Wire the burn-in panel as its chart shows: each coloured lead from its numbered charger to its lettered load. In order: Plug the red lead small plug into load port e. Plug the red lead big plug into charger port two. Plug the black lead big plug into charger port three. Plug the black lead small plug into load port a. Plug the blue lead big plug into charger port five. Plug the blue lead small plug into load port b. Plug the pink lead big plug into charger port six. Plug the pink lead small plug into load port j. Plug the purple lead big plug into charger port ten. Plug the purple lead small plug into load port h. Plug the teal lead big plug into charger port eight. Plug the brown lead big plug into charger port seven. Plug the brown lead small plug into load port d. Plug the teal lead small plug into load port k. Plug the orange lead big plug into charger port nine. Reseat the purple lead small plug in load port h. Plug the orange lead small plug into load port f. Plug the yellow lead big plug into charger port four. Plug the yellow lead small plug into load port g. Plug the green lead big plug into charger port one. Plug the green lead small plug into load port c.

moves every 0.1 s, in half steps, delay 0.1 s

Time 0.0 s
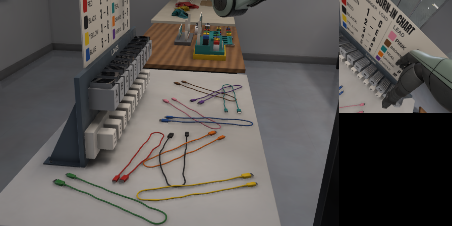C523 R487535621500600500400500491115t519487648i527625649m505626650r484626645e555537579

hold
Rm500498500
Ri497500500m500477498r500488501
Ri495500500m501448482r500451492
Ri493500499m502435455r502430465
Rm502452449r503439438
Rm502479463r504471444
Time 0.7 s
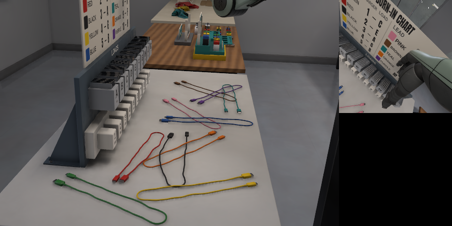C523 R487535621500600500400500491082t519487647i520621650m507555603r487550599e555537579

Rm501495485
Rm501498492
Ri499500500m500500494
R501510482499502503500t500503501i500497500m500500496r500500499
R505524456497506508500t500507501i500494500
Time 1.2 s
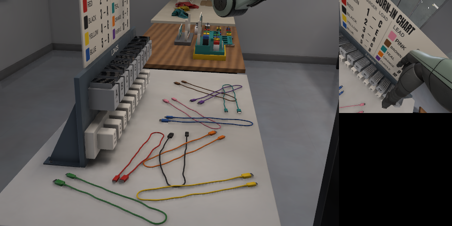C523 R487536619499600500400499492079t520487648i519620650m508552590r487548580e555538578

R509540429494512511500t500510501i500491500
R509552409492518512500t500511501i500491500
R510560400492520512500t500510500i500490500
R508562401490520513500t500511500i500489498
R506564402489520511500t500510500i500489492
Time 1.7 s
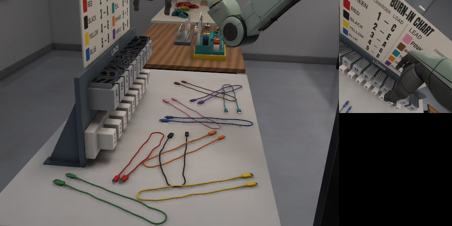C523 R489550595486599494401487509055t520504649i520604650m508552590r487548580e564562558

R505566400491522508500t500508497i501490486
R504568398491522508500t500509491i502491483
R504568396491522508500t501510485i502491488
R502568397492522508500t502510482i502491494
R499570400492522506500t502509488i502490499
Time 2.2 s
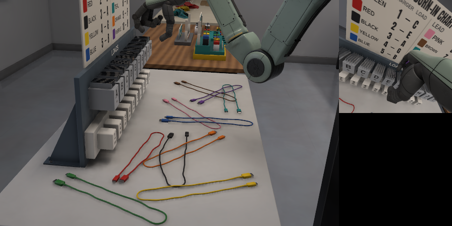C523 R489569567477597491407481531030t521520635i522587631m508552590r487548580e581581530

R497572401491520504500t501509494i501490500
R497574401491520504500t500510498i501489500
R495574402489522505500i500495500
R493574403488522503500t500505500i500496500
R492574404489522500500t500506500i500498500
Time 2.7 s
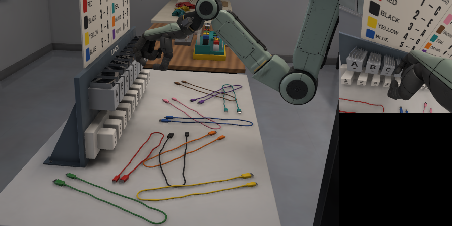C523 R488591536471595487418482554011t522533629i524575631m508552590r487548580e602586511

R490576404489522500500t500506501i500499500
R488578405487522501500t501502499i501494498m500500499r500500499
R485578409486520502500t500498500i500499500m500501500r499500500
R483580409485520500500t500501500m500501500
R482582412484520498500t500502500i500500499m500500501
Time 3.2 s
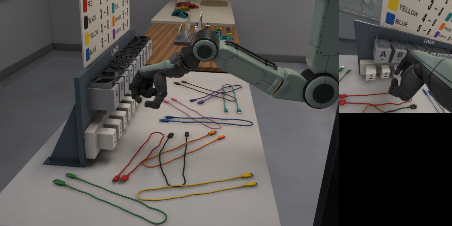C523 R484613510468593482431490571007t522536629i524572631m508553589r486548580e609586509

R482584416484520498500t501509496i502493496m500499497r500500497
R482590423484518498500t500501500i500501500m500499500r501500500
R486586436486514497500t499501501
R492568460490506498500t499498502
R497544482
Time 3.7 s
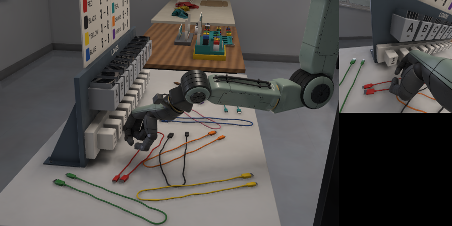C523 R480634493467591476440499580003t522540629i524573630m508552589r487548580e604586508

R498522496
R500508500
hold
hold
hold
R481514491500504500500
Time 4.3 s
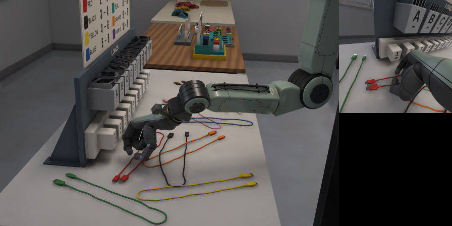C523 R480637493467591476439500580004t522539629i524573630m508552589r487548580e604586508

R465528480500508500500
R471532482499506498500
R486530493499504498500
R497518499
R503508501
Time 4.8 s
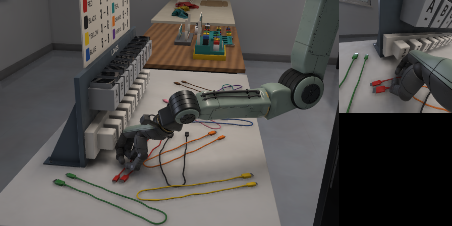C523 R474644490467592477443501582004t522539629i524573630m508552589r487548580e596586505

hold
hold
hold
hold
R500500500
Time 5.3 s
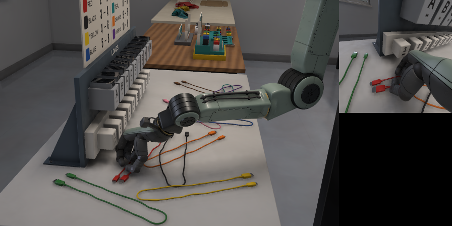C523 R475645490467591477443501582004t522539629i524573630m508552589r487548580e596586505

hold
R500502500
hold
hold
hold
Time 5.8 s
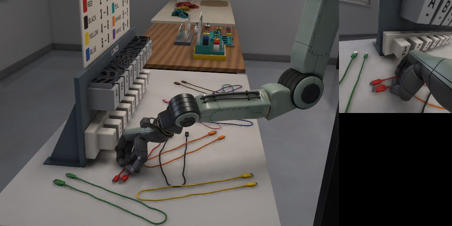C523 R475645490467591477443501582004t522539629i524573630m508552589r487548580e596586505

Rt500504500i500498500
Rt500506500i500496500
Rt500506500i500495500
Rt500504500i500495500
Rt500503500i500495500
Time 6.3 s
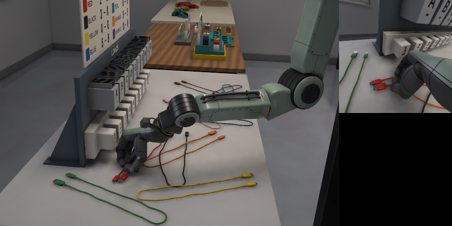C523 R475645490467591477443501582000t522546629i525568631m508552589r487548580e596586505

Rt500503500i501495500
Rt500503500i501495500
R500502500t500504500i501495500
R500504500t500504500i500495499
Rt500505499i500499499
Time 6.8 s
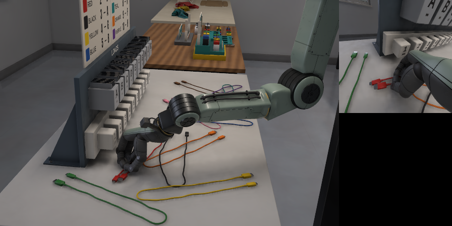C523 R475645490467591477443500582000t522548630i525563631m508552589r487548580e596586505

Rt500503498i500497498
R500504500500500500500t500505497i501495497m500500497r500500497
R500504500i501494497m500500496r500500496
hold
Rm500500496r500500496
Rm500500496
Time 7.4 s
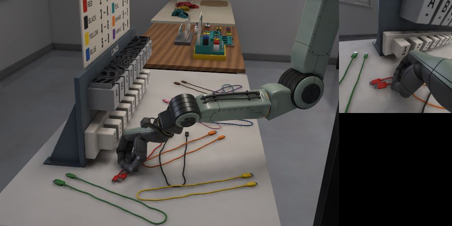C523 R475645490467591476443500582000t522548630i525563631m508552585r487548575e596586505

Rm500500496r500500497
R501502502m500500496r500501497
R505500511502498499500m500500496r500501497
R511498526502496499500m500500496r500501497
R516496543503494497500r500501497
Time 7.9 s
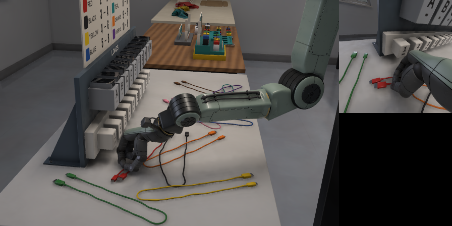C523 R476645492468592477442500581000t522548630i525563631m508552579r487550570e598586506

R519496555504490494500m500501498
R522498558504488494500m500501498r499501498
R522498558505490496500m500502498r499502499
R523500560504492498500
R521502554502494499500
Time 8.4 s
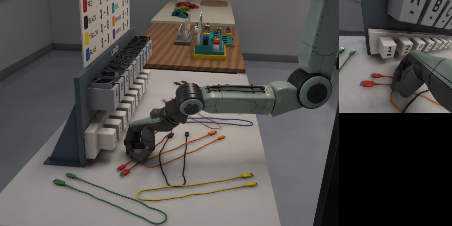C523 R481644507474594477435500576000t522548630i525563631m508554576r486552568e606586509

R517504540
R511502526502500499500
R505502513
hold
hold
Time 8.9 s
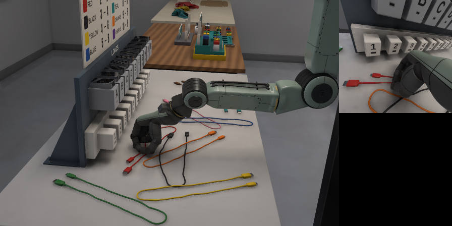C523 R485645515475594477433500575000t522548630i525563631m508554575r486552568e608586509

Rt500505497
Rt500503497i500497497m500499502r500499501
Rt500497498i500504499m500498508r500498505
Rt500491499i499511499m500498511r501497510
Rt500489500i499512500m500499507r500499508
R501500502i499509501r500499507
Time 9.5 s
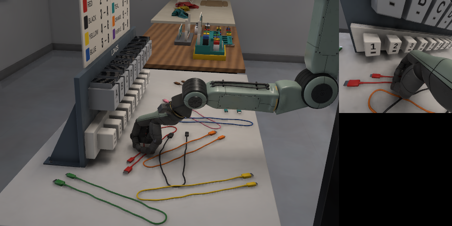C523 R485645515475594478433500575000t522543628i525570630m508552584r487549575e608586509

Rm500500505
hold
hold
hold
hold
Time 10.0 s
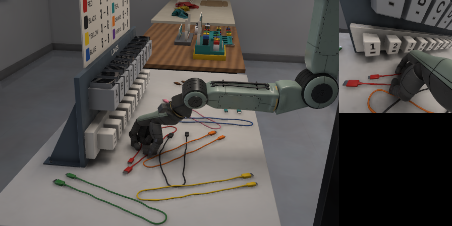C523 R485645515475594478433500575007t522537628i524576631m508552590r486549579e608586509

hold
R517484493500498500500t500502501i500497500
R534470483500494500500t500504499i500495498m500500498r500500499
R539474468504486498500t501510496i502491496m500500496r500500496
R528490458505478496500t501512494i502489494
R477506462503478497500t500497501i500502501m500500502r500500502
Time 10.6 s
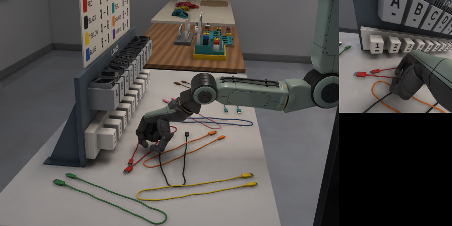C523 R492640509478595477426499568000t523546625i525567627m508552587r486549576e616586509

R430518473501482497500t499494503m500500503
R432518488501488497500
R461514495
R484508498i499501501
hold
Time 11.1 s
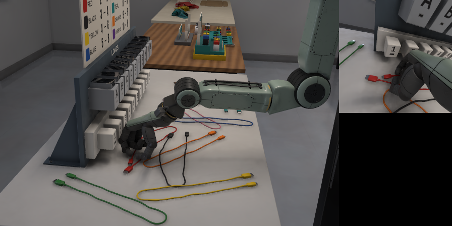C523 R480644505482596477420500561003t522540628i524573630m508552589r486549580e603586508

R498500501
R498502501
hold
hold
Rt500502500i500498500
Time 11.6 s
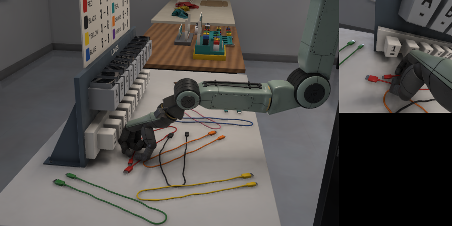C523 R480645505482595477421500561004t522540628i524573631m508552589r486549580e603586508

Rt500505500i501495500
hold
Rt500504500i501495500
Rt500503500i500495500
Rt500503500i500495500
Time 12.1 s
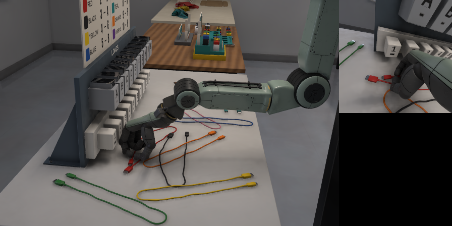C523 R480645505482595476420500561000t522545628i525566631m508552589r486549580e603586508

Rt500503500i500495499
Rt500504500i501495499
Rt500504500i501495499
Rt500504500
Rt500501499i500498498
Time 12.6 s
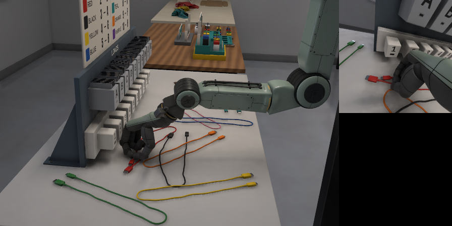C523 R480644505482595476420500561000t522548630i525563632m508552589r486549580e603586508

Rt501504497i501495496m500500498r500500498
Rt501505497m500499496r500500496
hold
R501498502500502500500m500500496r500500496
R501496502500508500500m500500496r500500497
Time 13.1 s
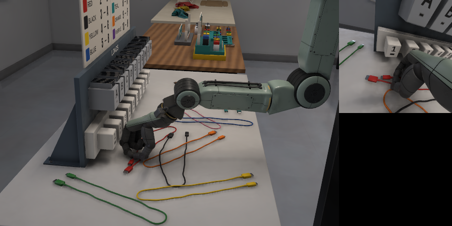C523 R480644505482595477421500561000t522547629i525563631m508551585r486549576e603586508

R503496501500516500500m500500496r500500497
R503496501500522500500m500500496r500501497
R503498503502526499500m500500497r500501497
R503498503502528499500m500501497r500501497
R503500503500530500500r500501497
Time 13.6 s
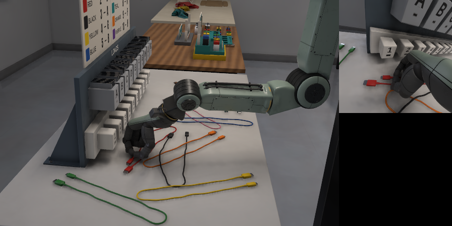C523 R480644506477596481436499577000t522547629i525563631m508552580r486550571e601586508

R503502503500528500500m500502498
R503502503500522500500
R503504503499516498500
R503504501
R503502501502502499500
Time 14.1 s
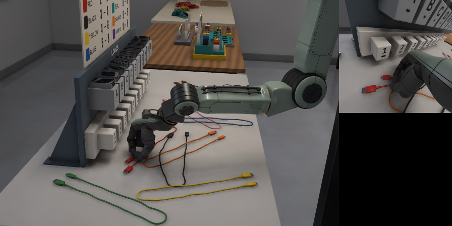C523 R481644507474596485451500587000t522547629i525563631m508554578r486551569e599586507

hold
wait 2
Rt500503498i500497497m500499502r500500502
Rt500497499i499504499m500499506r500498506
Rt500491499i499511499r501497508
Rt500489500i498512500m499500509r500498508
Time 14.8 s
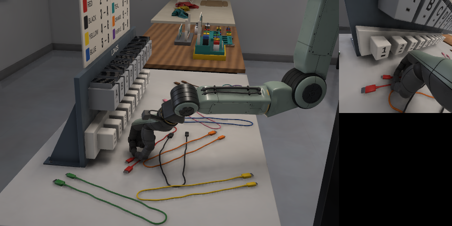C523 R481644507475596486451499587000t522545628i525567630m508553582r486549574e599586507

Ri499509500r500500506
Rm500499504
Rm500500502r500500501
hold
hold
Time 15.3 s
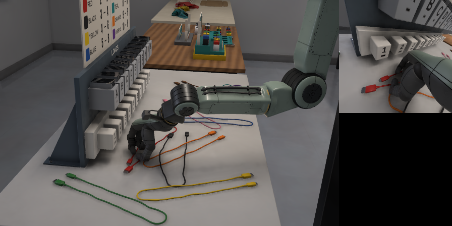C523 R481644507475596486451499587008t522537628i524576630m508552589r486548580e599586507

hold
hold
R497488503497498503500t500502500i500498500
R496478506494496507500t500503499i500497499
R495488509492494512500t500501500i500499500
R493504509491494515500t500501499i500498499
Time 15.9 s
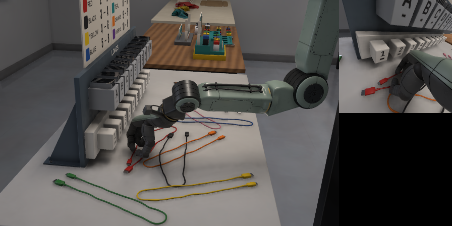C523 R480642508469593481448500585005t522539628i524574630m508552589r486548580e602586508

R497516508492496512500t501505498i501495498m500500497r500501497
R499518503t500498500i500500501m500500501r500501500
R498512501t500502500i500497500m500500499r500500499
R500506500t500498502i500502502m500500502r500499502
R500502500
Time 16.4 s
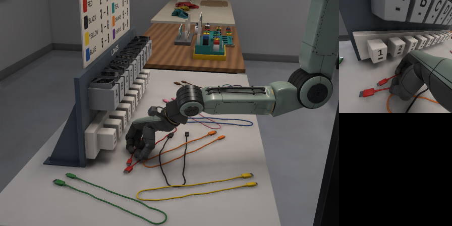C523 R479645509466591478447500585003t522540628i524572630m508552588r486548579e604586508

Rt500499501i500503501r500500501
hold
Ri499503501
hold
hold
Ri499503501
R500502500
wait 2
Rt500502500i500500501
Rt500505500i500496501
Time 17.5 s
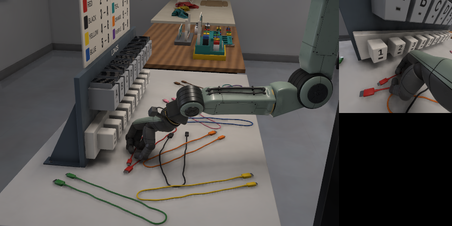C523 R480645508466591478447500585004t522540629i524574630m508552590r486548580e604586508

hold
Rt500504500i501495500
Rt500503500i501495500
Rt500503500i501495500
Rt500503500i500495500
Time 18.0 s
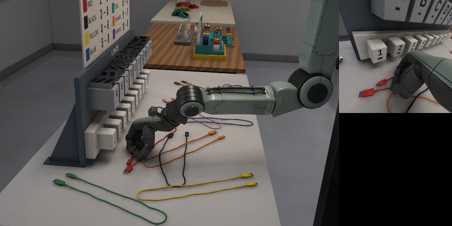C523 R480645509466591478447500585000t522545629i525568631m508552590r486548580e604586508

Rt500504500i500495500
Rt500504500i500495500
Rt500504500i501495500
Rt500505499i501495499
Rt500505499i501495498
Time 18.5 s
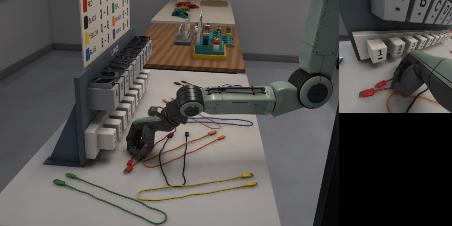C523 R480645509466591478447500585000t522549630i525563631m508552590r486548580e604586508

Rt500502499i500499499
R500500500t500503498i500497498m500500499r500500499
Rt501505497i501494497m500500496r500500496
hold
Rm500500496r500500496
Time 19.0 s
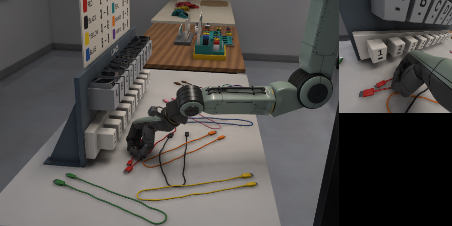C523 R480645509466591478447500585000t522550629i525563631m508552586r486548577e604586508

Rm500500496r500500497
Rt501504497i501496497m500500497
Rt501499498i500502498m500500501r500500501
Rt501492500i499508500m500499504r500500505
Rt500490501i498510500m500500506r500500506
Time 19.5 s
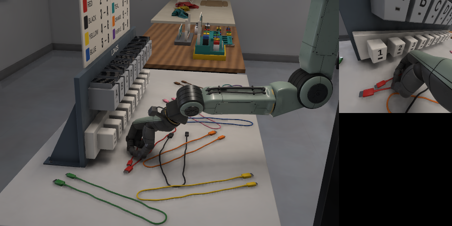C523 R480645509466591478447500585000t523545628i525568630m508552586r486548577e604586508

Rt500491501m500500503
Rm500501503
Ri500502500
hold
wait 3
R500504500
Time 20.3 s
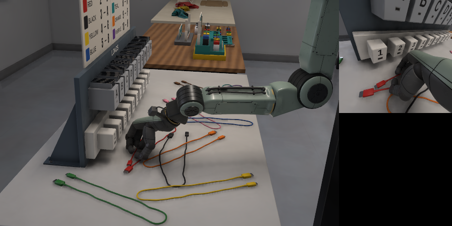C523 R480645509466591478447500585006t522538629i524574630m508553590r486548580e604586508

R499506498
R499506498
R500508500
R500500500
hold
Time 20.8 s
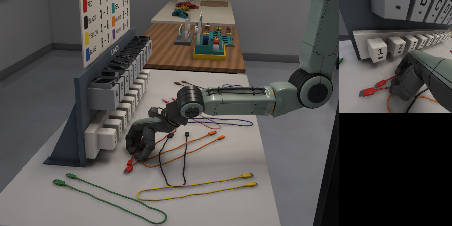C523 R480645509466591478447500585005t523539629i524574630m508553590r486548580e604586508

Rt499500500
hold
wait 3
Rt500503500i500496500
Rt500504500i500495500
Rt500504500
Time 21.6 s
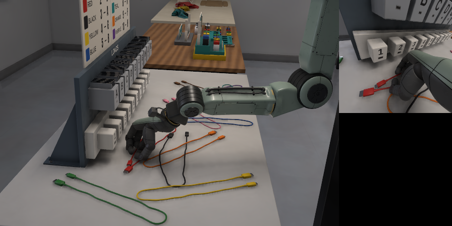C523 R480645508466591478447500585003t522540629i524573631m508553590r486548580e604586508

Rt500503500i501495500
Rt500503500i501495500
Rt500503500i501495500
Rt500504500i501495500
Rt499504500i500495500
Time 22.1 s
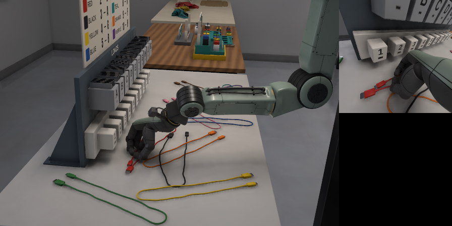C523 R480645508466591478447500585000t523544629i525565631m508553590r486548580e604586508

Rt499504500i500495499
Rt499505499i500495498
Rt500505499
Rt500500499i500499499
Rt500503498i501497498m500500499r500500499
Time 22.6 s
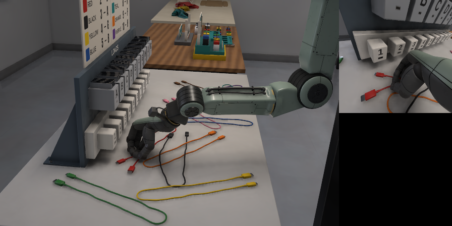C523 R480645508466591478447500585000t523547629i525563631m508553590r486548580e604586508

Rt500505497i501495497m500499496r500500496
hold
Ri501495497m500500496r500500496
Rm500500496r500500497
Rm500500496r500500497
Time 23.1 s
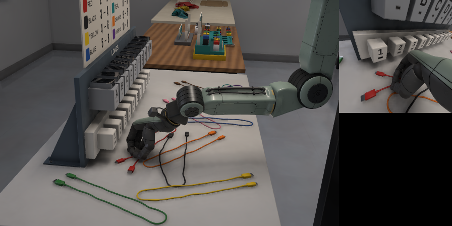C523 R480645508466591478447500585000t523546629i525562631m508552585r486549575e604586508

Rm500500496r500500497
R502496499500496500500m500500496r500501497
R507486497501490497500m500500496r500501497
R515474489505480496500t500504498m500500496r500501497
R521464482506472493500t499503498i500497498m500501498r500501498
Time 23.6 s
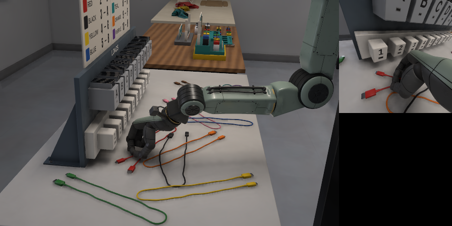C523 R481643508468592477442500582000t523546629i525562631m508552579r486549571e606586509

R519466474506466493500m500501501r500501500
R514478466505464496500m500500503r500500502
R509488459505464496500m500500503
R506488458505464496500t500503499
R505490456503464497500m500500502r500500501
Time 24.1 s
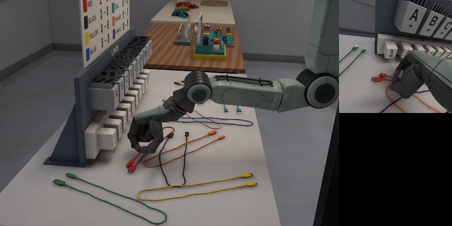C523 R486636498482595474417499556000t523546629i525562631m508553580r486550571e609586509

R505492456501464497500r500500501
R502500454502464499500
R497512447502464499500
R494520444500464500500
R493524447497466499500
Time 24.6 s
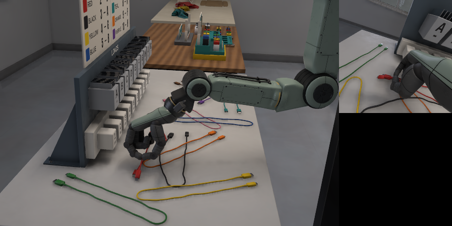C523 R487637485492596473404500527000t523546629i525563631m508553582r486550572e606586509

R494528461497474499500t500503498i501496498
R496534486498488501500t500504498m500500499r500500499
R498528501i501495498m500501498
R499514503500500500500i501496498m500501497r500501498
R501510502t500503498m500500499
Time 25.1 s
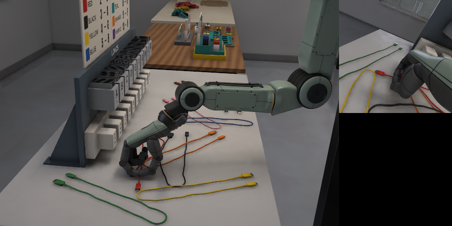C523 R485644479496596471401499512000t523546629i525562631m508553580r486550571e603586508

Rt500504498
Ri500496498m500500499
Rt499505498r500500499
Ri501495497m500501498r500500498
Ri501495497m500500498r500501498
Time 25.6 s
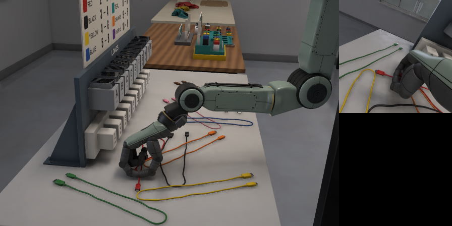C523 R485645479496596471401499511000t523546629i525562631m508553578r486551570e603586508

Rm500500498
Rt500504498i501496498m500500499
Rt500499499i500503499m500500502r500498504
Rt499493499i498510499m500499510r500499506
Rt499491500i498513500m499500509r500496509
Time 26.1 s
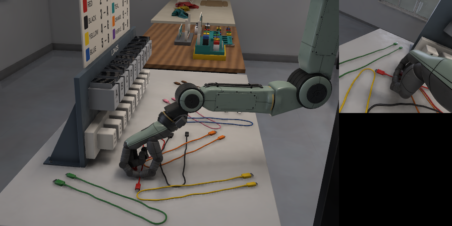C523 R486645479496596471401500512000t523546628i526563630m508554578r486551570e603586508

Ri498513501m499500507r500498508
Ri498510501m500500503
Rm500500503
Ri499504500
Rm500500502
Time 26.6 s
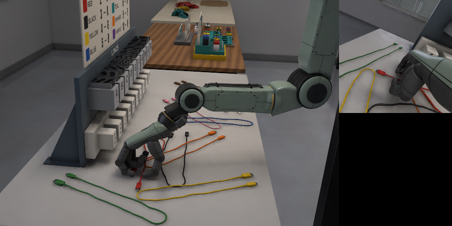C523 R486645479496596471401500512009t522537629i523579630m508553588r486548579e603586508

Ri500500501
Ri500499501
Ri500498501
Ri500498500
Ri500498500
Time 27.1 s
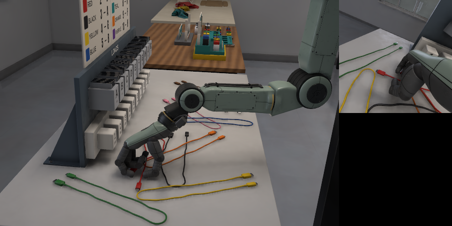C523 R486645479496596471401500512009t522537629i523578631m508553589r486548579e603586508

hold
R502494499t500501500i500497500
R502478495t500500499i500498499
R502476484t501506497i502493497m500500498r500500498
R501494467500498500500t501513494i502487494m500500496r500500496
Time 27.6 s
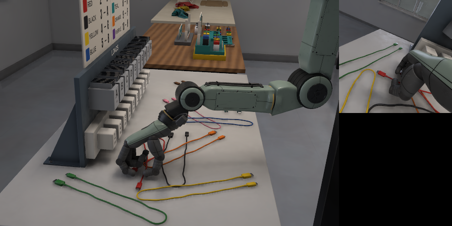C523 R486642478496596471401500512007t522538628i524575630m508553589r486548579e603586508

R501512462500496500500t500500501i500499501m500500501r500500501
R501518476t500498501i500501501m500500502r500500502
R501514493t499494504i498507504
R502508499i499503501m500500501
R500504500
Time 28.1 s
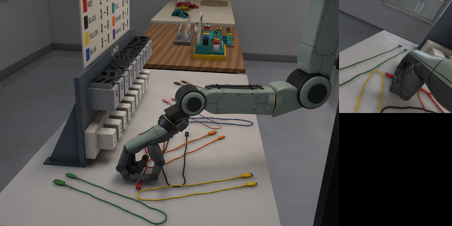C523 R486645472497596471401500510002t523541628i524572630m508553589r486548579e603586508

R500504500
Rt500498501
hold
Rt500498502
R503504501500502500500t499498502
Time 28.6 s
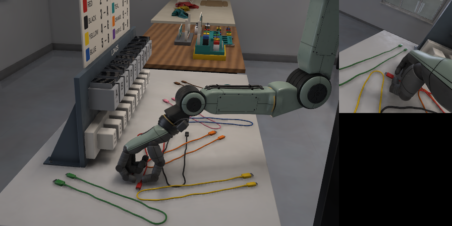C523 R486645472497596471401500510003t523541628i524573630m508553590r486548579e602586508

R504502500500508500500t499497502
R505502502499510498500t499497502
R503500501500508500500t500500499
R503502501500506500500t500501499
R503504501
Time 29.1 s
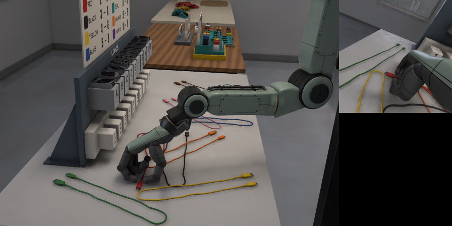C523 R487645472495595471401500517005t522539629i524573630m508553590r486548579e604586508

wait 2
Rt500501500i500499500
Rt500504500i500495500
hold
Rt500504500i500495500
Rt500503500i501495500
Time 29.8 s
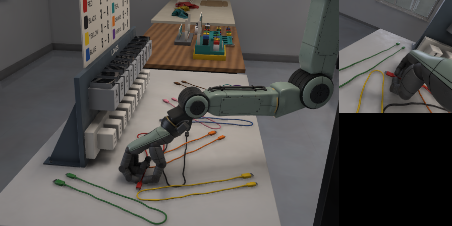C523 R487645472495595471402500517000t522543628i524568631m508553590r486548579e604586508

Rt500503500i501495500
Rt500503500i501495500
Rt500504501
Rt500501500i500498499
Rt501504498i501496497m500500497r500500498
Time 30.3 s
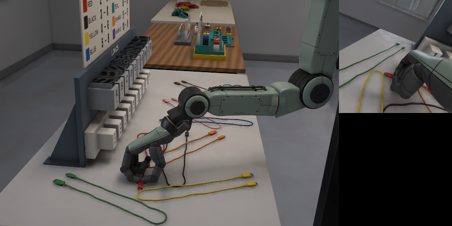C523 R487645472495595471402500517000t522546629i525564632m508553590r486548579e604586508

Ri501495497m500499496r500500496
hold
Rt500504498i500495498m500500496r500500496
Rt500505498i500494497m500500496r500500497
Rt500504498i500496498m500500496r500500497
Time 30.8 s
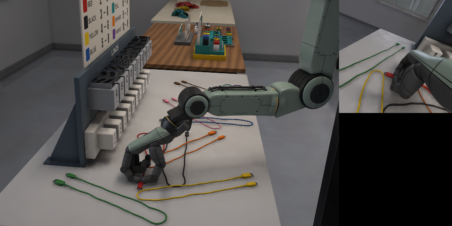C523 R487645472495595471402500517000t522545629i525563631m508552584r486548574e604586508

Rt501503499r500501497
Rt500501499i500499499m500500499r500500499
Rt500498499i499504499m500500503r500500504
Rt500495500i499508500m500501505r500499507
Ri499509500m500501505r500500507
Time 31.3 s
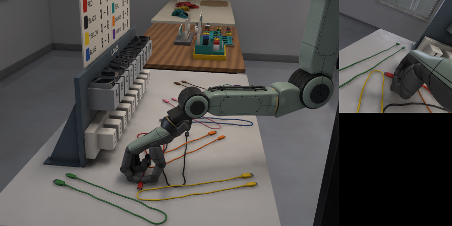C523 R487645472495595471402500517000t522543628i524569631m508552585r487548577e604586508

Rt500496501i499506500m500501504
Rt500497501i500502500
Rm500500502
Rm500500502
R500500500
R500498500
hold
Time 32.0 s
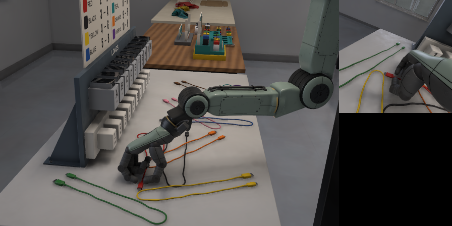C523 R487645472495595471402500517004t522539629i524573631m508553590r486548580e604586508

hold
Rt500501500
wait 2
Rt500503500i500497500
Rt500505500i500495500
hold
Rt500504500i501495500
Rt500503500i501495500
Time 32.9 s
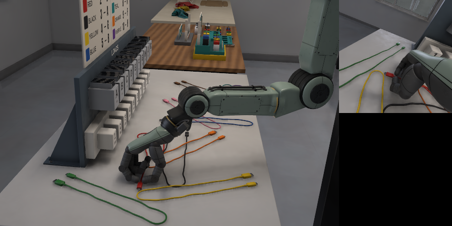C523 R487645472495595471402500517000t522545629i524568631m508553590r486548580e604586508

Rt500504500i501495500
Rt500501499i500498499
Rt500504498i500496498m500499497r500500497
Rm500499496r500500496
Rt501505498i501495498
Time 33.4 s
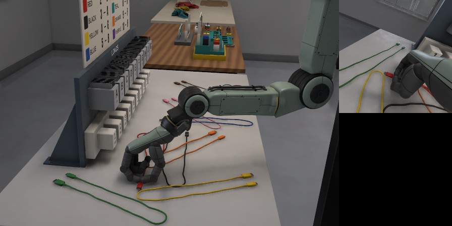C523 R487645472495595471402500517000t522546629i525564631m508553588r486549578e604586508

Rt501506497i501495497m500500496r500500497
Rm500500496r500500497
Rm500500496r500500497
R499498498502504499500t500503498i500497498m500500496r500501497
R499498498500508500500
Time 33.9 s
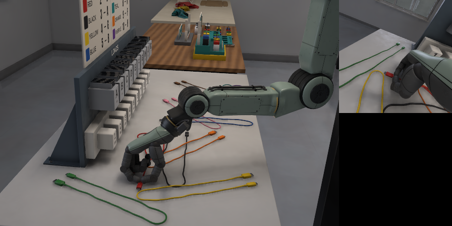C523 R487645472495596471402500519000t522547629i525564631m508552581r487549573e604586508

R499494494500516500500m500501499r500501499
R500492489500528500500
R497490488500536500500m500500501
R497488488500538500500t501504498
R495486487500538500500i501496498m500500499
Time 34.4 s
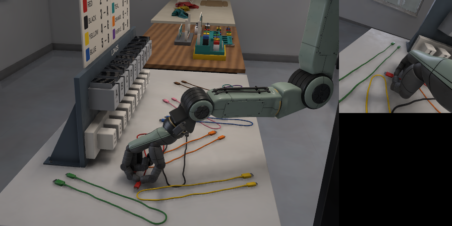C523 R486643470488596473409500541000t522546629i525564631m508553581r487550572e603586507

R495488487500538500500t501505498m500501498r500501498
R495488487500536500500i501495497m500501497
R493488488500536500500t501506497m500501497r500501497
R492490491502538499500r500501498
R492492491502538499500m500500498
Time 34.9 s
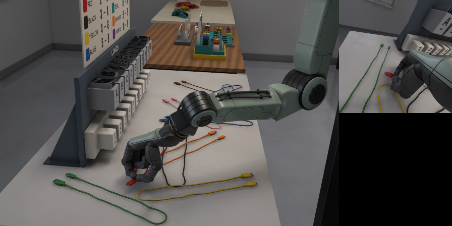C523 R484640467479595479429500570000t522547629i525564631m508554577r486551569e595585502

R492494491500538500500r500501499
R492494491499538498500
R490492491499536498500
R488490492500536500500
R489488494502538499500
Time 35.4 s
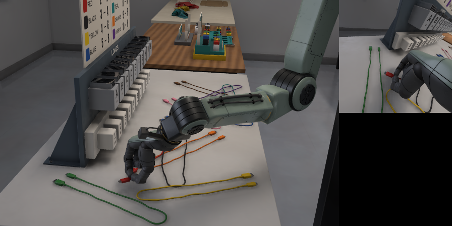C523 R482638465473595487459500591000t522547629i525564631m509554576r486552568e584582493

R489486494501538497500
R486472504500532500500
R483442527499520503500
R488424553500512504500t501505498
R500430576501512506500i501496498
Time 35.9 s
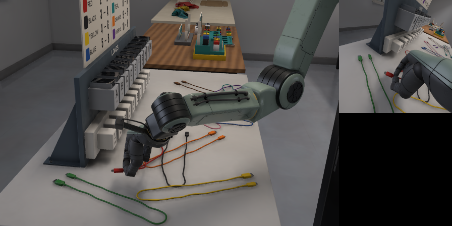C523 R478627469469595495486500599000t522547629i525564631m509554576r486552568e576579489

R510442589501512506500i501495498
R517452595501510506500t501506497i501495497
R520460598501510506500i501494497
R523464599501510506500
R523466599502510506500
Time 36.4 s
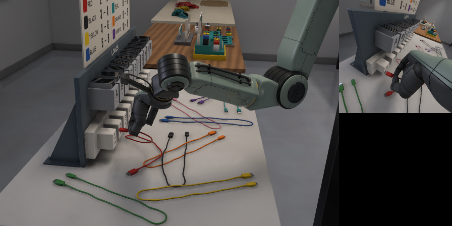C523 R481613494463593498496501600000t522547629i525564631m509554576r486552568e585583499

R523468601502508506500
R523470601502508504500
R523472601502510504500
R523476601502508506500
R522478602502508506500
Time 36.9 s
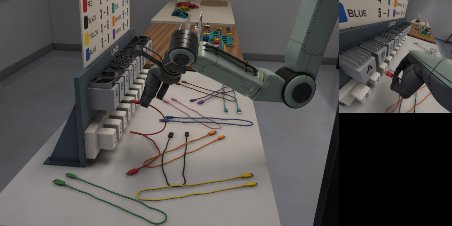C523 R487604522459591501504501600000t522547629i525564631m509554576r486552568e593585506

R522480604502508504500
R521480604503506503500
R518484603503504501500
R514488605
R509492607
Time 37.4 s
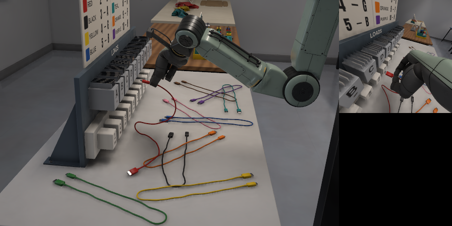C523 R493599554457590503509501600000t522547629i525564631m509554576r486552568e596586510

R500500607
R492510593
R484518564
R481518536
R487512514
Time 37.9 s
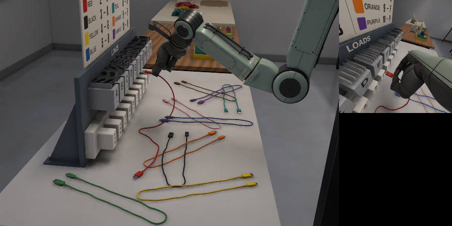C523 R491601575457590503509500600000t522547629i525564631m509554576r486552568e591585515

hold
R497500499t500504498i501496498
Rt500503498i500497498m500500502r500499501
Rm500500503r500498503
Rm500499504r500498504
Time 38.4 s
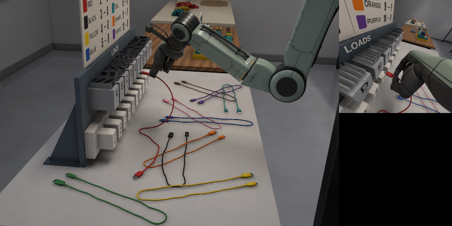C523 R490602576457590504509500600000t522547629i525564631m509554577r486551568e590585515

Rm500499504
hold
R494502502499500498500
R482502503499500492500
R476504506499500487500
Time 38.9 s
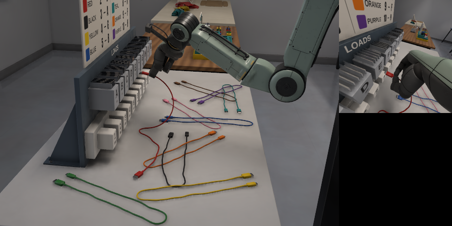C523 R489602576458591504509500600000t522547629i525564631m509552581r486550572e588584516

R483506507
R493508505
R500506504
R500506504
R498508505
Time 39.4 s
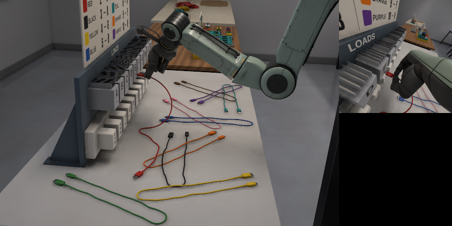C523 R486604578462593504509500600000t522547629i525564631m509553581r486550572e584583517

R497506503500502500500
R497502499500504500500
R498496494500506500500
R497490493500508500500
R496488495500508500500r500500501
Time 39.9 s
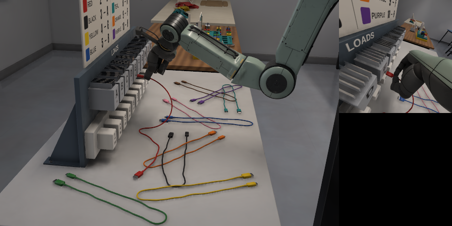C523 R486604578462593505513500599000t522547629i525565631m509553581r486550572e583583517

R493488499t501504498i501496498
R493492499m500501499r500500499
R493496499t501505498i501495497m500501498r500501498
Ri501494497m500500497r500501497
Rm500500497r500501497
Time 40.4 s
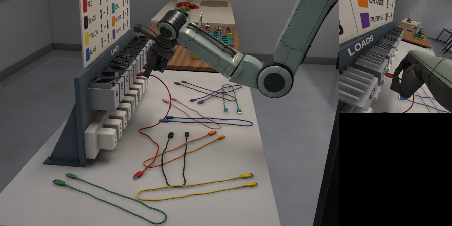C523 R485602577463593506516500599000t522547629i525565631m509553579r486551570e581583518

Rm500501497
Rt501506497r500501498
hold
R489500500i501493496m500500499
R485500500
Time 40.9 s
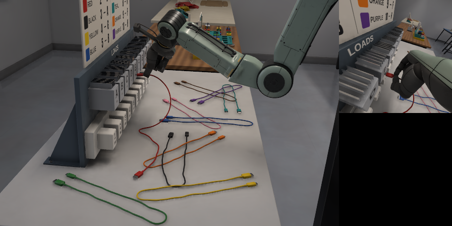C523 R485602577463593506516500599000t522547629i525565631m509554576r486552567e581583518

R478498500
R475500502
R472502501
R472502501
R477502501
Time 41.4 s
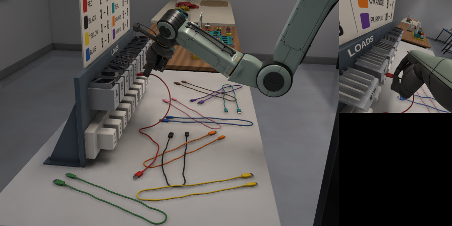C523 R485602577463593506516500599000t522547628i525565631m509554576r486552567e580582518

R485502500
R491504499
R491504499
R491504499
R491502499
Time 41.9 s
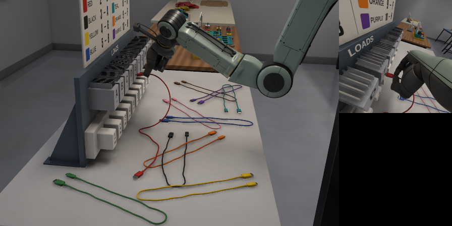C523 R485602577462592506516500599000t522547629i525565631m509554576r486552567e581583518

hold
R496502500
R502500499
R510500498501498502500
R518500497501496506500
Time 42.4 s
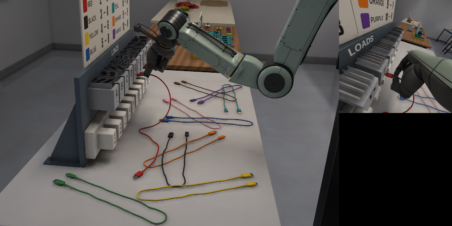C523 R486602577462592506515500599000t522547629i525565631m509554576r486552567e583583517

R520500496501492508500t501504498i501496498
R520500496501490508500t501503498m500499502r500499502
R514500498501494506500m500499503r500499503
R506500499m500499504r500499503
Rr500499502
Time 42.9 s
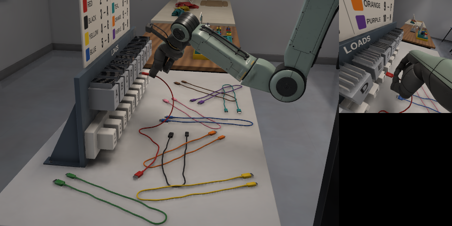C523 R490602576456590504509500600000t522547629i525565631m509553579r486551570e591585515

hold
hold
hold
R486500502500498500500
R476500504
R480504504
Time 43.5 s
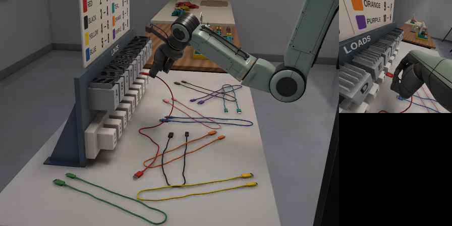C523 R487602577456590504509500600000t522547629i525565631m509553580r486550571e589584516

R491506504
R497506503
R500508504
R498508505
R498506505
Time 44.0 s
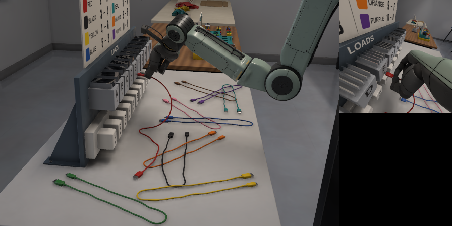C523 R486604578456590504509500600000t522547629i525565631m509553580r486550571e588584516

R496502502500502500500
R497500499500504500500
R498494494500508500500
R497490493500510500500
R495490493r500500501
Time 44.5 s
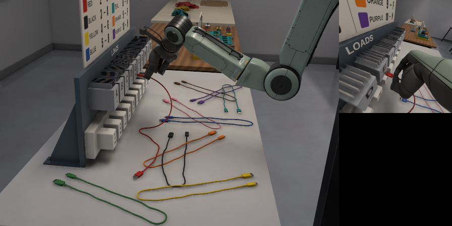C523 R485603577456590506514500599000t522547629i525565631m509553580r486550571e586584516

R493492499t501504498i501496498r500501500
R494494501t501505498i501495497m500500499r500501499
R494498501t501506498i501494497m500501498r500501497
Rm500501497
Rt501507497i501493496r500501498
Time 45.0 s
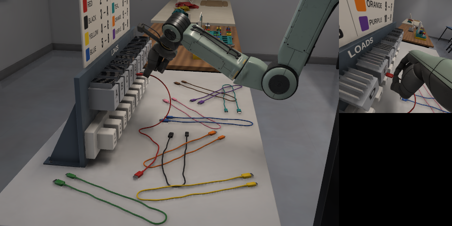C523 R485602577456590506515500599000t522547629i525565631m509553579r486551570e585584517

Rm500500498
Rr500500499
R494500501r500500499
R489500500
R485500500
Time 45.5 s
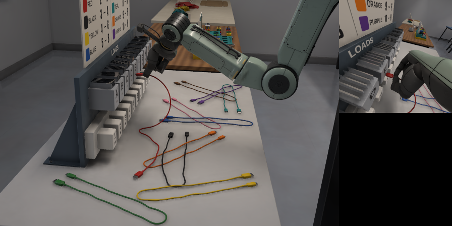C523 R484602577456590506515500599000t521547629i525565631m509554576r486552567e585583517

R481500502
R479500502
hold
hold
R491500499
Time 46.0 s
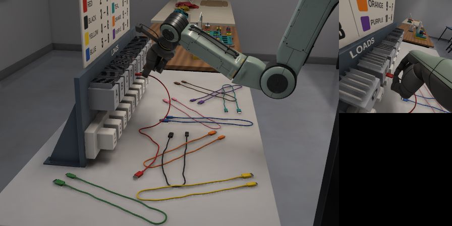C523 R484602577457590506515500599000t521547629i525565631m509554576r486552567e583583517

R501500497
R502500499
hold
R501498497t501506497i501494497
Rt501505497
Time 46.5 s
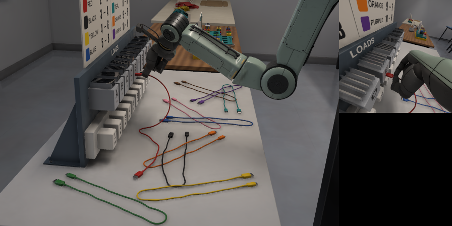C523 R484602577456590506514500599000t522547629i525565631m509554576r486552567e584583517

Rt501506497
Ri501493496
Rt501504497i501496497m500500502r500499502
Rt501498498i500502498m499499507r500498506
Rt500493500i499507499m499499510r500496509
Ri499508500m499499510r500497509
Rt500494501r500499507
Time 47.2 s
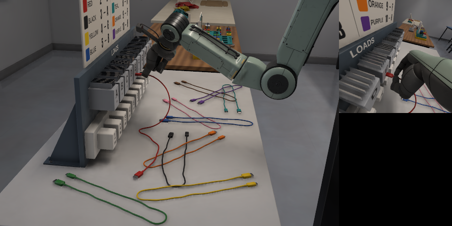C523 R484602577456590506514500599000t522542629i524571630m508552586r487548576e584583517

hold
Rm500500502
hold
R500498500
R502494499
R509474492
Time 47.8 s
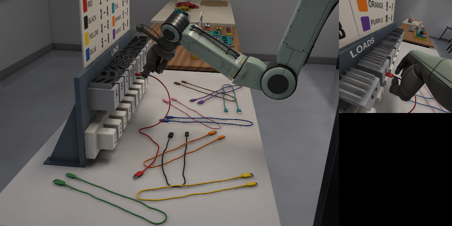C523 R484602577456590506514500599004t522539629i524573631m508552590r486548580e584583517

R518452477500496500500
R521452443499480498500
R522470408500462496500
R518494388500454496500
R513516382501452497500
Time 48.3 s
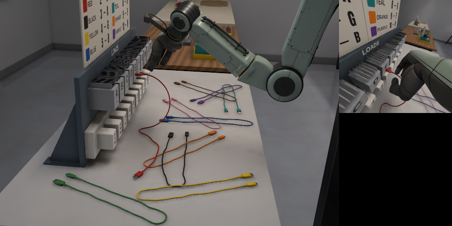C523 R489592561458591498495499600004t522539629i524573631m508552590r486548580e593585512

R509530383499450498500
R505538385498450496500
R502546386498452496500
R501550389500452496500
R501556389501452497500
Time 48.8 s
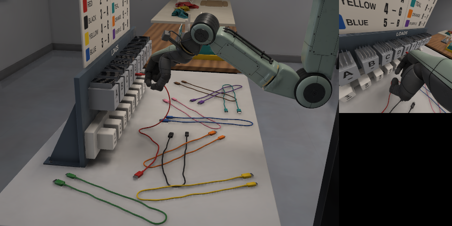C523 R491603526467592480448499585004t522539629i524573631m508552590r486548580e608586509

R501560391499454498500
R500564393499456498500
R498570399499456498500
R498582408499460498500
R499590416500464500500
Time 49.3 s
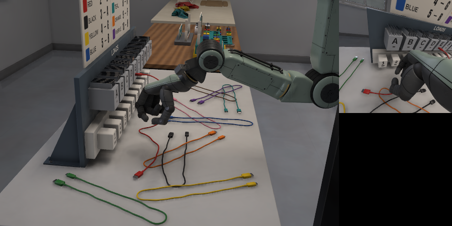C523 R492620500478593472420500560004t522539629i524573631m508552590r486548580e615586510

R501582441500476500500
R502564469
R501540487
R501518497
R500506500
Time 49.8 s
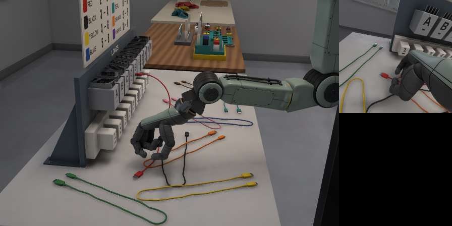C523 R492636488483594469412500548004t522539629i524573631m508552590r486548580e615586510

hold
hold
R485516491498506501500
R473532483498510501500
R479534487500508500500
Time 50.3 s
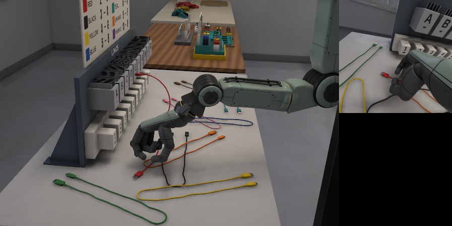C523 R490639487482593469414500551004t522539629i524573631m508552590r486548580e612586510

R491528495500506500500
R499518498
R500506500
hold
hold
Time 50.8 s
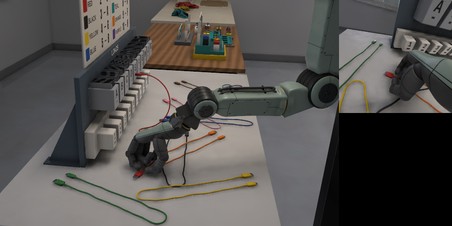C523 R488645486481593469416500554004t522539629i524573631m508552590r486548580e610586509

R500502500t500502500i500498500
Rt500506500i501495500
R500502500t500505500i501495500
Rt500504500i501495500
R500500500t500503500i500495500
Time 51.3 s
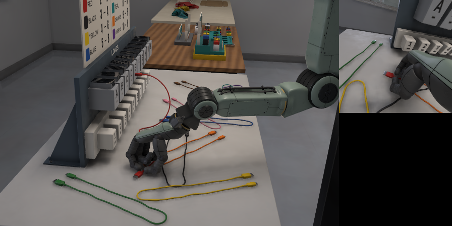C523 R488645486481593469416500554000t522544629i525569631m508552590r486548580e610586509

Ri500495500
Rt500503500i500495500
Rt500504500
Rt500501499i500498498
Rt501504498i501495497m500500498r500500498
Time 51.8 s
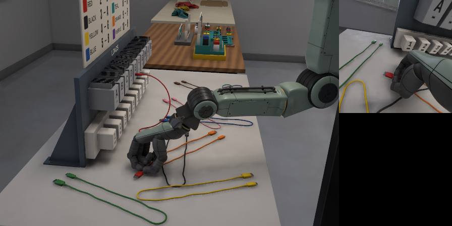C523 R488645486481593469416500554000t522547629i525565632m508552590r486548580e610586509

R500498500i501494497m500500496r500500496
R500484500t501505497
R502466504500502500500i501494497m500500496r500500496
R502448514500514500500t501507497i502493496m500500496r500500497
R503436523499530503500m500500496r500500497
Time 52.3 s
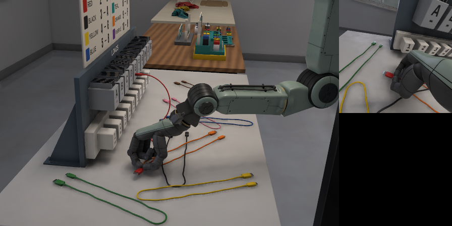C523 R488640487480593470417500556000t522546629i525564632m508552585r487548575e611586509

R504444524497538503500i501493496m500500496r500501497
R504462524497542503500
R502474525499544503500m500500496r500501497
R500478526499544503500
R501482528499544503500m500501497r500501497
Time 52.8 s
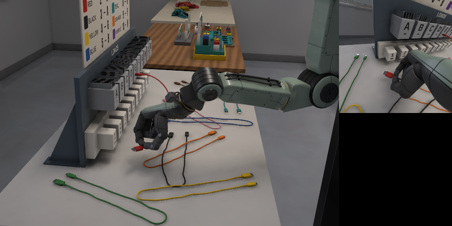C523 R488628494467592478443500582000t522546629i525564632m508552579r486549571e609586509

R501484528499544503500
R501488528499544503500
R499492529500544504500m500501499r500502499
R498494531500542504500
R496498536499542503500
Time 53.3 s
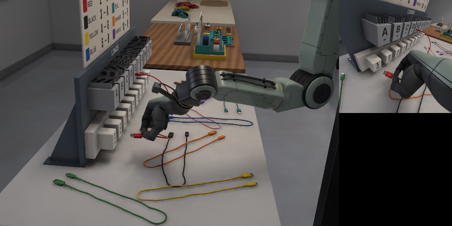C523 R488624503457590492482500598000t522546629i525564632m508554576r486551568e602586506

R487508547501538502500
R480518554501532502500t501506497
R478526546501518502500i501494497
R479528533
R486520519t501507496i502493496
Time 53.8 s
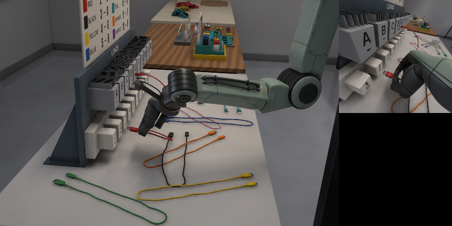C523 R483629516454589504509500600000t522546629i525564632m508554576r486552568e593585505

R494508507500500500500
hold
Rt500506497i500494496
hold
hold
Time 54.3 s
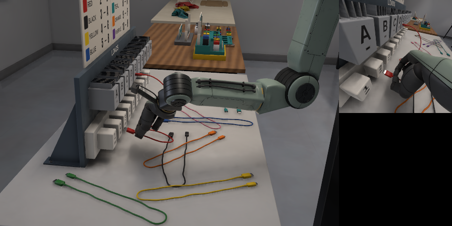C523 R482630517454589504509500600000t522547629i525564632m508554576r486552568e593585505

hold
R498498501500500489500
R494498501498500479500
R490498502496500476500
R490498502498502475500
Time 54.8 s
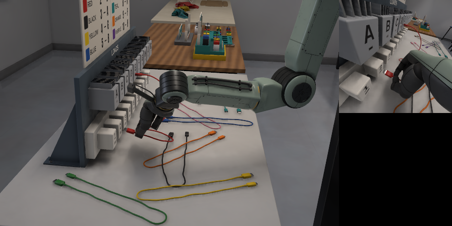C523 R482630517463593503509500600000t522547629i525564632m508554576r486552568e586584504

R490496502498502475500
R493496503497500477500
R495500504498500486500t501506497i501493496
R495506504
R496508506
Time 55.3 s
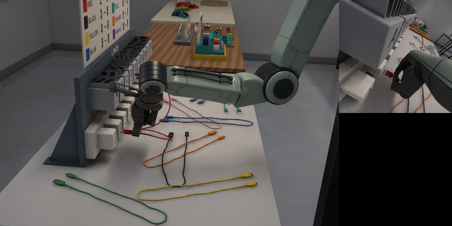C523 R480630518481598502509500600000t522547629i525564632m508554576r486552568e577581503

R498508505
R498508505
R497506503
R496502502500502500500
R497498497500504500500
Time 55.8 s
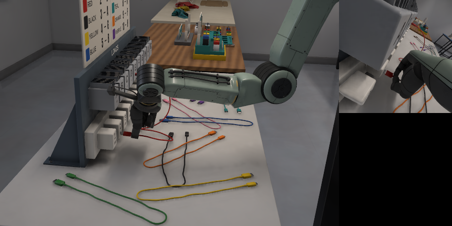C523 R480632519481598502510500599000t521547629i525564632m508554576r486552568e576581503

R496494495501508502500
R495492493501510502500
R491492495
R488494498
R489496500
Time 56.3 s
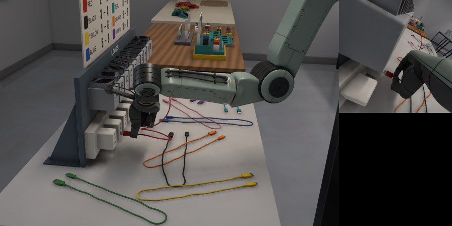C523 R479631518481598503515500599000t521547629i525564632m508554576r486552568e574580502

hold
R491498499
hold
hold
R500500500
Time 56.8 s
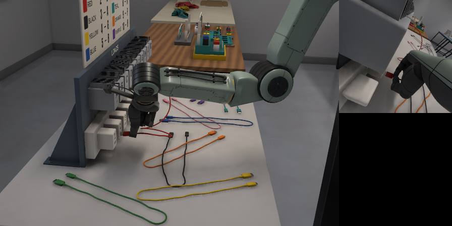C523 R479631518481598503516500599000t521546629i525564632m508554576r486552568e573580502

R508500499501500502500
R514502498503496512500
R516504497503492523500t501505498i501495497
R517502495503492527500t501504498m500500501r500499501
R514502496503492527500i501496497m500499503r500499502
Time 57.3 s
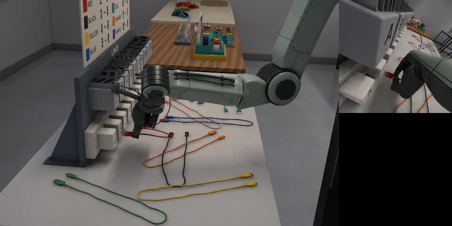C523 R481631518470595504512500599000t521546629i525564632m508554576r486552568e585584503

R508504499501494517500r500498503
R502502499501498506500m500499503
Ri501496498m500500502r500499502
Rm500500502
Rr500500501
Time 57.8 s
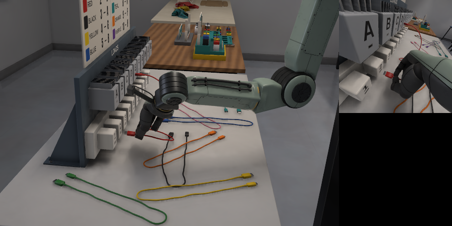C523 R482631517459591504509500600000t522546629i525564632m508553580r487550571e590585504

hold
hold
R490498502491502504500
R481496506483502507500
R485500506487502505500
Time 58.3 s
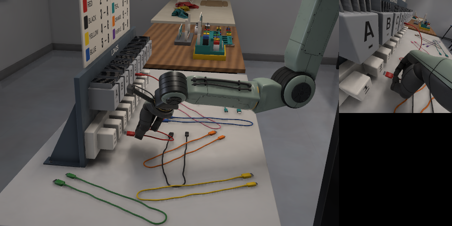C523 R480631518457590498510506599000t522546629i525564632m508553581r486550572e590585505

R493504505
R498506505
R498508505
R498508505
R498508505
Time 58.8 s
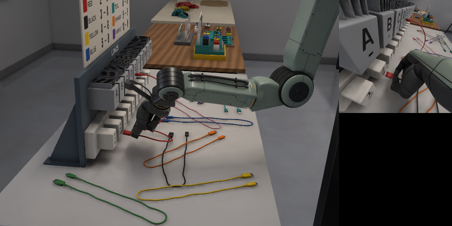C523 R479632519456590497510508599000t522546629i525564632m508553581r486550572e589585505

R496504502
R497498497500504500500
R497492493500508500500
R495490493500510500500i500495497
R492490497t502505498i501494497m500500499r500500499
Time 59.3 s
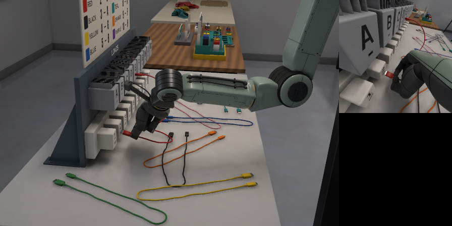C523 R479632518456590499514508599000t521546629i525564632m508553581r486550572e587584505

R491492499t501505497m500501497r500501498
R491494499500500500500t501506497i501493496m500500497r500501497
Rm500501497
Rt502506497r500501498
R489498500i502492495m500501498
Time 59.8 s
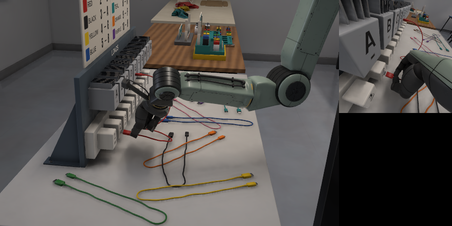C523 R479631518457590499516508598000t521547629i525564632m508554577r486551569e586584504

hold
hold
R488498497529500496500
R486496493553500492500
R485496491539498494500
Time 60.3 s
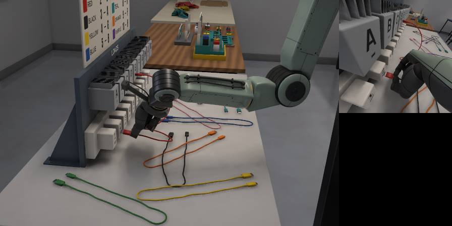C523 R479631519459590513516494598000t522547629i525564632m508554576r486552568e583583502

R485496496508498499500
R486496504474500505500
R485498506447500509500
R485498506439500511500
R486496504450498510500
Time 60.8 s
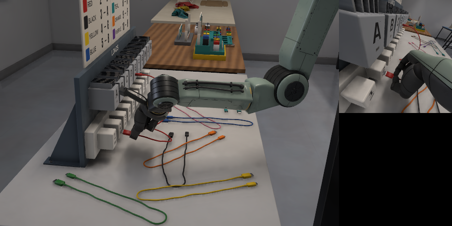C523 R479632518457590499516509598000t522547629i525564632m508554576r486552568e586584505

R487494499491498504500
R490496498528500495500r500500499
R498500494528500495500
hold
hold
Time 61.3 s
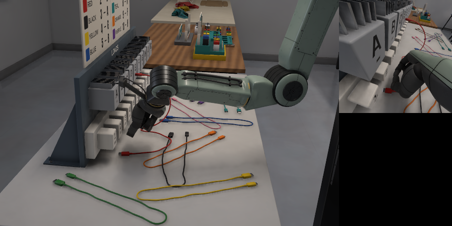C523 R476631518457590499515508598000t522548628i526562631m508554576r486552567e585584504

hold
hold
Rt500503499i500497498m500500499r500501499
Rt500501500i500499499m500499500r500500501
R500498500t500498500i500502499m500499503r500499503
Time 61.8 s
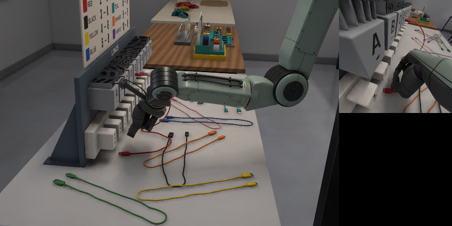C523 R477631518456590499515508598000t522548628i526562631m508554575r486552567e585584504

Rt500493501i499508500m500499507r500498506
Rt500491501i498511500m500499512r500497509
Rm500499510r500499508
R500500500t500496500m500500503r500499506
Ri500501500m500500503r500499504
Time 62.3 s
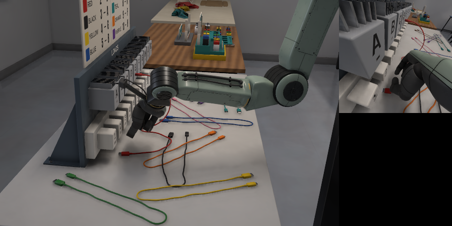C523 R477631518456590499515508598004t522540629i524574631m508552587r486549577e585584504

hold
R502496499
R510474498t500501500
R519450494502498499500
R527446482504488494500
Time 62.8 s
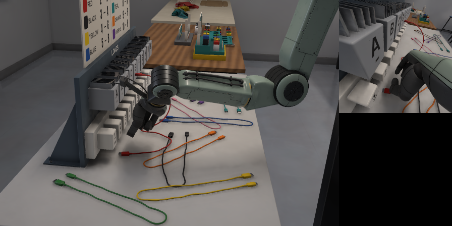C523 R478627518456590499515508598005t522539629i524574631m508552589r487548580e587584504

R529462470507478491500
R518520466509474490500
R504574468509476490500
R498580479506484493500
R499558492504492498500
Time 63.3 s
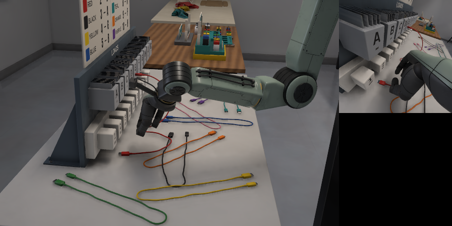C523 R483632510464593498496500600004t522540629i524574631m508552589r487548580e591585504

R501532497
R502512499
R500504500
hold
hold
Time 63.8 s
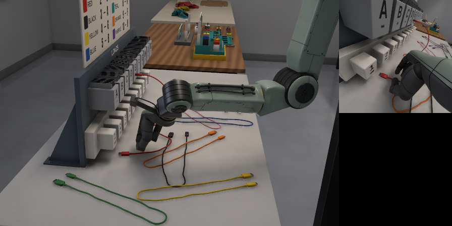C523 R483637510464593498494500600004t522540629i524574631m508552589r487548580e592585504

hold
hold
R484516504
R469532509
R475534507
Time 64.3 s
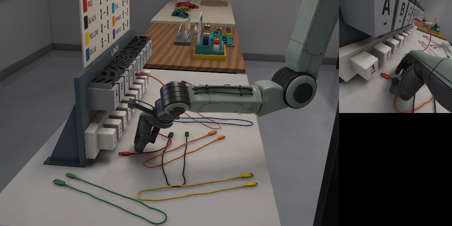C523 R480640511464593498494500600004t522540629i524574631m508552589r487548580e589585504

R488530503
R496518502
R501506502500502500500
hold
hold
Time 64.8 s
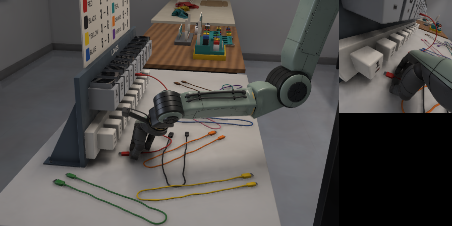C523 R478645511464593499495500600004t522540629i524574631m508552589r487548580e587584503

Rt500501500i500499500
R502502499t500504500i500495500
hold
Rt500504500i500495500
Rt500503500i500495500
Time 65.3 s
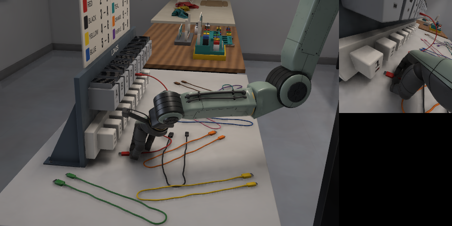C523 R478645511464593499495500600000t522543629i524569631m508552589r487548580e587584503

Rt500503500i500495500
Rt500503500i501495500
Rt500504500
Rt500504500
Rt500500499i500498498
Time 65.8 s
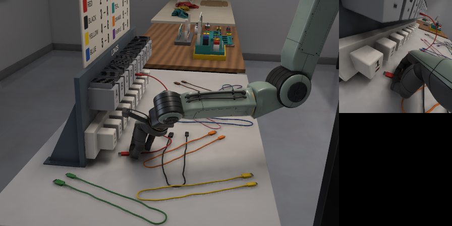C523 R478645511464593499495500600000t522547629i525565632m508552589r487548580e587584503

Rt501502498i501495497m500500498r500501498
Rt501503497m500500496r500500496
Rt501505497i501494497
Ri501495497m500500496r500500496
Rt500503498i500497498m500500496r500500497
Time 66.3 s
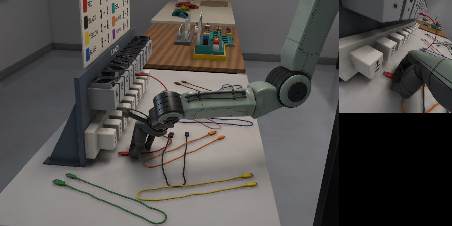C523 R478645511464593499495500600000t522546629i525564631m508552585r487548576e587584503

Rt500502499m500500496r500500497
Rm500500497r500501497
R500498500
R503484501r500501499
R511468500
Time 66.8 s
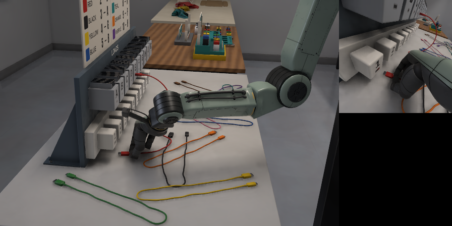C523 R478644511464593498495500600000t522546629i525564631m508552581r487549571e587584503

R533446501498502501500
R555428501499504503500t501503499
R572428502500510504500
R570440505501516506500i501496498
R511472515500516504500t500504498m500501498r500501499
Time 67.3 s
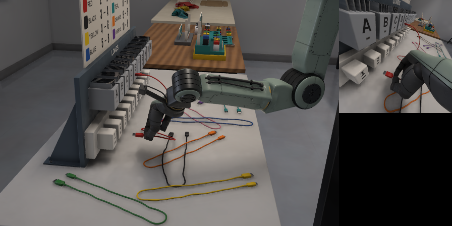C523 R493626512461592501502500600000t522546629i525564631m508552581r487550572e600586506

R451504523500514504500t500505498i501495498m500501497r500501498
R438522524t500505497i501495497r500501497
R458528520t501506497i501494497m500501497
R483518512r500501498
R497506503
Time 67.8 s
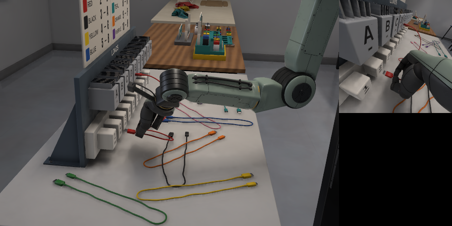C523 R482630517459591503509501600000t522546629i525564631m508554577r486551568e590585505

Rm500500499
R498502501
hold
hold
hold
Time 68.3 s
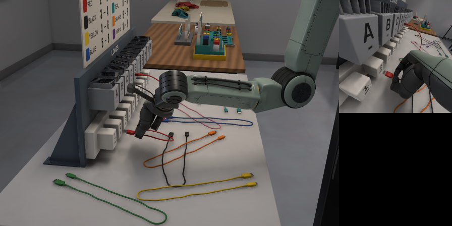C523 R482631517459591503509501600000t522546629i525564631m508554576r486552568e590585505

hold
hold
R490502502502502499500
R482502503501502497500
R484504504
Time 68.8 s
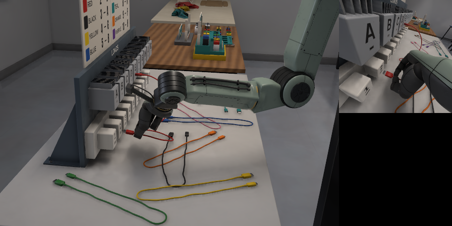C523 R480631518460592504509500600000t522546629i525564631m508554576r486552568e588584504

R493508505
R498508505
R498506505
R497506503
R497508503
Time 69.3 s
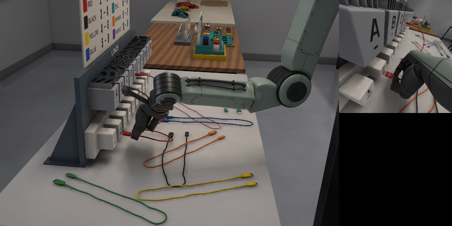C523 R479633519460592504509500600000t522546629i525564631m508554576r486552568e587584504

R496504502500502500500
R497498499500506500500
R498492494500508500500
R497488493500510500500
R494486496
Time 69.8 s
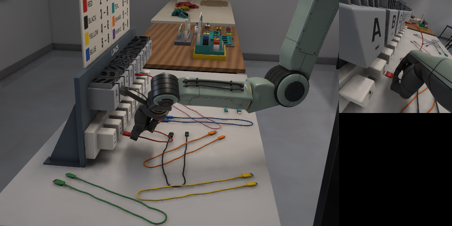C523 R479632518460592506515500599000t522546629i525564631m508554576r486552568e584584503

R493488499
R493494499
R494498501
hold
hold
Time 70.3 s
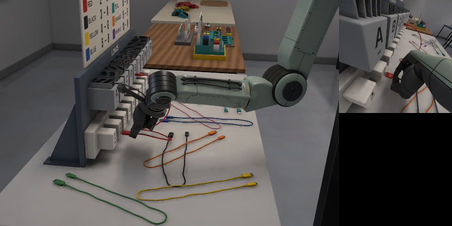C523 R478631518461592506516500599000t522546629i525564632m508554576r486552568e583583503

hold
R489500500i501493496
R483500501
R481498502t501506497
R478498500
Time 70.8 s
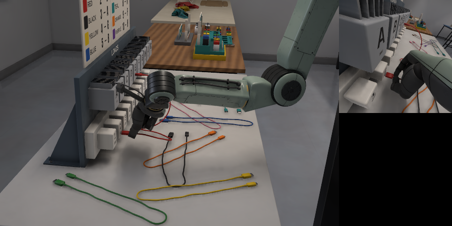C523 R477631519461592506516500599000t522546629i525564632m508554576r486552568e582583503

hold
hold
R493500499
R499500498
hold
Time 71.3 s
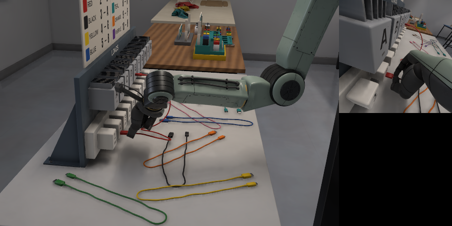C523 R477631519460592506516500599000t522546629i525564632m508554576r486552568e582583503

hold
R499498498
hold
Rt501505498i501495497
Rt501504498m500500501
Ri501496498
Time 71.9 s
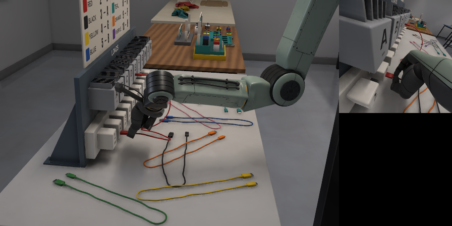C523 R477631518461592506516500599000t522546629i525564632m508554576r486552568e582583503

R500500500t500501499i500498499
Rt500499500i500501500m500500499
Rm500500499
Rt500499500
Rt500498500i500502500
Rt500497500i499504500
Rt500493500i499508500m500499503r500499503
Rt501491500i499510499m500498508r500499506
Rt501489501i499511499m500498509r500499506
Rt500492501m500499508r500499507
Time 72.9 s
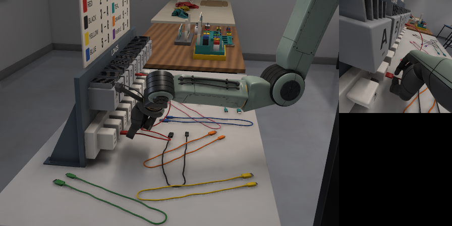C523 R477631518461592506516500599009t522536629i524576631m508552583r487550573e582583503

Rt500496500m500501506r500499506
Rt500500499r500498505
R500498500m500501503
R503494501
R520482500500502500500
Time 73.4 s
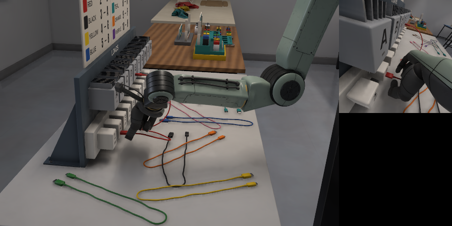C523 R477630518461592506516500599014t522533628i523580631m508553589r487548579e582583503

R543470499502506499500
R571476503501516497500
R591492509498528496500
R585510516498536494500
R564524523498542494500
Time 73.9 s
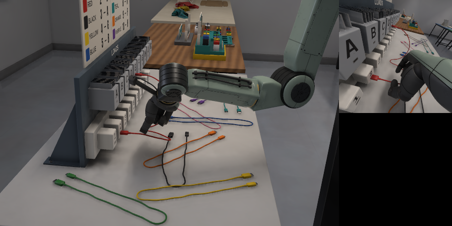C523 R494626520463592512531500595014t522533628i523580631m508553590r487548580e592585505

R528534529497544493500
R494540533497544493500
R473532529498534494500
R469520520498520496500
R481508510499510498500
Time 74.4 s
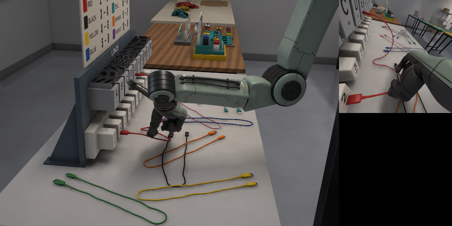C523 R496635528474594521562500578014t522533628i523580631m508553590r487548580e579582504

hold
Rt500499501
hold
hold
R498496501
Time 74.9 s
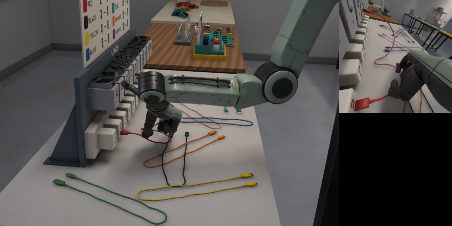C523 R495635529475594521564500577015t522532629i523580631m508553590r487548580e578582504

R500482500e500482500
R500466500e500464500
R500456500e500456500
R500450500e500458500
R500450500e500460500
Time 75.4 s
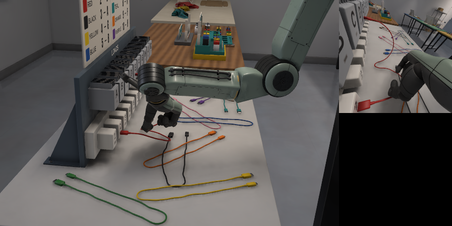C523 R495625529475594521564500577015t522532629i523580631m508553590r487548580e577573504

R500458500e500460500
R500460500e500460500
R500462500e500460500
R500462500e500460500
R500460500e500460500
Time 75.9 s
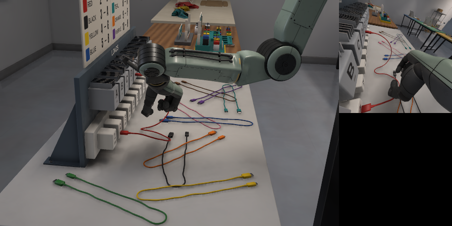C523 R495615529475594521564500577015t522532629i523580631m508553590r487548580e577562504

R500462500e500460500
R500472500e500460500
R500486500e500472500
hold
hold
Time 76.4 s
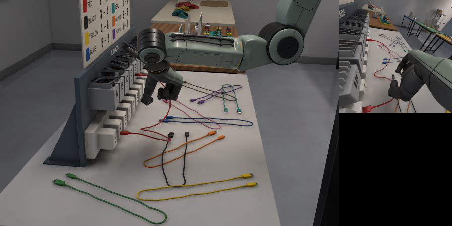C523 R495608529475594521564500577015t522532629i523580631m508553590r487548580e577554504

hold
hold
R512516508499512498500
R525536513498526496500
R532554519497536497500
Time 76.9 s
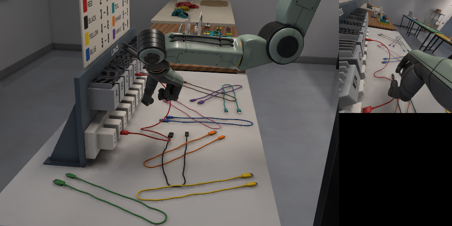C523 R497610530477595523569500572015t522532629i523580631m508553590r487548580e576554504

R538566523494544496500
R541576526494550496500
R539580525494548496500
R529570518495532498500
R517552510496518500500
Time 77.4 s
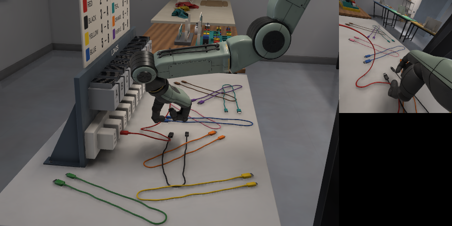C523 R508631536490596525593499538015t522532629i523580631m508553590r487548580e567550508

R509528505497508499500
R503510501
hold
R500500500
hold
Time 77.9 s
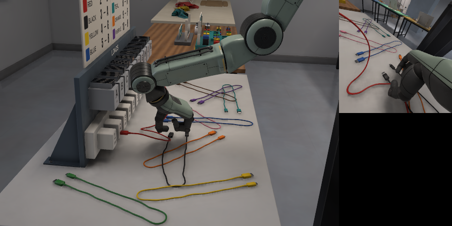C523 R509636537492597524594500533015t522532629i523580631m508553590r487548580e565550509

R500500500
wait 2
R499504513
R497510528
R494524533501502502500
R495536530501504502500
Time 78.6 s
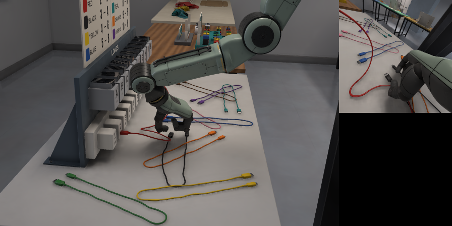C523 R509639542492597525595500532015t522532629i523580631m508553590r487548580e563548511

R497532519
R501520506
R500510500
hold
hold
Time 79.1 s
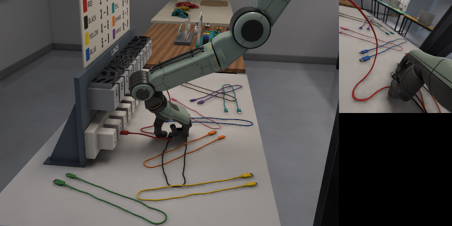C523 R508644544492596525595500531015t522532629i523580631m508553590r487548580e558546512

hold
Rt500501500i500499500
Rt500505500i500495500
hold
Ri501495500
Rt500502500i501495500
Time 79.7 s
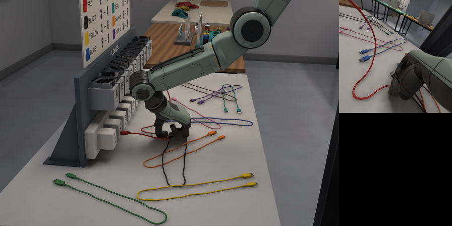C523 R508644544492596525595500531007t522537629i524574631m508553590r487548580e558546512

Ri501495500
Rt500502500i500495500
Rt500499499i500499499
Rt500502498i500497498m500500499r500500499
Rt501504498i501496498m500499496r500500496
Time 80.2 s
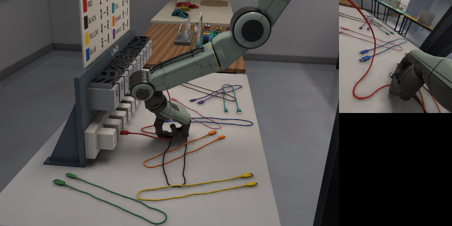C523 R508644544492597525595500531004t522538628i524570630m508553589r487548579e558546512

hold
Ri500496499m500500496r500500496
Rt500504499i500496499m500500496r500500497
Rm500500496r500500497
Rm500500496r500501497
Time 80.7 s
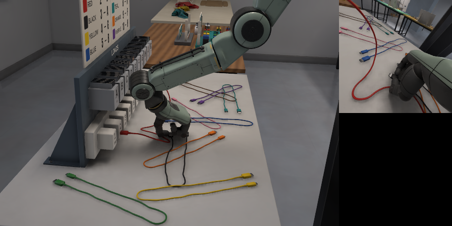C523 R508644544492596525595500531003t522539629i524569630m508552582r487548573e558546512

Rm500500496r500501497
R504496500500498500500
R510486502500494500500i501496498m500500496r500501497
R517476504500488500500t501505498i501495498m500501497
R525470507500482500500
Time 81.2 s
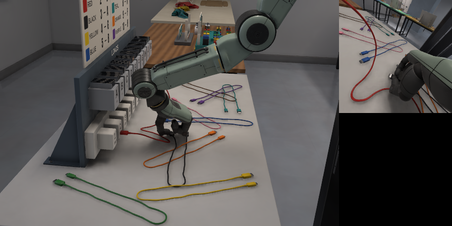C523 R510641545490597524593500536003t522539629i525568630m508553577r487550569e565550511

R524478511502476499500t501506498m500501499r500501498
R520494516503470501500
R504512520503472501500
R490526524503478503500
R483526522503486503500
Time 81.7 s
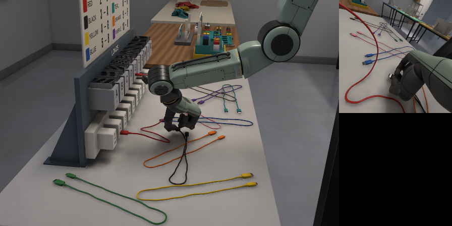C523 R512642550484596522582500558003t522539629i525568631m508554576r487551567e578554511

R485522515503492501500
R489512509
R497504503500498500500
hold
hold
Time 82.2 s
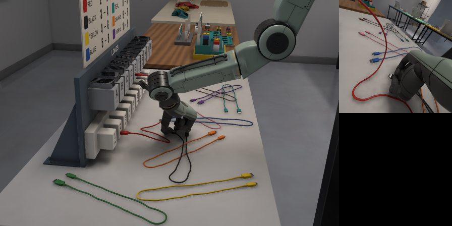C523 R510644552483596523580500560003t522539629i525568631m508554576r487551567e575553511

hold
Rt500503499i500497499
Rt500501500i500499500
Rt500499500i500501500
R500504500
Rt500498500i500502500
Rt500498500i500502500
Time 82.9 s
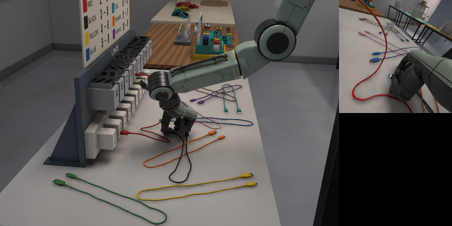C523 R510645552483596523580500560004t522538629i524569631m508554576r487551567e575553511

R500500500t500495501i499505500
Rt500492501i499509500m500499505r500498505
Rt500494500i499509500m500500507r500497507
Rt500498499m500500507r500498509
Rt500502499m499500507r500499507
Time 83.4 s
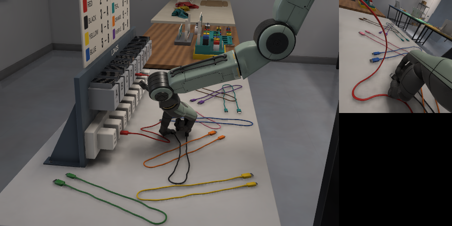C523 R510645552483596522580500560017t522530629i523580631m508553583r487548574e575553511

Rm499499506r500500505
Rm500499505
hold
Rr500500501
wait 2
R501468491502506499500t500502500i500497500
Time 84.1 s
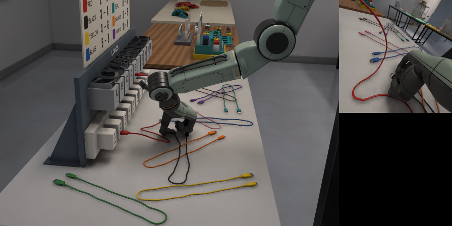C523 R510645552483596522580500560014t522533629i523580631m508552589r487548579e575553511

R501438478504516498500t500505500i500495500
R502436458503532497500i500495500
R503452446504542494500i501495500
R499492457504534494500
R499528477502520495500t500501500i500498500
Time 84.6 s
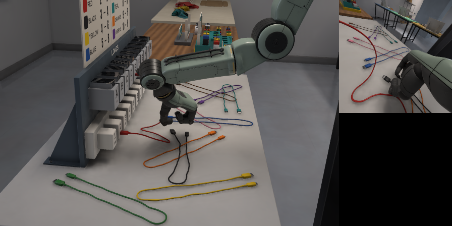C523 R511632543491595529592497539006t522537629i524574631m508552589r487548580e569551509

R501528491t500502500
R501512497t499500500
Rt500500499i501497499r500501499
Rt499500500i500500499r500501500
Rt500501500i500501500
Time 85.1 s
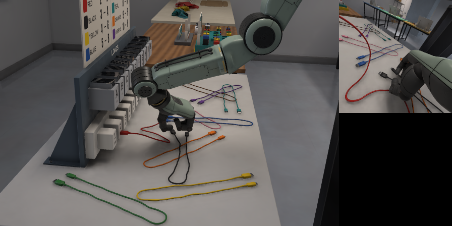C523 R511637541495595530594495534004t522538628i524572630m508552589r487549579e565549509

Ri499501500r500500501
hold
hold
R501516517498502501500
R501532532
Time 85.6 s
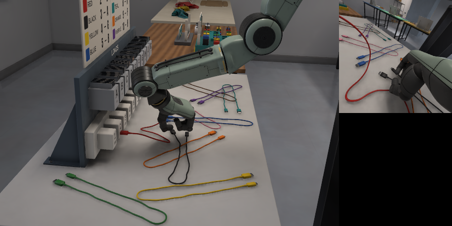C523 R511638542495595529594495534004t522539629i524573630m508552589r487549580e564549510

R500536526
R498528512
R499516503
R499506498
hold
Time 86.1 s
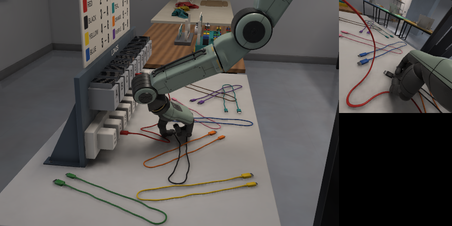C523 R511645546495596529594495533004t522539629i524573630m508552589r487549580e559546511

hold
hold
R501502502t500503500i500497500
Rt500505500i500496500
Ri500496500
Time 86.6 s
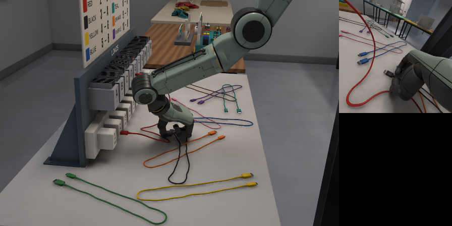C523 R511645546495596529594495533002t522541629i524572630m508552589r487549580e559546511

Rt500504500i500495500
Rt500503500i500495500
Rt500503500i500495500
Rt500504500i500495500
Rt500504500i500495500
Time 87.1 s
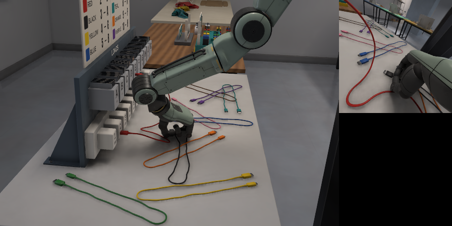C523 R511645546495596529594495533000t522546629i525565631m508552589r487549580e559546511

Rt500501500i500501500
Rt501503498i501497498r500500499
Rt501505497i501495497m500500497r500500497
Rm500500496r500500496
Rt501505497i501494497
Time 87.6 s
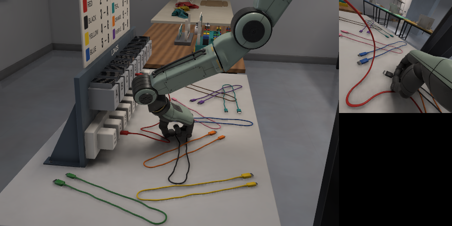C523 R511645546495596529594495533000t522547629i525564631m508552587r487549577e559546511

Rt501506497i501493497m500500496r500500497
Rt501507496m500500496r500500497
Rm500500496r500500497
Rm500500496r500501497
R499492498m500500496r500501497
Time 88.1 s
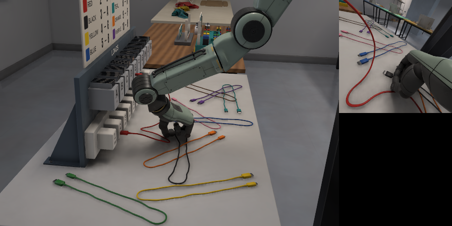C523 R511645546495596529594495533000t522546629i525564631m508552582r487549573e559546511

R499476498
R494458496500492500500m500501497r500501497
R487446490503480501500
R485444485504468500500
R484456483505460502500m500501499r500501498
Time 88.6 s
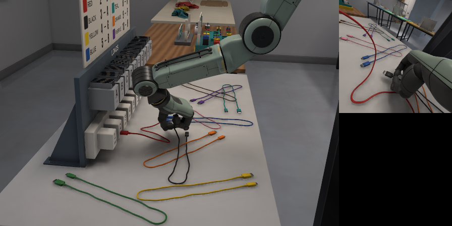C523 R509635544491595529590495543000t522546629i525564631m508553577r487550569e569551509

R481468482505456502500
R480476483505456502500
R478480483504456505500
R480486484504454505500
R480488484504454505500
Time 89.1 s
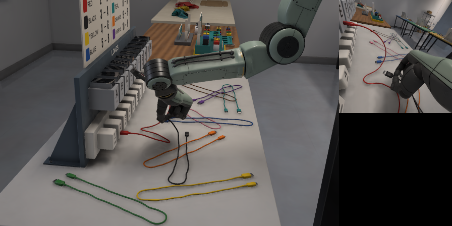C523 R503627539476594525562495578000t522546629i525564631m508554576r487551567e584556506

R478490485502456506500
R476492484502456506500
R472496486502454506500
R466502486502456506500
R458512488502460506500
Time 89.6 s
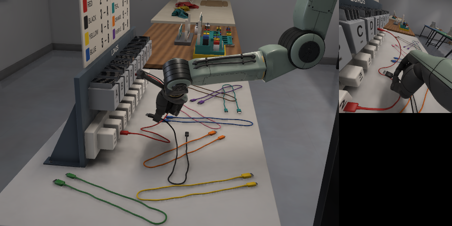C523 R495625534464592514524495597000t522546629i525564631m508554576r487551567e595558507

R451522493500468504500
R455530502499484503500
R466530508
R482520508
R495508504
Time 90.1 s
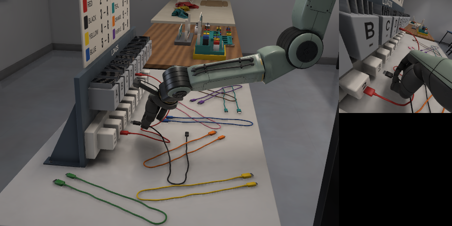C523 R484632534461591508509495599000t522546629i525564631m508554576r487551567e590557507

R501502502
hold
hold
R488498503504498500500
R480496504508498499500
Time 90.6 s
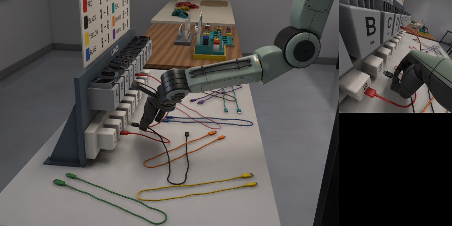C523 R483632535460591509509493599000t522546629i525564631m508554576r487551567e589557507

R484500504506500499500
R493504505
R498506505
R498506505
R499508507
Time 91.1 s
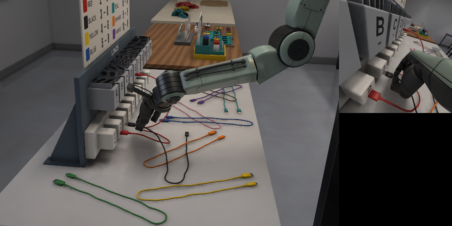C523 R481632536460591512509491599000t522546629i525564632m508554576r487551567e586556506

R498508505
R498504501500502500500
R497498499500504500500
R498492494500508500500
R497488493500510500500
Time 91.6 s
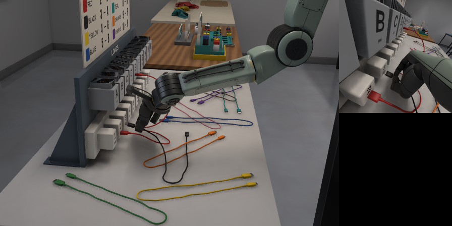C523 R481633536461591513511491599000t522546629i525564632m508554576r487551567e584556506

R493488494
R492490497500502500500
R493492499
hold
hold
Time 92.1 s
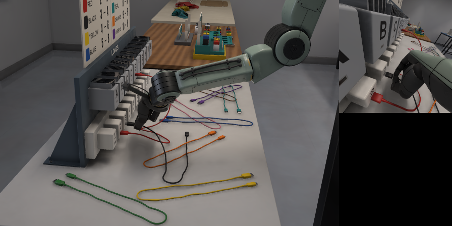C523 R480631535461591515515490598000t521547629i525564632m508554576r487551567e582556506

hold
hold
hold
R491500499
R486500502
R481498502
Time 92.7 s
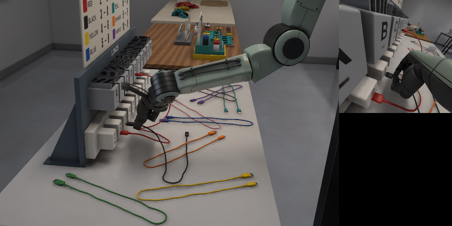C523 R479631536461591515515490598000t521547629i525564632m508554576r487551567e581555506

R478498500
R482498499
hold
R491498499
R497498499
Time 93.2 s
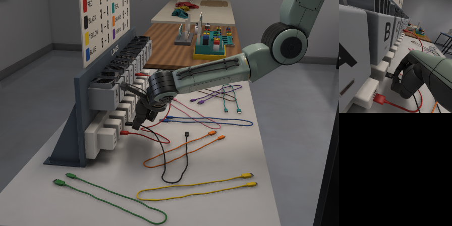C523 R479631536461591515515490598000t521546629i525564632m508554576r487551567e581555506

R499498498
hold
hold
Rt501506497i501494496m500500501r500500501
R500500500t501501498i500500497m500499506r500498505
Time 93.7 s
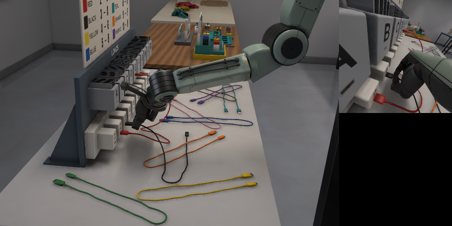C523 R479631536461591515515490598000t521546629i525564632m508554577r487551568e581555506

R502498499t501495499i499507498m500498509r500497508
R504490498t501493500i499509499m500499507r500499507
R516466496i499509501r500499507
R533444490499506498500i499504501m499500503r500500505
R560438479497522497500i500501500r500499504
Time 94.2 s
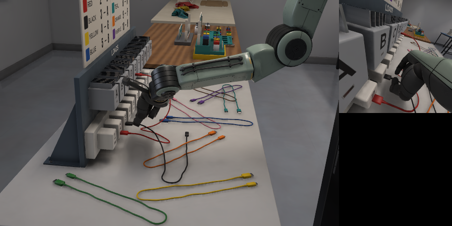C523 R482624534462591515516491598004t522540629i524574631m508553585r487549578e586556506

R582446467494538496500m500499504
R589472460493546494500m500500503
R587500459491550493500
R582522458491554493500
R580538459490554496500
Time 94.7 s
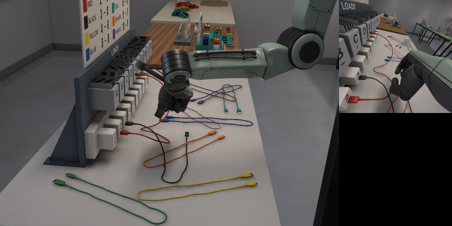C523 R506619524473594523556496583004t522539629i524574630m508552589r487548580e591557504

R576558459490552496500
R571572463490548496500
R548570475492532497500
R525558487495514498500
R511536495
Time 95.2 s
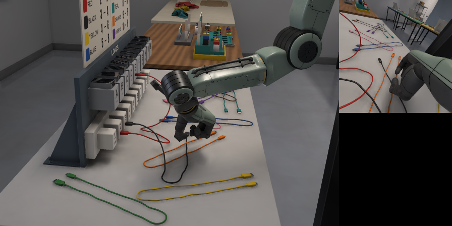C523 R521635517482595524580500560004t522539629i524574630m508552589r487548580e589557503

R504514498
hold
R500500500
hold
hold
R498518516500502500500
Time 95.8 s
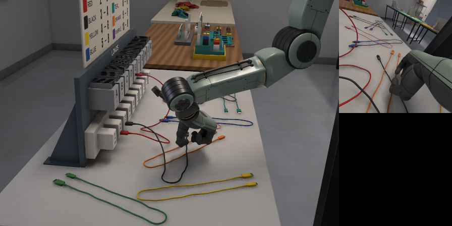C523 R522637516482596523580500560004t522539629i524574630m508552589r487548580e588557503

R496534532
R497536528
R498528512502500499500
R499516503
R500506500500500500500
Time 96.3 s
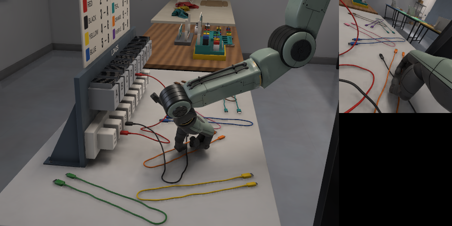C523 R521645522483596524581499559004t522539629i524574630m508552589r487548580e584556503

R500502500
hold
hold
Rt500503500i500497500
Rt500504500i501495500
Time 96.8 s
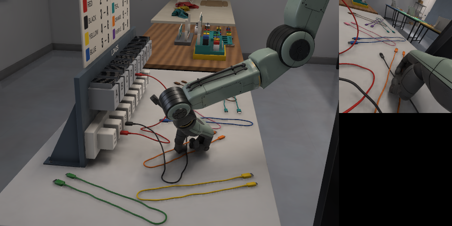C523 R521645521483596524581500559004t522540629i524573630m508552589r487548580e584556503

hold
Rt500503500i501495500
Rt499503500i500495500
Ri500495500
Rt500503500i500495500
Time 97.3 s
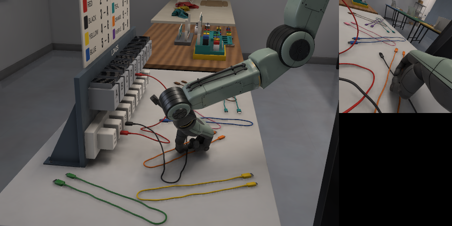C523 R521645522483596524581500559000t522544629i525567631m508552589r487548580e584556503

Rt500504500i500495499
Ri501495499
R500502500t500504500i500499500
Rt500504500
Rt500501499i500497498
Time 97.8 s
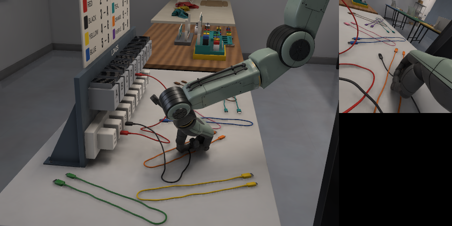C523 R521645521483596524581500559000t522547629i525564632m508552589r487548580e584556503

Rt501503498i501495497m500500498r500501497
Rt501504497i501493496m500500496r500500496
Ri501494497
Rm500500496r500500497
Rm500500496r500500497
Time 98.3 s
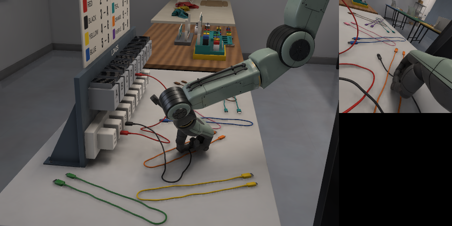C523 R521645522483596524581500559000t522547629i525563631m508552586r487548576e584556503

Rm500500496r500500497
Rm500500496r500501497
R500498500m500500496r500501497
R502486499500496500500r500501497
R503470497500492500500t501504498m500501497r500501497
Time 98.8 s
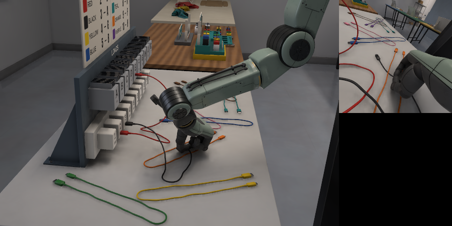C523 R521645522483596524581500559000t522547629i525563631m508553579r487549571e586556504

R505448496500486500500t501503499i501497498m500501499
R508430492501482502500m500500501r500501501
R511428491502476504500m500500503r500500502
R512432493503472503500i500496498m500500502
R512436493505472502500t500504498
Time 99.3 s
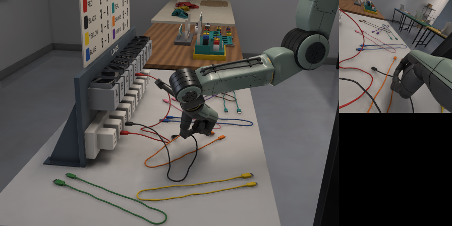C523 R523628520478595520569501572000t522547629i525563631m508553580r487550571e600558506

R512440493503472503500i501495497m500500499r500500499
R508452494503478503500m500500498r500501498
R507468495503486503500m500501497r500501497
R503484497501492502500
R500494500m500501498
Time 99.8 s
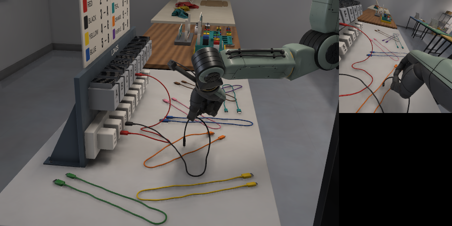C523 R525615518471594518554500584000t522547629i525563631m508554577r487551569e609559509

hold
hold
hold
R494494511r500501499
R486490528498502496500
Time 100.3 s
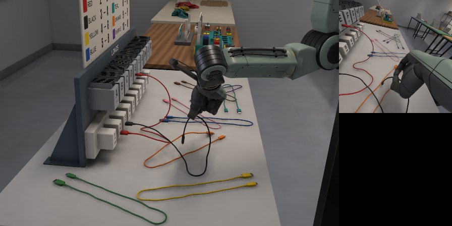C523 R525614519471594517553500585000t522547629i525563631m508554576r487551568e609559509

R475488550498506494500
R468494568498510494500
R473514568498510496500m500499501r500499501
R482536555499508498500
R505556522
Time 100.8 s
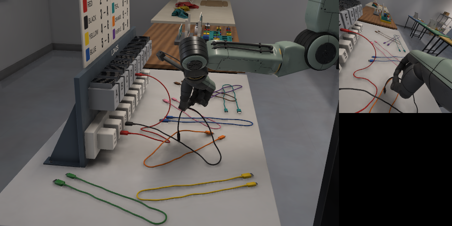C523 R519616533477596517559500581000t522547629i525563631m508554576r487552568e602559508

R525570492
R536576476m500501499
R538574473
R541570469r500501499
R543564469
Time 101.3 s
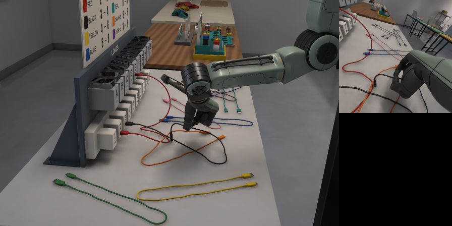C523 R526635530477596518560500580000t522547629i525563631m508554576r487551568e606559508

R535548474
R525530483
R515516489
R507506495t500503499i500496498m500499501r500499501
Rt500502499i500497498m500499503r500499503
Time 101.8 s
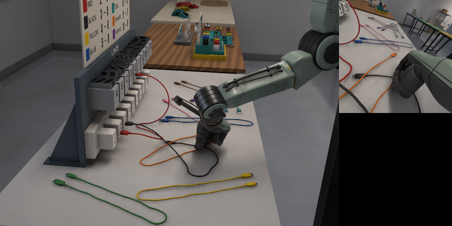C523 R533644525476596518559500580000t522547629i525563631m508554576r487552567e608559509

R502502499500502500500m500499504r500498504
Rm500499504
Rr500499503
Ri501496498
Rt501503499r500500501
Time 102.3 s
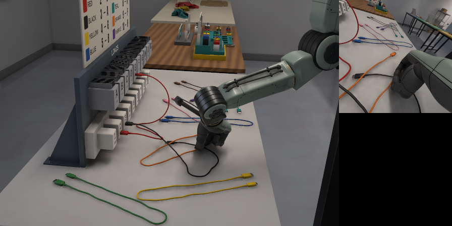C523 R533645525476596518560500580000t522547629i525563631m508552581r487550572e608559509

Rr500500499
Rt500500499i500500498m500500502r500500501
Rt500495500i499507499m500499504r500499505
Rt500491500i498512499m500500507r500499507
Rt500491501i498511501m500500506r500499506
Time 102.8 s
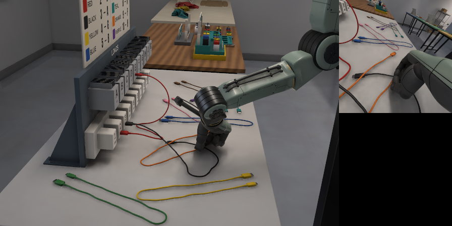C523 R533645525477596518560500580000t522543628i525569630m508552585r487549577e608559509

Ri499507501m500501504
Ri499504501m500500502
Rt500499500
Ri500503501
Ri500502500
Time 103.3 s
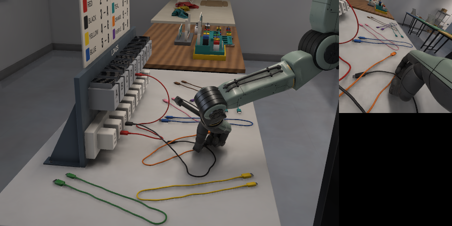C523 R533645525476596518560500580008t522537629i524576631m508552589r487548580e608559509

hold
hold
hold
R493484505500494500500t500501500i500499500
R486472513500486500500t500500499i499500500
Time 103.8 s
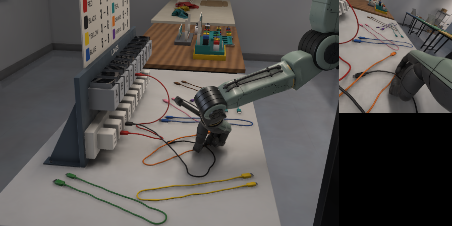C523 R533643525476596517559500581008t522537629i524577630m508552589r487548580e609559509

R478478520500478500500t501505498i501495498m500500499r500500499
R472490525500470500500t500501500i500499500m500501500r500500501
R469500524500468500500t500499500r500500501
R471504523500468500500t501505498i501494498m500500498r500500498
R476504519501474502500t500499501i500499501m500500501r500500499
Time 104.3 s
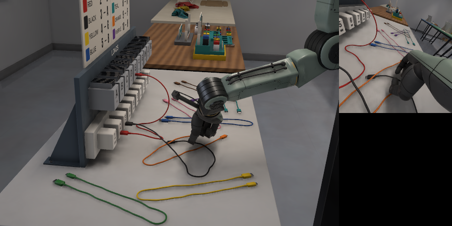C523 R525641531474596510535500594005t522539628i524574630m508553589r487548580e613559510

R482504514501482502500t500500501i500499500m500500501
R491502508501490502500t500505498i501495498m500500499r500500499
Rt500500501i500500501m500500501r500500501
R500500500
Ri499504502
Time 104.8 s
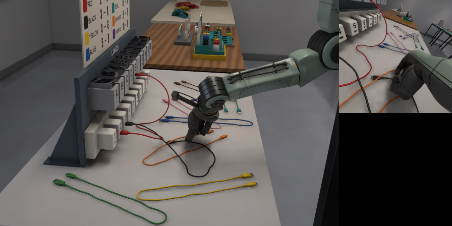C523 R523641533472596508527500596001t523541628i524571630m508552589r487548579e615559510

R500502500
R500510500
R499520498
R499518498
R500512500500502500500
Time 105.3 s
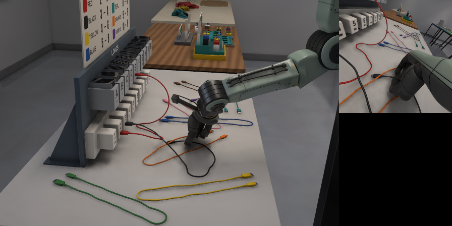C523 R523645533472596508527500596004t523540629i524573631m508553590r487548580e613559510

R500506500
R500504500
hold
Rt499500500
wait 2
Rt499504500i500496500
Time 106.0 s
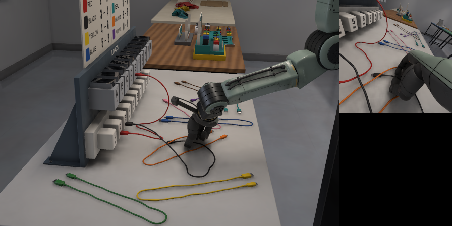C523 R523645533472596508528500596004t522540628i524573631m508553590r487548580e613559509

Rt500504500i501495500
Rt500504500i501495500
Rt500503500i501495500
Ri500495500
Rt500503501i500495500
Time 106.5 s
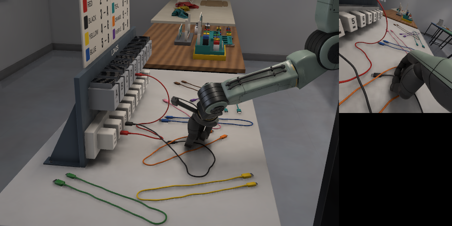C523 R523645533472596508528500596000t522545628i525565631m508552590r487548580e613559509

Rt500503501i500495500
Rt500504500i501495499
Rt500504500i501494498
Rt500502499i501497498m500500499
Rt500504498i501495497m500500496r500500497
Rt500505497i501494496r500500496
Rm500500496
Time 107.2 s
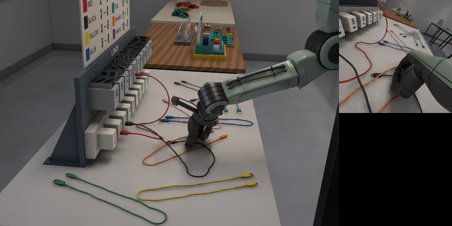C523 R523645533472596508528500596000t523546629i525563631m508553587r487549577e613559510

R500502500m500500496r500500497
Rm500500496r500500497
Rm500500496r500500497
Rm500500496r500501497
R506500499502496499500m500500496r500501497
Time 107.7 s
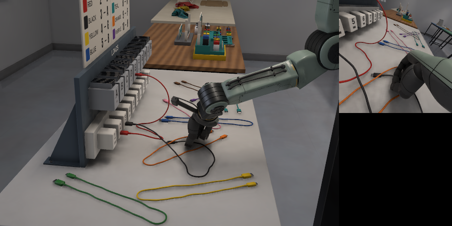C523 R523645533472596508528500596000t523546629i525563631m508553581r487549573e613559510

R515498500504492498500m500500496r500501497
R530496498504488494500m500500497r500501497
R545496494504484485500t500503498i501496498m500501498
R547496493503486481500t500502499i501497499m500501501r500501500
R536498493499494483500m500500503r500500502
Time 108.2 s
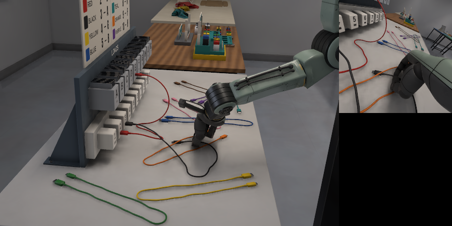C523 R531645532479597509517495598000t523546629i525563631m509553577r487550569e620558511

R522500495496498486500t500503499m500499504r500500503
R510502498i500497498r500499503
R504502500501500497500m500500502
hold
hold
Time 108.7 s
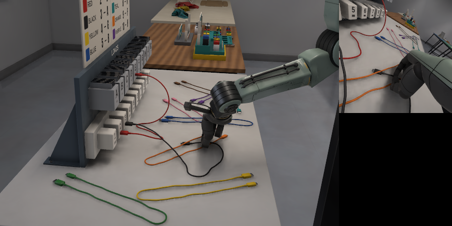C523 R535645531486599508515495599000t523546629i525563631m509553581r487550572e621558511

Ri501496498
Rt500504498m500500499r500500499
Ri501495497m500500498r500501498
Rt500505498m500500497r500501497
Rt500504498i501497497m500500499r500500499
Rt500499499i500503499m500500502r500499503
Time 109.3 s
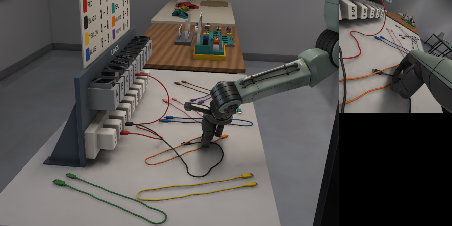C523 R536645531486599508515495599000t523546629i525563631m509553579r487550570e621558511

Rt500493500i499510500m499500507r500499507
Rt499491501i498512500m499500507r500499507
Rt499491501i498510500m499500507r500499506
Rt499493501i499504500m500499504
Rt500494501m500500502
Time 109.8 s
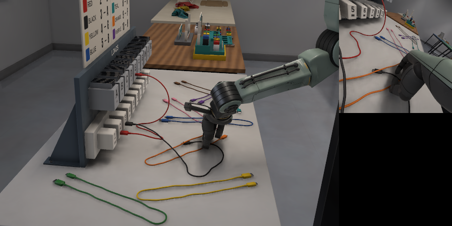C523 R536645531486599508515495599007t522538628i523576631m508552588r487548579e621558511

Rm500500501r500500501
hold
Rm500500501
Rt500497502
Rt500498502
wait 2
R500490500t500493501i499504499
R500478500t500488502i499508500
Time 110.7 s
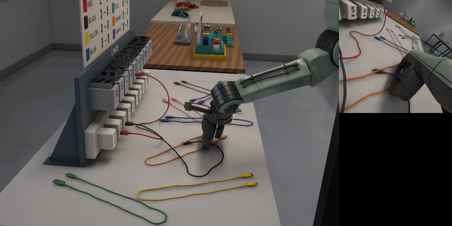C523 R536644531486599507515495599011t522534629i523577631m508552589r487548580e622558512

R500470500t500489500i499511500
R500470500t499491500i498511501
R500480500t498494504i498509505
R500488500t499496503
Rt499498503i499503503
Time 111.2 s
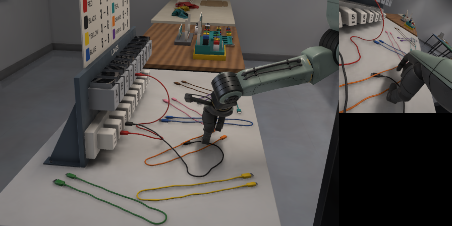C523 R536637531486599508515495599032t521521633i521592635m508552590r487548580e624558512

Rt499499501
hold
Rt501500500
Rt501500500
hold
hold
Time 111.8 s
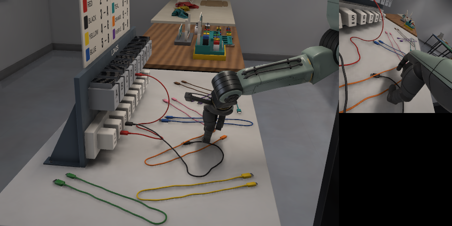C523 R536637531486599508515494599034t521520634i521593635m508552590r487548580e624558512

R485504496496500502500
R472510490491500504500
R471514488486500508500
R476518490481500512500
R488520492485500511500
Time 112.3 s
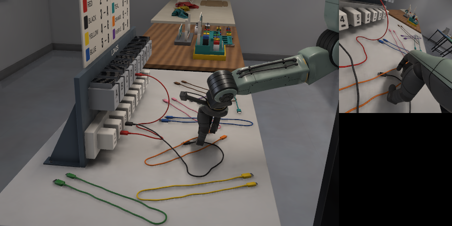C523 R529641528480598496515507599034t521520634i521593635m508552590r487548580e621558511

R500516496
R501510497
R498506501498500501500
R491502508
R483500516
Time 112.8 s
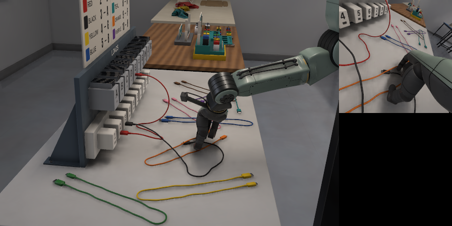C523 R528643528478597494515509598034t521520634i521593635m508552590r487548580e621558510

R479500518
R479500518
R476500519
R472500521
R472500521
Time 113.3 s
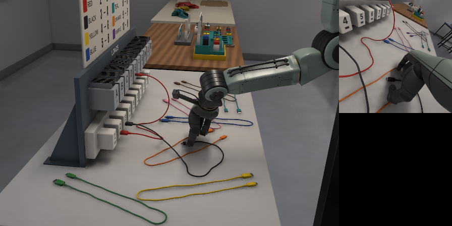C523 R521643534478597494515509598034t521520634i521593635m508552590r487548580e616558509

R472500521
R484500513
hold
hold
hold
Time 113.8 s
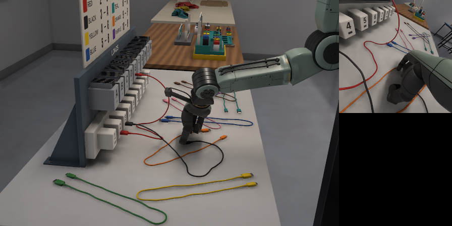C523 R518643537478597494515509598034t521520634i521593635m508552590r487548580e612559509

hold
hold
hold
hold
hold
R485478491503492503500t501503496i501498496
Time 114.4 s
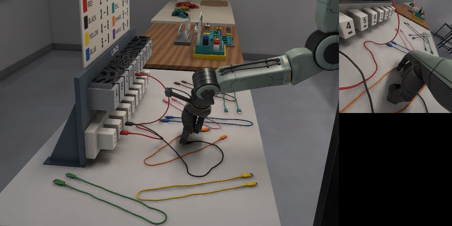C523 R518643536478597494515509598034t521520634i521593635m508552590r487548580e612559509

R473458483507482506500t501506495i501494495
R472458481507480506500t501509496i502491496
R478468485506484504500t500510498i501490499
R488482492503490503500i501490500
Ri501490500
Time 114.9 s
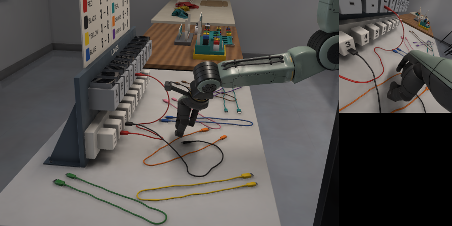C523 R512634533475597496501504600018t522530629i523582631m508552590r487548580e614559509

R498500501t501504500i501495500
Rt500506500i500495500
R500500500t501500500i500499500
Rt500502498i501492497m500500498r500500498 B495500500
Rt500498500i500499500m500501500r499500500 B484500500
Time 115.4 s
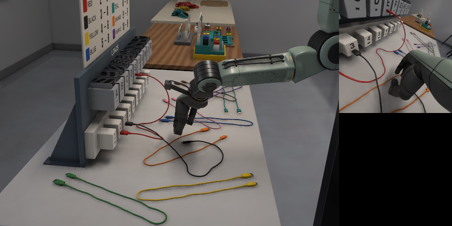C523 R512634533475597496500504600009t523535629i524574631m508552589r487548580e615559509

Rt500503500m500500501r500500501 B470500500
Ri500502501m500500501r500500501 B460500500
Rt500507497i501493497m500500498r500500498 B456500500
Rt499500500i500501500m501500500r500500499 B459500499
Rt500501500i500500499m500500501 B469500499
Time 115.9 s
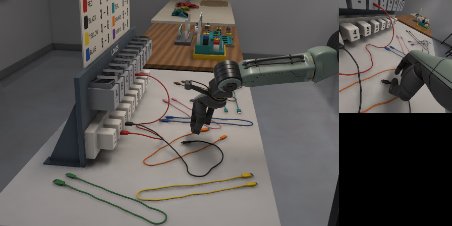C523 R532634534475597496500504600002t523540627i524569629m508553588r486548579e635559511

Rt500500502i499504502r500500501 B484500500
Rt500501501
hold
hold
hold
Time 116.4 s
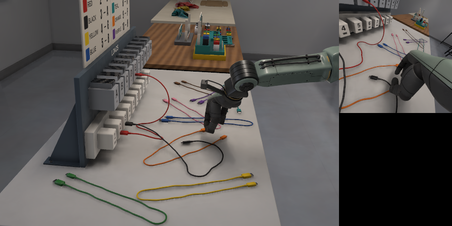C523 R536634535475597496500504600004t522540629i524573631m508552590r486548579e639559511

hold
hold
hold
R495502498500498500500
R485504491503490503500
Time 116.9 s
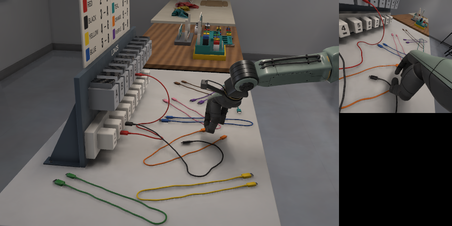C523 R537634535475597496499504600004t522540629i524573631m508552590r486548579e639559511

R475506482504482505500
R472510481504482505500
R474514485504484505500
R483510492502490504500
R494506496501496502500
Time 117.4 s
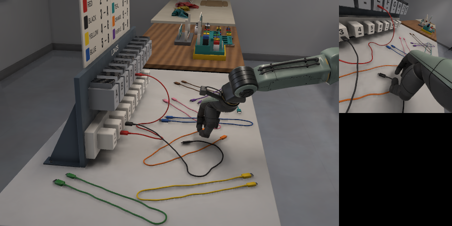C523 R530637531472596496486500599004t522540629i524573631m508552590r486548579e637559511

hold
hold
hold
hold
R491504504500498504500
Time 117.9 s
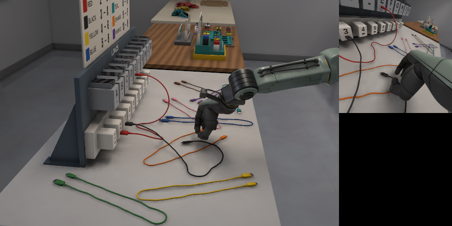C523 R530637531471596496485500599004t522540629i524573631m508552590r486548579e637559511

R483510507497496508500
R482522508497494512500
R483530507498492516500
R492528506498494512500
R498520501
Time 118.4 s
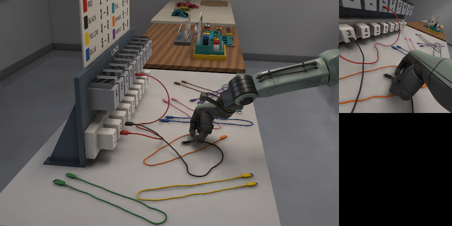C523 R526642532463592492480500598004t522540629i524573631m508552590r486548579e637559511

R500510500
R500504500
hold
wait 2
Rt500504500i501496500
Rt500505500i501495500
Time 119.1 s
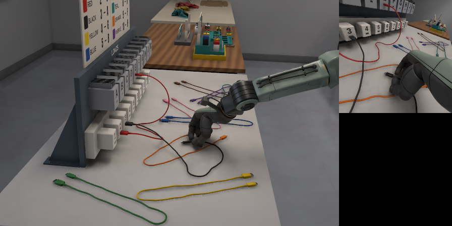C523 R526644532462592492479500598003t522540629i524573631m508552590r486548579e636559511

Rt500505500i501494500
Rt500504500i500494500
Rt500503500i500495500
Rt500503500i500496500
Rt500499499i500499499
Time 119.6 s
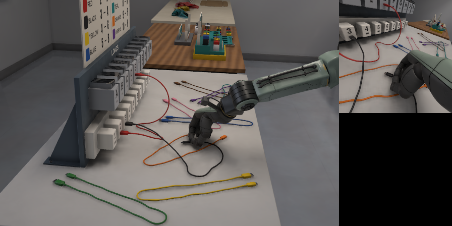C523 R526644532462592492479500598000t522546629i525565632m508552590r486548579e636559511

Rt500502498i501496498m500500499
Rt500504497i501495497m500500496r500500497
Rr500500496
Rt501505498m500500496
Ri501495497m500500496r500500497
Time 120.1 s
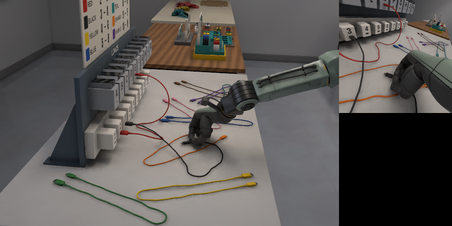C523 R526644532462592492479500598000t522546628i525564631m508553586r486548576e636559511

Rt501503499i501497498m500500496r500500497
Rm500500496r500501497
hold
R500492500i500497499m500500499r500501499
R499476498
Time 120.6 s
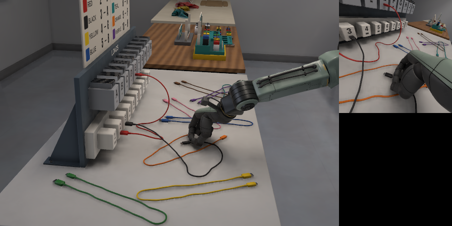C523 R526644532462592492479500598000t522546629i525564631m508553581r486549572e637559511

R496452495
R490422491m500500501
R480406483501504502500
R469404474501508502500t500503498i500497498
R459410465499512503500i501497498m500501499r500501499
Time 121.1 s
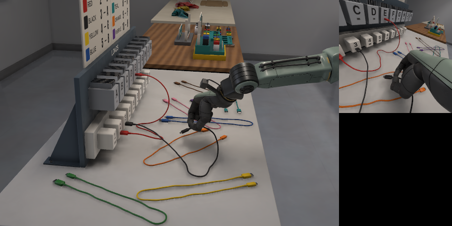C523 R522625530461592493482500598000t522546629i525563631m508552581r486550572e638559512

R450418458499516503500t501504498m500501498r500501498
R441428453499518503500
R434434448499518503500
R430442447501518502500
R423450446501518502500t500504498r500500501
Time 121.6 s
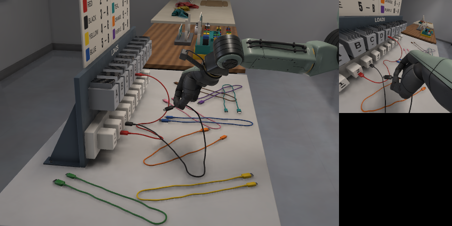C523 R505603516457590500499500600000t523546628i526563631m508553580r486551570e617557507

R417464453499516503500
R407482461498512501500
R419500478500506500500
R442514496i500496498
R468518507
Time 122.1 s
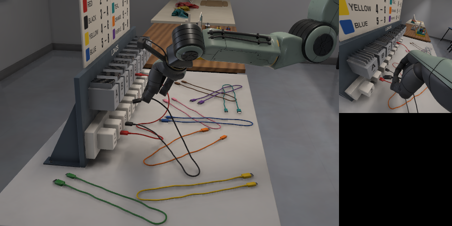C523 R485599508457590504509499600000t523546628i526563631m508553580r486551571e592550499

R488510507r500500499
Rt501505498i501495497m500500499r500500498
Ri501496498m500500498r500501497
Rt500503499i500497499r500500499
Rm500499500
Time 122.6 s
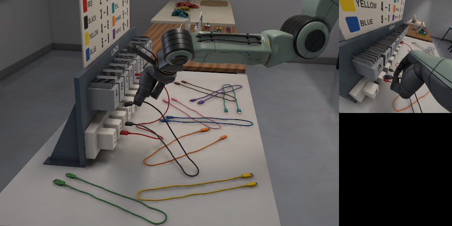C523 R482601509456590504509500600000t522547629i525563631m508553578r486551569e591549499

Rm500500501r500499502
R500500500m500500502
Ri501497498
R502506495499502498500
R505514487498502496500
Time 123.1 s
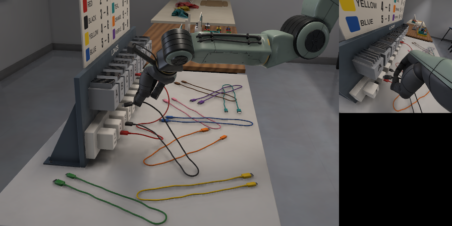C523 R482602508457590504509500600000t522546629i525563631m508553580r486550571e590549499

R506518482499502494500r500500501
R504518485499502494500m500500501
R502512490
R502506495m500500502r500500501
hold
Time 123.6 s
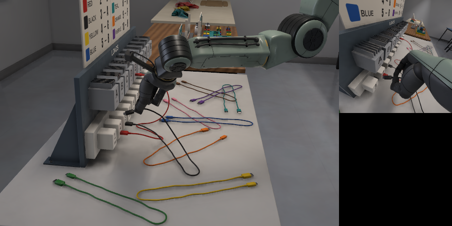C523 R483606505460592504510500599000t522547629i526563631m508553581r486550572e589548497

hold
hold
R500508500e498508501
R500522500e498522501
R500536500e498534501
R500546500e498538501
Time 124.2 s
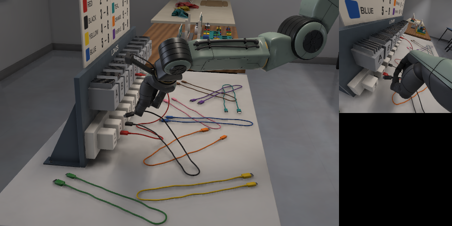C523 R483609505460592504510500599000t522547629i526563631m508553582r486550572e589552497

R500548500e497538499
R500542500e498538501
R500536500e500538500
R500536500e500538500
R500536500e500538500
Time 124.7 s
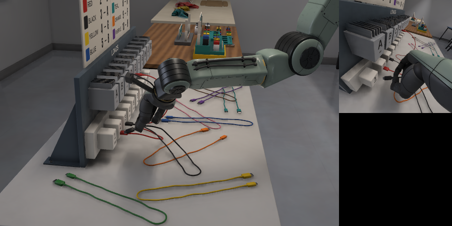C523 R483621505460592504510500599000t522547629i526563631m508553582r486550572e588562497

R500536500e500538500
R500538500e500538500
R500536500e500538500
R500530500e500538500
R500518500e500534500
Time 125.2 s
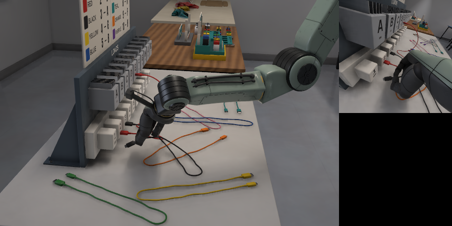C523 R483632505460592504510500599000t522547629i526563631m508553582r486550572e589573497

hold
hold
hold
hold
hold
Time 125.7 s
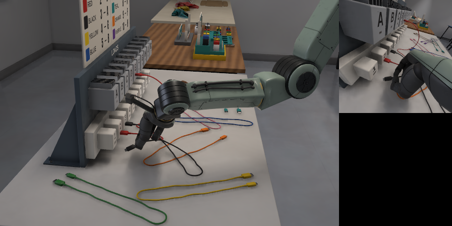C523 R483633505460592504510500599000t522547629i526563631m508553582r486550572e589575497

R500514496499502498500
R501528491500502496500
R501542487500502496500
R500546485499502494500
R500536489
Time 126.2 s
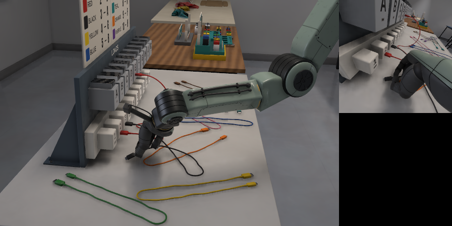C523 R483643502464593505512499599000t522547629i526563631m508553582r486550572e585573495

R499520494t500504498m500500499
R501510497t500503499r500500499
R500504500
Rm500500499
hold
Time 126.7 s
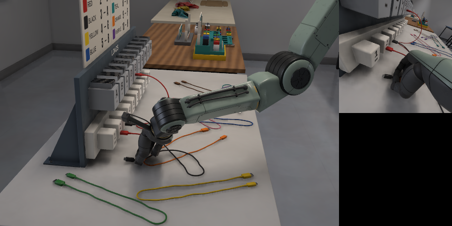C523 R483644501464593505512500599000t522548628i526562631m508553581r486550571e583572494

Rt501503499i500497498m500500498r500500499
hold
hold
Rt500501499i500500499m500500502r500500501
Rt500496500i499506500m500501504r500499506
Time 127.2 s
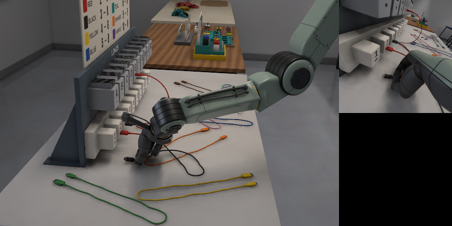C523 R483644501464593505512500599000t522548628i525563630m508553580r486550571e583572494

Rt500492501i499510500m500499508r500499507
Ri499509500m500500505r500499507
Rt500493501r500499504
Rm500500503
R500500500t500499500
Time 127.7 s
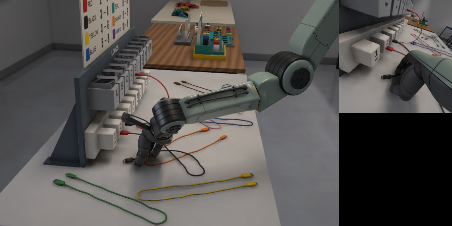C523 R483645502464593505512500599005t522539629i524573630m508553587r486548579e583572494

hold
Rt500501500m500500501
hold
hold
R499500503499486498500
R497500503499472498500
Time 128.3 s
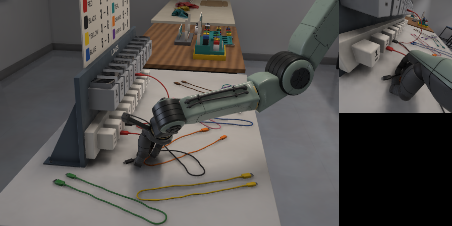C523 R483645501464593504510500599004t522539629i524573630m508553589r486548579e585573495

R497500503500468500500
R494500502500466500500
R494500502500464500500
R494500502498462501500
R495502504500464500500
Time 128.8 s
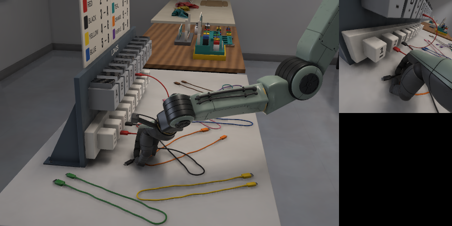C523 R482645502467594492478500597004t522539629i524573630m508553589r486548579e595578501

R497502503500466500500
R497500503500472500500
R496502502500480500500
R498502501500488500500
R500502500500494500500
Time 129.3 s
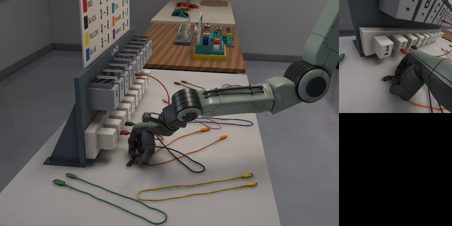C523 R481645502470594484453500588004t522539629i524573630m508553589r486548579e600581504

R500500500
Rm499500501
hold
hold
hold
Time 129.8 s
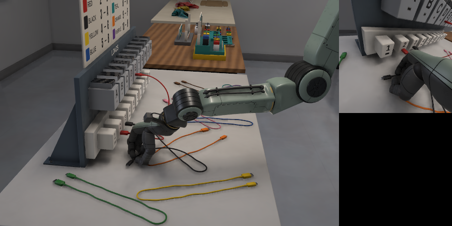C523 R481645502471594484452500588004t522540628i524573630m507553590r486548579e600581504

R500492500502504495500
R502484499504506490500
R506476498506508489500
R512472497504510490500
R518472497503510492500
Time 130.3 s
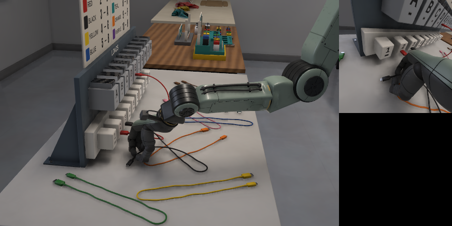C523 R482641502476596488456500590004t522540629i524573630m507553590r486548579e597579503

R523478497502508495500
R519488498
R512494497
R506498498500500500500
R500500500
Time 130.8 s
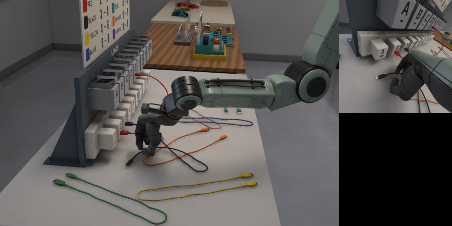C523 R487637501478597490461501592004t522540629i524573630m507553590r486548579e599580502

hold
hold
R519500494501498502500t500498500i499502500
R539502485500496504500t500494500i499506500
R553508482499492507500t500493500i499507500
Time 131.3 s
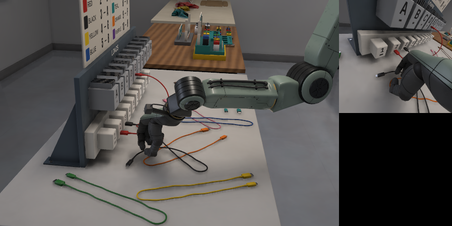C523 R491637500477597490459500591007t522538628i524575630m507553590r486548579e604582503

R549512481498488512500t500495500
R499516487498486512500i500502500
R443516494498488510500
R417518499499492507500
R418520502500494504500
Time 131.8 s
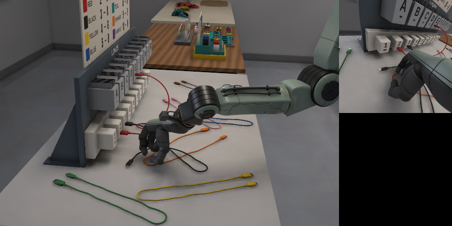C523 R486642497470594486450497587014t522533628i523580630m507553590r486548579e605582503

R442514503499496503500
R468510503
R487506501
R496504500
hold
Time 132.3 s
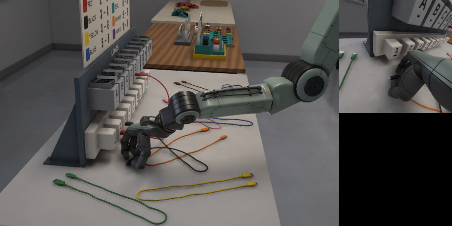C523 R477645497469594485448497586014t522533628i523580630m507553590r486548579e597579502

hold
hold
Rt500501500i500498500
Rt500505500i500495500
hold
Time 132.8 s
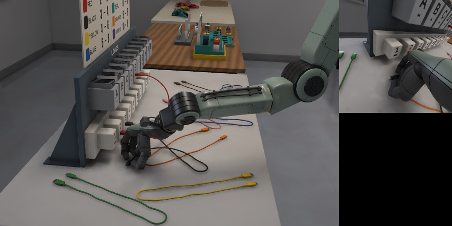C523 R477645497469594485448497586010t522535629i523577631m507553590r486548579e597579502

Ri500495500
Ri500495500
Rt500501500i501495500
Rt500502500i501495500
Rt500503500i501495500
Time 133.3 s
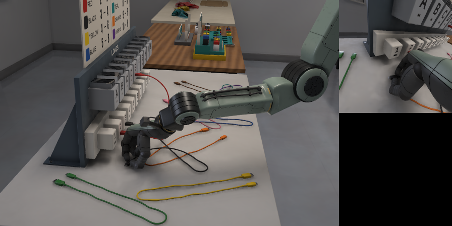C523 R477645497469594485448497586004t522539629i524571631m507553590r486548579e597579502

Ri500495500
Rt500499500i500498500
Rt500501499i500498499m500500499
Rt501503498i501497497m501500496r500500497
Rt501504498r500500496
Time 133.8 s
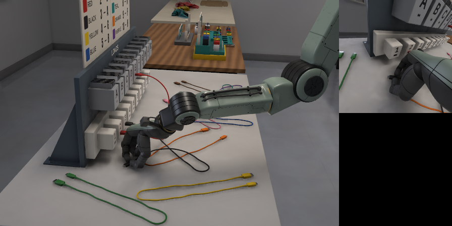C523 R477645497469594485448497586001t522540628i525568630m508553587r486548578e597579502

Rt501505498i501496498m500500496
Rm500500496r500500497
Ri500496499m500500496r500500497
Rt500504499m500500496r500500497
R499500498m500500496r500501497
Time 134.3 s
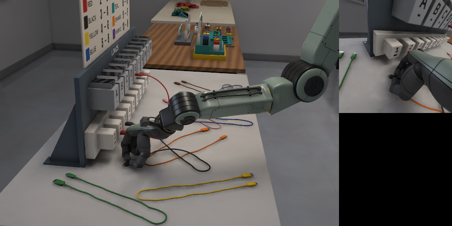C523 R477645497469594485448497586001t522540628i525568631m508553582r486548573e597579502

R500498489499496498500m500500496r500501497
R503496477498492496500
R505496461499486494500m500501497r500501497
R503494446501480493500
R498494440500478496500
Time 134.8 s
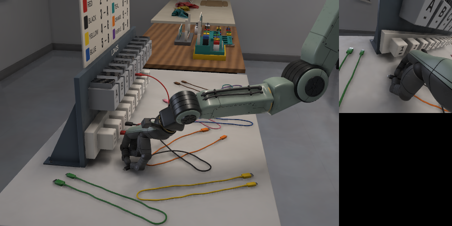C523 R478643487475595482438499578001t522540628i524568631m508554577r486550569e597579501

R493498438500478496500m500501499r500502499
R489502439501478497500
R486504443500482500500
R488506457500488500500
R491502469500492500500
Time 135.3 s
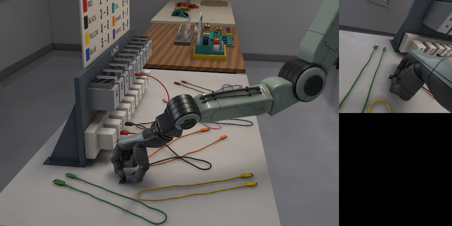C523 R476644473480596479427499568001t522541628i525567631m508555576r486552568e592577496

R495502483
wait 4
Rt500502499i500497499
Rt500500501i500499500
Rt500499500i500501500
hold
Rt500498500i500502500
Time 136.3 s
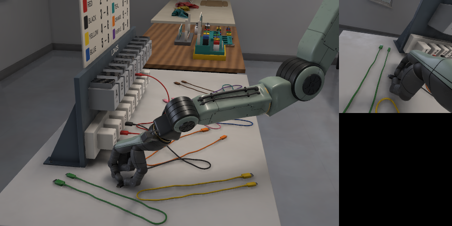C523 R475644471480596479426499567002t522540629i524568631m508555576r486552568e591576496

R499500498t500498500i500502500
Rt500495500i499505500
Rt500497500i499506500m500499505r500498505
Rt500499500m500499507r500497508
Rt500501500m500500507r500497508
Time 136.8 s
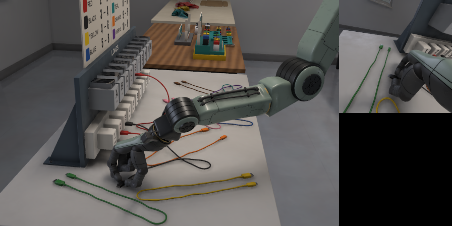C523 R475645471480596479426499567009t522536628i524575631m508553580r486550572e591576495

Rm500500507r500499506
Rt500501500m500499506r500500504
Rm500500503r500500503
Rm500500502
Rm500500502
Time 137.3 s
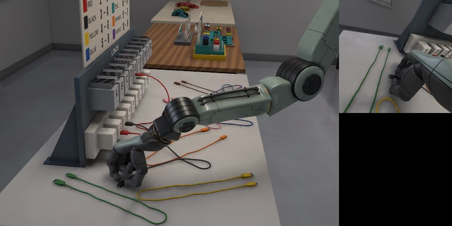C523 R475645471480596479426499567007t522538628i524575631m508553588r486549579e591576495

hold
hold
R502500506500494500500t500502500i500498499
R507500510500488500500t501502499i501496498
R508502514500486500500t500500501i500498500
R507502512500486500500t500500499i500499500
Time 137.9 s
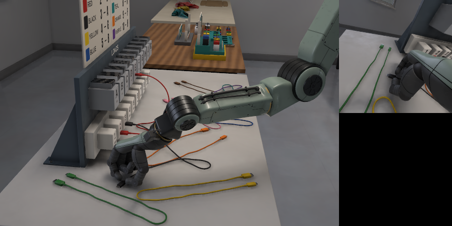C523 R476645472482596477421499561004t522539628i524573630m508553589r486549579e594578498

R504500509500490500500t501505498i501496498m500500498r500500498
R503500507500494500500t500499500i500500501m500500501r500500501
Rt500502499i500497499m500500499r500500499
Rt499498502i499502502m500500501r500500501
hold
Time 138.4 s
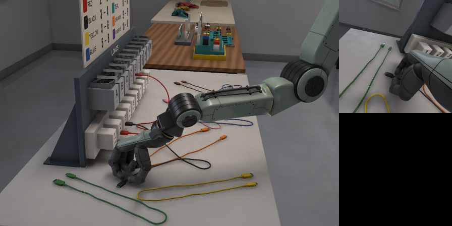C523 R477645474483596476418499557004t522539629i524573631m508553589r486549579e595578499

Ri500502501
Ri500501500
hold
Rt500503500i500498500
Rt500506500i500495500
hold
Rt500504500i500495500
Rt500503500i500495500
Rt500503500i501495500
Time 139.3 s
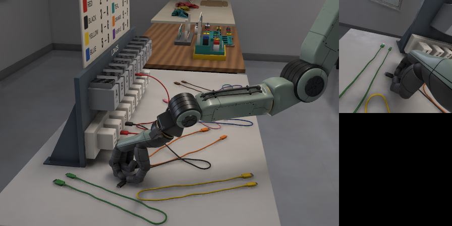C523 R477645474483596476418499557000t522545629i524567631m508553589r486549579e595578499

Rt500504500
Rt500500499i500499499
Rt501502498i501497498m500500499r500500499
Rt501504497i501495497m500500496r500500496
Rt501505497i501495497
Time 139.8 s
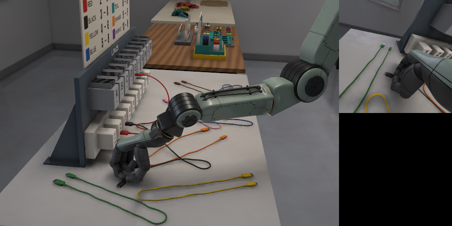C523 R477645474483596476418499557000t522546629i525564631m508553589r486549579e595578499

Rm500500496r500500496
R499498498500506500500m500500496r500500497
R498496496500514500500m500500496r500500497
R497492493499524498500m500500496r500501497
R494490492499532498500
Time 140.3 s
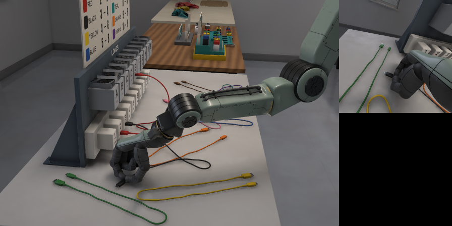C523 R477644473481596478424500565000t522546629i525564631m508553581r486549573e594577497

R492486491500534500500m500500496r500501497
R492484491500536500500
R492480491500536500500m500500497r500501497
R492476491502536499500m500501498
R492472491502536499500
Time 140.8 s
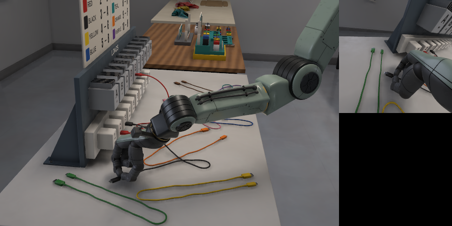C523 R474640471475595484448500585000t522546629i525564631m508553577r486550569e585572489

R489464494500534500500r500501499
R485438500499528503500
R484412509498524505500
R497406528499526507500
R515412546498530510500
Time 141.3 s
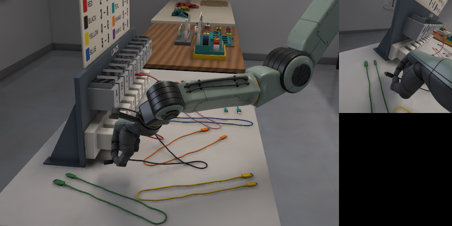C523 R471623472468594492474500597000t522546629i525564631m508554576r486551568e579567485

R530422559498532510500
R536430569499532509500
R538440575501528508500
R539450581501524508500
R534466590501516506500
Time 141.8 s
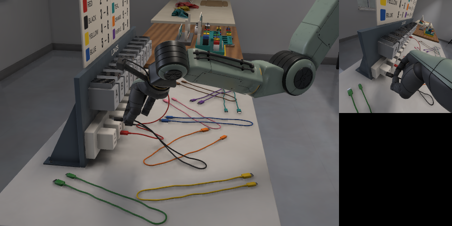C523 R480601492457590502505500600000t522546629i525564631m508554576r486551568e584572492

R525482594501508502500
R509504572502504499500
R493520544
R489518520
R494508507
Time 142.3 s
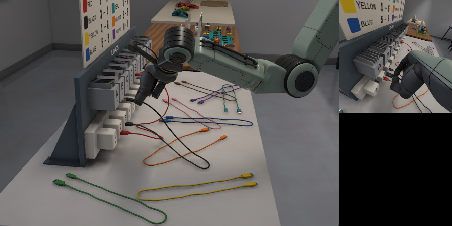C523 R482602509457590504509500600000t522546629i525564631m508554576r486551568e588575498

R498502501
hold
hold
R485500500504500500500
R472500501509500501500
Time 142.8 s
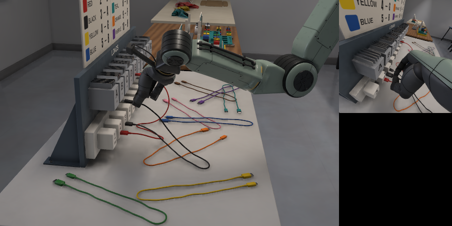C523 R481602509456590504509499600000t522546629i525564631m508554576r486551568e586574498

R477502501506500499500
R491506504
R496506506
R498506505
R496508506
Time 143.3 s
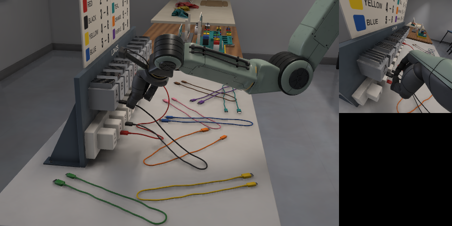C523 R477603510456590508509496600000t522546629i525564631m508554576r486551568e584573497

R495508504
R494504502500502500500
R496498500500504500500
R496492495500508500500
R495488493500510500500
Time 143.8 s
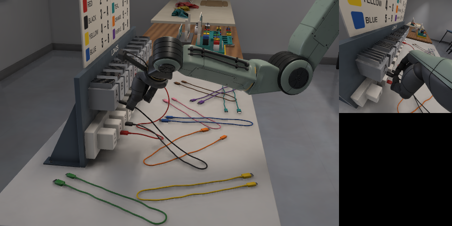C523 R477604510457590509512496599000t522546628i525565631m508554576r486551568e583572497

R491488495
R488490498
hold
R487494499
hold
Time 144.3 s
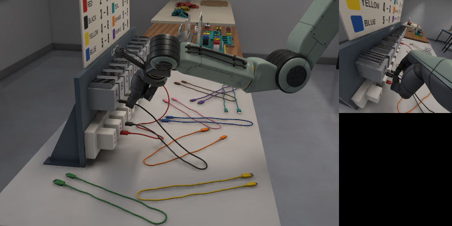C523 R477603510457590511515495599000t522547628i525565631m508554576r486551568e581571496

hold
hold
R497498499
R506500499
R513500499498496501500
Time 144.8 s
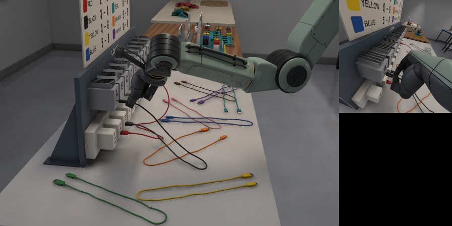C523 R477602510457590510515496599000t522546628i525564631m508554576r486551568e582572496

R516498497496492500500t501504498
R518496497494492501500
R514496498494494501500
R508500499
R502500499500498500500
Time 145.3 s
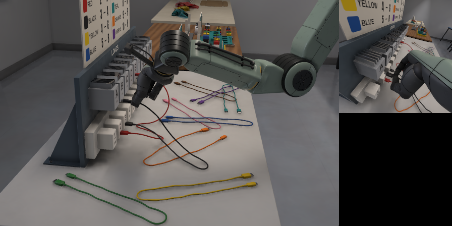C523 R481602509456590504509500600000t522546628i525564631m508554576r486551568e587575498

R500500500t501505498
hold
hold
R498502501506502499500
R496504500514504498500
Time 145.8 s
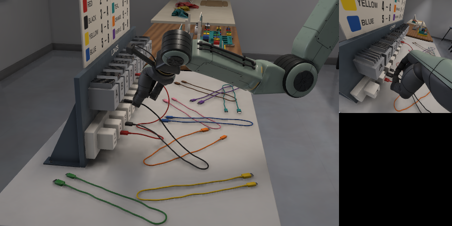C523 R481602509456590505509499600000t522546629i525564631m508554576r486551568e587575498

R496506500523506497500
R496506500527508497500
R497504499523508497500
R497502499514504498500
R500502500508502499500
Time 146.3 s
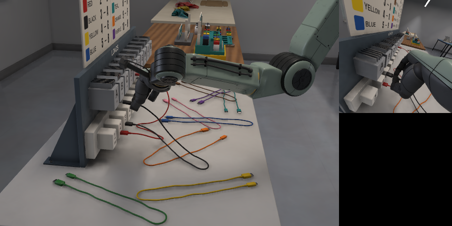C523 R480603510459588525514479597000t522546629i525564631m508554576r486551568e583572493

hold
hold
hold
hold
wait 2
R489498500501496502500
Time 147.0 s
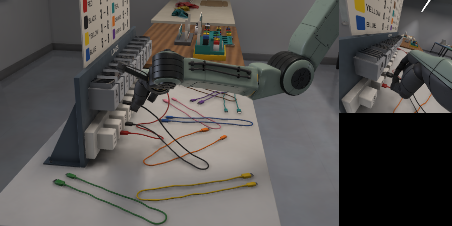C523 R480603510460587527515477596000t523546629i525564631m508554576r486551568e583572493

R481496502501494502500
R484500504500496500500
R492504506
R496504506
R499504507
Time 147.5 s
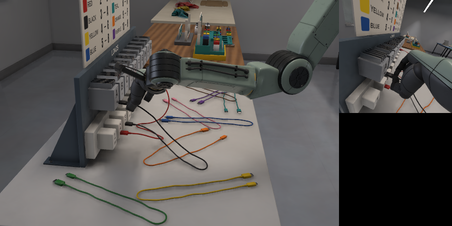C523 R477604511459587526512476596000t522546629i525564631m508554576r486551568e582571494

R497506508
R497506508
R497502503500502500500
R497500499500504500500
R497492493500508500500
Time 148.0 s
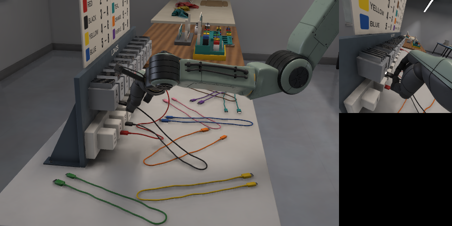C523 R477605512459587527512476596000t522546629i525565631m508554576r486551568e581571494

R496486491500510500500
R492488492
R491490495
R490492498
hold
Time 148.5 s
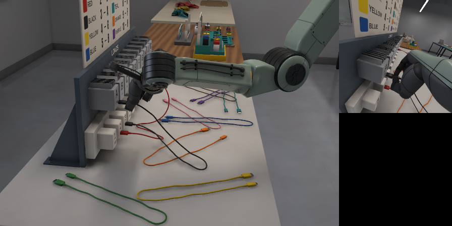C523 R477602510460587529517476596000t522546629i525565631m508554576r486551568e579569492

hold
R490498498
hold
hold
R485498500i501494497
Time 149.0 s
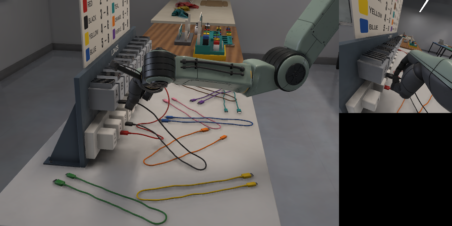C523 R477602510460587529517476596000t522546629i525565631m508554576r486551568e579569492

R478500500t501506497
R474498500
R471498499499500503500i501493497
R472498501
hold
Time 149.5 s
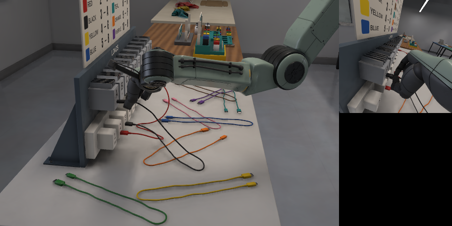C523 R475602510460587529518476595000t522547628i525565631m508554576r486551568e577568492

R489498500
R497500499
hold
R497500499
hold
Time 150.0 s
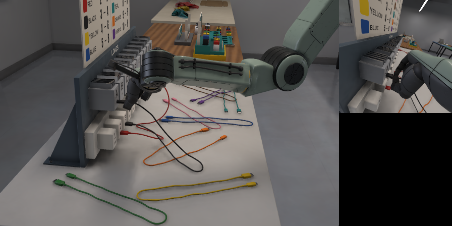C523 R476602510460587529518477596000t522547629i525565631m508554576r486551568e578568492

hold
hold
R498500501
R500500500t501504498i501495497m500500501r500500501
R500498500t501499499i500502498m500499506r500498506
R503490501t500494500i499507499m500498510r500499506
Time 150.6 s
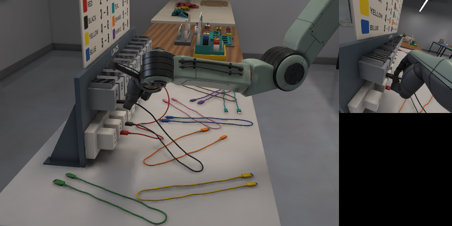C523 R476602510460587529518477596000t522546629i525565631m508554578r486551569e578568492

R515468504t500493500i499509500m500499507r500497509
R531450517499500498500t500494500i499507501r500499507
R549458549495502498500m500500503
R562478580492504497500t500499500
R566506598492506497500r500500501
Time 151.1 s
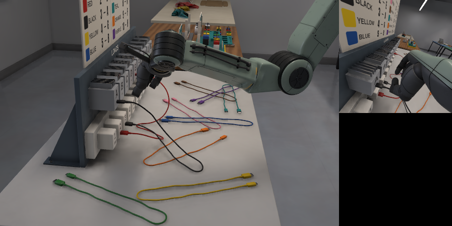C523 R486593520461588526518480596004t522539628i524574631m508552587r486549579e586574498

R558528601492506497500m499500503
R553546599490506498500
R550554596493506499500
R548560593493506499500
R546564591492506497500
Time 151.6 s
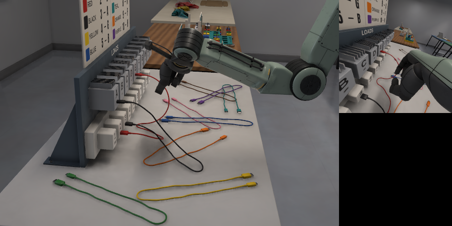C523 R501606547464591520523488597004t522539629i524574631m508552589r486549580e601581510

R542570589492504497500
R540578583493504499500
R536588574496504500500i500499500
R530592561496504500500
R518580538
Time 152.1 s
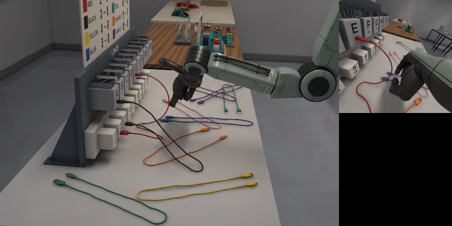C523 R511628569466593514526495596004t522539629i524573631m508552589r486549580e611584515

R508560518
R502534506
R502514499
hold
hold
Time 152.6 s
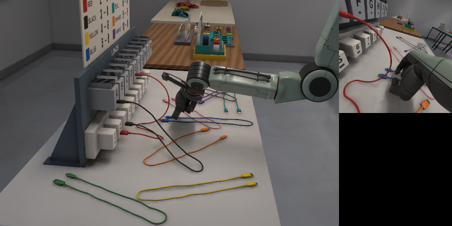C523 R512637571466593514526495596004t522539629i524573631m508552589r486549580e612584515

hold
R485516511
R472532521499500498500
R479534518
R491526508
R498516501
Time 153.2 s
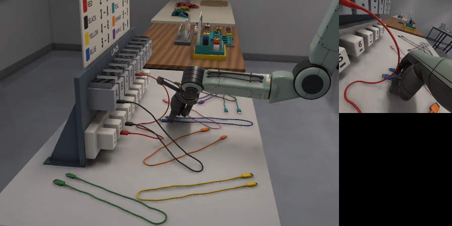C523 R508644574467593514526495596004t522539629i524573631m508552589r486549580e606583517

R500506500
hold
hold
hold
Rt500501500i500498500
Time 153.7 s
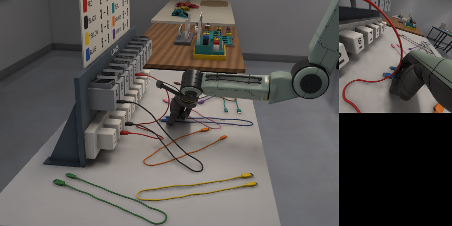C523 R508645574467593514526495596004t522539629i524573631m508552589r486549580e606583517

Rt500505500i500495500
hold
Rt500504500i500495500
R500500500t500503500i500495500
Rt500503500i501495500
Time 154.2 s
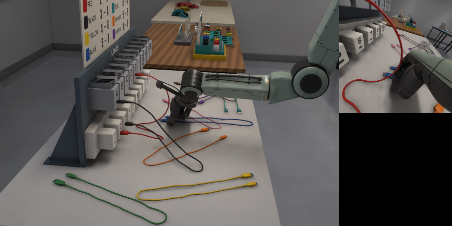C523 R508645574467593514526495596000t522544629i524568631m508552589r486549580e606583517

Rt500504500i500495500
Rt500504500i500497500
Rt500500499i500499499
Rt501501498i501497497m500501499r500500499
Rt501504497i501494496m501500496r500500496
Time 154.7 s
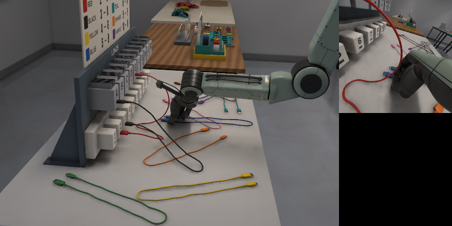C523 R508645574467593514526495596000t522546629i525564631m508552589r486549580e606583517

hold
Rm500500496r500500496
Rm500500496r500500497
R502498499m500500496r500500497
R510488498m500500496r500501497
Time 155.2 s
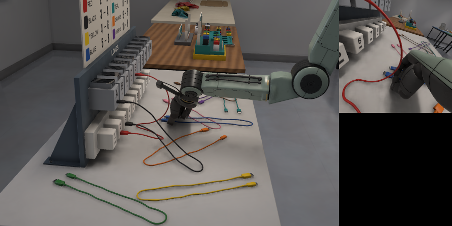C523 R508645574467593514526495596000t522546628i525564631m508552583r486549574e606583517

R523474497500498500500
R540454492501496502500m500500496r500501497
R556440485501494502500
R543444473502486504500m500501497r500501497
R512456462503476507500
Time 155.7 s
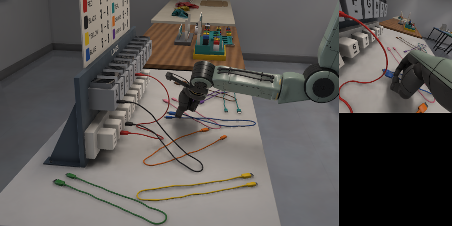C523 R518633572465593513522495597000t522546628i525564631m508552578r486550570e620586514

R465476469502476506500
R420496486500486504500m500501499r500501499
R395506499499494503500
R392508507
R412504507
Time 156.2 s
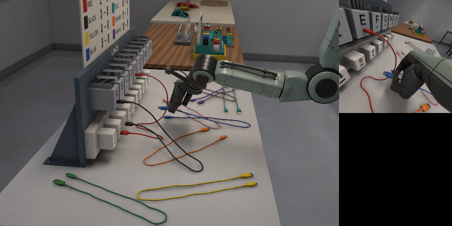C523 R501630567460591509508494599000t522546628i525564631m508554576r486552568e607583516

R439500504
R465498504
R484498503
hold
hold
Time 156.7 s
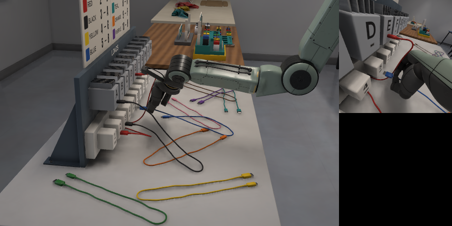C523 R488630568460591508509495599000t522546628i525564631m508554576r486552568e598580517

hold
R488500503500498504500
R479502507501498508500
R482504508
R492506506
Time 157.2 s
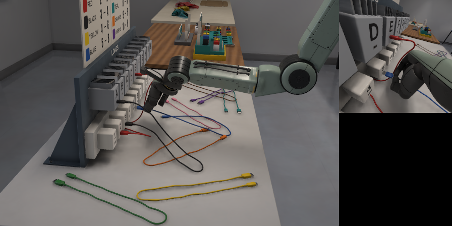C523 R485631569456590508508494600000t522546628i525564631m508554576r486552568e596579518

R498506505
R496506506
R496508506
R495506504
hold
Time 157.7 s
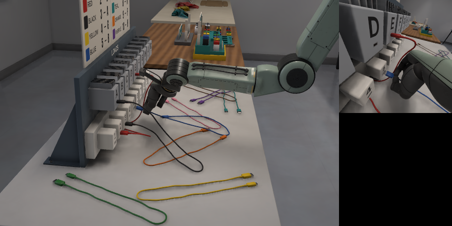C523 R485633570456589509508494600000t522546629i525564631m508554576r486552568e595579518

R495498498500504500500
R493494494500508500500
R492490492500510500500
R491488495
R488490498
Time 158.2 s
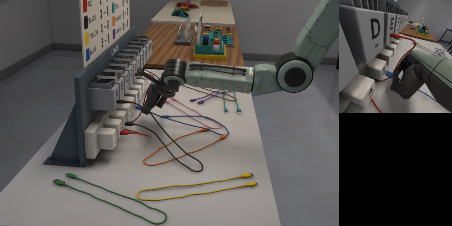C523 R485632569457589511514494599000t521546629i525564631m508554576r486552568e594578518

R488492498
hold
hold
hold
R497498499
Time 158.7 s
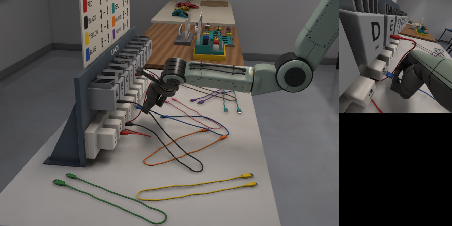C523 R485632569457590511514495599000t521546629i525564631m508554576r486552568e593578518

R508498499
R516502496499494494500
R517502495498490490500
R512502497
hold
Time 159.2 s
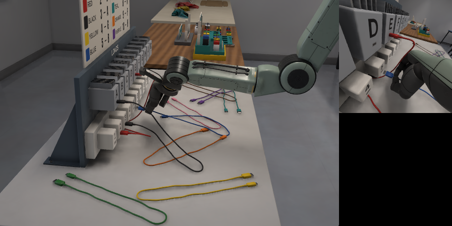C523 R488632568460591508509495599000t522546629i525564631m508554576r486552568e597579517

hold
hold
hold
hold
R491496499501500497500t501506497
R481496502500500496500
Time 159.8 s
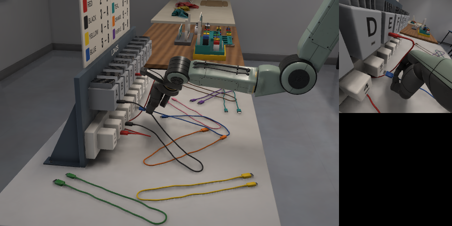C523 R488632568460591508509495599000t522546629i525564631m508554576r486552568e596579518

R484500504
R493506505
R498508505
R498506505
R498506505
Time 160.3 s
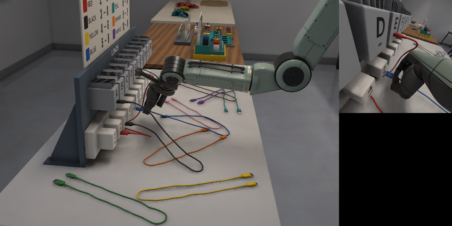C523 R485633569461592508509495599000t522546629i525564631m508554576r486552568e593578518

R496506506
R497504503500502500500
R497498499500504500500
R498492494500508500500
R494488492500510500500
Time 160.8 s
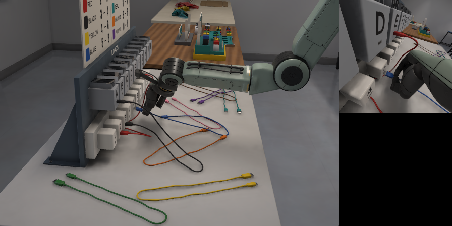C523 R485633570461592509511495599000t522546628i525564631m508554576r486552568e591577518

R493488494
R492490497
R493492499
R493496499
hold
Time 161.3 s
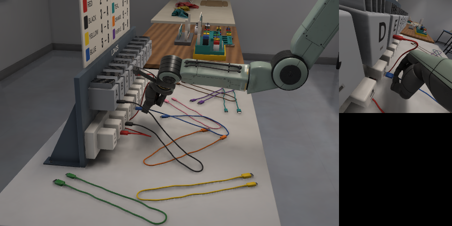C523 R484631569462592511515495599000t521546628i525564631m508554576r486552568e590577518

hold
hold
hold
hold
R487498499
R482498499i501494496
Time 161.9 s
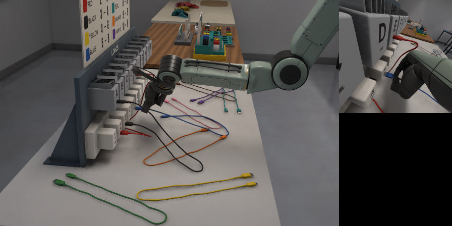C523 R484631569462592511515495599000t521546628i525564631m508554576r486552568e590577518

R478498499500500500500
R476498499i501493497
hold
hold
R490498498
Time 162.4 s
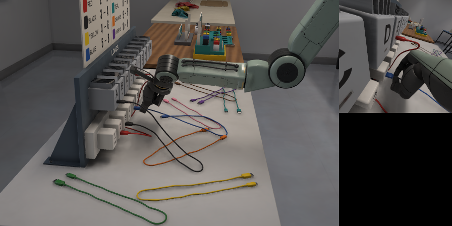C523 R483631570462592511516495599000t522546629i525564631m508554576r486552568e588576518

R497498497
hold
R497500497
hold
hold
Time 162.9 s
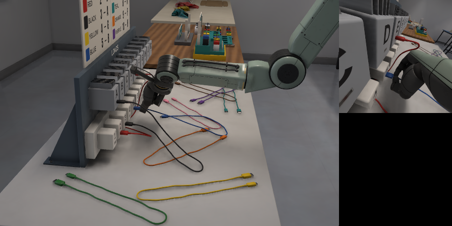C523 R483631569462592511515495599000t522546629i525564631m508554576r486552568e589576518

hold
R499500498
Rt501503498i501498498m500500502r500499503
R501496497t501497499i500505499m500499508r500497508
R506492498t500494500i499509500r500499508
R531488496t500493501i499509500m500500507r500499507
R561486496m500500507r500499505
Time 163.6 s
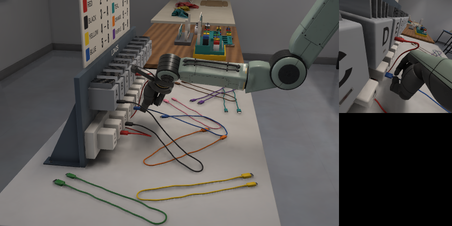C523 R486630569462592511515495599002t522541628i524572631m508553584r486550576e592577518

R584480499499496498500t500498500
R595474503499494498500
R594472521498484494500
R585472546495472489500i500499500
R560496564495466487500
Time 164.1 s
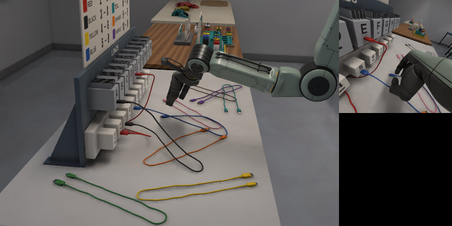C523 R510623573465594504502496600005t522539628i524574630m508553589r486548579e615585516

R524538570495464487500
R501562558496472491500
R495564530500486496500
R499548507
R502524499
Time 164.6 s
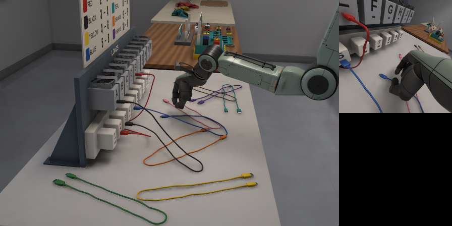C523 R513636584472596495481500598004t522539628i524573630m508553589r486548579e616585520

R502508499
hold
hold
hold
hold
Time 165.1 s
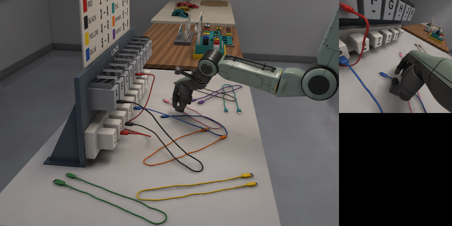C523 R513637584472596495482499598004t522539628i524573630m508553589r486548579e616585520

R482516503498500501500
R465532509
R470536506
R486530504
R497516499
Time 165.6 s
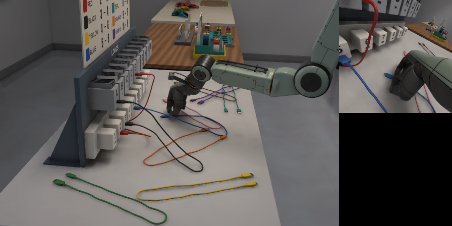C523 R507644586472596494481500598004t522539628i524573630m508553589r486548579e610583522

R502506499
hold
hold
hold
Rt500503500i500497500
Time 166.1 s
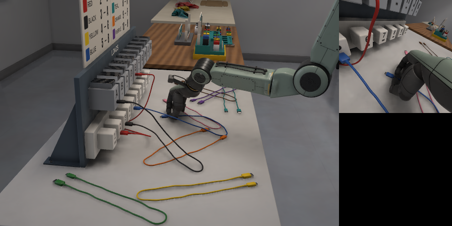C523 R507645586471596494482500598004t522539628i524573630m508553589r486548579e610583522

R502500499t500505500i500495500
R502502499
Rt500504500i501495500
Rt500503500i501495500
Rt500503500i501495500
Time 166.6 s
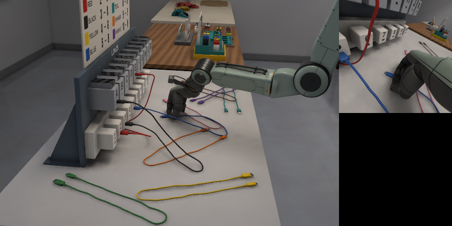C523 R507645586471596494482500598000t522545629i525566631m508553589r486548579e611583522

Rt500499500i500499500
Rt500501499i500498499m500500499
Rt500504498i500496498m500499496r500500497
Rt501505498r500500496
Rt501504499m500500496
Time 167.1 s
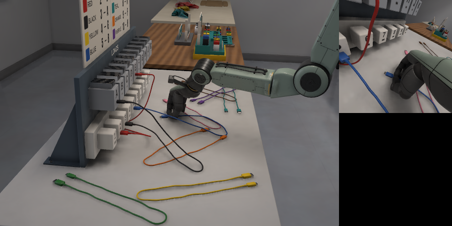C523 R507645586471596494482500598000t522546628i525564631m508552586r486548577e611583522

Rm500500496r500500496
Rm500500496
Ri501496498m500500496r500500497
Rm500500496r500501497
Rt501504498m500500496r500501497
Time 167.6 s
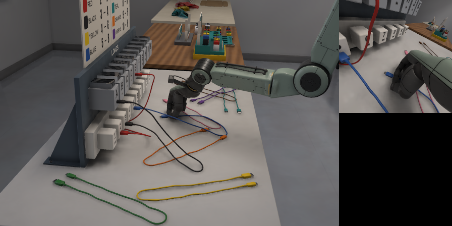C523 R507645586471596494482500598000t522546629i525564631m508553580r486548572e611583522

Rm500501497r500501497
Rm500501498r500501498
Rm500501498r500501498
R497490499t501505498r500502498
R497472499498502501500
R494442501499506503500i501495497
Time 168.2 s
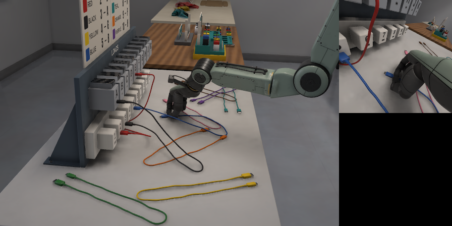C523 R507643586471596494482500598000t522546629i525564631m508554576r486551568e610583522

R489412500500510504500
R483394501500512504500
R477390501499512503500
R472390501499512503500
R472392501501510502500
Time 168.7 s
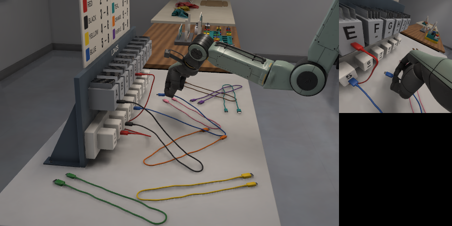C523 R502615586467594497493500600000t522546629i525564631m508554576r486552568e604581524

R472392497501510502500
R470392491500512504500
R469402472498512505500
R471420447500512504500
R476450423501512506500
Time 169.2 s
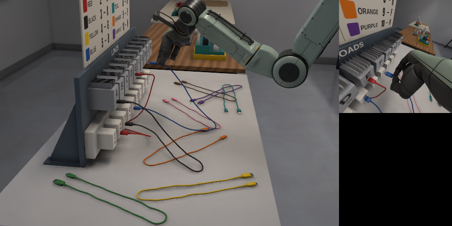C523 R495589582463593501503500600000t522546629i525564631m508554576r486552568e591576525

R480484402500510504500
R484508392500508504500
R488522390500506504500
R489532394499504503500
R489540398499502503500
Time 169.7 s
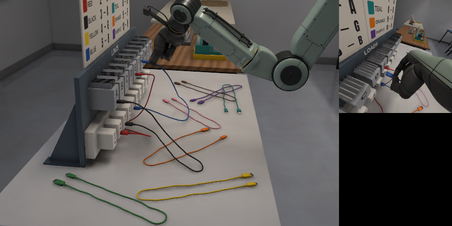C523 R490588554459591505511500599000t522546629i525564631m508554576r486552567e591577513

R486546401500498504500
R481550404
R478544418499496503500
R478534442
R483522466500496500500
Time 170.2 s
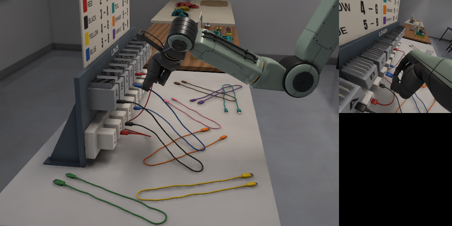C523 R485601528456590505510500599000t522546629i525564631m508554576r486552567e592578505

R492508486
R497502497
hold
hold
hold
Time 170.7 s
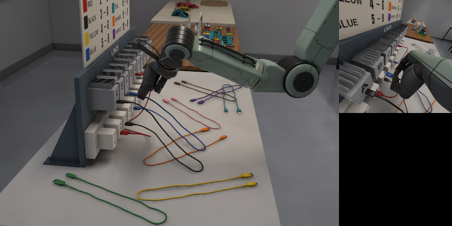C523 R483603526456590504509500600000t522546629i525564631m508554576r486552567e591577505

R486498502498500496500
R473498503499502492500
R478502505
R491508504499500498500
R498508505
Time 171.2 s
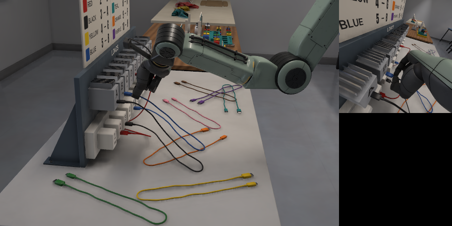C523 R479604527460591504510500600000t522546629i525564631m508554576r486552568e586575505

R498506505
R498506505
R495506504
R496504502500502500500
R497498499500504500500
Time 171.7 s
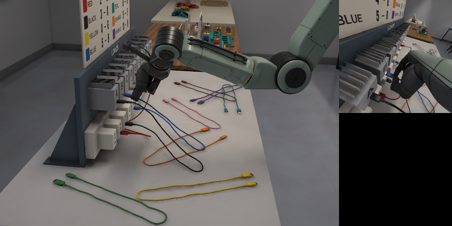C523 R479605527459591504510500599000t522546629i525564631m508554576r486552568e586575505

R496492495500508500500
R495488493500510500500
R494488496
R490488498500502500500
hold
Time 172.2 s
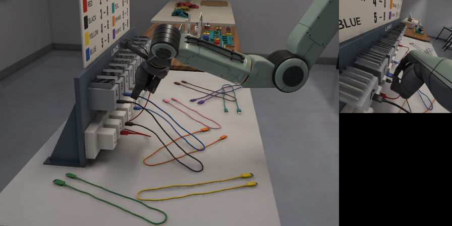C523 R479603527460591506516500599000t522546629i525564631m508554576r486552567e583573504

hold
R489498500
hold
hold
R490498496529500496500
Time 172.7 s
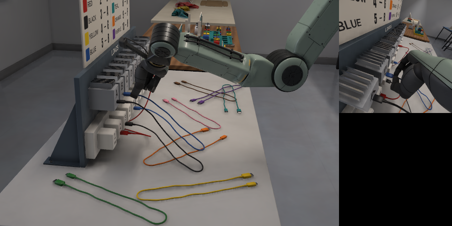C523 R479603527460592506516500599000t522546629i525564631m508554576r486552568e583573504

R489498494553500492500
R488498492539498494500
R490498496509498501500
R490500502474500505500
R491500508447500509500
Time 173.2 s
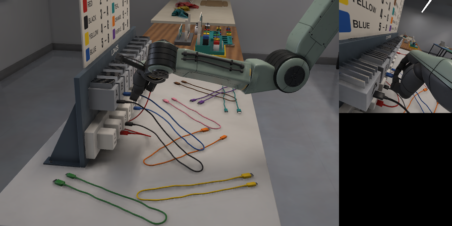C523 R479603527462591516516489598000t522547629i525565631m508554576r486552567e582572501

R491500508439500511500
R491500504449500509500
R490498498492498501500
R489498494528498495500
R488498492528500495500
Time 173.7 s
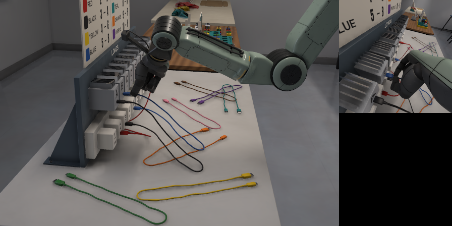C523 R478603527459591501515505599000t522546629i525565631m508554576r486552567e583573505

hold
hold
hold
hold
hold
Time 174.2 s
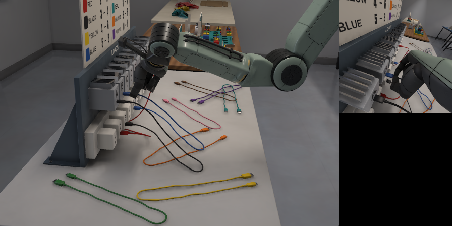C523 R478602527460591506516500599000t522546629i525565631m508554576r486552567e582573504

hold
hold
R487498501
R483498501t501506497i501493497
R480498500
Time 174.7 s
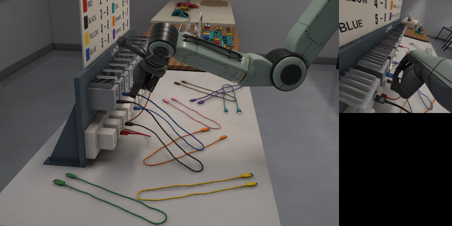C523 R478602527460592506516500599000t522546629i525565631m508554576r486552567e582572504

R478498500
hold
hold
R487500501
R497498499
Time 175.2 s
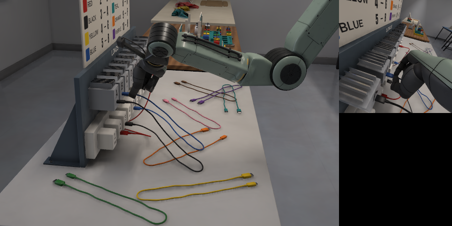C523 R478602527460591506516500599000t522546629i525564631m508554576r486552567e582572504

hold
R497500499
hold
hold
R497500499t501505497i501494497m500500501r500500501
R500500500t500500498i500500498m500499506r500498505
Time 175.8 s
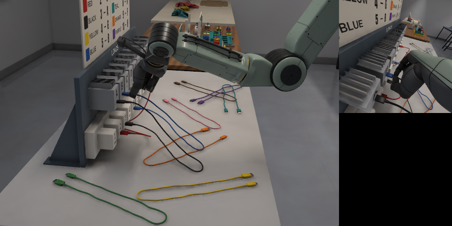C523 R478602527460591506516500599000t522546629i525564631m508554576r486551568e582573504

R500496500t500495499i499506499m499501509r500497509
R502490499t500493500i499509499m499499511r500500508
R517472504r500499507
R533456512500502500500m500499505r500499504
R556456535500510504500t500499500
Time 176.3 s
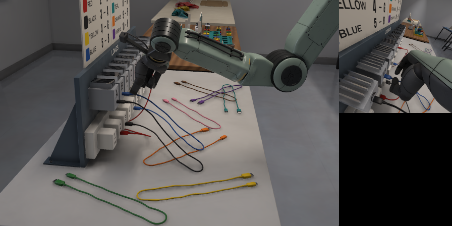C523 R481597528460591506516500599004t522540629i524573630m508552589r486549579e584574504

R573468558501520506500
R574490577501526506500
R566508587501530508500
R553522595502532510500
R542530597502532510500
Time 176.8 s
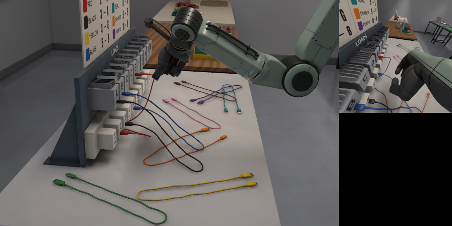C523 R499594549455588517539503592004t522539628i524573630m508552590r486548579e595579511

R527536599504532509500
R515540600504532509500
R502542601504532509500
R490542600506532508500
R480540596506530508500
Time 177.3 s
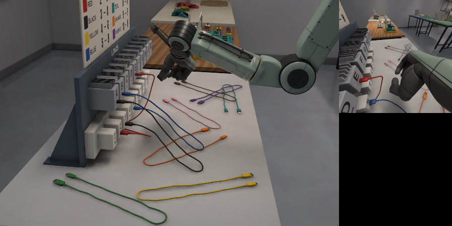C523 R502605578455583533564505576004t522539628i524573630m508552590r486548579e593578518

R470538589505526507500
R471530569504520505500
R476518545503512503500
R488508523
R496500506
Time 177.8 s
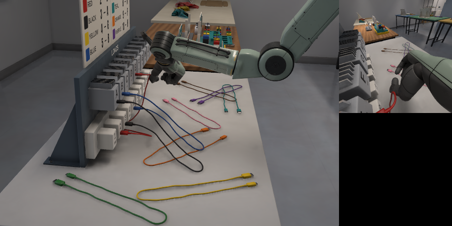C523 R496612595457580542575505566004t522539628i524573630m508552590r486548579e582572525

hold
hold
R498502501
R498508501e498506501
R500522500t500501501e498522501
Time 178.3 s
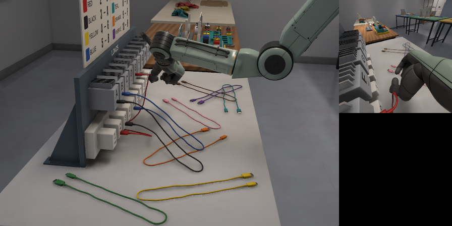C523 R496613595457580542575505566004t522539628i524573630m508552590r486548579e582572525

R500538500e500536500
R500548500e500542500
R500552500e500542500
R500546500e500540500
R500536500t500499499e500540500
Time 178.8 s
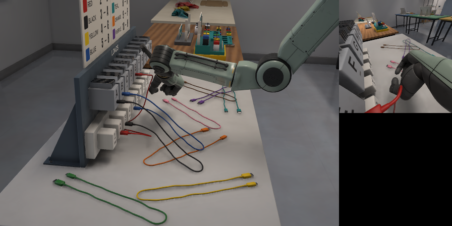C523 R496626595457580542575505566003t522540629i524573630m508552590r486548579e582583525

R500524500e498538501
hold
hold
hold
hold
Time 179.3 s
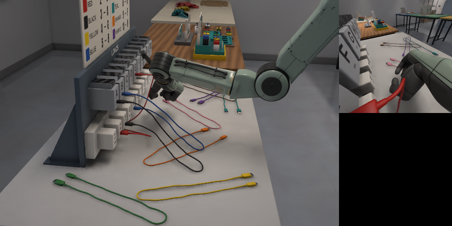C523 R496628595457580542575505566004t522539628i524573630m508552590r486548579e582588525

hold
R513502525494508496500
R527506554488518492500
R538514579483524490500
R544524588480528489500
R535528568483522492500
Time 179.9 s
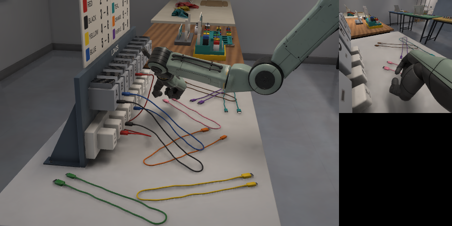C523 R503631608468586539584506554004t522539628i524573630m508552590r486548579e575581535

R521530539490512496500
R510522513
R503510501
hold
hold
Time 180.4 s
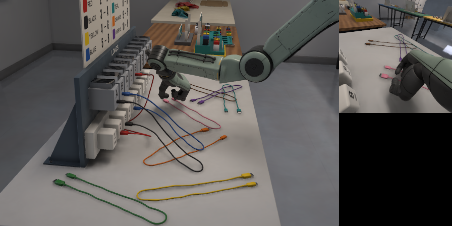C523 R507637615474590536588507546004t522539628i524573630m508552590r486548579e573578540

R500500500
hold
hold
R521502498
R540506498501498497500
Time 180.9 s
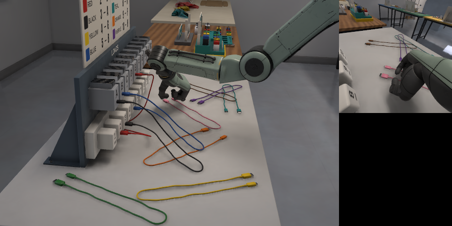C523 R508637615474590536588507546004t522539628i524573630m508552590r486548579e575580539

R544514501502492495500
R533520506503490492500
R498524516504492494500
R461522525504494494500
R451518523503496497500
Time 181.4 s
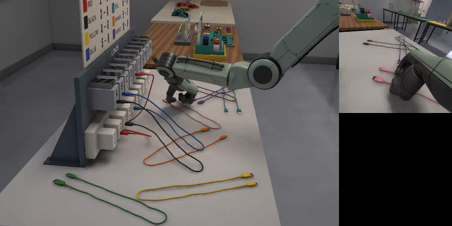C523 R510643619477590537585500553004t522539628i524573630m508552590r486548579e576581540

R467514514
R483508507
R494504502500500500500
hold
hold
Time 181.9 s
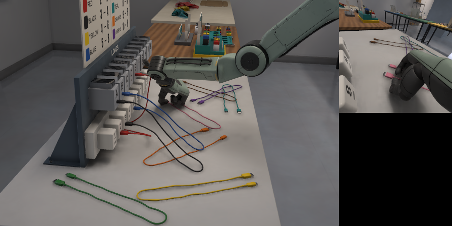C523 R507645621477590537585500553004t522539628i524573630m508552590r486548579e570575542

Rt500501500i500499500
R500500500t500505500i500496500
R500500500
Ri500495500
Rt500503500i500495500
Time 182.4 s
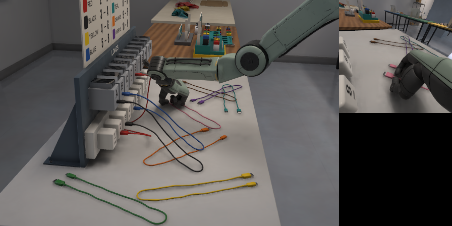C523 R506645621477590537585500553000t522544628i524569630m508552590r486548579e570575542

Rt500503500
Rt500503500i500495500
Rt500503500i500496500
Rt500504500
Rt500501499
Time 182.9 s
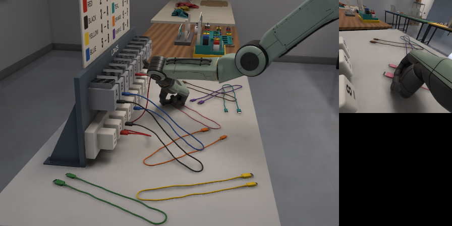C523 R506645621477590537585500553000t522547629i525565631m508552590r486548579e570575542

Rt501503498i501496498m500500498r500500498
R500502500t501506496i501493496m500500496r500500496
Rt501506497
Rm500500496r500500496
Rm500500496r500500497
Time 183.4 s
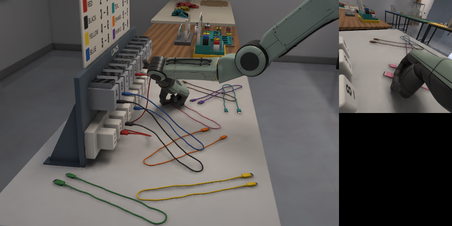C523 R506645621477590537585500553000t522547629i525564631m508552585r486548575e570575542

Rm500500496r500500497
Rm500500496r500501497
R500500500
R508490499m500500496r500501497
R519478494500498500500
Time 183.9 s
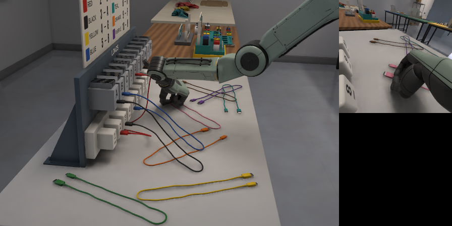C523 R507644621477590537585500553000t522547629i525564631m508553580r486549571e571576542

R528468488500494500500m500500497r500501497
R530464483500490500500m500501498
R531464480502488499500
R528466479503484501500m500501499r500502499
R524470470501474502500
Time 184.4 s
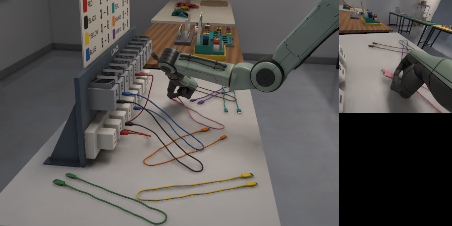C523 R515635616473590535579500562000t522547629i525564631m508554576r486551568e585587535

R519474464501464502500
R513478460503458501500
R506484458503456501500
R500490459503456501500
R494494459501458502500
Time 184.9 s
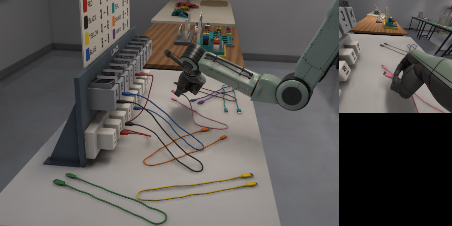C523 R517629604461589523549500587000t522547629i525564631m508554576r486552567e604597525

R486496458501458502500
R479498455501456502500
R464502450499458503500
R445504447499462503500
R421506453501476502500
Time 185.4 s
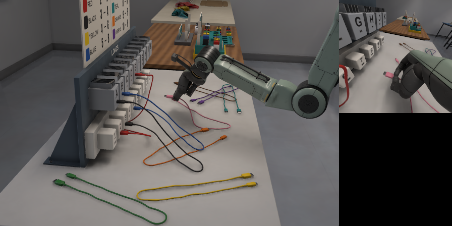C523 R508629590454588506512500599000t522547629i525564631m508554576r486552567e611600521

R408508463
R423508476
R445504489
R471502497
R489500500
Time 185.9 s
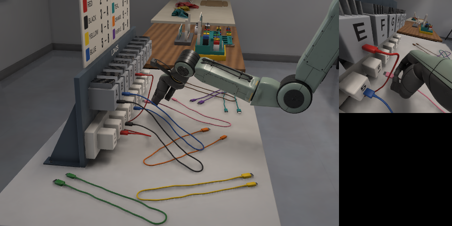C523 R490631585454588504509500600000t522547629i525564631m508554576r486552567e599596523

hold
hold
hold
R490498502500500504500
R478498505499500507500
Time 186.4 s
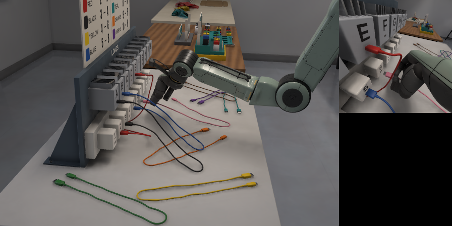C523 R489631585452588504509500600000t522547629i525564631m508554576r486552567e598596523

R483502505
R492506506501500502500
R495508504
R495506504
R493506505
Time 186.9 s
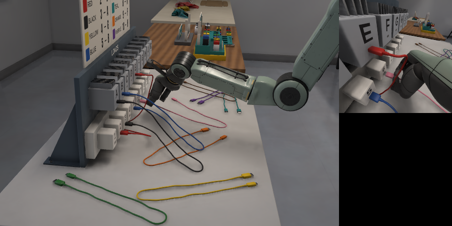C523 R487632586450587504509500600000t522547629i525564631m508554576r486552567e597595524

R493508505
R494504502500502500500
R493498499500504500500
R495492493500508500500
R495486493500510500500
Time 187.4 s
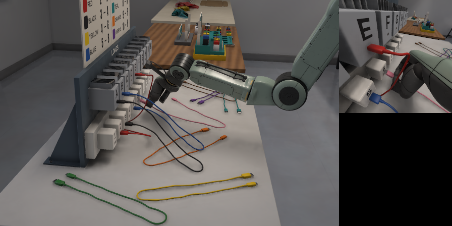C523 R486633586450586506512500599000t522547629i525564631m508554576r486552567e596595524

R491488495500506500500
R492492497
hold
hold
hold
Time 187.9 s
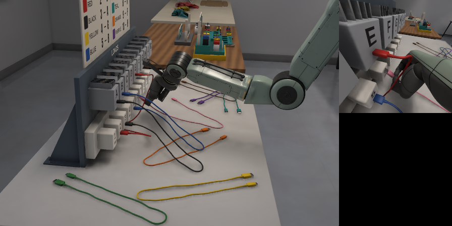C523 R485631586450586507515500599000t522547629i525564631m508554576r486552567e594594524

R503500501
R508502499
R510506498498496494500i501495497
R510510498497494488500t501505498i501496498
R508512499499494487500r500499501
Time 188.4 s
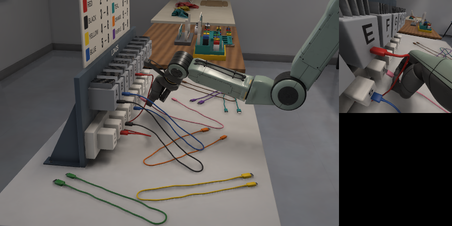C523 R487633585455589505512501599000t522547629i525564631m508554576r486552567e595594524

R507514497499492487500m500500501
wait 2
Rt501505497i501495497r500501500
Rm500500499
R500500500
Rr500500499
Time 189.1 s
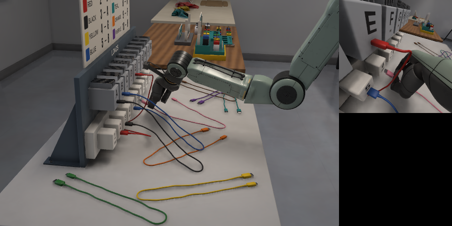C523 R488634585458591503509501600000t522547629i525564631m508554576r486552567e594594524

hold
Rt501506497
hold
Ri501494497
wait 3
R509508501499502494500
R516518502500502489500
R515532504501502487500
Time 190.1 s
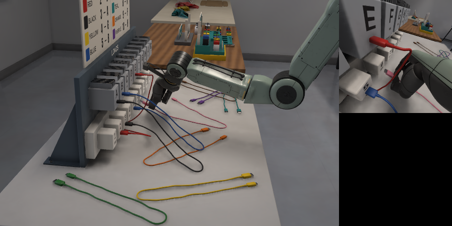C523 R491637585463593504510500599000t522547629i525564631m508554576r486552567e594594524

R511544506500504485500
R504536505500504489500
R501522502
R502512499499500498500
R502506499
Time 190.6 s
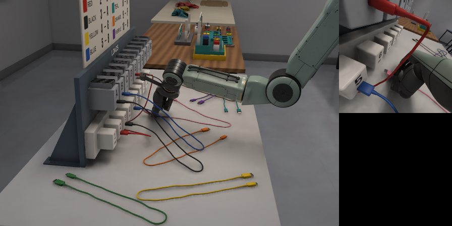C523 R492644586470595504512500599000t522547629i525564631m508554576r486552567e591593525

hold
hold
hold
Rt501505497i501496497m500500501r500500501
Rt501500498i500501498m500499506r500498505
Rt500495499i499507499m500499510r500499506
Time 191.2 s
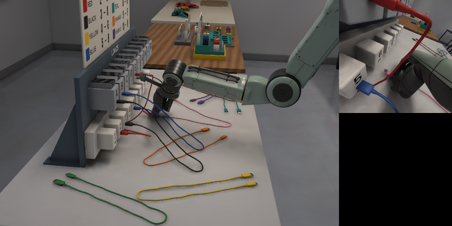C523 R492645586470595504512500599000t523547628i526565630m508553579r487550570e591593525

Rt500493500i499509500m500501509r500497509
Ri498508501m500500507r500498508
Rm500500505r500499506
Rr500500503
hold
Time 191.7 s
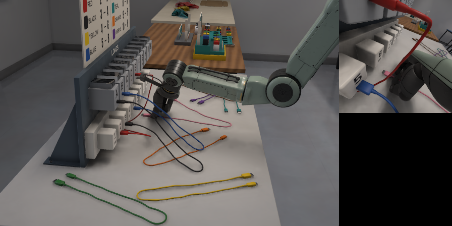C523 R492645586470595504512500599004t522540629i524574631m508553589r487548580e591593525

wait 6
R497500499500502500500
R493500499
R493500499499504498500
R494500501499504498500
hold
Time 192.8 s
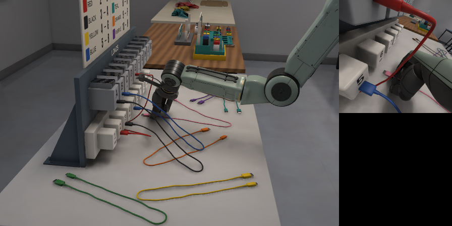C523 R491645586471596504514500599004t522540629i524574631m508553590r487548580e589591526

hold
hold
R497500499500502500500
R496500500
R496500502500502500500
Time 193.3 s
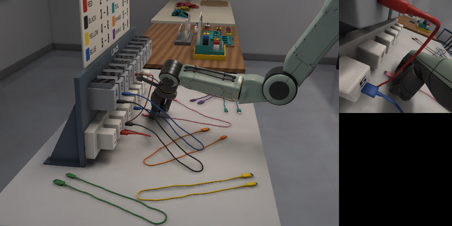C523 R490645586471596504516500599004t522540629i524574631m508553590r487548580e588591526

hold
hold
hold
Rt500504500i500496500
Rt500506500i501495500
Rt500505500i501495500
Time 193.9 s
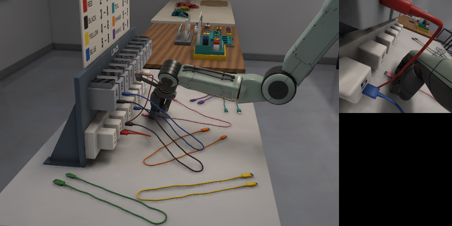C523 R490645586471596505516500599000t522543629i524571631m508553590r487548580e588591526

Rt500504500i501495500
Rt500500498i500498498
Rt501503497i501496497m500500497r500500497
Rt501505496i501495496m500499496r500500496
hold
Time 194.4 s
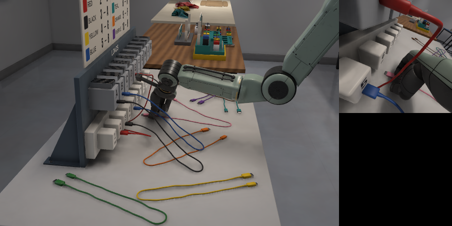C523 R490645586471596505516500599000t522542628i525570631m508552586r487549576e588591526

Rm500500496r500500497
Rm500500496r500500497
Rm500500496r500500497
Rm500500496r500501497
Rm500500496r500501497
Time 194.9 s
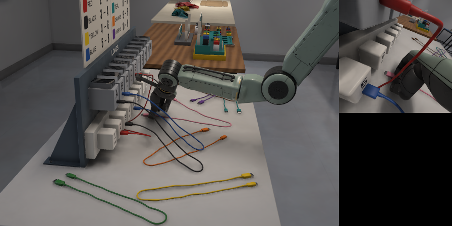C523 R490645586471596505516500599000t522542628i524570631m508552581r487549572e588591526

R500492500
R504480498m500500497r500501497
R516462497
R538444492501498502500m500501498r500501498
R554438490501496506500
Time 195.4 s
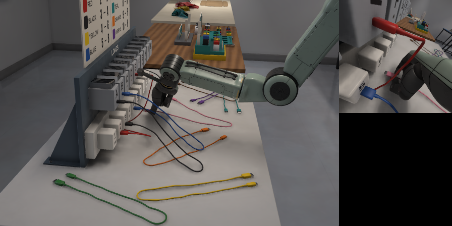C523 R494637586470595505515500599000t522542628i524570631m508553577r486550569e592593525

R562446487501492513500m500501499r500501499
R528470490502490514500
R467500499501492513500
R433520507
R444526506
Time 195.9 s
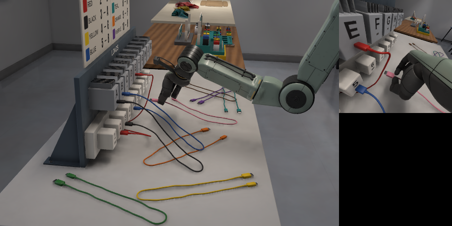C523 R494631584460592503509500600000t522542628i524570631m508554576r486551568e598595523

R468520503501500502500
R489508500
hold
hold
hold
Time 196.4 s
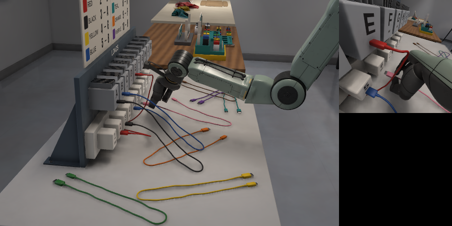C523 R490633585459591504509500600000t522542628i524570631m508554576r486551568e595594524

hold
R500500500
hold
hold
R490490502
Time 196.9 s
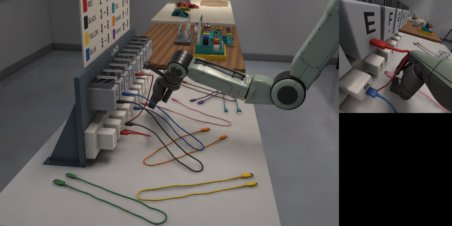C523 R489634585459591504509500600000t522542628i524570631m508554576r486551568e594594524

R482480503500498500500
R486488504
R493502505
R498506505
R498506505
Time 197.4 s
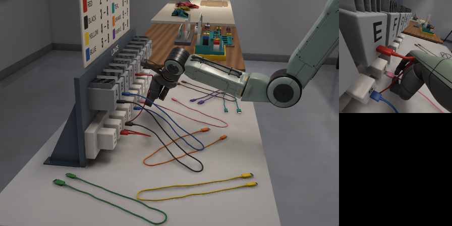C523 R486632586460591503508500600000t522542628i524570631m508554576r486551568e592593525

R498508505
R497508503
R496504502500502500500
R497498499500504500500
R498492494500508500500
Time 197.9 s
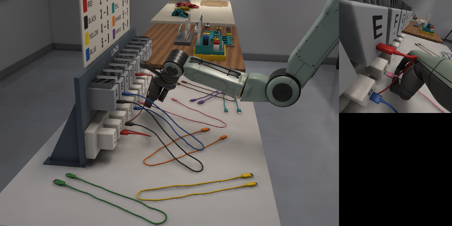C523 R486633587460591504510500600000t522543628i524570631m508554576r486551568e591592526

R497488493500510500500
R495490493
R494492496
hold
hold
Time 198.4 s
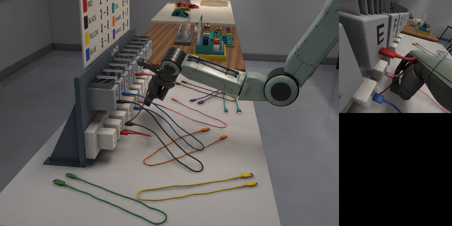C523 R486631586460591506514500599000t522543628i524571631m508554576r486551568e589592525

hold
R495498498513500499500t501507497i501492496
R494498496524500496500
R494500496518500497500
hold
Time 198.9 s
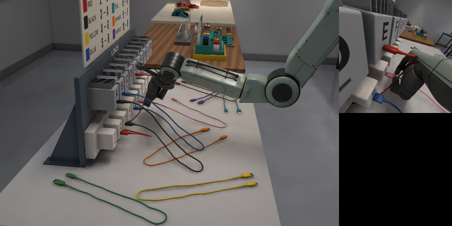C523 R486631586462591516514489598000t522543628i524571631m508554576r486551568e590592523

R496500502488500503500
R496500502474498505500
R494498502471498504500
R496500502475500502500
R496500500492500501500
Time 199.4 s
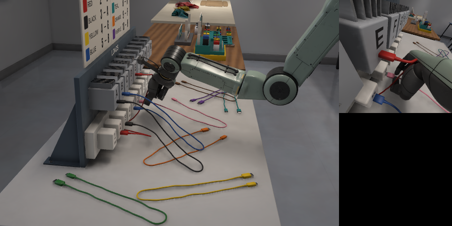C523 R485631586459591499515508599000t521543629i524570631m508554576r486551568e588591527

R495500498508498499500
R494500496512498497500
R495498498510500498500
R495500498506500499500
hold
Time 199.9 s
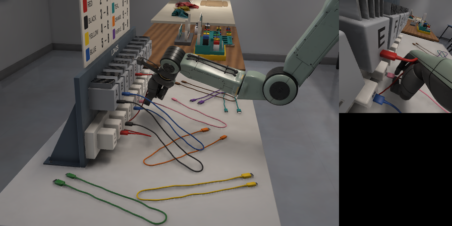C523 R485631586460591506515500599000t521543629i524570631m508554576r486551568e589591525

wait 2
Rt502511494i502488494
R495500498501500502500t503514493i503486493
R495500498500500504500i503485492
R495500498500498504500t503515493
R493500499501498506500
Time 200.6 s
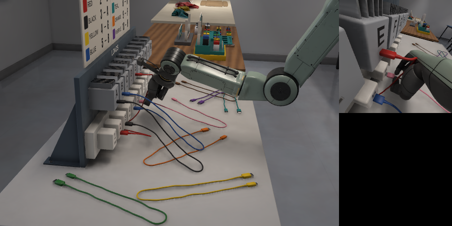C523 R485631586458591506515500599000t521543629i524571631m508554576r486551568e590592525

R488502498501498506500
R487500499502500504500
R484498498
R484498498
R482498499
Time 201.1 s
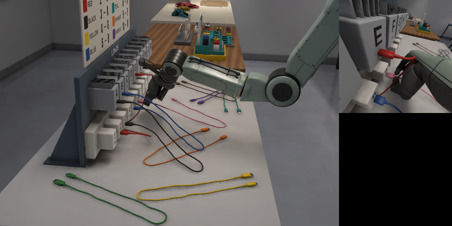C523 R485631586456589507515500599000t520544629i524571631m508554576r486551568e590592525

hold
hold
hold
R487500495
R486502493
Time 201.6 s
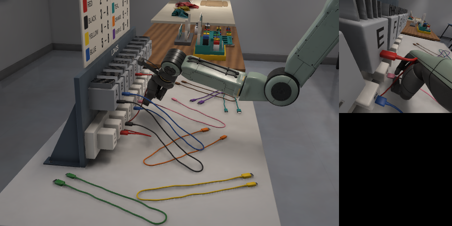C523 R484631586455589507515500599000t520543629i524571631m508554576r486551568e589592525

hold
R484500494
R483502496
R481502497
hold
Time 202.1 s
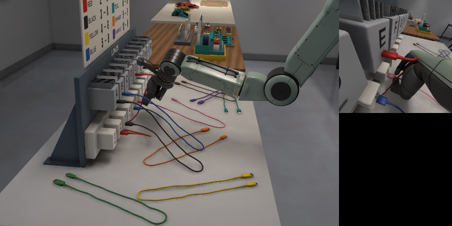C523 R483631586456589507515500599000t520543629i524571631m508554576r486551568e589591525

hold
R485502496
R491504495
R492504497
hold
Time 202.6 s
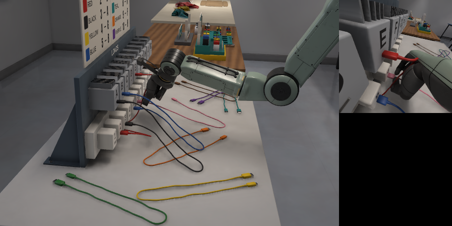C523 R483631586455589507515500599000t520543629i524571631m508554576r486551568e589592525

hold
R494504496t504514493i503486493m500500501r500500501
R496504495t503506496i502493496m500499506r500498505
R497504497t502498499i500501499m500501509r500499506
R497502497t501495500i499504500m500499511r500497509
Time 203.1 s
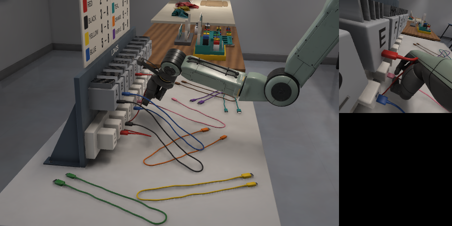C523 R483631586455589507515500599000t521542629i525571630m508553581r487550572e590592525

R500502496t501494500i498505500m500500508r500498508
R503502497i498505500r500499506
Rt500498500i499502500
R503500501
Ri500499500
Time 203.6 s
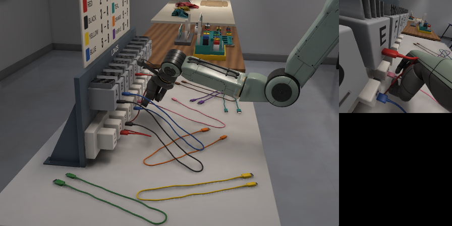C523 R484631585455589507514500599008t522537629i523576631m508553589r487548580e590592525

R500500500
Rt500502500i500498500
Rt500502499
Rt501506497i501495497m500499498r500500498
Rt500501500i500498500m500500501r500500499
Rt500501499i500497499m499500500
Rt501505498i501493498m500500497r500500497
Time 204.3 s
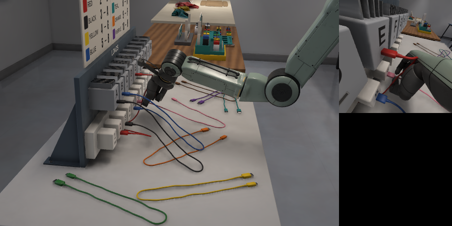C523 R484631585455589507514500599002t522541628i524572630m508552589r487548579e590592525

R504498500t501510496i502490496
R529494496t500498502i500502501m500500501r500500501
R560490494r500500503
R590486496500502500500
R605480501499506498500
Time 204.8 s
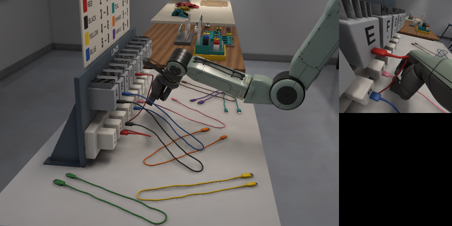C523 R493630585455589507515500599002t523541628i524572630m508552589r487548579e600597522

R608478515498516496500m500500501
R601478529498526494500
R580478544499538492500
R555480562498546490500
R524486570495548489500
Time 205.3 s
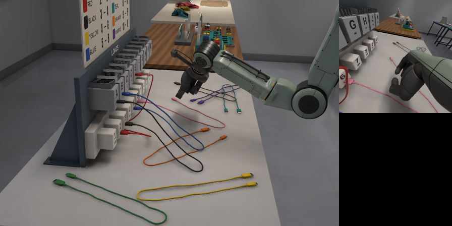C523 R519623592461591515537500593004t522539629i524573630m508552590r487549579e607599522

R503494573495548489500
R491500571494546492500
R483506568494542492500
R483514557495536493500
R485526546496530495500
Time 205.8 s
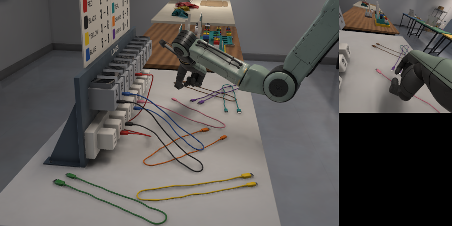C523 R519624612477595523572500569004t522539629i524573631m508552590r487549579e586587536

R484534539497526497500
R484536535497522497500
R491542524499512498500
R496542510500504500500
R499528503
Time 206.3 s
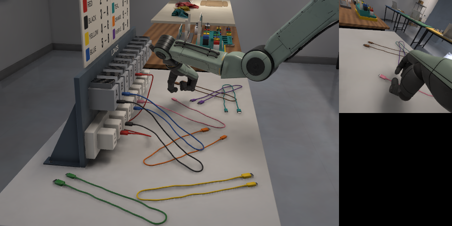C523 R516635621485596524584500554004t522539629i524573631m508552590r487549579e575578544

R500510500
hold
R500500500
hold
hold
R499502503
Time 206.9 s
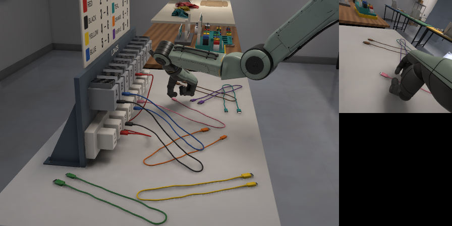C523 R516637621484596524584500554004t522539629i524573631m508552590r487549579e575578544

R498516516500498500500
R497530529
R498534525
R498528510502498499500
R500516500
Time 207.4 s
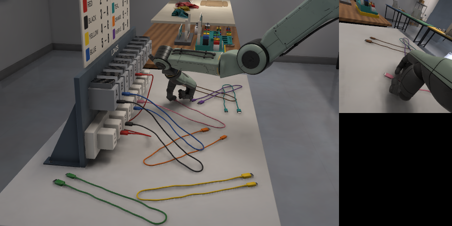C523 R515644626484596525584500555004t522539629i524573631m508552590r487549579e573574548

R499508498
R500502500
hold
hold
hold
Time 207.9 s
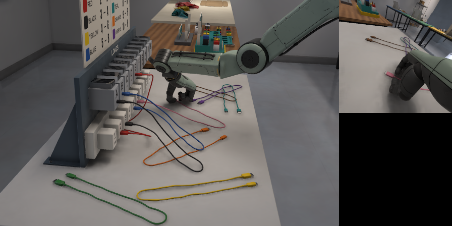C523 R515645626484596525583499555004t522539629i524573631m508552590r487549579e573574548

Rt500502500i500498500
Rt500506500i500495500
hold
Ri501495500
Rt500503500i501495500
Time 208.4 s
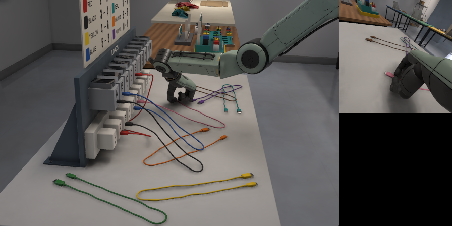C523 R515645626484596525583499555000t522545629i524569631m508552590r487549579e573574548

Rt500503500i501495500
Rt500504500i500495500
Rt500504500
Rt500501498i500498498m500500499
Rt501503497i501496497m500500497r500500497
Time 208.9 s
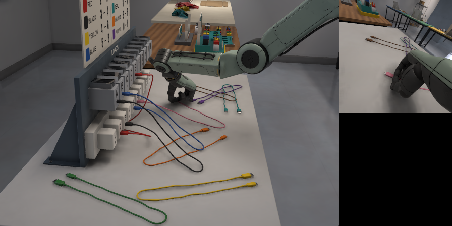C523 R515645626484596525583499555000t522547630i525565632m508552590r487549579e573574548

Rt501506496i502493496m500499496r500500496
Ri501493497m500500496
Rm500500496r500500497
Rm500500496r500500497
Rm500500496r500500497
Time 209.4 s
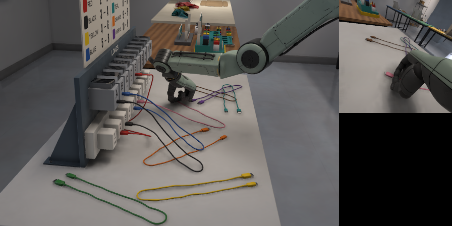C523 R515645626484596525583499555000t522546629i525564631m508552583r487549574e573574548

R500496500m500500496r500501497
R500482500m500500496r500501497
R500462500
R497432503500496500500m500501497r500501497
R496408506500490500500
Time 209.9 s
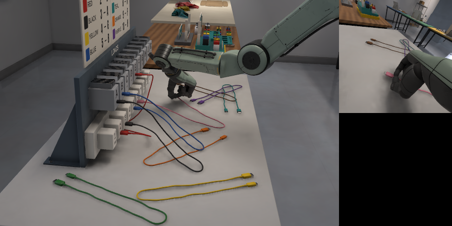C523 R515636627484595525583500556000t522546629i525564631m508553578r487550570e574576547

R494402511503478501500
R491410515503466503500m500501499r500501498
R490420517504460505500
R486430519505456507500
R484442520505454507500
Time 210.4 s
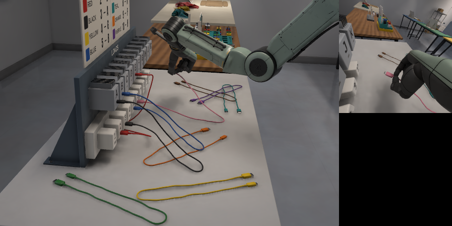C523 R511610631471594520557500582000t522546629i525564631m508554576r486551567e581581546

R485452522506454508500
R483458522504456509500
R481462526503456507500
R472470531503456507500
R464480539501458508500
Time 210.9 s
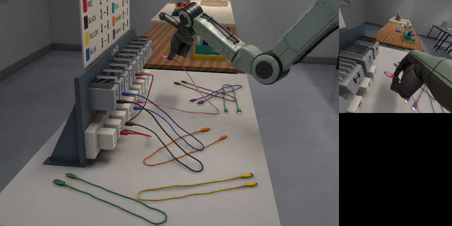C523 R505601637460591509522500598000t522546629i525564631m508554576r486551567e586583550

R463498540501472506500
R465516535500488504500
R474522522
R489514509
hold
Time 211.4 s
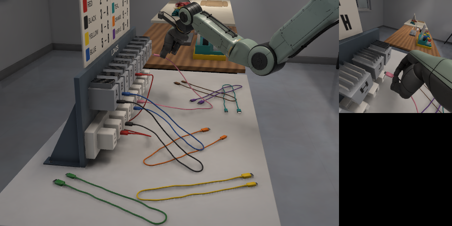C523 R497603644457590503509501600000t522546629i525564631m508554576r486551567e584578556

hold
R500500500
hold
hold
hold
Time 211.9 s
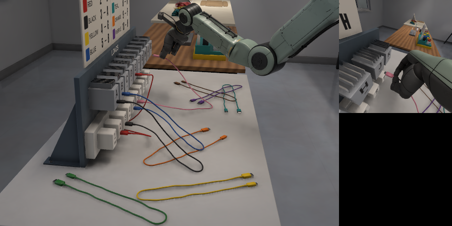C523 R497603644457590503509501600000t522546629i525564631m508554576r486551567e584578556

R497500499
R486498502501500497500
R475496502
R479498502501498497500
R491506504
R498506505
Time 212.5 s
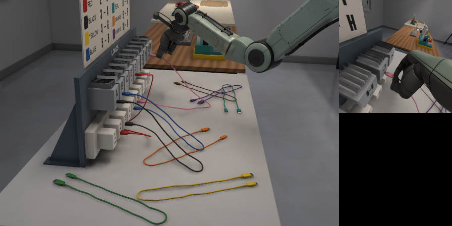C523 R494603645459591503508500600000t522546629i525564631m508554576r486551567e581575557

R498506505
R496508506
R495506504
R496502502500502500500
R497498497500506500500
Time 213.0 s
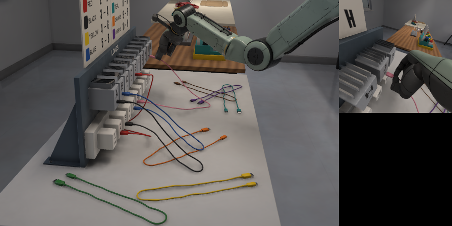C523 R493605646458591504508500600000t521546629i525564632m508554576r486551567e581575558

R495492493500508500500
R495488493500510500500
R491486495
R490490498
R488492498
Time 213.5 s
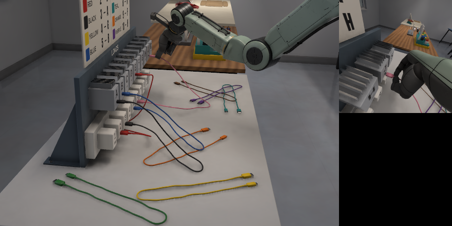C523 R493603645459591506514500599000t521546629i525564632m508554576r486551567e579574557

hold
hold
R488496497527500497500
R489496494551500493500
R489500489541500493500
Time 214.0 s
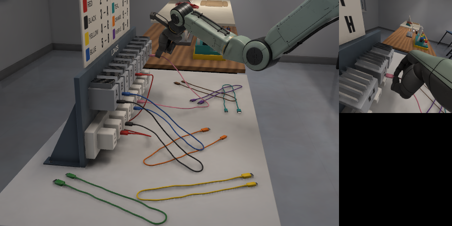C523 R493602646462589523514481597000t521547629i525565632m508554576r486551567e581578552

R488500492
R489502500483500505500
R489502505454498509500
R489500505443498509500
R488498503443498509500
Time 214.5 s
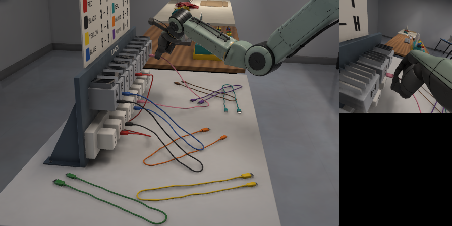C523 R493603646458591505515502599000t521547629i525565632m508554576r486551567e579574558

R488496498473498503500
R487496495518498497500
R487498490531500496500
R487498490518500497500
hold
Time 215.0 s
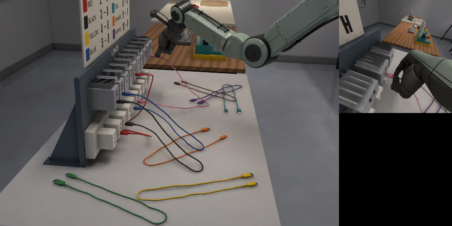C523 R493603645459591506515501599000t522548628i524566632m508554576r486551567e579574557

hold
hold
hold
hold
hold
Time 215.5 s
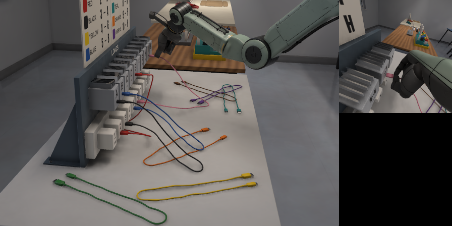C523 R492603646459591506515500599000t522549627i524566633m508554576r486551567e579574557

R486498497
R480498498t501505498
R476496495
R473496494
R475498493i502491495
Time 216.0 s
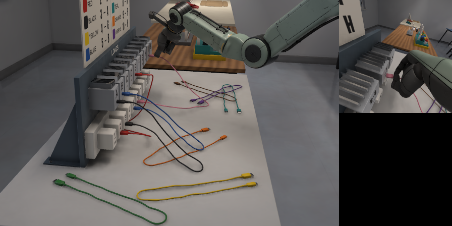C523 R492603646459591507516500599000t522551626i524566633m508554576r486551567e578573558

hold
R486498493
R493498490
R493500490
R493498494
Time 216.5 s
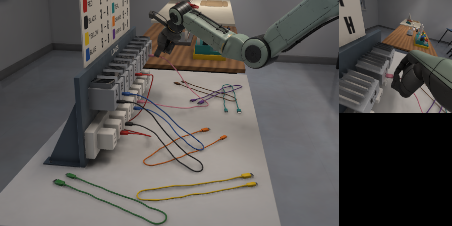C523 R492603645459591506515500599000t522551627i525565632m508554576r486551567e578574557

hold
hold
hold
R493498499
hold
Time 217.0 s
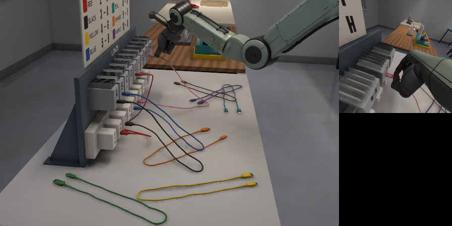C523 R492603645459591506515500599000t523551627i525565632m508554576r486551567e578574557

R494498496t500501500i501495496m500499501r500500502
R498498496t500495501i500501498m500499506r500499506
Rt500490502i499507499m500499510r500498510
R499496498t500490502i499508499m500499511r500500508
R500494500t500492501i499507500r500499506
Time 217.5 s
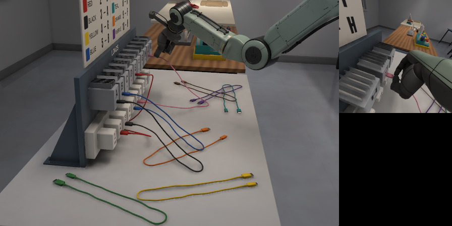C523 R492602645459591506515500599000t523543628i524570631m508553586r487550576e579574557

Rr500499504
R512484502t500499500m500500502
R528464503500498500500
R548460510499484498500
R567472515498468496500
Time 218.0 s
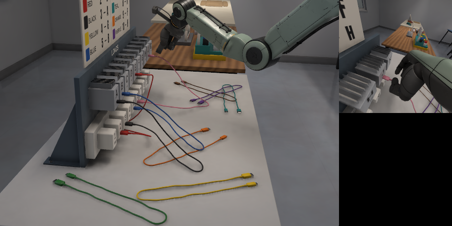C523 R498596646459591505510499600004t522540629i524573631m508552590r487549580e582575558

R571494518499458494500
R565516520499452494500
R557534517500452496500
R551544513502452495500
R548554510502452495500
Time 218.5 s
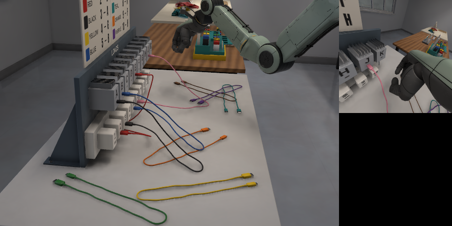C523 R516602650467594487462499592004t522540629i524573631m508552590r487549580e595579564

R545560509502454495500
R544568505502454495500
R539578501502454495500
R530586489503458497500
R522592480503464497500
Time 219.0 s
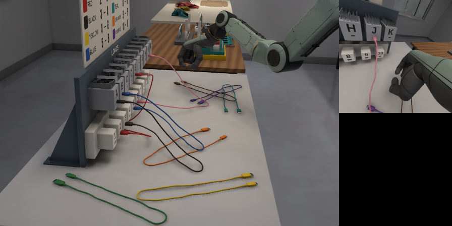C523 R527624649479595478427500568004t522540629i524573631m508552590r487549580e603579568

R512586471504476498500
R502572469
R493550457502496499500
R490528441500494500500
R489514433500492500500
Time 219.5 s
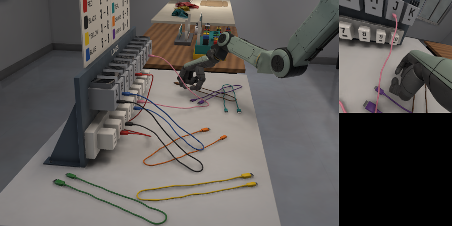C523 R527638639482596477421499561004t522540629i524573631m508552590r487549580e605585562

R486508427500490500500
R484504426500492500500
R484502426500494500500
R485500424498496501500
R484500422498496501500
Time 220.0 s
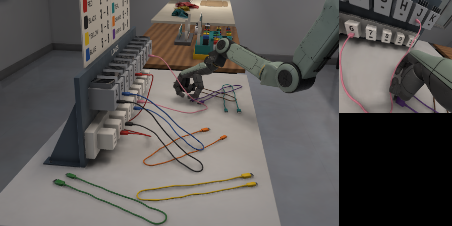C523 R522639616483596476417499556004t522540629i524573631m508552590r487549580e608593548

R482502423499494498500
R483502425499494498500
R485502428
R488502436
R491500447
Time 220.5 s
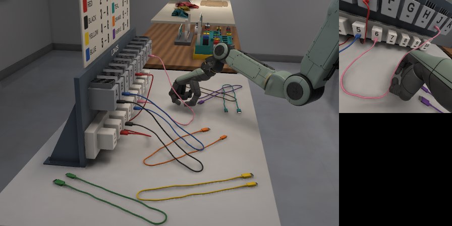C523 R519640597485596476415500553004t522540628i524574631m508552590r487549580e612597535

R492498460i500499500
R494500476
hold
R499500498
hold
hold
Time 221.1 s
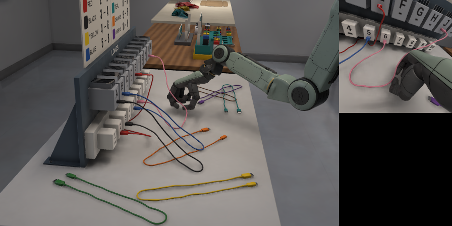C523 R518640592485596476415500553003t522540629i524573631m508552590r487549580e613598532

R519494520
R540486544498502501500
R555482563497504503500
R565482577497508503500
R568484584496510502500
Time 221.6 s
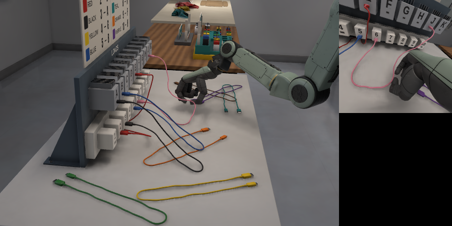C523 R531636607481595474418499557003t522540629i524573631m508552590r487549580e615598537

R569488586496512502500
R569494586496514502500
R568498582496514502500
R551506563496510502500
R532514540498506501500
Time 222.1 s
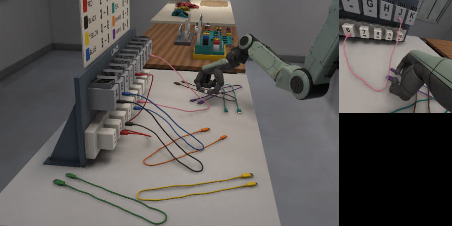C523 R546635627476593473424500565003t522540629i524573631m508552590r487549580e618595548

R514514518
R504508505
hold
hold
hold
R481516491505500502500
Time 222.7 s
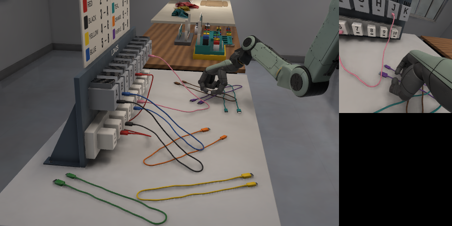C523 R548637630476593473425500566003t522540629i524573631m508552590r487549580e618594549

R465532484510500502500
R472534486509500501500
R486528493505500502500
R495520498
R500508500
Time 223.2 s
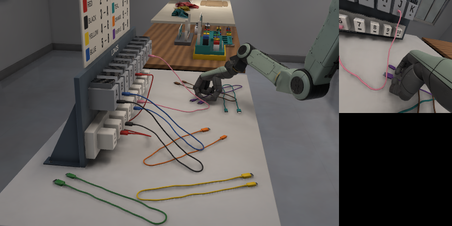C523 R543644627475594478425495566003t522540629i524573631m508552590r487549580e618596545

hold
R500500500
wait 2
Rt500501500i500498500
Rt500505500i501495500
hold
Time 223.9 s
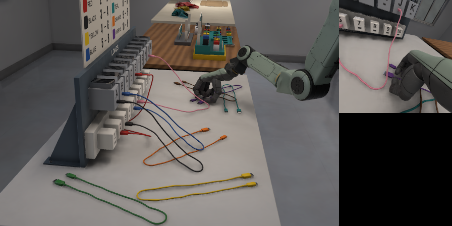C523 R543645627475594478425495566002t522540629i524572631m508552590r487549580e618596545

Ri501495500
Rt500503500i500495500
Rt500503500i500495500
Rt500504500i500496500
Rt500500499i500498499
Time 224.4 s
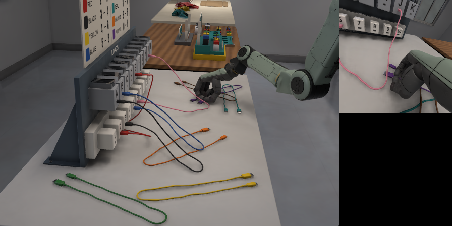C523 R543645627475594478425495566000t522545629i525565631m508552590r487549580e618596545

Rt500504498i501496498m500500498r500500498
Ri501495497m500499496r500500496
hold
Rm500500496r500500496
Rm500500496r500500497
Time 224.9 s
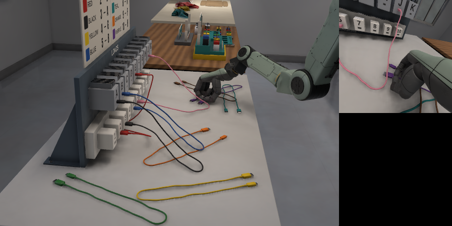C523 R543645627475594478425495566000t522546629i525564631m508551586r487549576e618596545

Rr500501497
Rm500501497r500501498
hold
hold
Ri501497498
Rt500500499i500501499m500500503r500499503
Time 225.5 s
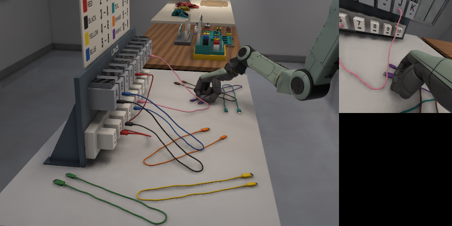C523 R543645627475594478425495566000t522546629i525564631m508553581r487550573e618596545

Rt500496499i499506499m500502504r500499506
Rt500495500i499508500m499502505r500499506
Rt500495500i499507500m500500503r500500504
Rm500500502r500500502
Rt500499500i500501500m500499502
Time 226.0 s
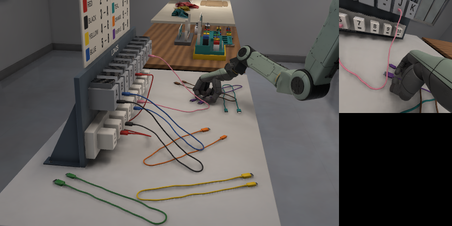C523 R543645627475594478425495566004t522540628i524573631m508553588r487549580e618596545

hold
R502498499
R502494499m500499501
Rm500499501
hold
Rm500500501
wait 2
Rt500503500i500497500
Rt500505500i500495500
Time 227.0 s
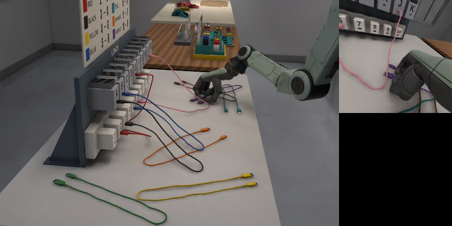C523 R543644627475594478425495566002t522541628i524572631m508553590r487549580e618596545

hold
Rt500504500i501495500
Rt500503500i501495500
Rt500503500i501495500
Rt500503500i500496500
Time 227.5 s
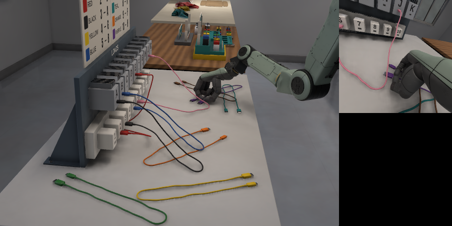C523 R543644627475594478425495566000t522546629i525565631m508553590r487549580e618596545

Rt500500499i500499499
Rt500502498i500497498m500500499r500500499
Rt501504497i501495497m500499496r500500496
Rt501506497i501494497
Rm500500496r500500496
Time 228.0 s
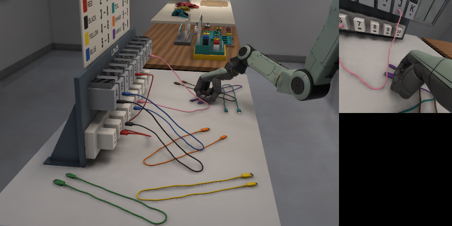C523 R543644627475594478425495566000t522546629i525564631m508552586r487549576e618596545

Rm500500496r500500497
Rm500500496r500500497
Rm500500496r500501497
R505496507m500500496r500501497
R512488517
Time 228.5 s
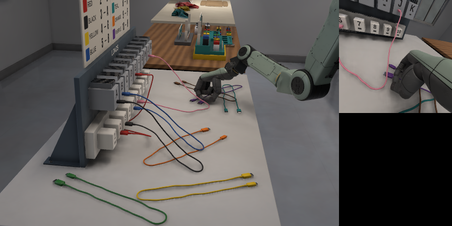C523 R543644628475594478425495566000t522546629i525564631m508552581r487549572e618595545

R513474529497508499500m500500496r500501497
R504458540494520496500t501504498i501496498m500501497r500501497
R488456544493530494500t501503499i501497498m500501499r500501498
R474466541495532498500m500501502r500500501
R462476538498534501500
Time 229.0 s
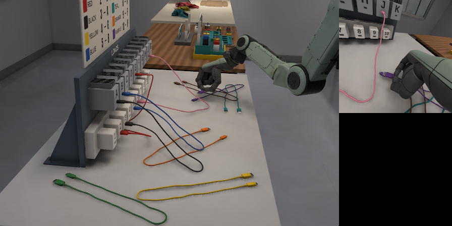C523 R541634639472594480442500581000t522546629i525564631m508553578r487550569e615593551

R457480538498534501500t500504498i500496498m500500501
R455482537499534503500t501505498m500500499r500501499
R457484536501534502500i501495497m500500498
R457484536501534502500t501506497i501494497m500501498r500501498
R457484536501534502500m500501498
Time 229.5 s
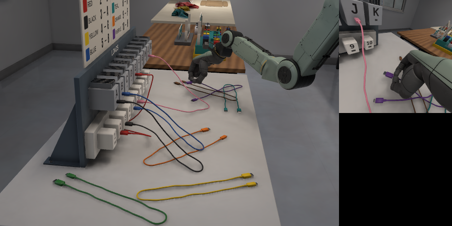C523 R530630649465593488468501595000t522546629i525564631m508554577r487551569e607589555

R452484531503534503500
R448486522504534505500
R443488514504534505500
R438488507507534506500
R431496497507528506500
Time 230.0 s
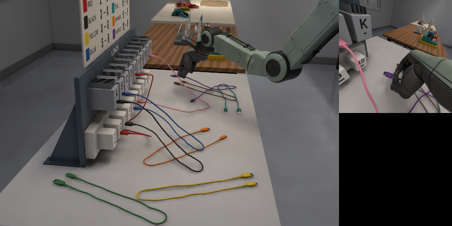C523 R514626656460591503500497600000t522546629i525564631m508554576r487552568e596584557

R424508485506518504500
R430518480
R448522485
R471518493500502500500
R488508498
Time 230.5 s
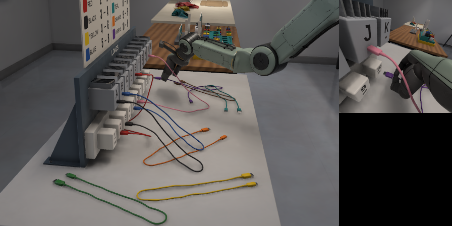C523 R499630652459591508509495599000t522546629i525564631m508554576r487552568e585578557

R496502500
hold
hold
hold
R492500501501498506500
R485502500502498510500
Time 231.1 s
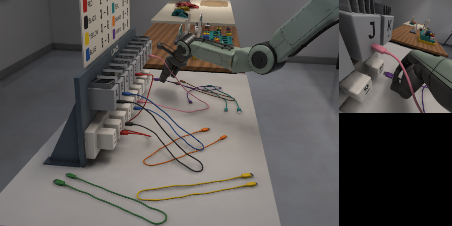C523 R498631652458590508509495599000t522546629i525564631m508554576r487552568e585578557

R488504503
R493506505501500502500
R496506506
R498508505
R498508505
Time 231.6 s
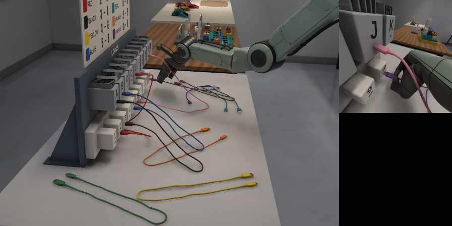C523 R495632654454589509508494599000t522546629i525564631m508554576r487552568e584576559

R497506503
R498502501500502500500
R497498499500504500500
R496494495500508500500
R494488492500510500500
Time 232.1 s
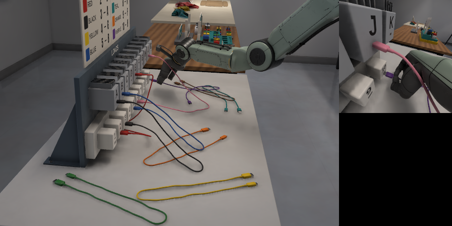C523 R495633654455588510512495599000t522547629i525564632m508554576r487552568e583576559

R492488492
R492492497
R491496499
hold
hold
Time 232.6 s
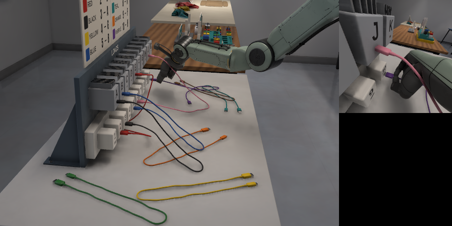C523 R495632653455589511514495599000t522547629i525564631m508554576r487552568e582576558

R492498497517500499500
R491498495533500497500
R491500493539500494500
R491498493531500496500
R490498496516498497500
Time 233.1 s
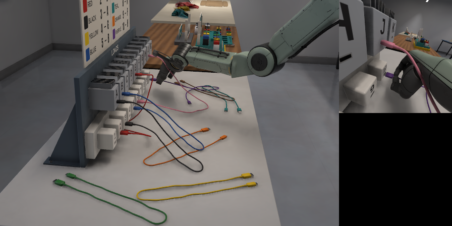C523 R494631654458585531514473595000t522547629i525564632m508554576r487552568e583580552

R491500499496498502500
R492498501476500506500
R490498502466500506500
R490498502461500506500
R491498504455498506500
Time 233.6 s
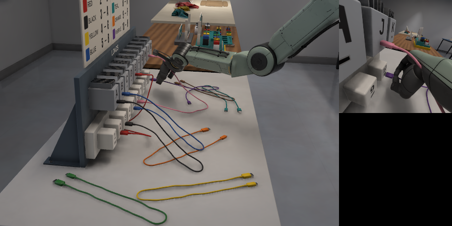C523 R494632654455588518515488598000t522547629i525564631m508554576r487552568e582576557

R490498502455498506500
R491496499491498499500
R490496496528498495500
R490498491526500495500
R491496493511500500500
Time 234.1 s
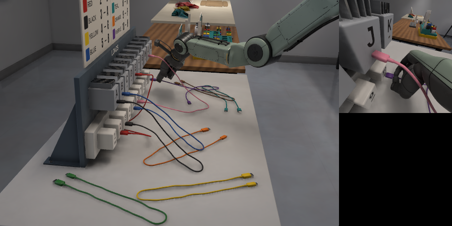C523 R494631653455589510515496599000t522547629i525564631m508554576r487552568e582575559

R490498498
hold
hold
hold
R487498499
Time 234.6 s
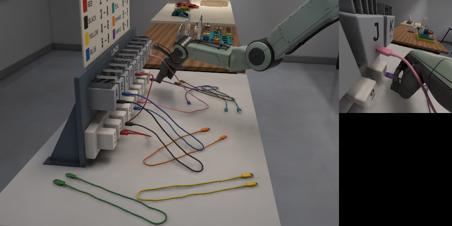C523 R494631653454588511515495599000t522547629i525564631m508554576r487552568e582575558

R483498501t501506497
R480498500i501493496
R478498499
R477496497
R480496498
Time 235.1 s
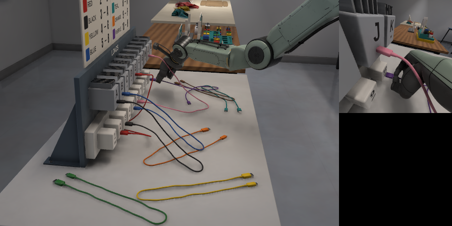C523 R493631654455588511515495599000t522547628i525565631m508554576r487552568e581574559

R492498497
R497498497
R498500496
hold
hold
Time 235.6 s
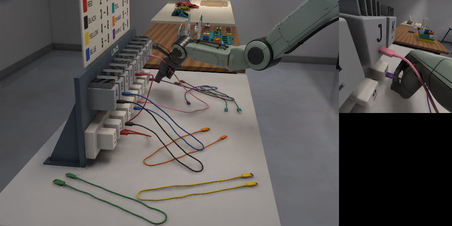C523 R493631653454588511515495599000t522547629i525565631m508554576r487552568e581575558

hold
Rt501505498i501494497m500499501
R499500498t501500499i500500498m500501504r500498505
R499496498t500495500i499506499m500497508r500499506
R504492498t500493500i499508499m500499507r500496509
R527486502i499508501r500498508
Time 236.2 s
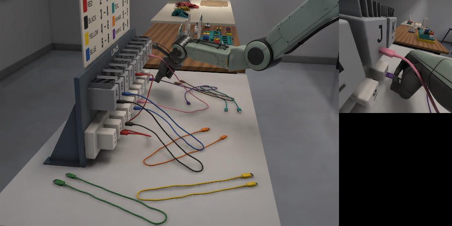C523 R493630653454588511514495599000t522543628i524569630m508552583r487549574e582575558

R555480507500498500500t500496500m500500503
R574474505499490498500t500499500i500501500m500500503
R582470500499482498500
R579472497498472496500m500500503
R569476493498464496500
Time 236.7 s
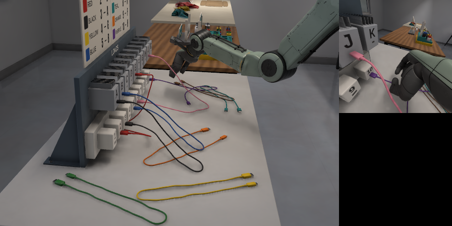C523 R514623653455589504498495600004t522540629i524573630m508552588r487548580e596585555

R557478491498458496500m500500503
R547480489499452494500
R539482485499450494500
R531484487500450496500
R525486487500448496500
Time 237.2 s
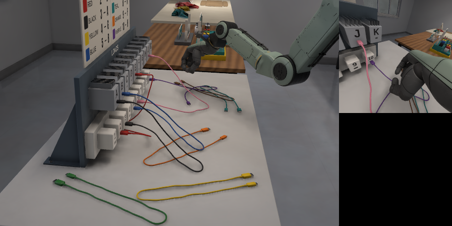C523 R526618649462591485454495589004t522540629i524573630m508552590r487548580e606587558

R518490486500448496500
R513492486500450496500
R510492487499450494500
R508494488499450494500
R505496487500450496500
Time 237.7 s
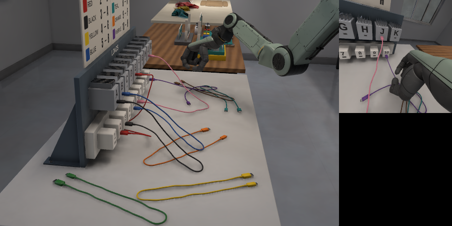C523 R530616644478593472418498557004t522540629i524573630m508552590r487548580e606580569

R501496487503450497500
R496498486503450497500
R494500485503452497500
R493502483503452497500
R490504481506450498500
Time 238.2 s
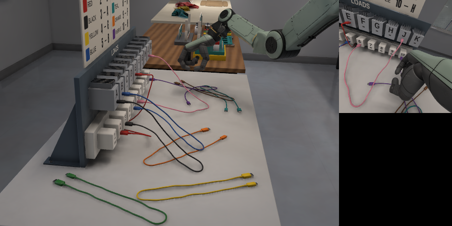C523 R530616640494595468402499518004t522540629i524573630m508552590r487548580e601568580

R485510476506450498500
R485518470504456498500
R486522467502472499500
R489522470502488499500
R496516480
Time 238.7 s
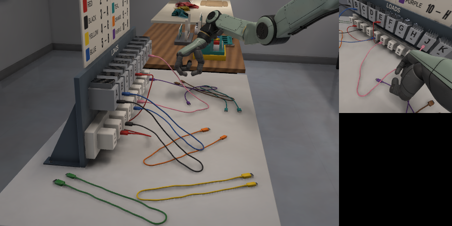C523 R526621633505596471401500485004t522540629i524573630m508552590r487548580e594561583

R501506491
hold
R500500500
hold
hold
R521490489500498500500
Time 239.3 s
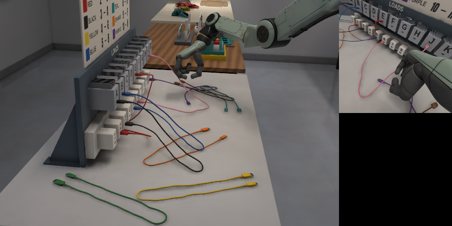C523 R526622631505596471401500485004t522540629i524573630m508552590r487548580e594563582

R538482473500492500500
R526488434500486500500
R501498400500482500500
R482508382497480499500
R472512379497478499500
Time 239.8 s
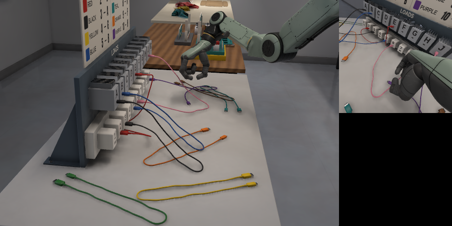C523 R531620615507596473403500474004t522540629i524573630m508552590r487548580e598578568

R469514381497478499500
R467514381497480499500
R464516380498480501500
R464516385498482501500
R472512410497486499500
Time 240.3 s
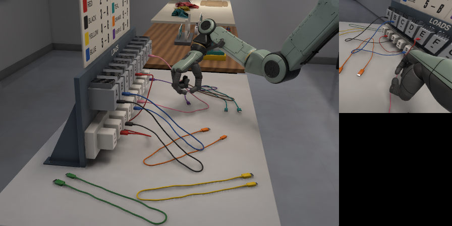C523 R521624579513596475411500454004t522540629i524573630m508552590r487548580e596587551

R481508441498492501500
R490504472498496501500
hold
hold
hold
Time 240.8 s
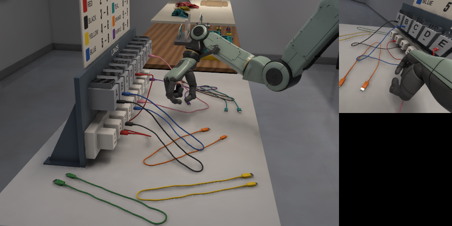C523 R518625571515596475413500450004t522540629i524573630m508552590r487548580e595588547

B499500496
B498500488
B496500479
B494500470
B492500462
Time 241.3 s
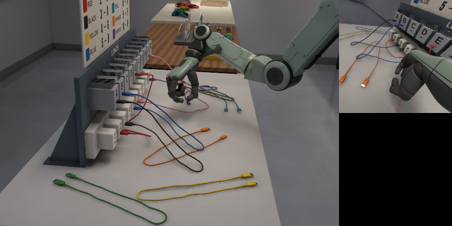C523 R522625577514596474411500454004t522540629i524573630m508552590r487548580e599588550

R503498501 B491500455
B490500449
R501500502 B489501443
B488501439
B487501438
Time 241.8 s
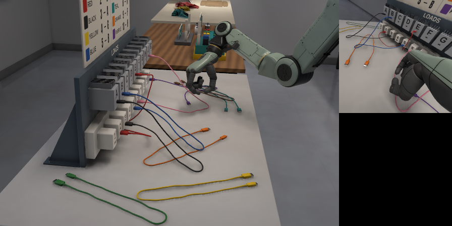C523 R543625601508596472404500472004t522540629i524573630m508552590r487548580e614588561

B487501437
B487501437
B487501438
B488501440
B489501444
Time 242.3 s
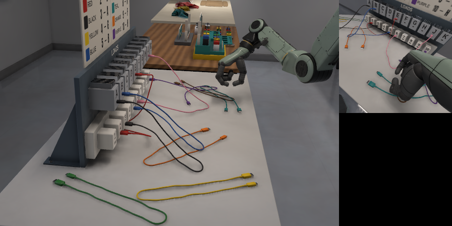C523 R575625625501596471400500496004t522540629i524573630m508552590r487548580e633588569

B490501449
B491500455
B492500461
R498500499 B493500469
B495500478
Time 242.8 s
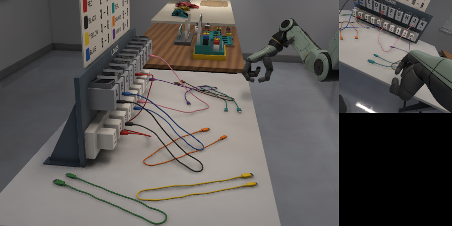C523 R601625637496596471401500514004t522540629i524573630m508552590r487548580e648588571

R498500499 B498500487
R496500498
B509500499
B522500500
B535500500
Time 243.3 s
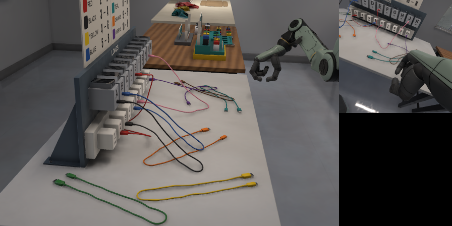C523 R603625641494596471402499517004t522540629i524573630m508552590r487548580e646588573

B543500500
B548500500
B548500500
B543500500
B534500499
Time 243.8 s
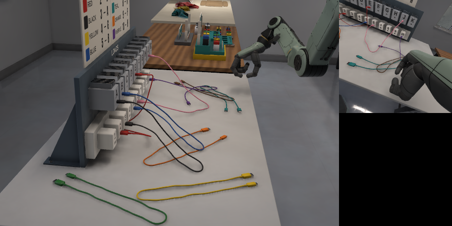C523 R584625654495596471402500517004t522540629i524573630m508552590r487548580e625588588

B522500499
hold
hold
hold
hold
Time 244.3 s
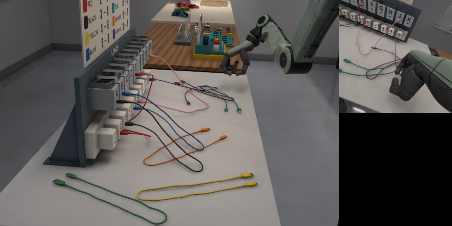C523 R578625658495596471402500518004t522540629i524573630m508552590r487548580e621588591

hold
hold
hold
hold
hold
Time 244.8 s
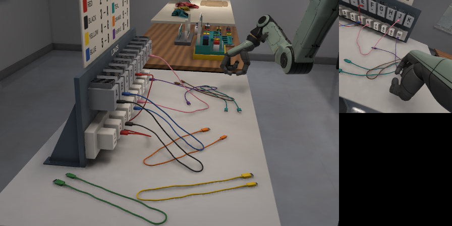C523 R578625658495596471402500518004t522540629i524573630m508552590r487548580e621588591

hold
E503499
E520495
E549488
E583479
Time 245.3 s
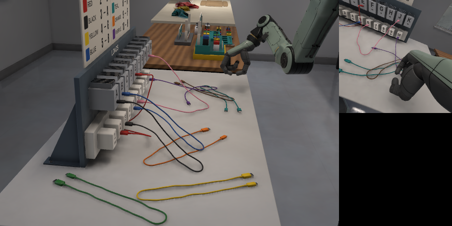C523 R578625658495596471402500518004t522540629i524573630m508552590r487548580e621588591

E610472
E625468
E625468
E609472
E580480
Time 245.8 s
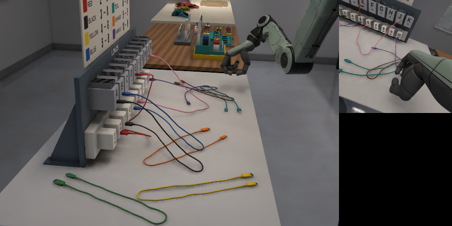C523 R578625658495596471402500518004t522540629i524573630m508552590r487548580e621588591

hold
hold
hold
hold
hold
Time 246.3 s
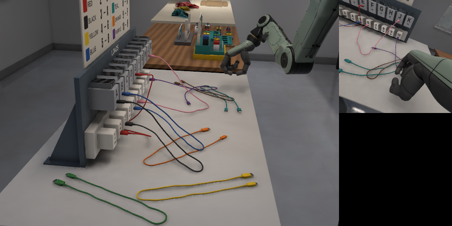C523 R578625658495596471402500518004t522540629i524573630m508552590r487548580e621588591

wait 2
R474504488500494500500
R447508476500488500500
R424512465500482500500
R410514458500478500500
R405516457500476500500
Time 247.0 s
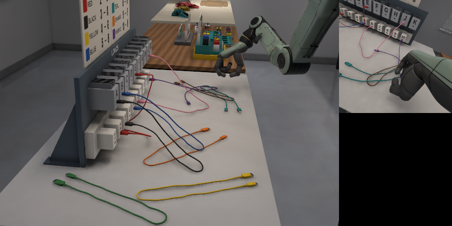C523 R565627652498596471400500507004t522540629i524573630m508552590r487548580e614588589

R405516457500478502500
R404518459500480502500
R404520459500480502500
R404522461500484502500
R409526464500488500500
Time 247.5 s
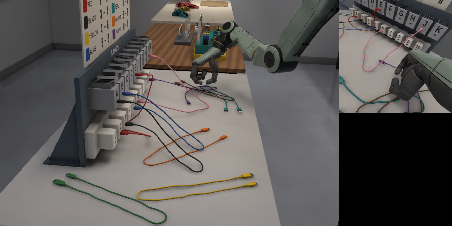C523 R536633640505596471401500485004t522540629i524573630m508552590r487548580e601586589

R428522474
R451516483500498502500
R473508492
R491502498
hold
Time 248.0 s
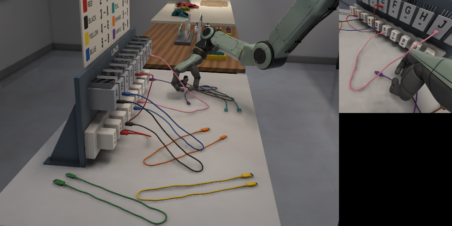C523 R524637635506596471402501481004t522540629i524573630m508552590r487548580e595583590

R500500500
hold
hold
hold
R518508490
R529518477
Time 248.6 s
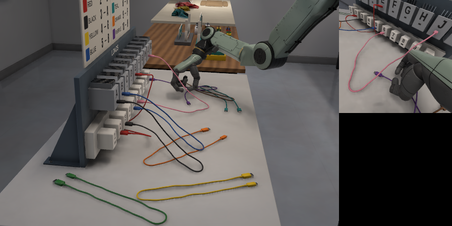C523 R525638634506596471402500482004t522540629i524573630m508552590r487548580e596584588

R516526465
R497530462
R487526470
R484516483
R490508492
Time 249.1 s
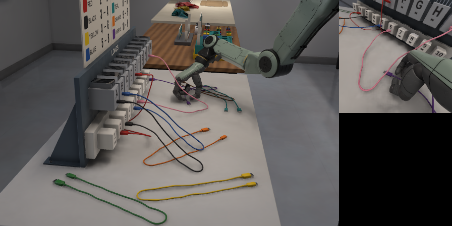C523 R525645626506596471402500482004t522540629i524573630m508552590r487548580e598589582

R499504494
hold
hold
hold
R498498500
hold
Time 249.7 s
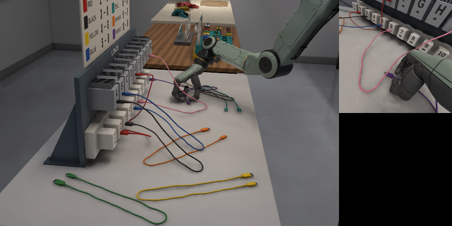C523 R525645626506596471402500482004t522540629i524573630m508552590r487548580e599589581

R500498500
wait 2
Rt500501500i500499500
Rt500505500i500495500
hold
Ri500495500
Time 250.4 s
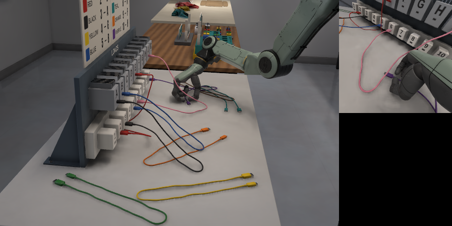C523 R525645626505596471402500482000t522543629i524570631m508552590r487548580e598589581

Rt500503500i500495500
Rt500503500i500495500
Rt500503500i500495500
Rt501504500i501495500
Rt500500499i500499499
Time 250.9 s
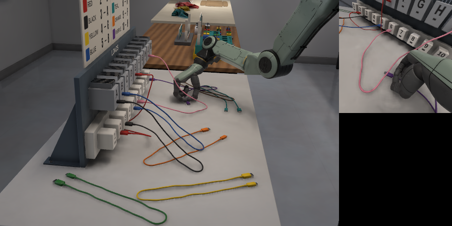C523 R525645626505596471402500482000t522546630i525564632m508552590r487548580e599589581

Rt501504498i501496498m500500498r500501498
Rt501506497i501494497m500499496r500500496
Ri501494497
Rm500500496r500500496
R500498502m500500496r500500497
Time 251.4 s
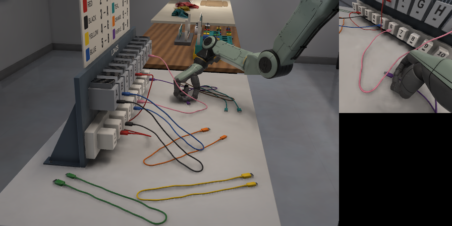C523 R525645626505596471402500482000t522546629i525564632m508552586r487548575e599589581

R499490515m500500496r500500497
R496480528500504500500m500500496r500501497
R499464539500516500500m500500496r500501497
R506452542498526500500m500500496r500501497
R514450532498532500500
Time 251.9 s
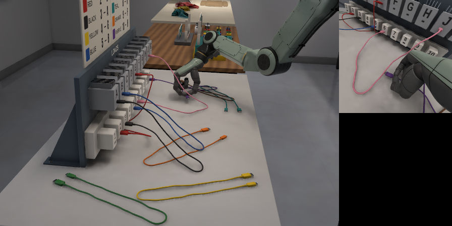C523 R525637634502595470400500493000t522546629i525564632m509552579r487549571e599587585

R517456519498536500500m500501497r500501497
R513460513496536501500
R511460512496536501500
R506460509498536500500m500501499r500502499
R501460506498536500500
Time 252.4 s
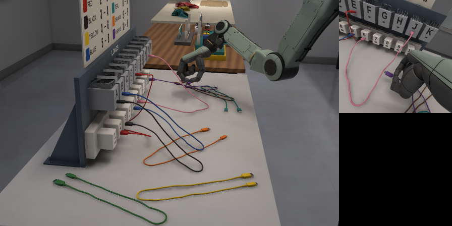C523 R528625638491595469404499527000t522546629i525564631m509553576r487551568e605592579

R498460500496536501500
R498458500496536501500
R498460500498534500500
R496458501498534500500
R496458501498536500500
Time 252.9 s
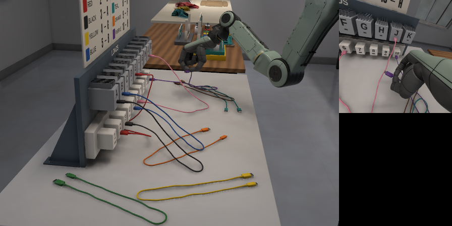C523 R527614638479594472419500558000t522546629i525564631m509554576r487552567e607595573

R498458500499536502500
R498460499499536502500
R496460499498536500500
R488462495499534502500
R481468488499534502500
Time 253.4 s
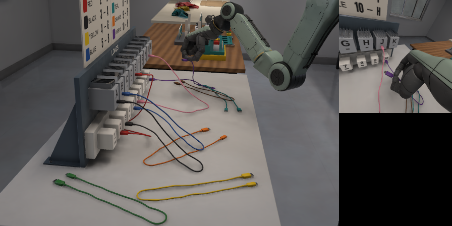C523 R525602638469593479444499583000t522546629i525564631m509554576r487552567e606596568

R475474481499536502500
R469476474499536502500
R466478471499536502500
R467478473499536504500
R467478473499536504500
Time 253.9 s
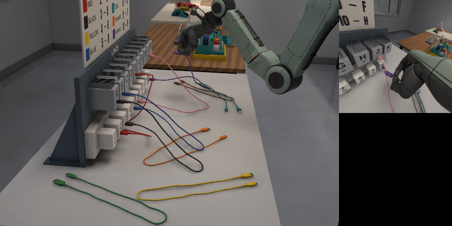C523 R516595632460591491476500597000t522546629i525564631m509554576r487552567e601596563

R464478472499534504500
R460480472499534504500
R457490475500534502500
R443520485500524500500
R431546494500514500500
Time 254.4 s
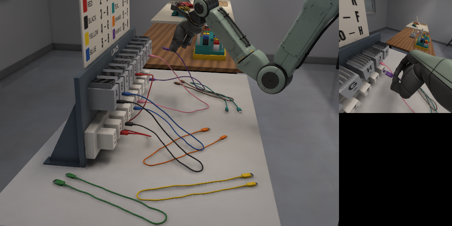C523 R504593626457590503506500600000t522546629i525564631m509554576r487552567e591594559

R443550501
R462538505
R481520505
R495506503500500502500
hold
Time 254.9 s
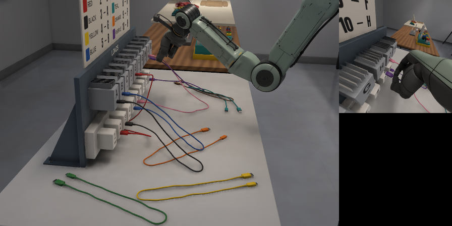C523 R494602627457590505509499600000t522546629i525564631m509554576r487552567e588593559

R500502500
hold
R500500500
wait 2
R490500502497498488500
R481500507497498478500
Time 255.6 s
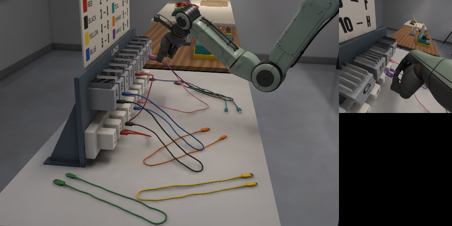C523 R494602627459591504509500600000t522546629i525564631m509554576r487552567e586592560

R483502506498498482500
R493506504
R499508504
R499506504
R497508505
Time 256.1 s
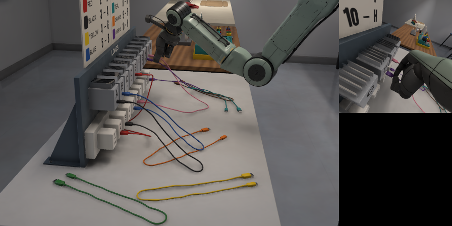C523 R492604628467594502508500600000t522546629i525564631m509554576r487552567e582589562

R495508505
R497502503500502500500
R498496499500504502500
R497490495502508501500
R496488493502510500500
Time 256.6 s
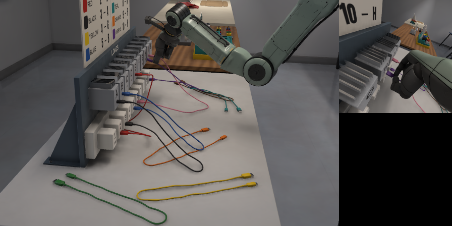C523 R491605629466594503510500599000t522546629i525564631m509554576r487552567e581589562

R492488494
R489488498
R490492500
R490496500
hold
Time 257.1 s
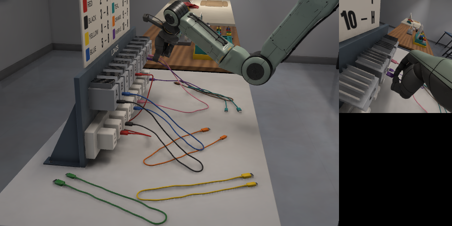C523 R491602628467594505514500599000t521546629i525564632m509554576r487552567e579588562

hold
R498498500
R506500501
R512504497501498506500
R516508496501496512500
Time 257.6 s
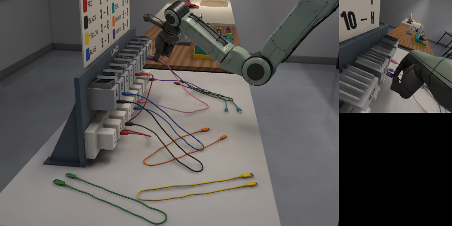C523 R492603628465593505513499599000t522546629i525564632m509554576r487552567e582589561

R515506494501494514500
R513506495501494514500
hold
R502502500500498502500
hold
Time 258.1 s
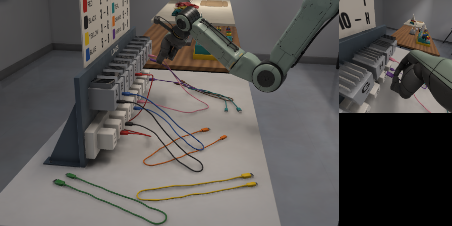C523 R494604627456590504509500600000t522546629i525564632m509554576r487552567e589593559

hold
hold
R494494501497500488500
R486488503492498475500
R482486502491498469500
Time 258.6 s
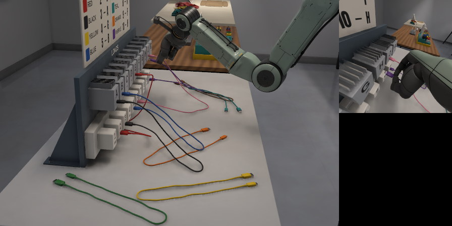C523 R494603627464593501508502600000t522546629i525564632m509554576r487552567e583590561

R486488503491498471500
R490494502496498482500
R497502503
R499506504
R497508505
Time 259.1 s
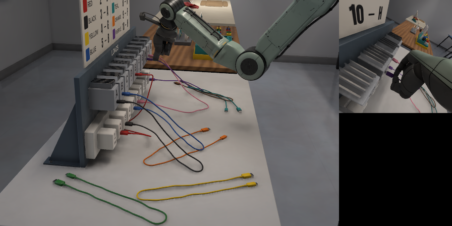C523 R492602628478597498508504600000t522546629i525564632m509554576r487552567e575585564

R497508505
R497506505
R497504503500502500500
R496500499500506500500
R497494495500508500500
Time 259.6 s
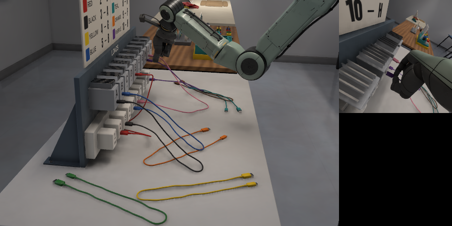C523 R491604629478597498509504600000t521546629i525564632m509554576r487552567e575585565

R494492493500510500500
R493492496
R491494498
R489496498
hold
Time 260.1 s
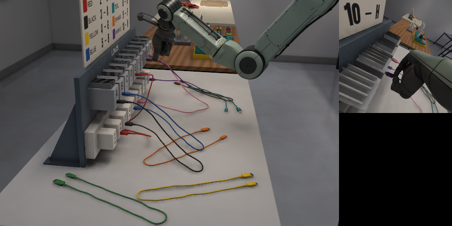C523 R491602628478597499514504599000t521547629i525564632m509554576r487552567e573584564

hold
R489498498t502507496i502493496
R485498499
R482498500
R482498500
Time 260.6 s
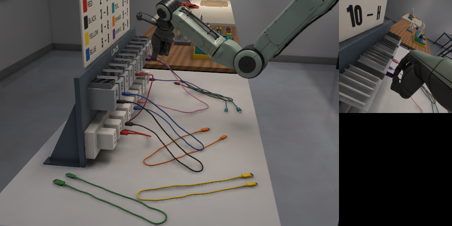C523 R490602628478598499515504599000t522547629i526564632m509554576r487552567e573583565

R480498501
R477500499
R475500500
R478500501
R485500499
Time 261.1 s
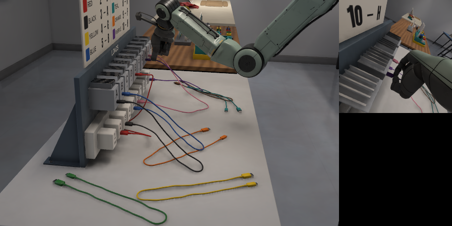C523 R490602628478597499515504599000t522547629i526564632m509554576r487552567e572583565

R496500499
hold
hold
hold
R498500499t501506497i501494496m500500501r500499501
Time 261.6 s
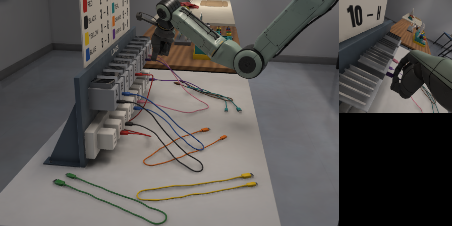C523 R490602628477597499514504599000t522547629i526564632m509554576r487552567e573583565

R500498498t501501498i500500498m500499506r500498505
R501496498t500495499i499506499m499499511r500497510
R503490497t500493500i499508499m499501509r500499509
R518472496500498500500i498508500m500500507r500499507
R538456495500494500500m500500504r500499504
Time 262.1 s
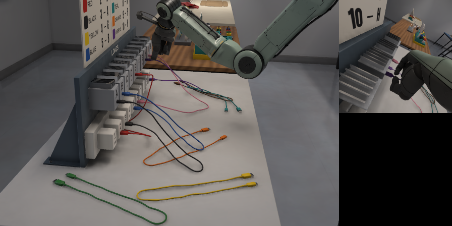C523 R493598627477597499513504599003t522541629i525573630m508553587r487549578e574584564

R562466493500478500500m500499503
R580484491500460502500
R586504492500452502500
R584518490500452502500
R580528491500452502500
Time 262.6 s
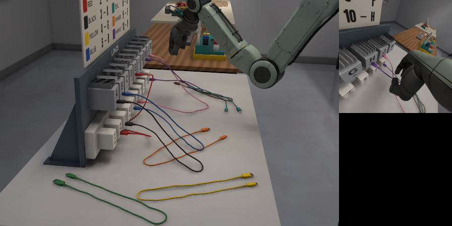C523 R515597625478597491474503597004t522540629i524574631m508552590r487548580e592594563

R578534490500450502500
R576538490499450502500
R576542492499450502500
R576544492499452502500
R574544491499452502500
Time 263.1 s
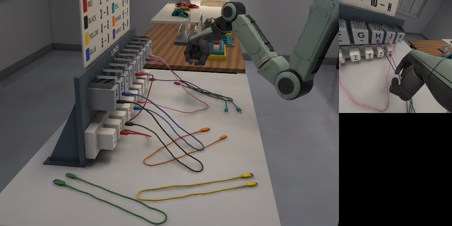C523 R534607622481597482436502577004t522540629i524574631m508552590r487548580e613600556

R571546489500450500500
R571548489500450500500
R572548491498452500500
R572548491496452501500
R571552489498450500500
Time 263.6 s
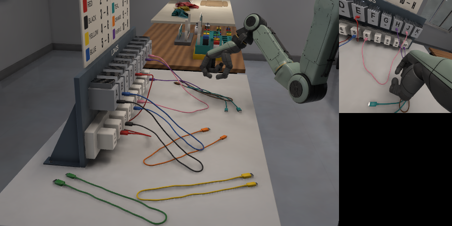C523 R555620619490596474408501539004t522540629i524574631m508552590r487548580e621601554

R571552489498450500500
R571552489498450500500
R569552490498452499500
R556546493498464499500
R538534495498476499500
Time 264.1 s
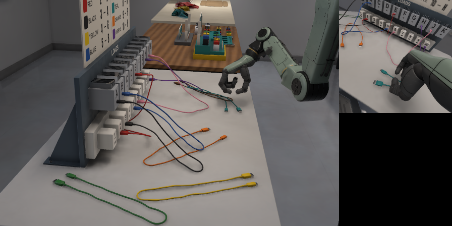C523 R574634616500596471400499497004t522540629i524574631m508552590r487548580e623601557

R522520497500488498500
R510510498
hold
hold
hold
R492516485494502501500
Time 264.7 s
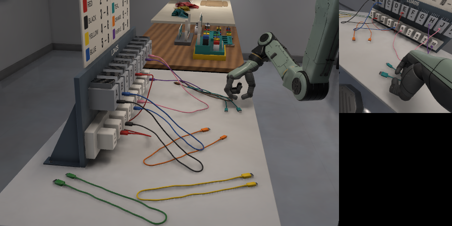C523 R577637615502596471400499492004t522540629i524574631m508552590r487548580e623601557

R487530472487504505500
R491534478489504507500
R498530490
R499520496
R500508500500500500500
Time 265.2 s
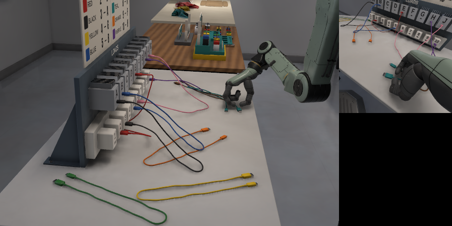C523 R575644610498593464400496494004t522540629i524574631m508552590r487548580e624601554

R500502500
hold
hold
Rt500504500i500497500
Rt500506500i501495500
hold
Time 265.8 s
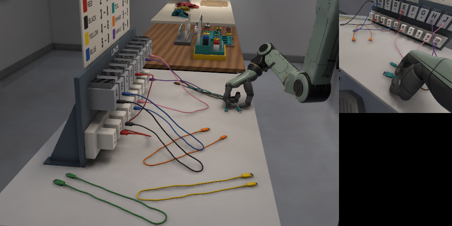C523 R575645611498593464400496494000t522543629i524571631m508552590r487548580e624601554

Rt500504500i501495500
Rt500503500i500495500
Rt500503500i500495500
Rt500504500i500495500
Rt500500499i500499499
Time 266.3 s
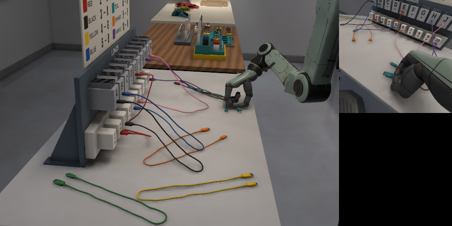C523 R575645611498593464400496494000t522547630i525565631m508552589r487548580e624601554

Rt501503497i501497497m500500498r500500498
Rt501507496i502493496m500500496r500500496
Ri501493497
Rm500500496r500500496
Rm500500496r500500497
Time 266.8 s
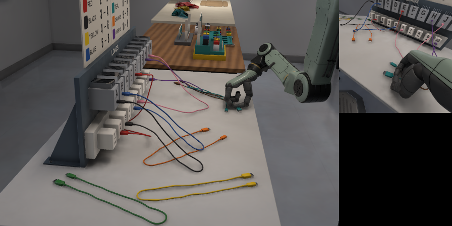C523 R575645611498593464400496494000t522547629i525565631m508552585r487548576e624601554

Rm500500496r500500497
Rm500500496r500501497
R499492494500504500500
R494480483500510498500m500500496r500501497
R487468470501518496500
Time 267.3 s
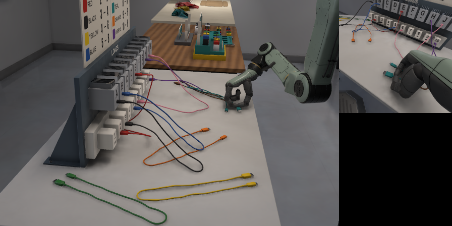C523 R574643609497593464400496498000t522547629i525565631m508553580r487549571e624602551

R477458462502528493500m500501497r500501497
R468458471501536496500
R463468484500538498500
R460476497500538500500m500501499r500502499
R459480502500538500500
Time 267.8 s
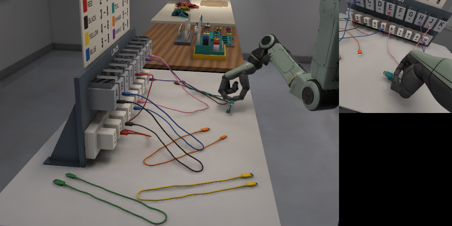C523 R565633603490594467405500530000t522547629i525565631m508554577r487551568e627603538

R459480500500538500500
R459478500500538502500
R459480500500538502500
R457482500500538502500
R455484502500538502500
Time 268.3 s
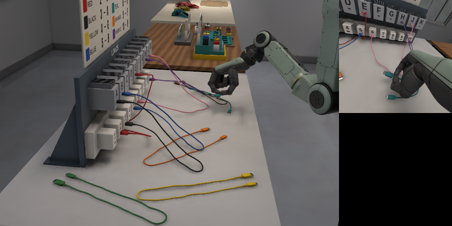C523 R552627603478594474424500565000t522547629i525565631m508554576r487552568e631602532

R452488505499538502500
R450490508499538502500
R449490510500536502500
R447492511500538502500
R445492511499538502500
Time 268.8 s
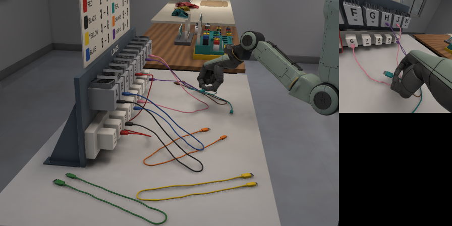C523 R539625606469593481449500586000t522547629i525565631m508554576r487552568e631602535

R447492511499538502500
R447492511500538502500
R443496512501538504500
R438496517501538504500
R431498521503536503500
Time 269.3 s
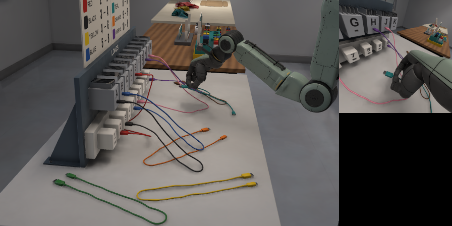C523 R523623610462592494483500599000t522547629i525565631m508554576r487552568e622602542

R426500524505536505500
R418510528507532504500
R408524528505524503500
R417532522502514501500
R441532512
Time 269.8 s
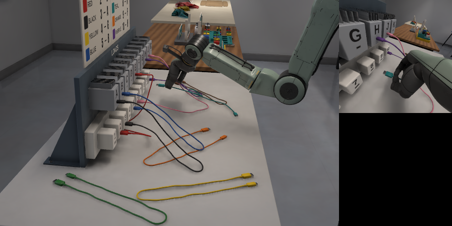C523 R499627618460591508508495600000t522547629i525565631m508554576r487552568e601599550

R466524506
R486512503500500502500
R496504501
hold
hold
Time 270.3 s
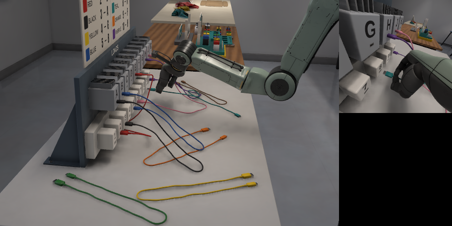C523 R495631619460591508509495599000t522547629i525565631m508554576r487552568e597597551

hold
R490500502
R479498505
R481500505
R491506504
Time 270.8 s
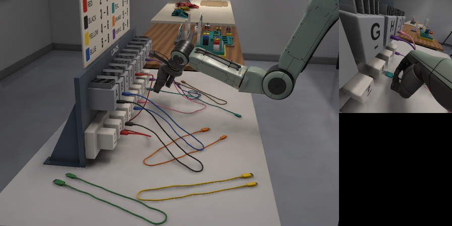C523 R491631619460591508509495599000t522547629i525565631m508554576r487552568e594596552

R497508505
R498506507
R497508505
R495508505
hold
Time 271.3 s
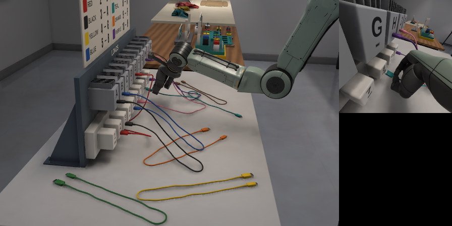C523 R491633621460591508509495599000t522547629i525565631m508554576r487552568e594596553

R496498499500504500500
R494492493500508500500
R494488491500510500500
R491488496
R489492498
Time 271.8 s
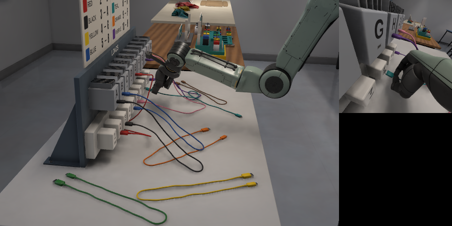C523 R491632620460591510515495599000t521547629i525565631m508554576r487552568e592596552

R487494499
hold
hold
R498498500500500500500
R508498500
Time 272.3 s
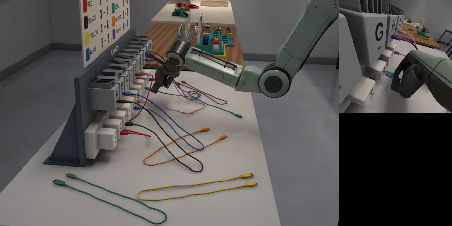C523 R491631620460591510515495599000t521547629i525565631m508554576r487552568e592596552

R516506498500494500500
R518508496500488500500
R514504497500490500500
hold
hold
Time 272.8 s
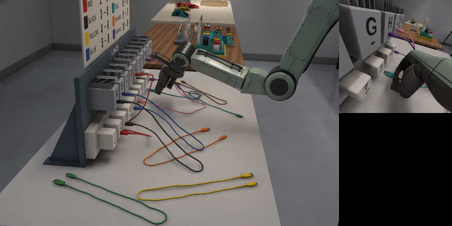C523 R494632619459591508509495600000t522547629i525565631m508554576r487552568e597597551

hold
hold
hold
hold
R490498500502500500500
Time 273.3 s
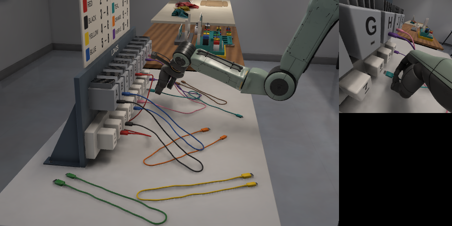C523 R494632619459591508509495599000t522547629i525565631m508554576r487552568e597597551

R482494502
R484498504
R493504506
R499508504
R499506504
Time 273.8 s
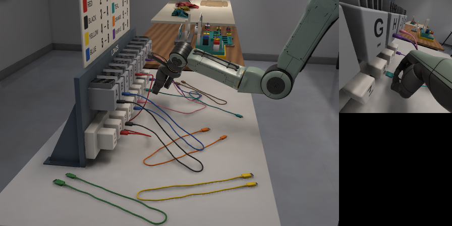C523 R491633620460591509509495599000t522547629i525565631m508554576r487552568e594596552

R497506505
R495506505500502500500
R497504503
R498500499500504500500
R497494495500508500500
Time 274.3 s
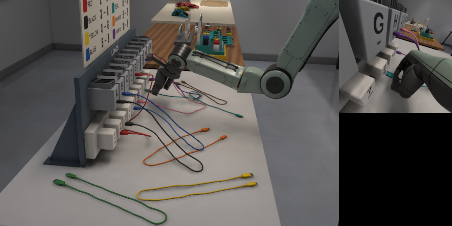C523 R491634620460591509511495599000t522547629i525565632m508554576r487552568e594596552

R496488493500510500500
R495486495
R493488498500502500500
hold
R494498499
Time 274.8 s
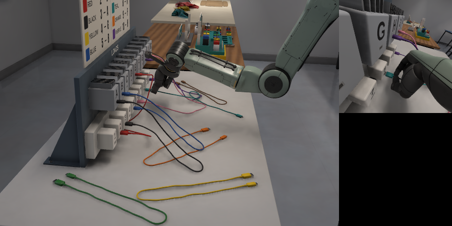C523 R490631620460591511515495599000t521547629i525565632m508554576r487552568e592595552

hold
R494498499
hold
hold
hold
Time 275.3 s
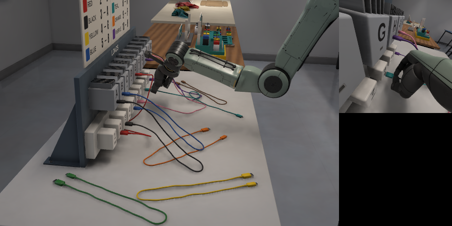C523 R490631620460591511515495599000t521547629i525565632m508554576r487552568e592595552

hold
hold
R490500500
R486500501
R480498501
R477498499
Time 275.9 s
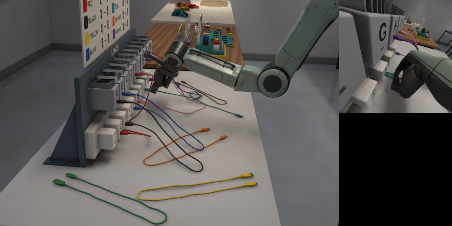C523 R489631620460591511515495599000t521547629i525565631m508554576r487552568e590595553

hold
hold
R492498500
R498498499
R498500499
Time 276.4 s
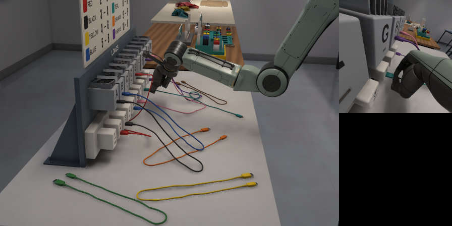C523 R489631620460591511515495599000t522547629i525565631m508554576r487552568e591595553

hold
hold
R500500498t501505497i501494497m500499501r500499501
R501498498t501500498i500500498m500498505r500498505
R501496498t501494499i500506499m500499510r500499506
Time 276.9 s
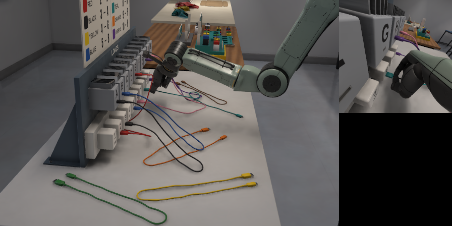C523 R489631620460591511515495599000t522547629i525565631m508553577r487551569e591595553

R506494499t500492500i499508499m500499511r500497509
R531492499t500493501r500498508
R561488498
R591484501500502500500m500500502
R609480509500506498500
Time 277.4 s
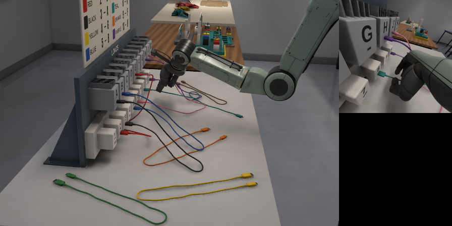C523 R505628620460591512516495599004t522539629i524573630m508552589r487548580e601599550

R609478527500512498500
R600478550500520498500
R578480576499526496500
R554482598499532496500
R529488612499536496500
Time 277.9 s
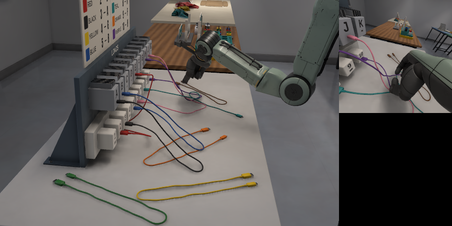C523 R526622636464592518535495594004t522539629i524573630m508552589r487548580e608600551

R508494617501536496500
R494502612501534496500
R486508606499532496500
R483518591499528496500
R483532574500524498500
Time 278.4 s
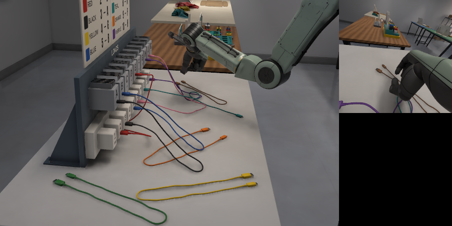C523 R525624665474593526561495579004t522539629i524573630m508552589r487548580e590590570

R484538563501520498500
R487542548502514500500
R491546531
R497538513500502500500
R499518504
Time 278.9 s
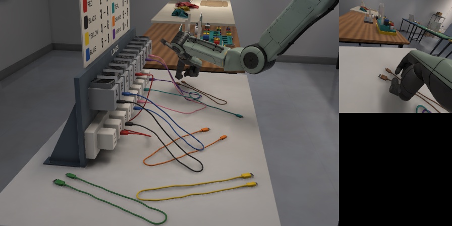C523 R523636676478593528569494572004t522539629i524573630m508552589r487548580e582583578

R499506502
R500502500
hold
hold
R499502502
R496506507500504500500
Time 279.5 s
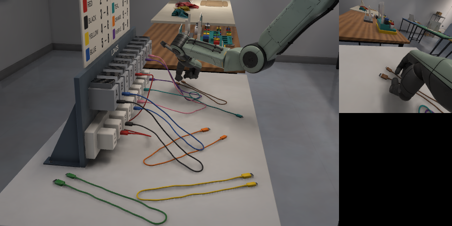C523 R522637676478593528569494572004t522539629i524573630m508552589r487548580e582583579

R493512514500510500500
R490524517500514502500
R491534514500516502500
R496530507500512500500
R499518502
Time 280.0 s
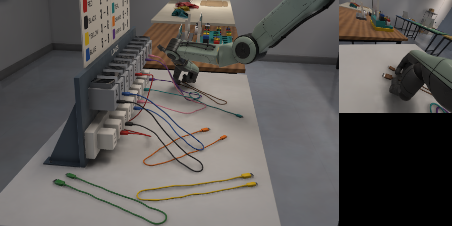C523 R521644680481593531577495564004t522539629i524573630m508552589r487548580e574575585

R500508500
R501504498
R500502500
hold
hold
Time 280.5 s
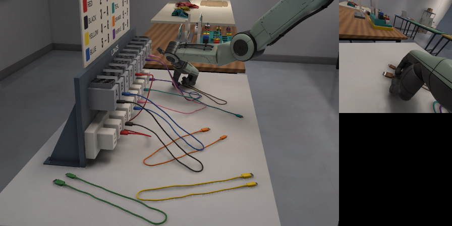C523 R521645680481593531577495564004t522539629i524573630m508552589r487548580e574574585

hold
Rt500504500i500497500
R500498500t500506500i501495500
hold
Rt500504500i501495500
Rt500503500i500495500
Rt500503500i500495500
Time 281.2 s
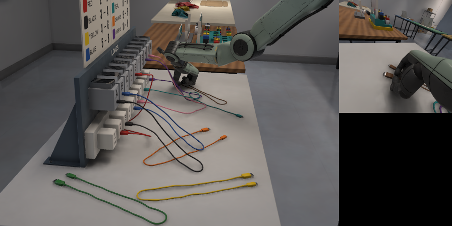C523 R521645680481593531577495564000t522546629i525566631m508552589r487548580e574574585

Rt500504500i500496500
Rt500500499i500499499
Rt501503498i501496498m500500499r500500499
Rt501506497i501494497m500500496r500500496
hold
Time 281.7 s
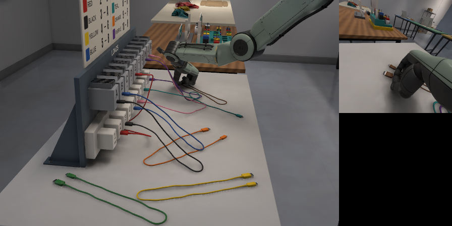C523 R521645680481593531577495564000t522547629i525565631m508552589r487548579e574574585

Rm500500496r500500496
Rt501506497m500500496r500500497
Rm500500496r500500497
Rm500500496r500501497
Rm500500496r500501497
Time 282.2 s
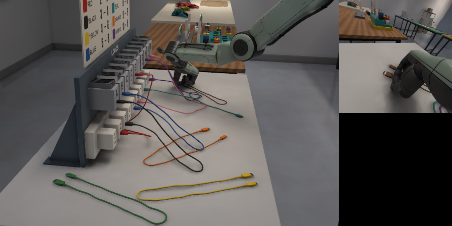C523 R520645680481593531577495564000t522547629i525565631m508552581r487549573e574574585

Rm500500496r500501497
Rm500500496r500501497
hold
R500490498498498500500m500501498r500501498
R501472498497494503500
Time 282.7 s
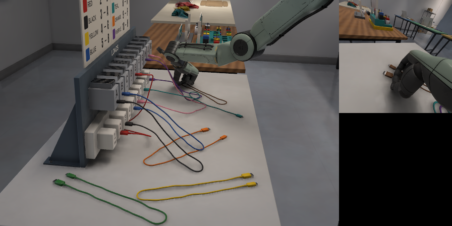C523 R520644680481593530577495564000t522547629i525565631m508553576r487550569e574575585

R505454495497490503500m500502499r500502499
R507440488495486503500
R508432484494484501500
R510430475496482501500
R510428465498482500500
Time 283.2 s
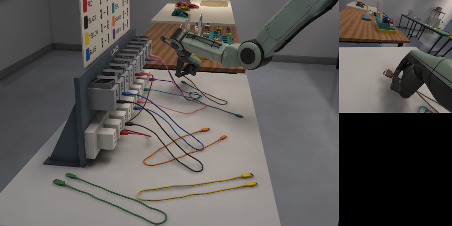C523 R522629677475594524569499573000t522547629i525565631m508554575r487552568e582583579

R513426458498482500500
R513422452500480500500
R513422443500478500500
R507436426500474500500
R498456408500472500500
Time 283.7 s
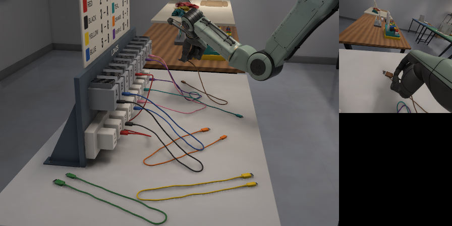C523 R525608663470594519553500585000t522547629i525565631m508554575r487552568e590590570

R494472399500472500500
R491480395498472500500
R487488394499472502500
R483498395499474502500
R476518401499478502500
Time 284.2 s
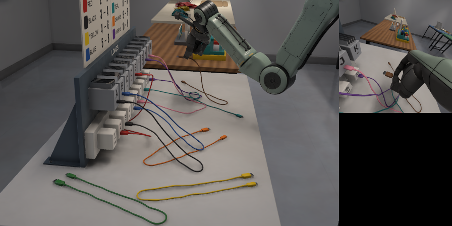C523 R523602631465593510527500596000t522547629i525565631m508554575r487552568e599597556

R465538406501482504500
R460550409501486504500
R459552413499486504500
R449554424501486504500
R438556437505490503500
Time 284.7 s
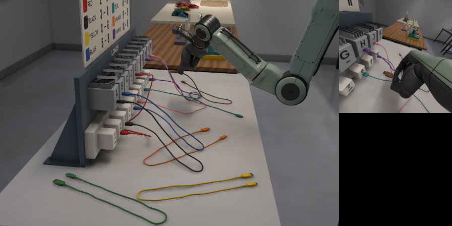C523 R511614607461592506512499599000t522547629i525565631m508554575r487552568e607600546

R426562458507494502500
R422564482505496503500
R436556497
R456540504
R477522506
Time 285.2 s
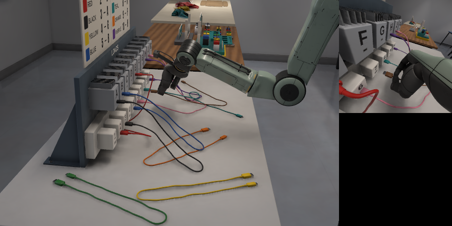C523 R495629601460591508509495599000t522547629i525565631m508554575r487552568e600599546

hold
R498500500
hold
hold
hold
R490500502502498501500
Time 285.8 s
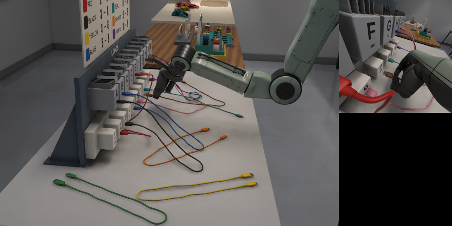C523 R492630601460591508509495599000t522547629i525565631m508554575r487552568e599598546

R480502503505498505500
R484504504
R493504506
R498506507
R497506505
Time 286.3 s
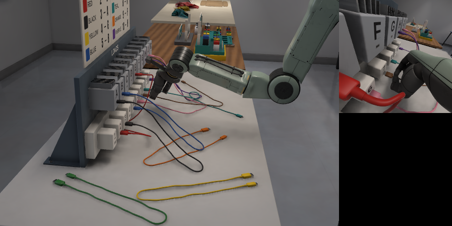C523 R489631603458590510509493599000t522547629i525565631m508554575r487552568e597598546

R497506505
R497506505
R497504503500502500500
R496500499500506500500
R497494495500508500500
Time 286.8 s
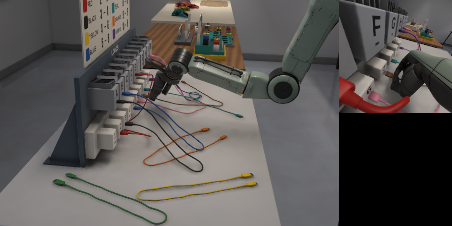C523 R489633604458590510510493599000t522547629i525565631m508554575r487552568e596598547

R496490493500508500500
R494490493500506500500
R491492498
hold
R494498499
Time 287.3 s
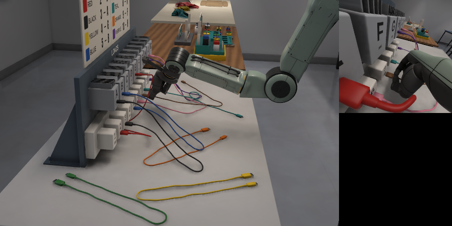C523 R488631603458590513515493599000t522547629i525565632m508554575r487552568e594597546

hold
hold
hold
hold
hold
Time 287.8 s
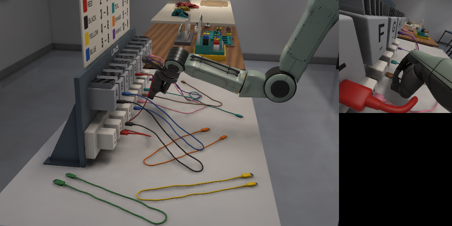C523 R488631602458590513515493599000t522547629i525565632m508554575r487552568e594597546

R492500500t501507496i501493496
R486500501
R482500502
R480500501
hold
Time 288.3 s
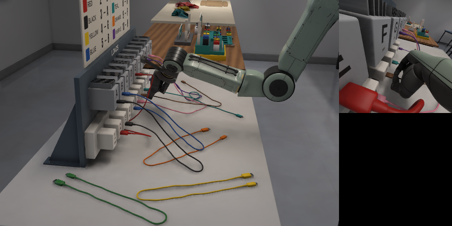C523 R487631603459590513515493599000t522547629i525565631m508555575r487552568e592596547

hold
R492500500
R496498499
R498500500
hold
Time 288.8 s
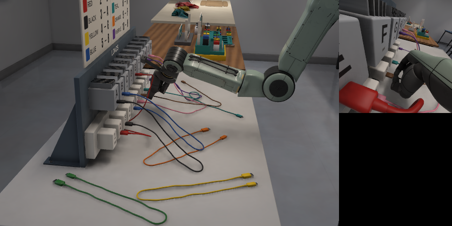C523 R487631603458590513515493599000t522547629i525565631m508555575r487552568e593596546

hold
R500500498t501505497i501494497m500499501r500499501
R501498498t501500498i501500498m500499506r500498505
R502496500t500495499i499506499m500500509r500499507
R506492499t500493500i499508499m500499512r500497509
R523476501t500493501m500499509r500498508
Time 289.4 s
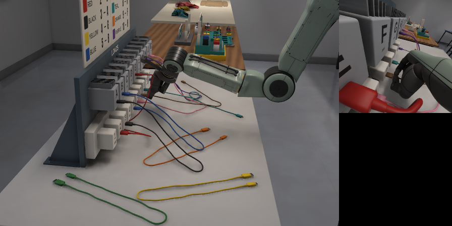C523 R487630603458590512515493599000t522545628i525568630m508554582r487550573e593597546

R545458508500502500500m500499505
R564446528500510498500
R575444548499518496500
R573454571497526497500
R565470589497532495500
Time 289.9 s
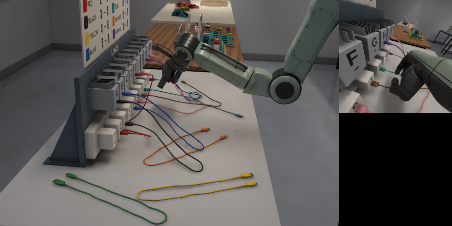C523 R502618610460590516524494597004t522540629i524573630m508552589r487548580e599598548

R555482600494536493500
R548492606495538495500
R541500611495538495500
R537506612495538495500
R533514613495540495500
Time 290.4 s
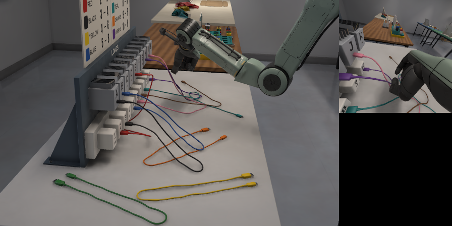C523 R517615642472593522557498582004t522540629i524573630m508552589r487548580e589593561

R531520612495540495500
R527526603495536497500
R525530595497532497500
R520534582497528497500
R516540566498522499500
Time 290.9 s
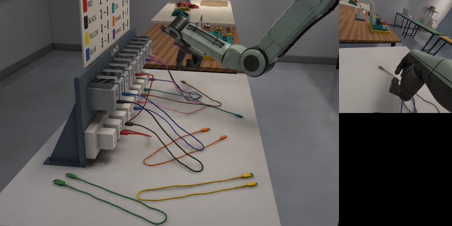C523 R525623669482595525581499559004t522540629i524573630m508552589r487548580e578581579

R512544557498520500500
R511546547498516500500
R507546531
R504542516500502500500
R501524506
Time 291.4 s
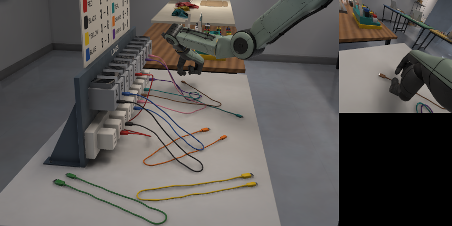C523 R527636680485596525587500550004t522540629i524573630m508552589r487548580e574572588

R500510500
hold
hold
hold
R497512513
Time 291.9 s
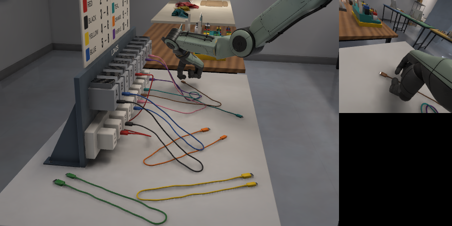C523 R527637680485596525587500550004t522540629i524573630m508552589r487548580e574572589

R496526528
R496530528500502500500
R497528515
R499522504
R500512500
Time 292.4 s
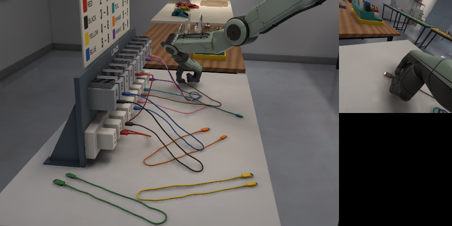C523 R527645685486596525587500549004t522540629i524573630m508552589r487548580e569563595

R498504500
hold
hold
hold
Rt500503500i500499500
Rt500506500i501495500
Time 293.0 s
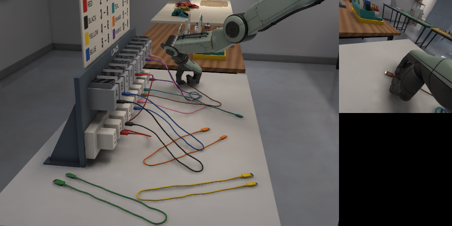C523 R526645685485596525587500549002t522541629i524573630m508552589r487548580e568561596

Rt500506500
Ri501495500
Rt500503500i500495500
Rt500503500i500495500
Rt500503500i500495500
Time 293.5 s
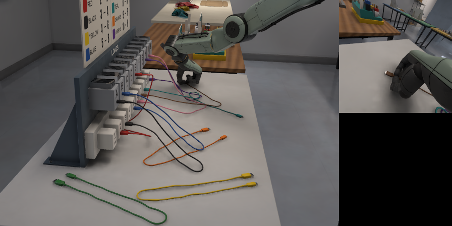C523 R526645685485596525587500549000t522547629i525565631m508552589r487548580e568561596

Rt500501500i500499500
Rt500501498i500498498r500500499
Rt501505497i501495497m500500496r500500496
Rt501506497i501494497
Rr500500496
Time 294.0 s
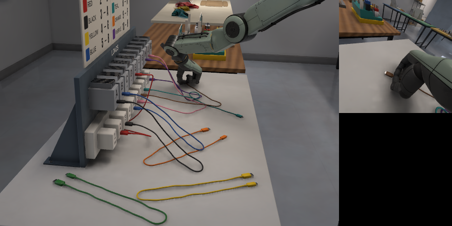C523 R526645685485596525587500549000t522547629i525565631m508552586r487548577e568561596

Rm500500496r500500497
Rr500500497
Rm500500496r500500497
R500498500m500500496r500501497
R501486498500498500500
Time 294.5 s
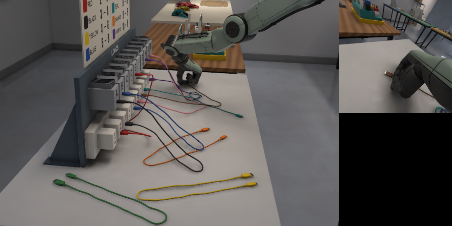C523 R526644685485596525587500549000t522547629i525564631m509553580r487549572e568562596

R502470493500494500500m500500496r500501497
R502460489500492500500
R501452485502492500500m500501497r500501497
R502450483502490500500
R502450481500490500500
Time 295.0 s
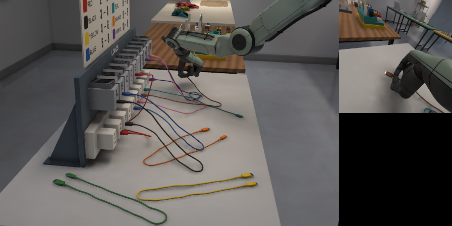C523 R527633682484595525583500555000t522547629i525564631m509553576r487550568e575573588

R501446477500488500500r500501499
R500442467500484500500
R501440461500482500500
R500436457500480500500
R499428451500478500500
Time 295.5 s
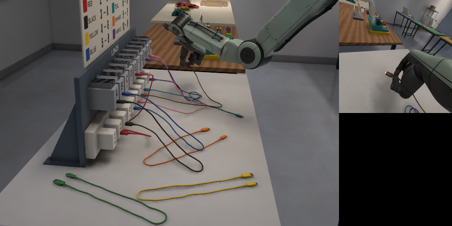C523 R527617673479595522574500568000t522547629i525564631m509554576r487551567e581582580

R498424441502474500500
R495428429502470501500
R493434417500468502500
R488444408500466502500
R485452403500466502500
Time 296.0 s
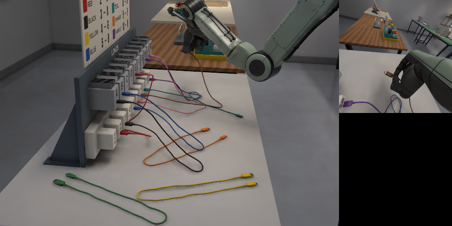C523 R525598652472595517551500586000t522547629i525564631m509554576r487551567e587590569

R483456401500466502500
R483458401500466502500
R482462399498466500500
R480466398499468502500
R475480395499476502500
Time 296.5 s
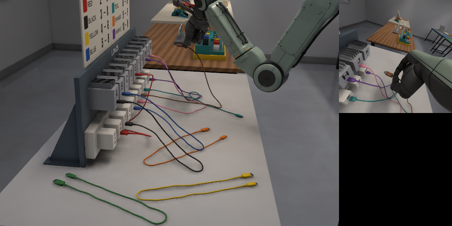C523 R520586623466594509522499597000t522547629i525564631m509554576r487551567e591594558

R470492392499482502500
R466498393499486504500
R466500393499488504500
R468502392499486502500
R466504393499488504500
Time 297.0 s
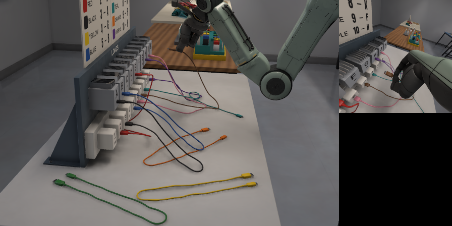C523 R512585594463593504509499600000t522547629i525564631m509554576r487551567e592596547

R463508396499492504500
R457516397497496505500
R451524401498500507500
R446534410499504506500
R440550428499504504500
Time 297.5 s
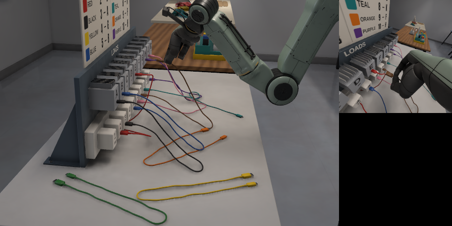C523 R500590566458591504507499600000t522547629i525564631m509554576r487551567e591596537

R438560449499502504500
R451554475
R470538493
R486520501
R495508503
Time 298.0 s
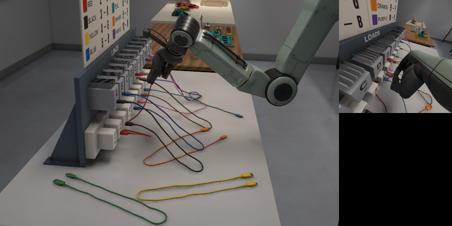C523 R488602559457590504508500600000t522547629i525564631m509554576r487551567e589595534

hold
hold
R500500500
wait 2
R486498501498500492500
R474498504499500486500
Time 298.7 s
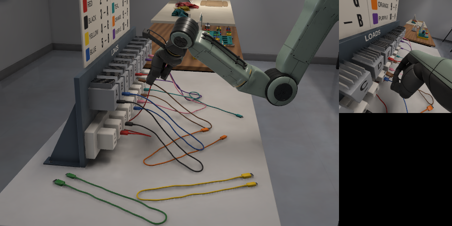C523 R487603559458591503508500600000t522547629i525564631m509554576r487551567e587594535

R479500505
R491506506
R498506507500500500500
R499506506
R497506505
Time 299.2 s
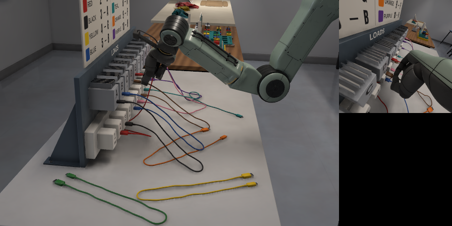C523 R484604561462593503508500600000t522547629i525564631m509554576r487551567e583593535

R497508503
R496504501500502500500
R498498499500504500500
R499492494500508500500
R496488493500510500500
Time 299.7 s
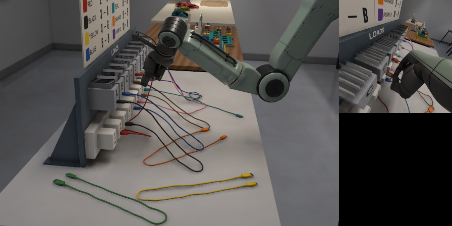C523 R484604561462593504511500599000t522547629i525564631m509554576r487551567e582592535

R495488495
R493490498
R494494499
hold
hold
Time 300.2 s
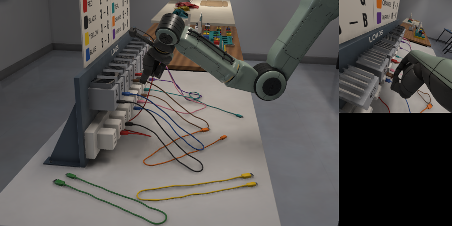C523 R483602560463593505514500599000t522547629i525565631m509554576r487551567e580591534

R504500499
R512500497
R518502496501496504500
R518504498502494508500
R516504498500494508500
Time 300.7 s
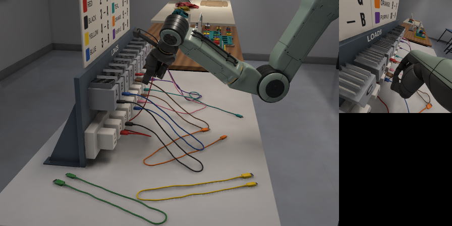C523 R486603559460591505512500599000t522547629i525565631m509554576r487551567e585593534

R514504497499494506500
R508504498501496504500
R502502500
hold
hold
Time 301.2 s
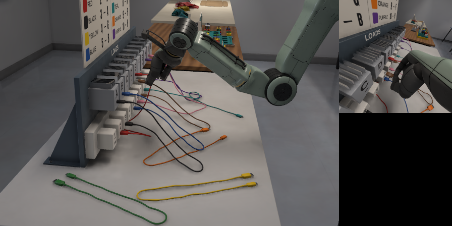C523 R488603559456590504509500600000t522547629i525565631m509554576r487551567e589595535

hold
R484496504
R471494507500500498500
R477498508
R491504506
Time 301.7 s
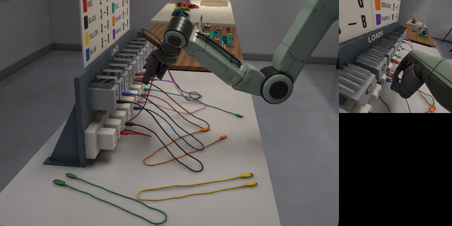C523 R483603560458590504509500600000t522547629i525565631m509554576r487551567e585593535

R497506505
R497506505
R498508507
R495508505
R496504501500502498500
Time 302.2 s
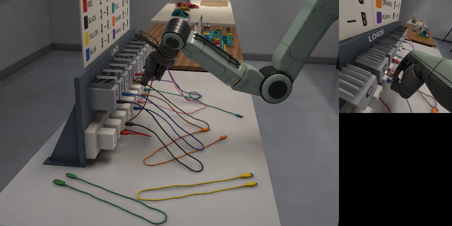C523 R483605561457590504509500600000t522547629i525565631m509554576r487551567e585594535

R498498499500504500500
R497492495500508500500
R496488493500510500500
R495488495
R491490498500502500500
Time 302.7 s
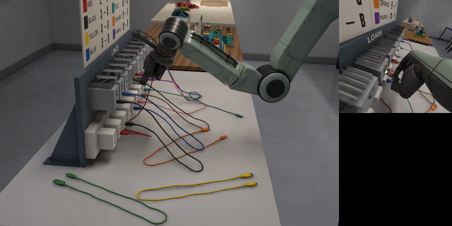C523 R483603561458590506515500599000t522547629i525565631m509554576r487551567e582592534

R491492498
hold
hold
R500498500
R508500500
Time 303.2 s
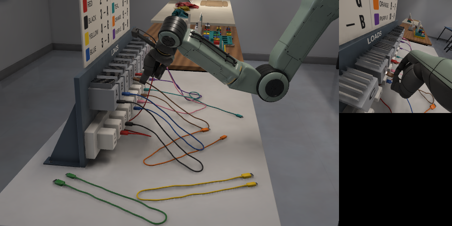C523 R483602561457590506515500599000t522547629i525565631m509554576r487551567e582592534

R512504497500496500500
R513508495500492502500t501505497
R513508495500492502500
R511508495500492502500
hold
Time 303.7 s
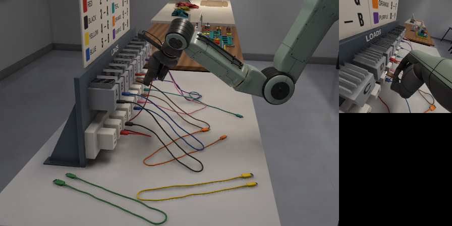C523 R486604560456590504509500600000t522547629i525565631m509554576r487551567e588595535

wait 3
Rt501506497
hold
hold
R490492502495500489500
R482486504491500481500
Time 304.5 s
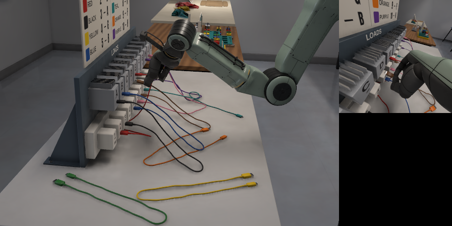C523 R486604560459591503509501600000t522547629i525565631m509554576r487551567e586594535

R482492504495500487500
R493504504
R499506504
R499506506
R498506507
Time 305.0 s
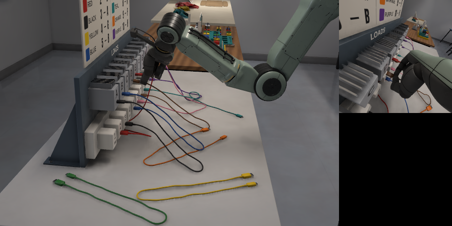C523 R483604561464593501509503600000t522547629i525565631m509554576r487551567e581592535

R497508505
R496504501500502500500
R498498499500504500500
R497492497500508500500
R496488493500510500500
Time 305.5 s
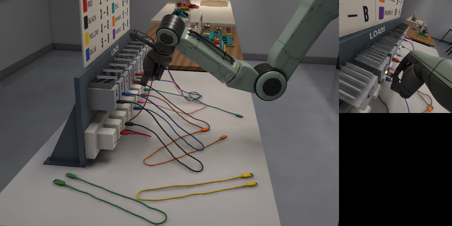C523 R483605561464593501511503599000t522547629i525565631m509554576r487551567e580591535

R493488496
R489490498
R490492500
hold
hold
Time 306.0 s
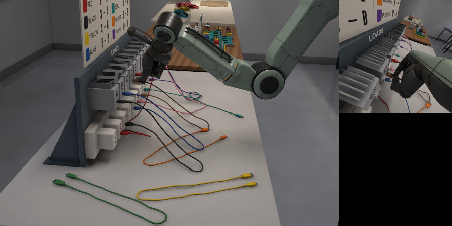C523 R483603560465594503515503599000t522547629i525565631m509554576r487551567e578590535

hold
R485498499i501493496
R480498501
R476498502t501506497
R472498503
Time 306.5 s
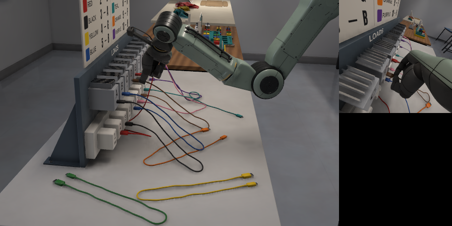C523 R483603561465594503515503599000t522548629i525565632m509554576r487551567e577590535

R473498500
hold
R487500499
R496498499
R498500499
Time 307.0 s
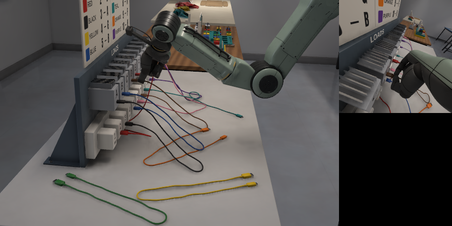C523 R482602561464593503515503599000t522547629i525565631m509554576r487551567e577590535

R498500499
hold
hold
Rt501505497i501494496m500500501r500500501
Rt501500499i501500498m500499506r500498505
R500500498t500494500i499506499m499499507r500497508
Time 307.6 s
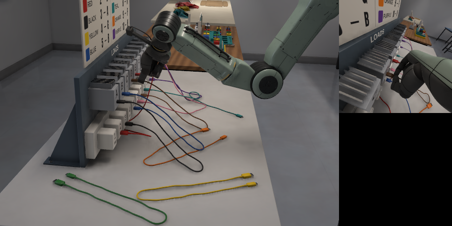C523 R482603561464593503514503599000t522547629i525565631m509554576r487551568e578590535

Rt500492500i499508499m499498510r500499507
Rm500500509r500499507
Rm500500503r500500506
Rm500501503r500499504
hold
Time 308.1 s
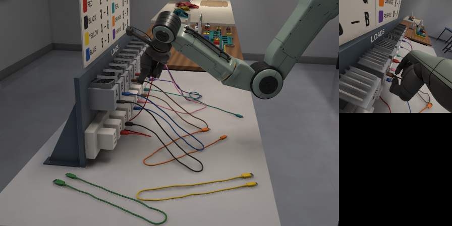C523 R482603560464593503514503599004t522540629i524573630m508552588r487549579e578590535

R500498500
R500494500
R505482505500498500500
R515462511500492500500
R533462519500480500500
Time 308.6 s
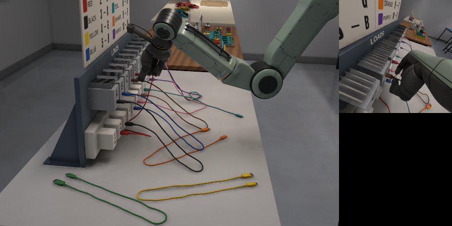C523 R484597562464593501509503600004t522539629i524574630m508552589r487548580e578590535

R556482526500464498500
R569506531500454498500
R574520534500450500500
R574530534500450500500
R571536532502452500500
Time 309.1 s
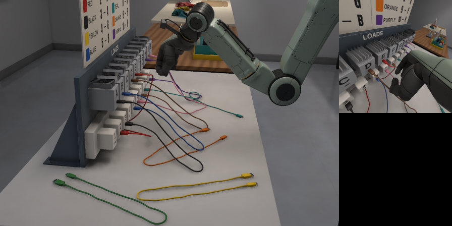C523 R501600569468594487470503595004t522539629i524574630m508552589r487548580e601599542

R571540530502452500500
R572542528501452498500
R571544528502452500500
R569544529500454500500
R566542527500456500500
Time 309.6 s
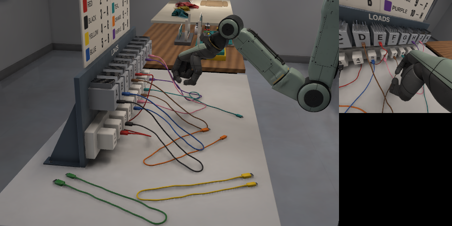C523 R523612577478594474427502569004t522539629i524574630m508552589r487548580e625602540

R564542526502456500500
R561542524502458500500
R548534519502468500500
R534524512502480500500
R516512506500492498500
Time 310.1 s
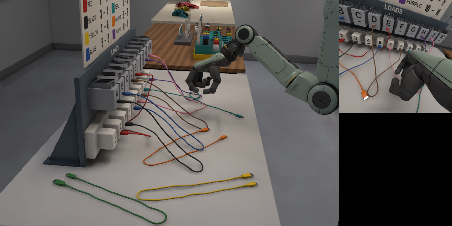C523 R536621582486594470411501545004t522539629i524574630m508552589r487548580e631602535

hold
hold
R500498500
R500490500e500490500
R500476500e500476500
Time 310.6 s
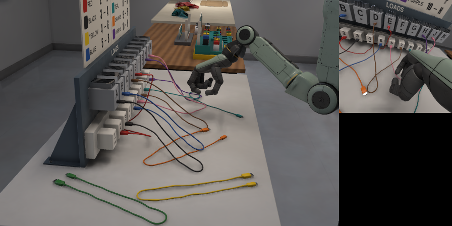C523 R537620583487594470411502545004t522539629i524574630m508552589r487548580e630602536

R500464500e500464500
R500454500e499460502
R500448500e497460503
R500454500e499460502
R500460500e500460500
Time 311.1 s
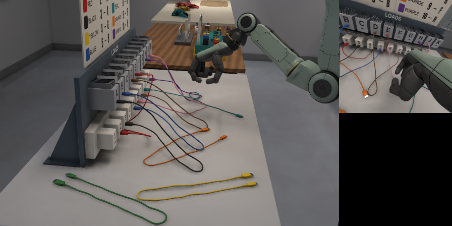C523 R537608583487594470411502545004t522539629i524574630m508552589r487548580e630591536

R500460500e500460500
R500462500e500460500
R500464500e502460500
R500462500e501460498
R500462500e502460500
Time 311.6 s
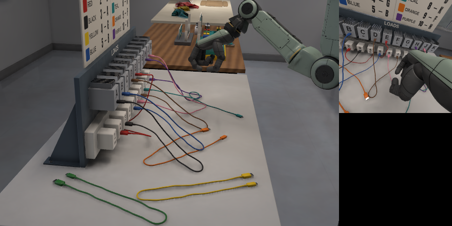C523 R537596583487594470411502545004t522539629i524574630m508552589r487548580e630580536

R500468500e503460497
R500482498e505468495
hold
R500498500
hold
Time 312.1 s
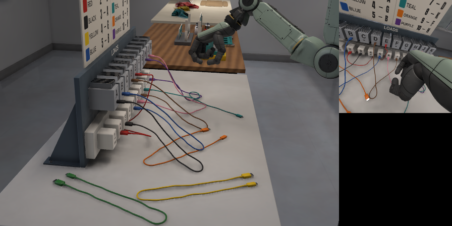C523 R537593582487594470411502545004t522539629i524574630m508552589r487548580e630573536

hold
hold
R510512506500488500500
R520528514502476500500
R527540520502466501500
R532546523500456500500
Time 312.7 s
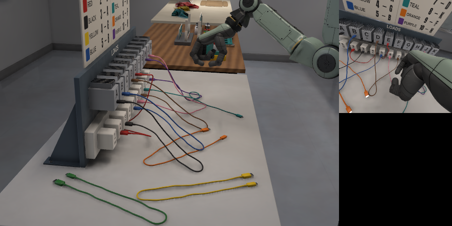C523 R540597584491595469406501533004t522539629i524574630m508552589r487548580e629574537

R533548525502452500500
R533548525502452500500
R534550523502452500500
R534550521502452500500
R534550521502454500500
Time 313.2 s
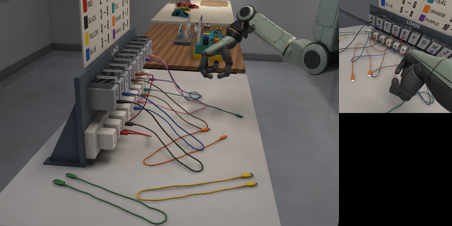C523 R551612591506595469401501483004t522539629i524574630m508552589r487548580e622573547

R534550521502454500500
R536552520502452500500
R538554520502452501500
R539556517502452501500
R538558513502454500500
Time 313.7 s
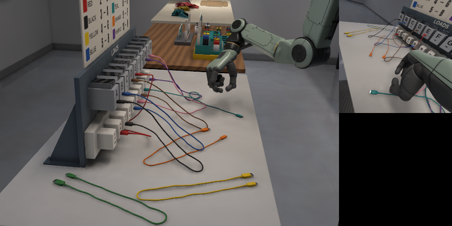C523 R560626597516596475416500445004t522539629i524574630m508552589r487548580e616571558

R533550509502466500500
R525540502502482500500
R514524499502492500500
R506510499
hold
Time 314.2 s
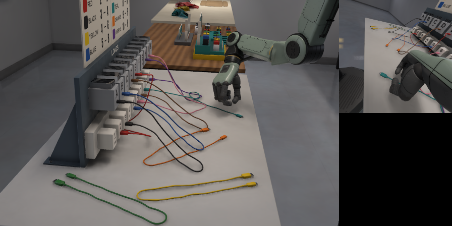C523 R568637598521596480430500428004t522539629i524574630m508552589r487548580e615570561

hold
hold
R506516484500506500500
R511532471498510500500
R510534475498508500500
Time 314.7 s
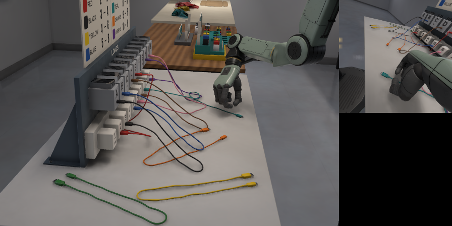C523 R569641594520596478427500432004t522539629i524574630m508552589r487548580e617571558

R505528488500504500500
R501518498
R500508500
R498502500
hold
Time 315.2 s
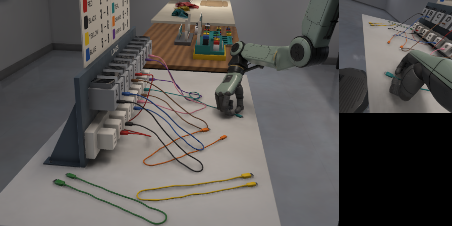C523 R569645594520596478426500432004t522539629i524574630m508552589r487548580e617572557

R500500500
hold
R500500500500502500500t500502500i500499500
R500500500t500505500i500496500
Rt500505500
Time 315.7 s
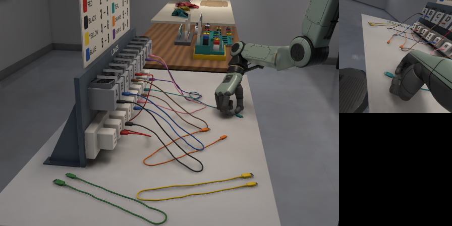C523 R569645594519596478426500433002t522541629i524573630m508552589r487548580e617572557

Rt500504500i500495500
Rt500503500i500495500
Rt500503500
Rt500503500i500495500
Rt500503500i500495500
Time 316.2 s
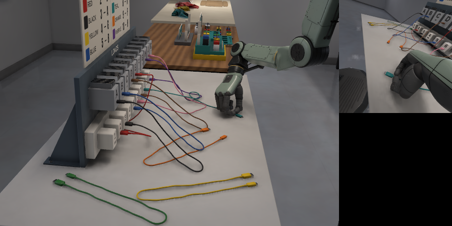C523 R569645594519596478426500433000t522547629i525566631m508552589r487548580e617572557

Rt500504500
Rt500501499i500499499m500500499r500500499
Rt501504497i501497497m500500497r500500497
Rt501506496i501494496m500500496r500500496
Rm500500496
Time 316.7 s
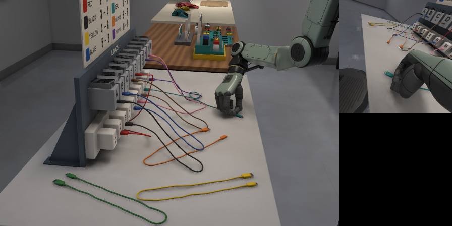C523 R569645594519596478426500433000t522547629i525565631m508552587r487548577e617572557

Rm500500496r500500496
Rm500500496
Rm500500496r500500497
Rm500500496r500501497
hold
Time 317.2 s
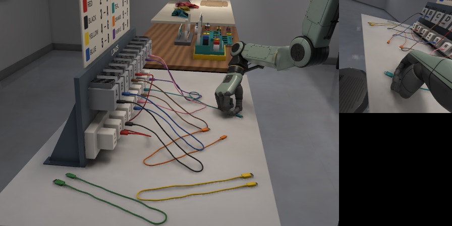C523 R569645594519596478426500433000t522547629i525565631m508553581r487548572e617572557

R501498498500506500500m500500496r500501497
R504494493500514500500
R507490486500524500500m500501497r500501497
R508486482500534500500
R504482483500538500500
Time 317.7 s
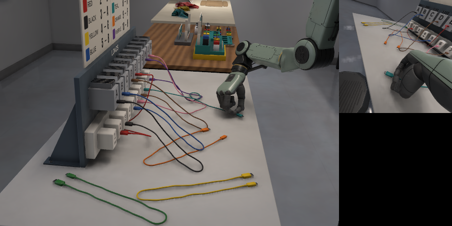C523 R570643591515596475415500447000t522547629i525565631m508553576r487550568e622573550

R498480484500538500500r500502499
R493480489500538500500
R487478491500536500500
R484478494500536500500
R480476494500538500500
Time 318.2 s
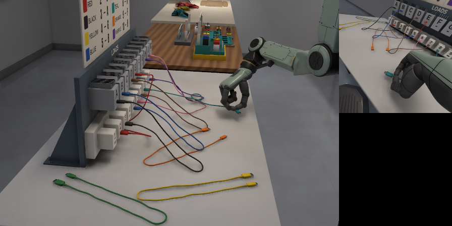C523 R568637588506596471402500481000t522547629i525565631m508554576r487552567e628574537

R479476497500538500500
R479476497502538500500
R477474499501538498500
R474470502499536496500
R473470507497536495500
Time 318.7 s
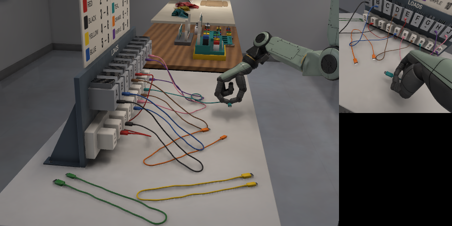C523 R561629587497596471402503517000t522547629i525565631m508554576r487552567e633573528

R471470509497538495500
R471468509496538493500
R471468509496536493500
R469468509497536495500
R469468509497538495500
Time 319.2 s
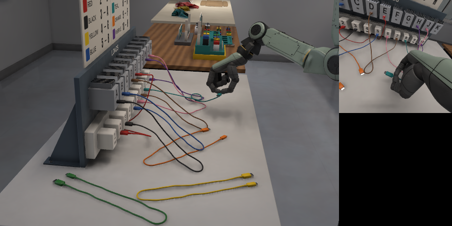C523 R552620590492595469416511553000t522547629i525565631m508554576r487552567e635573527

R470466513497538497500
R468466520498536499500
R467464526500536502500
R468464530503538505500
R469464534506538507500
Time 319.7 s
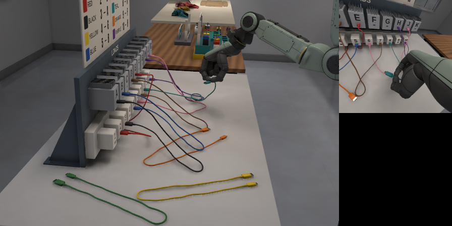C523 R543611596482595472438511577000t522547629i525565631m508554576r487552567e635573531

R468462537506536507500
R466462537507536504500
R466464539507536504500
R467464541507538504500
R466464545507538504500
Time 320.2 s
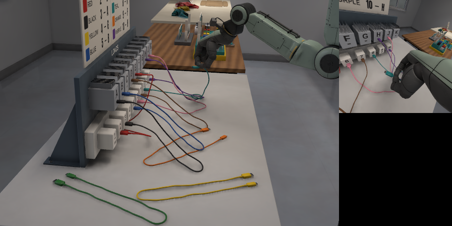C523 R533600607470595487469503595000t522547629i525565631m508554576r487552567e629574537

R463464560505536503500
R463464577503536503500
R462466589503536503500
R461470596501534504500
R460472598501530506500
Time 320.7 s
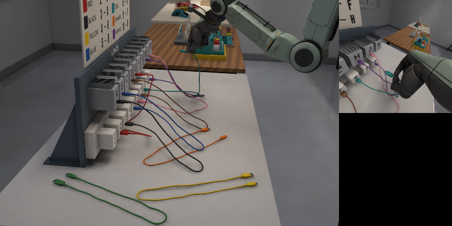C523 R523591630464593500502500600000t522547629i525565631m508554576r487552567e610572551

R458478599501524506500
R453498596502512508500
R448518593502500510500
R445542579502494510500
R443556561504494507500
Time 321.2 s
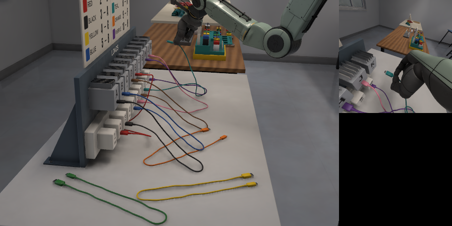C523 R508593655458591504511501599000t522547629i525565631m508554576r487552567e595564567

R451556536503496503500
R465544517
R482526504
R494510499
hold
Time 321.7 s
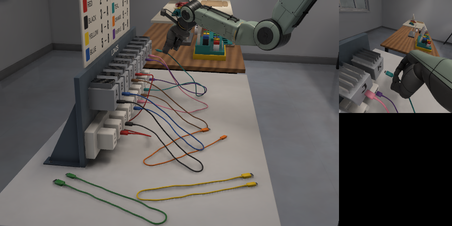C523 R500602661457590504509500600000t522547629i525565631m508554576r487552567e590561571

hold
R500502500
hold
hold
hold
R486498503500498490500
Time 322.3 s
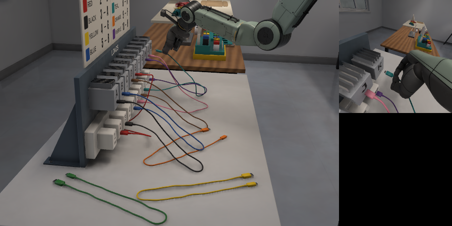C523 R500603661457590504509500600000t522547629i525565631m508554576r487552567e590561571

R474498504497498480500
R479502505498498484500
R491508504
R497506505
R499504504
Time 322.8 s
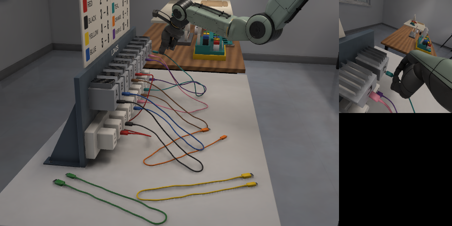C523 R496604662466594503508500600000t522547629i525565631m508554576r487552567e584557575

R499506504
R497508505
R497504503500502500500
R498498499500504500500
R497490495500508500500
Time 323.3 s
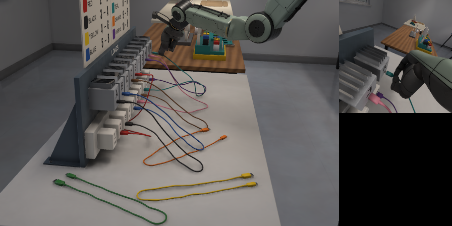C523 R496605663466594503509500600000t522547629i525565631m508554576r487552567e583556575

R496486493500510500500
R492488494500506500500
R489492498
R490494500
hold
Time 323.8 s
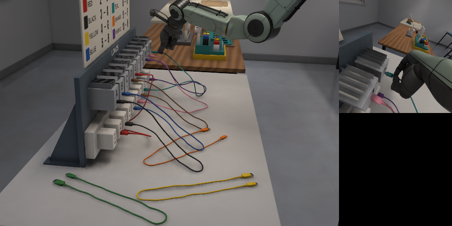C523 R496603662466594505514500599000t521547629i525565631m508554576r487552567e582556575

R489498498
hold
hold
R500500502500500500500
R511500502
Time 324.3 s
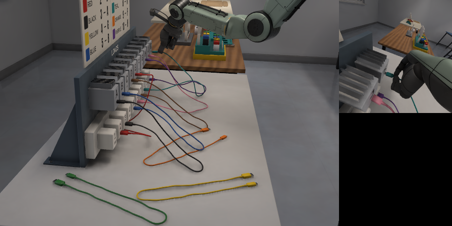C523 R496602662466594505514500599000t521547629i525565631m508554576r487552567e582556575

R516502498501498506500
R517502494503496512500
R517498494501494514500
R515498494501492512500
R507500496
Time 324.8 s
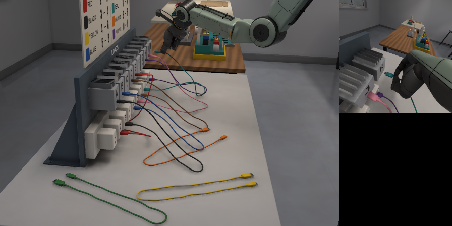C523 R499602661458591505511500599000t521547629i525565631m508554576r487552567e589561572

R501500498500500502500
hold
R500502500
hold
hold
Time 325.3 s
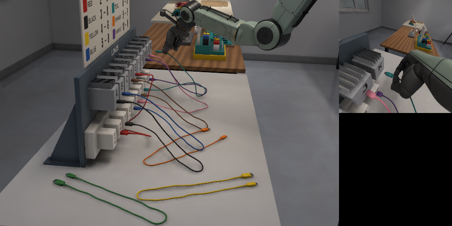C523 R500602661457590504510500600000t521547629i525565631m508554576r487552567e590561571

hold
R486498501500498500500
R474496502
R478498503
R489504505
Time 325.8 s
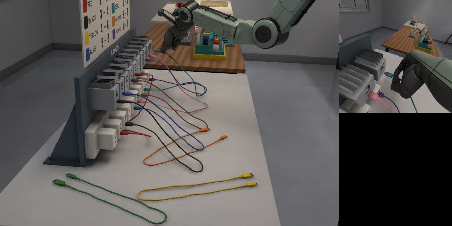C523 R496602661457590504509500600000t521547629i525565631m508554576r487552567e587559573

R497508503
R499506504
R497506505
R495506505
R497504503500502502500
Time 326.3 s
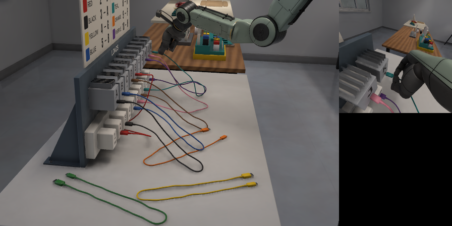C523 R495604662457590504509500600000t521547629i525565631m508554576r487552567e586559574

R498498499500504502500
R497494495500508500500
R494490493500510500500
R493490496500506500500
R491492498
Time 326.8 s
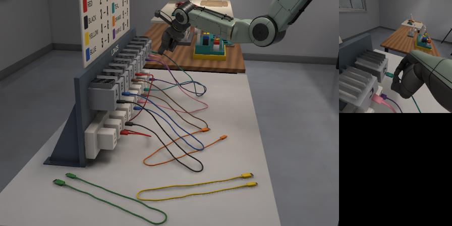C523 R495603662457590506515500599000t521547629i525565631m508554576r487552567e586559573

R492494500
R492496500
hold
hold
R488496501t502507497i502493496
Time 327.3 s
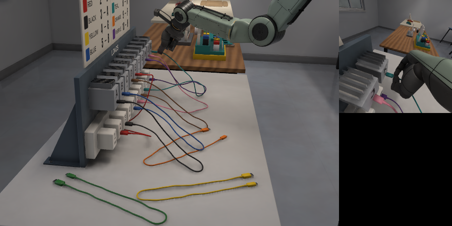C523 R495603662457590506515500599000t521547629i525565631m508554576r487552567e585558573

R484496502
R482496502
R482498500
R479498499
R477498499
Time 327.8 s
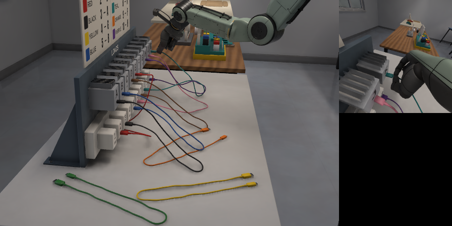C523 R494602662457590507515500599000t522547629i526565631m508554576r487552567e584558574

hold
hold
R487498499
R496498499
R498498499
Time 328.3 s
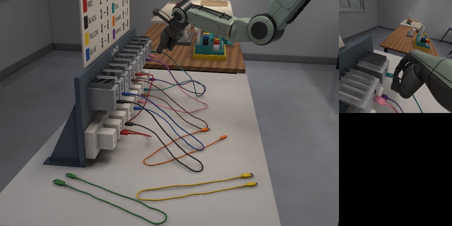C523 R494602662456590507515500599000t522547629i526565631m508554576r487552567e585558573

hold
hold
R496498499
R498498499t501503497i500496497m500500503r500499503
Rt501497499i499503499m500498508r500497508
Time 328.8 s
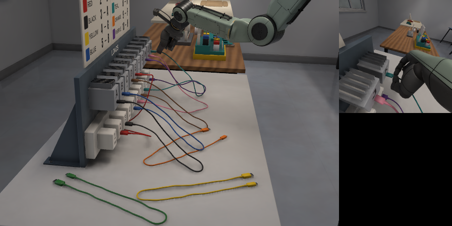C523 R494602662456590506515500599000t522547629i526565631m508554576r487552568e585558573

R501490498t500493500i498507499m500499509r500498507
R512468491t500492501i498508500m500500507r500497509
R523452476500496498500m500501507r500499506
R534456445499486496500t500498500i500502500m500499504
R538472411499476494500m500500503
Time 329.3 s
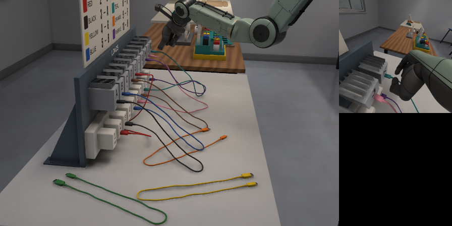C523 R499594655457590505510500599004t522540629i524573631m508552589r487548579e590562569

R536494393500470492500
R529516390500468492500
R525532389498468492500
R523538390498470492500
R521542392500470492500
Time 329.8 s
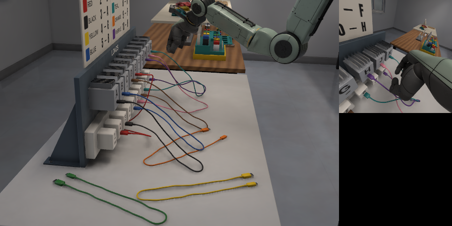C523 R506597628463593495485499599004t522540629i524573630m508552589r487548580e606570553

R519544392500468492500
R519546391500468492500
R518544397501470494500
R514536421501478496500
R508524449500488498500
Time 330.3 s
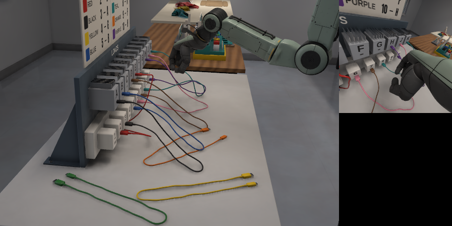C523 R512608599472595488458499591004t522540629i524573630m508552589r487548580e621573542

R505512476
R501504494498498500500
hold
hold
B499500500
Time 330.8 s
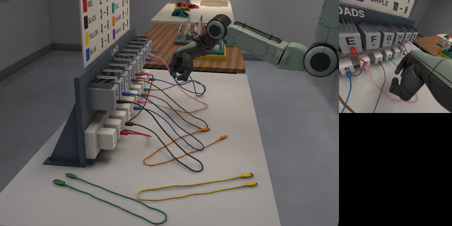C523 R513611594473595487455500589004t522540629i524573630m508552589r487548580e622574541

B492500500
B479500500
B465500500
B457500501
B455500501
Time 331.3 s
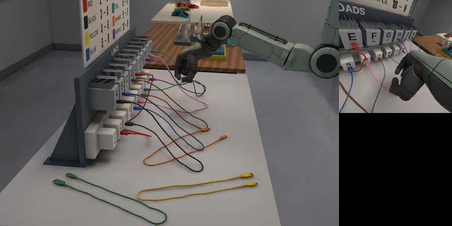C523 R524611587473595486455500589004t522540629i524573630m508552589r487548580e633574533

B459500500
R497504503 B469500500
B483500500
R495504503500500498500
hold
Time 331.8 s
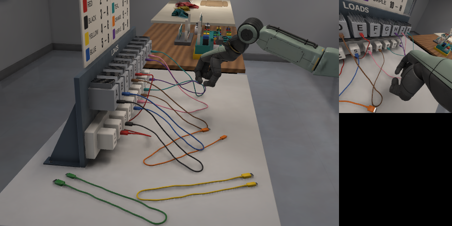C523 R536610578473595487455499589004t522540629i524573630m508552589r487548580e645574525

hold
hold
hold
hold
R498510500e500510500
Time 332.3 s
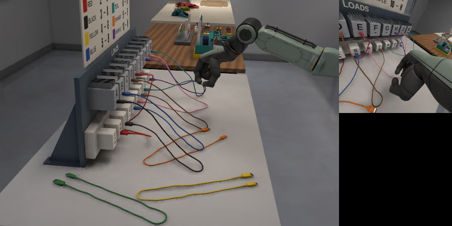C523 R536611579474596487455500589004t522540629i524573630m508552589r487548580e645574526

R498526500e500526500
R500540500e500538500
R500548500e502542500
R500552500e502542500
R500546500e502542500
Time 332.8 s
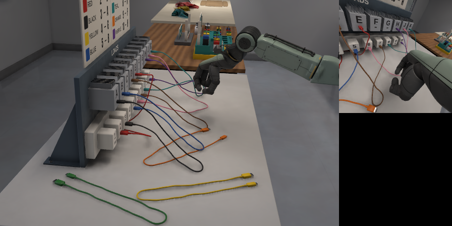C523 R535620579474596487455500589004t522540629i524573630m508552589r487548580e645583525

R500540500e500542500
R500534500e500542500
R502526500e498538500
hold
hold
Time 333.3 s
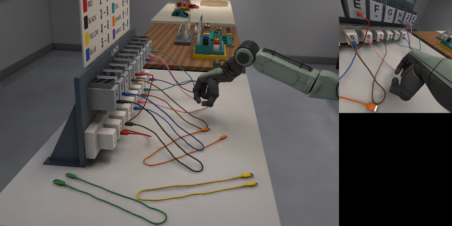C523 R536630579474596487455500589004t522540629i524573630m508552589r487548580e645593526

hold
hold
hold
R511502479501494498500
R524506455501486498500
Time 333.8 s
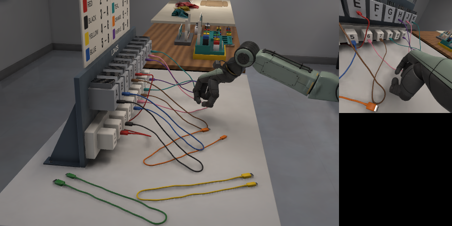C523 R537630576475596486452500588004t522540629i524573630m508552589r487548580e646593525

R534510434503478495500
R538516425503474495500
R531522441501480496500
R520524464501488498500
R506516484
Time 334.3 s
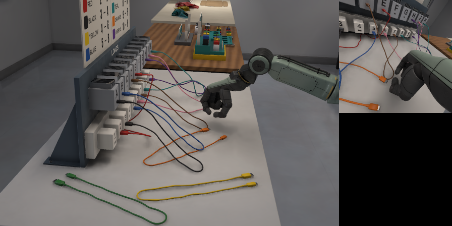C523 R545635561481597486438499579004t522540629i524573630m508553589r487548580e659592520

R501510496
hold
hold
hold
R481502488501502498500
R464504478505504497500
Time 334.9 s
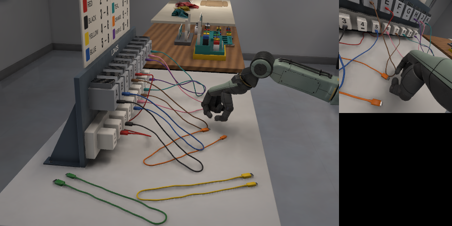C523 R544636560481597486438499579004t522540629i524573630m508553589r487548580e658592521

R459510475511510493500
R459514477516516490500
R466520479518518488500
R475526483518516488500
R486528491512512491500
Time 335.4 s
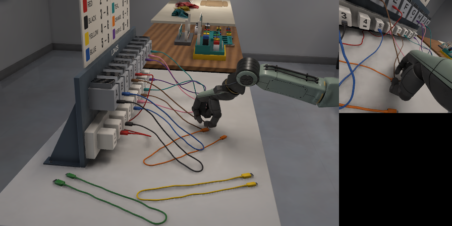C523 R535640555488599500448494585004t522540629i524573630m508553589r487548580e645593524

R495524495
R500514498
R500506500500500500500
hold
hold
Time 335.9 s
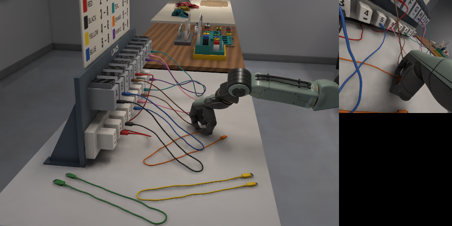C523 R534644554491600505451492587004t522540629i524573630m508553589r487548580e643592524

hold
Rt500503500i500497500
Rt500505500i500495500
R500502500
R500502500t500504500i500495500
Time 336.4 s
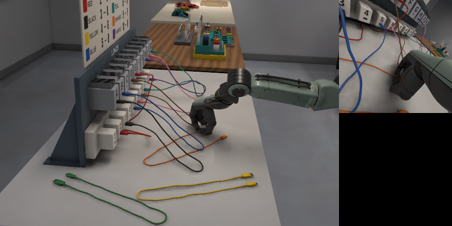C523 R534644554491600505451492587000t522543629i524570631m508552589r487548580e643592524

Rt500503500i500495500
Rt500503500i501495500
Rt500503500i501495500
Rt500500499i500499499
Rt500503498i500497498m500500499r500500499
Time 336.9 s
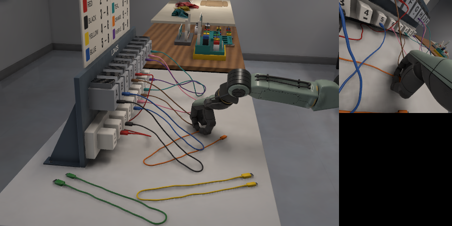C523 R534645554491600505451492587000t522547629i525564632m508553589r487548580e643592524

Rt501506497i501494497m500499496r500500496
Ri501494497
Rm500500496r500500496
Rm500500496r500500497
Rm500500496r500500497
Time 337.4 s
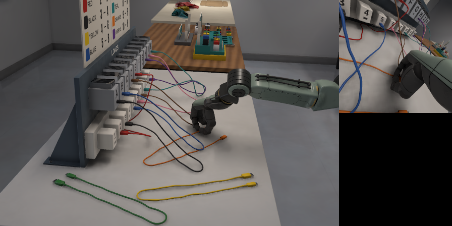C523 R534645554491600505451492587000t522547629i525564631m508552585r487549575e643592524

Rm500500496r500500497
Rm500500496r500501497
hold
Rm500500496r500501497
hold
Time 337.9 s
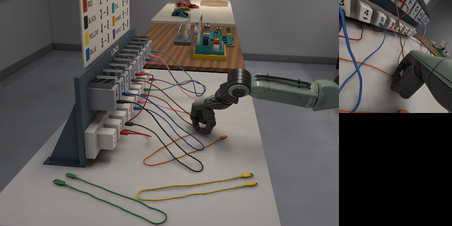C523 R534645554491600505451492587000t522547629i525564631m508552579r487549571e643592524

R507498502498502500500
R521494509494504499500m500502499r500501498
R540490521489504498500
R559486533485504499500
R574488542487498499500
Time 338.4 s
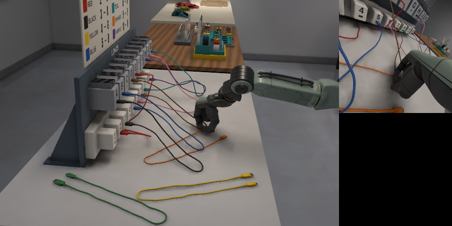C523 R540643557492600499453497588000t522547629i525564631m508554576r487551567e650593523

R575492546491490498500
R571494547493482498500
R565496548495476497500
R558496546495472497500
R547498542497468497500
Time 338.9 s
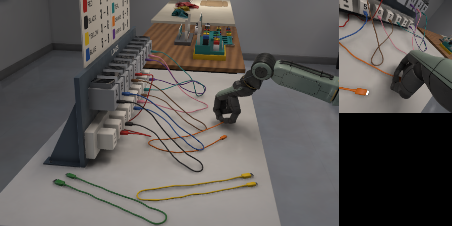C523 R561641571495599488438506578000t522547629i525564631m508554576r487551567e662592517

R538498540499466496500
R534500537499464496500
R526500533500464498500
R515500527500464498500
R505500521502464500500
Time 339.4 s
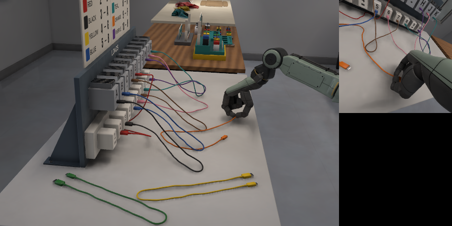C523 R569641579501599486418508556000t522547629i525564631m508554576r487551567e657592516

R498498517502462501500
R493500514501462504500
R491500514501464504500
R493500514501464504500
R494500516501464506500
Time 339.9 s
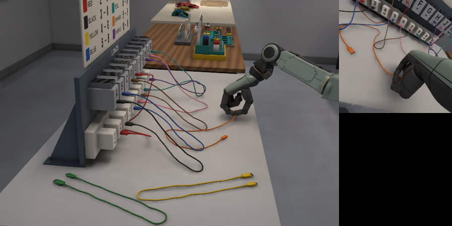C523 R568641584503599489402505520000t522547629i525564631m508554576r487551567e650593523

R491500514501464506500
R491500513501464504500
R491500513499464502500
R487500513499464502500
R484500510500464502500
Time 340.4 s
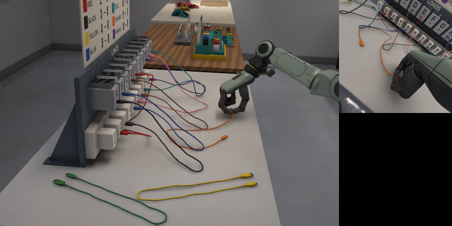C523 R565641588502599490401501489000t522547629i525564631m508554576r487551567e642592534

R481500507500464502500
R477502506500464500500
R477502506500464500500
R477502506500464500500
R477502506500464500500
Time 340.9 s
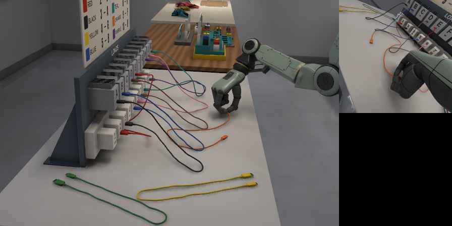C523 R559641590505600492412500452000t522547629i525564631m508554576r487551567e633589546

R477502506500462502500
R477502506500464502500
R476502504500464500500
R474504502500464500500
R473506500502464501500
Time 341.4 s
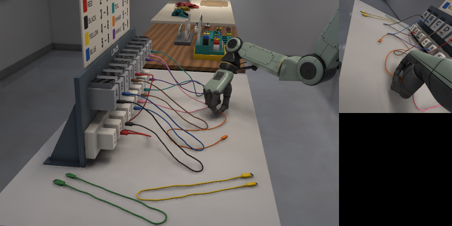C523 R552642591507600494435500424000t522547629i525564631m508554576r487551567e621583556

R473508498502464501500
R475508498500468502500
R479504499500476502500
R488502501500484502500
R494502499
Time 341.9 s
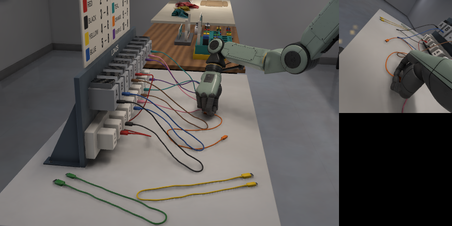C523 R547644591506600497456500410000t522547629i525564631m508554576r487551567e611577562

R498500499500498500500
hold
hold
hold
Rt501505498i501495497r500501501
Rt500500499i500500498m500499505r500499505
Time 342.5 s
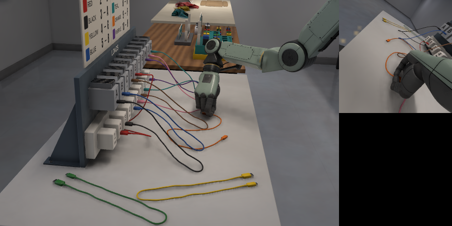C523 R546644591506600497458500409000t522547629i525564631m508554576r487551567e611577562

Rt500495500i499506499m499501508r500499506
Rt500493500i499509499m499499512r500496509
Rt500492501r500498508
Rt500496500
Rt500499500m500500502r500501503
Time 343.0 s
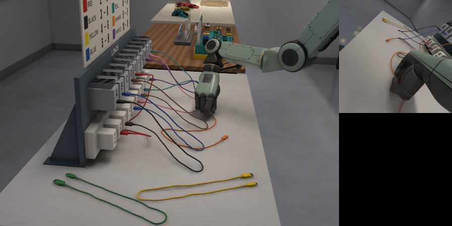C523 R546644591506600497458500409004t522540629i524573630m508553588r487548578e611577562

hold
hold
hold
hold
hold
R500482500500508500500
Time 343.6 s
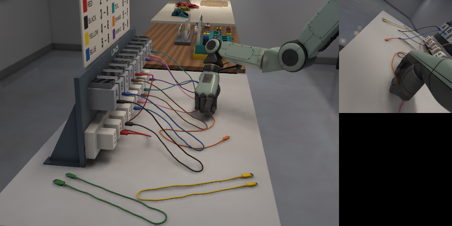C523 R546644591506600497458500409004t522540629i524573630m508553589r487548580e611577562

R500466500500520498500
R502468500500534498500
R500478500499546496500
R500486500497554497500
R500490500497554497500
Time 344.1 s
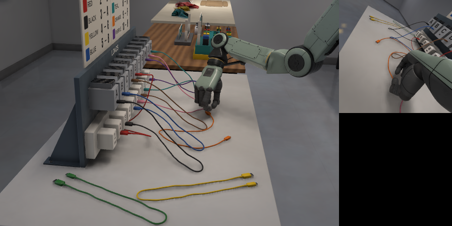C523 R546638591507600494433501425004t522540629i524573630m508553589r487548580e618582557

R502492500497554497500
R502494500497554497500
R502496500498552499500
R502496500498552499500
R502496500498554499500
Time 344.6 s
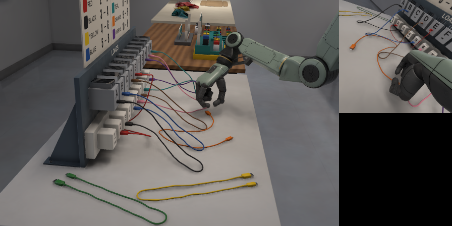C523 R546635591505599487404501474004t522540629i524573630m508553589r487548580e628588547

R502496500498554499500
R502496500496552499500
R501498498496552501500
R501500498496552501500
R501500498496554501500
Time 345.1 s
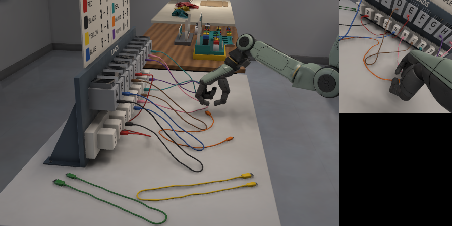C523 R547635590498598482403502525004t522540629i524573630m508553589r487548580e637591536

R501498498498554500500
R503498497498552500500
R503500497496552501500
R501500498497554503500
R501500496497554503500
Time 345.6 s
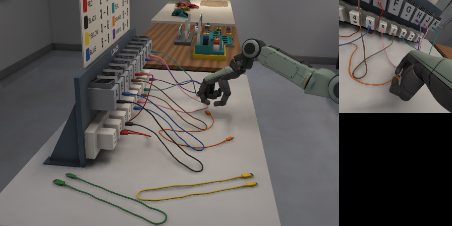C523 R547634590487598483428503569004t522540629i524573630m508553589r487548580e644592528

R501500496497554503500
R501502496497554503500
R501502496497552503500
R503502495499552502500
R501502496499554502500
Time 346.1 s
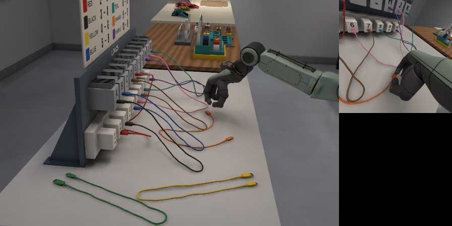C523 R547634589478597488466504594004t522540629i524573630m508553589r487548580e647593525

R501502496499554504500
R501500496499554504500
R499500496499554504500
R499502496499554504500
R499504494499554502500
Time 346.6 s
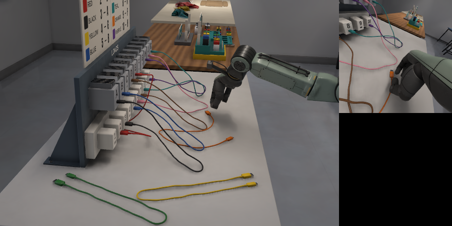C523 R547635588470595503523504597004t522540629i524573630m508553589r487548580e641592526

R499502494499552502500
R499502494499552504500
R499502496501554504500
R497502497500554502500
R497504497500552502500
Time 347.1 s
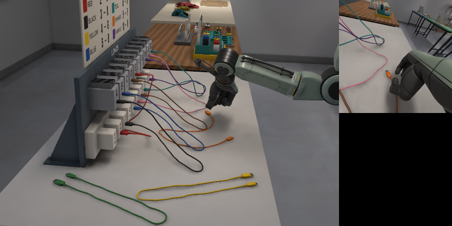C523 R547635588471594517564506577004t522540629i524573630m508553589r487548580e628590529

R497504495500552502500
R499504494500552502500
R497504497500542502500
R498504499500528502500
R500504500500514500500
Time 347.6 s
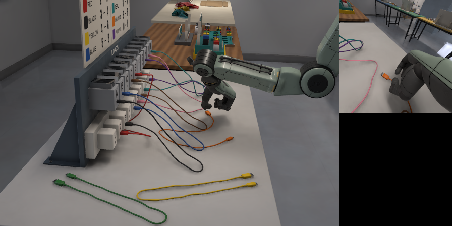C523 R547636587479593530591507541004t522540629i524573630m508553589r487548580e615586532

hold
R500502500
hold
hold
hold
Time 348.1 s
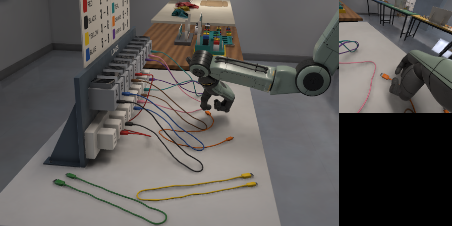C523 R547637587481593531592507538004t522540629i524573630m508553589r487548580e614586532

R498518511
R496534519
R495534515500498502500
R497526505
R500516500
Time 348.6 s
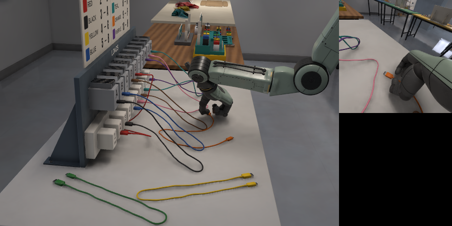C523 R546644590480593531592507539004t522540629i524573630m508553589r487548580e613585533

R500506498
hold
hold
hold
R502500500t500504500i500497500
Rt500505500i500496500
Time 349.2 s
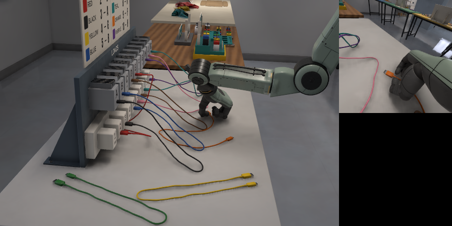C523 R546645590480593531592507539003t522540629i524573630m508553589r487548580e613586533

Rt500505500i500496500
Rt500504500i500495500
Ri500495500
R500502500t500503500
Rt500503500i501495500
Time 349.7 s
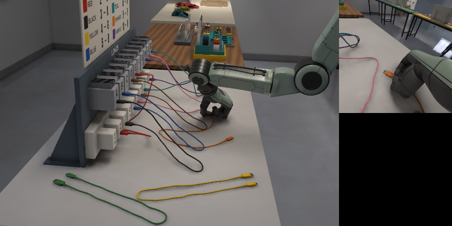C523 R546645590480593531592507539000t522546629i525566631m508553589r487548580e613586533

Rt500504500i501495500
Rt500504500i500499500
Rt500502498i500497498r500500499
Rt501505497i501494497m500500497r500500497
Rt501506496i501492496m500500496r500500496
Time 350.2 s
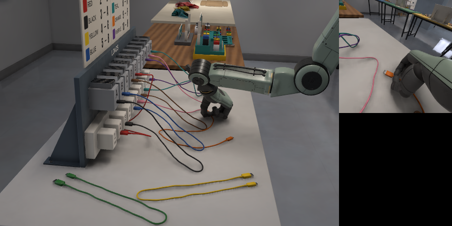C523 R546645590480593531592507539000t522547629i525565631m508553589r487549579e613586533

hold
Rm500500496r500500496
Rm500500496
Rr500500497
Rm500500496r500501497
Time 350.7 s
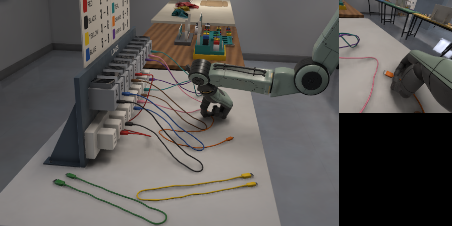C523 R546645590480593531592507539000t522547629i525565632m508553582r487549573e613586533

R499492504500498498500
R498480509499492496500m500500496r500501497
R498462517501482494500
R498442525502472491500m500500497r500501497
R494422528502466491500
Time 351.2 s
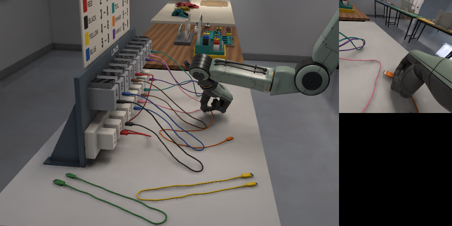C523 R545637593480594528586503551000t522547629i525565632m508553578r487550569e615586534

R491406529503466495500
R488396528503468497500m500501499r500501499
R485394524502470500500
R483410531502470501500
R480440544502466501500
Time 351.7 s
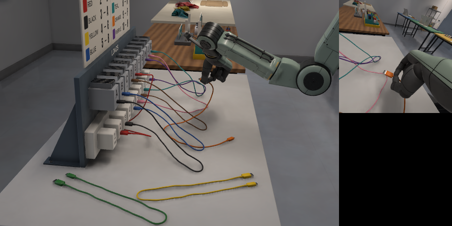C523 R542610601474594522567500575000t522547629i525565632m508554576r487551567e616586535

R478472555502464501500
R477496559502462501500
R472524562501464504500
R465554562501466506500
R454572558503470505500
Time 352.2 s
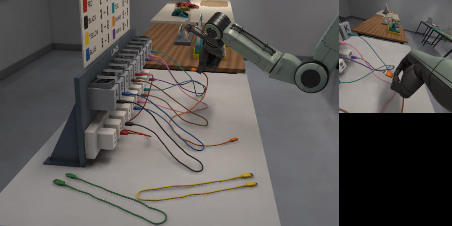C523 R534612616467594513537501593000t522547629i525565632m508554576r487551567e617586541

R445576554503474505500
R429566548501476506500
R413550539499478506500
R405532533498482507500
R409520530493486506500
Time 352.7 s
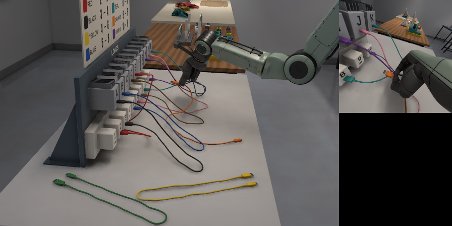C523 R511628629461592503514503599000t522547629i525565632m508554576r487551567e607580550

R417514530491488506500
R435514528493492506500
R457514525
R475510514
R489504505
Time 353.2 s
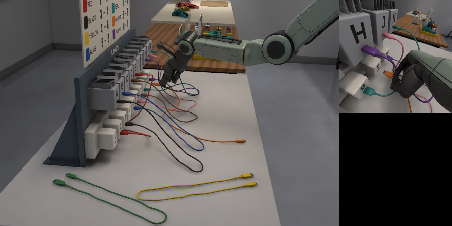C523 R497631635459591497509507599000t522547629i525565632m508554576r487551567e594568559

R498502499500500500500
hold
hold
hold
hold
R487500505499498494500
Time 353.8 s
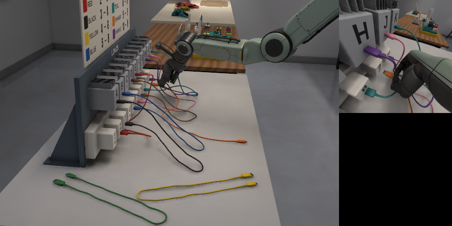C523 R497631635459591497509507599000t522547629i525565632m508554576r487551567e594568559

R479500507498498490500
R483502506
R493508504
R497508505
R499508504
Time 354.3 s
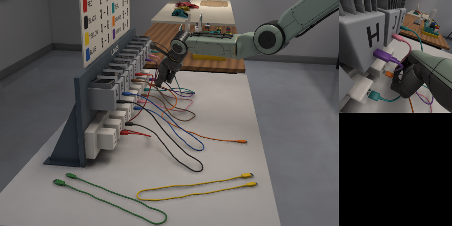C523 R494632636463593496509508599000t522547629i525564631m508554576r487551567e588562563

R497508505
R497510505
R497506503500502498500
R496500499500504498500
R497492495500508500500
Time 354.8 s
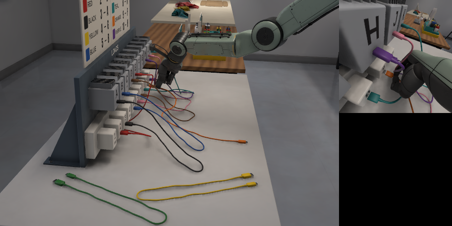C523 R494634637464593497511508599000t522547629i525564631m508554576r487551567e586560564

R494486493502510500500
R493486496
R489488498
hold
R491496498500500502500
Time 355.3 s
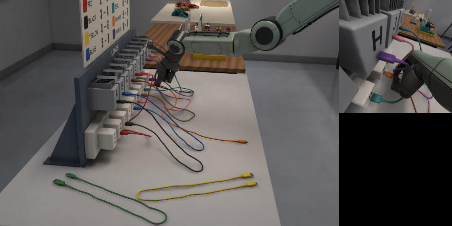C523 R493632637464593499515507599000t521547629i525565632m508554576r487551567e585559563

R491496498
hold
hold
hold
hold
hold
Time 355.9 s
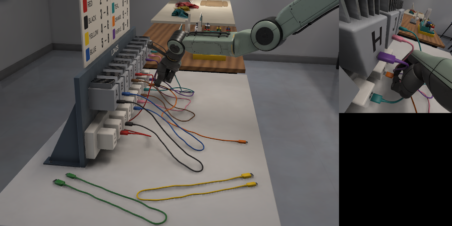C523 R493632636463593499515507599000t521547629i525565632m508554576r487551567e585560562

R491496498518500498500
R489496497537500493500
R488498493544498494500
R488496495528498497500
R487496499506500501500
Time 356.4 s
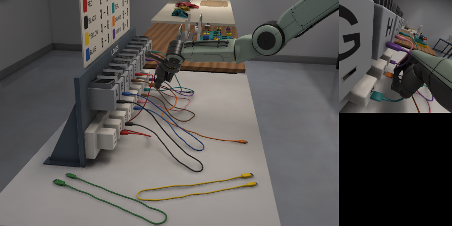C523 R493631637467592522515482597000t521547629i525565632m508554576r487551567e585562557

R488498503482500504500
R489498505465498506500
R489496505456498506500
R489496507452498507500
R489498505454498507500
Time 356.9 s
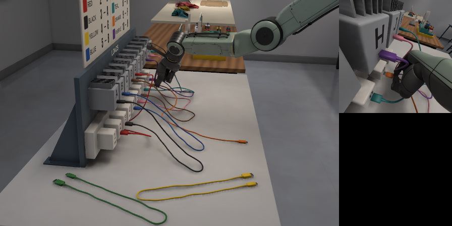C523 R493632636463593493515513598000t521547629i525565632m508554576r487551567e584557565

R488496501490500502500
R487496497528500497500
R486496493528498495500
hold
R486496501502500501500
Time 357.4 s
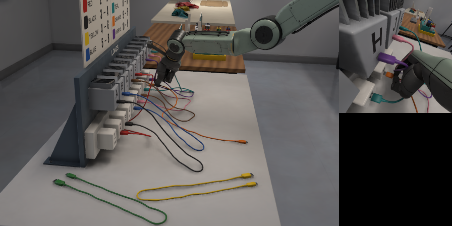C523 R493631636464593498515508599000t521547629i525565632m508554576r487551567e584559563

hold
hold
hold
R498498500
R509500502500500500500
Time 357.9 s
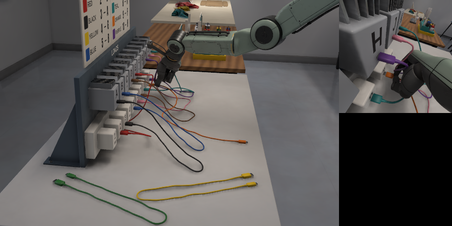C523 R493631637463593499515507599000t521547629i525565632m508554576r487551567e585560563

R515502501500498502500
R517500494501494504500t501505497i501495497
R517496492501492506500t501505498m500500501r500500501
R515494494502492508500t501504498i501496498m500499503r500499502
Rm500499504r500499503
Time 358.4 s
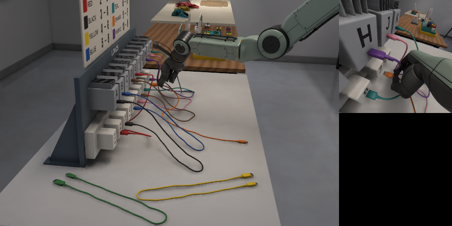C523 R497631635459591498510507599000t522547629i525565632m508553578r487551569e593567560

R502500500r500499503
R500500498500498500500m500500502
R500500498
hold
hold
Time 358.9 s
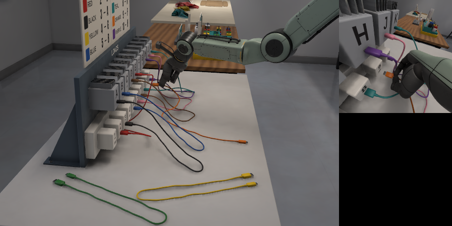C523 R497631635459591497509507599000t522547629i525565632m508553580r487550571e594568560

hold
R486500503491502504500
R474498504486502510500
R479500505489500507500m500500501r500500501
R491508504
R497508505
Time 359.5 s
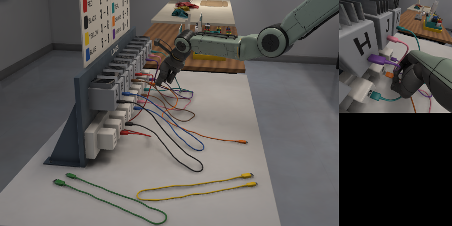C523 R493631636455589491509515598000t522547629i525565632m508553581r487550572e590564563

R497506505
R497508505
R495510505t501505498m500500499r500500499
R497506503500502500500i501495497m500500498
R498500499500506500500t502506497m500500497r500501497
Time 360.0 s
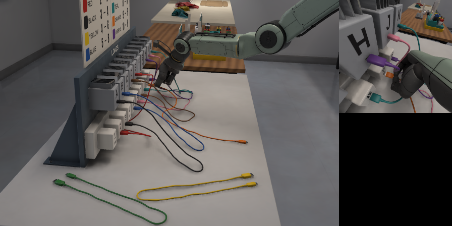C523 R493633637455589491509515598000t521547629i525565632m508553581r487550572e589562564

R497494495500508500500t502507497i501494496m500501497
R496490493500510500500i501493496m500501497r500501497
R495490495
R493494498
R492496500
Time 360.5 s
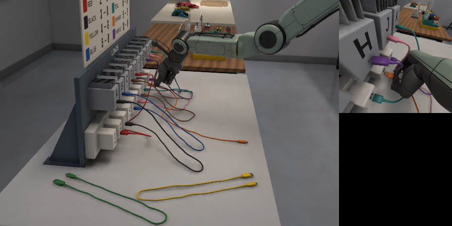C523 R492631636455589494515515598000t522547629i525565632m508554576r487551568e588562563

hold
hold
hold
R487498499
R484498500m500500499
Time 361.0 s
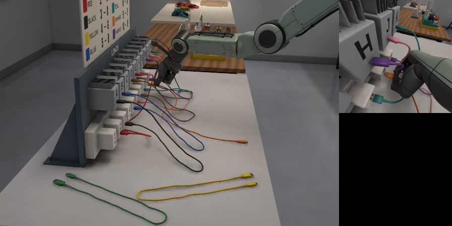C523 R492632636455589494515515598000t521547629i525565632m508554576r487551568e588562563

R480496501
R477496499
R477496497
R485496497
R491496496
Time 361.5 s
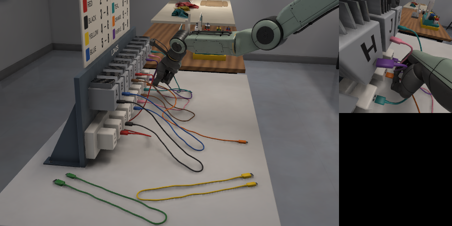C523 R491631636455589494516515598000t521547629i525565632m508554575r487551568e586560564

R497498497
hold
R498498500
hold
hold
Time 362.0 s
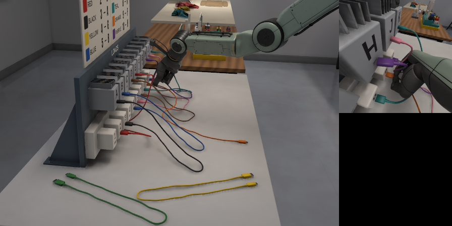C523 R491631636455589494515515598000t522547629i525565632m508554575r487551568e587561564

Rt501507496
Rt501504497i501496497m500499503r500499502
Rt501497498i500503498m500498509r500497507
Rt500493500i499508499m500501510r500499509
R500498500t500492501i499508500m500500509r500500508
Rt500494501i499507501m500500506r500499506
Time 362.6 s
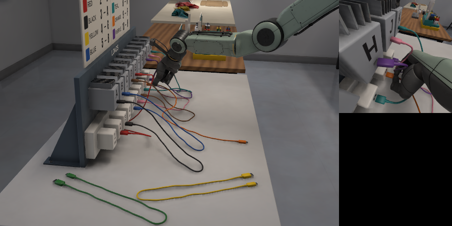C523 R491631636454589494515515598000t522544628i524570630m508553584r487549575e587561564

Ri499504500m500499504
Rr500499502
hold
R500498500
R502496500
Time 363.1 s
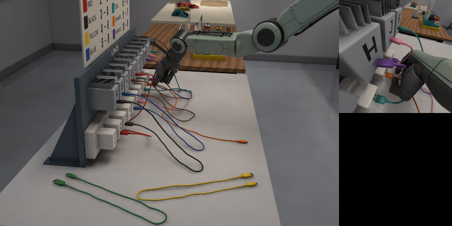C523 R491631636455589494515515598005t522539629i524575630m508553589r487548580e587561564

R512496497504500499500
R526498496510498498500i500499500
R544498494514496497500i500498500
R560496494516496496500
R572494491516496496500
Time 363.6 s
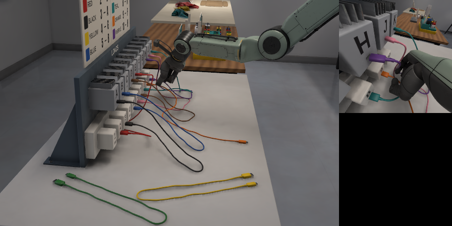C523 R498630635456590500513507599005t522539629i524574630m508553589r487548580e597571557

R579488487510498498500
R579478485
R568456482
R552438477
R535422475
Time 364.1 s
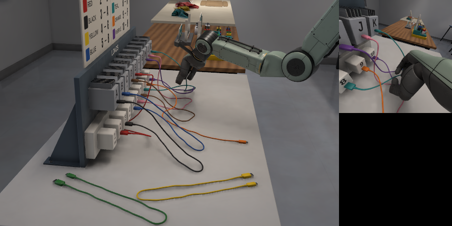C523 R519620631457590505512500599005t522539629i524573630m508553589r487548580e614583548

R515416476
R489414480
R466418488
R449426492
R436442497
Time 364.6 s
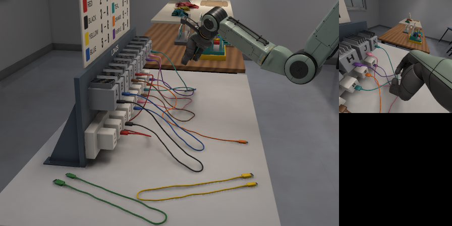C523 R515598626457590505512501599005t522539629i524573630m508553589r487548580e607580550

R420472503500502498500
R417498507500504500500
R436508507
R458508504500502500500
R480504503
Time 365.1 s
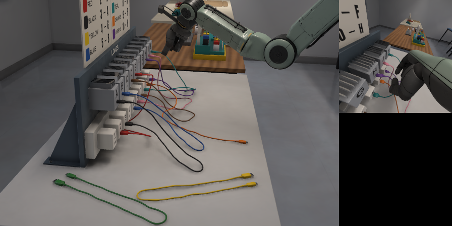C523 R497596627459591505515501599005t522539629i524573630m508553589r487548580e593570554

R492500502
hold
hold
hold
R489506505500494502500
R478512509501488504500
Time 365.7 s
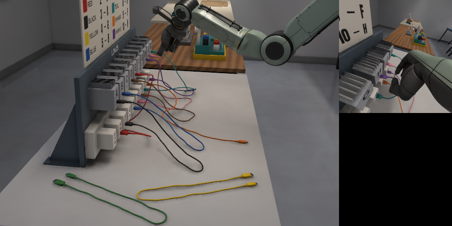C523 R495596628458591505514501599005t522539629i524573630m508553589r487548580e592569555

R477520514501480506500
R483528514501476506500
R490528511501482504500
R495524505500490502500
R499516502
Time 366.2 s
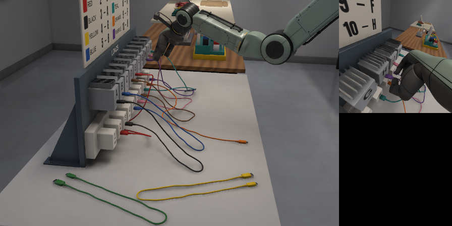C523 R490603631455589498497500600005t522539629i524573630m508553589r487548580e593569557

R500506500500498502500
hold
R502500500
hold
hold
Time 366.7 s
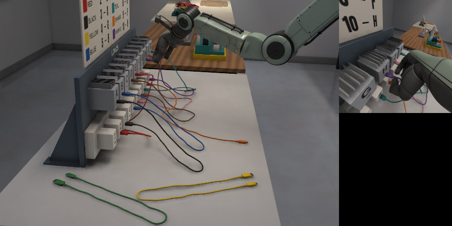C523 R491604631454589498496500600005t522539629i524573630m508553589r487548580e594570557

Rt500501500i500498500
Rt500504500i501495500
R500500500
Rt500504500i501495500
Rt500503500i500495500
Rt500503500i500495500
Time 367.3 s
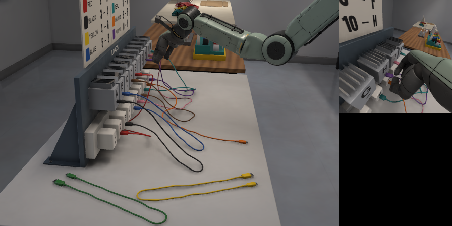C523 R490604631454589498496500600000t522543629i525568631m508553589r487548580e594570557

Rt500504500i500495500
Rt500504500
Rt500501499i500498499
Rt501504497i501495497m500500498r500500497
Rt500505497m500500496r500500496
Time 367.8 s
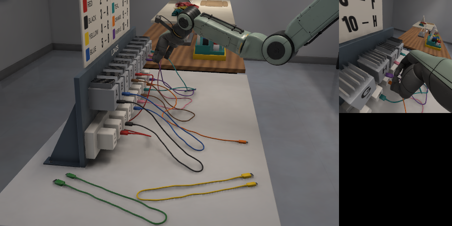C523 R490604631454589498496500600000t522545629i525564631m508553589r487548579e594570557

hold
Ri501495498m500500496r500500496
Rt501506497i501494497m500500496
Rm500500496r500500497
Rr500500497
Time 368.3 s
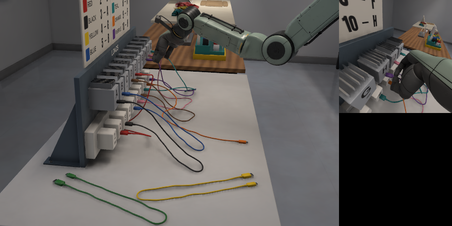C523 R491604631454589498496500600000t522545629i525564631m508553583r487548574e594570557

Rt500504498i500498498m500500501r500500499
Rt500499499i500504499m500499504r500500504
Rt500495500i499508500m500500506r500500507
Ri499508500m500500506r500500507
Rm500500503
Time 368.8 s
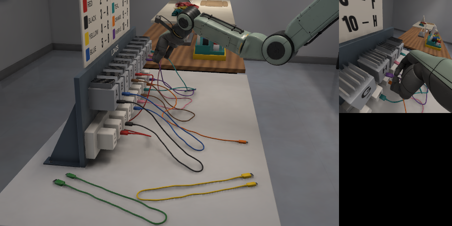C523 R490604631454589498496500600000t522543629i524569630m508552586r487548577e594570557

Rt500498500m500500502
hold
hold
R500498500
R502496500
R502496500
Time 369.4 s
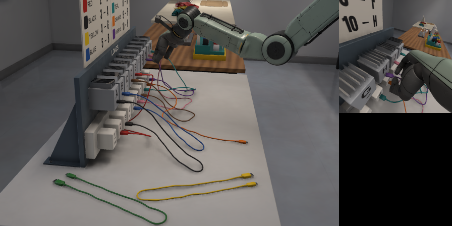C523 R491603631454589498496500600003t522540629i524573631m508552589r487548580e594570557

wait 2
Rt500503500i500498500
Rt500506500i501495500
hold
Rt500504500i501495500
Rt500503500i500495500
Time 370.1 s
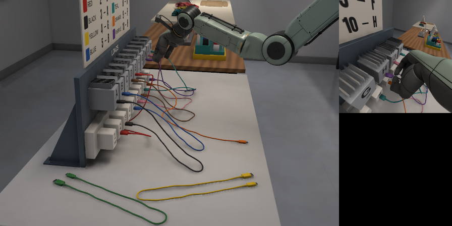C523 R491603631454589498496500600000t522546629i525568631m508552589r487548580e594570557

Rt500503500i500495500
Rt500504500i500496500
Rt500501499i500498499r500500499
Rt501504497i501495497m500500498r500500497
Rt501506496i501493496m500500496r500500496
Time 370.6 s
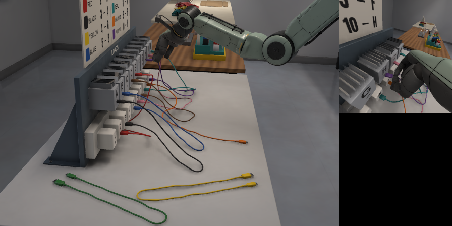C523 R491603631454589498496500600000t522546629i525565631m508552588r487548578e594570557

hold
Rm500500496r500500496
R500498498501506498500m500500496
R499498494501512496500m500500496r500500497
R496498491499516496500m500500496r500501497
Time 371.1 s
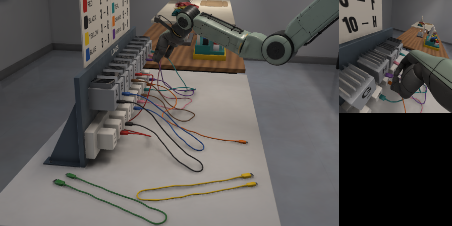C523 R491603630456590501500499600000t522546629i525564631m508553582r487548573e593569556

R495498489499518496500
R495496489501516494500m500500496r500501497
R494496491501516494500
Rm500501497r500501497
R495498497
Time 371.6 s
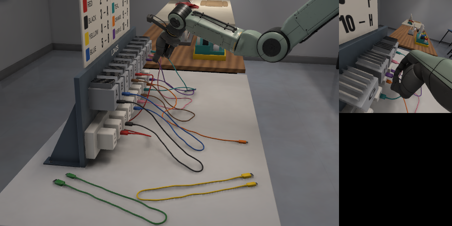C523 R491603628460591506514499599000t521547629i525564631m509553577r487550569e589566555

hold
Rm500501499r499502499
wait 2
R492498500t502507496
R487500499
R484498500
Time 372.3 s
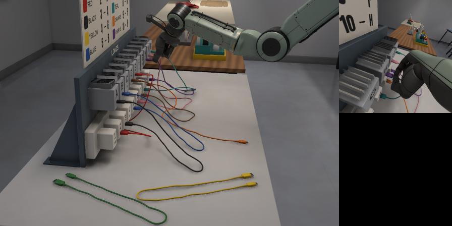C523 R490603628460592506514499599000t521547629i525565631m509554576r486552567e588566555

R482498500t502507497
R480498501
R478498501
R475498500
R477500499
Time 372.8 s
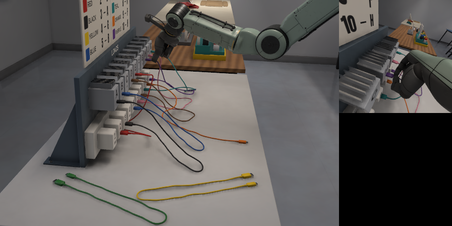C523 R490603628460592506515499599000t521547629i525565631m509554576r486552567e587565555

R485500497
R495500497
R495500497
R496498499
R496498501
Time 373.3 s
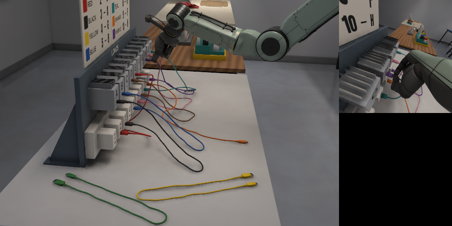C523 R490603628460591506514499599000t521547629i525565631m509554576r486552567e588566555

hold
hold
hold
R498498500
R500498500
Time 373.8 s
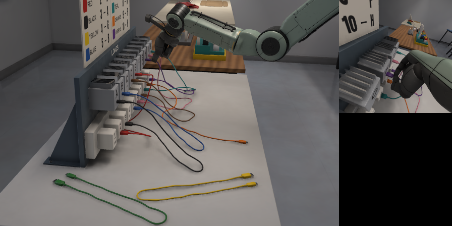C523 R490603628460591506514499599000t522547629i525565631m509554576r486552567e588566555

hold
R502500500t501505497i501494497
Rt501503498i501496498m500499501r500499501
Rm500499503r501498502
Rm500499504r501498503
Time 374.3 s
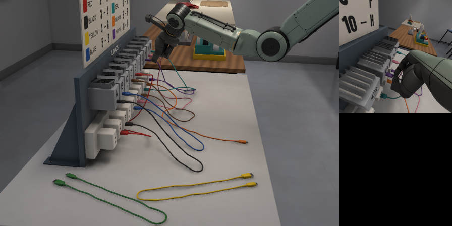C523 R490603628460591506514499599000t522547629i525565632m509553577r486551568e588566555

hold
hold
R502500500
R504500499
R504500499
R504500499
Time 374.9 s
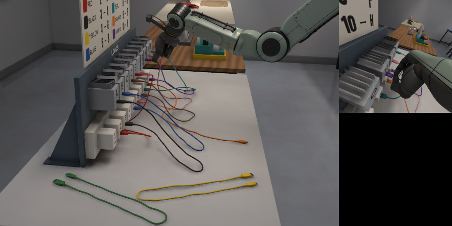C523 R491603628460591506514499599000t522547629i525565631m509553580r487550570e589567555

hold
Rm500500501r500500501
hold
hold
hold
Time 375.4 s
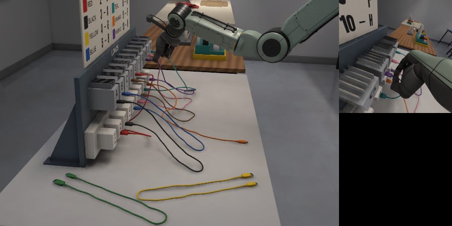C523 R491603628460591506514499599000t522547629i525564631m508553580r487550571e589567555

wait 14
Rr500500501
Rt500500499i500500499m500499503r500499503
Rt500495499i499506499m499500507r500499506
Rt500493500i499509499m499500507r500499507
Rm500500503
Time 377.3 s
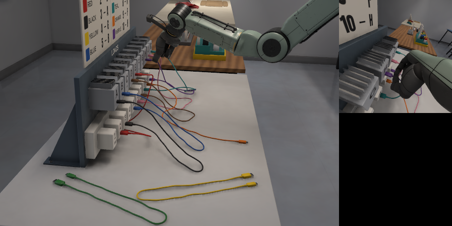C523 R491603628460591506514499599000t522545628i525567630m508552585r487549576e589567555

Rm500500503
hold
hold
R500498500
R500496500
R506486499
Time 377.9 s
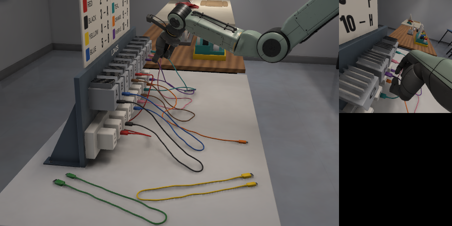C523 R491602628460591506514499599004t522540629i524573630m508553589r487549579e589567555

R518462489500498500500
R532448478500490500500
R543458463500472498500
R548476451500460498500
R548494443500452498500
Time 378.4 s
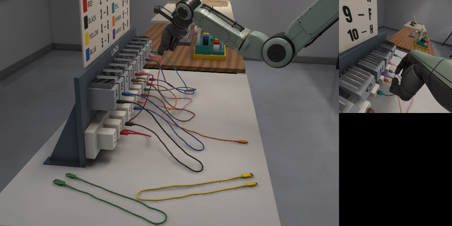C523 R499593621460592501500499600004t522540629i524573630m508553589r487549579e598574552

R549508439499446496500
R546518435499444496500
R544524436500444498500
R542528434500444498500
R540532435500446498500
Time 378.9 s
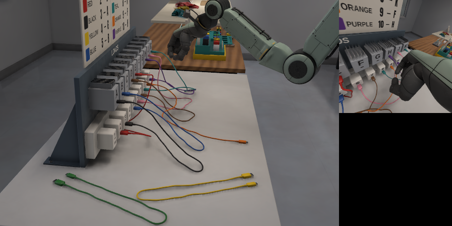C523 R512596603467593483452499588004t522540629i524573630m508553589r487549579e615584546

R540534435500444498500
R540536437500444498500
R538538435500444498500
R538540435500444498500
R536540434500446498500
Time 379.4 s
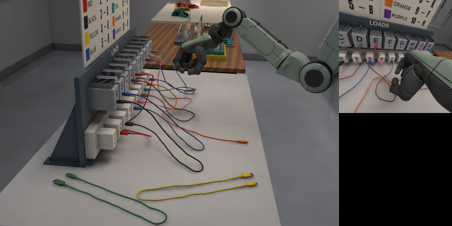C523 R524607583483594469412499547004t522540629i524573630m508553589r487549579e626588542

R536540436500446498500
R531534447500456498500
R522524462500472500500
R511514479498486500500
hold
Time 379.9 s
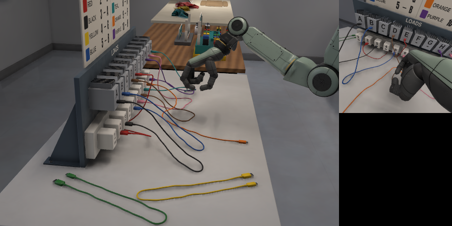C523 R531614571494594466401499517004t522540629i524573630m508553589r487549579e630589539

hold
hold
R500498500
R500486498e500486500
R500468500e500468500
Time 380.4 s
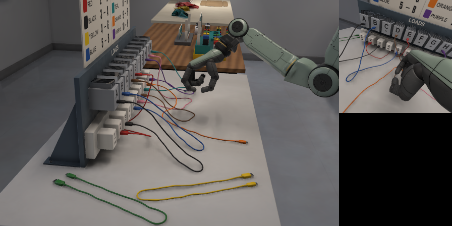C523 R532614571494594465401500516004t522540629i524573630m508553589r487549579e629588539

R500456500e500458500
R500452500e498458500
R500454500e498460500
R500460500e500460500
R500474500e503464497
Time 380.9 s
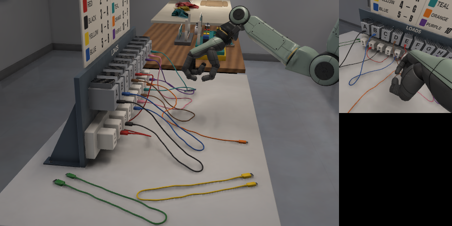C523 R532601571494594465401500516004t522540629i524573630m508553589r487549579e629577540

hold
hold
hold
hold
hold
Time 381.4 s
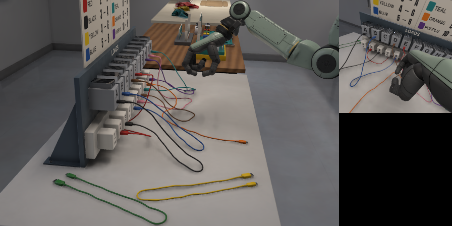C523 R532600571494594465401500516004t522540629i524573630m508553589r487549579e629575539

R508510490502488500500
R513520478502474500500
R517528469502462500500
R521532466502454500500
R522534464500450500500
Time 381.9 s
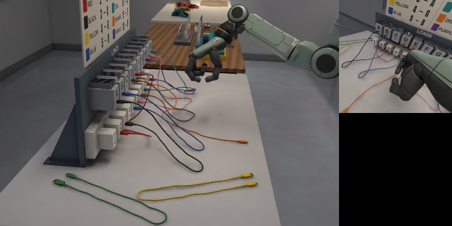C523 R536606565504594467401500489004t522540629i524573630m508553589r487549579e629574540

R520534464500448500500
R520534464502448500500
R524534463502450500500
R524534463500450500500
R524534463500448500500
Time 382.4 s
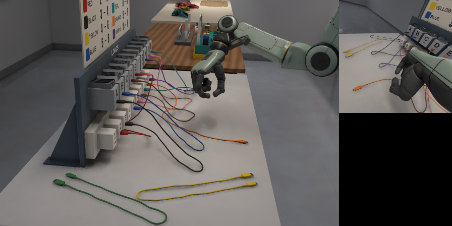C523 R543616554519595474418500443004t522540629i524573630m508553589r487549579e624573541

R524536463502448501500
R526538461502450501500
R526538461500450500500
R528540462500450500500
R530542462500450502500
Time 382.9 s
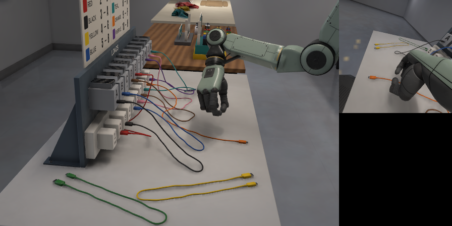C523 R551627544527595487455501410004t522540629i524573630m508553589r487549579e619572540

R532544461500452502500
R527540469500464500500
R523534478500480500500
R514522490500492500500
R507510496
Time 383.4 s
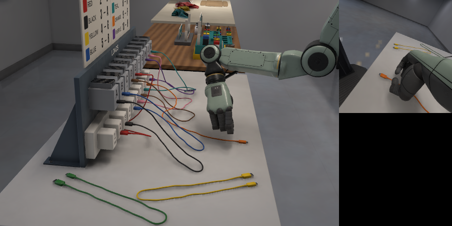C523 R558637538529596495483501402004t522540629i524573630m508553589r487549579e619572537

hold
hold
hold
R511516493500502500500
R522534489499506502500
R520536489
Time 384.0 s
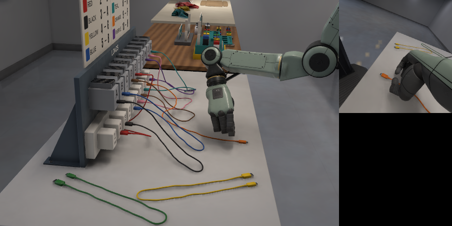C523 R560641536529596494481500402004t522540629i524573630m508553589r487549579e622573536

R509526496500502500500
R502516500
R500508500
hold
hold
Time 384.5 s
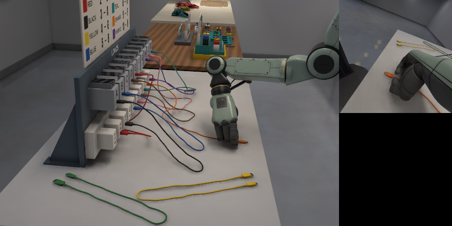C523 R561645536529596494480500402004t522540629i524573630m508553589r487549579e623574535

hold
Rt500505500i500497500
Rt500507500i500495500
hold
Ri500495500
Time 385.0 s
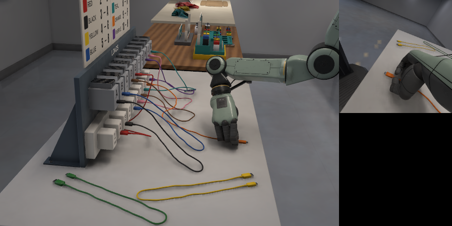C523 R561645536529596494480500402000t522545629i524570631m508553589r487549579e623574535

Rt500503500i500495500
Rt500503500i501495500
Rt500501500i500498500
Rt500501498i500498498m500500499
Rt501505497i501495497m500500496r500500496
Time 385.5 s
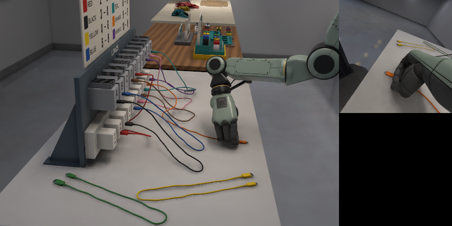C523 R561645536529596494480500402000t522548629i525566631m508553589r487549579e623574535

Ri501494497
Rm500500496
Rm500500496r500500497
Rm500500496r500500497
Rm500500496r500500497
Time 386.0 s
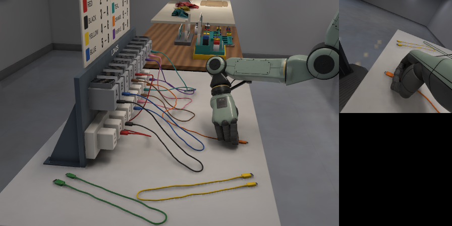C523 R561645536529596494480500402000t522547629i525565631m508553583r487549574e623574535

Rm500500496r500501497
R502498500500504500500
R503498497500510500500m500500497r500501497
R509496496500520500500m500501497r500501497
R515492494500530500500
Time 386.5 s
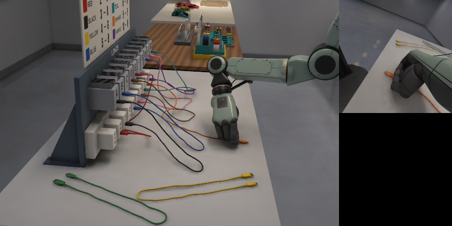C523 R562645535528596493474500403000t522547629i525565631m508553578r487550570e626575534

R517490492500536500500
R514488490500538500500r499501499
R513488493500536500500
R508490492500536500500
R504490491500538500500
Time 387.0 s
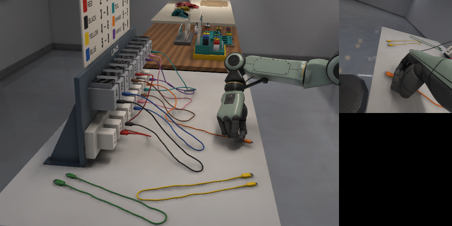C523 R566641533524596484443500418000t522547629i525565631m508554576r486551568e641577528

R502488491500538500500
R502486491500536502500
R500486492500536502500
R498488492500538500500
R496488493500538498500
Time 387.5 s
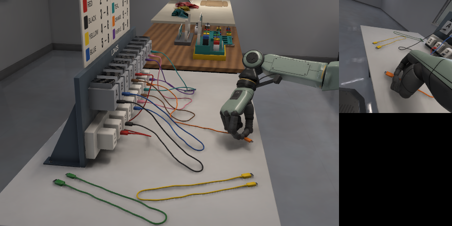C523 R566638530516596476418500443000t522547629i525565631m508554576r486552568e653578521

R494484493501538498500
R492482494501536498500
R488482495501536496500
R485480497502536493500
R485478497502536491500
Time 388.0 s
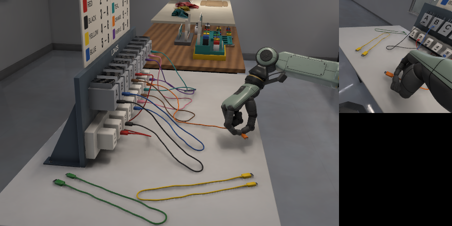C523 R563633528511595472403504476000t522547629i525565631m508554576r486552568e662577517

R483478498502536491500
R483478498502536489500
R483476498500536490500
R484474500498536492500
R482474500498536492500
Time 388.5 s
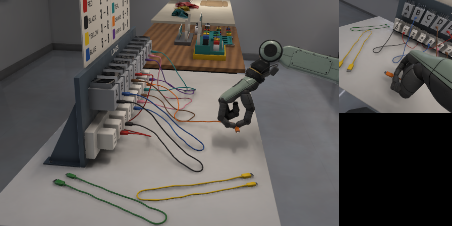C523 R558627528510595469402513511000t522547629i525565631m508554576r486552568e664577518

R480474503499538494500
R479472507500538500500
R476468512501536504500
R475466514501536506500
R473464517504536507500
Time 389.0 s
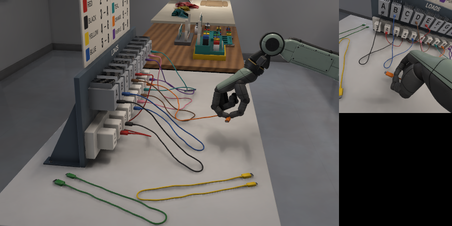C523 R551618530497594467413514548000t522547629i525565631m508554576r486552568e664577520

R474464519506536509500
R474464519506536509500
R473464517506536509500
R472464519506536507500
R470464522506536507500
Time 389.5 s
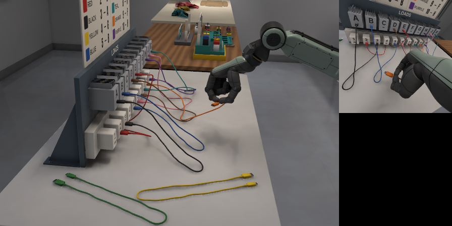C523 R543607536480595476435505576000t522547629i525565631m508554576r486552568e660577523

R468462528506536507500
R464462539505538505500
R460462549502538501500
R456462556500536502500
R453460563500536502500
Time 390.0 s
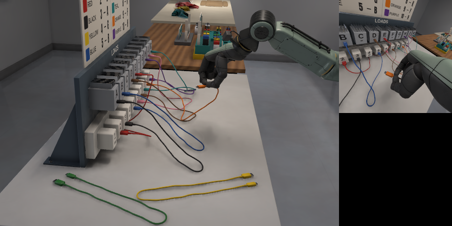C523 R533598546470595487462500593000t522547629i525565631m508554576r486552568e643578524

R454460565500538502500
R453462569500538502500
R448466574500536502500
R443474581501532504500
R440486586501526506500
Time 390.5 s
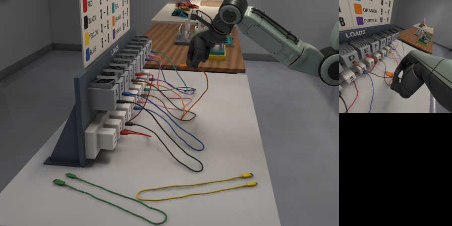C523 R519588566465594498496501600000t522547629i525565631m508554576r486552568e618573528

R439502589502518508500
R436516585502512510500
R433534572502506510500
R431556556502502510500
R441562537
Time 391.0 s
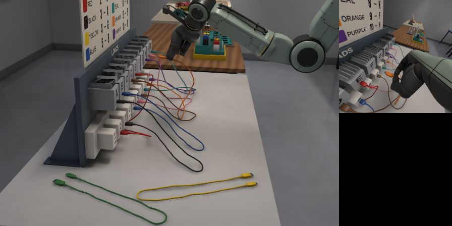C523 R500592588459591504510500600000t522547629i525565631m508554576r486552568e604566535

R458554520501498504500
R475536508
R490518500
R498506499
R500502498
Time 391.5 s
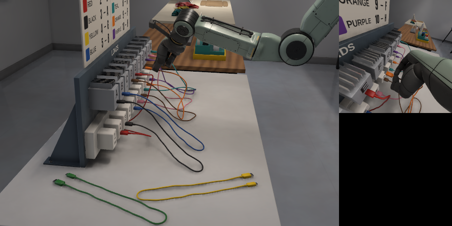C523 R492602593457590504509500600000t522547629i525565631m508554576r486552568e600564537

hold
hold
hold
R486500501
R474500504
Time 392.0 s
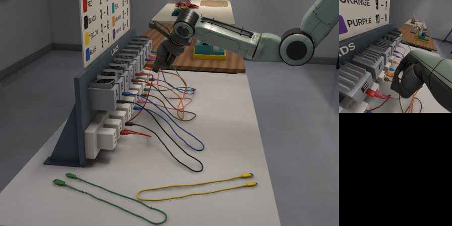C523 R491602593456590504509500600000t522547629i525565631m508554576r486552568e599563537

R479504505
R491506504
R497508505
R499506504
R499506504
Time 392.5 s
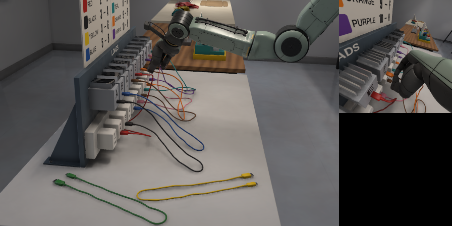C523 R487604594457590504509500600000t522547629i525565631m508554576r486552568e596562538

R497508505
R497504503
R498498499500504500500
R497492495500508500500
R496488493500510500500
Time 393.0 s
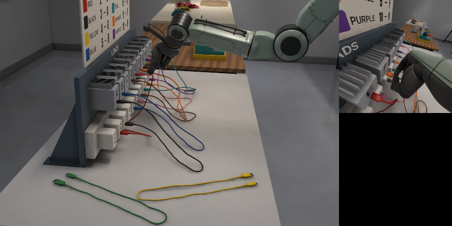C523 R487605594457590505511500599000t522547629i525565631m508554576r486552568e595561538

R493486496
R489488498
hold
R492496500500500500500
hold
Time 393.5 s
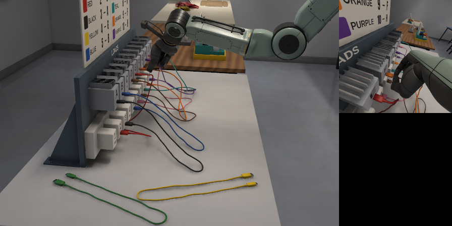C523 R487602594457590506514500599000t522548629i525565631m508554576r486552568e593560538

hold
R487498497
R482498500t501506497
R478498501
R478500501
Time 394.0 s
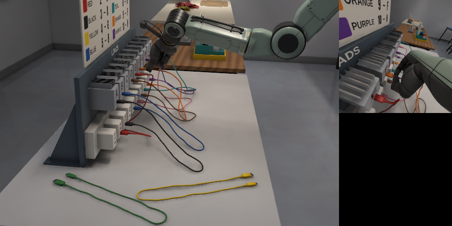C523 R486602594457590506515500599000t522548629i525566631m508554576r486552568e592559538

hold
hold
R489498498
R498498499
hold
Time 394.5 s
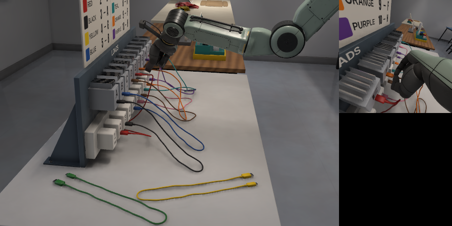C523 R486602594457590507515500599000t522548629i525566631m508554576r486552568e593559538

R498498499
hold
hold
R500500498
Rt501503498i501497498m500499503r501499502
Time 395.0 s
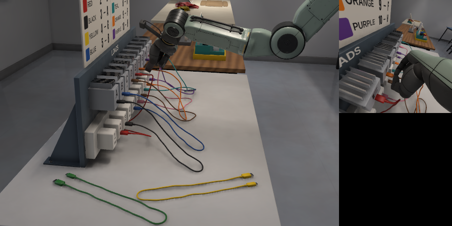C523 R486602594457590506515500599000t522548629i525566631m508554576r486552568e593559538

R502496500t501496499i500503499m500498508r501499506
R503490497t500492500i499507499m500500509r501497511
R516472488t500491501i499507500m500501509
R535456473500498498500t500494501m500501505r500499506
R556458450500494498500t500498500
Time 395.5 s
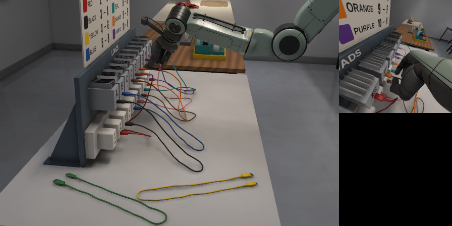C523 R489596591457590506514500599004t522540629i524573631m508553587r487548579e596562536

R569470426499490496500m500500502
R575490410499488494500
R574504404497486495500m500499502
R573516402497486495500
R571520403498486492500
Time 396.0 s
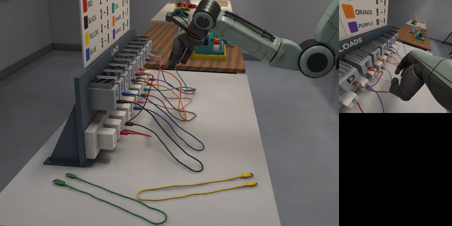C523 R509594567460592500503501600004t522540629i524573631m508552590r487549579e616572527

R571524401498486492500
R571528401498486492500
R569532401498486492500
R569536401497486495500
R569538403497484495500
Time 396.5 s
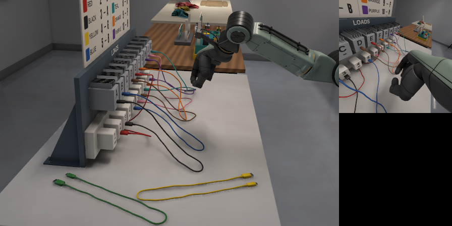C523 R531602537466594494489502599004t522540629i524573631m508552590r487549579e637577522

R567538404498484492500
R567540404498486492500
R565542402496486493500
R565546404496486493500
R565548404499486494500
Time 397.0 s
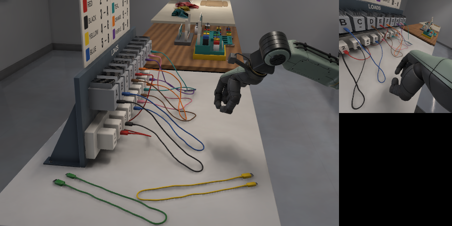C523 R548612513472595490477503597004t522540629i524573631m508552590r487549579e651578524

R564550406499486494500
R562554407498484492500
R561562409498486492500
R556568417499488494500
R543562438499490494500
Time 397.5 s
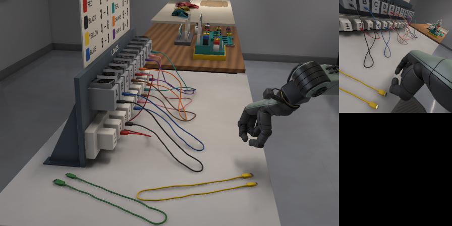C523 R565628488477597488466504594004t522540629i524573631m508552590r487549579e654578528

R526552463
R512534483
R503514495
R500504500
hold
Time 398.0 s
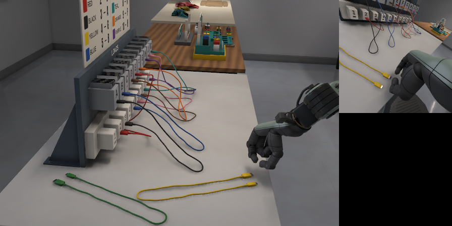C523 R568636483479597487464505593004t522540629i524573631m508552590r487549579e653578527

hold
hold
R474502496501500496500
R448508490504502491500
R439520488506506482500
R446532490508506473500
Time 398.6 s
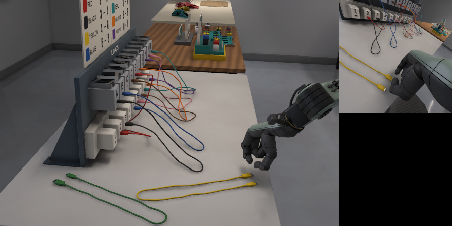C523 R560638482487599489466505594004t522540629i524573631m508552590r487549579e645578519

R466532494507504480500
R487528499504502491500
R498516500
R502506501500500500500
R500502500
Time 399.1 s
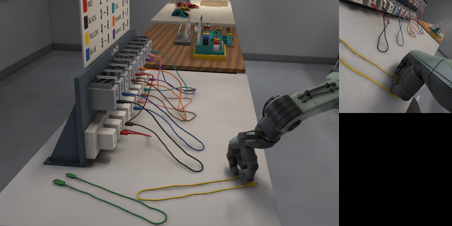C523 R556644481497600493468506595004t522540629i524573631m508552590r487549579e637576512

hold
hold
hold
Rt500501500i500498500
Rt500505500i500495500
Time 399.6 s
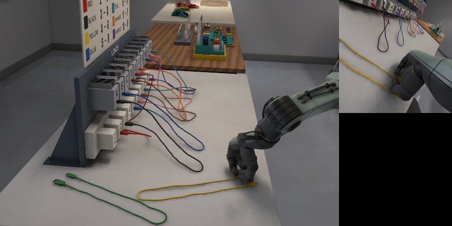C523 R555645481496600493468506595004t522540629i524573631m508552590r487549579e636576512

hold
Ri501495500
Rt500503500i501495500
Rt500503500i501495500
Rt500503500i500495500
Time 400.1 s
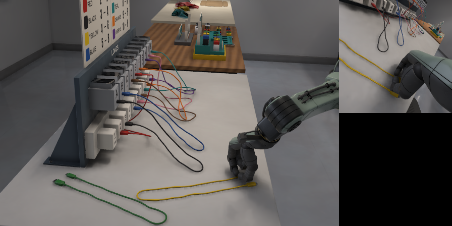C523 R555645481496600493468506595000t522546629i525565631m508552590r487549579e637576512

Rt500504500
Rt500501499i500497498m500500499
Rt501504498i501495497m500500497r500500497
Rt501506497i501493496m500499496
Rm500500496r500500496
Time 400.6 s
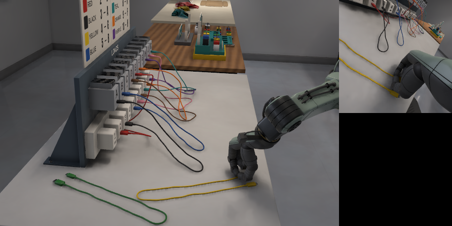C523 R555645481496600493468506595000t522546629i525564631m508552587r487549577e637576512

Rt501504498i501495497m500500496r500500497
Rm500500496r500500497
Rm500500496r500500497
hold
Rm500501498r500501498
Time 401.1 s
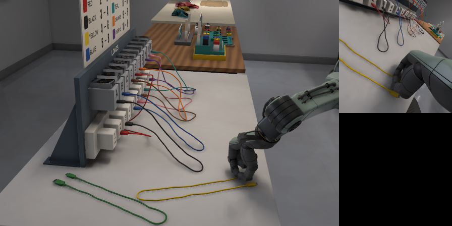C523 R555645481496600493468506595000t522546629i525564632m508552582r487549573e637576512

hold
hold
R502498501500494500500
R503496505502486501500
R506492509503476503500
R509492510503468503500
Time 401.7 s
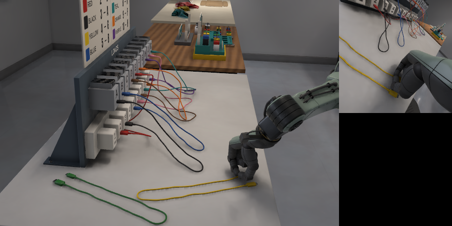C523 R556644482496600494461504592000t522546629i525564632m508553581r487550572e640577515

R509492512501466504500
R507492513501466506500
R507492513501464506500
R507492513500464502500
R505492513500464498500
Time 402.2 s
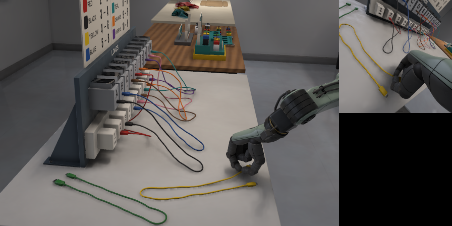C523 R558642485495600494432501574000t522546629i525564632m508553581r487550572e651578525

R503494514499466496500
R502496516499466494500
R502496516498466492500
R501494514498466492500
R501496514500466492500
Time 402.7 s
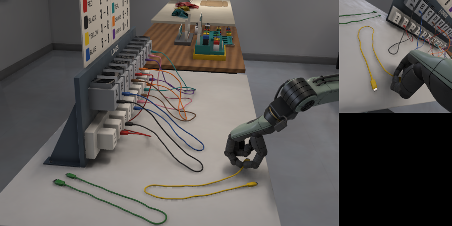C523 R559640489504600493411507544000t522546629i525564632m508553581r487550572e659577529

R501496514501466494500
R501494514501464494500
R502494516502464491500
R502494518500466492500
R506494523497466495500
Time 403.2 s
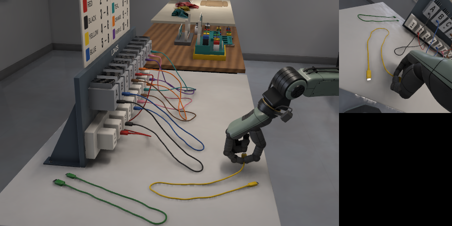C523 R560639493513599496402513515000t522546629i525564632m508553581r487550572e662577528

R509494531495466495500
R510492535493466496500
R511492538490466494500
R512492540488466495500
R513492544486470495500
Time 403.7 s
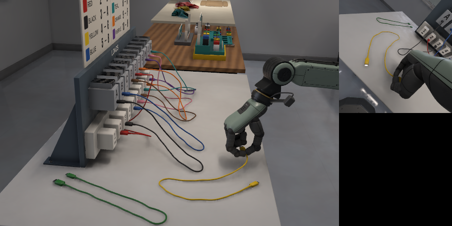C523 R563637502520598494403518482000t522546629i525564632m508553581r487550572e665577525

R514490550485480497500
R513490554482490500500
R516492558480494503500
R515494554482496502500
R511494547484498502500
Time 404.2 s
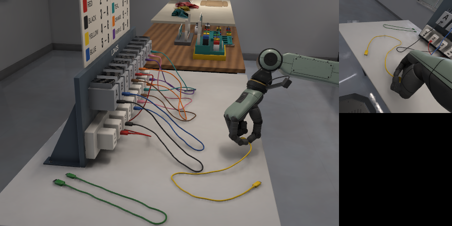C523 R567634516520596480407512466000t522546629i525564632m508553581r487550572e664577519

R507496531490500500500
R504498516
R501500504500500498500
hold
hold
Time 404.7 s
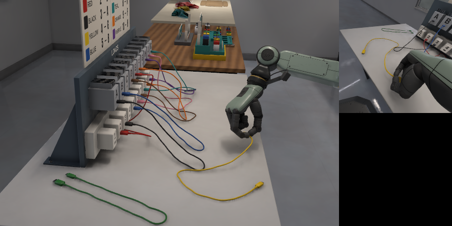C523 R568633522520594473407510465000t522546629i525564632m508553581r487550572e662577518

hold
hold
hold
hold
hold
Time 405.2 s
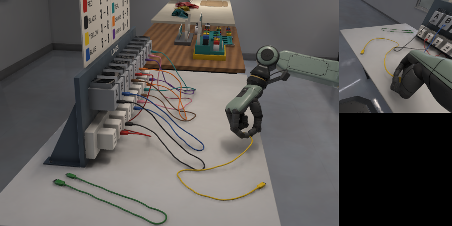C523 R568633521520594473407510465000t522546629i525564632m508553581r487550572e662577518

R490490511503496503500
R478476522506494507500
R463458536507490511500
R452446549510488514500
R450444559510492516500
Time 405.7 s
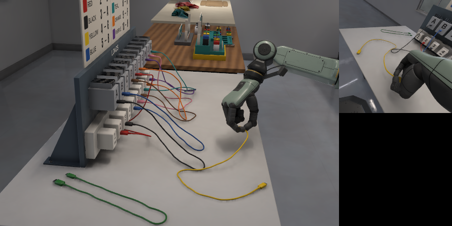C523 R562626528515597479409505459000t522546629i525564632m508553581r487550572e655578521

R455452568510498514500
R466470582508508508500
R477486594505518503500
R483496599502522501500
R486500598504524501500
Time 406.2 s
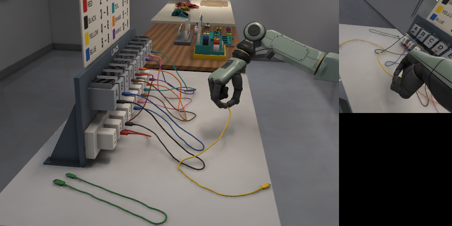C523 R552617550505599485406500466000t522546629i525564632m508553581r487550572e644578527

R495506598504524501500
R504512596504522501500
R515522595504520499500
R519528594506520499500
R522530591506520501500
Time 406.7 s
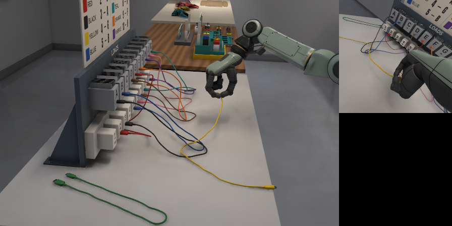C523 R552622580502599487401500488000t522546629i525564631m508553581r487550572e639577534

R524530591504518501500
R524532591504516499500
R522532593504514499500
R522534591504510499500
R524534591
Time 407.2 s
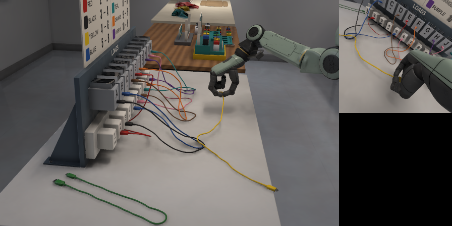C523 R558630603500599489400500501000t522546629i525564631m508553581r487550572e636575545

R523534589504502499500
R521532588
R515532581504494499500
R509530574504486501500
R501524557504480501500
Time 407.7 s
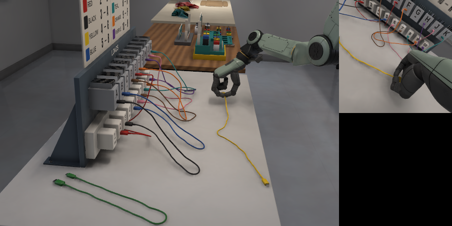C523 R563639627500600490400500499000t522546629i525564631m508553581r487550572e630567564

R493518539504474499500
R488514526504472499500
R488510517502476500500
R493508512502484500500
R496504507502492500500
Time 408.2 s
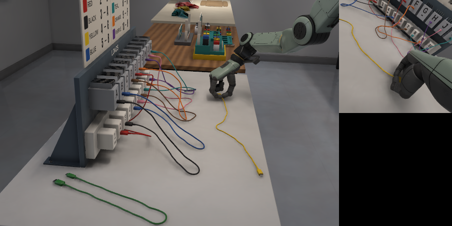C523 R561644636502600493403500476000t522546629i525564631m508553581r487550572e622556581

hold
hold
hold
hold
hold
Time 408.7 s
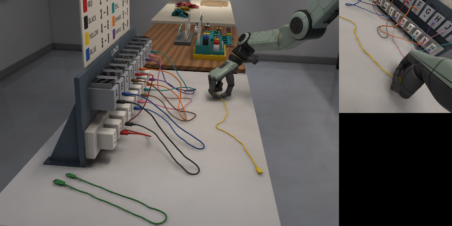C523 R561644637502600493403500474000t522546629i525564631m508553581r487550572e622555582

Rt501503498i501497497m500500501r500500501
Rt500498499i500503498m500499504r500499504
Rt500494500i499508499m500500506r500499507
Rt500493501i499509500r500499507
Rm499501504
hold
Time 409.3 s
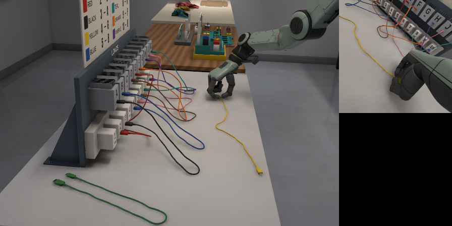C523 R561644637502600493403500474003t522540629i524572631m508553587r487548579e622555582

Rt500499500m500500502
Rm500500502
hold
Rm500500501
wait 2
R500478500500506500500
R500460500498516500500
R501460498496532501500
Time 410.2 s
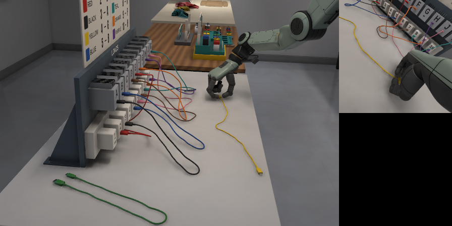C523 R561640637502600493402500480004t522539629i524573631m508553589r487549580e624558578

R501468496496546501500
R501476496496552501500
R501480496494552499500
R501482498494552501500
R501484498496552501500
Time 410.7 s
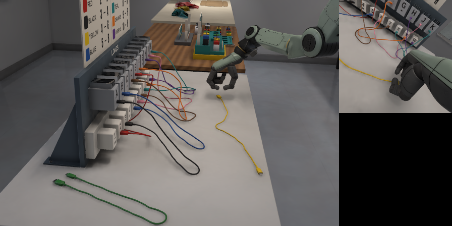C523 R561633636498599488402500522004t522539629i524573631m508553589r487549580e631568562

R503486495496550501500
R501488496497550503500
R501488496497550503500
R501488496497552503500
R501490496497552503500
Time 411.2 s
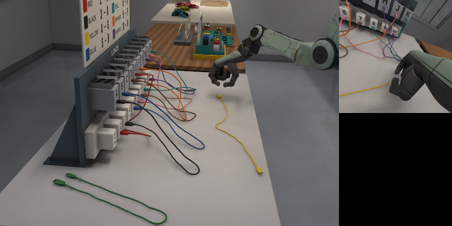C523 R562629635489599488425500566004t522539629i524573631m508553589r487549580e635573549

R501492496497550503500
R501492496499550504500
R501492496499552504500
R501494494499552504500
R501494494499552504500
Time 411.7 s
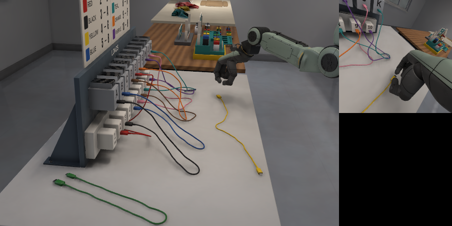C523 R562627634480598493465500594004t522539629i524573631m508553589r487549580e637576540

R501494494499552504500
R499494494499552504500
R499496494499550504500
R499496494499550504500
R499496494501552504500
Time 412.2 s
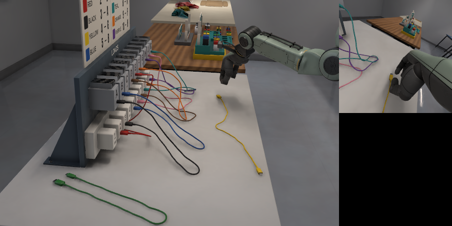C523 R562625633475597503514500599004t522539629i524573631m508553589r487549580e635576538

R499498494501552504500
R498500492501550504500
R498500492501550504500
R497500495500552502500
R497504495500552502500
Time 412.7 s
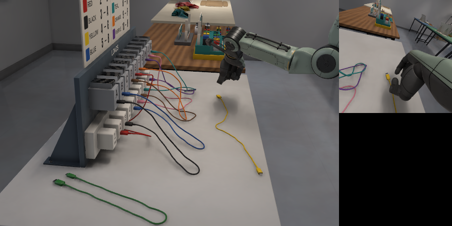C523 R561625632476595518559500581004t522539629i524573631m508553589r487549580e626574541

R497506495502552501500
R499506494502552501500
R497508495503550503500
R497514495502550501500
R497522495502552501500
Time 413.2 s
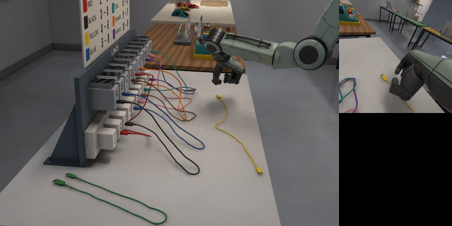C523 R561627631485594531591501542004t522539629i524573631m508553589r487549580e612568549

R497528497502548501500
R497538497502532500500
R500542498500514500500
R502528500
R500510500
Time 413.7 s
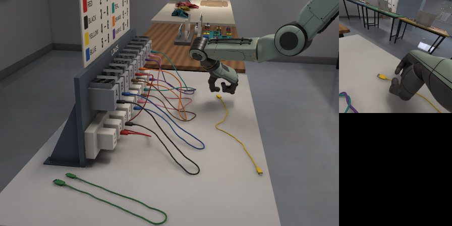C523 R561636630495593536599500513004t522539629i524573631m508553590r487549580e602561555

R498502500500500500500
R500502500
hold
hold
hold
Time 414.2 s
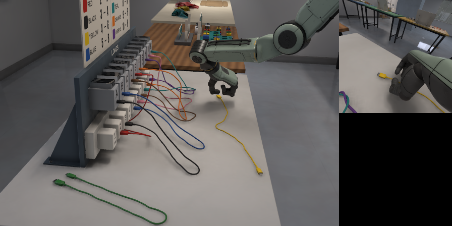C523 R561637630495593536599500513004t522539629i524573631m508553589r487549580e602560555

R503516520498494500500
R503530538498490500500
R502534533500492500500
R500528516
R501518504500498500500
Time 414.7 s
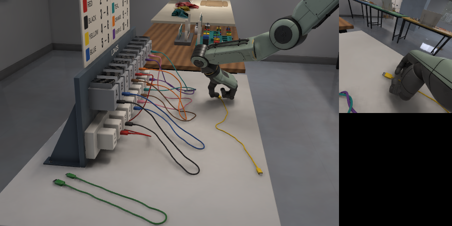C523 R561644636493594535598500518004t522539629i524573631m508553589r487549580e599557560

R500506500
hold
hold
R500502500t500504500i500496500
Rt500505500i500495500
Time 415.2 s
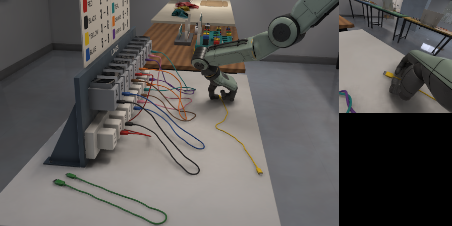C523 R562645636493594535598500519003t522540629i524573631m508553589r487549580e599556561

R500502500i500495500
Rt500504500i501495500
Rt500503500i501495500
Rt500503500i501495500
Rt500504500i500496500
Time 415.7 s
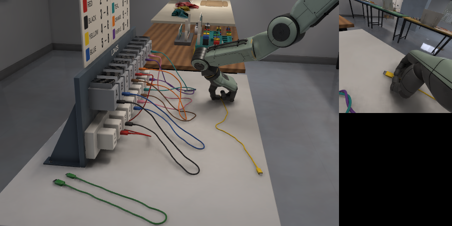C523 R562645636493594535598500519000t522546629i525565631m508553589r487549580e598556561

Rt500500499i500499499
Rt500503498i500497498m500500499r500500499
R500500500t501504497i501495497m500500496r500500497
Rt501505498i501495498r500500496
Ri501494497m500500496
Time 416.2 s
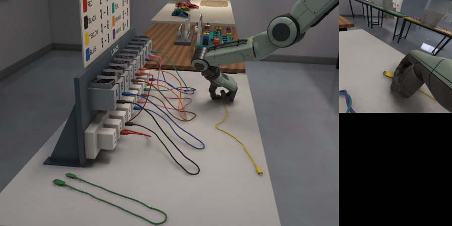C523 R561645636493594535598500519000t522546629i525564631m508553586r487549577e598556561

Rm500500496r500500497
Rt501504498i501496498m500500496r500500497
Rt500503498m500500496r500500497
Rr500501497
Ri500497498m500500499
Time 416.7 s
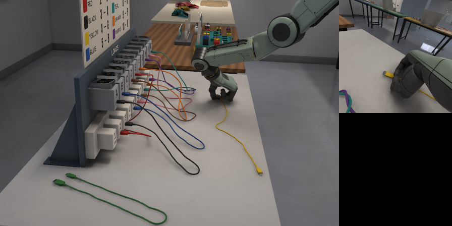C523 R561645636493594535598500519000t522546629i525564631m508553581r487549572e598556561

hold
hold
hold
R494486499500494500500
R484470500500486500500
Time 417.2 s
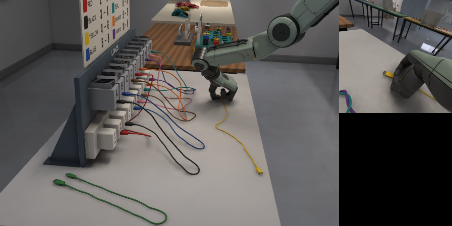C523 R560643636492594534597500522000t522546629i525564631m508553581r487550571e599557560

R475452500500478500500
R467436500500470500500r500500501
R459430491500466498500t501504498i501496498
R452426479500464498500t501505498m500500499r500501499
R446426466500464500500i501495498m500500498r499501498
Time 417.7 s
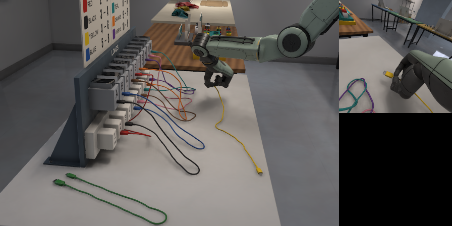C523 R551627634484594530588500547000t522546629i525564631m508553580r487550572e606564552

R442426456500464500500t501506497i501494497m500501497r500501497
R441428450500464500500m500501497r500501497
R438428449500464500500t501507497
R439434445500464500500m500500498
R441444436500464502500
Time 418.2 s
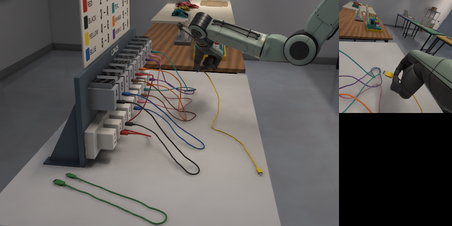C523 R534606620475594523567500574000t522546629i525564631m508554577r487551568e607566544

R445458425500466502500
R447468416500468502500
R450474411500470502500
R450476411500470502500
R451482409500472502500
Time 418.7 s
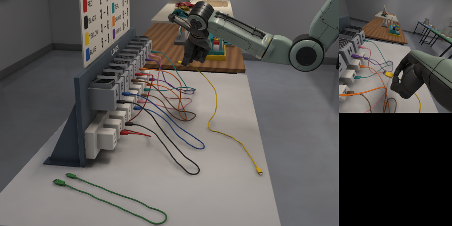C523 R519597596468593515541499591000t522546629i525564631m508554576r487551568e608568535

R455488406499472502500
R465500404499474502500
R474514401500478502500
R480526400500482502500
R484530401499484502500t501506497r500500499
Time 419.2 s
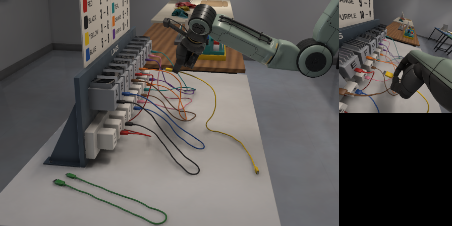C523 R509600566464593508519499598000t522546629i525564631m508554576r487551568e611570526

R480542408499484502500
R473558420499486502500
R465574439499490502500
R457584459499492502500
R450580481499496502500
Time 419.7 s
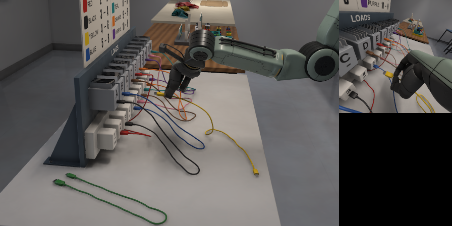C523 R501616549462592504509499600000t522546629i525564631m508554576r487551567e610570521

R444568499499498504500
R445556509
R454544515
R467530516499502502500
R482514512
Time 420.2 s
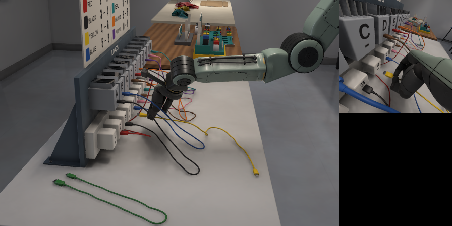C523 R488631550460592503508500600000t522546629i525564631m508554576r487551567e597563521

R494504508
Rt501505497i501495497
Rt501504498i501497498m500500501r500500501
Rm500500503r500499503
Rm500499504r500499504
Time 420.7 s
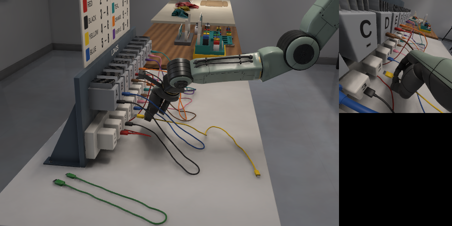C523 R487631551459591503509500600000t522546629i525564631m508554577r487551568e596563521

hold
Rm500499502
hold
hold
hold
R488498503501500496500
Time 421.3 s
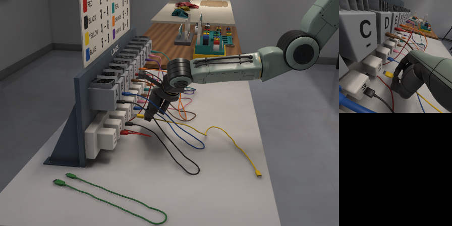C523 R487631551459591503509500600000t522546629i526564631m508552580r487550571e596563521

R479496505501500494500
R482498504499500494500i500496498m500500501r500499501
R493506504
R497508505
R499506506
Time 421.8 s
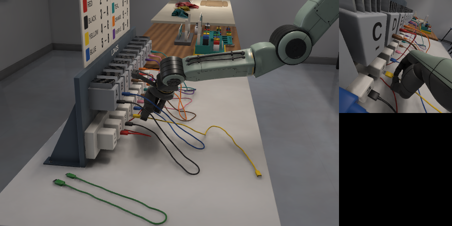C523 R484632552463593503509500600000t522546629i525564631m508552581r487549572e590558522

R499506506
R497506505
R496504501
R500500498500504500500
R499492494500508500500
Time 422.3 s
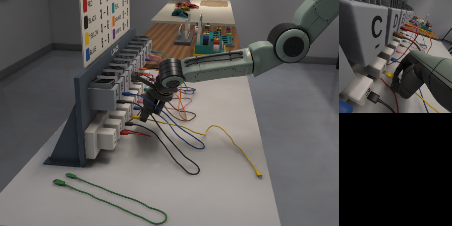C523 R483633553463593503510500600000t522546629i525564631m508552581r487549572e588558522

R496488493500510500500
R493490496
R493494498
R494496499m500501499
Rt501505497i501495497m500501498r500501499
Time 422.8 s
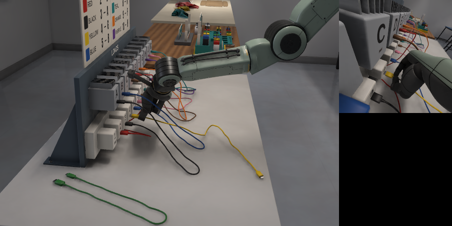C523 R483631552463593505515500599000t522546629i525564632m508552581r487549572e586555521

Rm500501497r500501498
Rt501506497i501494497m500501497r500501497
Rt501507497i501493496r500501497
Rm500500498
hold
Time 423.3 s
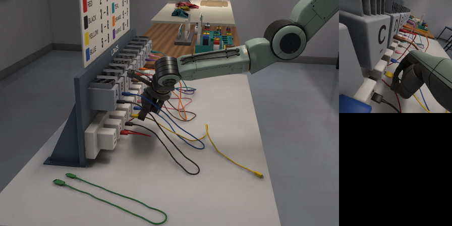C523 R483631552463593505515500599000t522546629i525564632m508554577r487551569e585555521

Rr500501499
hold
hold
hold
R490500500
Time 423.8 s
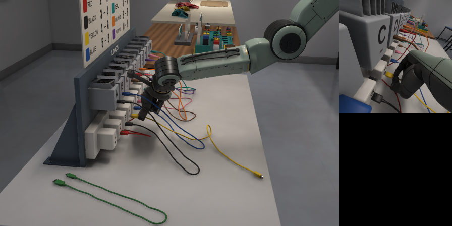C523 R483631552463593505515500599000t522546629i525564632m508554576r487552567e585555521

R486500501
R482496500
R480498501
R480498501
R485496499
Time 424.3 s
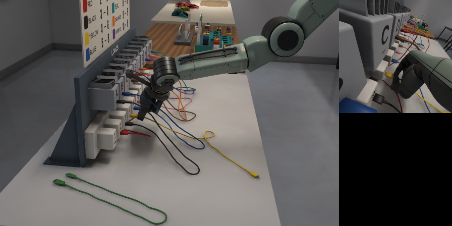C523 R481631552464593505515500599000t521547629i525564632m508554576r487552567e582553521

R495496497
R500498498
R502500500
hold
Rt501506497i501494496
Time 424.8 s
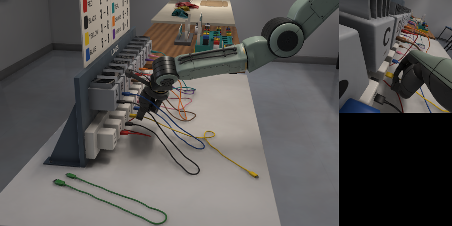C523 R481631552463593505514500599000t522547629i525564632m508554576r487552567e584554521

Rt501504498i501495497
Rt501503498i501496498m500500501r500499501
Rt501501499i501499498m500499504r500498504
Rt501496499i500505499m500500507r500499506
Rt500493500i499508499m500501509r500500508
Ri499508500m500500507r500499507
Ri499505500m500499506r500499505
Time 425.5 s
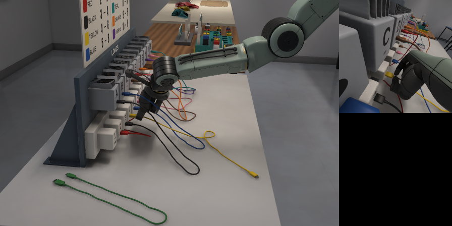C523 R481631552463593505514500599002t522541629i524571630m508554586r487550576e584554521

Rm500499504r500498504
hold
hold
R500498500
R504494499
R526490496
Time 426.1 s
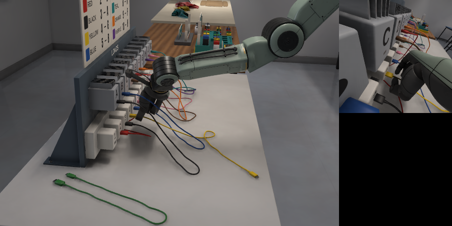C523 R481631552463593505514500599004t522539629i524573630m508553589r487548580e584555521

R547488491
R556488486500496500500
R557488482500488500500
R559488480500482500500
R559488480502480500500
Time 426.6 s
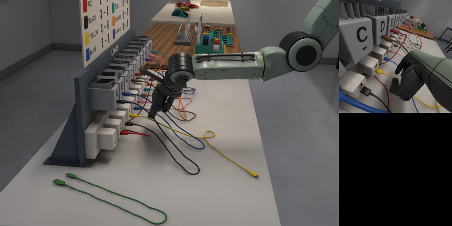C523 R494627548463593503508500600004t522539629i524573630m508553589r487548580e605568521

R560488475502472500500
R564488466500460498500
R564488460500452498500
R562488456500448498500
R557490455500446498500
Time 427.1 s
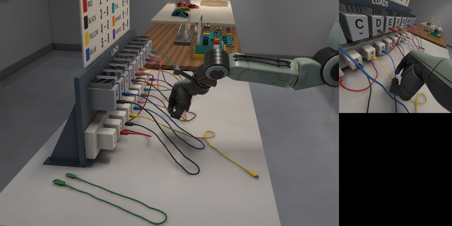C523 R512624539466593491473500596004t522539629i524573630m508553589r487548580e632576522

R551492457500446498500
R549494455500446500500
R547496456500446500500
R547496456501448498500
R545498454501448498500
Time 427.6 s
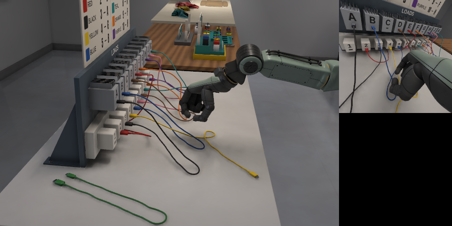C523 R528622525477594476426499567004t522539629i524573630m508553589r487548580e651578523

R543500455500446500500
R545500454500446500500
R545502454500446498500
R544504452500446498500
R547506454500446498500
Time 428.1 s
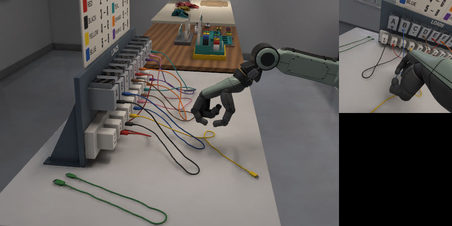C523 R539622513491595470404499527004t522539629i524573630m508553589r487548580e661577523

R547508454500446500500
R548512453502446500500
R550518453501446498500
R551524455500446498500
R551536457500446498500
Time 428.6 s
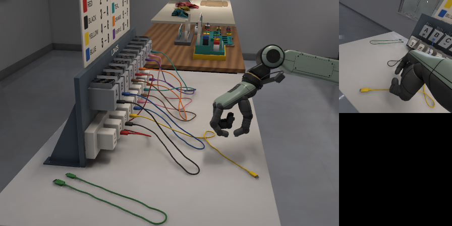C523 R554625500506596472403499476004t522539629i524573630m508553589r487548580e664577522

R546546462500454498500
R533550474500472498500
R520544487
R507528496
R502512500500500500500
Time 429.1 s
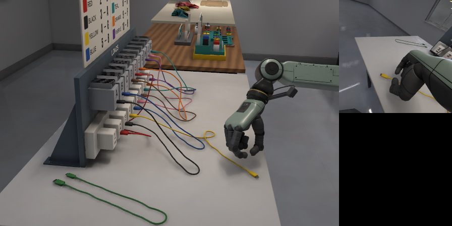C523 R563637493515596475413500450004t522539629i524573630m508553589r487548580e664577523

hold
hold
hold
R496516484500494500500
R493532471498490500500
R492534477
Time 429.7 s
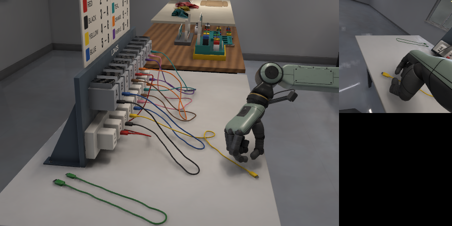C523 R563640491515596475415500447004t522539629i524573630m508553589r487548580e662577523

R498528490500498498500
R500516498
R500506500
hold
hold
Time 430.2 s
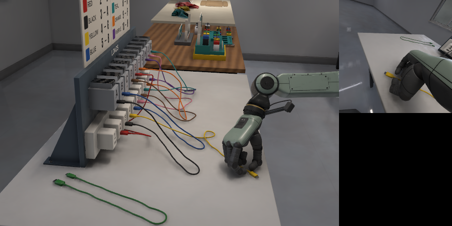C523 R562645488516595475416500446004t522539629i524573630m508553589r487548580e660577523

Rt500503500i500498500
Rt500506500i500495500
hold
Rt500504500i500495500
Rt500503500i500495500
Rt500503500i500495500
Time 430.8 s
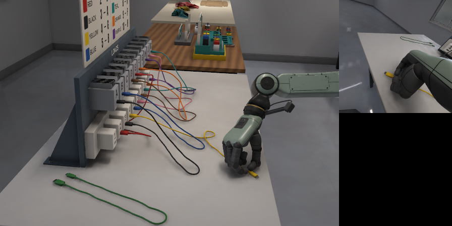C523 R562645488516595475416500446000t522546629i525566631m508553589r487548580e661577523

Rt500504500i500495500
Rt500500499i500499499
Rt501502498i501498498m500500499r500500499
Rt501506497i501494497m500499496r500500496
Rt501506497
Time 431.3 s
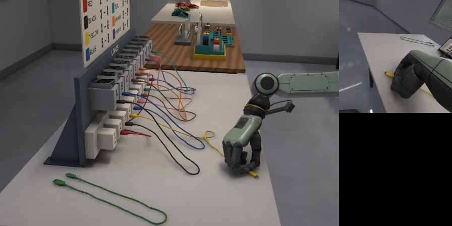C523 R562645488516595475416500446000t522547629i525565631m508552588r487548579e661577523

Rm500500496r500500496
Ri501494497m500500496r500500497
Rm500500496r500500497
Rm500500496r500500497
Rm500500496r500501497
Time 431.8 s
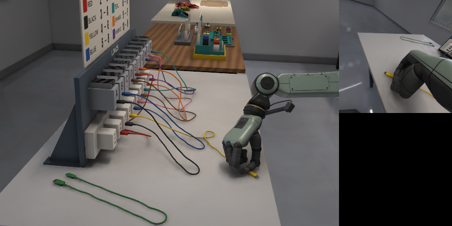C523 R562645488516595475416500446000t522547629i525564631m508552582r487548573e661577523

R498498499500506498500
R498494499499512496500m500500496r500501497
R495488497498522492500
R493482496495530489500m500501498r500501497
R491480496495534489500
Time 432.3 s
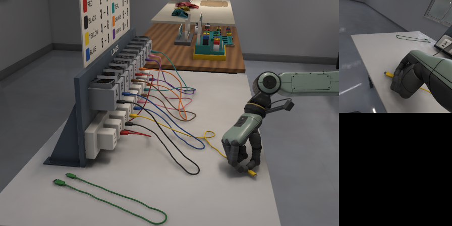C523 R561642488518594471409505460000t522547629i525564631m509552577r487550569e662577524

R487478499498536490500
R484476500501536494500m500501499r500501499
R480472503501536498500
R479468505504536499500
R477468508506536501500
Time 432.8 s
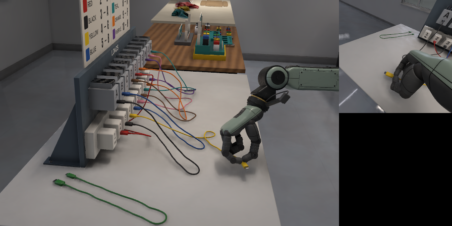C523 R555634488510593466401510497000t522547629i525564631m509554576r487551567e665577525

R476466510506536501500
R474466512506536501500
R473464515506536501500
R472460519504536501500
R471458523503536503500
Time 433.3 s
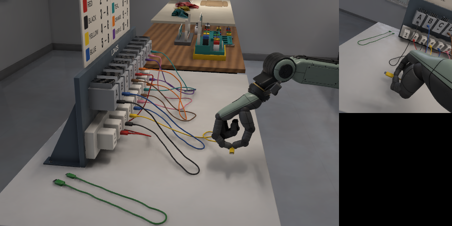C523 R547624493497595469405508532000t522547629i525564631m509554576r487551567e662577527

R470456528503536505500
R468456530501536506500
R468456530501536506500
R469456532503536505500
R469456532503536503500
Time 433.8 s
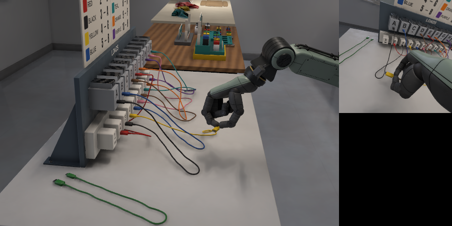C523 R539613501483595473420503560000t522547629i525564631m509554576r487551567e656578525

R468456537503536503500
R468456545503536503500
R470456556502536501500
R471456567502536500500
R470456573502538500500
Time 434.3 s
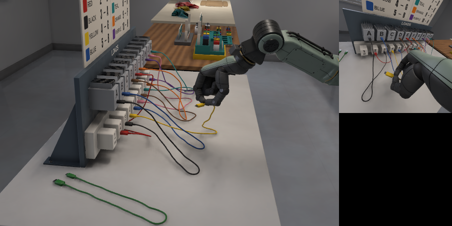C523 R530600515473595482445500584000t522547629i525564631m509554576r487551567e643578522

R469458577500538500500
R470458579500536502500
R470458579502536501500
R471460583502536500500
R470464589500534500500
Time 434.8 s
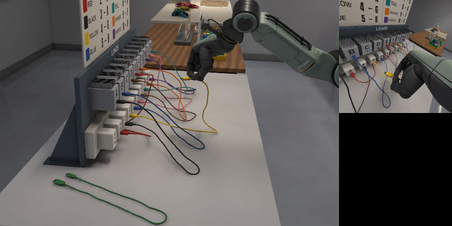C523 R520587540468594493481501598000t522547629i525564631m509554576r487551567e627575521

R471474595500530502500
R475482601501526504500
R478488604501524504500
R478492604501522504500
R478494604503518503500
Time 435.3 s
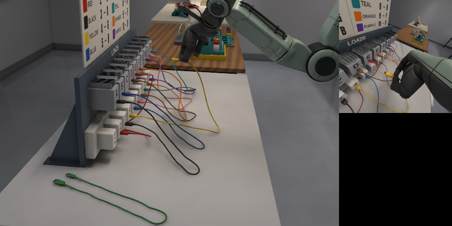C523 R514583566464593500503501600000t522547629i525564631m509554576r487551567e613571527

R476498605503516503500
R471508604501512506500
R469518600502506508500
R465530595502500508500
R462542589502496508500
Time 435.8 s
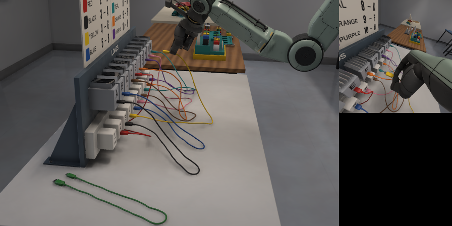C523 R504588597459591504512501599000t522547629i525564631m509554576r487551567e605567537

R455556579504494507500
R451564563504496507500
R458558541
R470544522500498502500
R483526506
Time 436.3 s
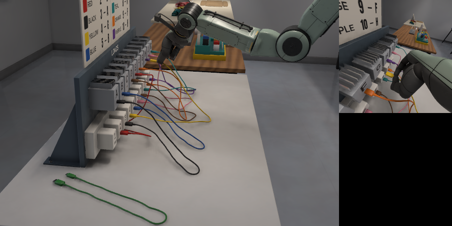C523 R494601610457590503509501600000t522547629i525564631m509554576r487551567e599562544

R494510499
hold
hold
hold
hold
hold
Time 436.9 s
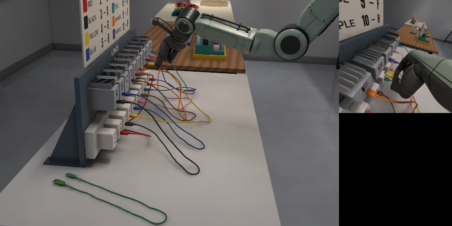C523 R493602610456590504509500600000t522547629i525564631m509554576r487551567e599562544

R486500501
R474500504500498498500
R481502505
R491506506
R498506507
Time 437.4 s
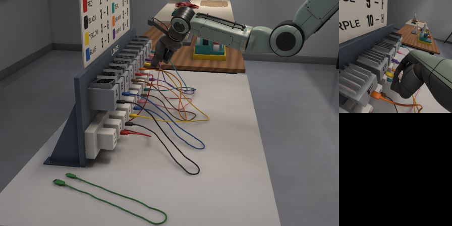C523 R489603611457590503508501600000t522547629i525564631m509554576r487551567e595559546

R499504504
R497506505
R497508505
R496504501500502500500
R496498499500506500500
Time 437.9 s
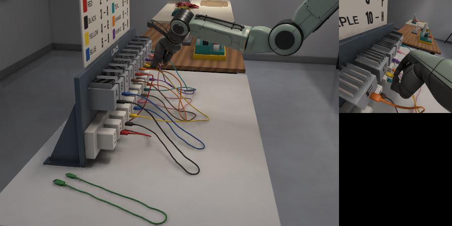C523 R489605612457590503509501600000t522547629i525565632m509554576r487551567e594559546

R497492495500508500500
R496488493500510500500
R493486496
R489488498
hold
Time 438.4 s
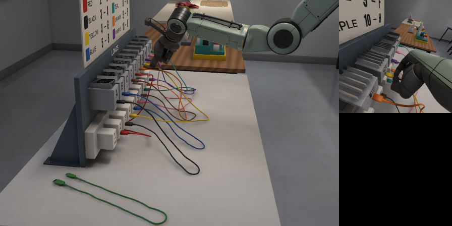C523 R489603611458590506515500599000t522547629i525565632m509554576r487551567e593558546

R489496498
hold
hold
R483496498
R477496499t501507497i501493496
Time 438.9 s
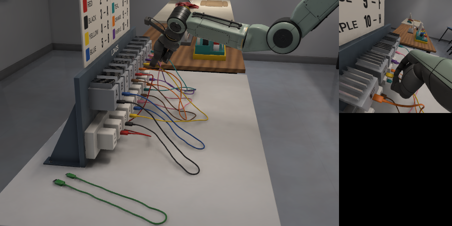C523 R489603611458590506515501599000t522547629i525565631m509554576r487551567e592557546

R475498500
R475498500
hold
hold
R487498499
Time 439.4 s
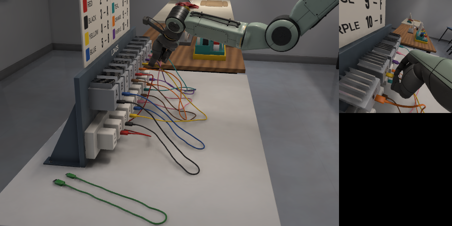C523 R488602611458590506515501599000t522547629i525565631m509554576r487551567e591556546

R495498497
R498500499
hold
hold
R498498499t501506497i501493496m500500501r500500501
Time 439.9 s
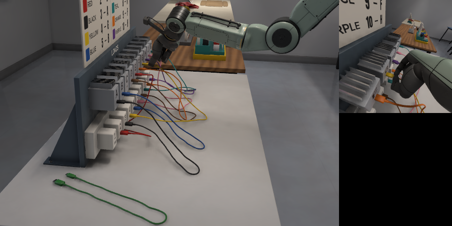C523 R488602611457590506514500599000t522547629i525565632m509554576r487551567e592557546

R500500500t501501498i501498498m500499505r500499504
R500498500t501495499i500505498m500498509r500499506
R502490500t500492500i499508499m499499508r500496509
R511470502i499509500m499500507r500498508
R524450507500504500500i499504501m500500503r500499506
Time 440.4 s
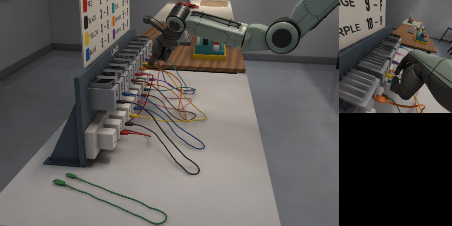C523 R489599611457590506514500599002t522541629i524572630m508552585r487548577e593558546

R540434521500516498500t500499500m500500503
R552428535500526498500m500500503
R556430546500534498500
R560438553499540496500
R560446560499542496500
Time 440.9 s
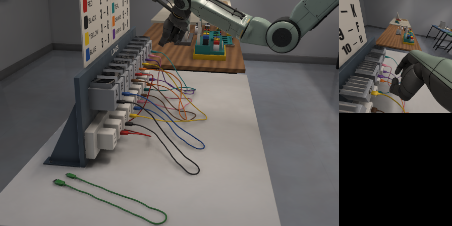C523 R503581621461591516539501592004t522540629i524573631m508552589r487548579e592556549

R558452560499544496500
R558456560497546497500
R555460559497544497500
R542470547499532496500
R528482530499520496500
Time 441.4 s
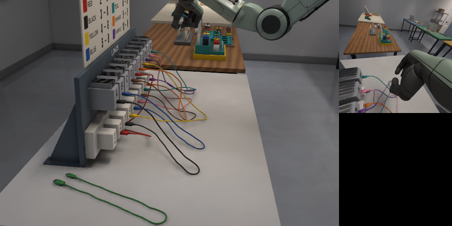C523 R517570637471592527570501571004t522540629i524573631m508552589r487548579e586548558

R514490515500510498500
hold
R500500500
hold
hold
B499500504
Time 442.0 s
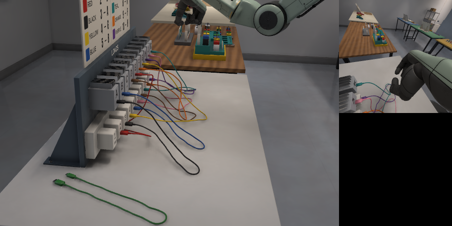C523 R519568639473592528573501568004t522540629i524573631m508552589r487548579e585547559

B497500510
B495500517
B494500524
R499498496 B492500531
B490500537
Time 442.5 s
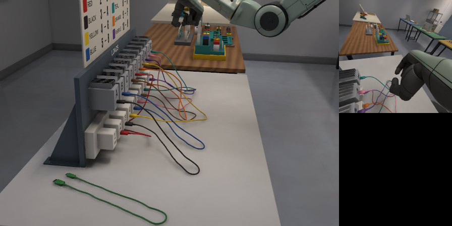C523 R514568629471592526569501573004t522540629i524573631m508552589r487548579e585547552

B488500542
B487499548
R500498498 B485499553
B484499556
B483499559
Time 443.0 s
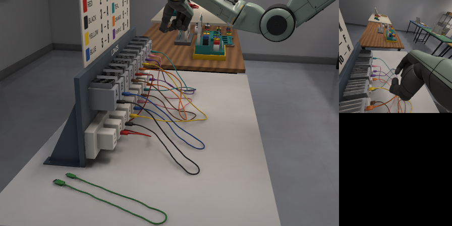C523 R501568596467592521555501584004t522540629i524573631m508552589r487548579e585547532

B483499562
B482499564
B482499566
B481499567
B481499567
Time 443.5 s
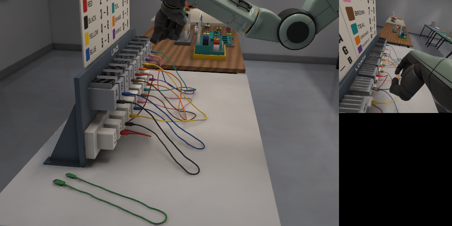C523 R494568543463592511530501595004t522540629i524573631m508552589r487548579e591547506

B481499566
B482499565
R500500500 B483499562
B484499559
B484499556
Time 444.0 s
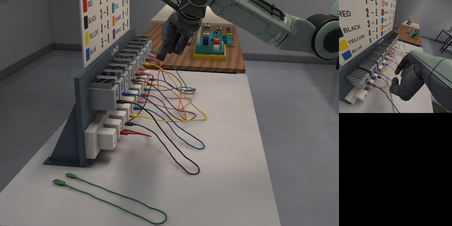C523 R500568500461592503508500600004t522540629i524573631m508552589r487548579e604547484

B485499552
B487499547
R500500503 B488499542
B490499536
B492499530
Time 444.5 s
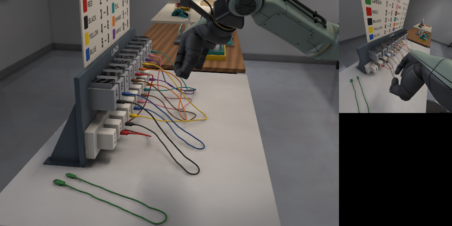C523 R512568465461592495489500599004t522540629i524573631m508552589r487548579e616547470

R499500502 B493499523
R499500501 B495499517
R499500504 B497500510
B500500504
B505500501
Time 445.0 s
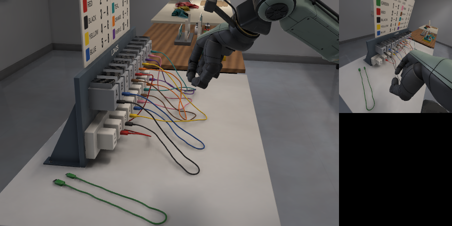C523 R518568454461592493482500598004t522540629i524573631m508552589r487548579e620547466

B514500500
B524500500
B533500501
B541500502
B547500502
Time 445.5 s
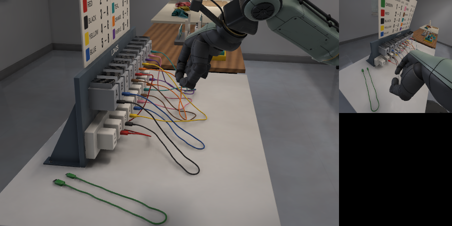C523 R506568450461592492483501598004t522540629i524573631m508552589r487548579e607547461

B552500501
B556500501
B559500501
B559500500
B558500500
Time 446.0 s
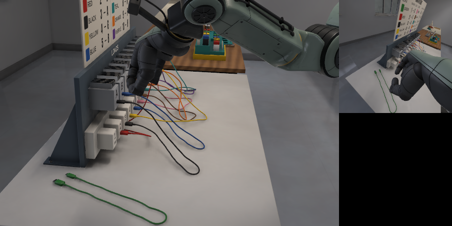C523 R478568438461592492482501598004t522540629i524573631m508552589r487548579e578547449

B556500500
B552500500
B546500500
B540500500
B532500500
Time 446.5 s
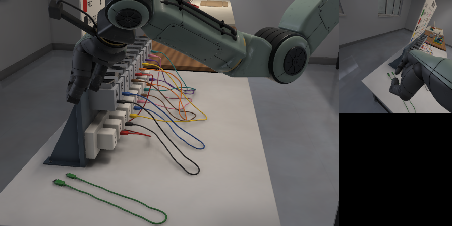C523 R449569426462592493482501598004t522540629i524573631m508552589r487548579e553547438

R504496501 B523500500
B514500500
hold
hold
hold
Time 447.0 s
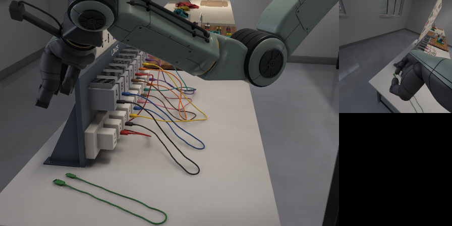C523 R443569423462592493482501598004t522540629i524573631m508552589r487548579e546547435

hold
hold
hold
hold
hold
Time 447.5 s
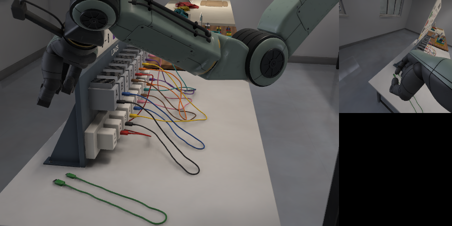C523 R443569424462592493482501598004t522540629i524573631m508552589r487548579e546547436

E498500
E485500
E461500
E431500
E401500
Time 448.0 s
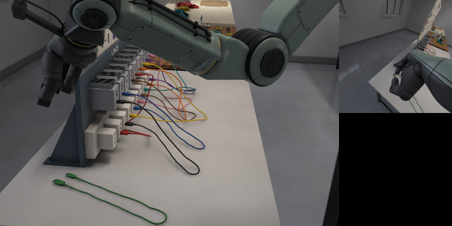C523 R443568424462592493482501598004t522540629i524573631m508552589r487548579e546547436

E375500
E356500
E344500
E340500
E344500
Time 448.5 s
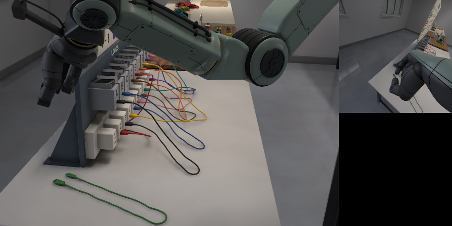C523 R443568424462592493482501598004t522540629i524573631m508552589r487548579e546547436

E357500
E377500
E404500
E435500
hold
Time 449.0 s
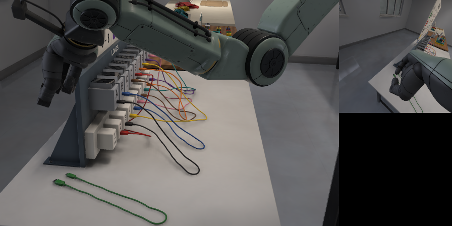C523 R443568424461592493482501598004t522540629i524573631m508552589r487548579e546547436

hold
hold
hold
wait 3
R500502500
R500510500e500510500
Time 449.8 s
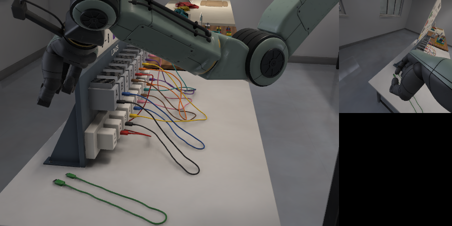C523 R443568424461592493482501598004t522540629i524573631m508552589r487548579e546547436

R500520500e500520500
R500530500e500532500
R500538500e500540500
R500546500e501544501
R500550500e501544501
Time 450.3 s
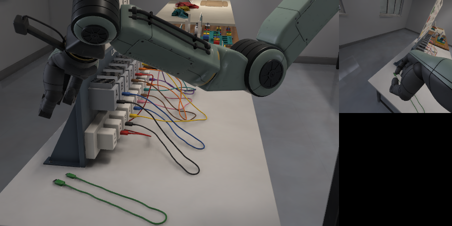C523 R443577424462592493482501598004t522540629i524573631m508552589r487548579e546556436

R500550500e501544501
R500544500e500542500
R500540500e500540500
R500536500e500540500
R501538501e500542500
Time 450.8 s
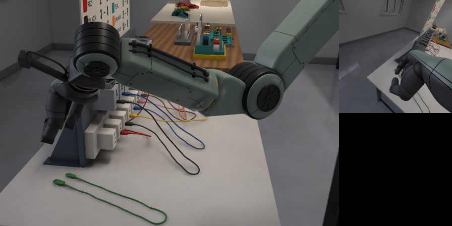C523 R443591424461592493482501598004t522540629i524573631m508552589r487548579e547568436

R500540500e500542500
R500542500e500542500
R500542500e500542500
R500542500e500542500
R500544500e500542500
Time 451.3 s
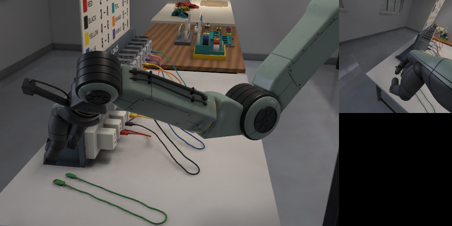C523 R443602424462592493482501598004t522540629i524573631m508552589r487548579e547579436

R500540500e500542500
R500540500e500542500
R500540500e500542500
R500542500e500542500
R500540500e500542500
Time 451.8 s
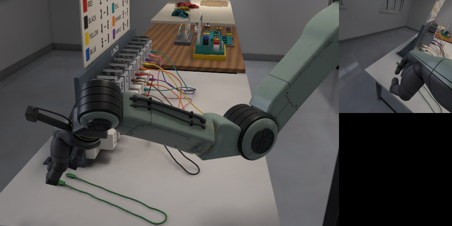C523 R443613424461592493482501598004t522540629i524573631m508552589r487548579e547591436

R500534500e499540499
R500524500e499532499
R500512500e499518499
hold
hold
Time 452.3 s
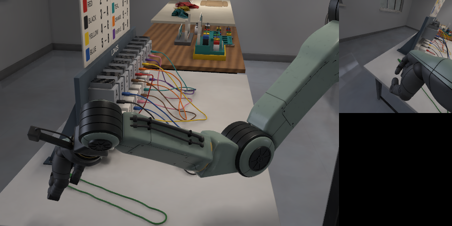C523 R443619424461592493482501598004t522540629i524573631m508552589r487548579e546598436

hold
hold
R500506524500512500500
R499508550501524499500
R499512571500534497500
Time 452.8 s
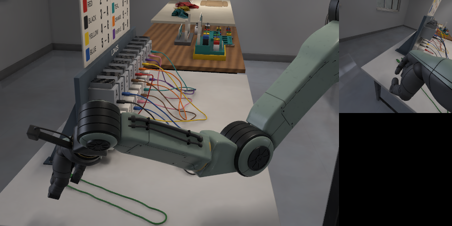C523 R443621431461592497495500600004t522540629i524573631m508552589r487548579e545597437

R500516585500544497500
R499522589500548497500
R497526588500548497500
R499538589501546496500
R498546584501544496500
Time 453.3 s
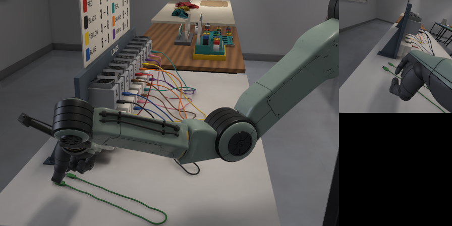C523 R443627454465593512534500594004t522540629i524573631m508552589r487548579e536591444

R499550558500530497500
R499544531500514500500
R501528511
R501512501
hold
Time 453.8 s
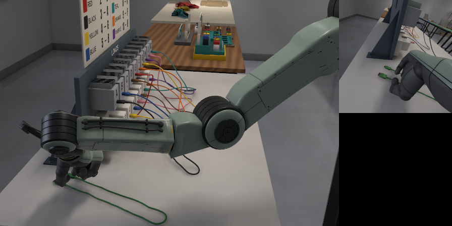C523 R443637463468593517548500588004t522540629i524573631m508552589r487548579e532588447

hold
hold
R485514511500502500500
R473530522500504500500
R478534518
R491528508
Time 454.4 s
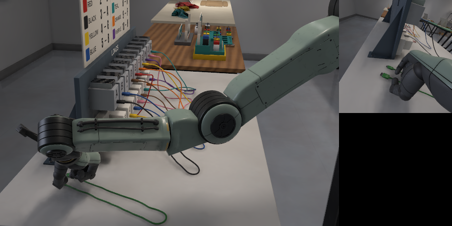C523 R439641466469593518550500587004t522540629i524573631m508552589r487548579e528582448

R496516502
R500506500
R500502500
hold
hold
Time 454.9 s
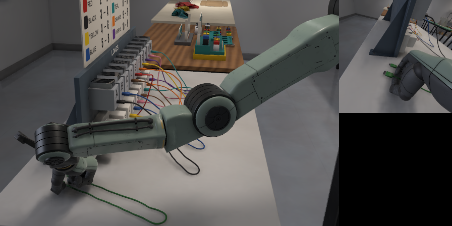C523 R438645466469593518549500587004t522540629i524573631m508552589r487548579e527580448

hold
Rt500503500i500496500
Rt501505500i501495500
Ri501495500
Rt500504500i501494500
Rt500503500i501495500
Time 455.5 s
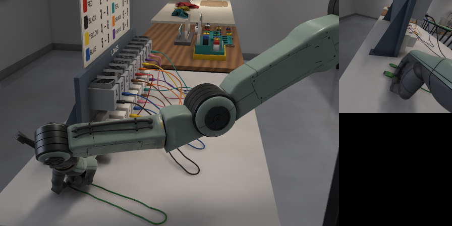C523 R438645466469593518549500587000t523545629i525568631m508552589r487548579e527581448

Rt499503500i500495500
Rt500504500
Rt500499499i500499499
Rt501501498i501497498
Rt501504497i501495496m500500497r500500497
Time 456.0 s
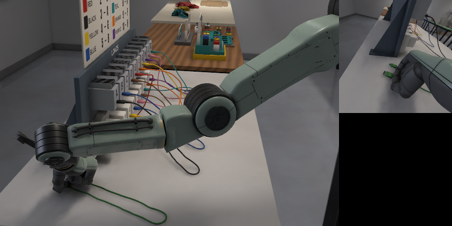C523 R438645466469593518549500587000t522546629i525564631m508552589r487548579e527581448

Rt501507498i501493497m500500496r500500496
hold
Rt501506497m500500496r500500497
Rt501506497m500500496r500500497
Rm500500496r500500497
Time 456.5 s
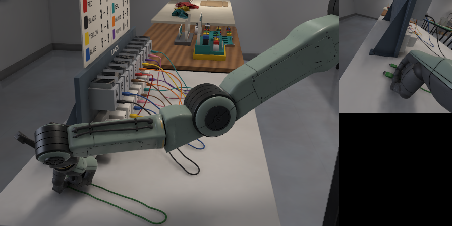C523 R438645466469593518549500587000t522546629i525563632m508552583r487549574e527581448

Rm500500496r500501497
Rm500500496r500501497
R504492501
R513478501501500501500m500501497r500501497
R521464503503500505500
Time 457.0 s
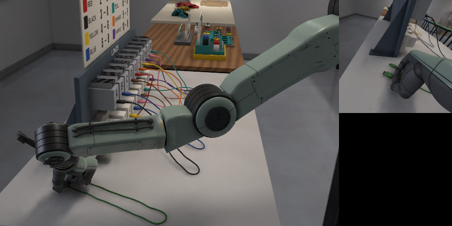C523 R439643466469593518549500587000t522546629i525563632m508553578r487549570e529584449

R527456503503498508500
R531454504505498507500m500501499r500502499
R530454505506498508500
R534454506506498511500
R542454507508498512500
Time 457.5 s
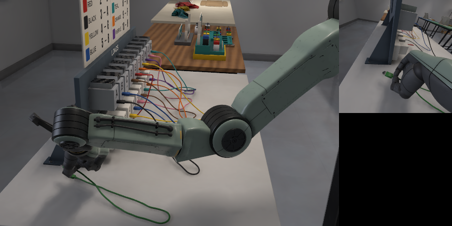C523 R447630468460589521547501588000t522546629i525563632m508554576r487552568e540598450

R546454508509496514500
R553452509510494516500
R557448511511494518500
R563448513513494519500
R570450517512492516500
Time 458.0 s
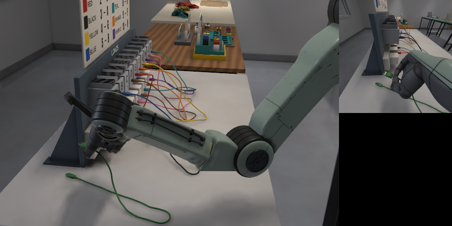C523 R460617471447581525543500590000t522546629i525563632m508554576r487552568e556611451

R578458523512490511500
R584476534511488499500
R588494543512486487500
R588506546512486481500
R582516546506486481500
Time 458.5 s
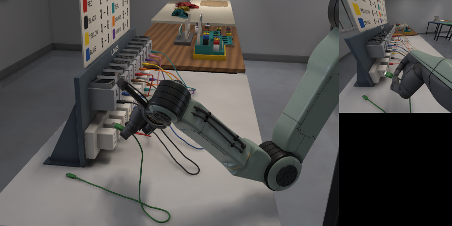C523 R485610480444579525530490595000t522546629i525563632m508554576r487552568e576622458

R567538548493486483500
R546558554483486483500
R516566557480488480500
R485562556483488480500
R448546550490488484500
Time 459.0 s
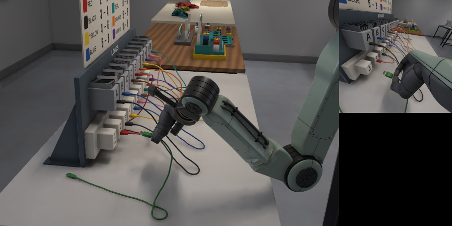C523 R494625494457590507515499599000t522546629i525563632m508554576r487552568e587626467

R427530540497488492500
R437520529500492497500
R459514520
R479506508
R492502501
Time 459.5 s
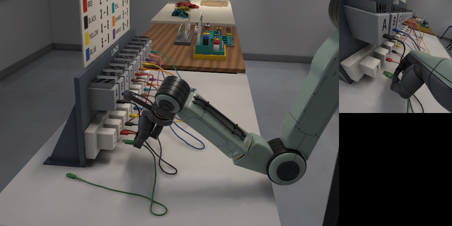C523 R481631502461592503510501600000t522546629i525563632m508554576r487552568e579624469

R496500499
R497498500501500501500
hold
hold
R490498496
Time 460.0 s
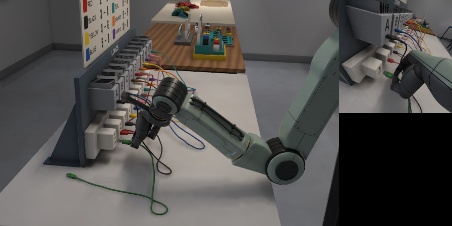C523 R481631502460592504510500600000t522546629i525563632m508554576r487552568e579624469

R478496494500498500500
R483500498
R493506502
R499508504
R498508506
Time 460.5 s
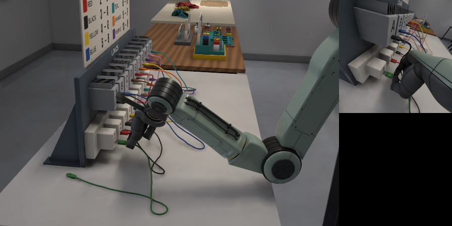C523 R477631501460592504509500600000t522546629i525563632m508554576r487552568e576623469

R498508506
R497506503
R497504500500502500500
R497500497500504500500
R497494495500508500500
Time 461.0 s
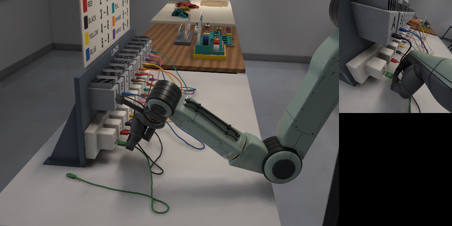C523 R477633502460591504510500600000t522546629i525563632m508554576r487552568e576623469

R495490493499510501500
R493490496
R492492501500502500500
R492494501
hold
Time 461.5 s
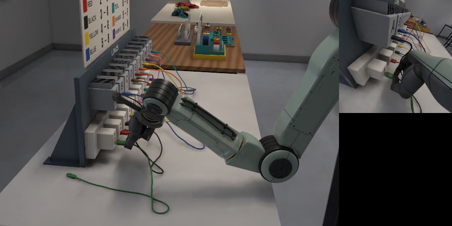C523 R476631501460591506515500599000t522546629i525564632m508554576r487552568e573622469

hold
R491500498528500495500
R491500495552500492500
R491500492539498495500
R491500498511498499500
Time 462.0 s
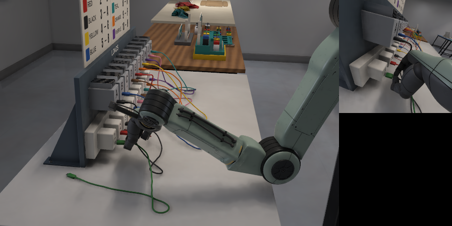C523 R476630501463589527515477596000t522546629i525564632m508554576r487552568e575622465

R493500505478500504500
R493502507451500507500
R493500507441500509500
R493500505447500509500
R492498501482498503500
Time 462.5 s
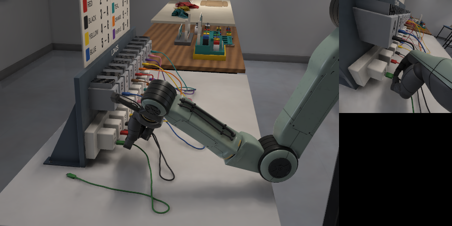C523 R476631501458591498516509598000t522546629i525564631m508554576r487552568e572621471

R491498498522498496500
R491498495531500495500
hold
hold
hold
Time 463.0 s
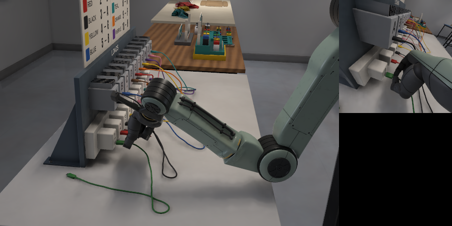C523 R476630501460591506515500599000t522546629i525564632m508554576r487552568e573622469

hold
hold
R487500499
R483500501
R480500501
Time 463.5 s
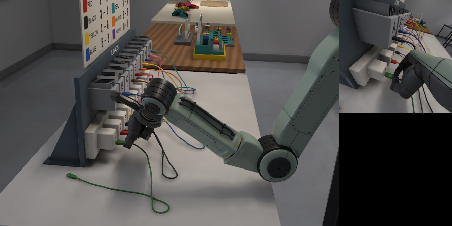C523 R475631501460591506516500599000t522546629i525564632m508554576r487552568e572621469

R480500501
hold
hold
R492498501
R497498500
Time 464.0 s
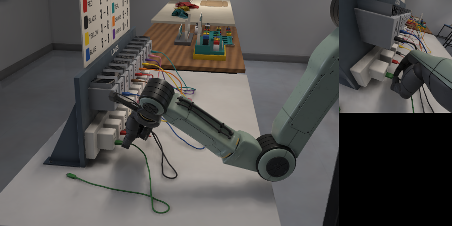C523 R475631502460591506516500599000t522546629i525564632m508554576r487552568e572621469

R499498499
hold
hold
R499498499i501494496m500499501r500499500
R501498499t501501498i500500497m500501504r500498505
R501496499t500495499i499507498m500497508r500499507
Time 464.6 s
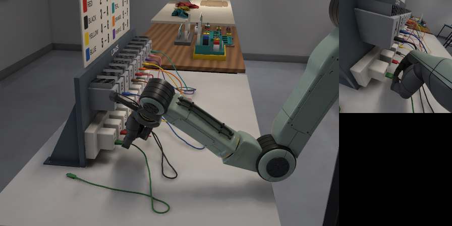C523 R475631501460591506515500599000t522546629i525564631m508554577r487551569e572621469

R501490499t500493500i499509499m500499507r500498510
R504478496i499508501r500498508
R505470491m500500503
R502470470501500501500i500501500m500500503
R494476444502502504500
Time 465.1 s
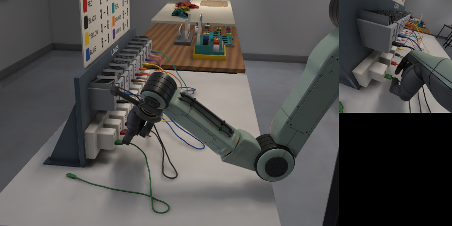C523 R475624496458591507515500599004t522539629i524573631m508552586r487548580e571621468

R470488423502512510500m500500503
R445498414502520513500m500500503
R437510429502522507500
R436518449499522501500
R438520461497520497500
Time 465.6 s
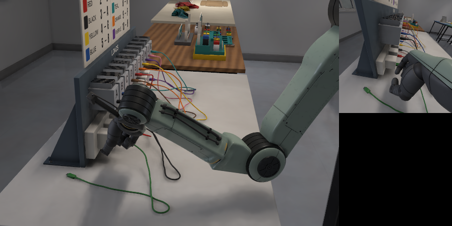C523 R462625479455588516532500595004t522539629i524573630m508552589r487548580e558613457

R447520472495518493500
R458520479494516489500
R462520483493514486500
R462522483492512485500
R468524485491510486500
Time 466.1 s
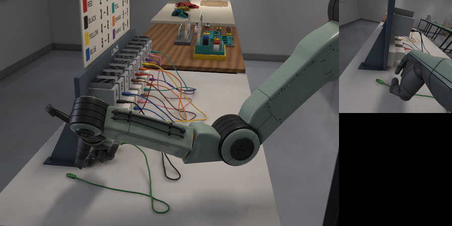C523 R450632473467593518547499588004t522539629i524573630m508552589r487548580e540598453

R480530490491510486500
R493526493492506491500
R500512497
hold
R503500500
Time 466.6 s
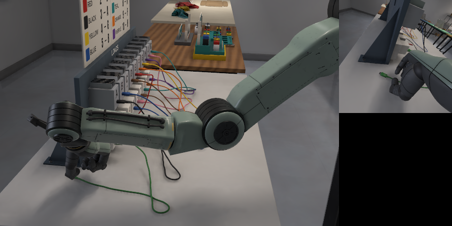C523 R448637471475596515551500586004t522539629i524573630m508552589r487548580e534591452

hold
hold
R497502503
R488516513501500499500
R480530525
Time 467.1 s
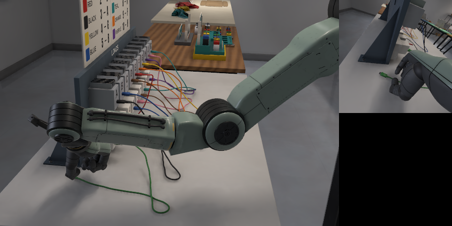C523 R447638472475596515551500586004t522539629i524573630m508552589r487548580e533590453

R483534522500498500500
R494530510
R499518501
hold
R499502499
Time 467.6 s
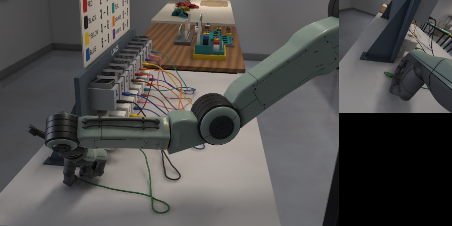C523 R444645475475596515550500587004t522539629i524573630m508552589r487548580e531589454

hold
R500500500
hold
Rt500502500i500499500
R500498500t500505500i500495500
hold
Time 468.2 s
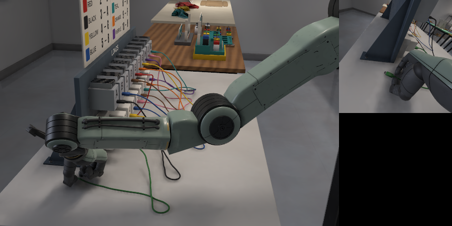C523 R444645475475596515550500587000t522542629i524571631m508552589r487548580e531589454

Rt500504500i500495500
Rt500503500i500495500
Rt500503500i500495500
Rt500504500i500495500
Rt500504500i500497500
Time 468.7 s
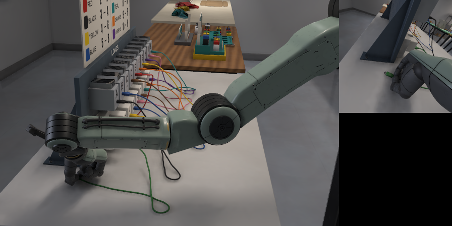C523 R444645475475596515550500587000t522546629i525565631m508552589r487548580e531589454

Rt500500499i500499499
Rt501503498i501496498m500500499r500500498
Rt501506496i501493496m500500496r500500496
hold
Rm500500496r500500496
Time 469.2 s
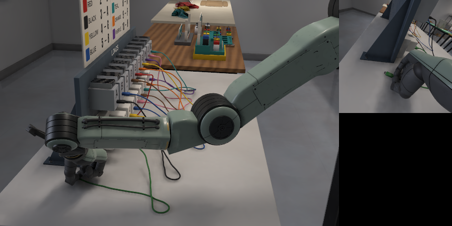C523 R444645475475596515550500587000t522547629i525564631m508552586r487548576e531589454

Rm500500496r500500497
Rm500500496r500500497
Rm500500496r500500497
hold
R501496499m500500496r500501497
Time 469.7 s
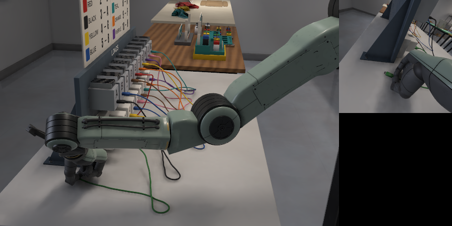C523 R444645475475596515550500587000t522547629i525564631m508552580r487548572e531589454

R508484497503500505500
R517468493506498511500
R526456491508498515500m500501498r500501498
R531448490511498518500
R533448489513498519500
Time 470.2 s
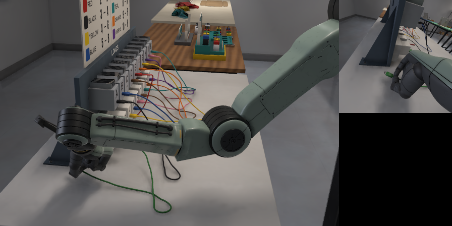C523 R450633473462590521548500588000t522547629i525564631m508553576r487550568e540599453

R539446492512496516500m500501499r499502499
R548444500512494516500
R555444504512494516500
R563442507514492515500
R566438510515490513500
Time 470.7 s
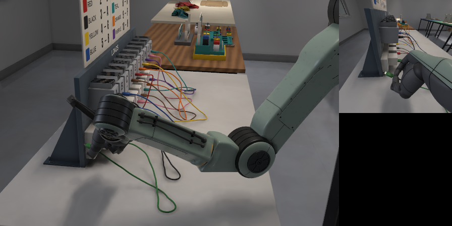C523 R462619474449582526543498590000t522547629i525564631m508554576r486552568e556611453

R568436520515490510500
R570434535514490502500
R568434550515488492500
R567436560516488488500
R565438565516490485500
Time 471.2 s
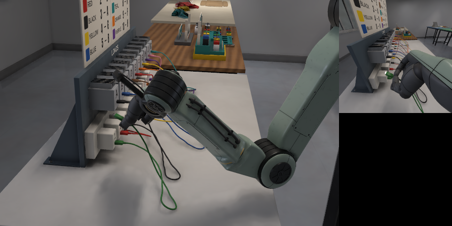C523 R481600484445578530531486594000t522547629i525564631m508554576r486552568e568619457

R561442573515490484500
R552450583509488487500
R536466598498488490500
R522478608493488493500
R514486605491488495500
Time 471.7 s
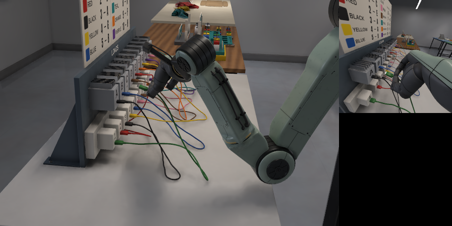C523 R493589509451583525518481597000t522547629i525564631m508554576r486552568e569620467

R509492601490490496500
R502502600487492497500
R492514600484494497500
R476536594483496495500
R464554580483498493500
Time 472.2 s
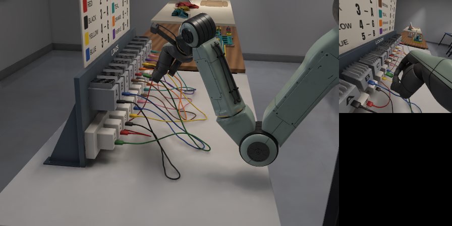C523 R492592535453588509509495599000t522547629i525564631m508554576r486552568e566617485

R462554552490500494500
R468546525496502496500
R481530507
R492512501500500500500
hold
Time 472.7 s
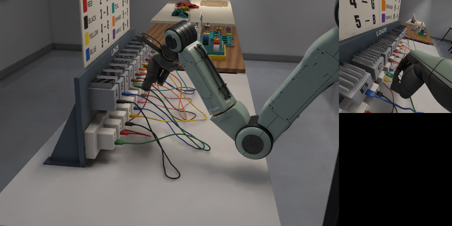C523 R485602543457590504509500600000t522547629i525564631m508554576r486552568e565616488

hold
hold
R486498501500500494500
R476498503499500489500
R480500504498500490500
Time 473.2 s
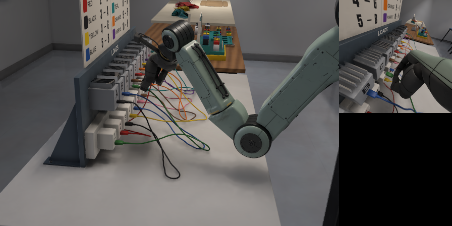C523 R483602543460592504509500600000t522547629i525564631m508554576r486552568e562614489

R492506503
R497506503
R499506504
R498508506
R496508504
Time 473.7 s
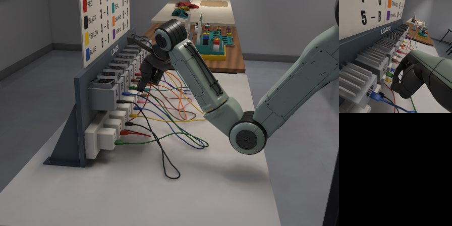C523 R481604544462593503509500600000t522547629i525564631m508554576r486552568e561614489

R496504502501504501500
R497498497501506501500
R497492495500508500500
R495488493500508500500
R494488495500506500500
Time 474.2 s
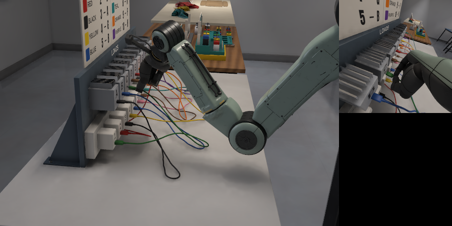C523 R481603543462592506515500599000t521547629i525564631m508554576r486552568e560613489

R491490498
R490494499
hold
hold
hold
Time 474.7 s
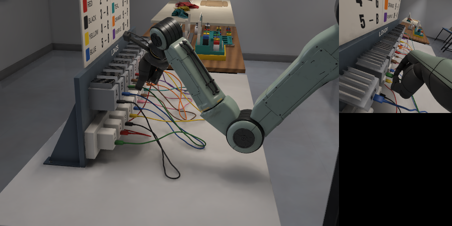C523 R481602543462592506516500599000t521547629i525564631m508554576r486552568e558612489

hold
hold
hold
R487500499
R483500501
R477500501t502507497
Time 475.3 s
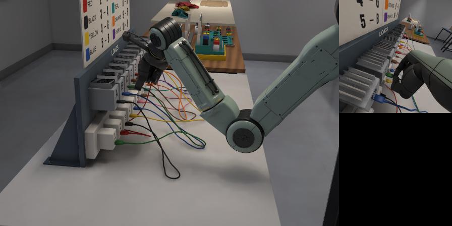C523 R480602544462592506516500599000t521547629i525565631m508554576r486552568e558612489

R476502500
R479500500
R480498501
R489498501
R498500499
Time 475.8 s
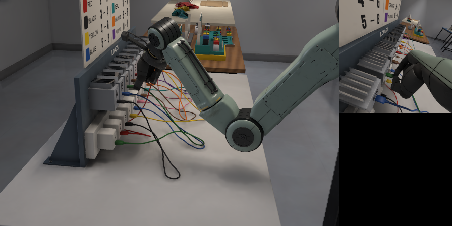C523 R480602544462592506516500599000t521547629i525565631m508554576r486552568e557612489

R498500499
hold
hold
hold
R499500499t501504497i501495497m500499501r500499501
R500498497t501495500i500505498m500499506r501498505
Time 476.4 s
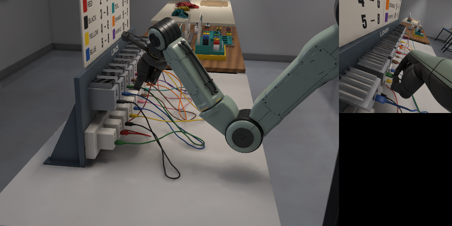C523 R480602543462592506516500599000t522547629i525565631m508554576r486552568e558612489

R501496499t501486500i498515499m500499507r500500507
R501490499t501482500i498519499m500498508r501498510
R507472501500500503500t500486500m499499509r500498508
R517456502501502508500
R541460499504508517500
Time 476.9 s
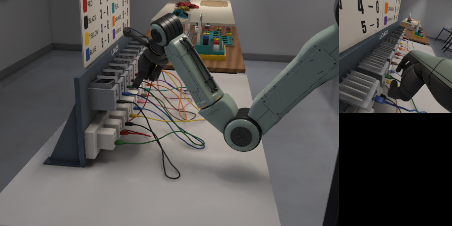C523 R481596544459591507516500599019t522529629i523584630m508552588r486548579e557611490

R565472496506512524500m500501501
R583490491506516527500
R591504487506518524500
R594516484504518517500
R594522484502518510500
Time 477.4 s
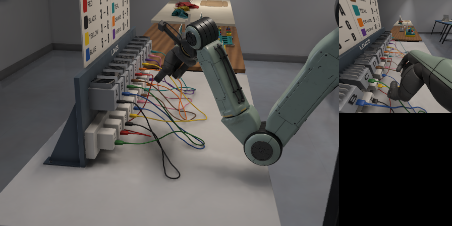C523 R503594541442580518530500595020t522529629i523584630m508553589r486548580e575621483

R591524484501518501500
R587526486500518497500
R570522487498514493500
R549516490495510490500
R528512495497506492500
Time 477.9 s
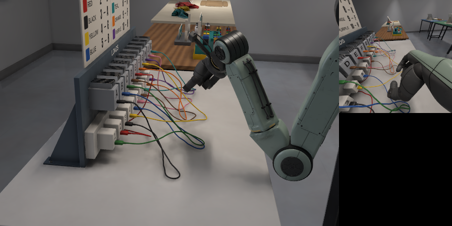C523 R524599538446581525543500590020t522529629i523584630m508553589r486548580e590626478

R511506499
R503502500498500496500
hold
hold
hold
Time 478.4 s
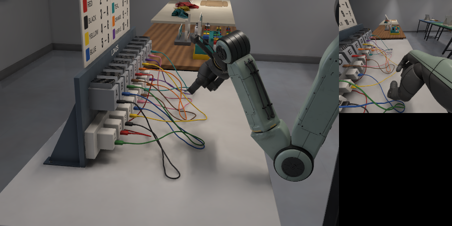C523 R525600538449582525544500590020t522529629i523584630m508553589r486548580e590626478

R500490500e503490500
R500474500e503474500
R500458500e500462500
R500452500e496456502
R500450500e495456503
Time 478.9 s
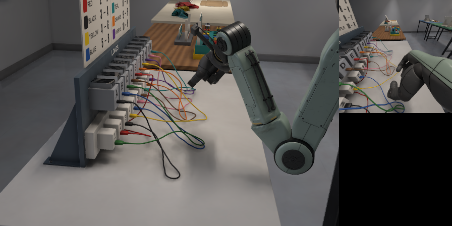C523 R525590538449582525544500590020t522529629i523584630m508553589r486548580e589619478

R500458500e500458500
R500470500e512464495
hold
hold
hold
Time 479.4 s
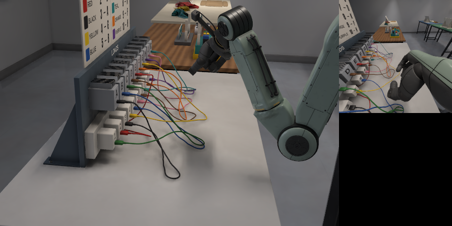C523 R526585538449582525544500590020t522529629i523584630m508553589r486548580e590611478

hold
hold
R497496476507500498500t500498500i500502500
R493494451514500493500t499494500i499505500
R494494444518500492500t498491505i498508505
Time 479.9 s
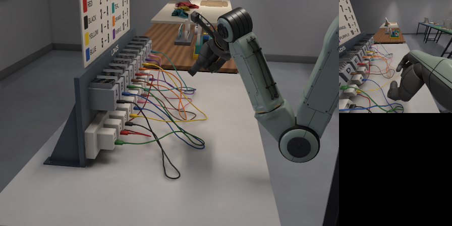C523 R525584533451582530544494590023t522527629i523586630m508553589r486548580e591612475

R494496452515500492500t496491509i498506508
R495498469510500495500t497494508i498505508
R498500487i499504505
Rt499499502
Rt499499501
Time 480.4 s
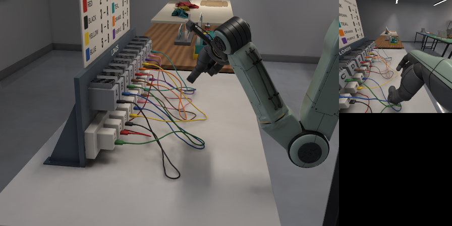C523 R524584526454581536544485589037t518517638i520596640m508553589r486548580e593612472

Rt501499501
hold
hold
hold
hold
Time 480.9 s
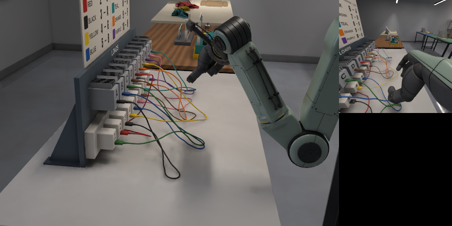C523 R524584526454581536544485589038t519517639i520596640m508553589r486548580e593612472

hold
hold
hold
hold
hold
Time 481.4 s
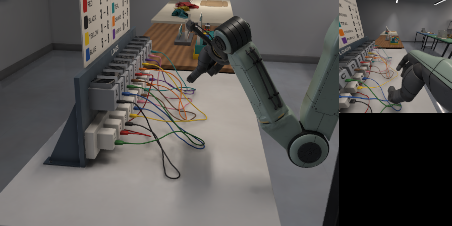C523 R524584526454581536544485589038t519517639i520596640m508553589r486548580e593612472

done
